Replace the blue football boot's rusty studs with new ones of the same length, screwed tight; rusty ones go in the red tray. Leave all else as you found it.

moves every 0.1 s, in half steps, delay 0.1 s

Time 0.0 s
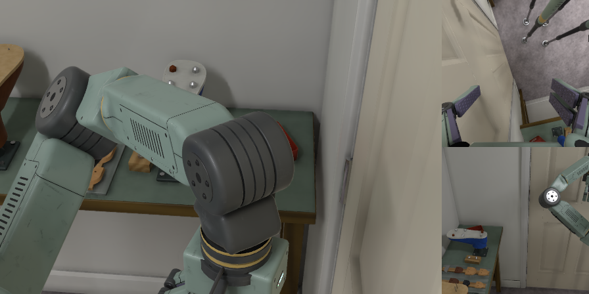C539 R500644346500600500408500538120e453620414

hold
B504501500
B514505500
B528509500
B542513500
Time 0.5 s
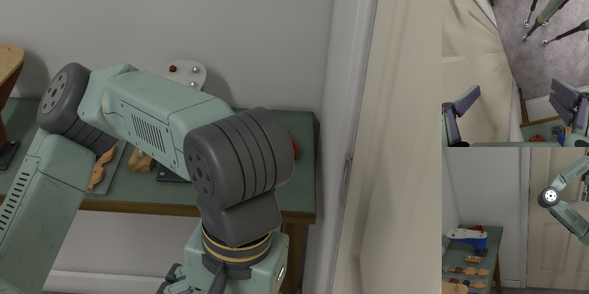C539 R500644352500600500408500538120e454620420

B552517501
B557519501
B557519500
B554517500
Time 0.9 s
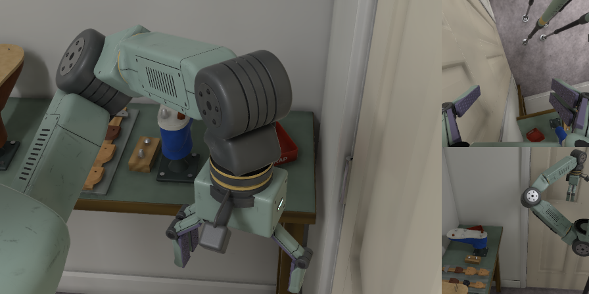C539 R502644374500600500407500538120e455620438

B549515500
B538512500
B525508500
B510503500
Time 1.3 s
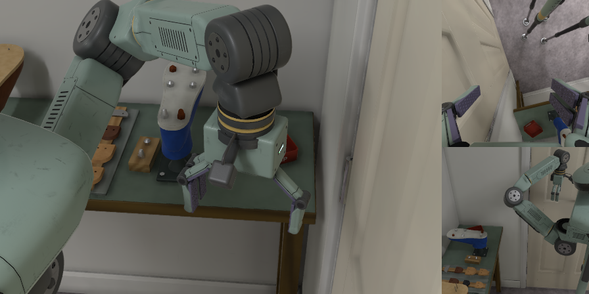C539 R504644395500600499407500538120e457620462

hold
hold
hold
hold
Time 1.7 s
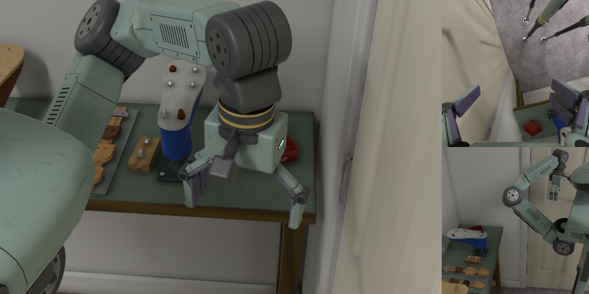C539 R504644395500600500408500538120e457620462

hold
hold
R496502516500500500460
R493506536500498500460
R487510558500496500460
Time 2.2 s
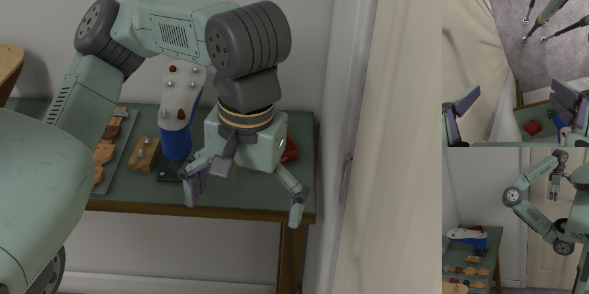C539 R503644397500600500407500538117e455621465

R483514576500496500460
R480516592500494500460
R478518604500494500460e425538541
R476520608500496500460e409524532
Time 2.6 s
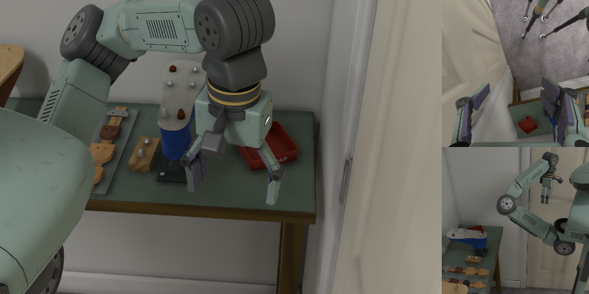C539 R500647411500600500406500535089e447628472

R474520610502496502460e404516522
R476518608502494502460e408514514
R478518608502494500464e414512507
R476518608502496500500e416504499
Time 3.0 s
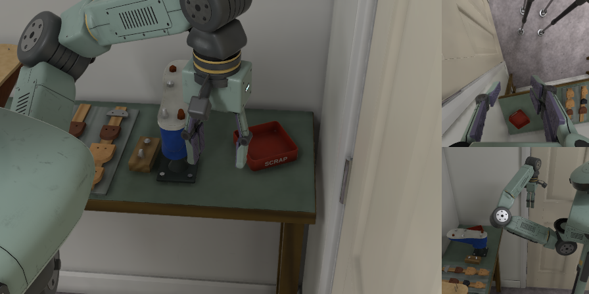C539 R494651438500600499405500531048e423634477

R476518610502496500500e412484485
R476518608502494500500e422480479
R476518610500494500500e432480477
R478520610500494500500e452496487
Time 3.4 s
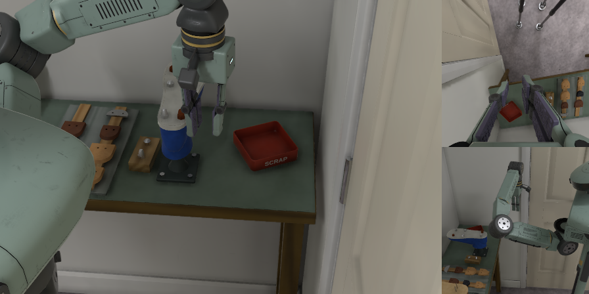C539 R489655461500600499404500527026e406631474

R478520610502496500500
R478520610502496500500e476508498
R478518608502494500500e480494492
R478516608e490500496
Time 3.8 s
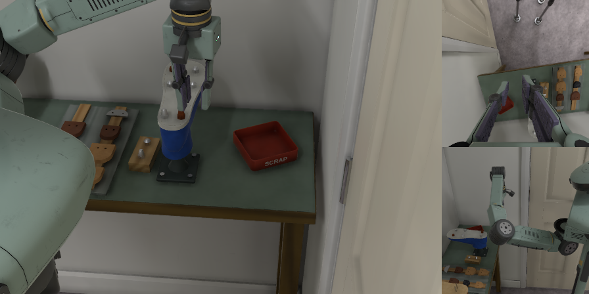C539 R484660485500600499403500524026e401632473

R476518612502496500500
R478520610502494500500
R478520608502494500500
R478520608502494500500
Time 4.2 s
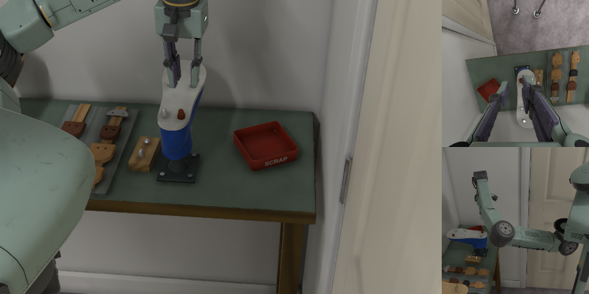C539 R478664509500600499402500520026e402636475

R480520608
R480524608504496500500
R482528606504494500500
R482532598502494500500
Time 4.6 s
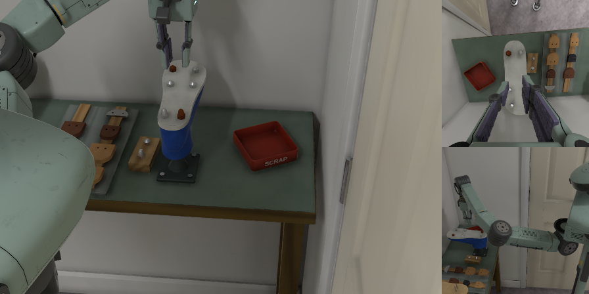C539 R474668529500600499402500518026e407638477

R483536590502494500500
R489532570
R493526552504496500500
R499518534
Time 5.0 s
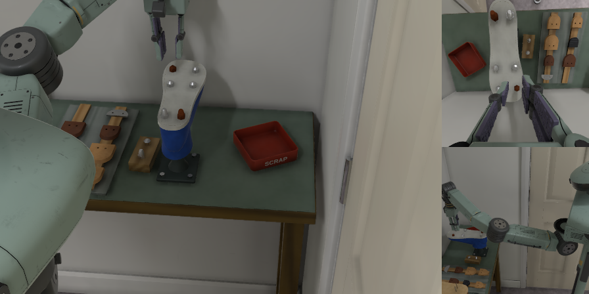C539 R469676549500600499401500513026e419642480

R502510518502496500500
R502504508
hold
R502500502
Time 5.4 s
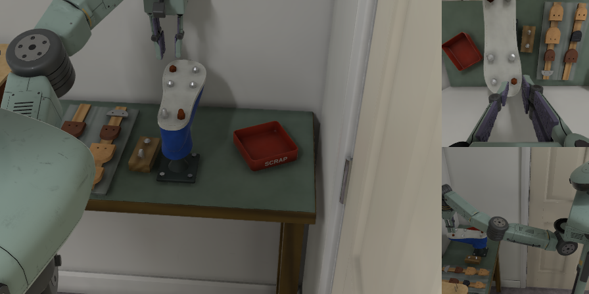C539 R469678553500600500401500511026e421643481

hold
hold
hold
R502508502500500500496
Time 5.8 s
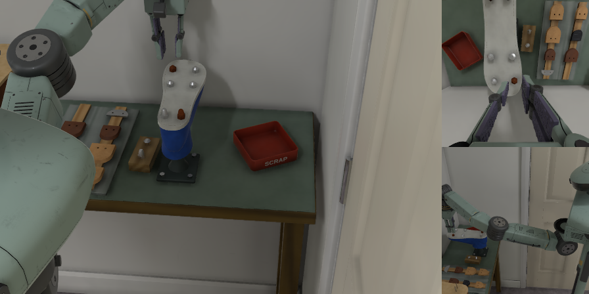C539 R469678553500600500401500511026e422643481

R504520504500498500500
R504532506
R504536508500496500500
R502534506
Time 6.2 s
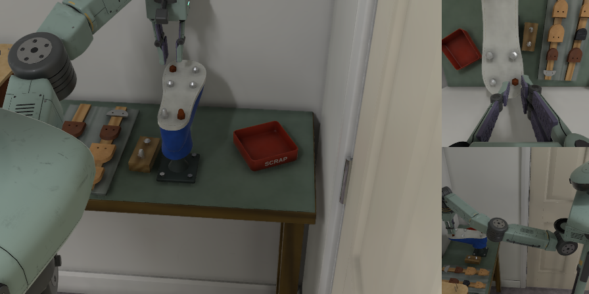C539 R470682554500600500401500510022e422645481

R502530502500496500500
R500520500
R500510500500498500500
R500504500
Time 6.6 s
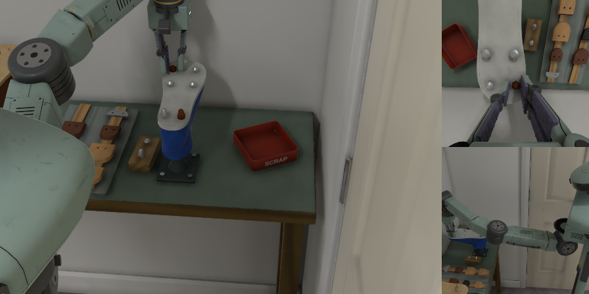C539 R470688554500600500400500507022e421648482

hold
hold
R500500500500500500486
hold
hold
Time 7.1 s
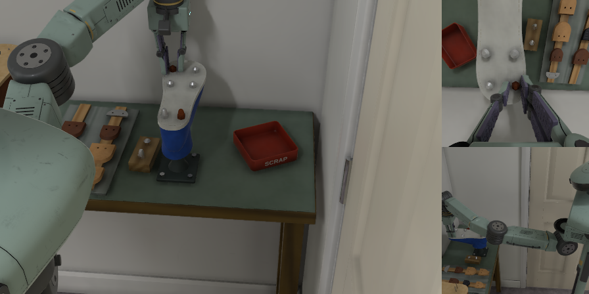C539 R470688554500600500400500507018e420648482

hold
hold
hold
hold
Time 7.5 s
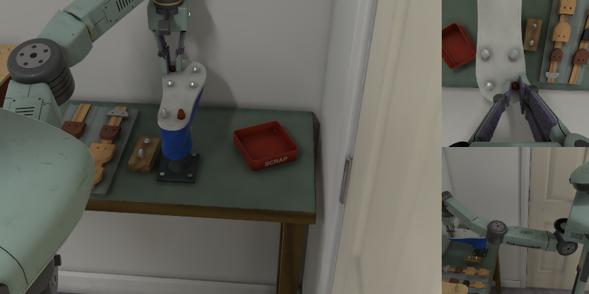C539 R470688554500600500400500507014e420648482

hold
hold
hold
R502500500500480500500
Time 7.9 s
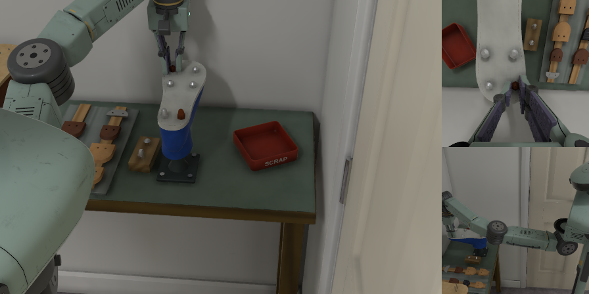C539 R470688554500600500400500507014e420648482

R502500500500456500500
R502500500500428500500
R502500500500408500500
R502500500500400500500
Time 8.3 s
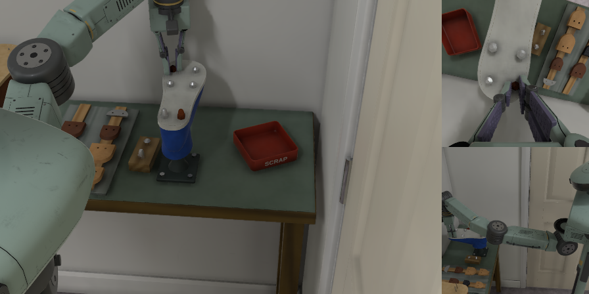C539 R470688554500600500405500469014e421648482

R502500500500398500500
R502500500502396500500
R502500500502396500500
R502500500500396498500
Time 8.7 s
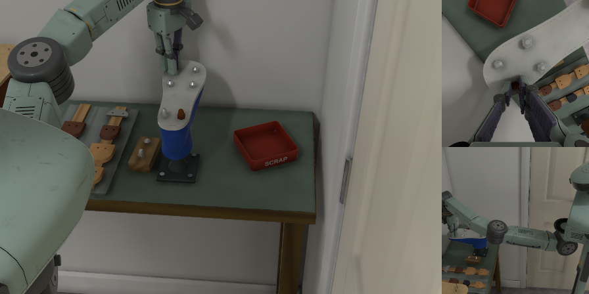C539 R470688554499600500451500413014e420647482

R502500500500396498500
R502500502500398500500
R502500502500398500505
R502500502502396500500
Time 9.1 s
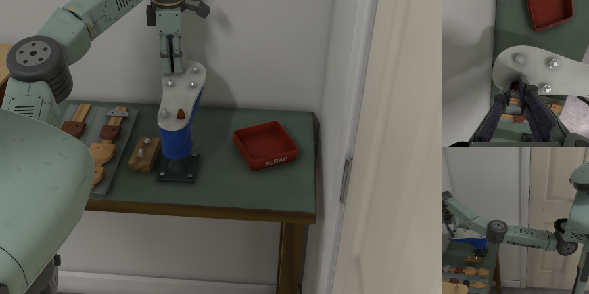C539 R470688554499600500514500401014e421647482

R502500502502402500500
R502500502502438498500
hold
hold
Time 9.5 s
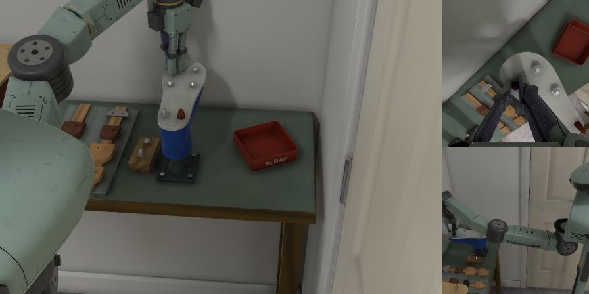C539 R470688554500600500571500430014e420646481

R502500502500500500500
hold
hold
R500500500500500500500
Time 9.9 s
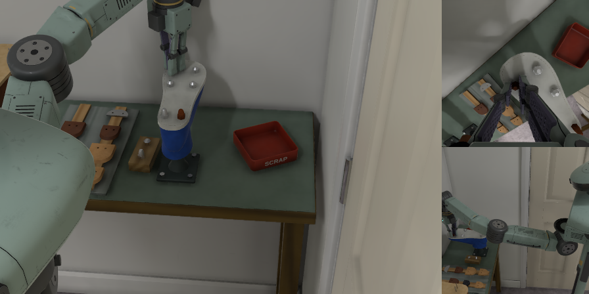C539 R470688554499600500571500430014e420646481

hold
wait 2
R502500500502546500510
R502500500500590500508
R502500500500608500500
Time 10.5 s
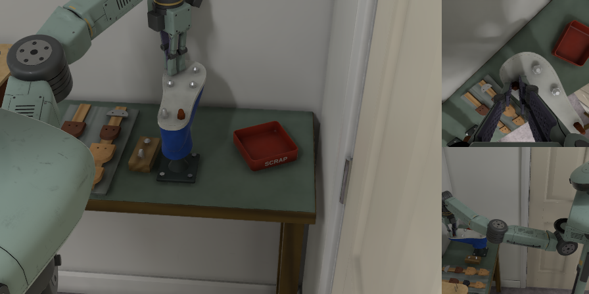C539 R470688554499600500562501422015e420646481

R500502500500610500500
R498500500500612500500
R500500500498612500500
R500500500498612500500
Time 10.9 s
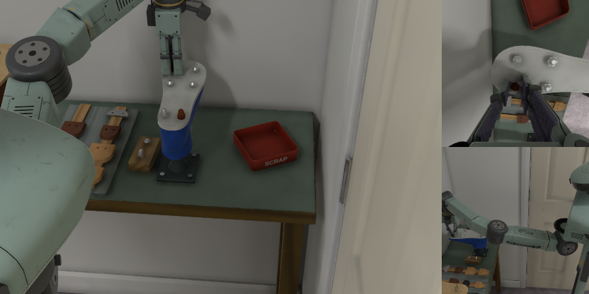C539 R470688554500600501487500401022e420647482

R500500500500610500500
R498500500500612500500
R500500500500606500488
R502500500500572500500
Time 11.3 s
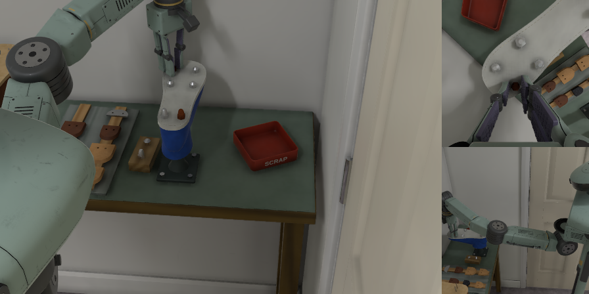C539 R470688554500600500413500450022e420648482

R500500500500528500500
R500500500500466500500
R500500500500414500500
R500500500500390500496
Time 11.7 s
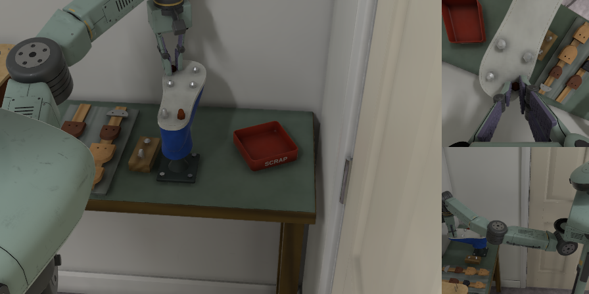C539 R470688554500600500408500461014e420648482

R500500500500386500505
R500500500500386500500
R500500500500386500500
R500500500500384500500
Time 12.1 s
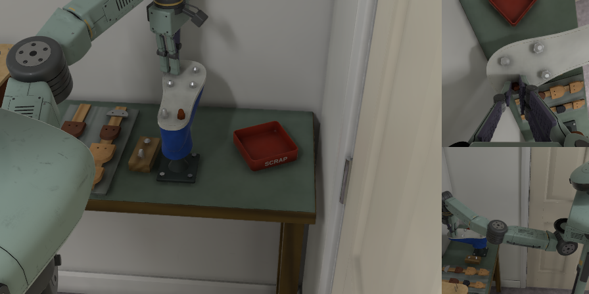C539 R470688554500600500466500406014e420647482

R500500500500384500500
R500500498500388500500
R500500498500396500500
R500500498500428500500
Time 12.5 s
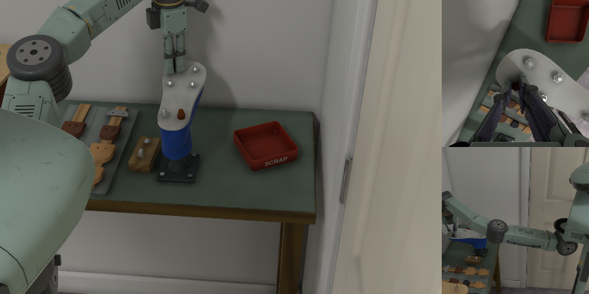C539 R470688554500600500556500417013e420646481

R500500498500472500510
R500500498500534500508
R502500500500586500500
R500500500500610500500
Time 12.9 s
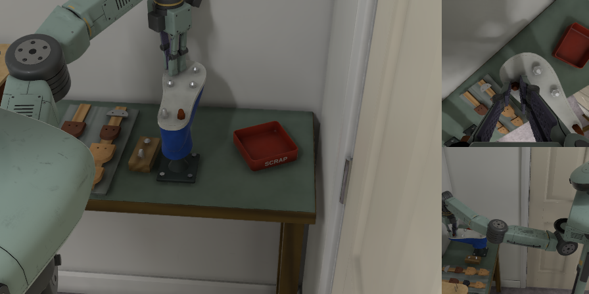C539 R470688554500600500558501419022e420646481

R500500500500612500500
R498500500500612500500
R500500500498612500500
R500500500500614502500
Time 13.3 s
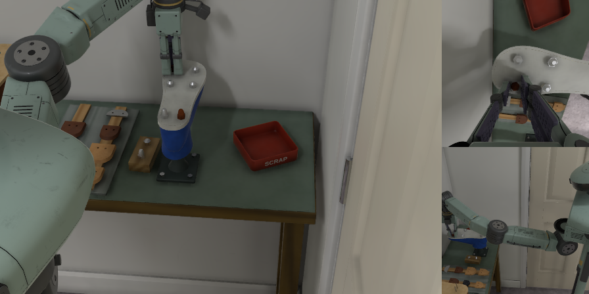C539 R470688554500600500479500402022e420647482

R502500500500614500500
R500500500500614500500
R500500500500612500500
R500500500500614502500
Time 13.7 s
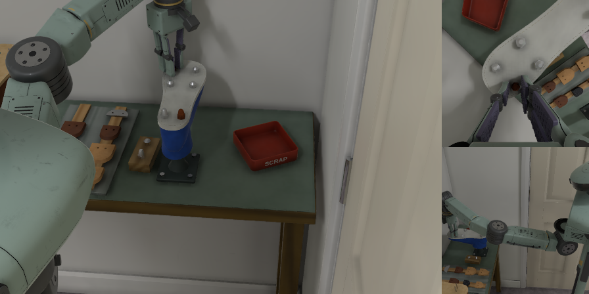C539 R470688554500600500413500451022e420647482

R500500500500606502488
R500500500500574500500
hold
R500500500500464500500
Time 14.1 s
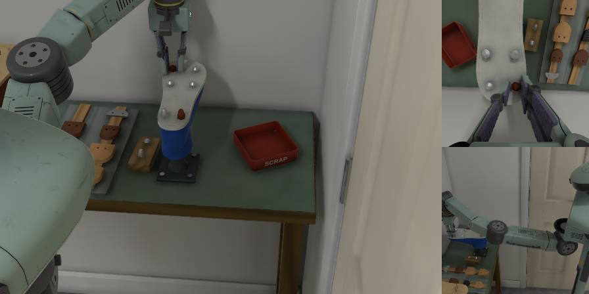C539 R470688554500600500401500511015e420648482

R500500500500414500500
R500500500500390500500
R500500500500386500500
R500500500500384500500
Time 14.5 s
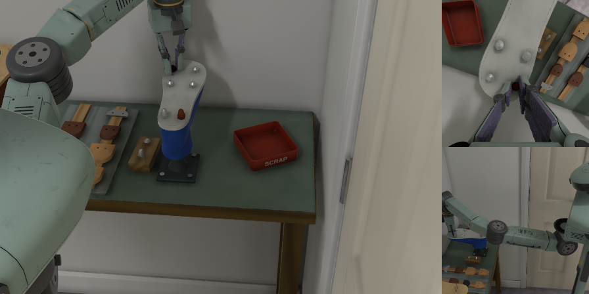C539 R470688554500600500412500453014e420647482

R500500500500384500500
R500500500500386500500
R500500498500388500500
R500500498500386500500
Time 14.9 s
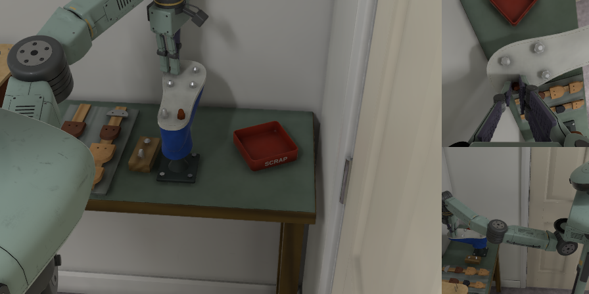C539 R470688554499600500466500406014e421647481

R500500498500386498500
R500500498500386500500
R500500498500396500500
R502500498500426500500
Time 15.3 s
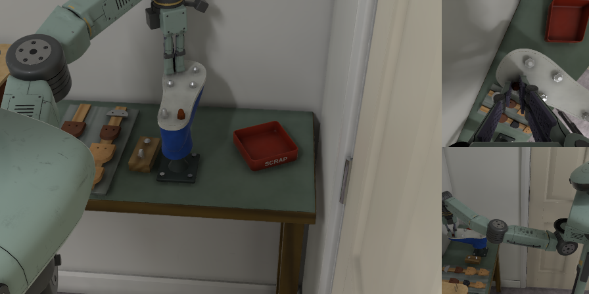C539 R470688554500600500556500417014e420646481

R502500498500472500510
R502500498500534500508
R502500498500586500500
R500500500500608500500
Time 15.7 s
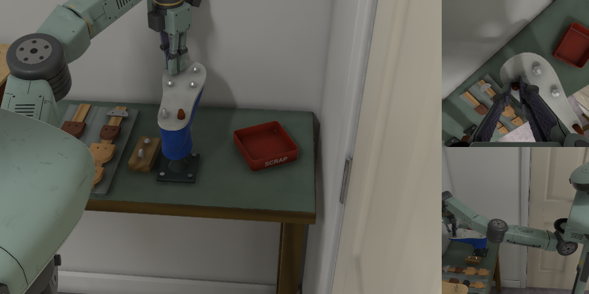C539 R470688554500600500558500419021e420646481

R500500502500614500500
R500500500500616500500
R500500500500614500500
R500500500500614500500
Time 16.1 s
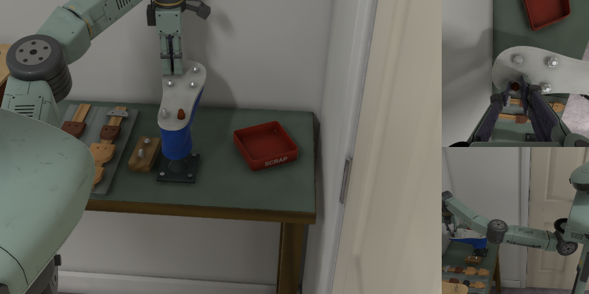C539 R470688554500600500479500402022e420646481

R500500500500616500500
R500500500500612500500
R500500500500614500500
R500500500500612502500
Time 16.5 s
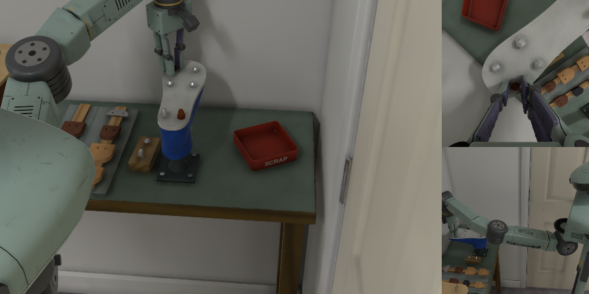C539 R470688554500600500413500450022e420647482

R500500500500608502488
R500500500500572500500
hold
R500500500500466500500
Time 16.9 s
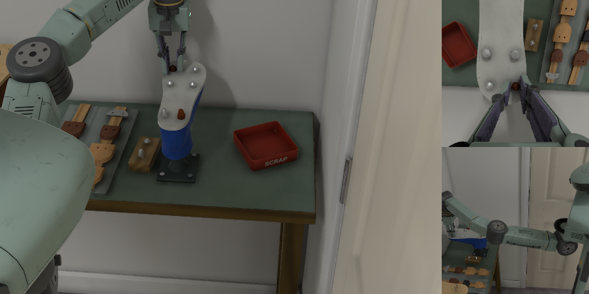C539 R470688554500600500400500509015e420647482

R500500500500414500500
R500500500500392500496
R500500500500386500505
R500500500500388500500
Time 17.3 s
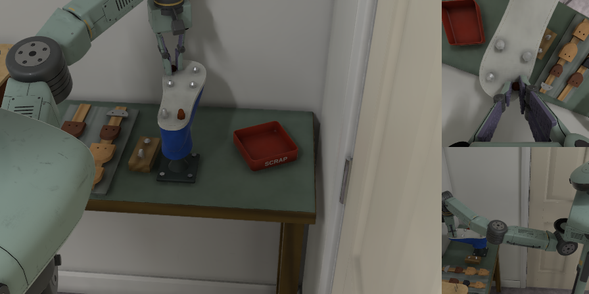C539 R470688554500600500412500453014e420647482

R500500500500386500500
R500500498500388500500
R500500498500386500500e498506500
R500500498500384498500
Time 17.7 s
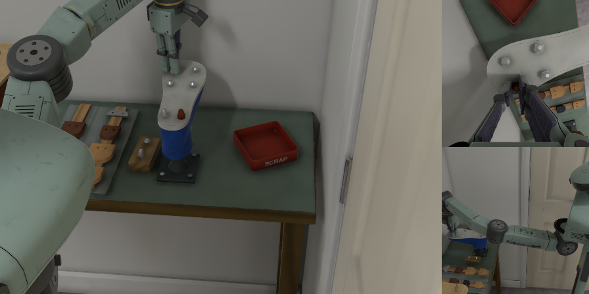C539 R470688554499600500466500406014e420646481

R500500498500388498500
R500500498500388500500
R502500498500394500500
R502500498500432500500
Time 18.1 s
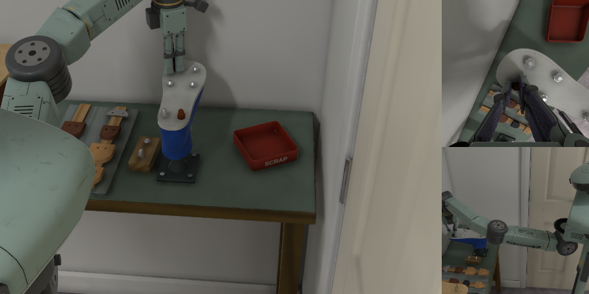C539 R470688554499600501556501417014e420647481

hold
hold
hold
R502500498498546498510
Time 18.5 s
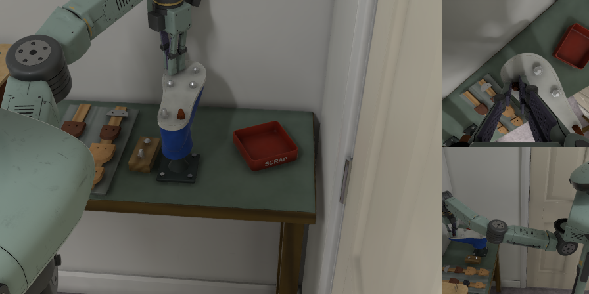C539 R470688554499600501572501430014e420646481

R502500498498592498508
R502502498500610500500
R500502500500610500500
R500500500500612500500
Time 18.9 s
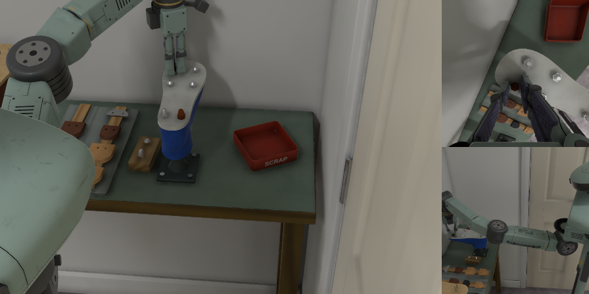C539 R470688554500600500527500404022e420647482

R500498500500612500500
R498500500500612500500
R498500502500610500500
R500500502500610500500
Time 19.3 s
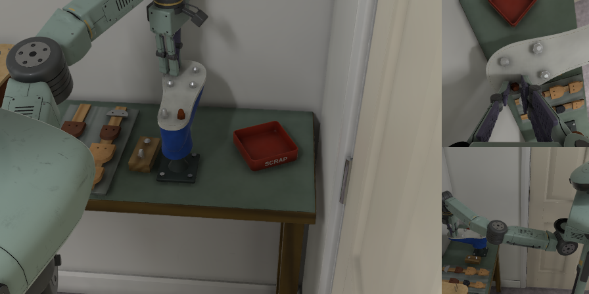C539 R470688554500600500439500420022e420648482

R502500500500612500500
R502500500500610500500
R500500500500606500488
R500500500500570500500
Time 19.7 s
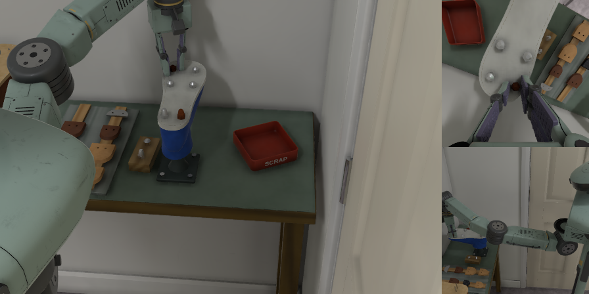C539 R470688554500600500401500489022e420648482

hold
R500500500500466500500
R500500500500414500500
R500500500500390500500
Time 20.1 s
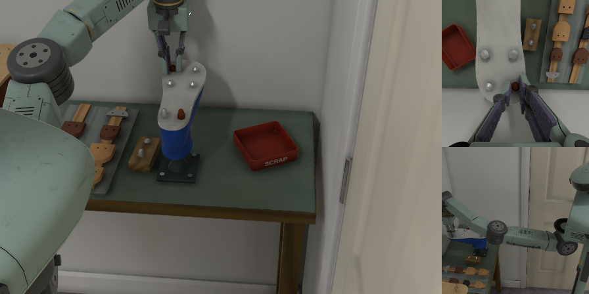C539 R470688554500600500400500492014e420648482

R500500500500386500496
R500500500500386500505
R500500500500386500500
R500500500500388500500
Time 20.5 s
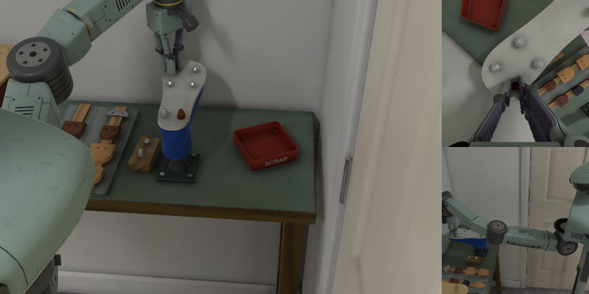C539 R470688554500600500439500421014e420647482

R500500500500386500500
R500500500500386500500
R500500500500386500500
R500500500500386500500
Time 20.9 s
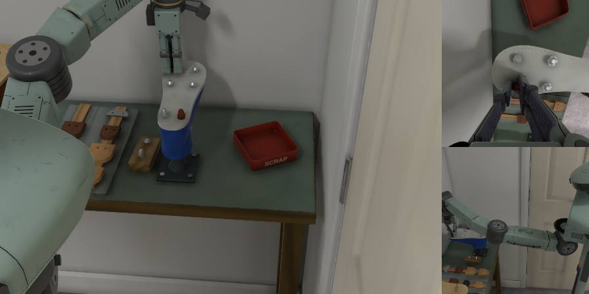C539 R470688554500600500507500400014e420647481

R500500500500392500500
R500500500500426500500
R500500500500472500510
R500500500500536500508
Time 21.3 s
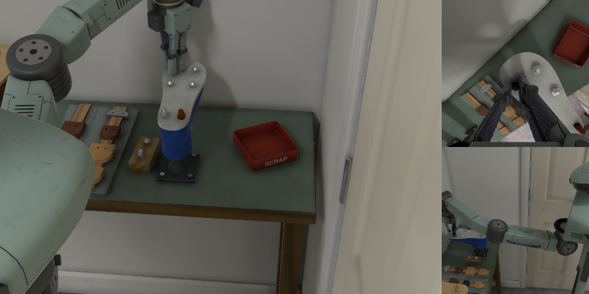C539 R470688554500600500572500430014e420646481

R500500500500586500500
R500500500500610500500
R500500500500614500500
R500502500500614500500
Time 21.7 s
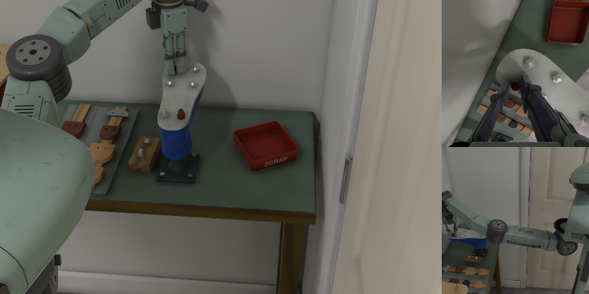C539 R470688554500600500531500405022e420646481

R500502500500612500500
R500500500500612500500
R500498500500612500500
R500500500500614500500
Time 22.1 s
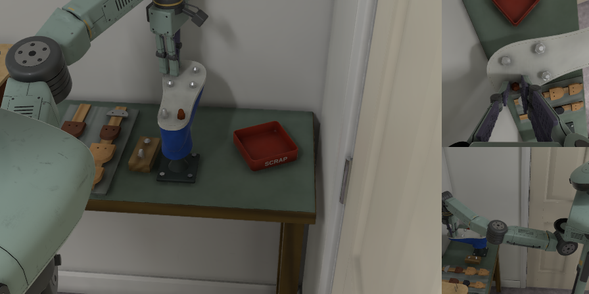C539 R470688554500600500441500419022e420647482

R500500500500612500500
R500500500500612502500
R500500500500608502488
R502500498500572500500
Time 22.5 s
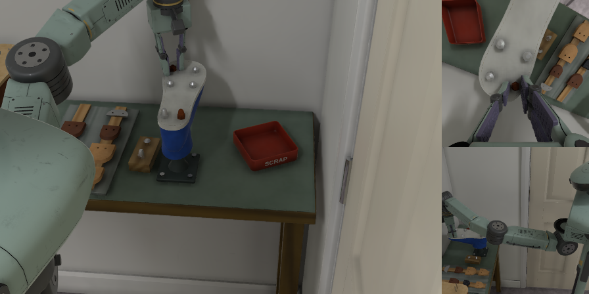C539 R470688554500600500401500489022e420648482

hold
R500500500500466500500
R500500500500414500500
R500500500500390500500
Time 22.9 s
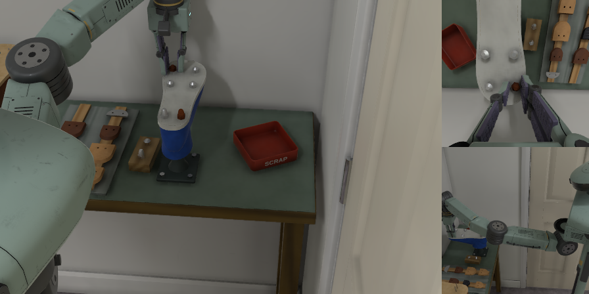C539 R470688554500600500400500492021e420648482

R500500500500386500500
R500500500500388500500
R500500500500386500500
R500500500500384500496
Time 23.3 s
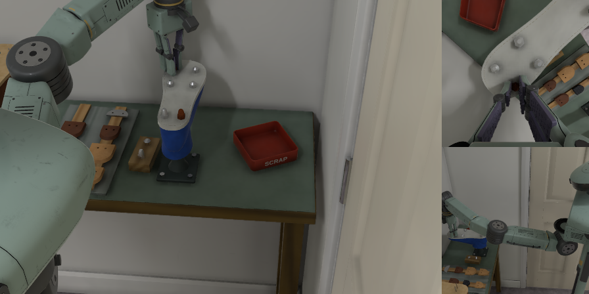C539 R470688554500600500439500421014e420647482

R500500500500384500505
R500500500500388500500
R500500500500388500500
R500500500500386500500
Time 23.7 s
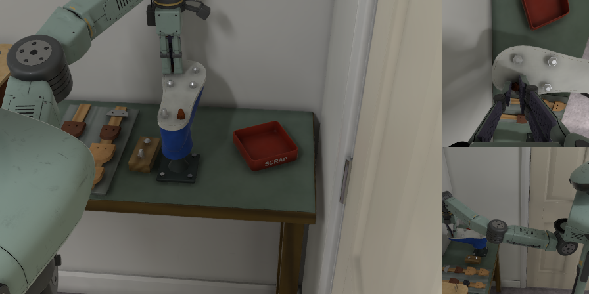C539 R470688554500600500508500400014e420646481

R500500498500394500500
R500500498500432500500
R500500498500476500500
hold
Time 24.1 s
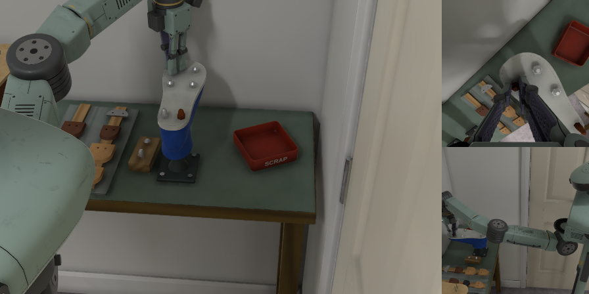C539 R470688554500600500571500430014e420646481

hold
R500500498500540500510
R500500498500580500508
R500500500500596500500
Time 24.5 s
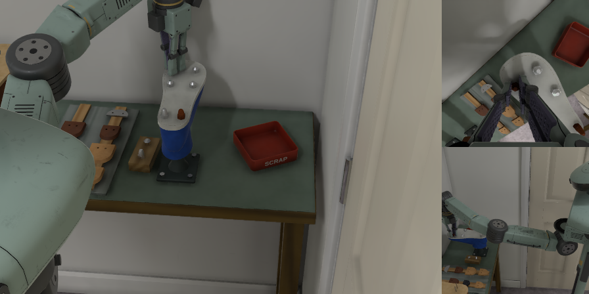C539 R470688554500600500564500423015e420646481

R500500500500598500500
R500500500500596500500
R500500500500598500500
R500500500500596500500
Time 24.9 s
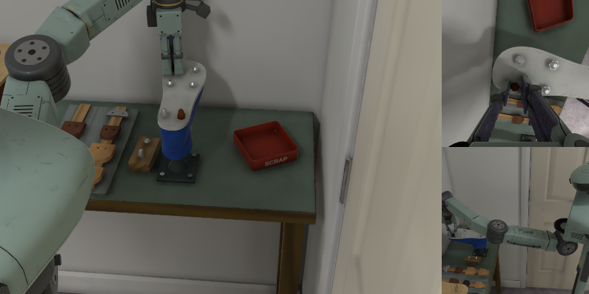C539 R470688554500600500490500401022e419646481

R500500500500598500500
R500500500500596500500
R500500500500596500500
R500500500500596500500
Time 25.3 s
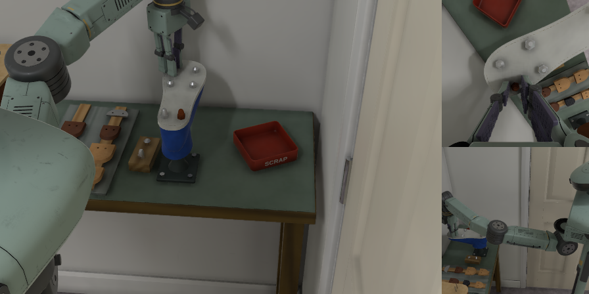C539 R470688554500600500427501432022e419647482

R500500500500592502488
R500500500500562502500
hold
R500500500500470500500
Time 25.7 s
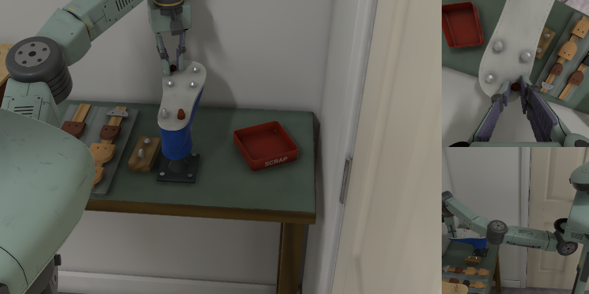C539 R470688554500600500402500479015e420647482

R500500500500426500500
R500500500500404500500
R500500500500402500496
R500500500500402500505
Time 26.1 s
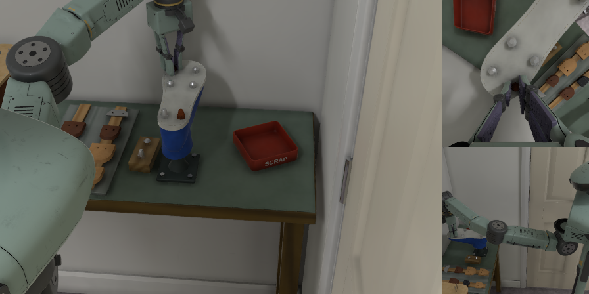C539 R470688554500600500425500433014e420647482

R500500500500400500500
R500500500500402500500
R500500500500400500500e498508500
R500500500500400500500
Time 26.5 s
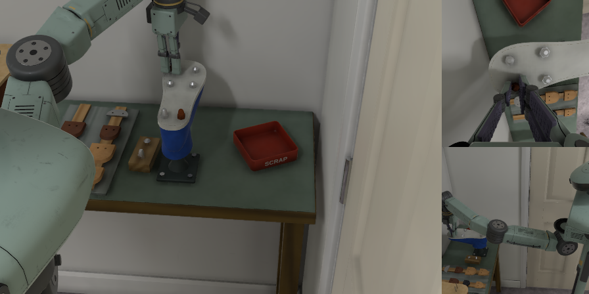C539 R470688554500600500489500401014e420647482

R500500498500400500500
R500500498500400500500
R500500498500408500500
R500500498500442500500
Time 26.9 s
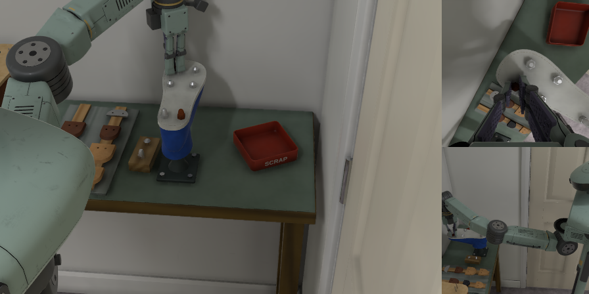C539 R470688554500600500558500419014e420647482

hold
R500500498
R500500498498500500500
hold
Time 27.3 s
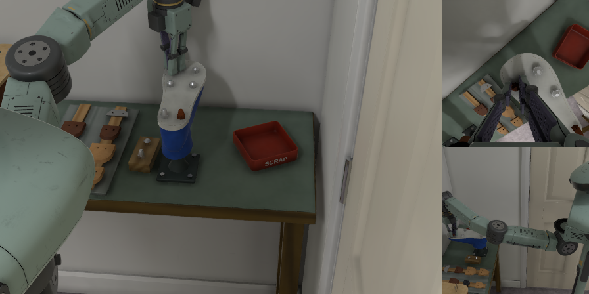C539 R470688554500600500571500430014e420647482

hold
R500500498500548500510
R500500498500594500508
R500500498500614500500
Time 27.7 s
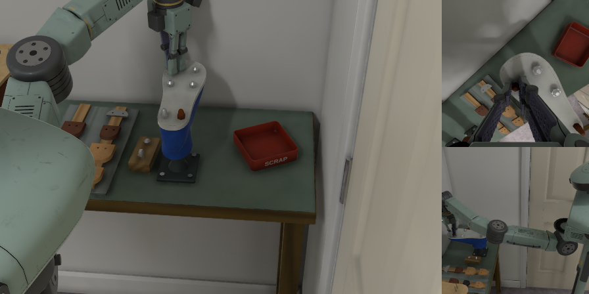C539 R470688554500600500554500416017e420647482

R500500500500614500500
R500500500500614500500
R500500500500612500500
R500500500500612500500
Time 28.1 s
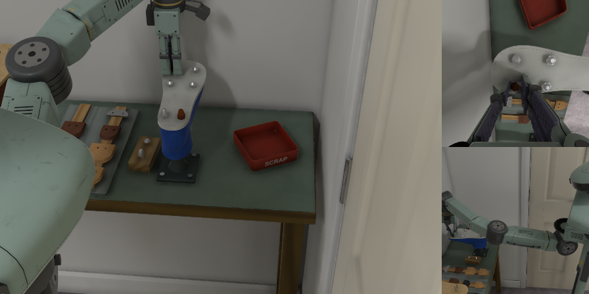C539 R470688554500600500474500403022e420648482

R500500500500614500500
R500500500500612500500
R500500500500608500488
R500500500500572500500
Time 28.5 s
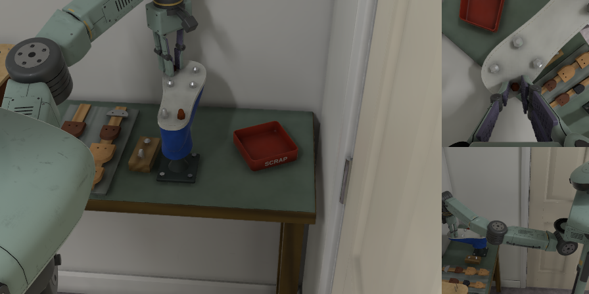C539 R470688554500600500411500454022e420648482

hold
R500500500500472500500
R500500500500428500500
R500500500500406500496
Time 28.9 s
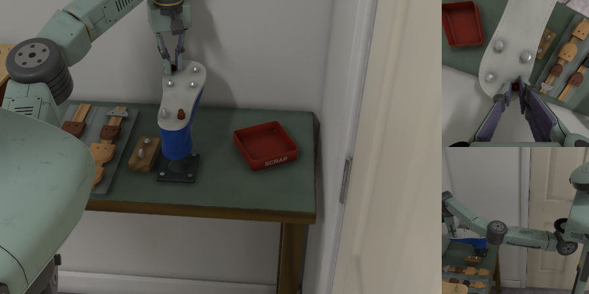C539 R470688554500600500406500466014e420648482

R500500500500402500505
R500500500500402500500
R500500500500404500500
R498500500498404500500
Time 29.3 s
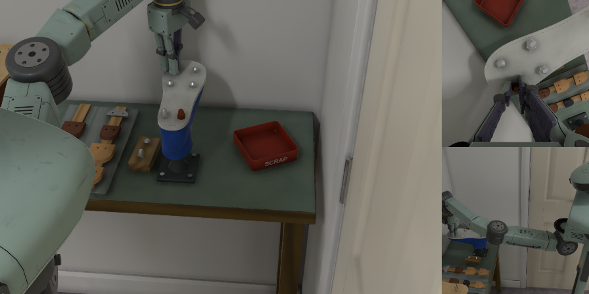C539 R470688554500600500450500414014e420647482

R498500498498402500500
R500500498500404500500
R500498498500404500500
R500496498498404500500
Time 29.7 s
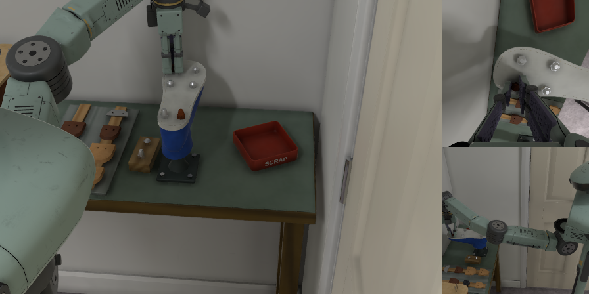C539 R470688554500600500526500404014e420647482

R500496498498408500500
R500496498500444500500
hold
hold
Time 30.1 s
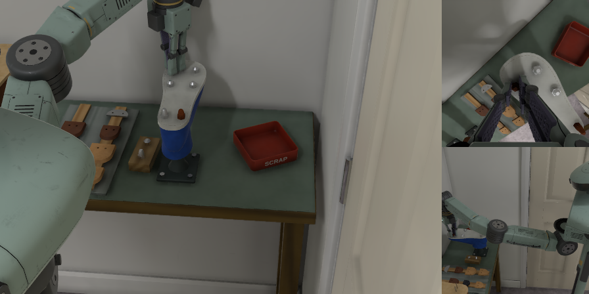C539 R470688554500600500571500430014e420646481

hold
R500496498500542500510
R500498498500582500508
R500500498498600500500
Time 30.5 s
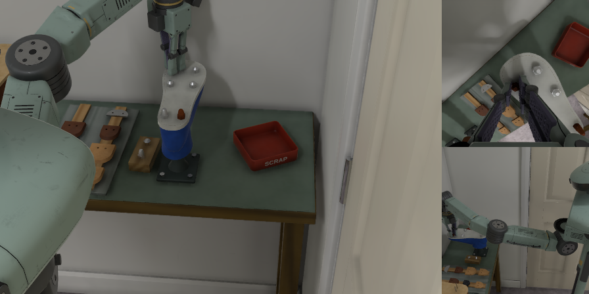C539 R470688554500600500564500423015e420646481

R500504500498600500500
R500504500500598500500
R500500500500598500500
R500500500500598500500
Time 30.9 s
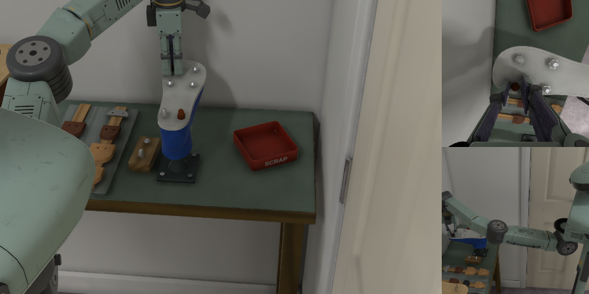C539 R470688554500600500496500400024e420647482

R500500500500600500500
R500500500500598500500
R500500500500600500500
R500500500500600500500
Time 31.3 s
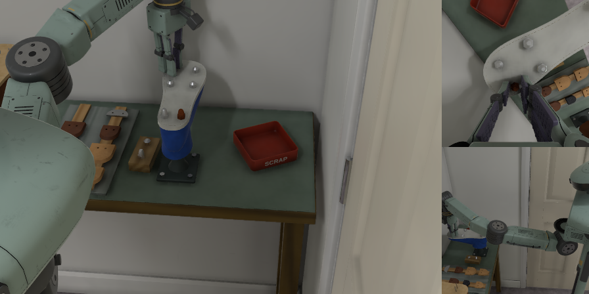C539 R470688554500600500430500428022e420647482

R500500500500594500488
R500500500500566500500
R500500500500526500500
R500500500500470500500
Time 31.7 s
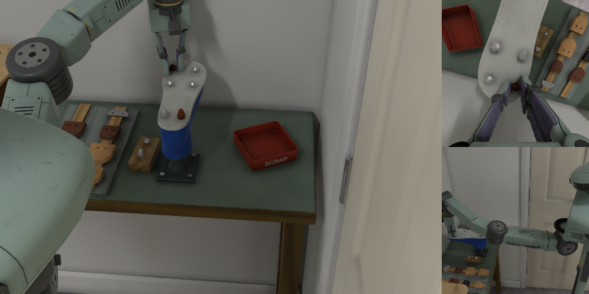C539 R470688554500600500401500485015e420648482

R500500500500424500500
R500500500500402500500
R500500500500398500500
R500500500500396500500
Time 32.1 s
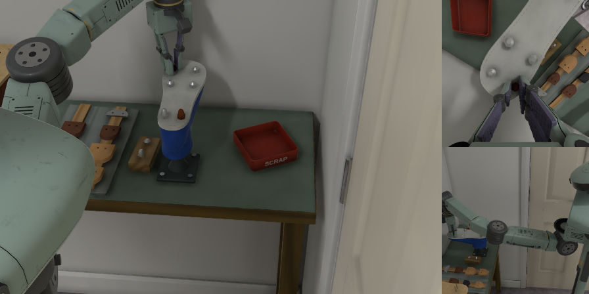C539 R470688554500600500423500436014e420647482

R500500500500398500500
R500500500500400500500
R500500498500400500500
R500498498500398500500
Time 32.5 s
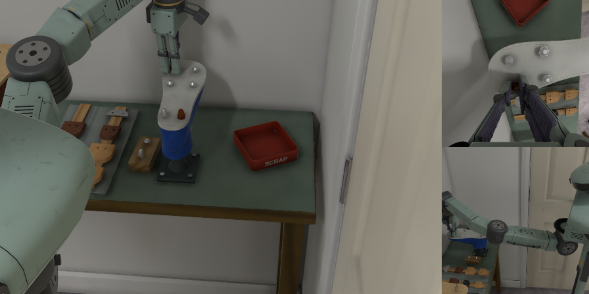C539 R470688554500600500478500402014e420647482

R500498498500398500500
R500496498500398500500
R500494498500406500500
R500494498500440500500
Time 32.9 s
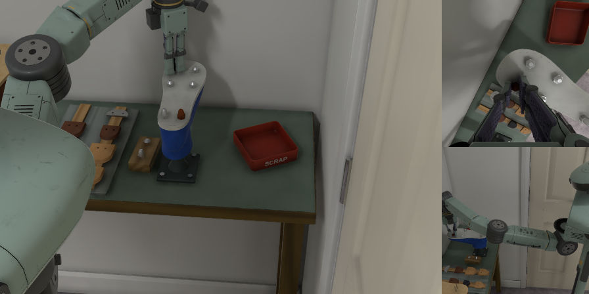C539 R470688554500600500558500418014e420646481

R500494498500478500500
hold
hold
R500496498500540500510
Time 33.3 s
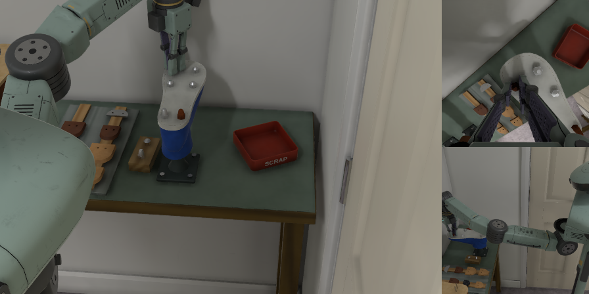C539 R470688554500600500572500430014e420646481

R500498498500580500508
R500498498500596500500
R500502500500596500500
R500504500498596500500
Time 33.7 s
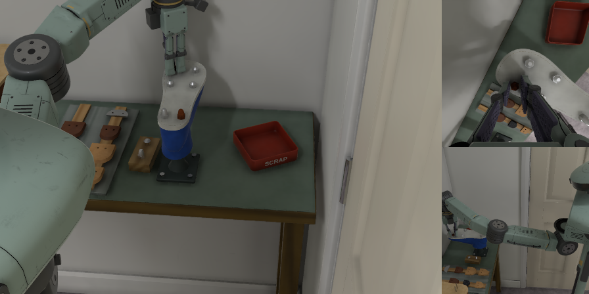C539 R470688554500600500525500403022e419646481

R500502500500596500500
R500500500500598500500
R500500500500596500500
R500500500500594500500
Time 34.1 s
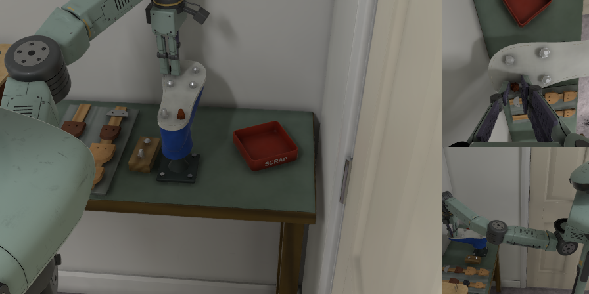C539 R470688554500600500456500410022e420647482

R500500500500596500500
R500500500500596500500
R500500500500592500488
R500500500500564500500
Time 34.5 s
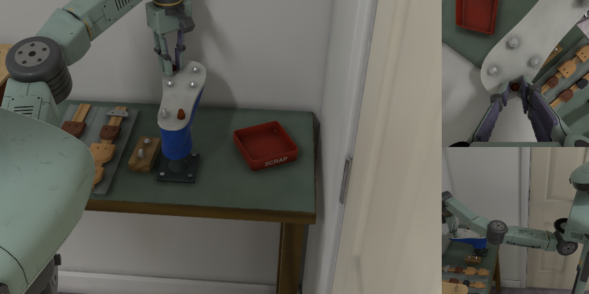C539 R470688554500600500408500460022e420647482

hold
R500500500500470500500
R500500500500426500500
R500500500500406502500
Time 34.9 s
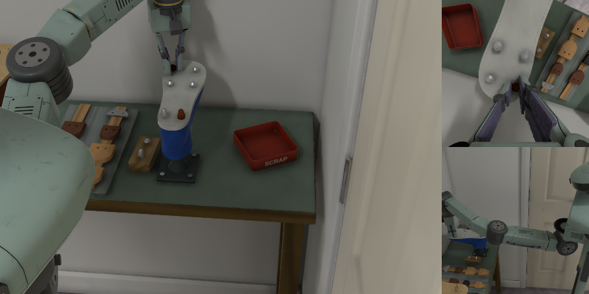C539 R470688554500600500407500463014e420647482

R498500500500400502496
R498500500500400500505
R498500500500402500500
R498500498500402500500
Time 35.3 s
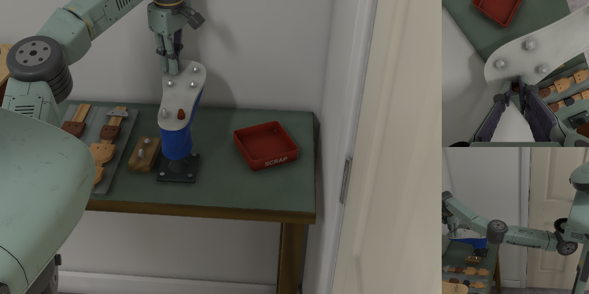C539 R470688554500600500448500415014e420647482

R498500498500402500500
R498498498500400500500
R498498498498400500500e504504502
R498496498498402500500
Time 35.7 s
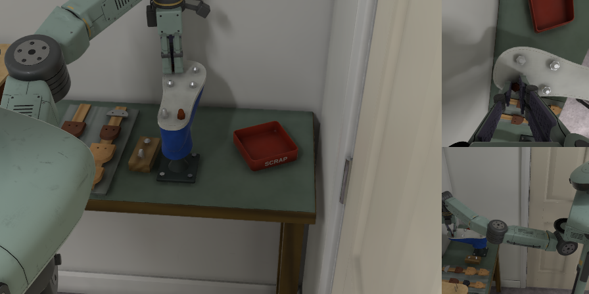C539 R470688554500600500527500404014e420647481

R500496498500410500500
R500494498500440502500
hold
hold
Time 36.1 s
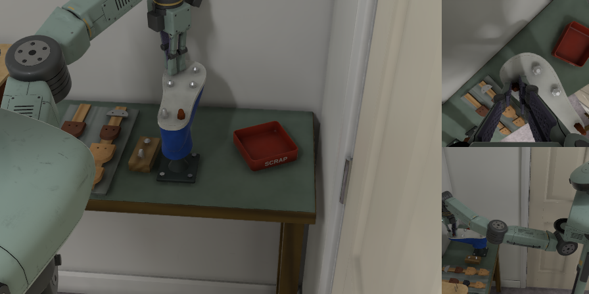C539 R470688554500600500571500430014e420646481

hold
R500496496500542500510
R500498496500582500508
R500502498500598500500
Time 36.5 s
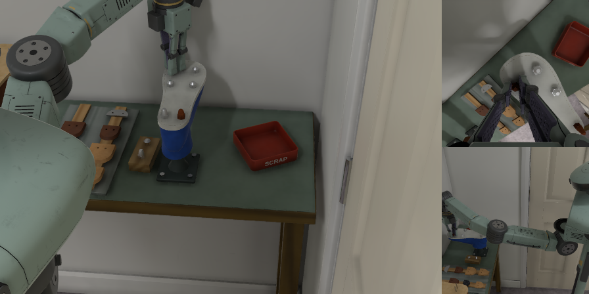C539 R470688554500600500563500422016e420646481

R500506502498602500500
R500502502498602500500
R500500500500600500500
R500500498500600500500
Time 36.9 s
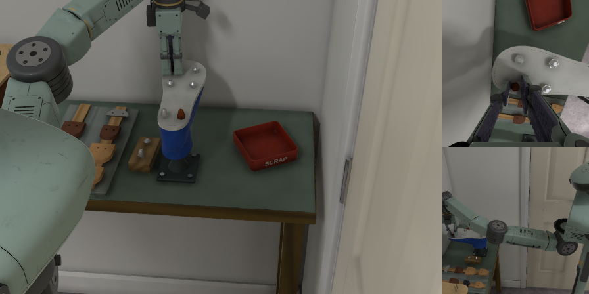C539 R470688554500600500486500401022e420647482

R500500500500602500500
R500500500500602500500
R500500500500600500500
R500500500500602500500
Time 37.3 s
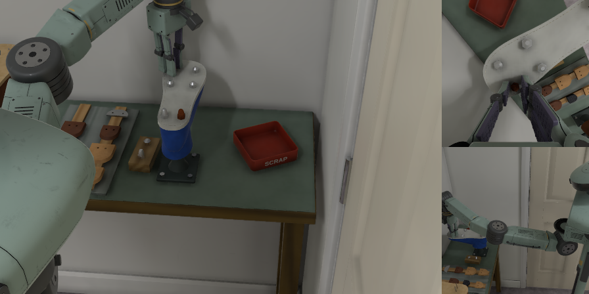C539 R470688554500600500428500430022e420648482

R500500500500594500488
R500500500500564500500
R500500500500524500500
R500500500500468500500
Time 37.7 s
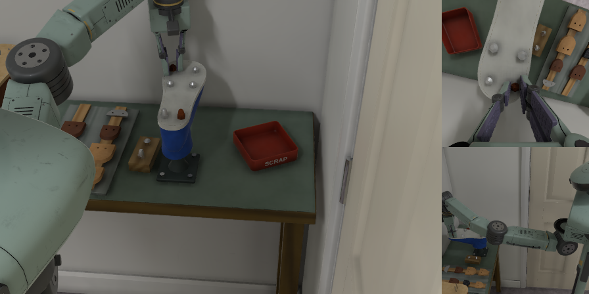C539 R470688554500600500401500487015e420648482

R500500500500422500500
R500500500500400500495
R500500500500398500500
R500500500500396500500
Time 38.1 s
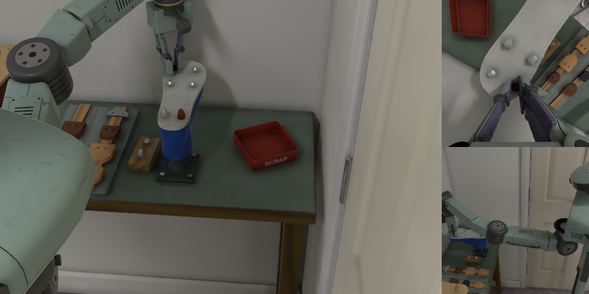C539 R470688554500600500421500439014e420648482

R500500500500396500500
R498500500500398500500
R498500500500396500500
R498498500500394500500
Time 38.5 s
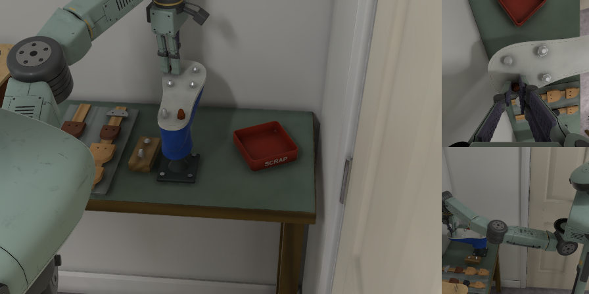C539 R470688554500600500485500401014e420647482

R498498498500396500500
R500496498500398500500
R498496498500404500500
R498494498500440502500
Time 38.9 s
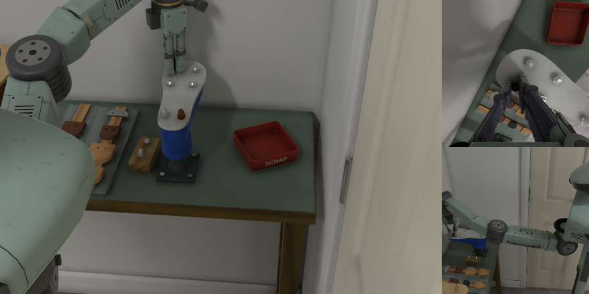C539 R470688554500600500558500418014e420646481

hold
R500496498500496500500
hold
hold
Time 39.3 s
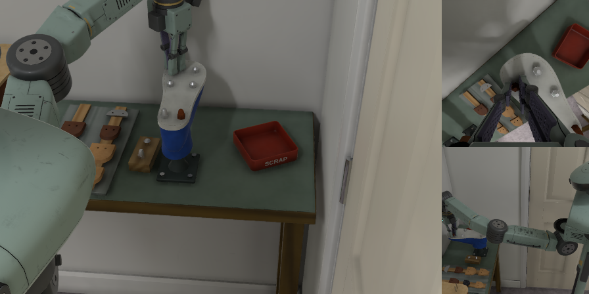C539 R470688554500600500572500430014e420646481

R500496498500548500510
R500498498500594500508
R500500498500614500500
R500504500500614502500
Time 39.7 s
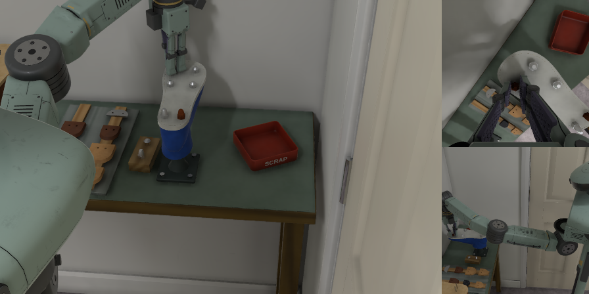C539 R470688554500600500536500407022e419646481

R498504500500616502500
R500500500500614500500
R500500500498612500500
R500500500500614500500
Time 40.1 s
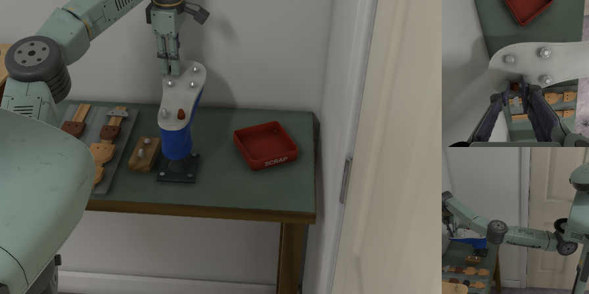C539 R470688554500600500455500411022e420647482

R500500500500614500500
R500500500500606500488
R500500500500576500500
R500500500
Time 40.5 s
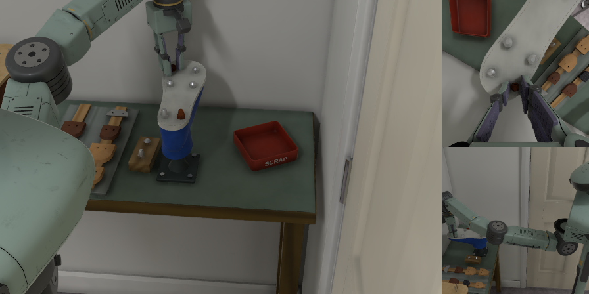C539 R470688554500600500405500470021e420648482

R500500500500472500500
R500500500500426500500
R500500500500408500500
R500500500500404500496
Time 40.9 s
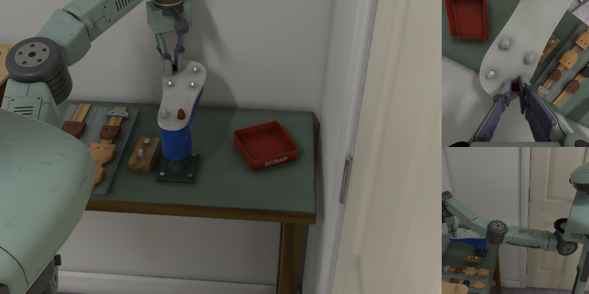C539 R470688554500600500417500444014e420647482

R500500500500404500505
R500500500500402500500
R500500498500402500500
R500498498500404500500
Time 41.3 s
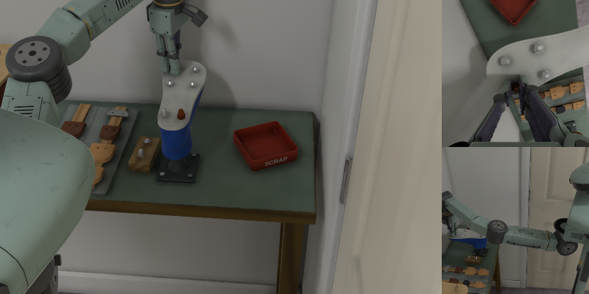C539 R470688554500600500473500404014e420647481

R500498498498402500500
R500496498498402500500
R500496498500404500500
R500494498500410500500
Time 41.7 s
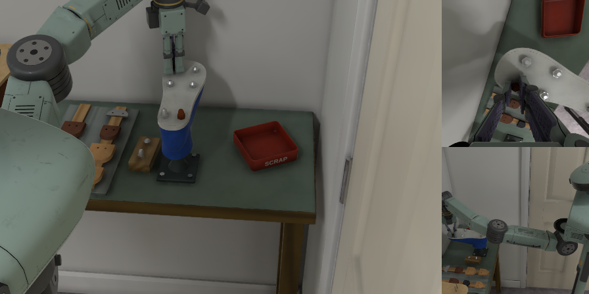C539 R470688554500600500543500410014e420646481

R500494498500444500500
R500494498500478500500
hold
hold
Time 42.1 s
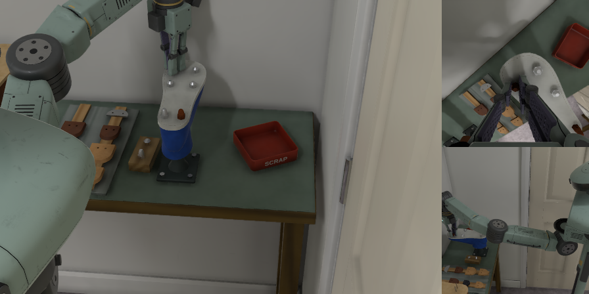C539 R470688554500600500572500430014e420646481

R500496498500540500510
R500498498500580500508
R500498498500596500500
R500502500500596500500
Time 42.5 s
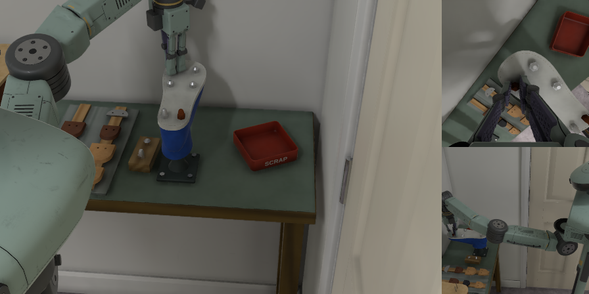C539 R470688554500600500550500413019e420646481

R500504500500594500500
R500502500500596500500
R500500500500594500500
R500500500500594500500
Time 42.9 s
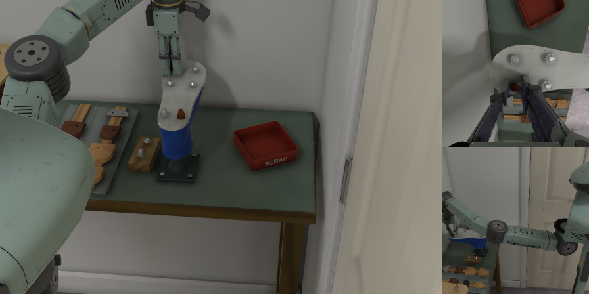C539 R470688554500600500473500404022e419647481

R500500500500596500500
R500500500500596500500
R500500500500594500500
R500500500500590500488
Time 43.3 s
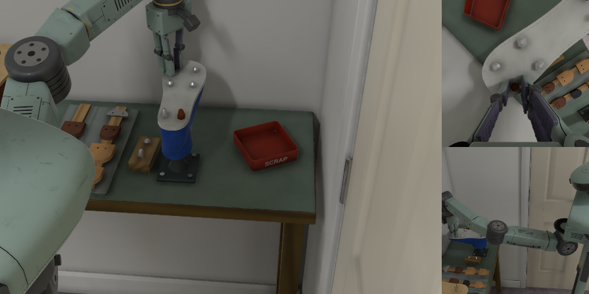C539 R470688554500600500417500444022e419647482

R500500500500560502500
hold
R500500500500472500500
R500500500500426500500
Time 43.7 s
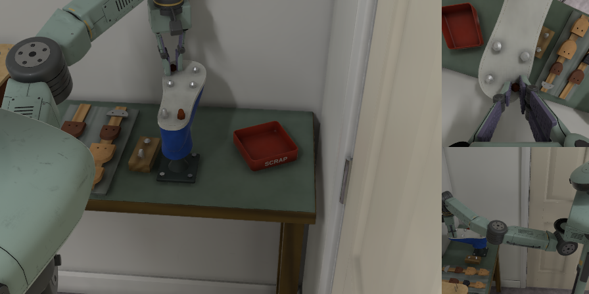C539 R470688554500600500403500474014e420647482

R500500500500406500500
R498500500500402500496
R498500500500404500505
R500500500500404500500
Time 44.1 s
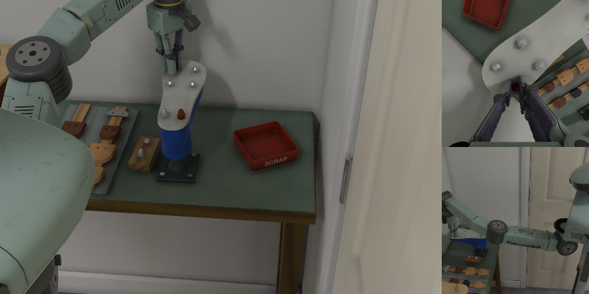C539 R470688554500600500434500425014e420647482

R500500500500402500500e502504502
R500500500500404500500
R500498500500400500500
R498496498500402500500
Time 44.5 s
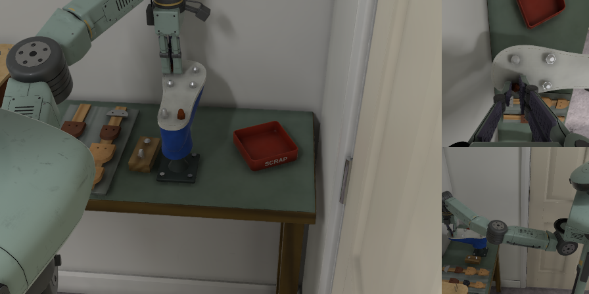C539 R470688554500600500499500400014e420647482

R500496498500402500500
R500498498500410500500
R500498498500444500500
R500498500500478500500
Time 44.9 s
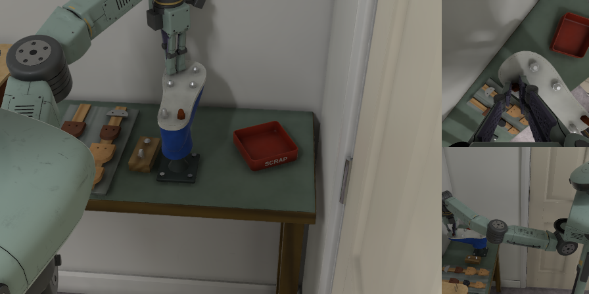C539 R470688554500600500568500427014e420646481

hold
hold
R500488500
R500474500500498500500
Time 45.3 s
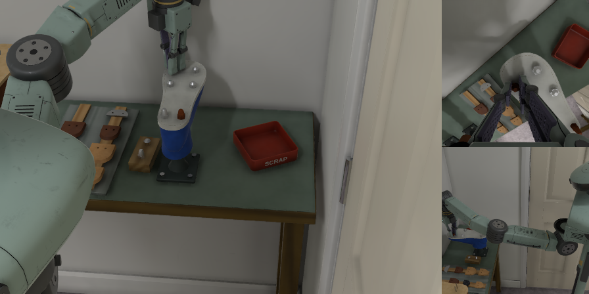C539 R470687554500600500572500430014e421646481

R504454496500488500500
R514446492500476500500
R544456477500462500500
R575476461500450500500
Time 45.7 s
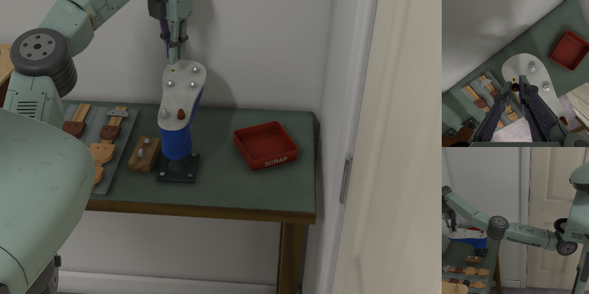C539 R472678553500600500580500440014e425641480

R589494453500446500500
R593498450500442500500
R591500453500444500500
R595500450500442498500
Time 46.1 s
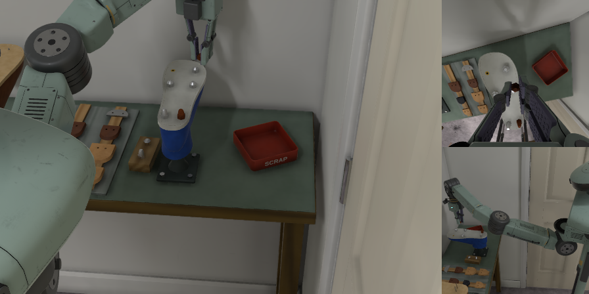C539 R491676543500600500597500476014e433639479

R591506453500442498500
R591512453498442500500
R585528455498444500500
R579544459500444500500
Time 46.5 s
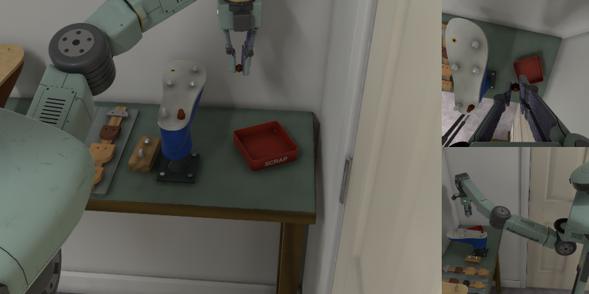C539 R508677534500600500599500513014e442639478

R565566465500442500500
R550582473500442498500
R530594486500444498500
R516596492500442498500
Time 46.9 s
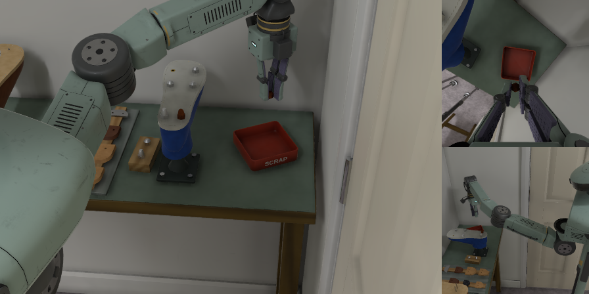C539 R523690526500600500585501553014e448645478

R506584498500442500500
R500570500500444500500
R500548500500456500500
R500528500500468500500
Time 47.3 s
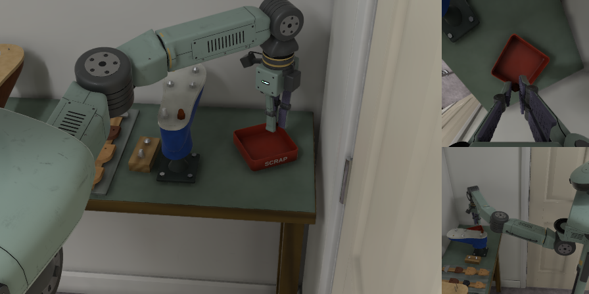C539 R525709525500600500556501583014e447652480

R500514500500482500500
hold
hold
hold
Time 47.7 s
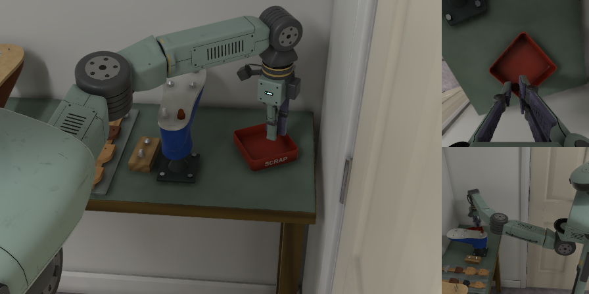C539 R525713525500600500543500590014e447654481

R500500500
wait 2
R500512504
R500526508
R500542510
R500550508
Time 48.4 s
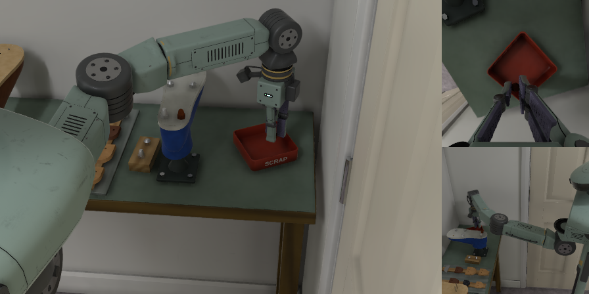C539 R525716526500600500543500590014e447657481

R500548504
R500536500
R500524498
R500512500502498500511
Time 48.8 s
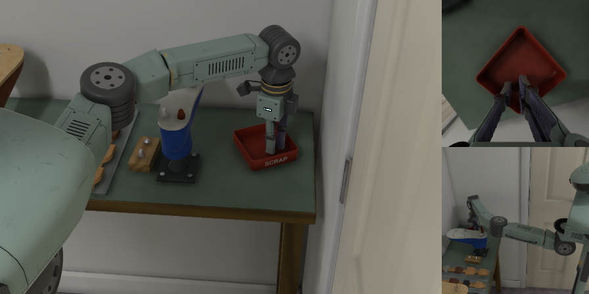C539 R525726527500600500543501590014e447661481

hold
R500500500500500500500
R500500500
hold
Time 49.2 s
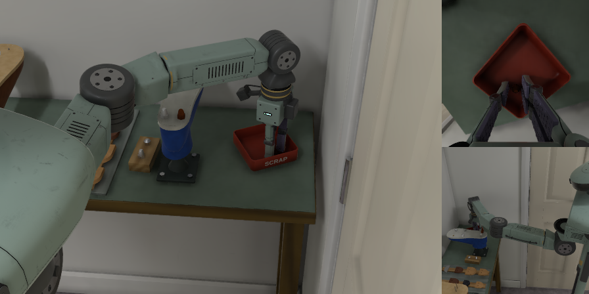C539 R525727527500600500543500590025e447661481

hold
R500484500
R500464500
R500440500
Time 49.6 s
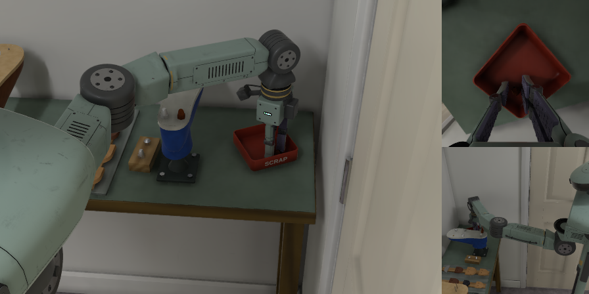C539 R525724527500600500543500590025e447659481

R498424500
R498406500500498500500
R498396500500496500500
R492394500500492500500
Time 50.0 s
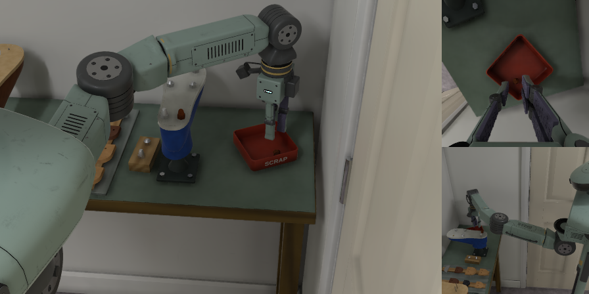C539 R525707527500600500542500591025e448650479

R482394500500490500500
R462402503498490500500
R442412505498490498500
R420432507498488498500e428472503
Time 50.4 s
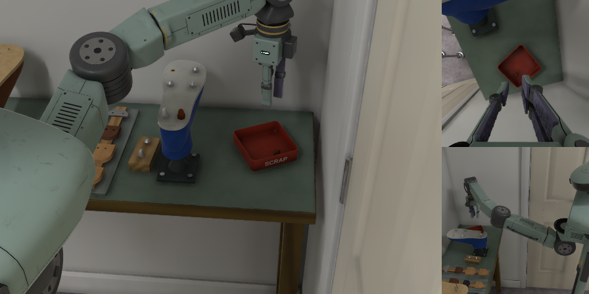C539 R519685527501600500536500593025e443640478

R404454508498488498500
R396476508498490498500
R390488508498490498500
R390496508498490496500
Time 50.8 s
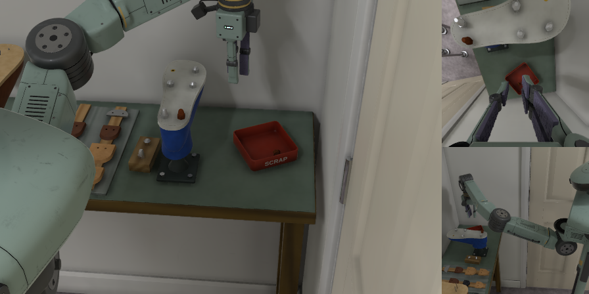C539 R498676529503600500528500596025e422636478

R390500508498490496500
R388502508498490498500
R390502508498490498500
R390504508498488498500
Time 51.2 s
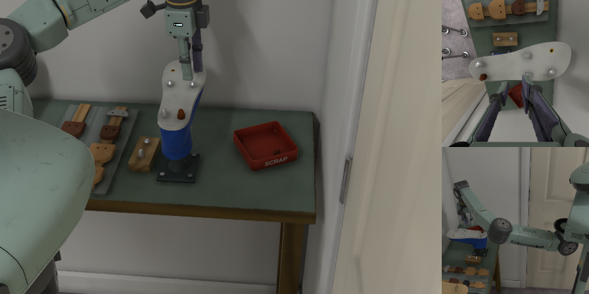C539 R475676530505600499520499598025e401636475

R394512508498490496500
R408536508498490496500
R428566505498490498500
R464592505500488500500
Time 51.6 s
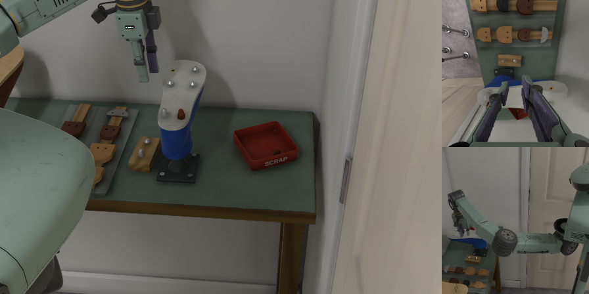C539 R454681532509600499512500599025e385640469

R496602502500488500500
R512600500500490500500e490550510
R516598498500490500500
R514576500500490500500
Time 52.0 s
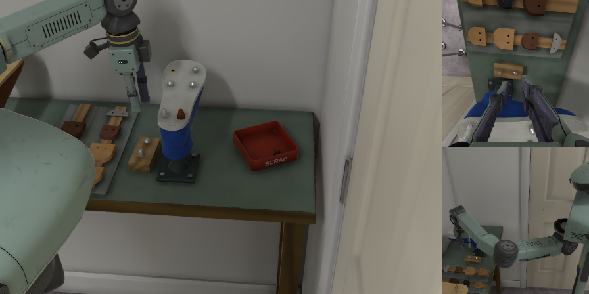C539 R452700532509600499505500600025e382648470

R510560498500490500500
R506536500500492500500
R504524500500494500500
hold
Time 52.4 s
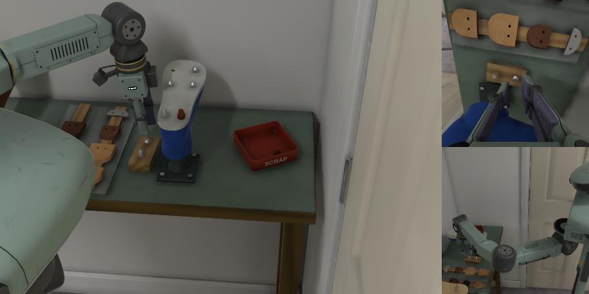C539 R454713532509600500498500600025e382654472

R500502500
hold
R500500500
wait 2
R500508500
R500516500
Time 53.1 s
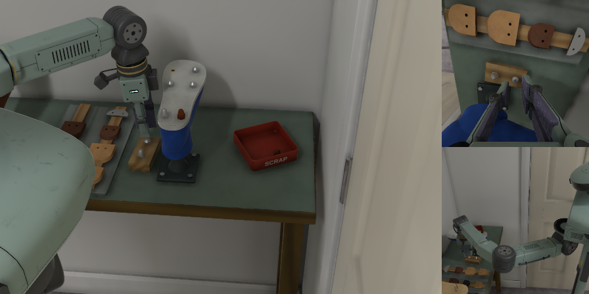C539 R455715532508600500497500600025e382654472

R500524500
R500526500
R500524500
R500518500500502500500
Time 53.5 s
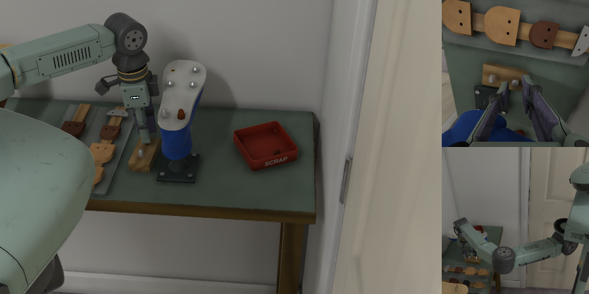C539 R455720532508600500497500600025e381657472

R500512500
R500508500
hold
hold
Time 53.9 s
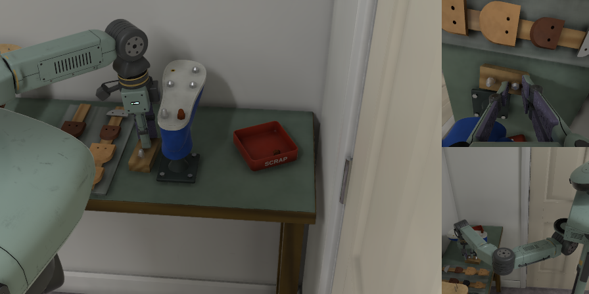C539 R455722532508600500498500600025e381658472

R500500500500500500485
hold
hold
hold
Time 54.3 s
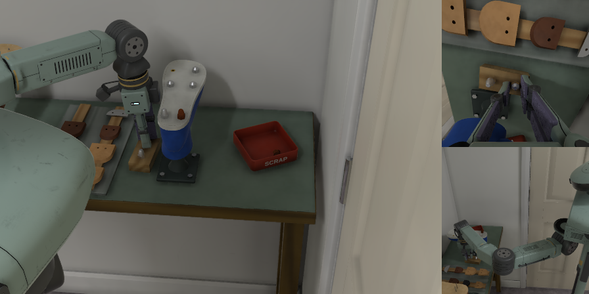C539 R455722532508600500498500600017e381658472

hold
hold
R500500500500500500495
hold
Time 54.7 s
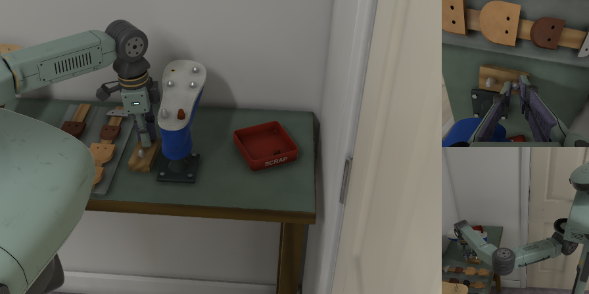C539 R455722532508600500498500600014e381658472

hold
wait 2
R500494500
R500486500
R500476500
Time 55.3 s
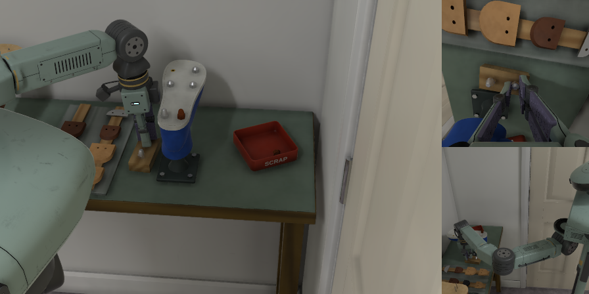C539 R455721532508600500498500600014e381657472

R498466500
R496454500
R492444500500504500500
R490438500500516500500
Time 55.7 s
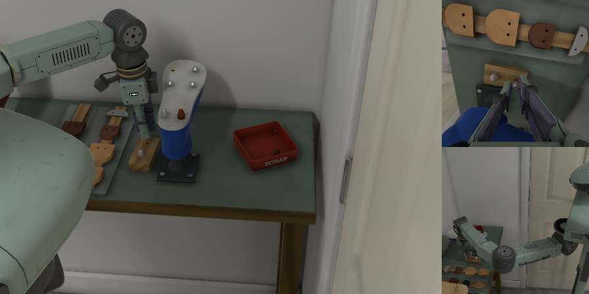C539 R454715532508600500498500600014e381654472

R490438500500532500500
R490436502500554500500
R492436502500570500500
R494438502500574500500
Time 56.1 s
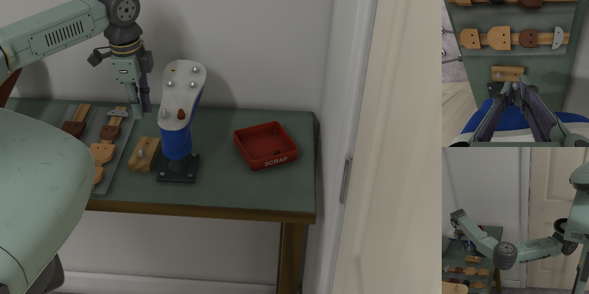C539 R452699532508600498528500596014e382648471

R496438504500576500500
R500436510500578500500
R504440516500576502500
R514446524500578500500
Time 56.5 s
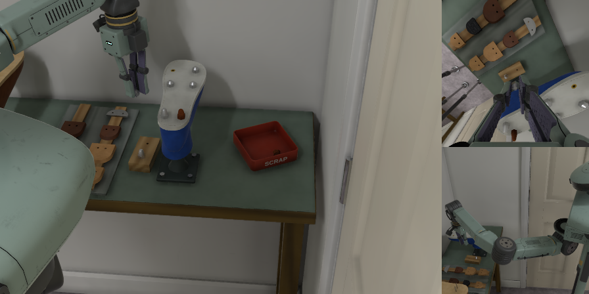C539 R451686534506600494575499566014e389644473

R525454532500578500500
R535468539502578502500
R541480545502578502500
R545492547502578500500
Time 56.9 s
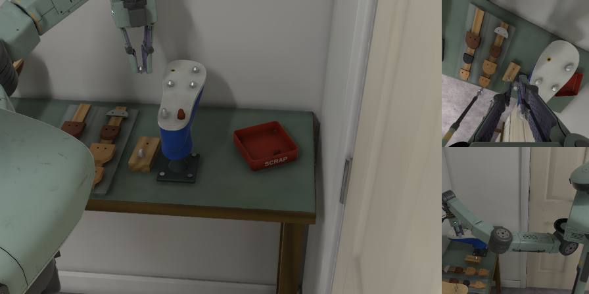C539 R456677540502600491598500522014e401642477

R547500547502578500500
R545502543502576500500
R541504541502578500500
R529508532504578500500
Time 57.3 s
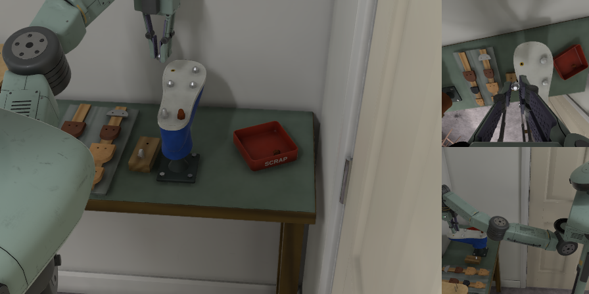C539 R465676549498600491594499465014e423642480

R520514522504576500500
R510514514502562502500
R504510506500544500500
R500504502500524500500
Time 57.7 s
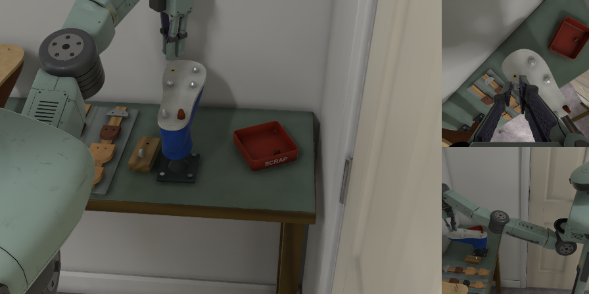C539 R470679554493600494561500421014e435643480

hold
hold
hold
hold
R500510498
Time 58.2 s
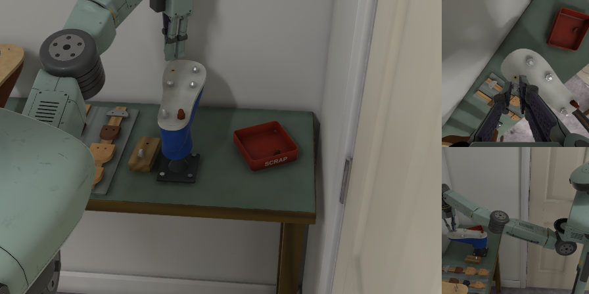C539 R470679554493600495556500417014e435643480

R500518498
R500526500
R500528500
R500524500
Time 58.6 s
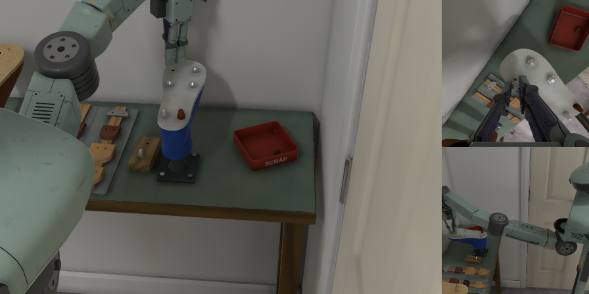C539 R470684554493600495556500417014e431645481

R500516500
R500510500502502500500
R500508500
R500508500500500500500
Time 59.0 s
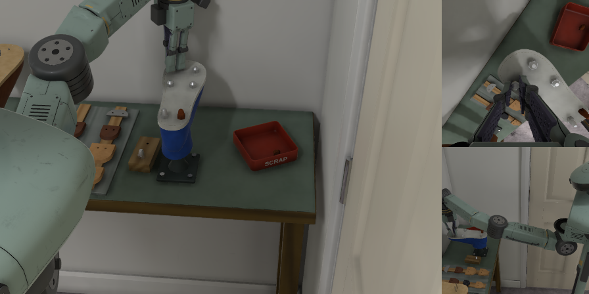C539 R470687554493600496555501416014e429646481

R500508500498502500500
R500504500500516500500
R500504500500534500500
R500504500500560500500
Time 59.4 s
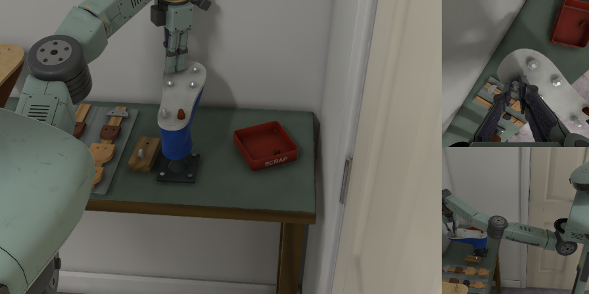C539 R470687554492600497545500411014e428647482

R500504500500582500500
R500504500500594500500
R500504500498598500500
R500504498498598500500
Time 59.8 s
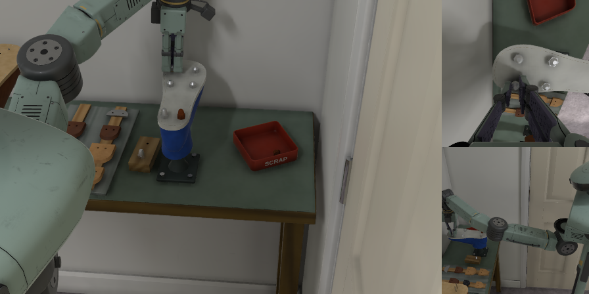C539 R470687554492600502483500402014e424646481

R500504498500598500500
R500504498500598500500
R500504498500594502500
R500504498500596502500
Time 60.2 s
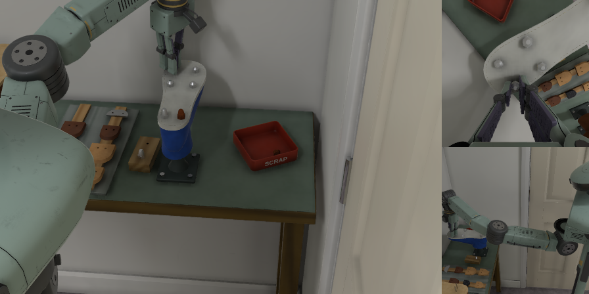C539 R470687554495600508423501436014e417646481

R500502498498598500500
R500500498498598500500
R500500498500592502500
R500498498500560502500
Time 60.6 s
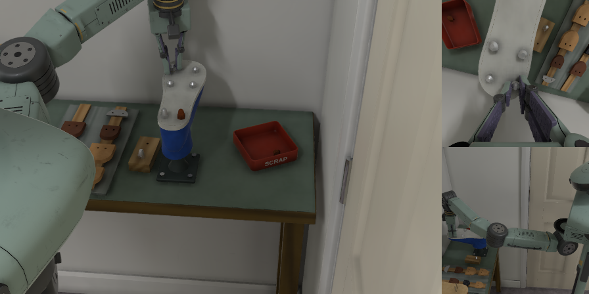C539 R470687554500600509400500500014e413647481

R500496498
R500494498
hold
hold
R500498498500464500510
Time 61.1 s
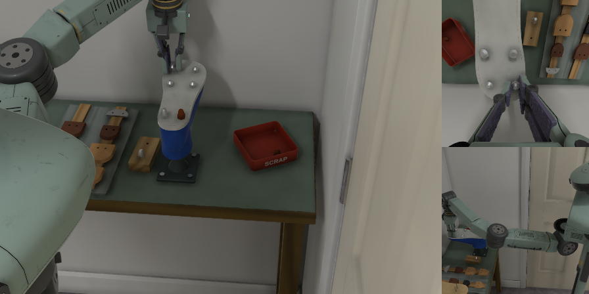C539 R470687554501600509400500509014e413647481

R500500496500428500508
R500502498498412500500
R500504502496410498500
R502502502496410496500
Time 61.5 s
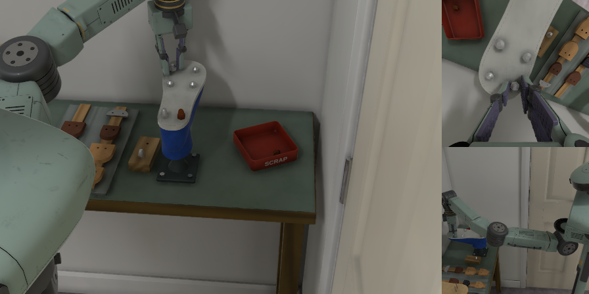C539 R470687554497600507412500452022e417646481

R500502500496412496500
R500502500496410496500e518508504
R500502502498410496500
R500504502498412496500
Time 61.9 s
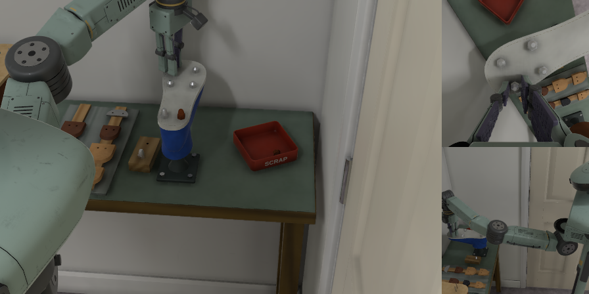C539 R470688554497600502460500408022e420647482

R500502500498412496500
R500502500500410496500
R498500500502416496500
R498500500500448496500
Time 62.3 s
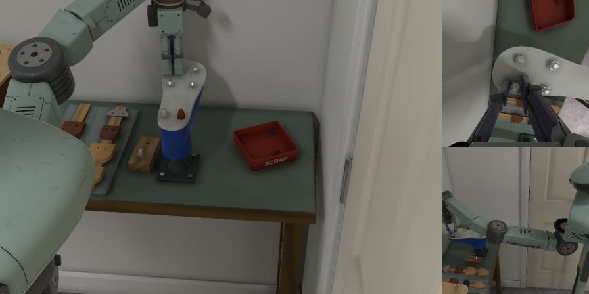C539 R470688554499600500523500403022e420648482

hold
hold
hold
R500500500500488502500
R500500500500478502488
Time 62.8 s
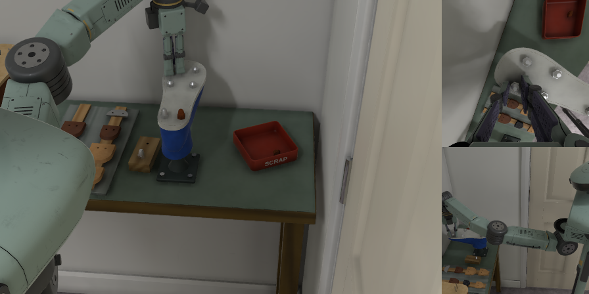C539 R470688554501600500531500405022e420648482

R500500500500478500500
R500500500
R500500500500530500500
R500500498500572500500
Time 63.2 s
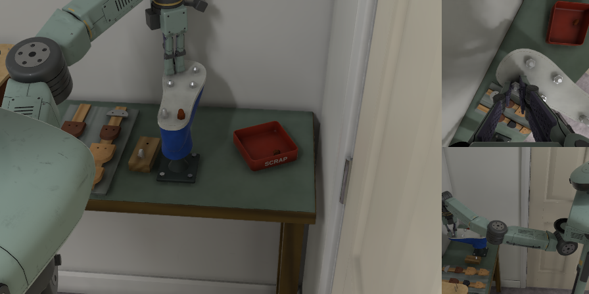C539 R470688554500600500540500408014e420648482

R500500498500592500500
R500500498500596500496
R500500498500596500505
R500500498500596500500
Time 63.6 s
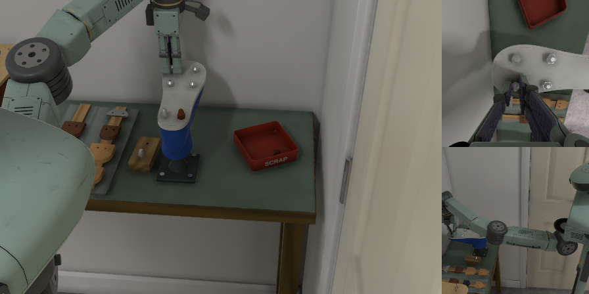C539 R470688554500600500475500403014e419648482

R500500498500596500500
R500500498500598500500
R500500498500596500500
R500500498500598500500
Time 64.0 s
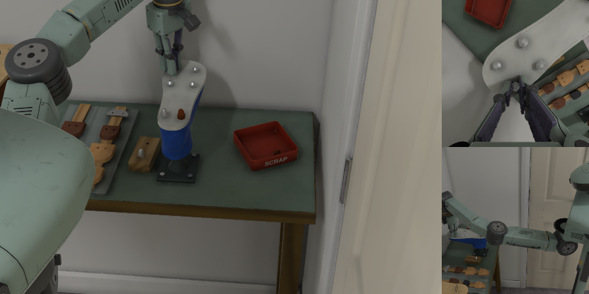C539 R470688554500600501424501436014e419648482

R500500498500598502500
R500500498498594502500
R500500498498562500500
R500500498500522500510
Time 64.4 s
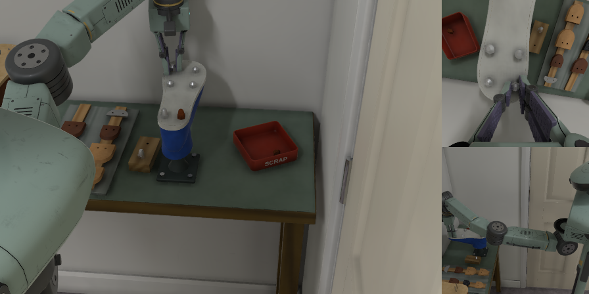C539 R470688554500600500400500501014e420648482

R500498498500466500508
R500498498500416500500
R500500500500390500500
R500502500500386500500
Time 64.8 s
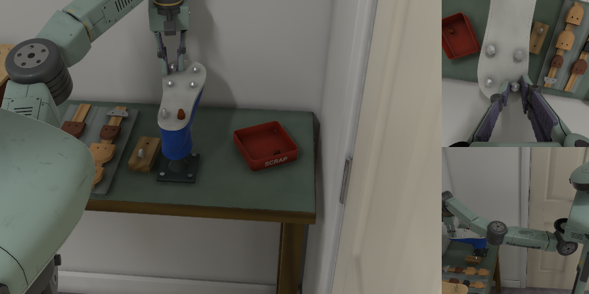C539 R470688554500600501404500473022e419648482

R500500500500384500500
R500500500500388498500
R500500500500388498500
R498500500500386500500
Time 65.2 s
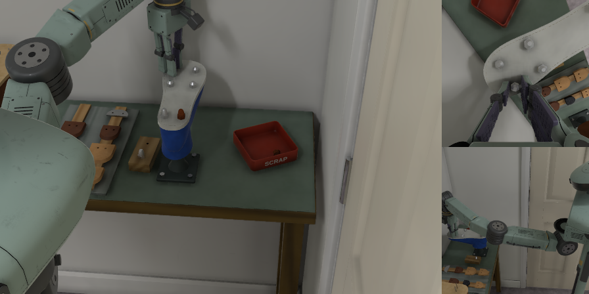C539 R470688554500600500457500410022e419648482

R500500500500386500500
R500500500500386500500
R500500500500386500500
R500500500500392500488e500504500
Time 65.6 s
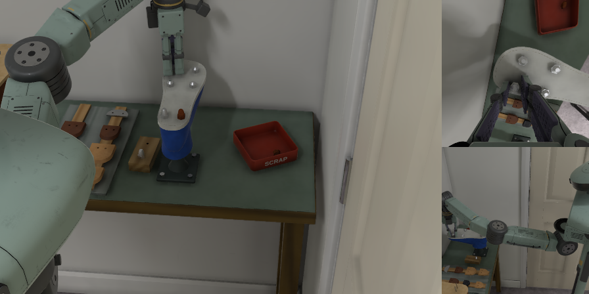C539 R470688554500600500538500407022e420647482

R500500500500428498500
hold
R500500500500534500500
R502498498500586502500
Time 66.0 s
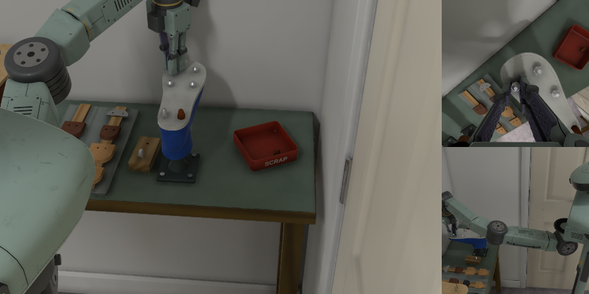C539 R470688554500600500571500430014e419648482

R502498498500610500500
R500498498500616500496
R500498498500616500505
R500498498498614500500
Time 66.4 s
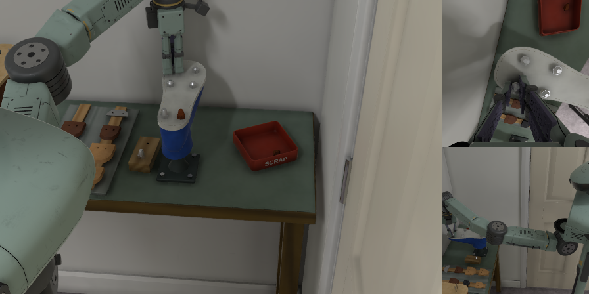C539 R470688554500600501501501400014e419648482

R500498498498618500500
R500498498500618500500
R500498498500612500500
R500498498500612502500
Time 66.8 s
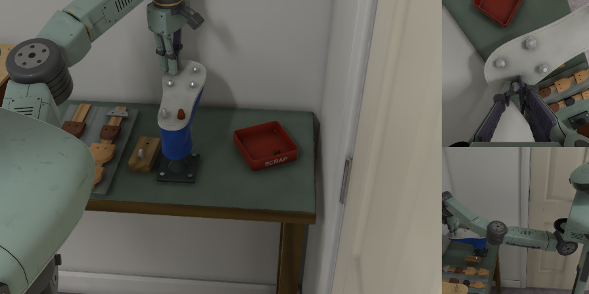C539 R470688554500600500425501434014e420648482

R500498498500614502500
R500498498500610500500
R498498498500574500500
R498498498500528500510
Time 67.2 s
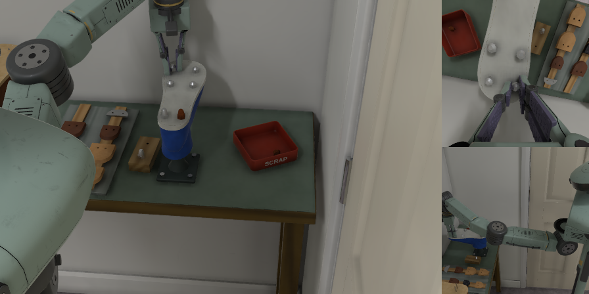C539 R470688554500600500400500505014e419649482

R498498498500466500508
R498498498500416500500
R500500500498392500500
R500502502498386500500
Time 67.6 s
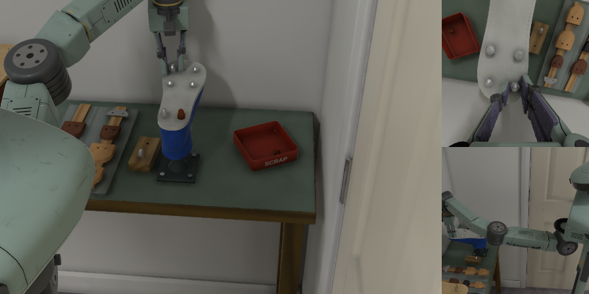C539 R470688554500600501404500472022e419648482

R500500500500388500500
R500500500500386500500
R500500500500386500500
R502500500500384500500
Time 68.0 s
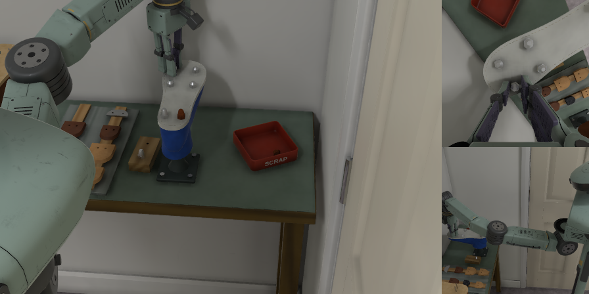C539 R470688554500600500457500410022e420648482

R500500500500386500500
R500500500500388500500
R500500500500386500500
R500500500500394500488
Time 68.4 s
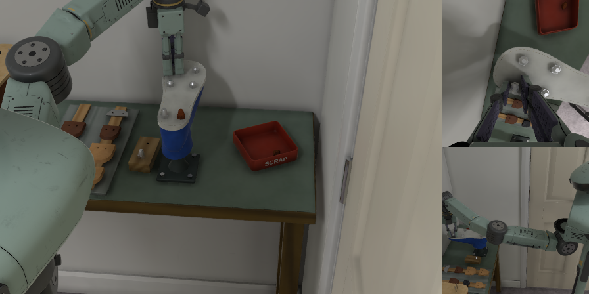C539 R470688554500600500539500408022e420647482

R500500500500430500500
hold
R500500500500534500500
R502498498500586500500
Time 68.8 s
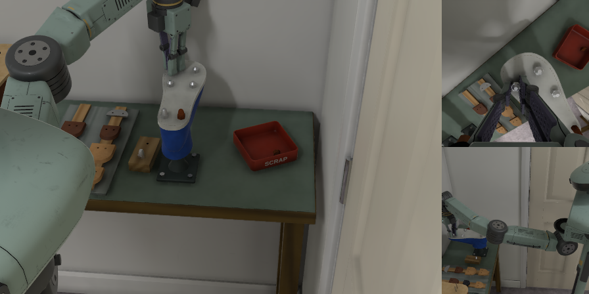C539 R470688554500600500573500432014e420647481

R502498498500610500500
R502498498500614500496
R502498498500616500505
R500498498500614500500
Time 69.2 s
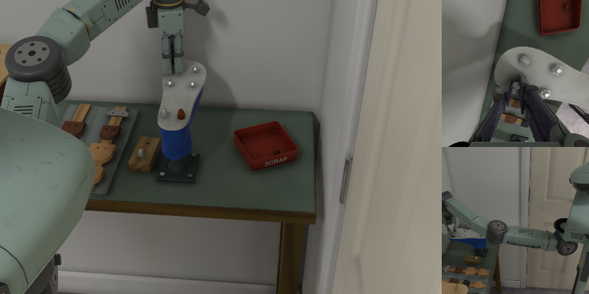C539 R470688554500600501510501400014e420647482

R500498498498614500500
R500498496498616500500
R500498496500614500500
R500498496500616500500
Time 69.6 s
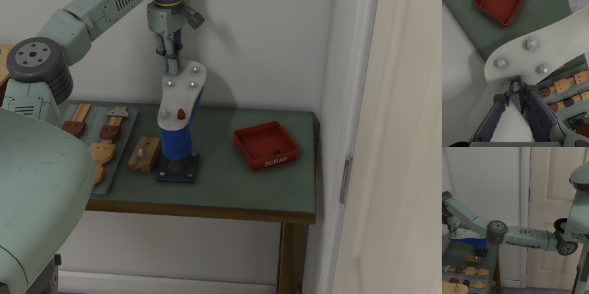C539 R470688554500600500425501433014e419648482

R500498498500614502500
R498498498500608502500
R498498498500566500500
R498498498498524500500
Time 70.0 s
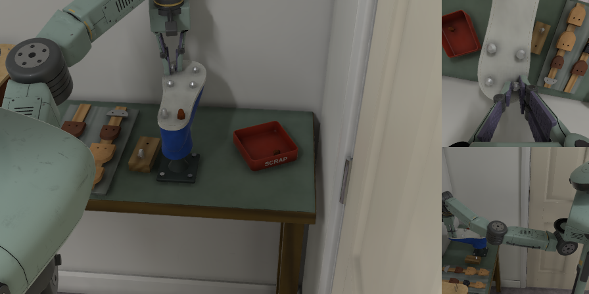C539 R470688554500600501400500499014e420648482

hold
hold
R500500500500500500500
hold
hold
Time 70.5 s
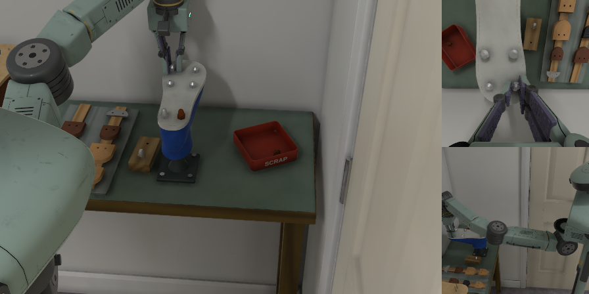C539 R470688554500600500400500510014e420648482

hold
R498498500500454500510
R498498498500408500508
R498498498500390500500
R498500500500390500500
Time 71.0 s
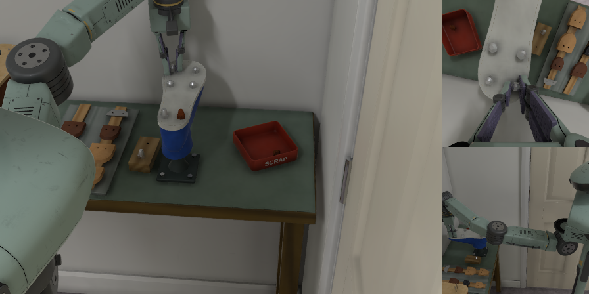C539 R470688554500600500403500477017e420648482

R500500500500390500500
R500500500500388500500
R500500500500388500500
R500500500500390500500
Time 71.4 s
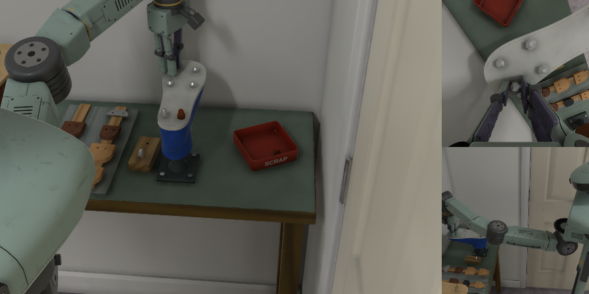C539 R470688554500600500459500409022e419647482

R500500500500388500500
R500500500500388500500
R500500500500388498500
R500500500500392498488
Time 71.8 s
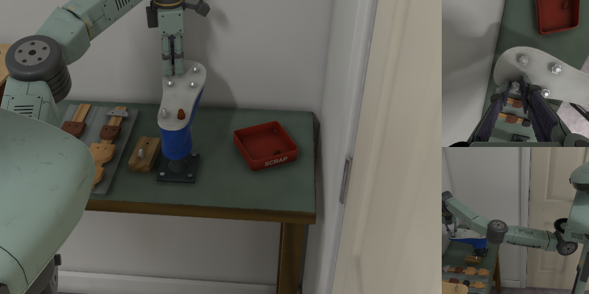C539 R470688554500600500539500408022e420646481

R500500500500430500500
hold
R500500500500534500500
R500500500500586500500
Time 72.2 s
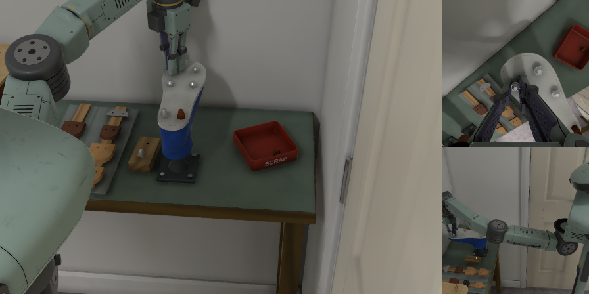C539 R470688554500600500571500429014e419646481

R500500500500608500500
R500500498500614500496
R500500498500614500505
R500500498500614500500
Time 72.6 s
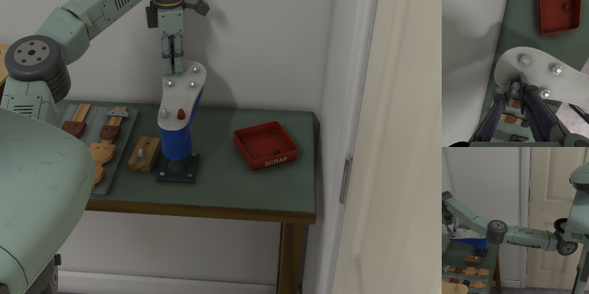C539 R470688554500600501500501400014e419647481

R500498498498614502500
R500498498498612502500
R500498498500614500500
R500498498500614500500
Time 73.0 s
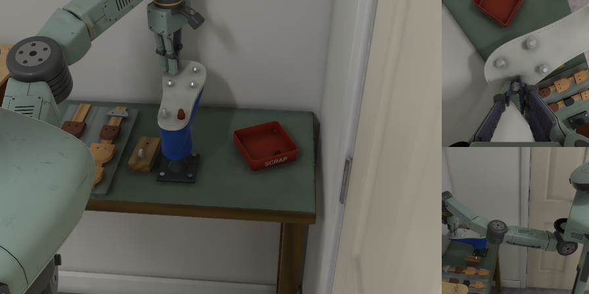C539 R470688554500600500426500433014e420647482

R498498498500614500500
R498498498500608502500
R498498498500574502500
R498498498500528500510
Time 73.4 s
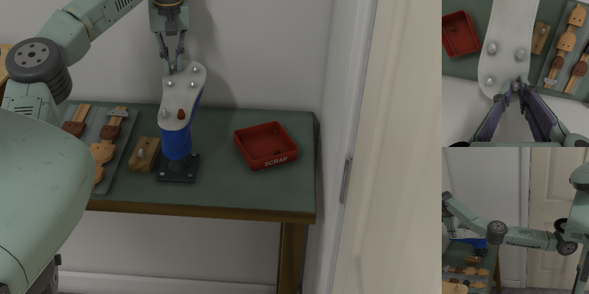C539 R470688554500600501400500506014e420648482

R498498498500466500508
R498498498500414500500
R500500500500390500500
R500500500498386500500
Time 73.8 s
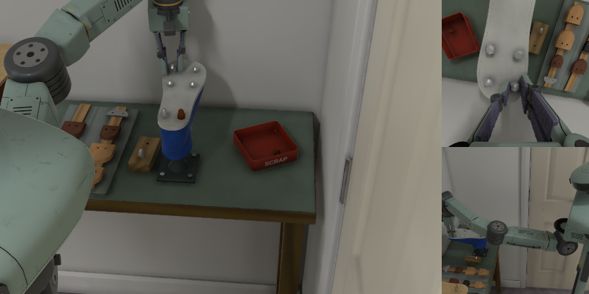C539 R470688554500600501404500472022e419647482

R500500500498386500500
R500500500500386500500
R500500500500388500500
R500500500500388500500
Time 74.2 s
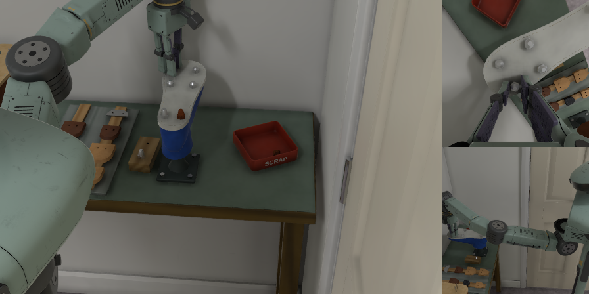C539 R470688554500600500456500410022e420647481

R500500500500384500500
R500500500500386500500
R500500500500386500500
R500500500500394500488
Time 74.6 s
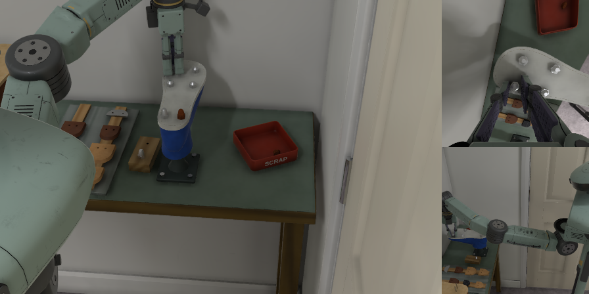C539 R470688554500600500529500404022e420646481

R500500500500428500500
R500500500500472500500
R500500500500534500500
R500500500500586500500
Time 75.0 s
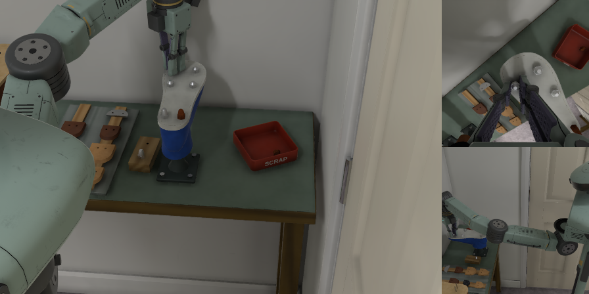C539 R470688554500600500573500431014e420646481

R500500500500610500495
R502500500500614500500
R502500500500614500500
R502500500500614500500
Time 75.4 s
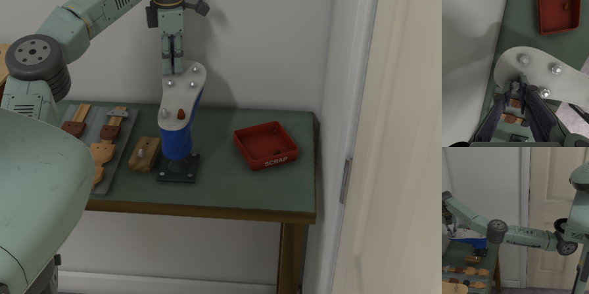C539 R470688554500600500500500400014e420646481

R500500500500616500500
R500500498500612500500
R500500498500614500500
R500500498498612500500
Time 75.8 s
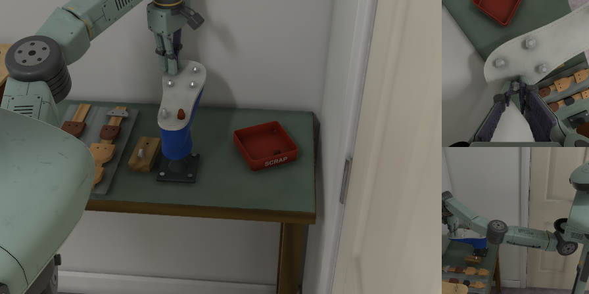C539 R470688554500600501426500433014e419647482

R500500498498614500500
R500500498500606500500
R500500498500570500500
hold
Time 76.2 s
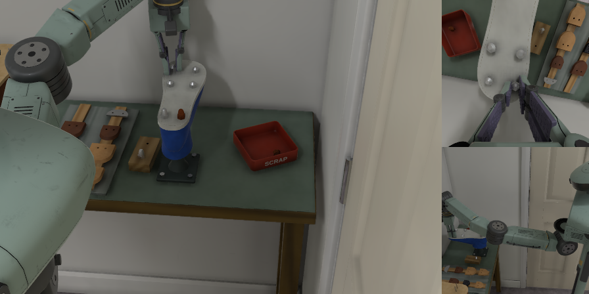C539 R470688554500600501400500499014e419647482

R500500498498504500500
hold
hold
R498498498500452500510
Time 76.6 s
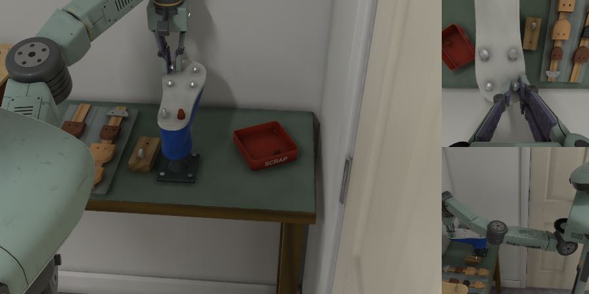C539 R470688554500600500401500510014e420648482

R498498498500406500508
R500498498498386500500
R500498498498386500500
R500500498500384500500
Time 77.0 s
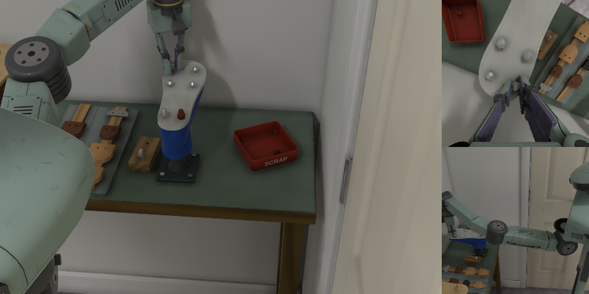C539 R470688554500600500414500450015e420647482

R498500500500382500500
R498500500500386498500
R500500500500388500500
R500500500500384500500e502502502
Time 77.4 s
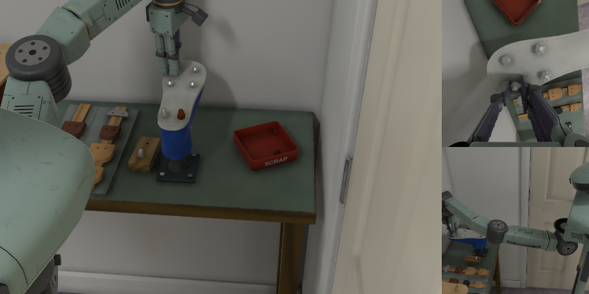C539 R470688554500600500481500402022e420646481

R500500500500394500488
R500502500500424500500
R500500500
R500500500500528500500
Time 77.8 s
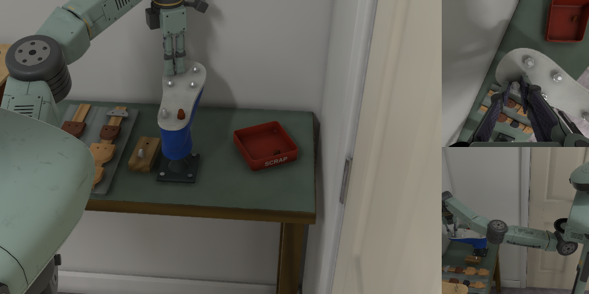C539 R470688554500600500544500410015e420646481

R500498500500574500500
R500498498500596500500
R500498498500598500495
R500498498500596500500
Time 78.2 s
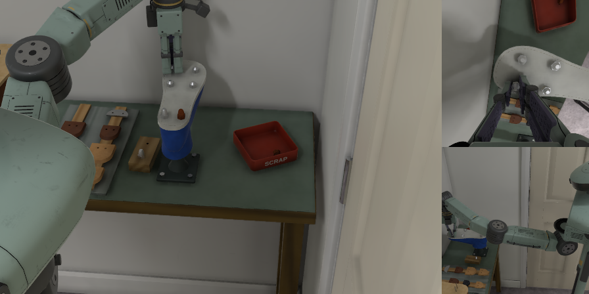C539 R470688554500600500502500400014e420647482

R500498498498596500500
R500498498498598500500
R500498498500598500500
R500498498500598500500
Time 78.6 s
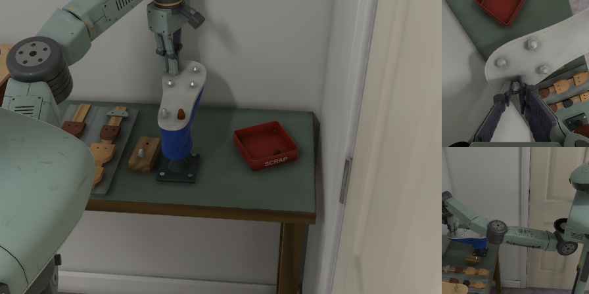C539 R470688554500600500436500423014e420647482

R498498498500598502500
R498498498500596502500
R498498498500590500500
R498498498498564500500
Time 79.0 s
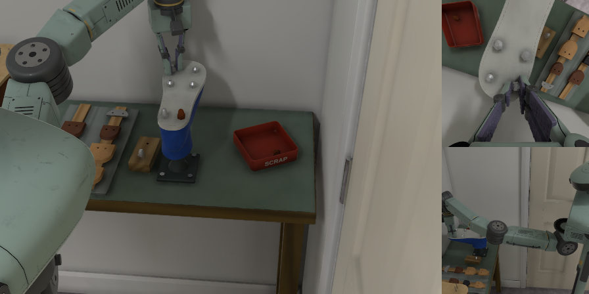C539 R470688554500600501400500492014e420648482

R498498498500526500510
R498498498500464502508
R498498500500414500500
R500500500500392500500
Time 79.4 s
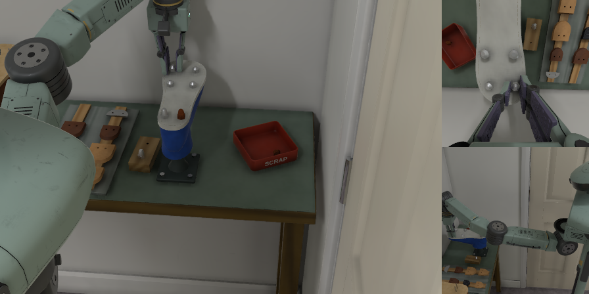C539 R470688554500600500400500500020e419648482

R500500500500388500500
R500500500500386500500
R500500500500386500500
R500500500500384500500
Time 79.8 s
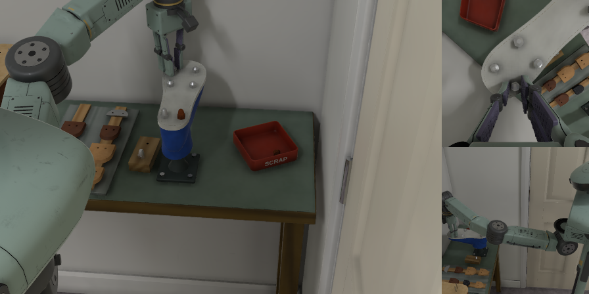C539 R470688554500600500439500421022e420647482

R500500500500386500500
R500500500500386500500
R500500500500386500500
R500500500500386500500
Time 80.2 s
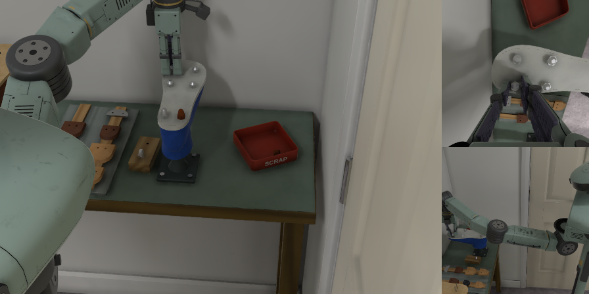C539 R470688554500600500518500402022e420646481

R500500500500394500488
R500500500502428500500
hold
R500500500500534500500
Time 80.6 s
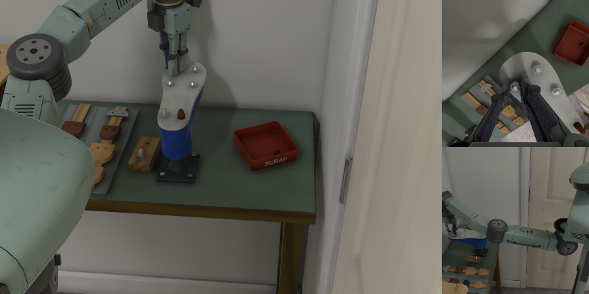C539 R470688554499600501573501432015e420646481

R500500500498586500500
R500500500498610500500
R500500500500614500496
R500500498500614500505
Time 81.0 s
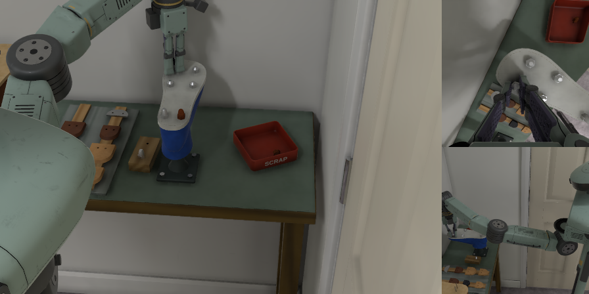C539 R470688554500600500531500405014e420646481

R500500498500612500500
R500500498498612500500
R500500498498614500500
R500500498498616500500
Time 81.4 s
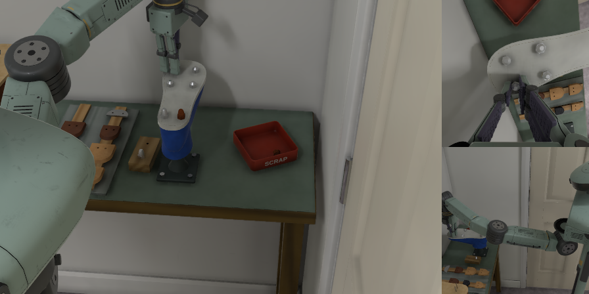C539 R470688554500600501450501413014e419647482

R498500498500614500500
R498498498500614502500
R498498498500606502500
R498498498498574502500
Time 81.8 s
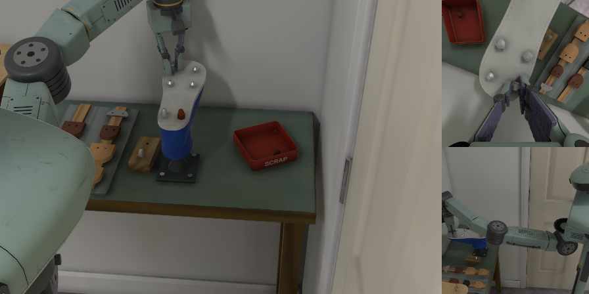C539 R470688554500600501401500490014e419648482

R498498498498526500510
R498498500500466500508
R498500500500414502500
R500500500500390502500
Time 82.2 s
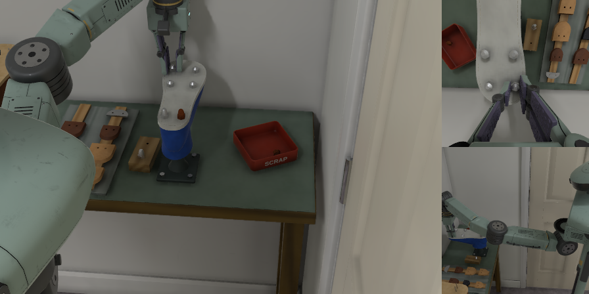C539 R470688554500600500400500492022e420647482

R500500500500388500500
R500500500500388500500
R500500500500388500500
R502500500500384500500
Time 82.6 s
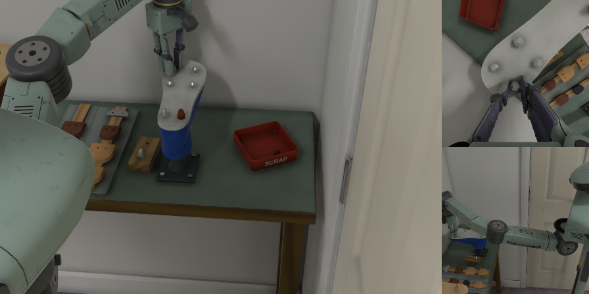C539 R470688554500600500439500421022e420647482

R500500500500386500500
R500500500500386500500
R500500500502386500500e494506500
R500500500502386500500
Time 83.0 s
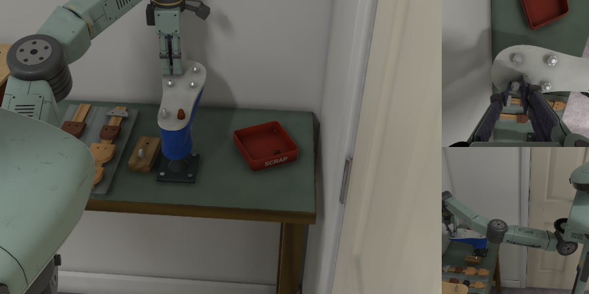C539 R470688554500600500518500402022e420647481

R498502500500394500488
R500500500500426500500
R500500500500472500500
R500500500500534500500
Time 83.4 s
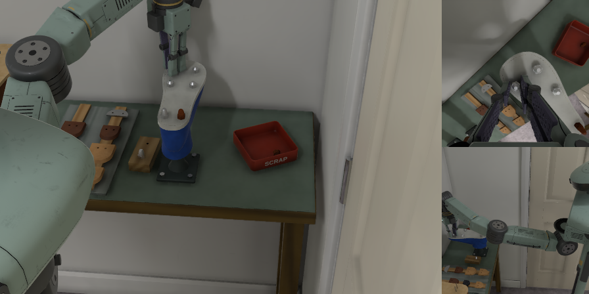C539 R470688554500600500573501432015e420647481

R500500500500586500500
R500500500500610500500
R500500500500614500496
R500500498498612500505
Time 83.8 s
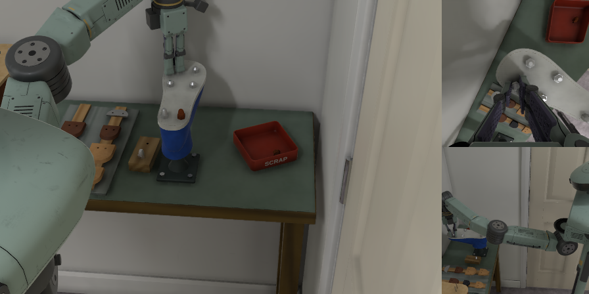C539 R470688554500600501530501405014e420647482

R500500498498614500500
R500500498500614500500
R500500498500612500500
R498500498498614502500
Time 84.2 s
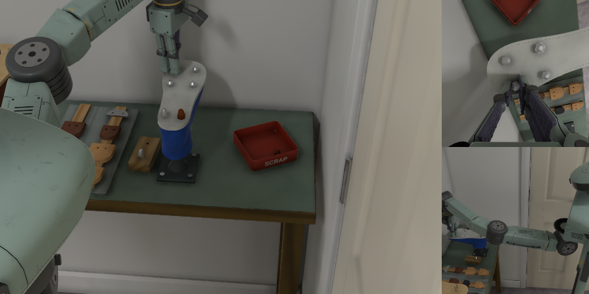C539 R470688554500600501442501419014e419648482

R498500498498616502500
R498500498500614500500
R498500498500604500500
R498500500500568502500
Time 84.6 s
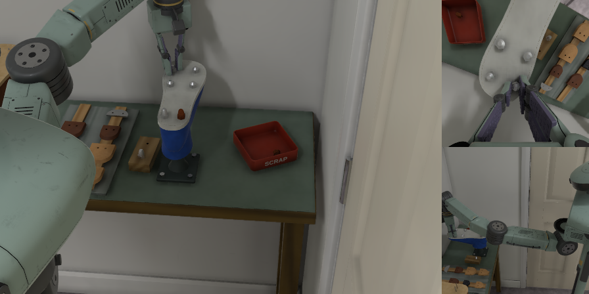C539 R470688554501600501401501489014e419648482

R498500500498526502500
hold
hold
R498500500500456500510
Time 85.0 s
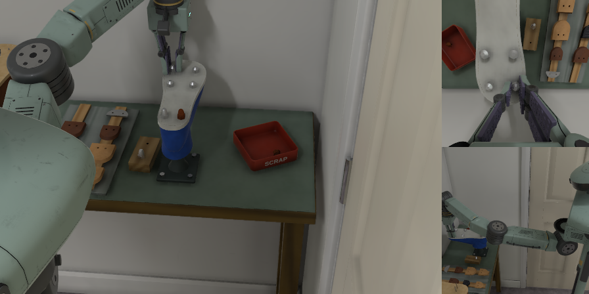C539 R470688554500600500401500510014e420648482

R498500500500414500508
R498500500500396500500
R500498500500398500500
R500498500500400500500
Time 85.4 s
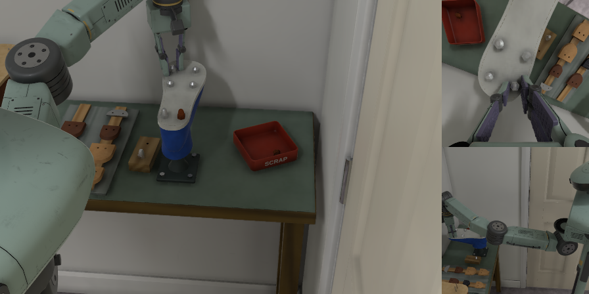C539 R470688554500600500408500461022e419648482

R500500500500396500500
R500500500500396500500
R500500500500398500500
R500500500500400500500
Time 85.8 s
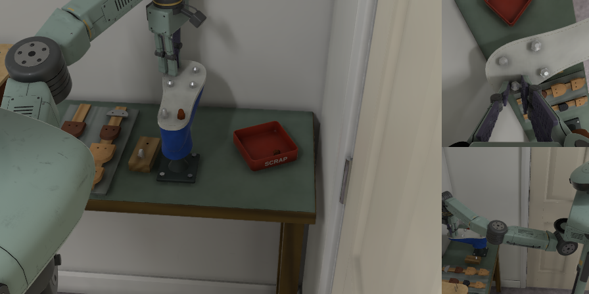C539 R470688554500600500460500408022e420647482

R500500500500404500488
R500500500500434500500
hold
R500500500500530500500
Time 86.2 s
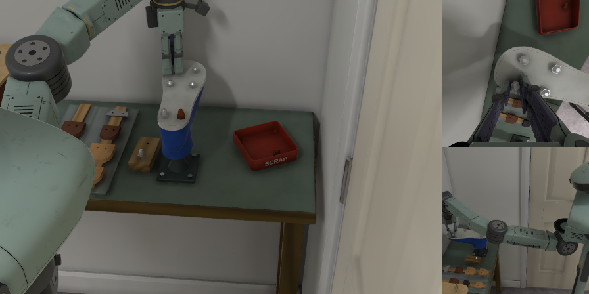C539 R470688554500600500524500403015e420646481

R500500500500580500500
R500500500500602500496
R500500500500606500505
R500500500500604500500
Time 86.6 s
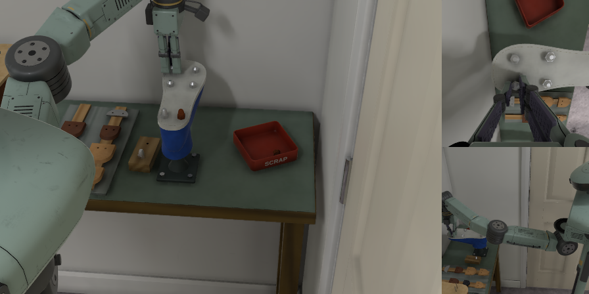C539 R470688554500600500468500405014e420647482

R500500500500604500500
R500500500500606502500
R500500500500606502500
R500500498500606500500
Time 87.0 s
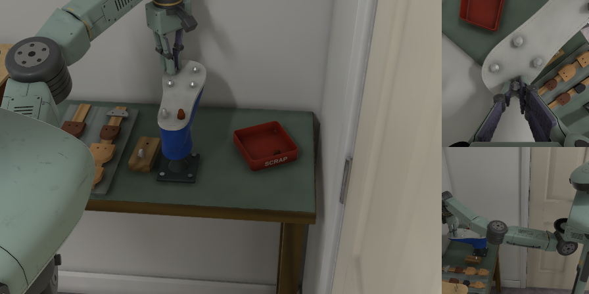C539 R470688554500600501411500454014e420648482

R498500498500598500500
R498500500500570502500
R498500500498526502510
R498500500498464500508
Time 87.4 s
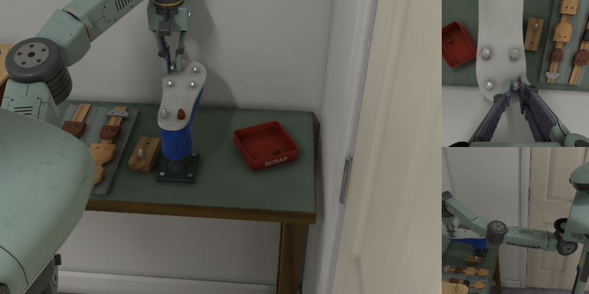C539 R470688554500600500401500511014e420648482

R498500500500414500500
R500500500502390500500
R502500500500388500500
R500500500500386500500
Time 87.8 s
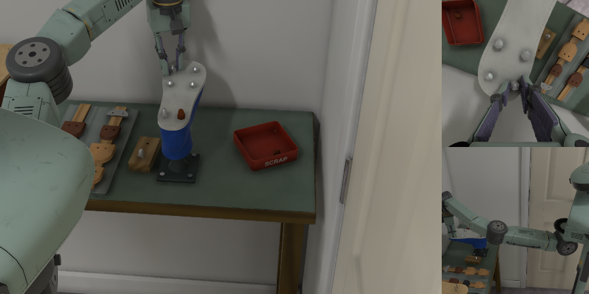C539 R470688554500600500412500452022e420647482

R500500500500386500500
R500500500500386500500
R500498500500388500500
R500500500500388500500
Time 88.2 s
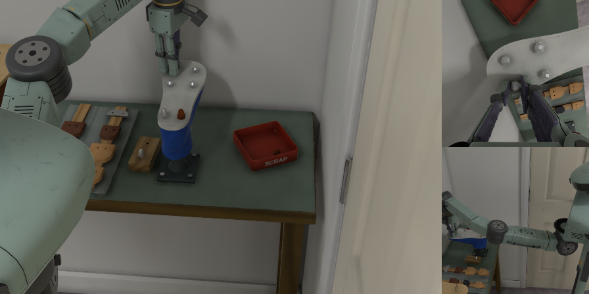C539 R470688554500600500467500405022e420647482

R500500500500388500500
R500500500500386500500
R500500500500394500488
R500500500500428500500
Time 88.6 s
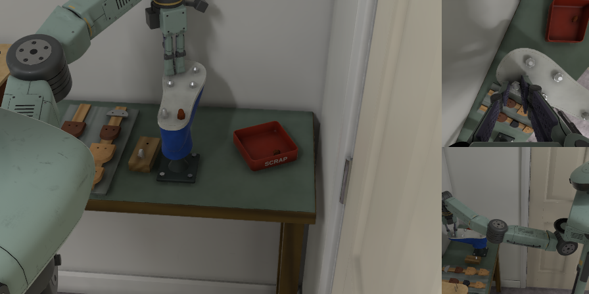C539 R470688554500600500557500418022e420646481

R500500500500472500500
R500500500500534500500
R500500500500586500500
R500500500500610500496
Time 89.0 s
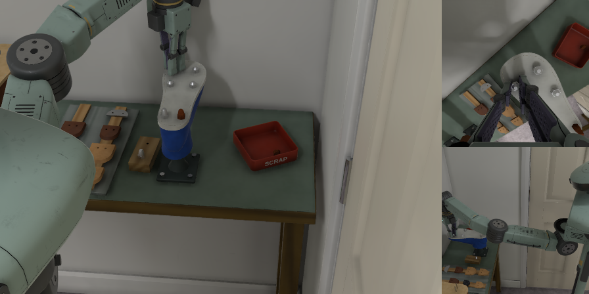C539 R470688554500600500559500419014e420646481

R500500500500614500505
R500500500500614500500
R500500500500616500500
R498500500500616500500
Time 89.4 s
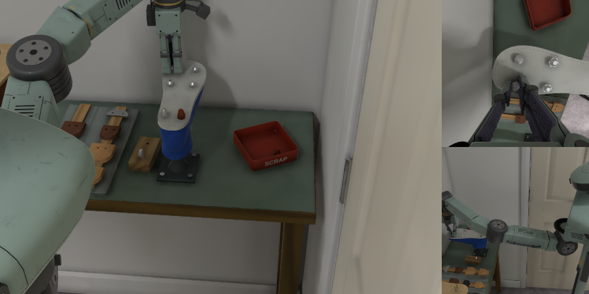C539 R470688554500600500490500400014e420646481

R498500500500614500500
R498500500500612500500
R498500500500614502500
R498500500500614502500
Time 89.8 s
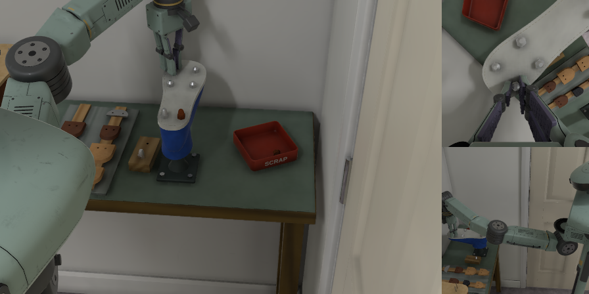C539 R470688554500600500419501441014e420647482

R498500500500606502500
R498500500500574500500
R498500500500528500510
R498500500500472500508
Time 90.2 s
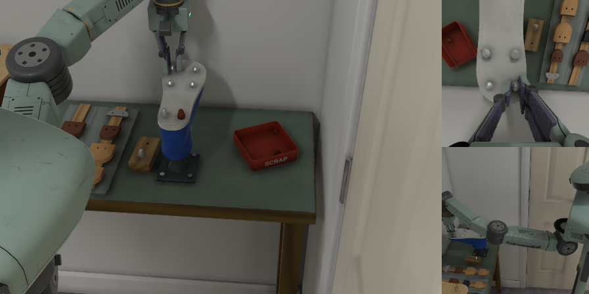C539 R470688554501600500401500511014e419648482

R498500500500426502500
R500498500500406500500
R502498500500402500500
R500500500500402500500
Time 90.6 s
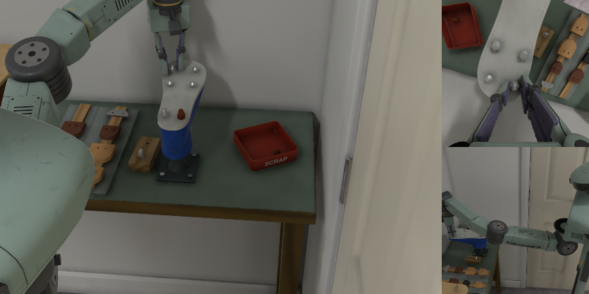C539 R470688554500600500405500468022e419647482

R500500500500404500500
R500500500500404500500
R500500500500404500500
R500500500500402500500e502506502
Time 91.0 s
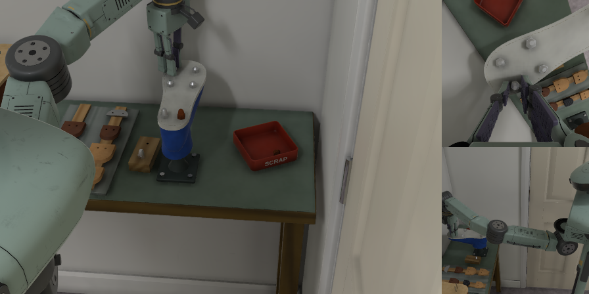C539 R470688554500600500457500410022e420646481

R500500500500402500500
R502502500500400500500
R500500500500408500488
R500500500500436500500
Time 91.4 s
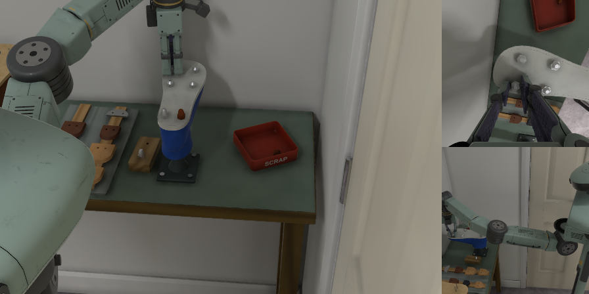C539 R470688554500600500528500404022e420647482

hold
R500500500500530500500
R500500500500574500500
R500500500500594500495
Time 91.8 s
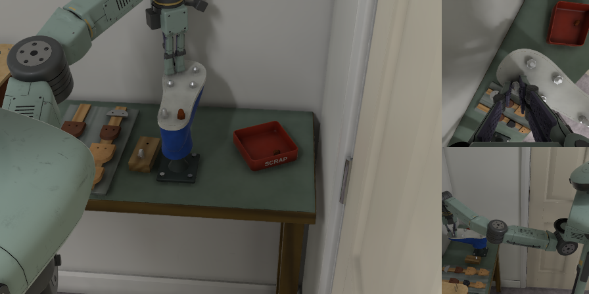C539 R470688554500600500531500405014e420647482

R500500500500598500500
R500500500500598500500
R500500500500598500500
R498500500500600500500
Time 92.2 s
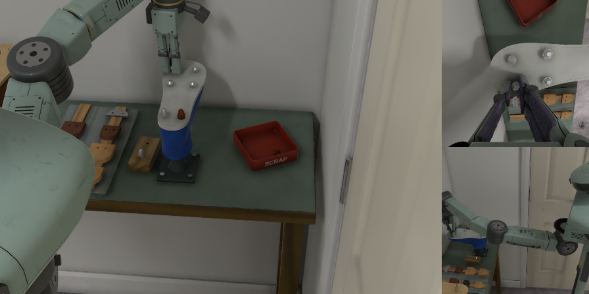C539 R470688554500600500469500405013e420647482

R498500500500596500500
R498500500500596500500
R498500500500600500500
R498500500500600500500
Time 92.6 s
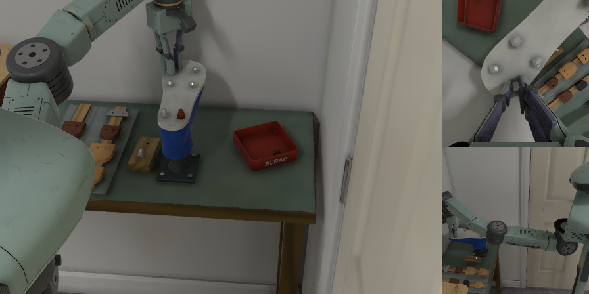C539 R470688554500600500414500449013e420648482

R498500500500590502500
R498500500500558502500
hold
hold
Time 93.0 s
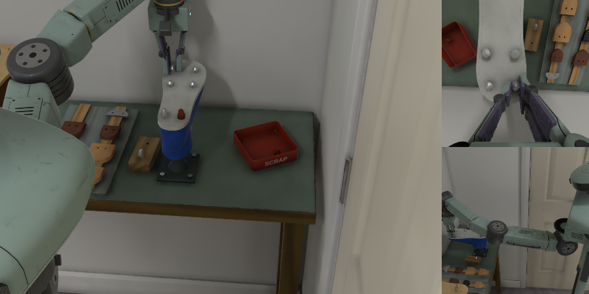C539 R470688554500600500400500509013e420648482

hold
R498498500500454500510
R498498500500410500508
R498498500500392500500
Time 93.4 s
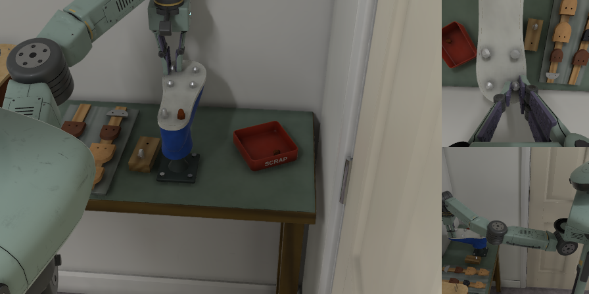C539 R470688554500600500401500488016e420648482

R500500500500390500500
R500500500500390500500
R500500500500390500500
R500500500500392500500
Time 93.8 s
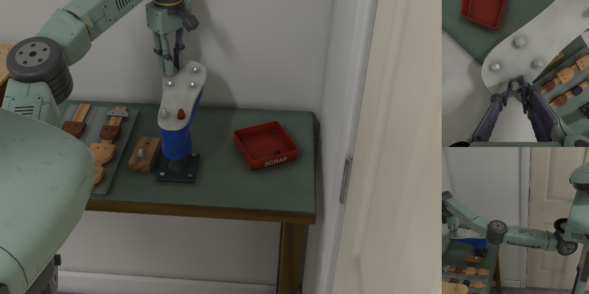C539 R470688554500600500433500426022e420647482

R500500500500392500500
R500500500500392500500
R500500500500390500500
R500500500500392500500
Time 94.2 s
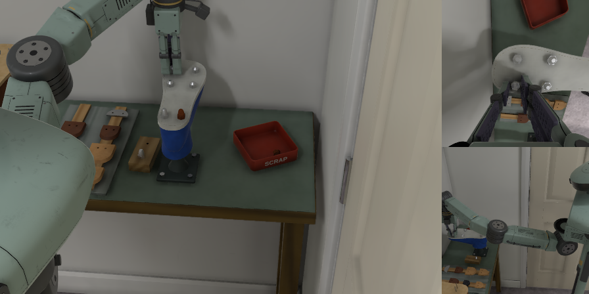C539 R470688554500600500506500400022e420647481

R500500500500396500487
R500500500502430500500
R500500500502464500500
R500500500500488500500
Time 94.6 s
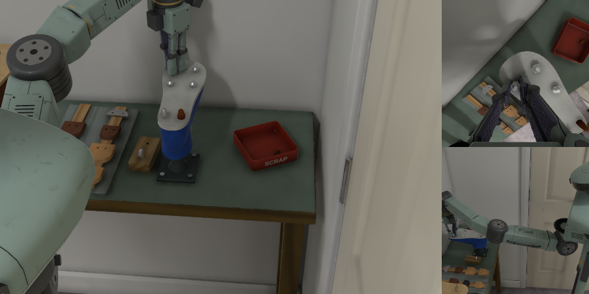C539 R470688554500600500568500427015e420646481

hold
R500500500500500500494
hold
R500500500500504500500
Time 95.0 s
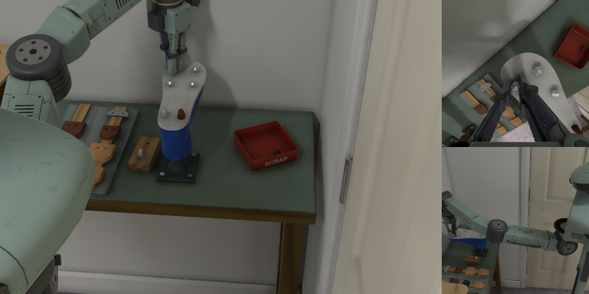C539 R470688554500600500572500431013e420646481

R500500500500528500504
R500500500500554500500
R500500500500566500500
R500500500498566500500
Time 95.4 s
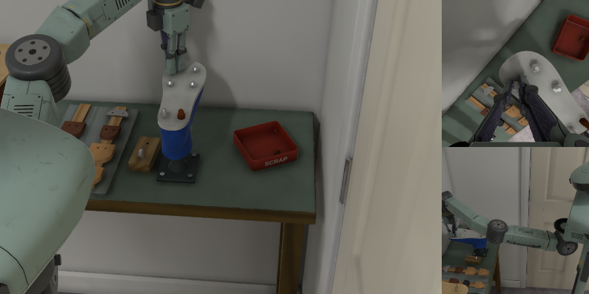C539 R470688554500600501552501414013e420646481

R500500500498568500500
R500500500500498500500
hold
hold
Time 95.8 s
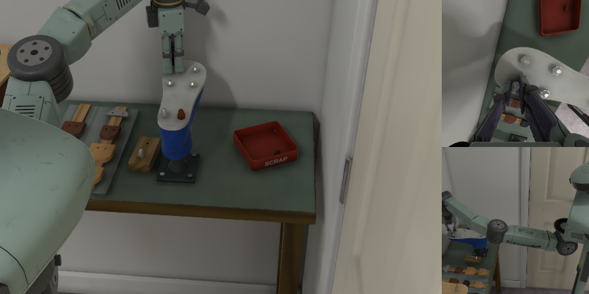C539 R470688554500600500535500406013e420646481

hold
hold
R500500500500514500500
R500500500500528500500
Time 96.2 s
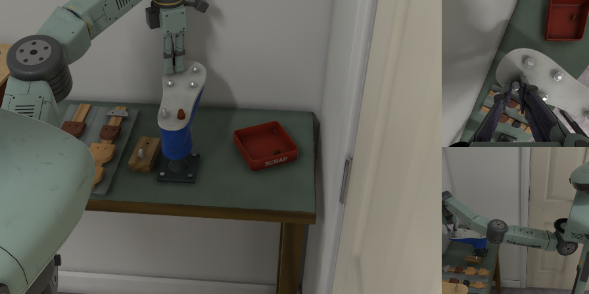C539 R470688554500600500532500405013e420646481

R500500500500534500500
R500500500500534500500
R500500500500522500500
hold
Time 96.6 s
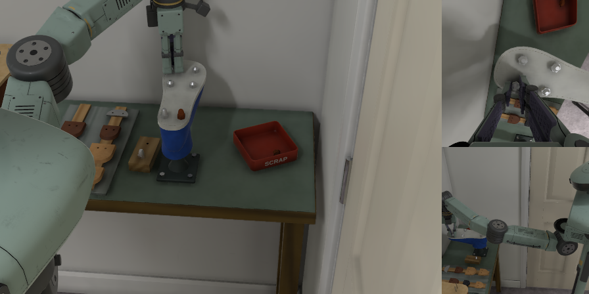C539 R470688554500600500511500401013e420647481

hold
R500500500500516500500
R498500500500530500500
R498500500500524500500
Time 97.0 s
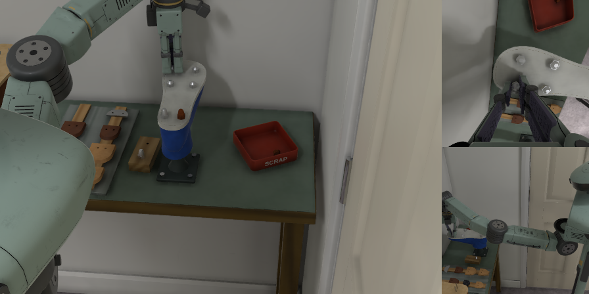C539 R470688554500600500504500400014e420647481

hold
hold
R498500502500500500510
R498500502500500500508
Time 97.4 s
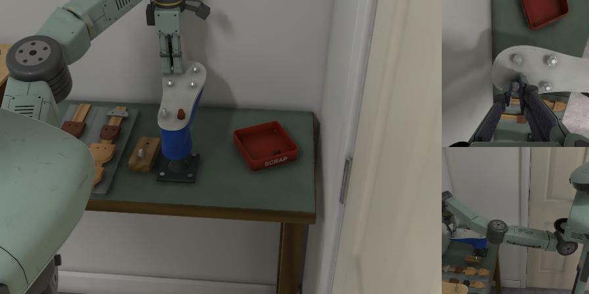C539 R470688554500600500497500400015e420647481

hold
hold
hold
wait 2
R502486500
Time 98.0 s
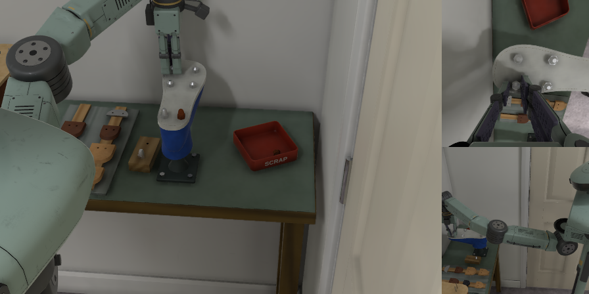C539 R470688555500600500497500400022e420647482

R502472498
R502454494500496500500
R502446484500490500500
R507454456500484500500
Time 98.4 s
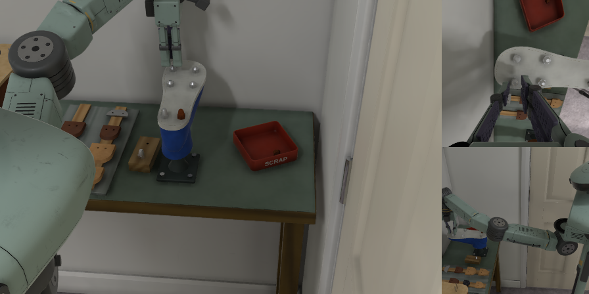C539 R470679553500600500500500400022e422642480

R511474424500480500500
R512490408500480500500
R514498404500478500500
R514500404498478500500
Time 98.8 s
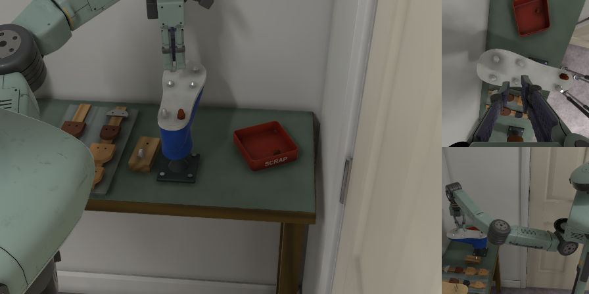C539 R473676535500600501515501401022e407639477

R514502406498478500500
R514502408498478500500
R513506416498478498500
R511514436496478498500
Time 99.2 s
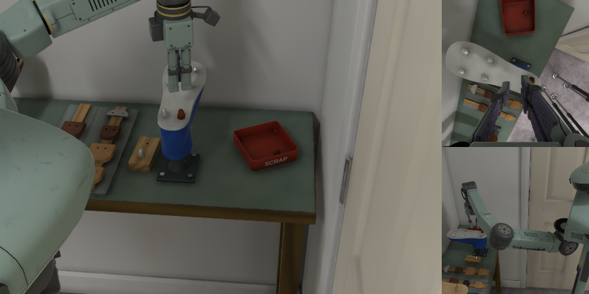C539 R476676516500600502531502405022e398637474

R505524460496480500500
R504524480498484500500
R502516494498488500500
R500506500
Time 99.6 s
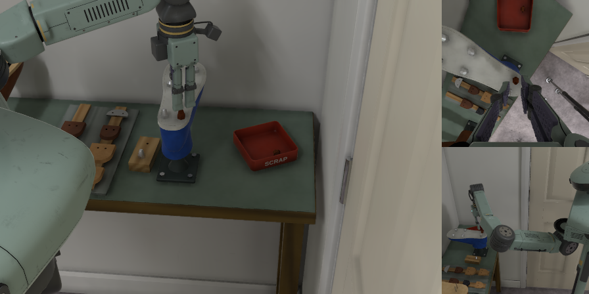C539 R477680510500600500542501409022e396637474

R500502500500498500500
hold
hold
hold
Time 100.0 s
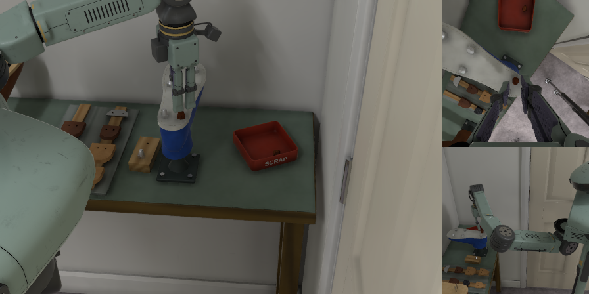C539 R477681510500600500543501410022e396637474

R500512500
R500524500498502498500
R500530500
R500530500500502500500
R500522500
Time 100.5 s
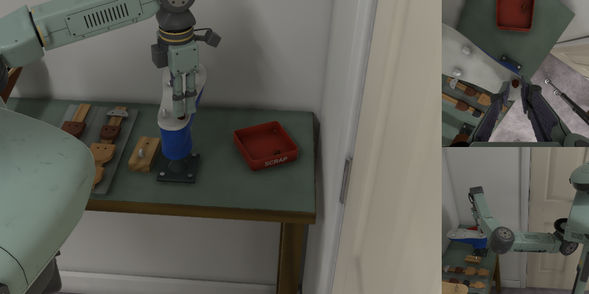C539 R477685510500600500542499409022e395640474

R500514500500502500500
hold
hold
R500500500500500500486
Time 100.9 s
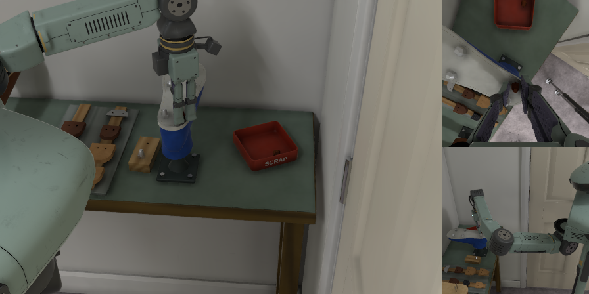C539 R477688510500600500541500409022e395641475

hold
hold
hold
hold
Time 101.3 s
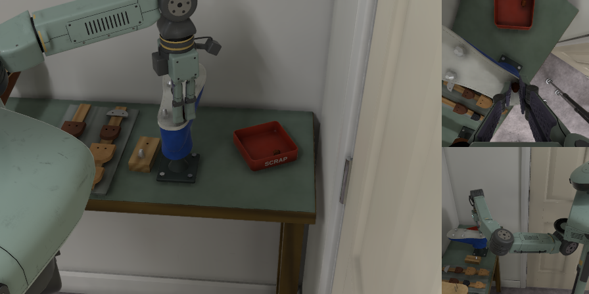C539 R477688510500600500541500409014e395641475

hold
hold
hold
hold
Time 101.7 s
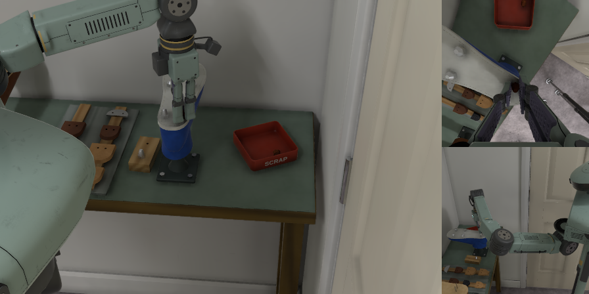C539 R477688510500600500541500409014e395641475

hold
R500498500500482500500
R498498500500460500500
R498498500500432500500
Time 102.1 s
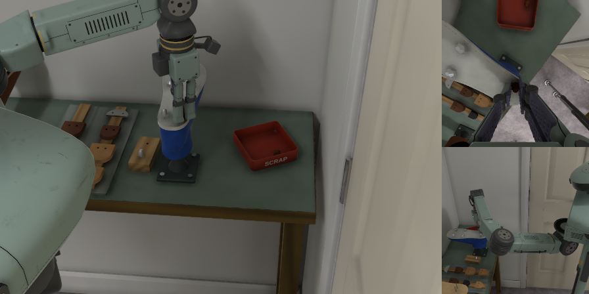C539 R477688510500600500549500413014e395641474

R500498498500410500500
R500498498500402500500
R500498498500398500500e502482494
R500498498500398500500e500504502
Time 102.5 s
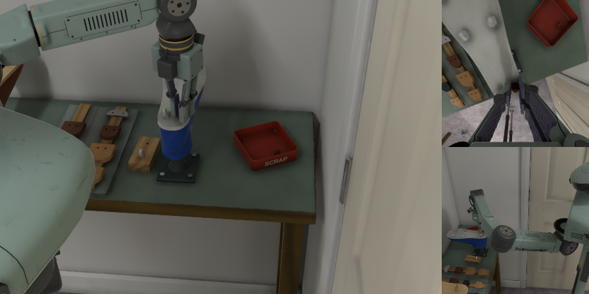C539 R476688510500600500595500469013e395635472

R500498498498398500500
R500498498498400500500e502502502
R502500498500400500500e500506502
R502500498500400500500
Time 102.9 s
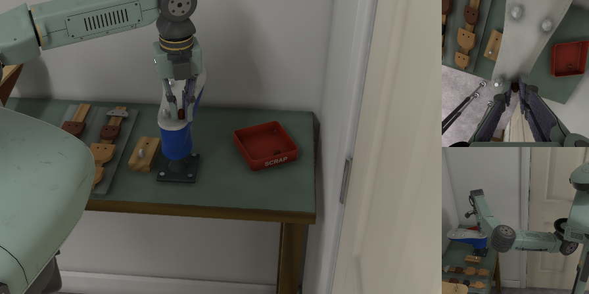C539 R476688510500600500594500534013e395636473

R502500498500402500505e500492496
R502500500500400500500e500498500
R502500500500408498500e498514506
R502500500500442498500
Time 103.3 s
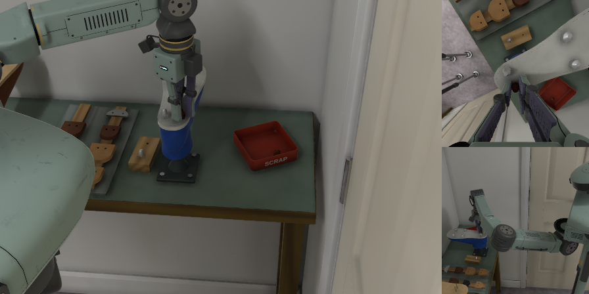C539 R476688510500600500540500592014e395636473

R502500500500478498500
hold
hold
R504500500500546500510
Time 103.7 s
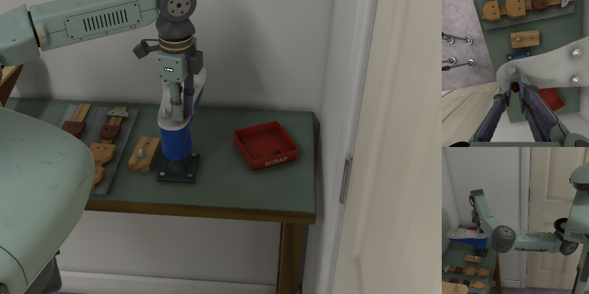C539 R476688510500600500531500595014e394636473

R504500500500590500508
R502500500500606500500
R500500502500608500500e498532510
R500500500500608500500
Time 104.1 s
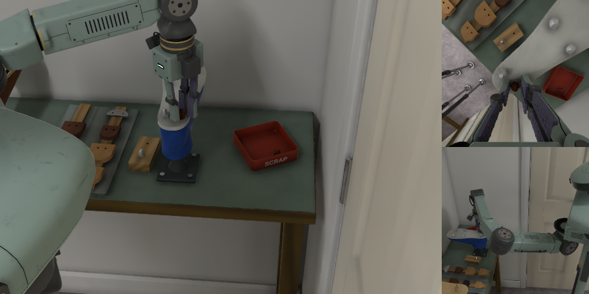C539 R477688510500600500585500552022e395641475

R500500500500608500500
R500500500500610500500
R500500500500608500500e500508502
R498502500500604500500e498496498
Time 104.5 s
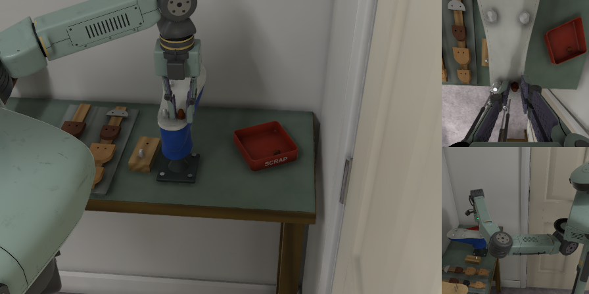C539 R477688510500600500597500475022e395645476

R498500500500606500500
R500500500500608500500e500508502
R502500500500608500500e500492498
R500500500500608500500
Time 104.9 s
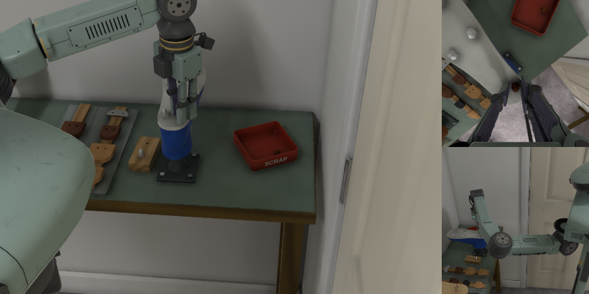C539 R477688510500600500552500414022e395645476

R498498500500608500500
R500502500500608500500e500502500
R502500500500602500488e500488496
R500498500500570500500
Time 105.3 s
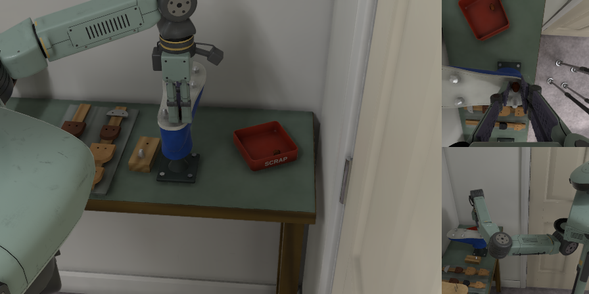C539 R477688510500600500485500401022e395646476

hold
R500502502500468498500
R500502500500418500500
R500502500500396500500
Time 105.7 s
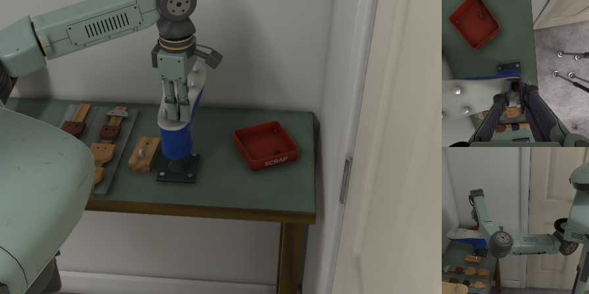C539 R476688510500600500491500400014e395644475

R500502500500388500496
R500502500500390500505
R500502500500390500500
R500502500500392500500
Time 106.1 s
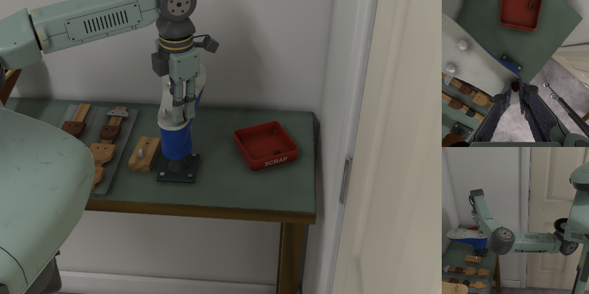C539 R476688510501600500567500426014e394638473

R502502500500392500500e502494498
R502502500500392500500
R502502500498392500500e500496498
R502502500500392500500e500508504
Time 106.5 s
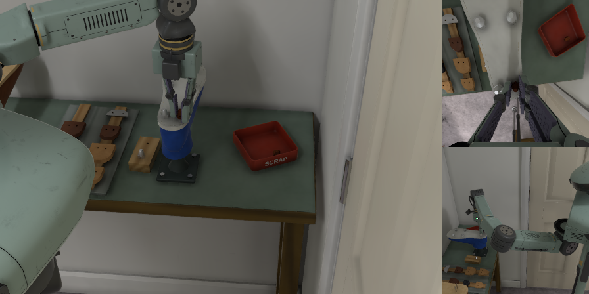C539 R476688510500600500599500485013e395636472

R502502500500390500500
R502502500500392500500e500500500
R502502500500390500500e500506502
R502502502500390500500
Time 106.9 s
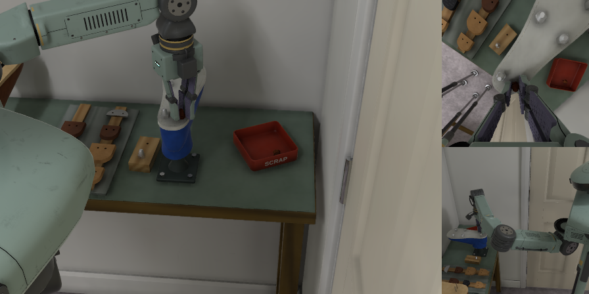C539 R476688510500600500579500561013e395635472

R502502502500398500500e500504502
R502502502500430500500
R502502502500472498510e496514504
R502502502500532498508
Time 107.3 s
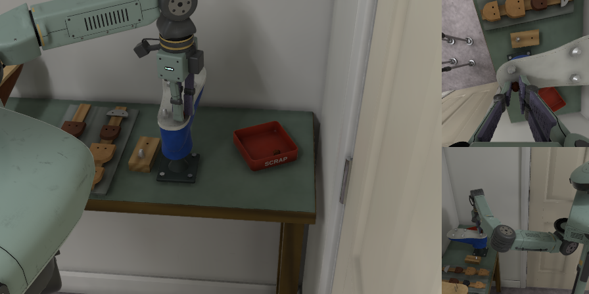C539 R476688510500600500530500596013e395636473

R502502502500582500500
R500500500500604500500
R500498500502608500500
R500500500502608500500
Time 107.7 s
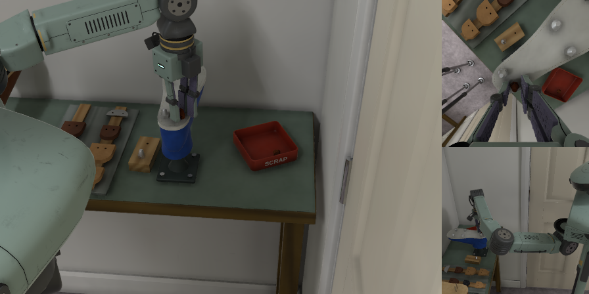C539 R477688510500600500583500556022e395642475

R500500500500610500500
R500502500500608500500
R500500500500608500500e502510504
R500500500500610500500e500500500
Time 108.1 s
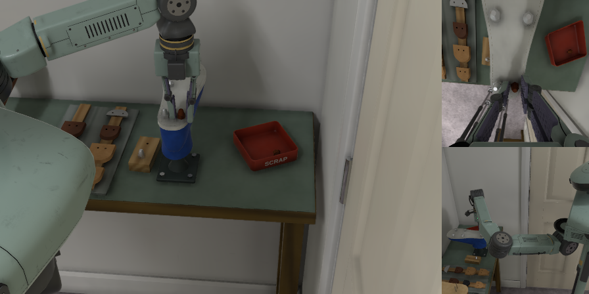C539 R477688510501600500599499488022e395645476

R500500500500608500500
R500500500502608500500e500508502
R500500500500608500500e498492496
R500500500500610500500
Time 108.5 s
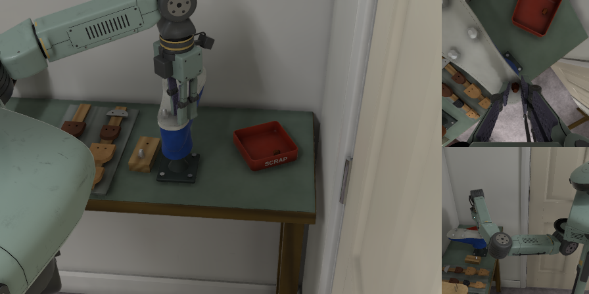C539 R477688510500600500552500415022e395645476

R500500500500608500500
R500502500500608500500e498494498
R500500500500602500488
R500498498502570500500
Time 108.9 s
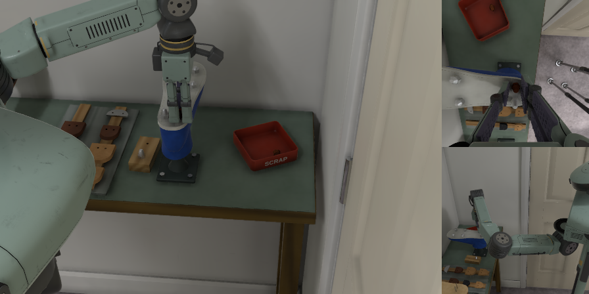C539 R477688510500600500486500401022e395646476

R500500500500528500500
R500500500500466500500
R500500500500418500500
R500500500500394500500
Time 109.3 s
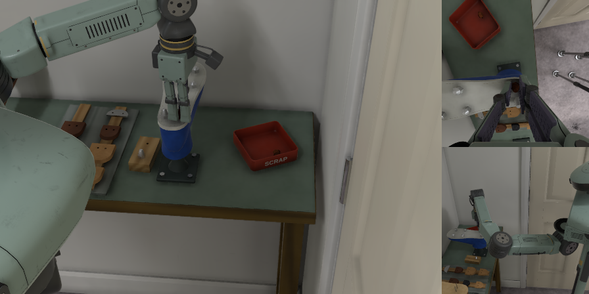C539 R477688510500600500492500400014e395644476

R500500500500390500500
R500500500500390500500
R500500500500390500500
R500500500500390500500
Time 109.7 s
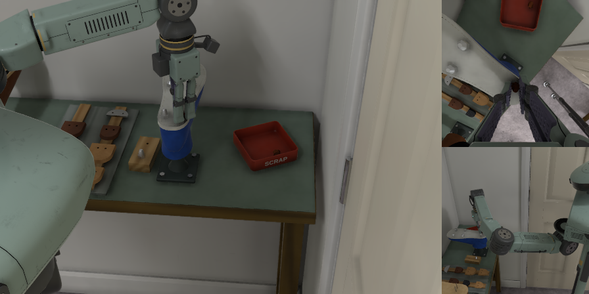C539 R477688510500600500566500425014e395638474

R500500500500390500500e500482492
R500500500500392500500e500496498
R500500500500392498500
R500500500500390498500e498502500
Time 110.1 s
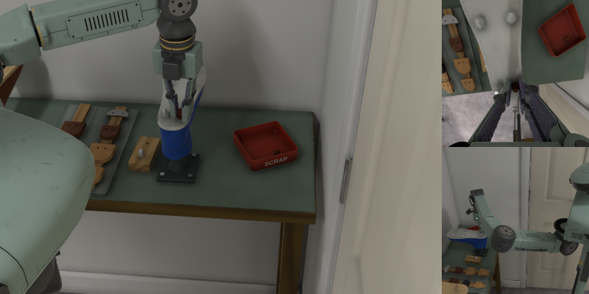C539 R476688510500600500600500496014e395635472

R502500500500390500500
R502500500498390500500e502496500
R502500500500394498500e498508504
R502500500500392498500
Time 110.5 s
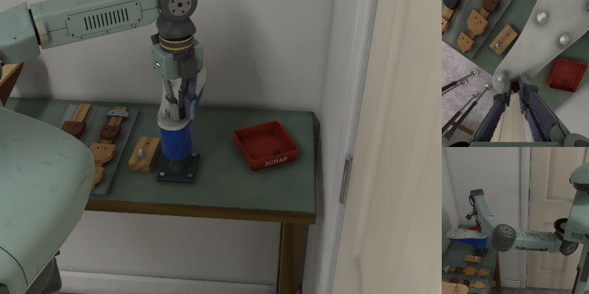C539 R476688510500600500572500569014e395636472

R502500500500398500500e502496498
R502500500500438500500
R502500500500476500500
hold
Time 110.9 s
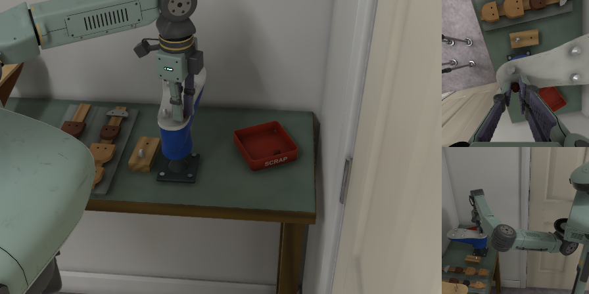C539 R476688510500600500532500595014e395635472

hold
R502500502500544498510
R502500502500588498508
R502502500500606500500
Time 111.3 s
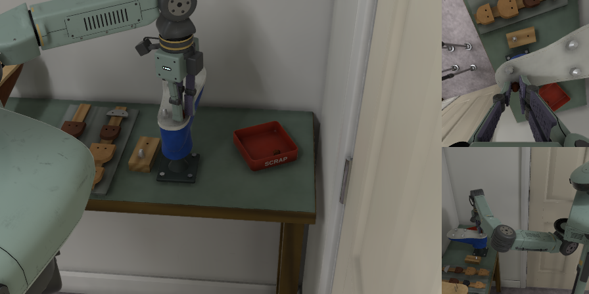C539 R477688510501600500558500581021e395637473

R500502500502608500500e500532512
R500500500500610500500
R500500500500608500500
R500500500502606500500
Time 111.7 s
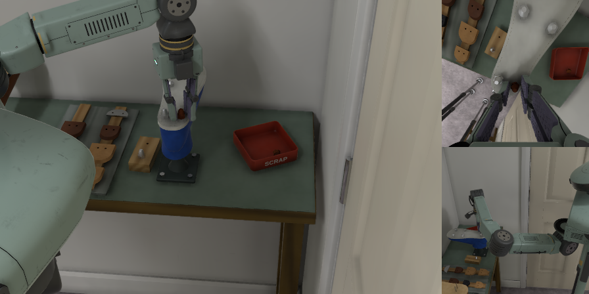C539 R477688510501600500599500515022e395643475

R500500500502608500500
R500500500500608500500e504506504
R500500500500608500500e500498500
R500500500500606500500
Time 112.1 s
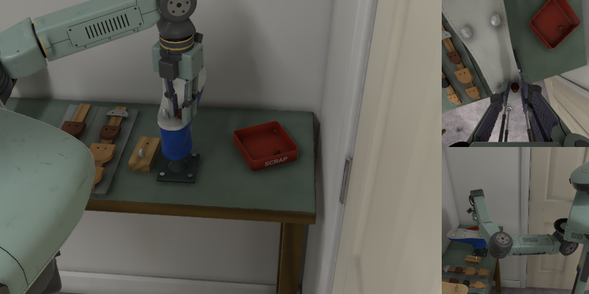C539 R477688510501600500586499448022e395646476

R498500500500608500500e500506502
R500502500500608500500e498490496
R500500500502608500500
R500498500502606500500
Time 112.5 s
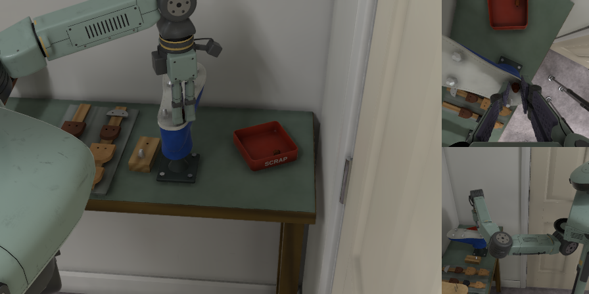C539 R477688510500600500523500403022e395645476

R500500500500600500488e500494498
R500500500500570500500
R500498500500526500500e500486496
R500500500500466500500
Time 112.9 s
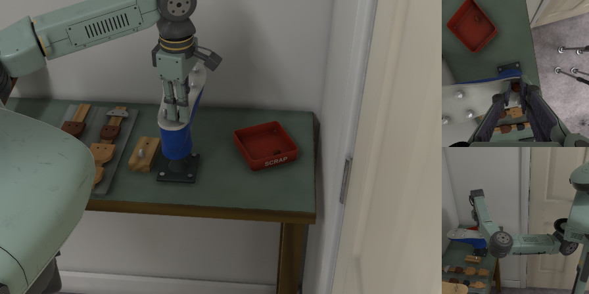C539 R477688510500600500465500406014e395644476

R500502502500418500500
R500502500500394500500
R500502500500390500496
R500502500500394500505
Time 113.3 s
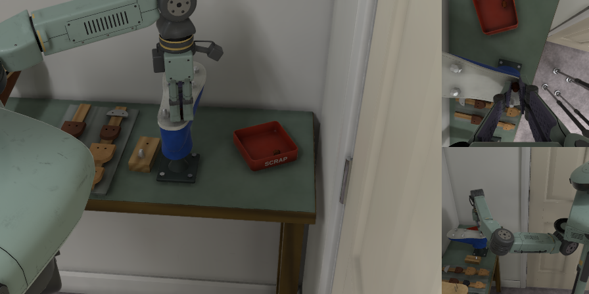C539 R477688510500600500532500405014e394639474

R500502500498392500500
R500502500498392500500e502490496
R500502500500390500500e500500500
R500502500500392500500e500500500
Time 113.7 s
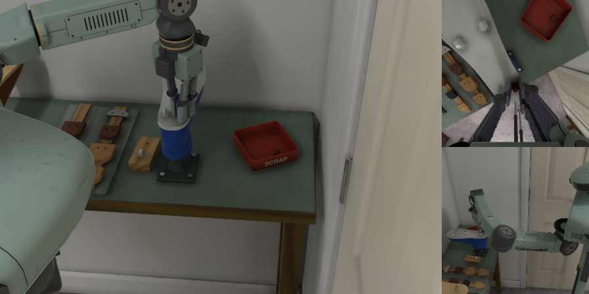C539 R476688510500600500586500448014e395636472

R502502500500390500500e500508504
R502502500500390500500
R502502500500392500500e500502500
R502502500500394498500e498506502
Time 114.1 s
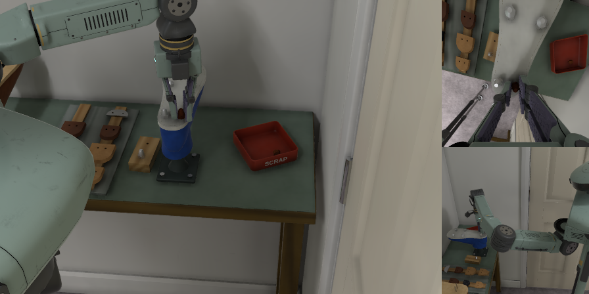C539 R476688510500600500593500536014e395636472

R502502500500392498500
R502502500500390500500e502502502
R502502502500398500500e502508504
R502502502500432498500
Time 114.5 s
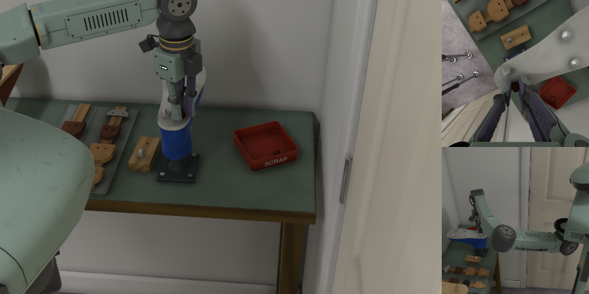C539 R476688510500600500541500591014e395636473

R502502502500474498510
R502502502500532500508
R502502500500582500500
R500500500502606500500
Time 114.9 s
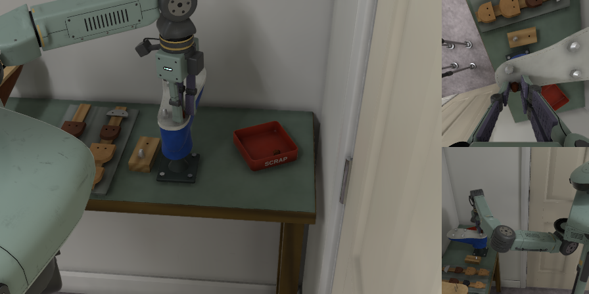C539 R477688510500600500547500588022e395636473

R500498500502610500500
R500498500500606500500
R500500500500608500500
R500500500500610500500e502530510
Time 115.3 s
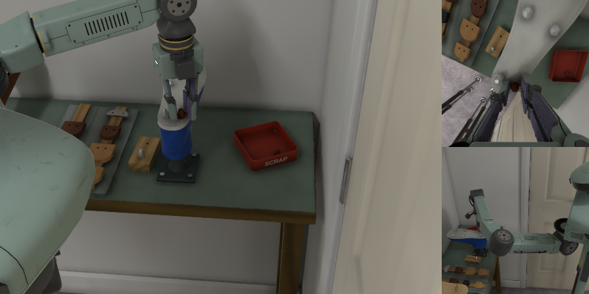C539 R477688510501600500596500529022e395642475

R500502500500610500500
R500500500502610500500e500500500
R500500500502608500500
R498498500500610500500
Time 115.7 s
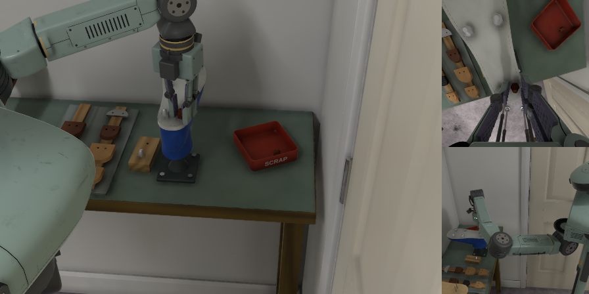C539 R477688510500600500581500442022e395645476

R500502500500608500500e500498500
R500502500500606500500e500486496
R500498498502610500500
R500500500500610500500e500508502
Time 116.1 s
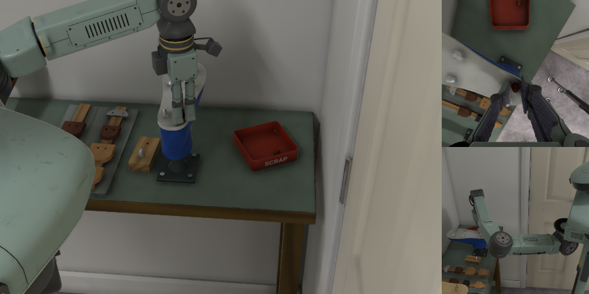C539 R477688510500600500525500403022e395645476

R500502502500602500488e500492498
R500500500500568500500
hold
R500500500500468500500
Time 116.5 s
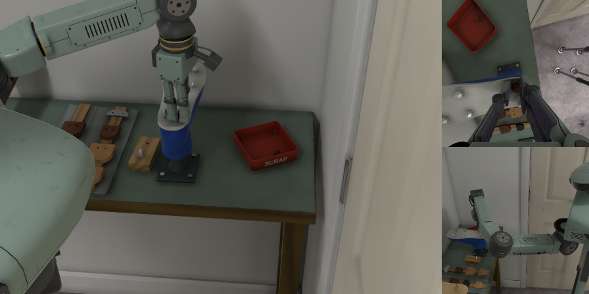C539 R477688510500600500465500406015e395645476

R500500502500418500500
R500500502500396500500
R500500502500390500496
R500500500500390500505
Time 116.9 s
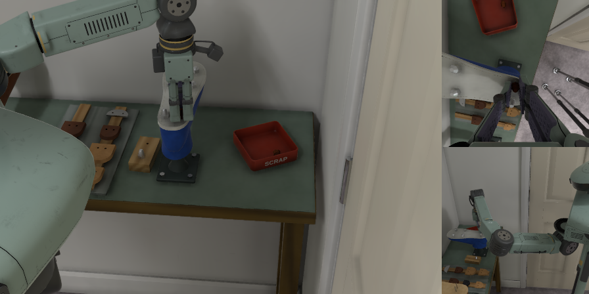C539 R477688510500600500531500405014e395640474

R500500500500390500500
R500500500500390500500
R500500500500390500500e502494498
R500500500500392500500
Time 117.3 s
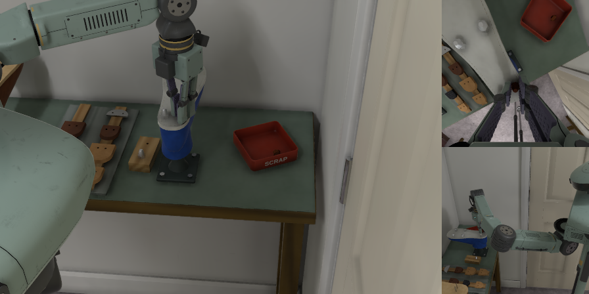C539 R476688510500600500586500449014e395635472

R500500500498392500500e500510504
R500500500500390500500
R502500500500390500500e500500500
R502500500500392500500e498508502
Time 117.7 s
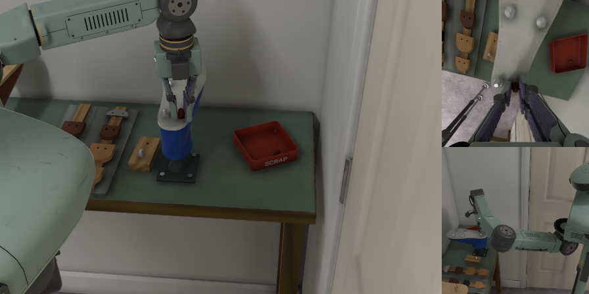C539 R476688510500600500594500535014e395635472

R502502500500390498500
R502502500500392498500e498500500
R502502500500396500500e502506504
R502502502500436500500
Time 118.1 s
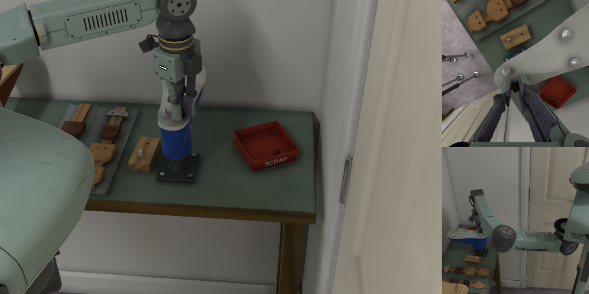C539 R476688510500600500542500591014e395636473

R502502502500476500500
hold
hold
R500500500500500500500
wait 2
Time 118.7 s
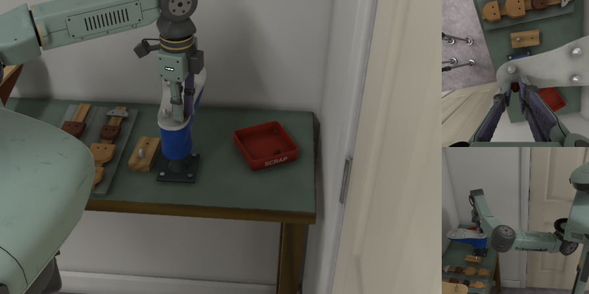C539 R476688510500600500531500595014e395636473

hold
R502502500500544498510
R502502500502588498508
R502502500502606500500
R500500500500608500500
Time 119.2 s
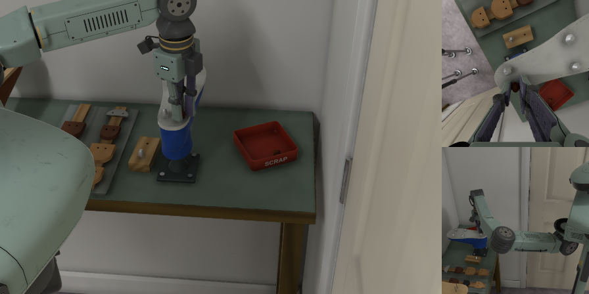C539 R477688510501600500559499581018e394638473

R500500500500608500500
R500500502500606500500
R500500500500608500500
R500500500500608500500
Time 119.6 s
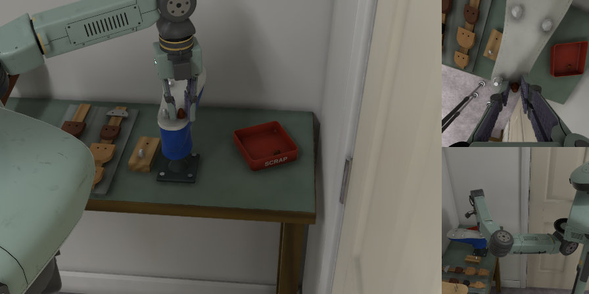C539 R477688510501600500599499515022e395643475

R500500500502606500500e500500500
R500500500502608500500
R500500500500606500500
R500502500500606500500e500500500
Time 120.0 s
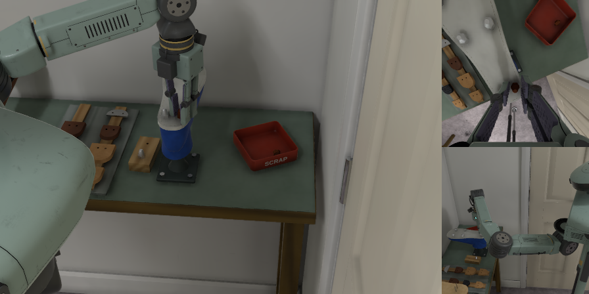C539 R477688510501600500574500432022e395647476

R500500500502606500500e498488496
R498498500502606500500
R500500500500606500500e500508502
R500502500500602502488e502490498
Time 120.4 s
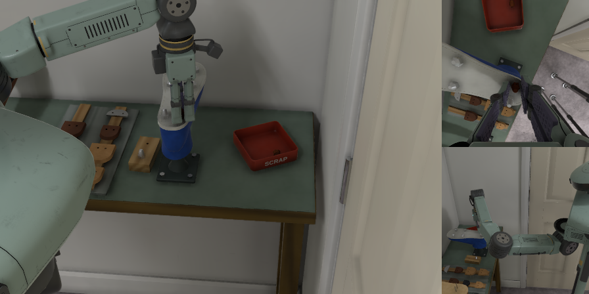C539 R477688510501600500505500400022e395646476

R500500500500570502500
R500498500500528500500
R500500500500468498500
R500500500500418500500
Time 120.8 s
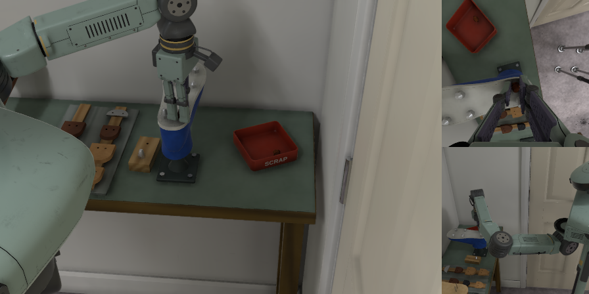C539 R477688510500600500468500405014e395644476

R500500500500396500500
R500500500500390500496
R500500500500390500505
R500500500500390500500
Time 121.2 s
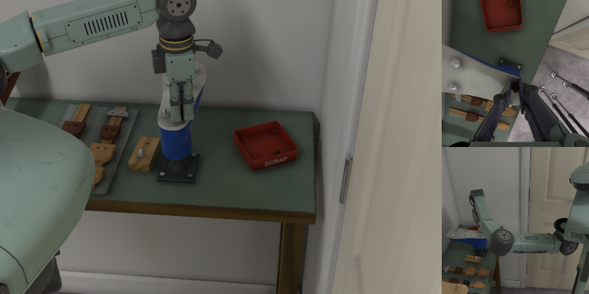C539 R476688510500600500541500409014e394639474

R500500500500390500500
R502500500500392500500e502494498
R502502500500392500500
R502502500500390498500e498502500
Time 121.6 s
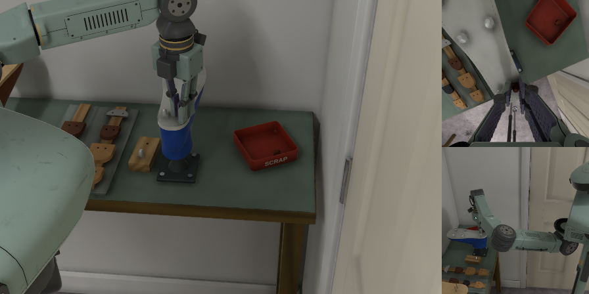C539 R476688510500600500590500456014e395636472

R502502500500392498500e498506502
R502502500498390498500e500504502
R502502500500388500500e502508504
R502502500500392500500
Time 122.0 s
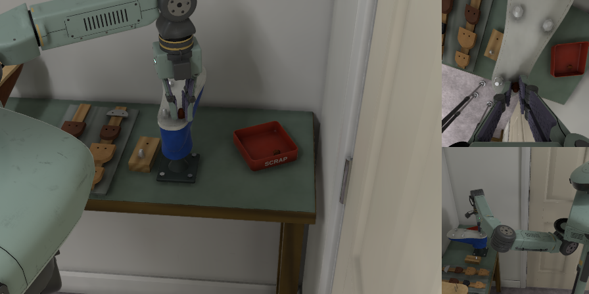C539 R476688510500600500594500535014e395636472

R502502502500392498500e498502500
R502502502500398498500e498508502
R502502502500430500500
R502502502500474500510
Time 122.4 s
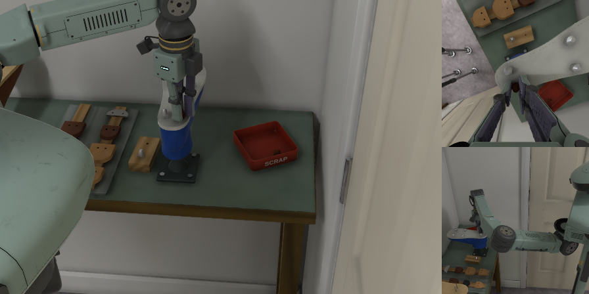C539 R476688510500600500535500594014e395636473

R502502502502534500508
R502500502500582500500
R500500500500604500500
R500500500500610500500
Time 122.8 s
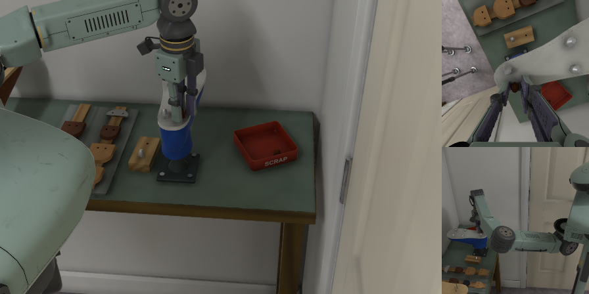C539 R477688510500600500555500584022e395638473

R500500500502608500500e496532510
R500500500500608500500
R500500500500610500500
R500500500500608500500
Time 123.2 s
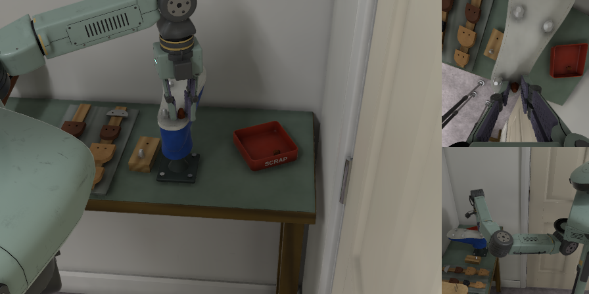C539 R477688510500600500600500508022e395645476

R500500500500610500500e498496498
R500500500502610500500
R498500500502608500500
R500502500500608500500e500496498
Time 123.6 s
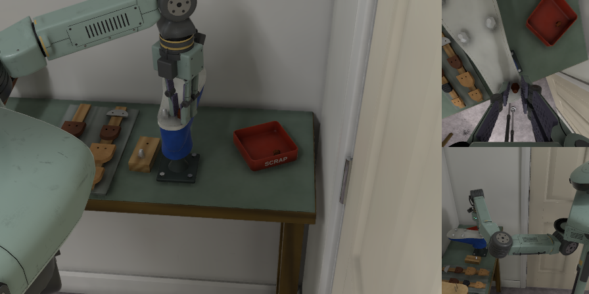C539 R477688510501600501575500434022e395647476

R500500500500610500500
R500498500500610500500
R500500500500608500500e500496500
R500500500502602500488e500482496
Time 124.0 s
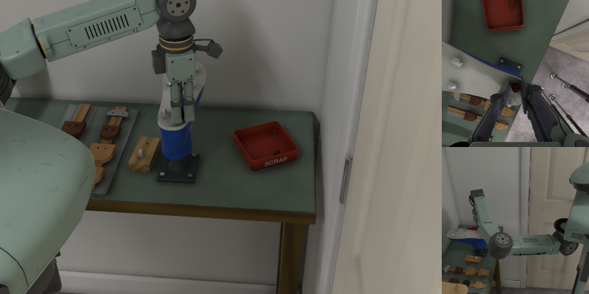C539 R477688510501600500504500400022e395646476

R500498498502570500500
R500502500500528500500
R500502502498466500500
R500502500500418500500
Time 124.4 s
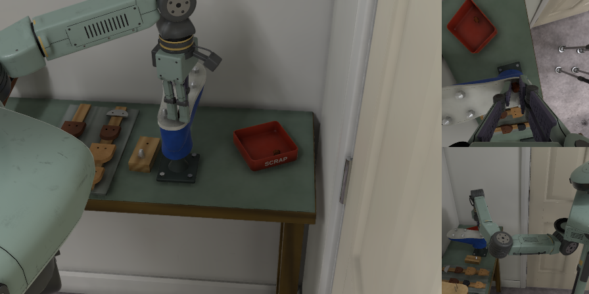C539 R477688510501600500467500405014e395644476

R500502500500396500496
R500502500500392500505
R500502500498390500500
R500502500500390500500
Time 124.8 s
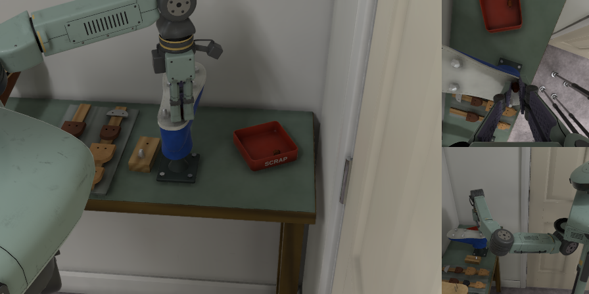C539 R477688510500600500541500409014e394639474

R500502500500392500500
R500502500500390500500e502494498
R502502500498392500500
R502502500498392498500e500496498
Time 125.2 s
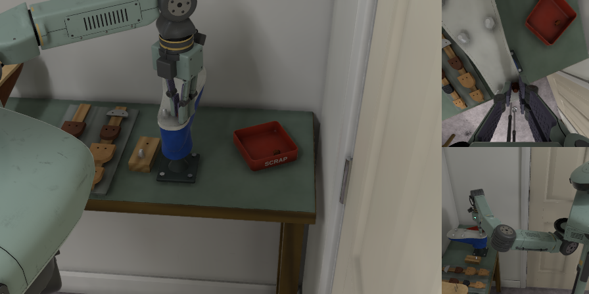C539 R476688510500600500590500457014e395636472

R502502500500392500500e498506502
R502502500500390500500
R502502500500390500500e498512504
R502502500500392498500
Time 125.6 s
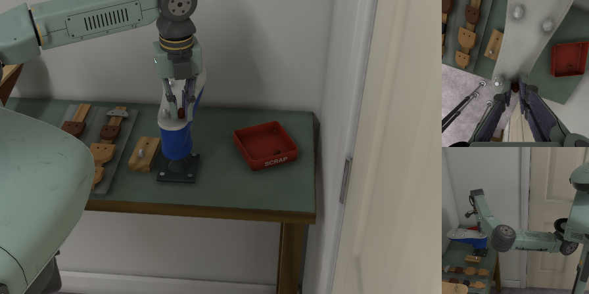C539 R476688510500600500590500544014e395636473

R502502500500392498500e498498498
R502502500500398500500e500508504
R502502502500434500500
hold
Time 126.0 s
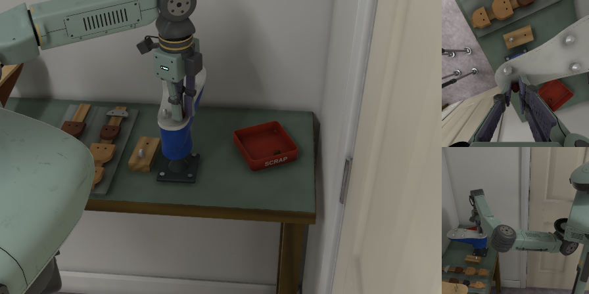C539 R476688510500600500536500593014e395637473

hold
R502502502500500500500
R500500500
hold
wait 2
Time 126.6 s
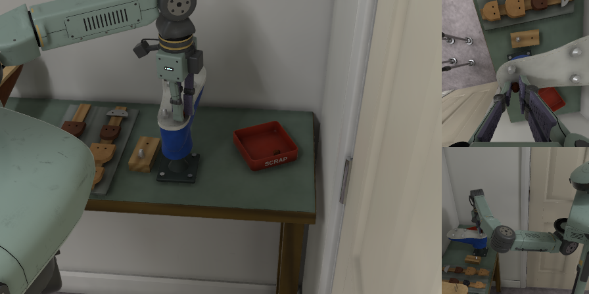C539 R476688510500600500532500595014e394636473

R502500502500544500510
R502502502502588500508
R502502500500606500500
R500500500500606500500
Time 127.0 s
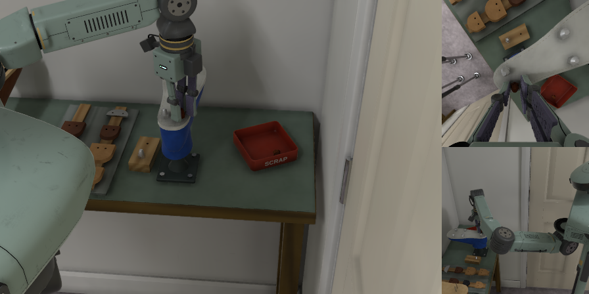C539 R477688510500600500566500575022e395639474

R500500500500608500500
R500500500500608500500
R500500500500608500500
R500500500502608500500
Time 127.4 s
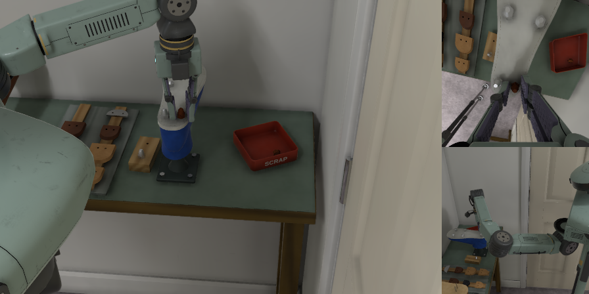C539 R477688510500600500600500495022e395645476

R500500500502606500500e500500500
R500500500500606500500
R500500500500606500500
R500502500500608500500e500492498
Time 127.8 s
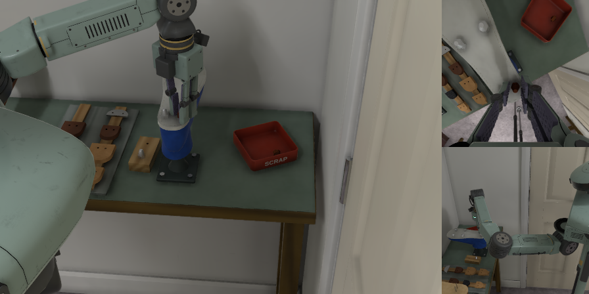C539 R477688510500600500574500433022e395645476

R500500500500608500500
R498498500502608500500
R500502500500606500500e502498500
R500500500500600500488e500486496
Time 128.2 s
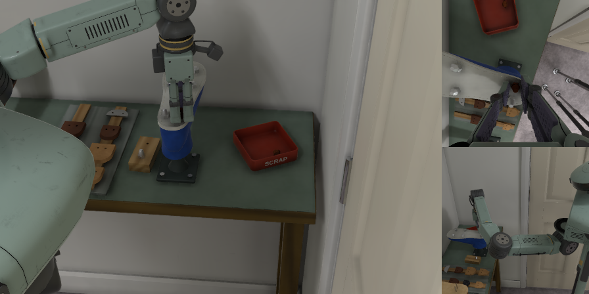C539 R477688510500600500494500400022e395646476

R500498500500570500500
R500500500500528500500
R500502500500468500500
R500502500500418500500
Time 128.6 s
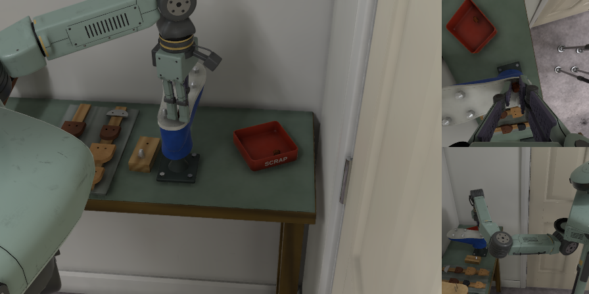C539 R477688510500600500467500406014e395645476

R500502500500394500500
R500502500500388500500
R500502500500390500500
R500502500500392500500
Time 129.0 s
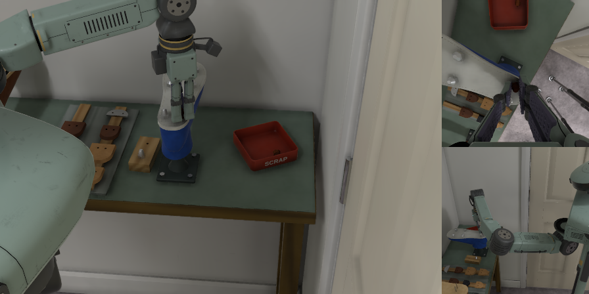C539 R476688510500600500541500409014e394640474

R502502500500390500500
R502502500500390500500e502492498
R502502500500392500500
R502502500500392498500e500496498
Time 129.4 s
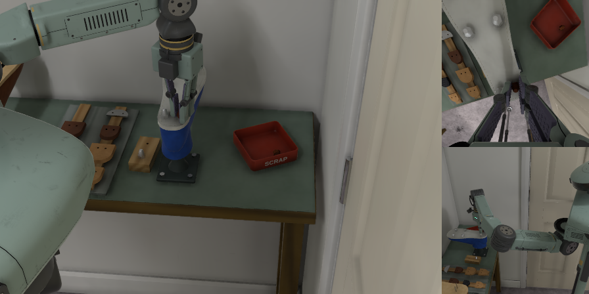C539 R476688510500600500594500466014e395636473

R502502500500390498500e498508502
R502502500500390500500
R502502502500392500500e500508504
R502502502500392498500
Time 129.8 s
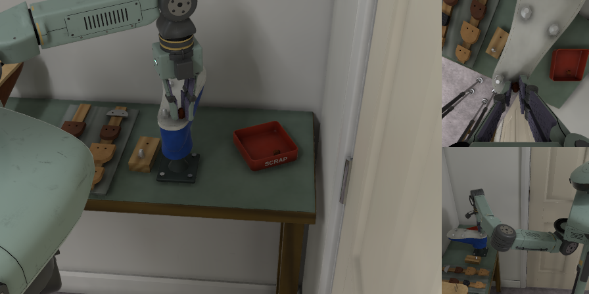C539 R476688510500600500585500553014e395635472

R502502502500392498500e500500500
R502502502500398500500e500510504
R502502502500436500500
hold
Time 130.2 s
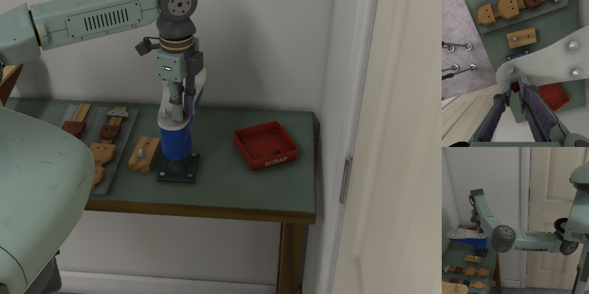C539 R476688510500600500533500594014e395636473

hold
hold
R500500500500500500500
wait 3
R502500502500544500510
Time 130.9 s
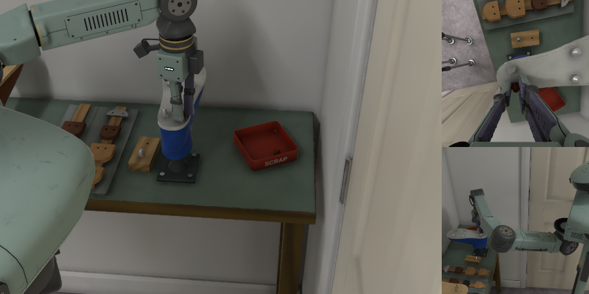C539 R476688510500600500531500595014e395636473

R502500502500588500508
R502502502500606500500
R500502500500606500500
R500500500500606500500
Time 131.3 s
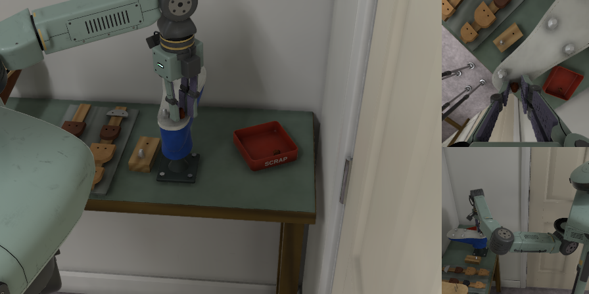C539 R477688510500600500580500560022e395640474

R500498500500608500500
R500500500500608500500
R500500500500608500500
R500500500500606500500e500500500
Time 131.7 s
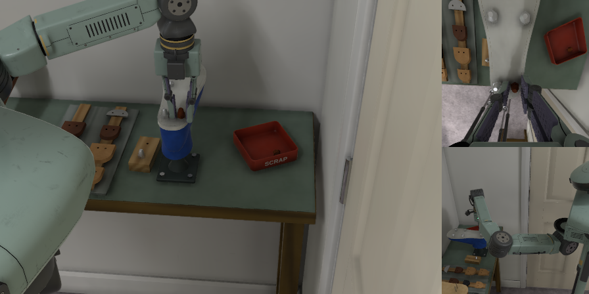C539 R477688510500600500597500476022e395645476

R500500500500608500500
R498500500502606500500
R500502500500608500500e498496498
R500500500500606500500e498488496
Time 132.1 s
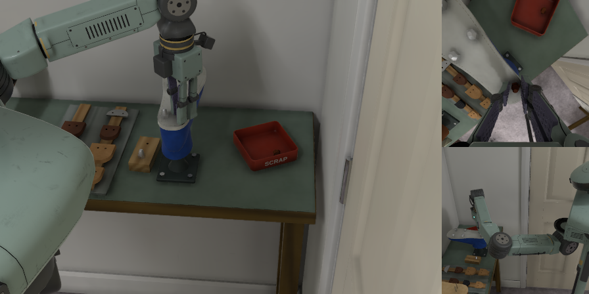C539 R477688510500600500550500414022e395645476

R500498500500606500500
R500502500500608500500e500508502
R500502500500600500488e498492496
R500498500500570500500
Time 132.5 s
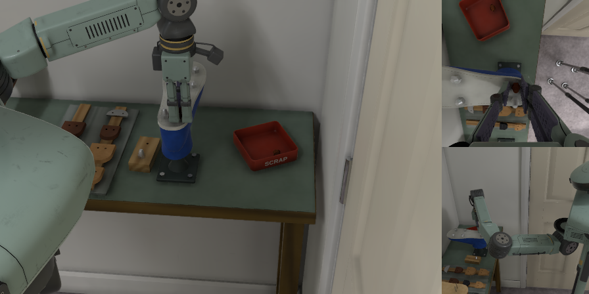C539 R477688510500600500476500403021e395645476

R500498500500526500500
R500502500500466500500
R500502500500418500500
R500502500500396500500
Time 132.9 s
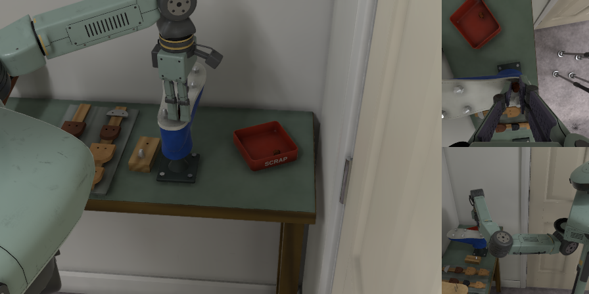C539 R477688510500600500483500401014e395644476

R500502500500392500496
R500502500500392500505
R500502500500390500500
R500502500500390500500
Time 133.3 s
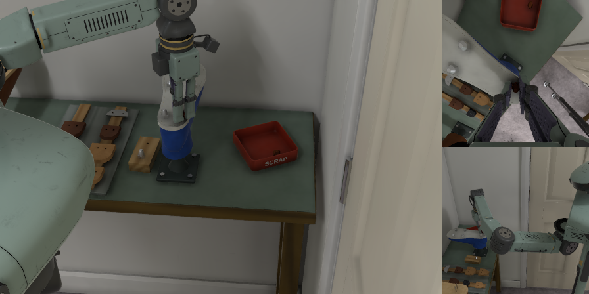C539 R476688510500600500567500426014e395637473

R502502500500392500500e502496500
R502502500500390500500
R502502500500392498500e498504502
R502502500500392498500e498508502
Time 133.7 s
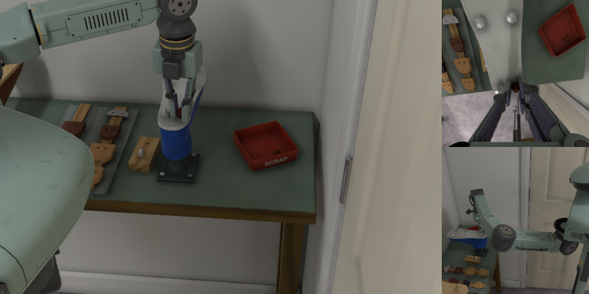C539 R476688510500600500600500496014e395635473

R502502500500392498500
R502500500500390500500e500502500
R502500500500390500500e500504502
R502498502500390498500e500498500
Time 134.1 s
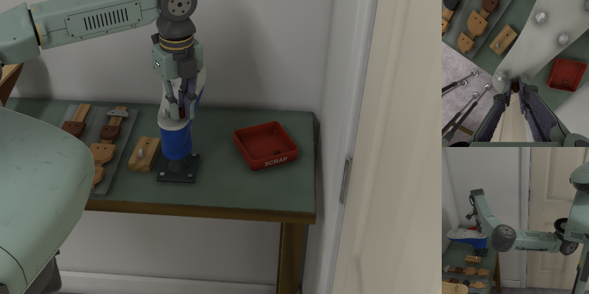C539 R476688510500600500572500569014e395636473

R502498502500400498500e500504502
R502498502500434500500
R502498502500476500500
hold
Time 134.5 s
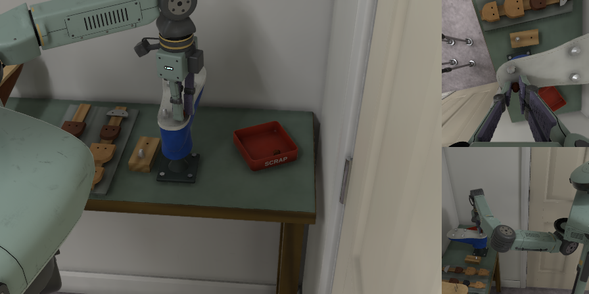C539 R476688510500600500532500595014e395636473

hold
R502486502
R502472502
R506454502500508500500
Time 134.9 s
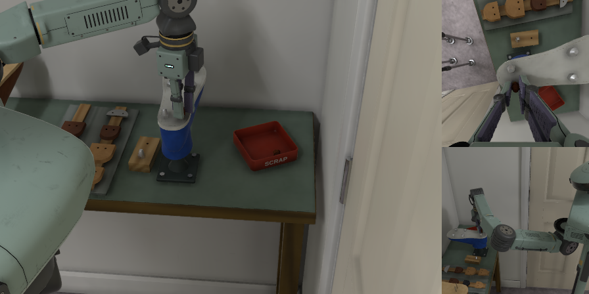C539 R477685510500600500532500595014e395634472

R514444508500516500500
R542456527500526500500
R571478545500534500500
R587496555502538500500
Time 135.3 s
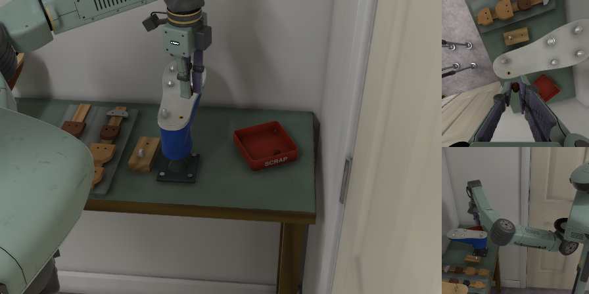C539 R485676516500600499548501588014e406633475

R591500557502538500500
R591504557502538500500
R591510557504538500500
R587528555504538500500
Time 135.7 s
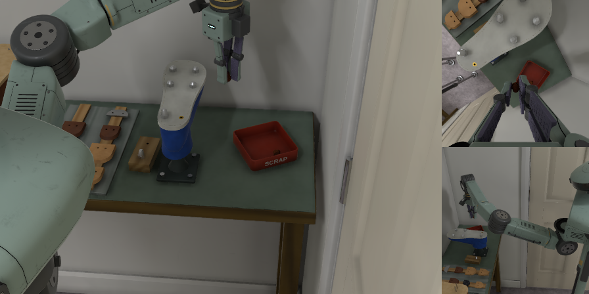C539 R504676528500600499570501571014e432637478

R581546551504538500500
R567568541502538498500
R551586531502538498500
R528598522502538500500
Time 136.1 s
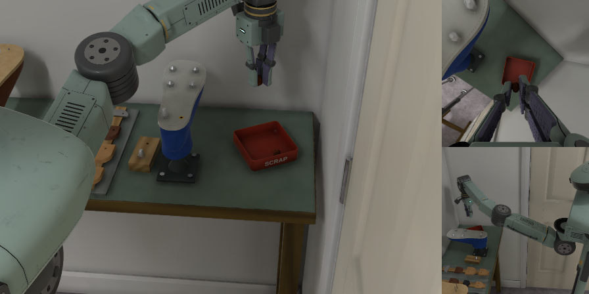C539 R518689536500600499587500550014e452646477

R516602514502538500500
R506590506502538500500
R502570502502536498500
R500548500502530498500
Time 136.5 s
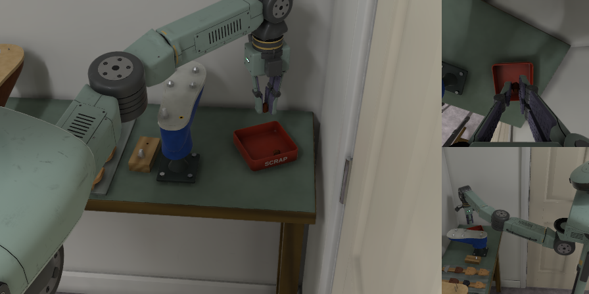C539 R520706538500600500596500527014e453653479

R498532500500522500500
R500516500
R500506500500504500500
R500500500
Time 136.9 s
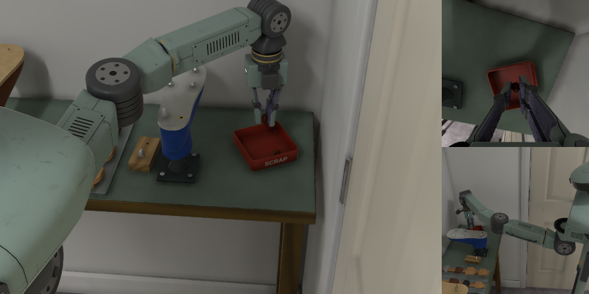C539 R521712538500600500599500514014e451657480

hold
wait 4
R500502500
hold
hold
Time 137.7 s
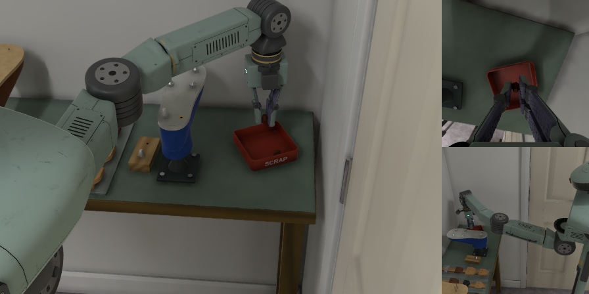C539 R520713538500600500599500514014e451657480

hold
R500512500
R502528502
R502544502
R500550500
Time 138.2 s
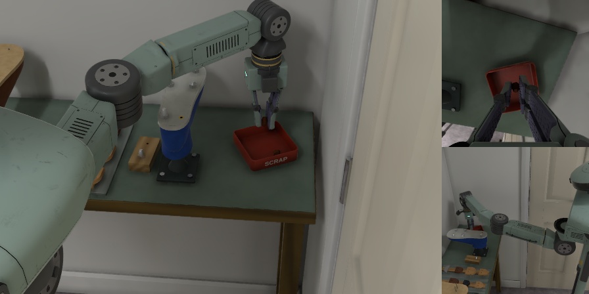C539 R521716538500600500599500514014e451660480

R500544500
R500536500
R500526500
R500514500500500500511
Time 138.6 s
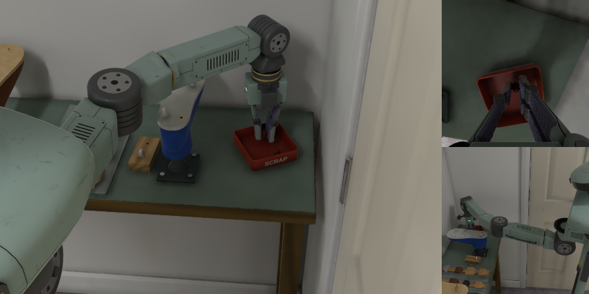C539 R521725538500600500599500514014e450663481

hold
hold
hold
hold
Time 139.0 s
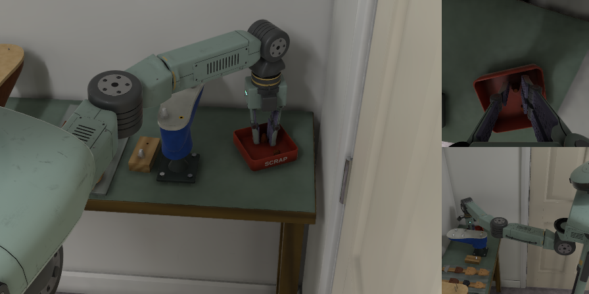C539 R521726538500600500599500514025e450664481

hold
R500484500
R500464500
R500442500
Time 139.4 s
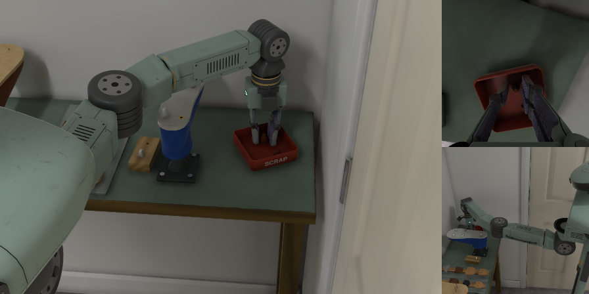C539 R521725538500600500599500514025e450663481

R500424500
R500408500
R498396498500502500500
R492392498500504500500
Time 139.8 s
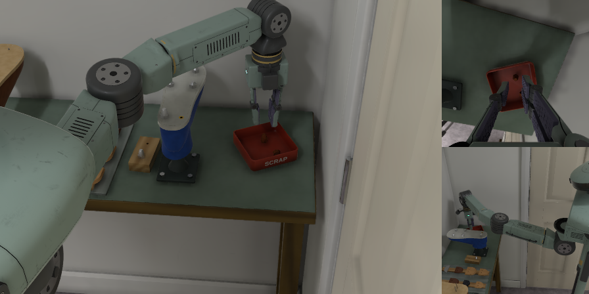C539 R521710538500600500599500514025e452656479

R482392496500506500500
R464402491500506502500
R444412487500506502500
R424432483498506500500
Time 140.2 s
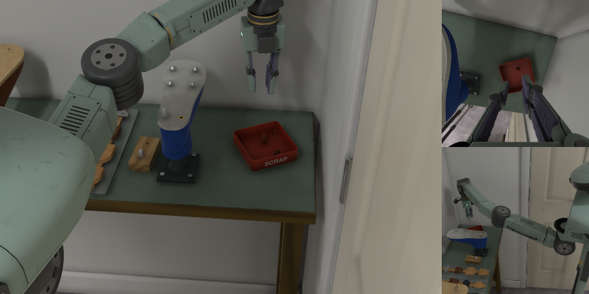C539 R517688537500600501600500510025e450645477

R410454481498506500500
R398474478498506500500
R398488476498506500500e382494502
R396498476498506500500e384502496
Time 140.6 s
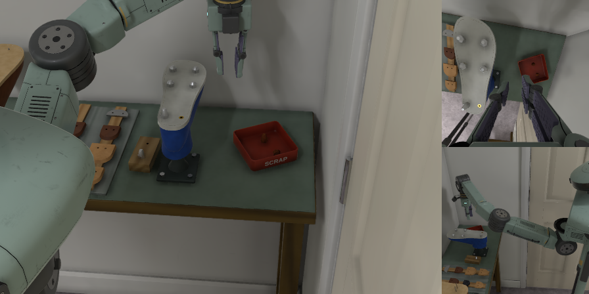C539 R495676532500600501600500505025e422637479

R396502476498506500500
R394502476498506500500
R392502476498506502500
R392506474498506502500
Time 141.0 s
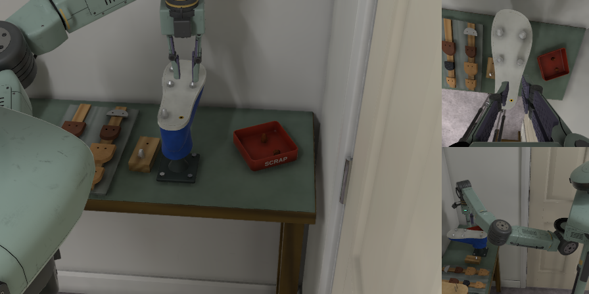C539 R473676527500600501600500500025e399637475

R398514476498506500500
R410540477498506500500
R432568481498506500500
R466592489498506500500
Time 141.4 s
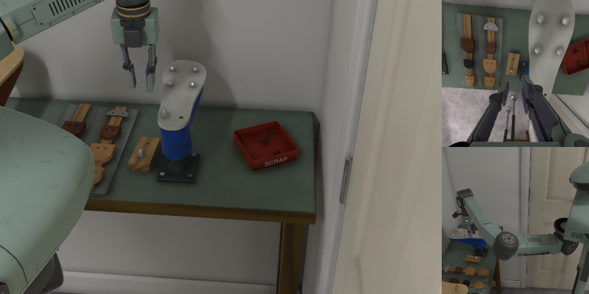C539 R453681522500600501600500496025e380642468

R494604496498506500500
R510600498500506500500
R512592498500506500500
R510576500500506500500
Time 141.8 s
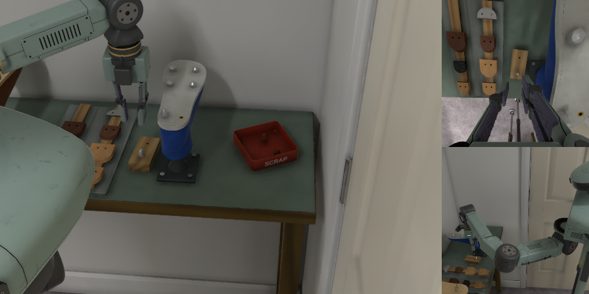C539 R451702520500600500600500491025e377652469

R508560500500506500500e502536508
R506540500500506500500
R504522500
hold
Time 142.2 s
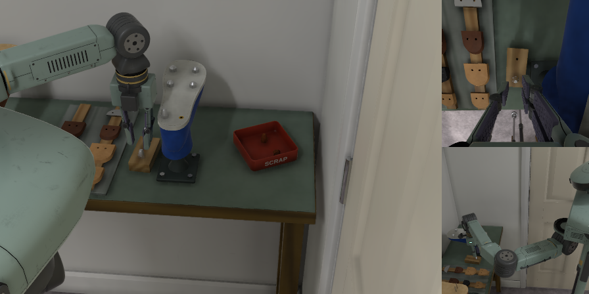C539 R453714520500600500599500487025e378657470

R500502500
hold
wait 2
R500508500
R500516500
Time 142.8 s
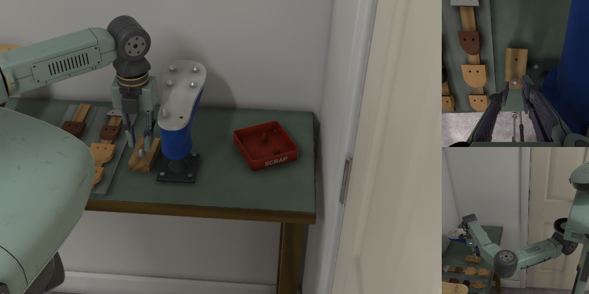C539 R453715520500600500599500487025e378658470

R500524500
R500528500
R500526500
R500520500
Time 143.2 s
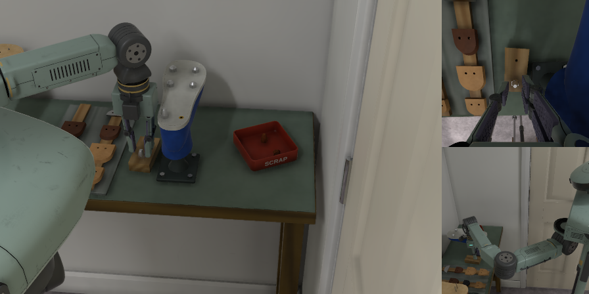C539 R453720520500600500599500487025e377660470

R500514500
R500508500
hold
hold
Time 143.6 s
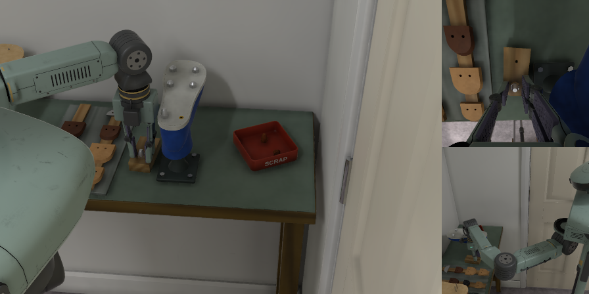C539 R453722520500600500599500487025e377661471

R500500500500500500485
hold
hold
hold
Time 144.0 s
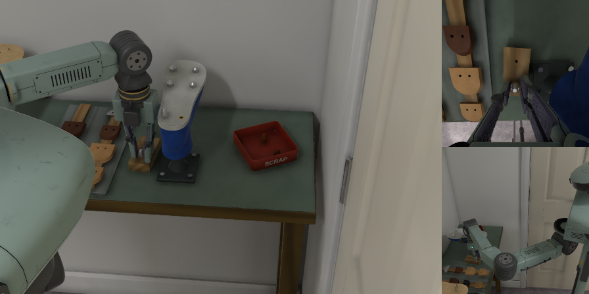C539 R453723520500600500599500487016e377661471

hold
hold
R500498500500500500495
hold
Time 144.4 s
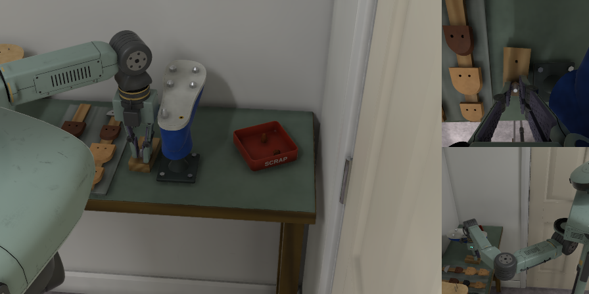C539 R453722520500600500599500487014e377661471

R500500500
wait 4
R500490500
R500478500
R498462500
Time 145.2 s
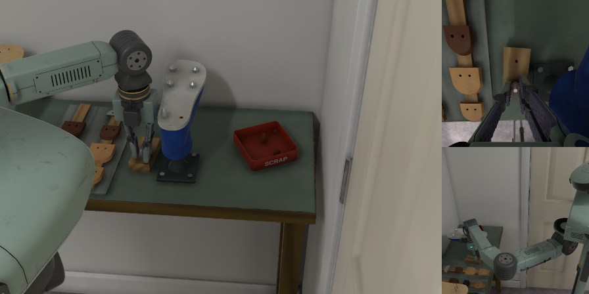C539 R453721520500600500599500487014e377660470

R496446500
R492424500500488500500
R488406500500472500500
R488398500500454500500
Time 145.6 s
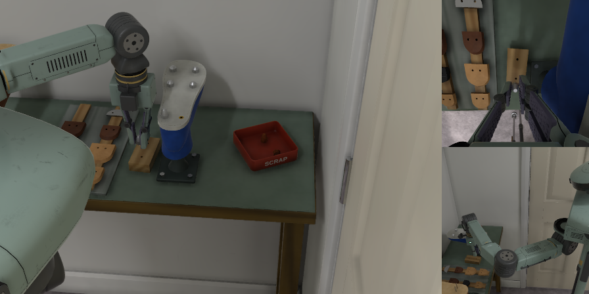C539 R452707520500600500600500493014e377652469

R492396500500442500500
R506398496500438500500
R524404490498436500500
R552426479498436500500e542452505
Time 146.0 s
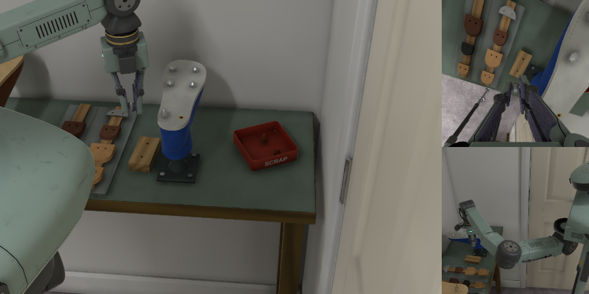C539 R451685520501600501594499535014e380638467

R577454469500438502500
R587478467500436502500
R585494469500436500500
R570506475500434498500e540496517
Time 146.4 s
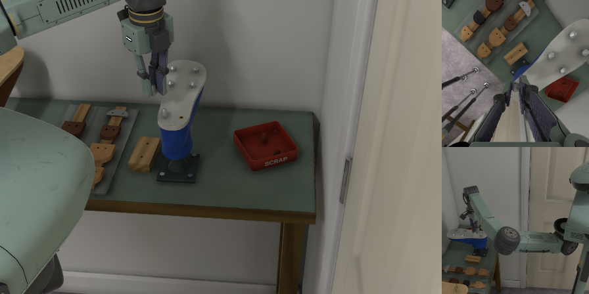C539 R465676514499600500572500569014e389632468

R550512481500438498500e528514520
R528514490500448498500e514512512
R510512496500462498500
R502506500500480498500
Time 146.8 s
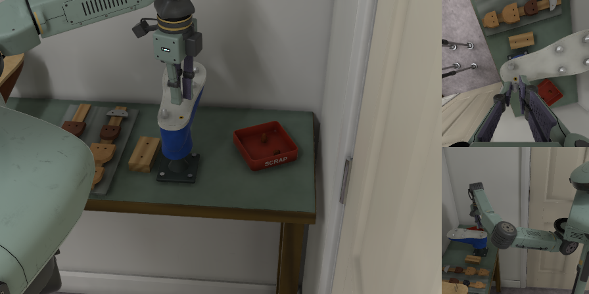C539 R477679510500600500532500595014e396632471

hold
hold
hold
hold
R498510500
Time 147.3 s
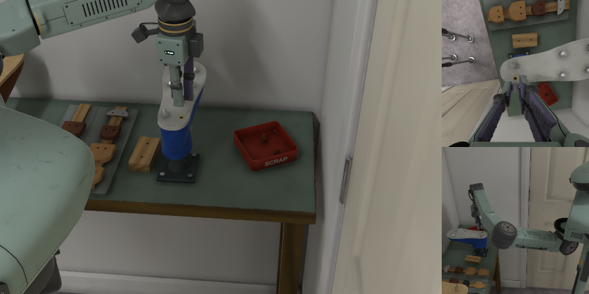C539 R477679510501600500527500596014e396632471

R498520500500500502500
R498528500
R500528500
R498524500
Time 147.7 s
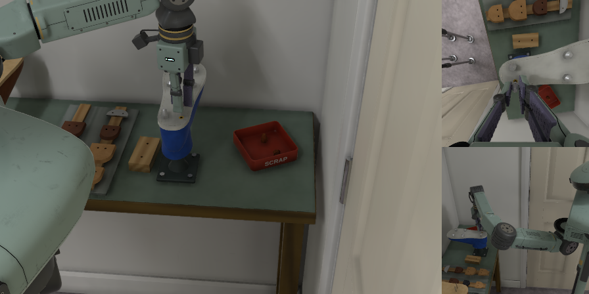C539 R476684510500600500527500596014e395634472

R498516500
R500510500
R500510500
R500508500
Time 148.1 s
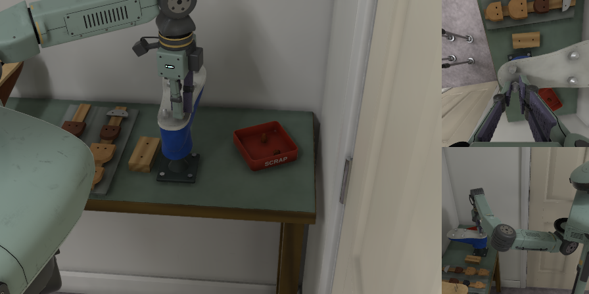C539 R476687510500600500527500596014e395635472

R500506500500506500500
R500504500500544500500
R500504500500584500500
R500504500500606500500
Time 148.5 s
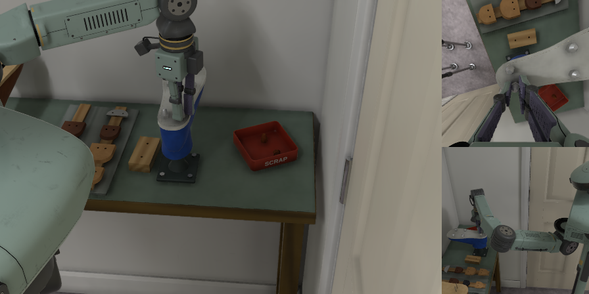C539 R476688510500600501555500584014e394637473

R500504500498610500500
R500504502498608500500
R500504502500610500500
R500504500500610500500e502530510
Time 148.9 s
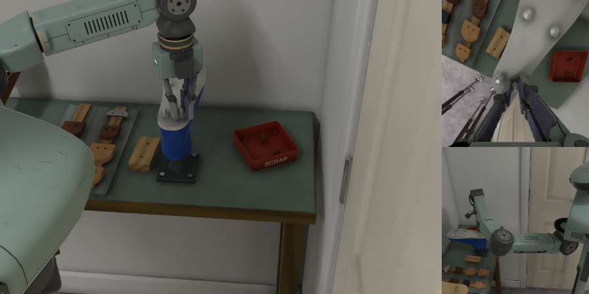C539 R476688510500600500596500528014e395641475

R500504500500608502500
R500504500500610502500e500500500
R500504500500610500500
R500504500500610500500
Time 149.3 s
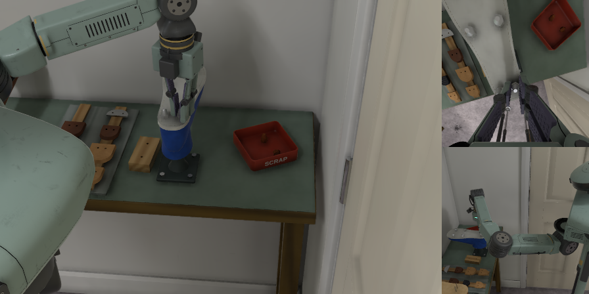C539 R477688510500600500582500442014e395645476

R502504500500610502500e502500500
R502502500500608502500e504488498
R502502500500610500500
R500500500500610500500e500506502
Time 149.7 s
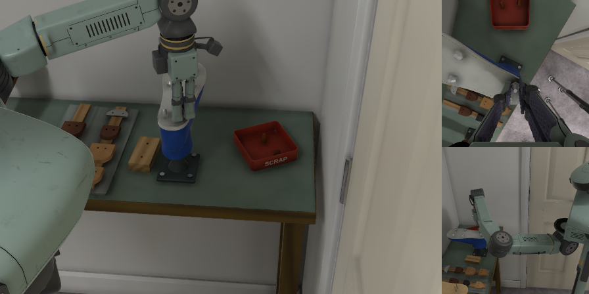C539 R477688510500600500516500401014e395645476

R500498500500604500500e500488496
R500496500500564500500
R502494500
hold
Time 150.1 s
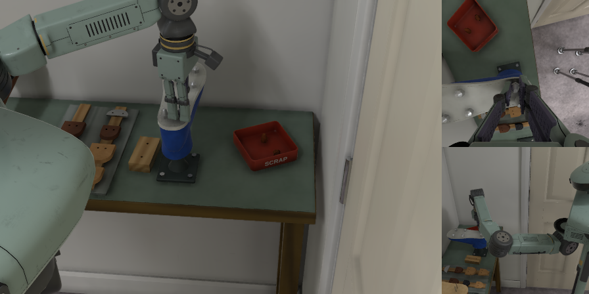C539 R477688510500600500467500406014e395644476

hold
R500496500502456500510
R500496500502412500508
R500498500500392500500
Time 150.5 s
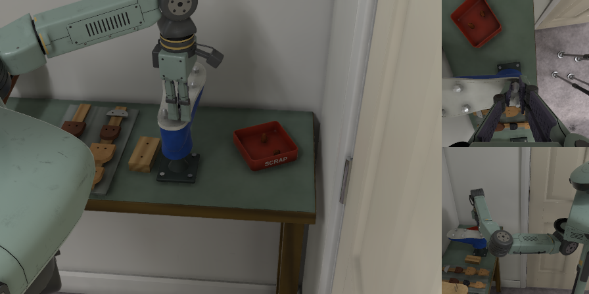C539 R477687510500600501498501400018e395642475

R498504500500394500500
R498504502500394500500
R500502500500394498500
R500502500500392498500e496488494
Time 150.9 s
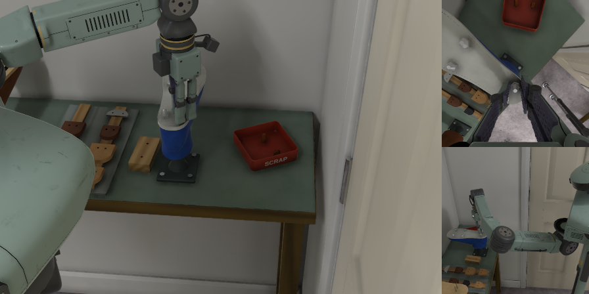C539 R477688510500600500568500427022e395636473

R498504498500392500500e498500500
R500502500500392500500
R500500500500394500500e500504502
R500498500500392500500
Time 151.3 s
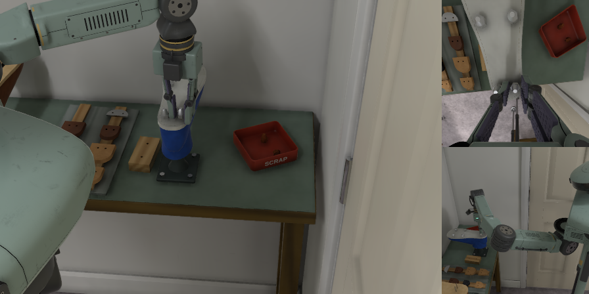C539 R476688510500600500600500498022e395636473

R500502500500394500500e500496498
R500500500500392500500e500506502
R500500500500394500500
R500500500500394500500e500500500
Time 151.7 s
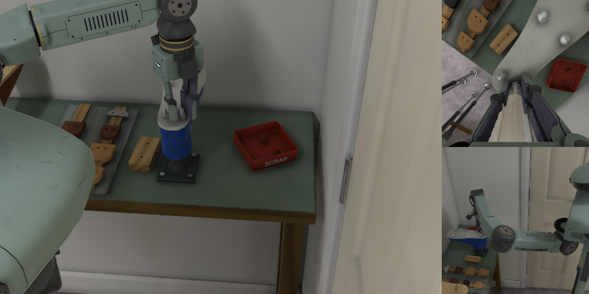C539 R476688510500600500572500569022e395636472

R500500500500398500488e500506502
R500500500500432500500
hold
R500500500500532500500
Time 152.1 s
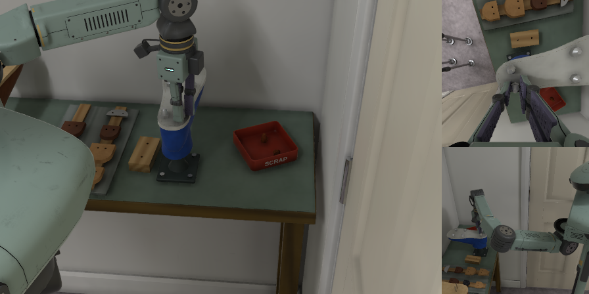C539 R476688510500600500530500595015e395636473

R500500500500582500500
R500500500500606500500
R500500500500610500495e500536514
R500500500500608500500
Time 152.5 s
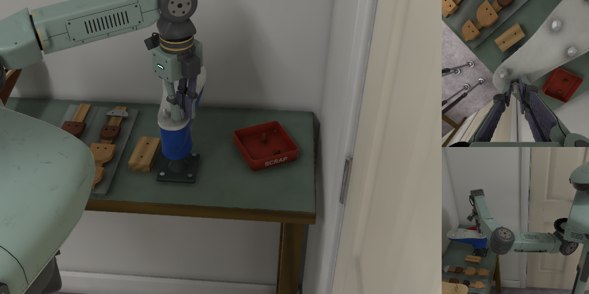C539 R476688510500600500583500555014e395641475

R500500500500610500500
R500500500500608500500
R500500500500608500500
R500500500500610500500e500494498
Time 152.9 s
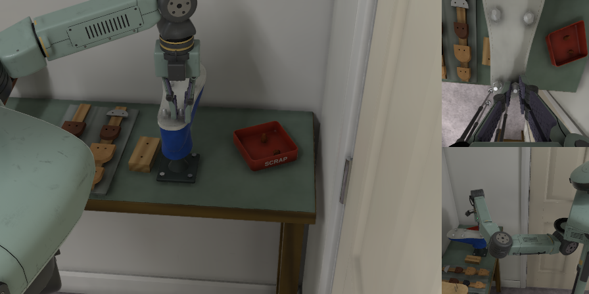C539 R476688510500600500598500479014e395646476

R500500500500610500500
R500500500500610500500
R500500500500608500500e500494498
R500500500500608500500
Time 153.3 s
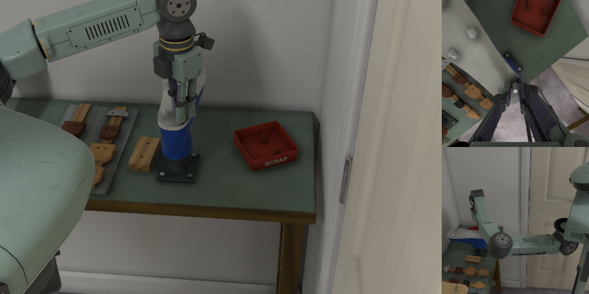C539 R476688510500600500552500415014e395645476

R500500500500610500500
R500498500500610502500e502496500
R500498500500602500500e500482496
R500498500500570500500
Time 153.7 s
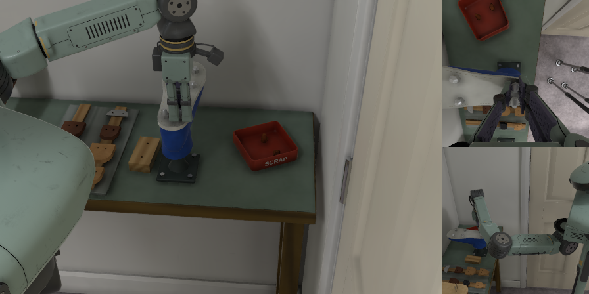C539 R477688510500600500477500403014e395645476

R500498500500526500510
R500498500500466500508
R500500500500418500500
R500500500500396500500
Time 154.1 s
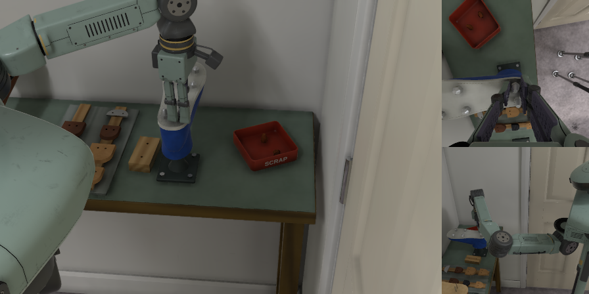C539 R477688510500600500493500400022e395643475

R500500500500394500500
R500500500500390500500
R500500500500390500500
R500500500500390500500
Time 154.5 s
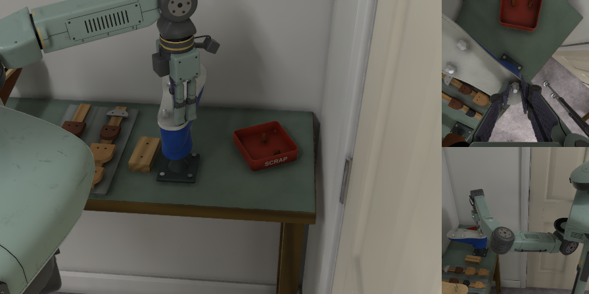C539 R477688510500600500558500419022e395638474

R500500500500390500500e500494496
R500500500500390500500e500500500
R500500500500390500500e500496498
R500498500500392500500e498502500
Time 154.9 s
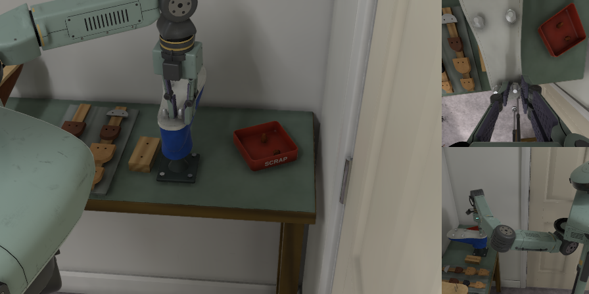C539 R477688510500600500600500496022e395635472

R500500498500392500500
R500502500500390500500e500508504
R500500500500392500500e500506502
R500500500500392500500
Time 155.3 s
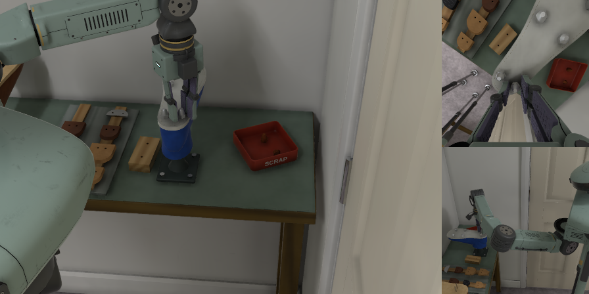C539 R477688510500600500572500569022e395636473

R500498500500398500488e500500500
R500498500500430500500
R500502500500476500500e498510504
R500502500500534500500
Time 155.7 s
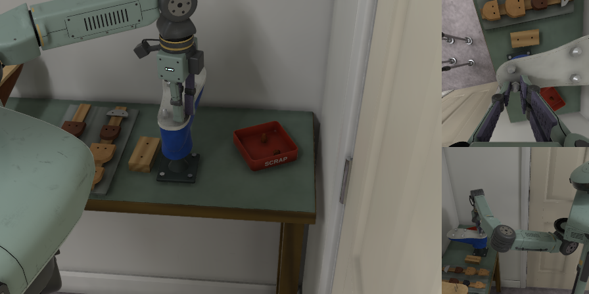C539 R476688510500600500529500596015e395636473

R500500500500582500500
R500500500500604500500
R500500500500610500495
R500500500500608500500
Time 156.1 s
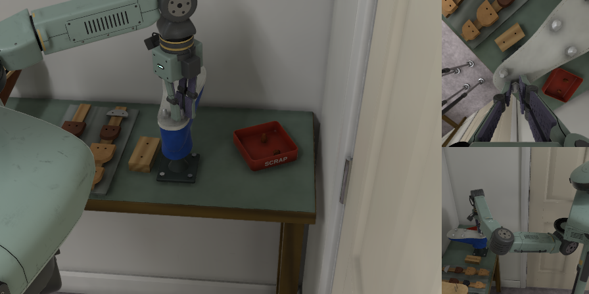C539 R476688510500600500577500563014e394640474

R500500500500608500500
R500500500500610500500e502530510
R500500500500610500500e502512504
R500500500500608500500e500494498
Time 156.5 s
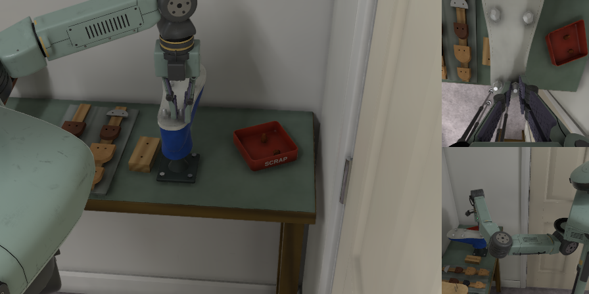C539 R476688510500600500598500478014e395645476

R500500500500608500500
R500500500500610500500e500506502
R500500500500610500500e500492498
R500500500500610500500
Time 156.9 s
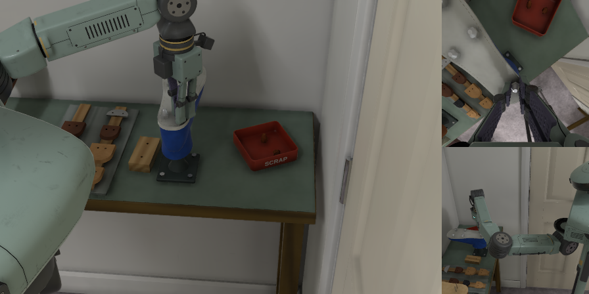C539 R476688510500600500561500421014e395646476

R500500500500610500500
R500500500500610500500e502504502
R500500500500604500500e500488496
R500500500500564500500
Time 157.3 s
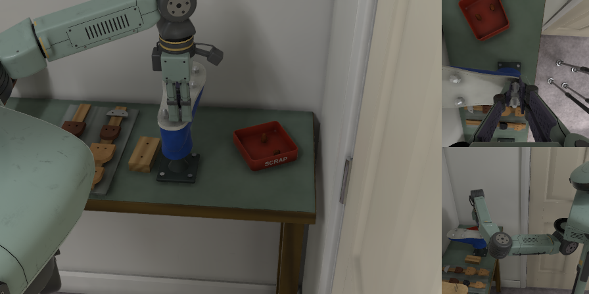C539 R476688510500600500485500401014e395646476

hold
R500500500500504500500
hold
hold
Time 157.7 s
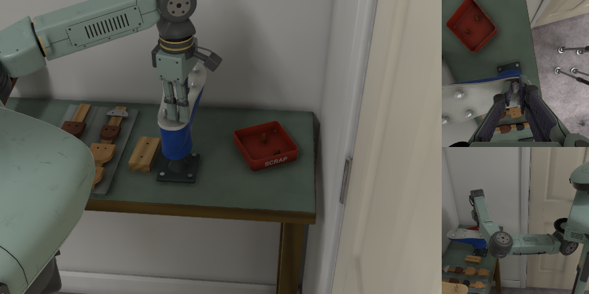C539 R476688510500600500466500406014e395645476

R500500500500456500510
R500500500500412500508
R500498500500394500500
R500498500500392500500
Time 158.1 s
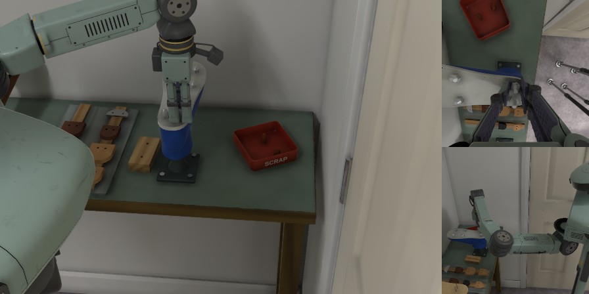C539 R476688510500600500507500400022e395643475

R500500500500394500500
R500500500500392500500
R500500500500394500500
R500500500500392500500e498496498
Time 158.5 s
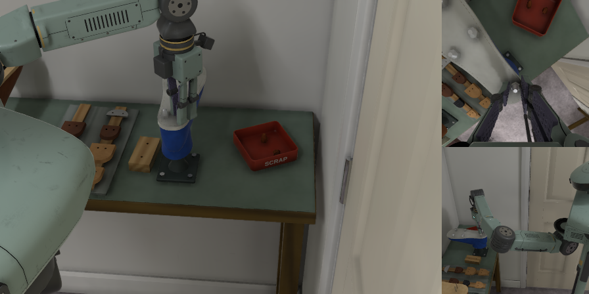C539 R476688510500600500575500434022e395637473

R500500500500390500500
R500500500500392500500e500496498
R500498500500392500500e498506502
R500500500500394500500
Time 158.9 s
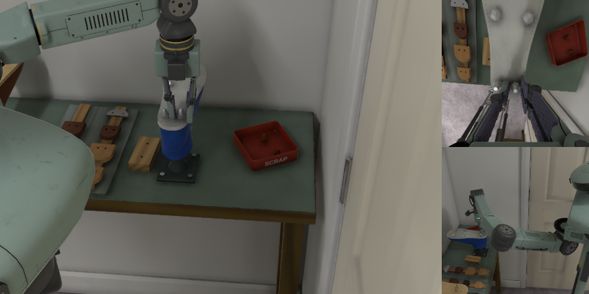C539 R476688510500600500598500519022e395636473

R500502500500396500500e498502500
R500500500500392500500e498506502
R500500500500392500500
R500500500500398500488e500500500
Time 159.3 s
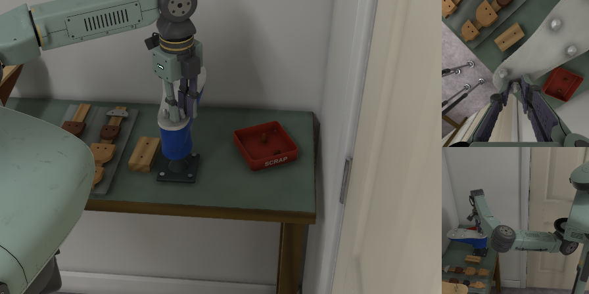C539 R476688510500600500564500577022e395636473

R500500498500432500500e498516506
R500500500500472500500
R500500500500534500500
R500500500500582500500
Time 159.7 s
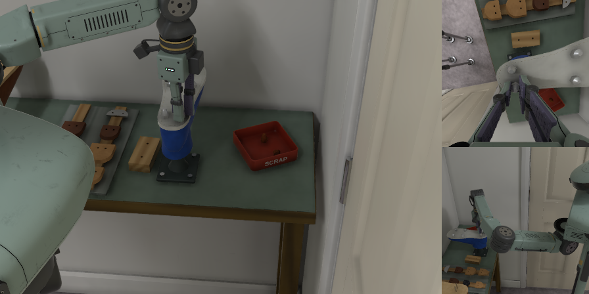C539 R476688510500600500539500592014e394637473

R500500500500606500500
R500500500500610500496
R500500500500610500505
R500500500500610500500
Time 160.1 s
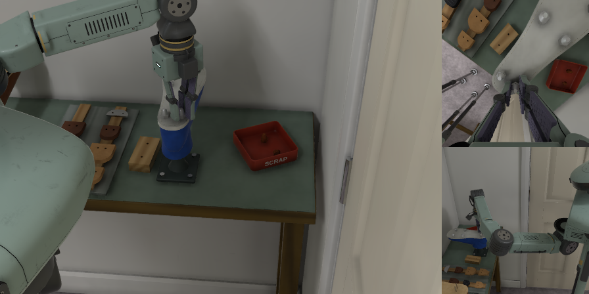C539 R476688510500600500593500538014e395642475

R500500500500610500500
R500500500500608500500e500502500
R500500500500608500500
R500498500500608500500
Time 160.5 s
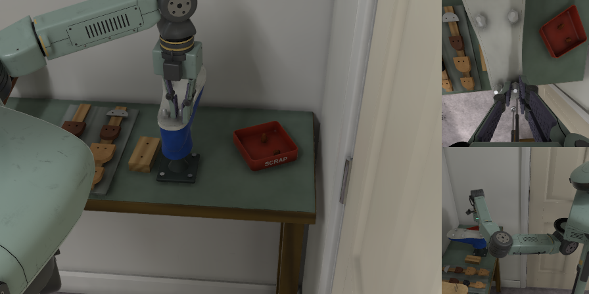C539 R476688510500600500595500468014e395644476

R500498500500606500500e502510504
R500498500500608500500e500492498
R500498500500610500500
R500498500500610500500
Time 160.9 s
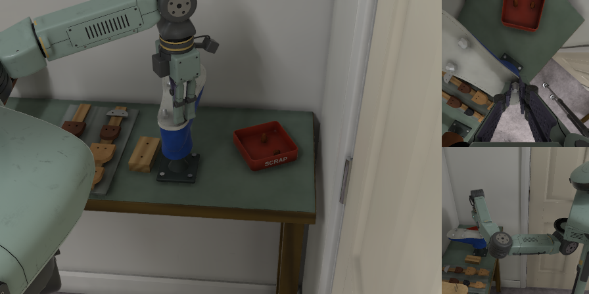C539 R476688510500600500534500406014e395646476

R500498500500608500500e502490498
R500498500500604500500
R500498500500570500500
R500498500500526500510
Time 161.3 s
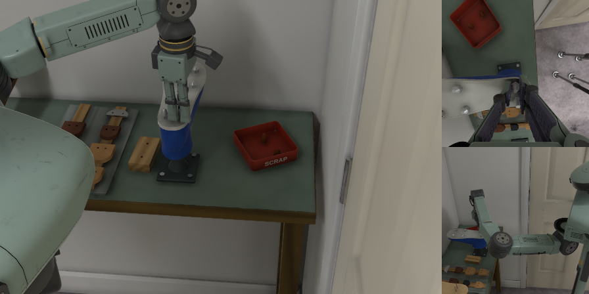C539 R476688510500600500470500405014e395645476

R500498500500466500508
R500498500500418500500
R500500500500396500500
R500502500500392500500
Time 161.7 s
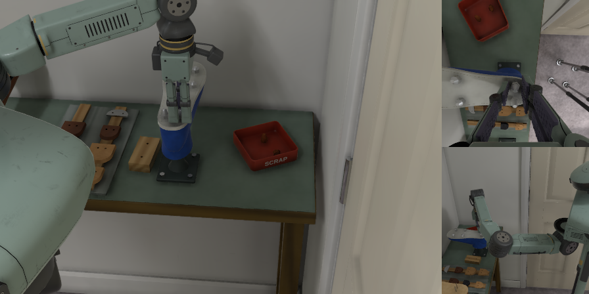C539 R477688510500600500502500400024e395644476

R500500500500390500500e500466488
R500500500500390500500
R500500500500390500500
R500500500500390500500e500490496
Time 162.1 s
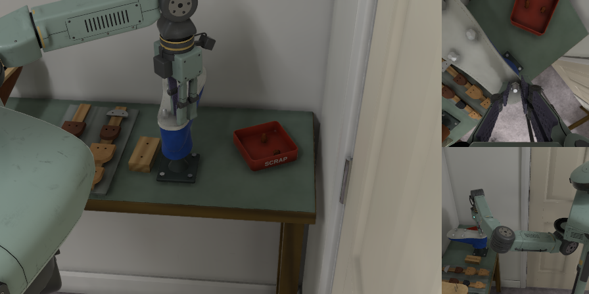C539 R477688510500600500580500440022e395636473

R500500500500390498500e498502500
R500500500500392498500
R500500500500390500500e500502500
R500498500500392500500
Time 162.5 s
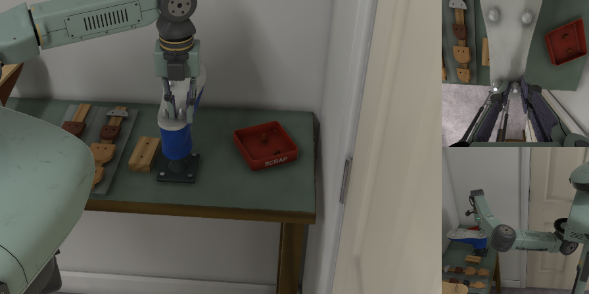C539 R476688510500600500600500506022e395635472

R500502500500390500500e500498500
R500500500500392500500e500506504
R500500498500394500500
R500500500500398500488
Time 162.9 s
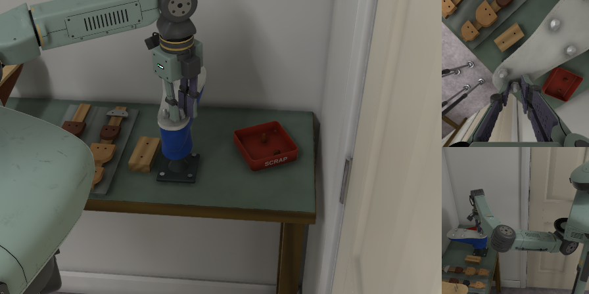C539 R477688510500600500566500575022e395636473

R500498500500428500500
R500500500
R500502500500532500500e498518506
R500502500500582500500
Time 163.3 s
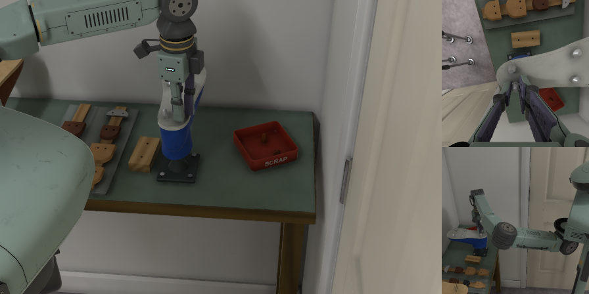C539 R476688510500600500539500592014e395634472

R500500500500606500500
R500500500500612500496
R500500500500610500505
R502500500500608500500
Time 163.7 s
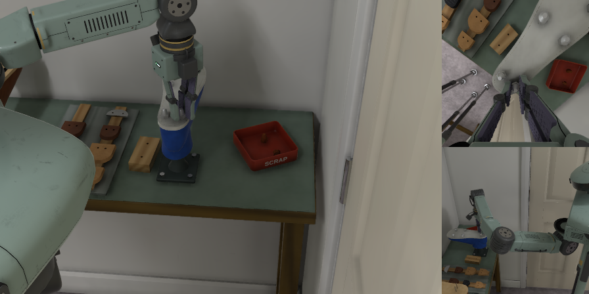C539 R476688510500600500593500537014e394640474

R502500500500608500500
R502500500500608500500
R500500500500610500500
R500500500500608500500e500510504
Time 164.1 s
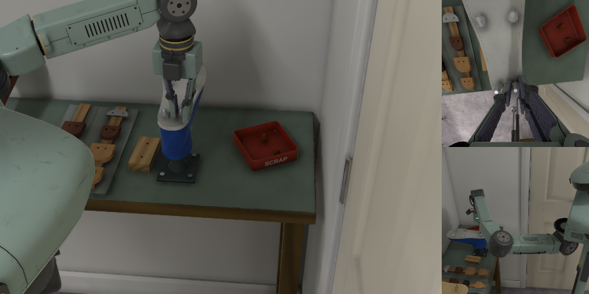C539 R476688510500600500591500459014e395645476

R500500500500608500500e500498500
R500500500500608500500
R500500500500608500500
R500500500500608500500e500494498
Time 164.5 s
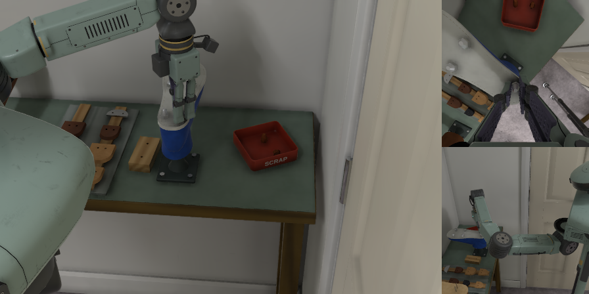C539 R476688510500600500543500410014e395645476

R500500500500606500500
R500500500500600502500
R500500500500566502500
hold
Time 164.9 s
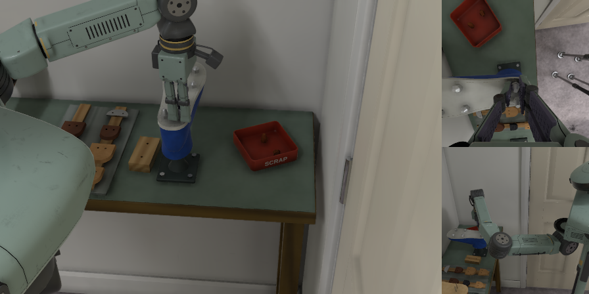C539 R476688510500600500471500404014e395646476

hold
hold
R500500500500458500510
R500500498500418500508
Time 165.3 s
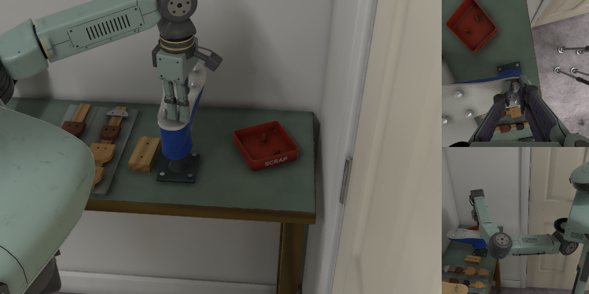C539 R476688510500600500470500405014e395647477

R500500498500400500500
R500500500500398500500
R500500502500398500500
R500500500500400500500
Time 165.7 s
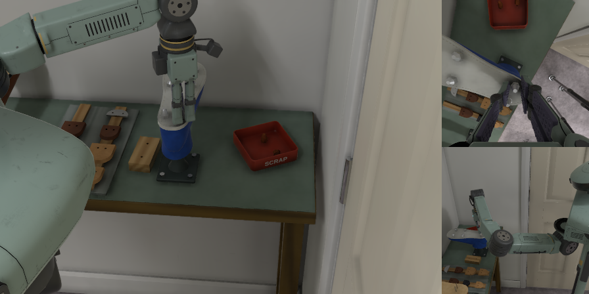C539 R477688510500600500549500413022e395641475

R500500500500400500500
R500500500500398500500
R500500500500398500500
R500498500500398500500e498492496
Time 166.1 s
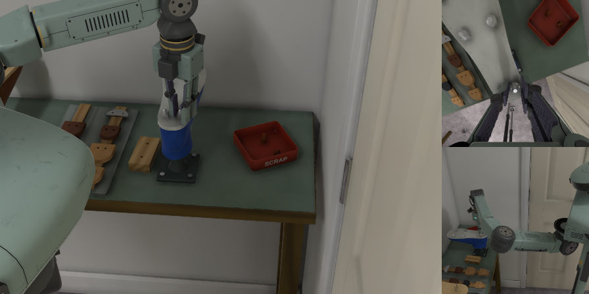C539 R477688510500600500595500469022e395636473

R500498500502398500500e498500500
R500500500500400500500
R500500500500400500500e498504500
R500500500500398500500
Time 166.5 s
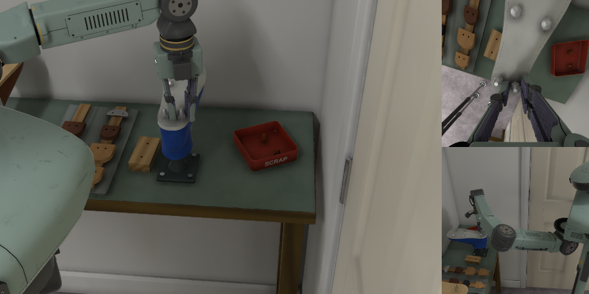C539 R476688510500600500594500533022e395635472

R500502500500400500500e500496498
R500500500500404500488e498506502
R500500498500436500500
hold
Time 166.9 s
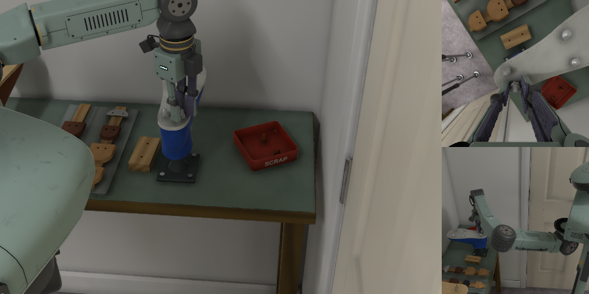C539 R476688510500600500548500588018e395636473

R500500500500530500500
R500500500500578500500
R500500500500600500500e500532512
R500500500500602500500
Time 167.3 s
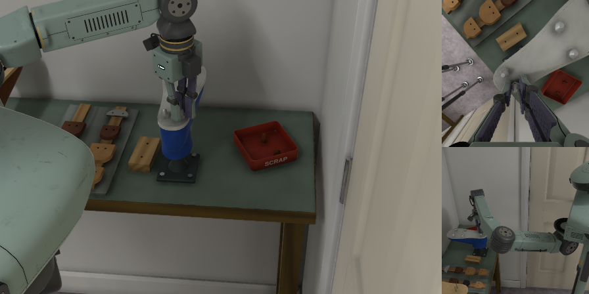C539 R476688510500600500581500559014e395639474

R500498500500602500500
R500498500500602500500
R500498500500604500500
R500498500500604500500
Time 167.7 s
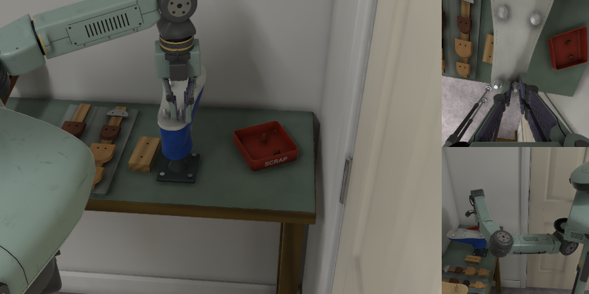C539 R476688510500600500599500487014e395644476

R502498500500602500500e500500500
R502498500500602500500
R500498500500602500500
R500498500500604500500e500506502
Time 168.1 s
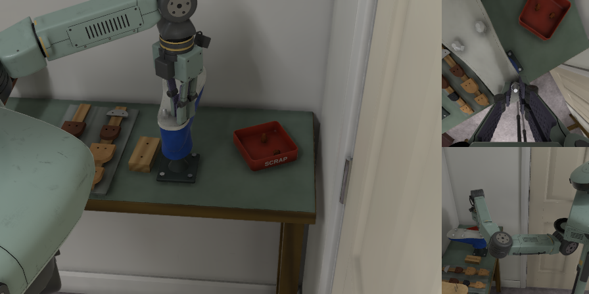C539 R476688510500600500564500423014e395646476

R500498500500602500500e500484496
R500498500500604500500
R500498498500602500500
R500498498500598500500e502504502
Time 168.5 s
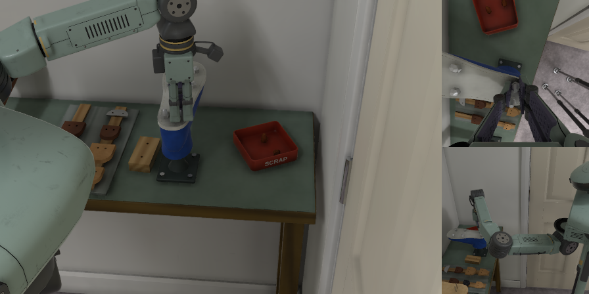C539 R476688510500600500493500400014e395646476

R500498498500566500500e500486496
R500498498500526500510e500480494
R500498500500468500508
R500498500500418500500
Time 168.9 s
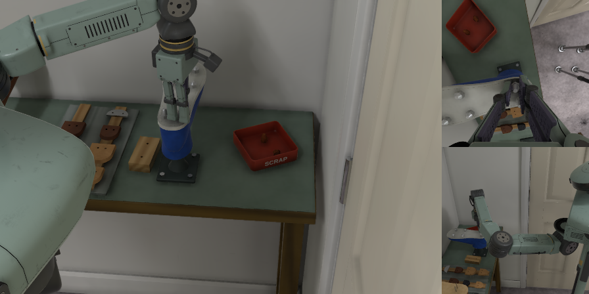C539 R477688510500600500474500404019e395643475

R500500500500394500500
R500502500498392500500
R500500500500392500500
R500500500500392500500
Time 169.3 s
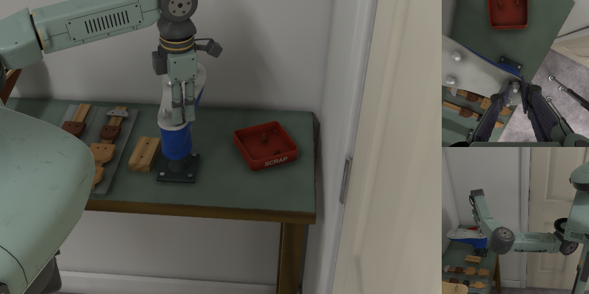C539 R477688510500600500551500414022e395637473

R500498500500392500500e498492496
R500500500500392500500
R500502500500392500500e500494498
R500500500500392500500e498506502
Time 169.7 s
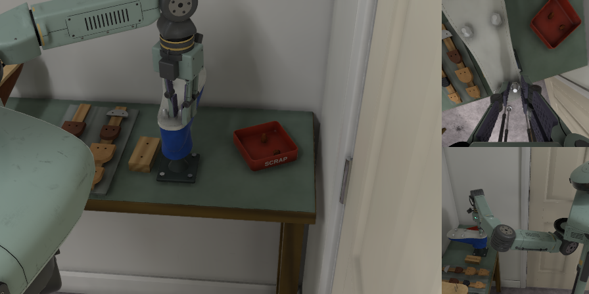C539 R477688510500600500597500477022e395635472

R500500500500394500500
R500500500500392500500e498502500
R500498500500390500500e498506502
R500500500500392500500
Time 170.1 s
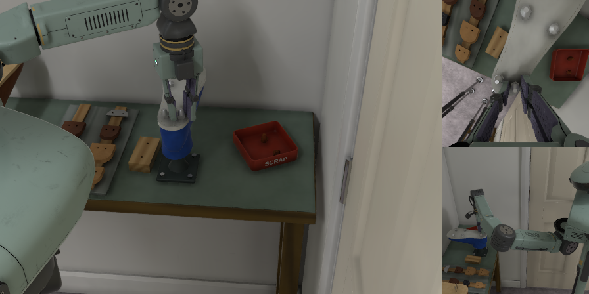C539 R477688510500600500585500553022e395636473

R500500500500392500500e500502500
R500500498500396500488e500506502
R500502500500428500500
R500500502500474500500
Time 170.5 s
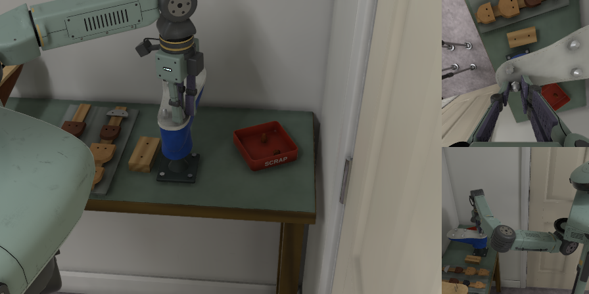C539 R477688510500600500535500594019e395636473

R500498500500532500500
R500498500500582500500
R500498500500606500500
R500498500500608500496
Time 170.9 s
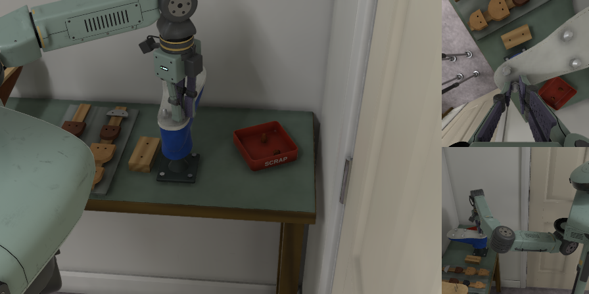C539 R476688510500600500570500571014e395638474

R500498500500610500505
R500498500500610500500
R500498500500610500500
R500498500500608500500e502530510
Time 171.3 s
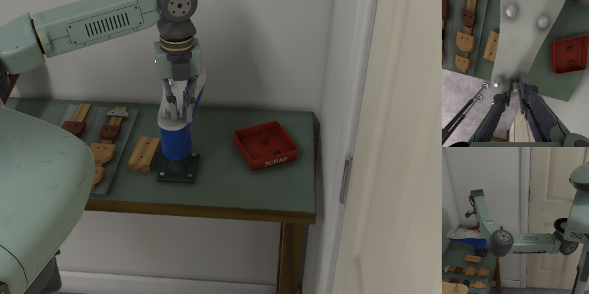C539 R476688510500600500600500508014e395642475

R500498500500608500500e500512504
R500498500500610500500e498496498
R500498500500610500500
R500498500500608500500e500508502
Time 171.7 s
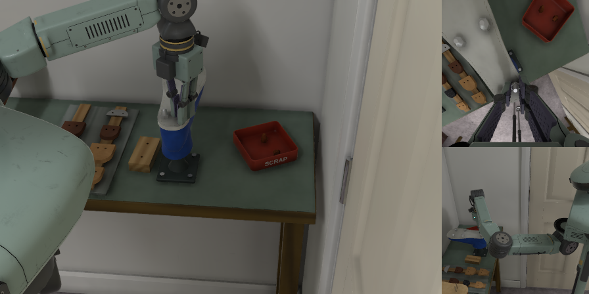C539 R476688510500600500575500434014e395645476

R500498500500608500500e498490496
R500498500500610500500
R500498500500608500500
R500498500500600500500e500492498
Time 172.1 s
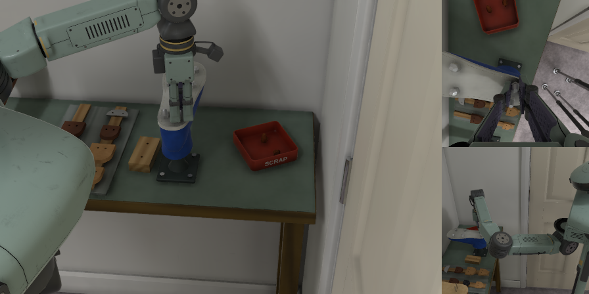C539 R476688510500600500495500400014e395646476

R500498500500566500500e496478492
hold
hold
R500498500500500500500
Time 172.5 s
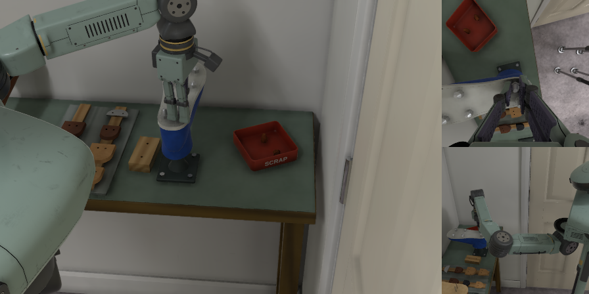C539 R476688510500600500467500406014e395644475

R500498500500492500510
R500498498500456500508
R500498498500418500500
R500500500500398500500
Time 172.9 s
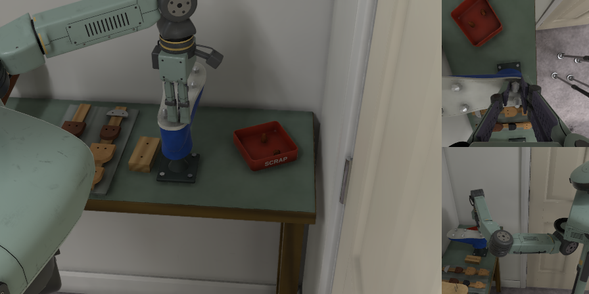C539 R476688510500600500497500400022e395641475

R500500500500394500500
R500500500500392500500
R500500500500392500500
R500500500500392500500e500496498
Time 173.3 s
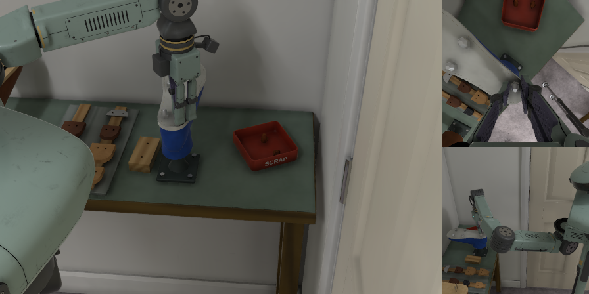C539 R476688510500600500569500427022e395636473

R500500500500392500500
R500500500500394500500e498496498
R500498500502394500500e498506502
R500500500500392500500
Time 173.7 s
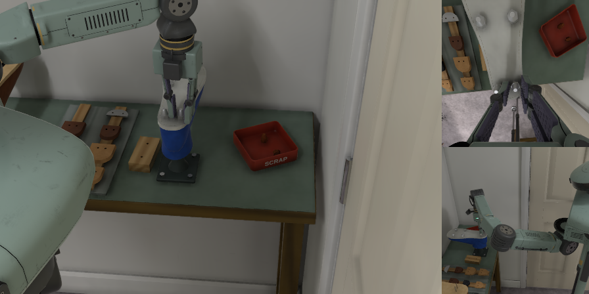C539 R476688510500600500600500497022e395636473

R500502500500392500500e500502500
R500500500500392500500e500504502
R500500500500394500500
R500500500500394500500e498502500
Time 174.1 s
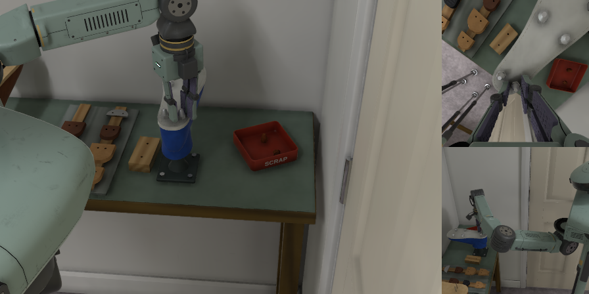C539 R476688510500600500579500562022e395636473

R500500500500396500488e498506502
R500500500500430500500
R500500500500474500500
R500500500500534500500
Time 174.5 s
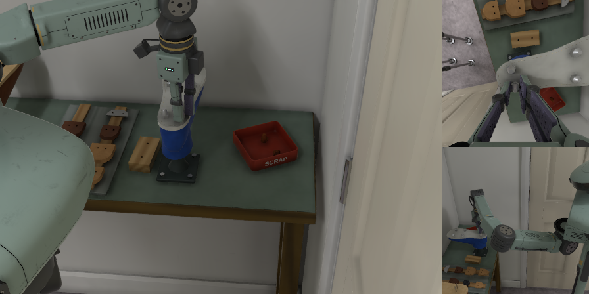C539 R476688510500600500529500596015e395635473

R500500500500582500500
R500500498500604500500
R500500498500608500495
R500500498500610500500
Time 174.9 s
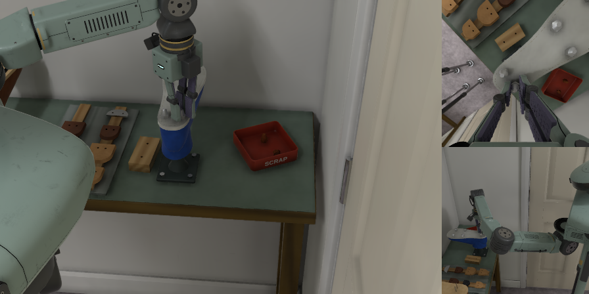C539 R476688510500600500577500563014e394639474

R500500500500610500500e500532510
R500500500500608500500
R500500500500608500500
R500500500500608500500e500498500
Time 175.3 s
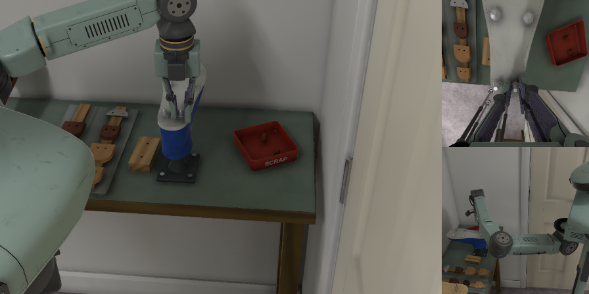C539 R476688510500600500599500489014e395645476

R500500500500612500500
R500500500500610500500
R500500500500610500500e502498500
R500500500500608500500e500486496
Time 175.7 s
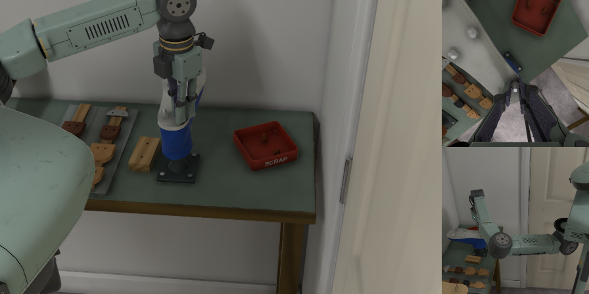C539 R476688510500600500552500415014e395646476

R500500500500608500500
R500500500500608500500e500508502
R500500500500604500500e498490496
R500498500500564500500
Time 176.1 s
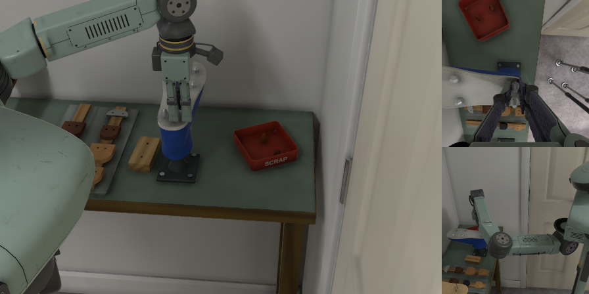C539 R476688510500600500477500403014e395645476

hold
hold
hold
R500498500502454500510
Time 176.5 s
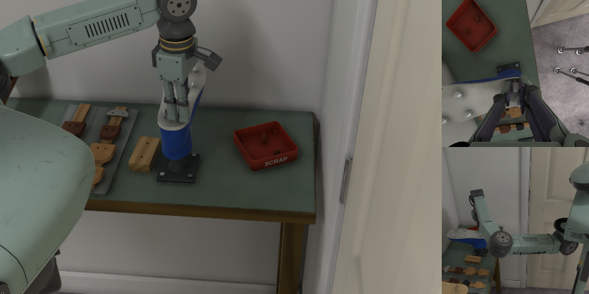C539 R476688510500600500467500406014e395644476

R500498500502410500508
R500498500500392500500
R500502498498390500500
R500502500500388500500
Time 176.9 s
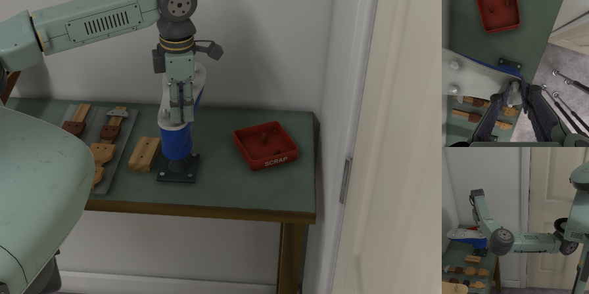C539 R476688510500600500538500407022e395639474

R500500500500390500500
R500498500500388500500e500486494
R500500500500390500500e498498498
R500500500500392500500e498498498
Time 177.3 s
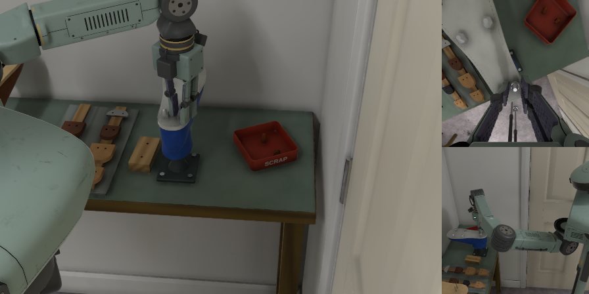C539 R476688510500600500593500464022e395636473

R500500500500396500487e498508502
R500500500500428500500
R500500500500464500500
R500500500500492500500
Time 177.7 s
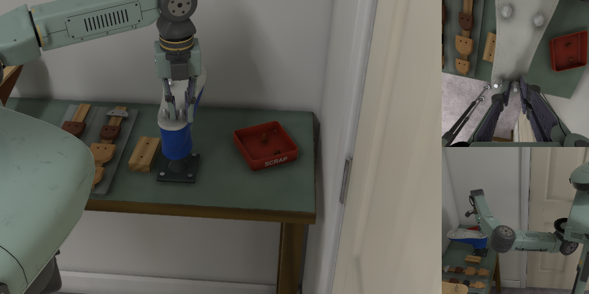C539 R476688510500600500599500517014e395636473

R500500500500512500500
R500500500500548500500
R500500500500582500494
R500500500500598500500
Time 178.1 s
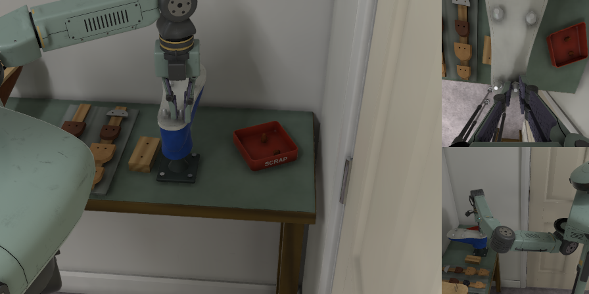C539 R476688510500600500600500494013e395637473

R500498500500604500504
R500498498500606500500
R500498498500604500500
R500498498500604500500
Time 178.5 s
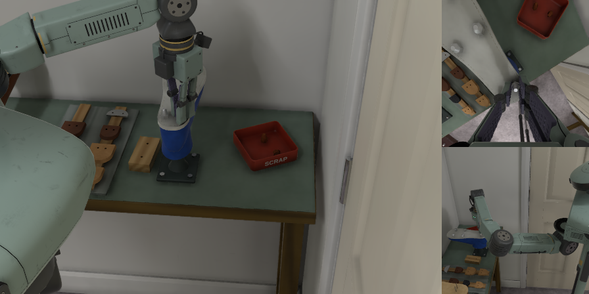C539 R476688510500600500568500426013e395642475

R500498498500598500500
R500498498500584500500e500500500
R500498498500566500500e498488496
R500498498500550500500
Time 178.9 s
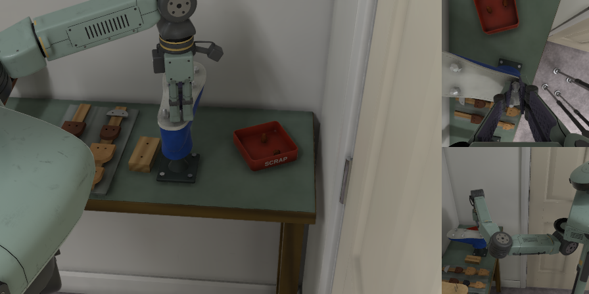C539 R476688510500600501508501400013e395645476

R500498498498538500500
R500498498498524500500
hold
hold
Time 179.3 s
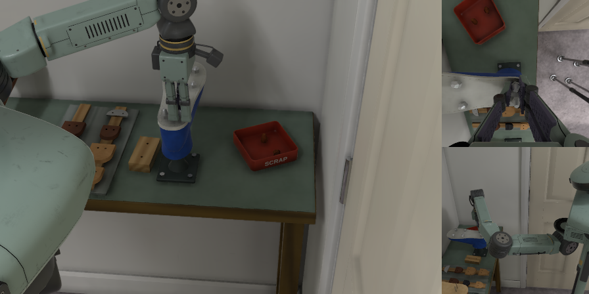C539 R476688510500600500485500401013e395645476

R500498498500516500500
R500498498500528500500
R500498498500522500500
hold
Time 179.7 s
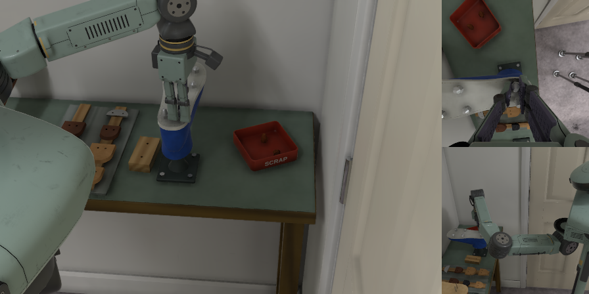C539 R476688510500600501472501404013e395646476

hold
R500498498498464500510
R500498498498426500508
R500500498500412500500
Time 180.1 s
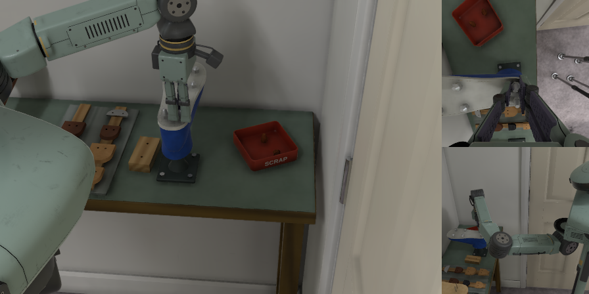C539 R477688510500600500496500400020e395644476

R498502500500410500500
R498500500500410500500
R500500500500408500500
R500500500500412500500
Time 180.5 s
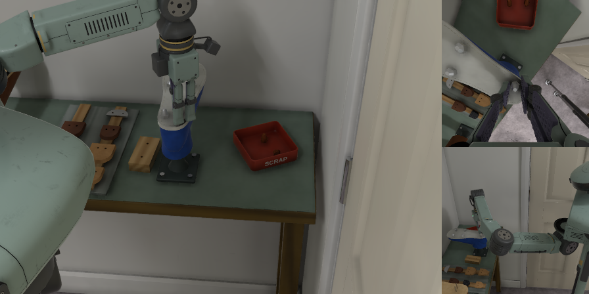C539 R476688510500600500559501419022e395639474

R500500500500416498487
R500500500500442498500
R500498500500472500500
R500500500500490500500
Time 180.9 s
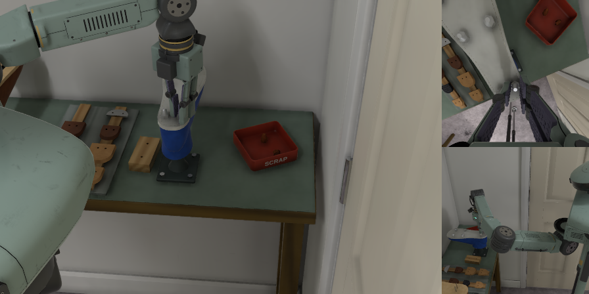C539 R476688510500600500587500450015e394637473

hold
hold
R500500500500500500495
hold
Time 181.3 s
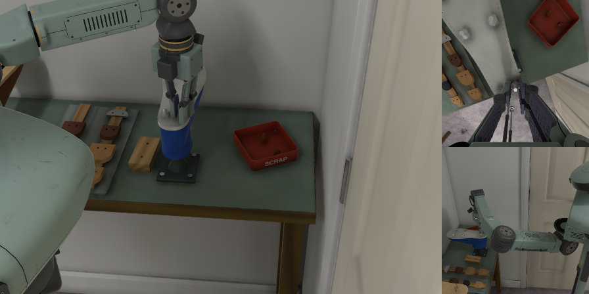C539 R476688510500600500588500453013e394636473

hold
R500500500500514500500
R500500500500530500500
R502500500500536500500
R502500500500534500500
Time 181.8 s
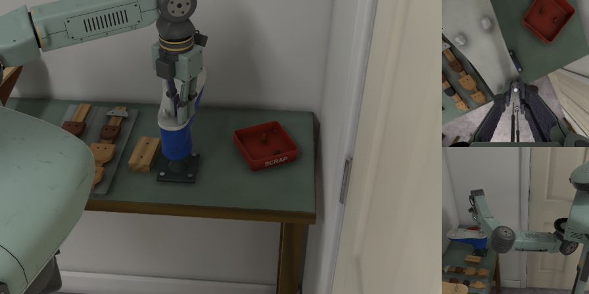C539 R476688510500600500579500439014e394637473

R502500498500522500500
hold
hold
R500500498498500500510
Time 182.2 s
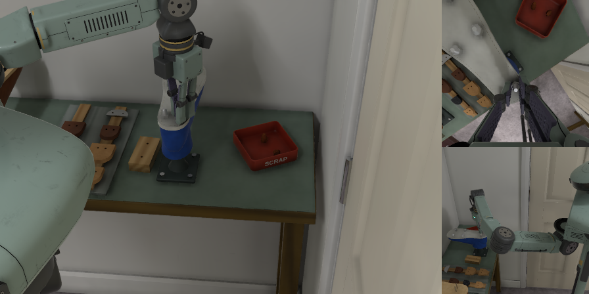C539 R476688510500600501573501432013e394638473

R500500498498500500508
hold
hold
R500498500
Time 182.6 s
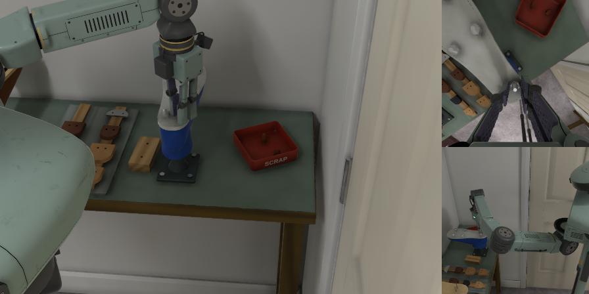C539 R476688510500600500573500431022e395638474

R500488500
R500474500
R500456500
R498442496500500500529
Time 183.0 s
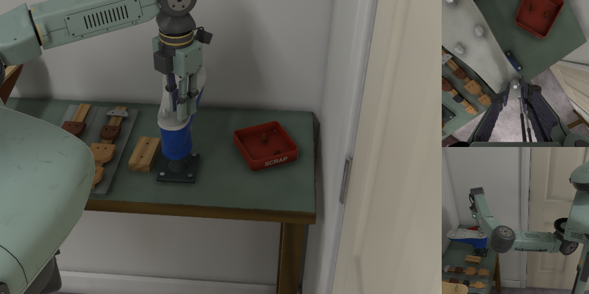C539 R476683510500600500573500432022e395636473

R494428480
R487424462
R483434454
R483454458500500500500
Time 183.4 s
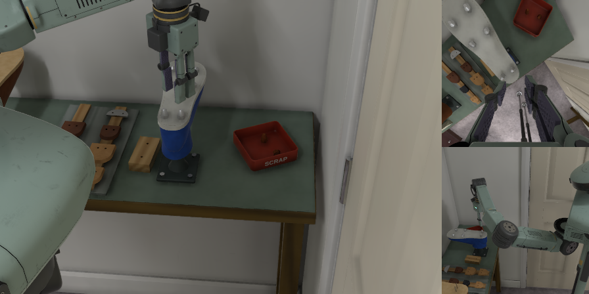C539 R475669505500600500573500431040e395630470

R489470468
R492482478
R496490488
hold
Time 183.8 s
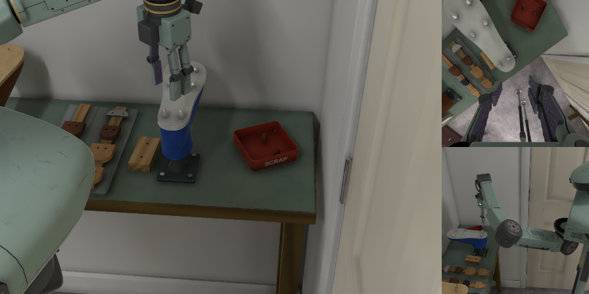C539 R472663498500600501573500431051e391626466

hold
hold
hold
hold
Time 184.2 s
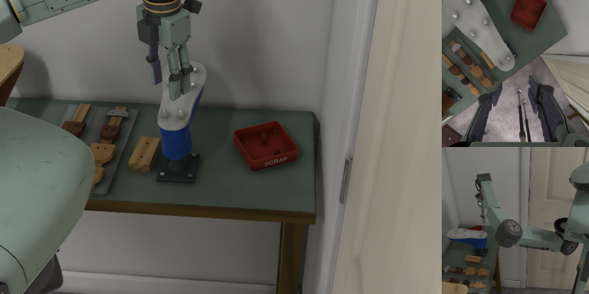C539 R472663498500600500573500431051e391626466

hold
hold
hold
hold
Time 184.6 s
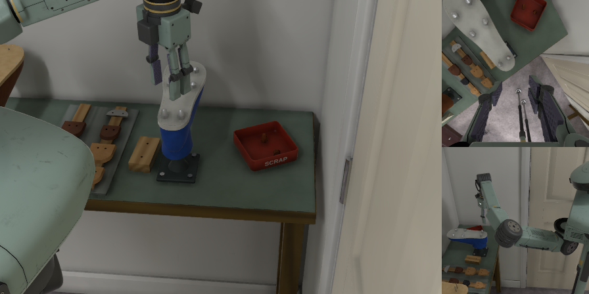C539 R472663498500600500573500431051e391626466

hold
hold
hold
hold
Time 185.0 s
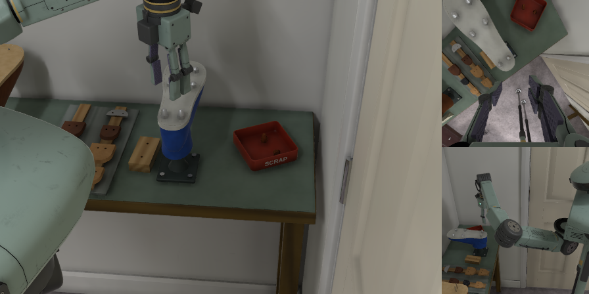C539 R472663498500600500573500431051e391626466

done
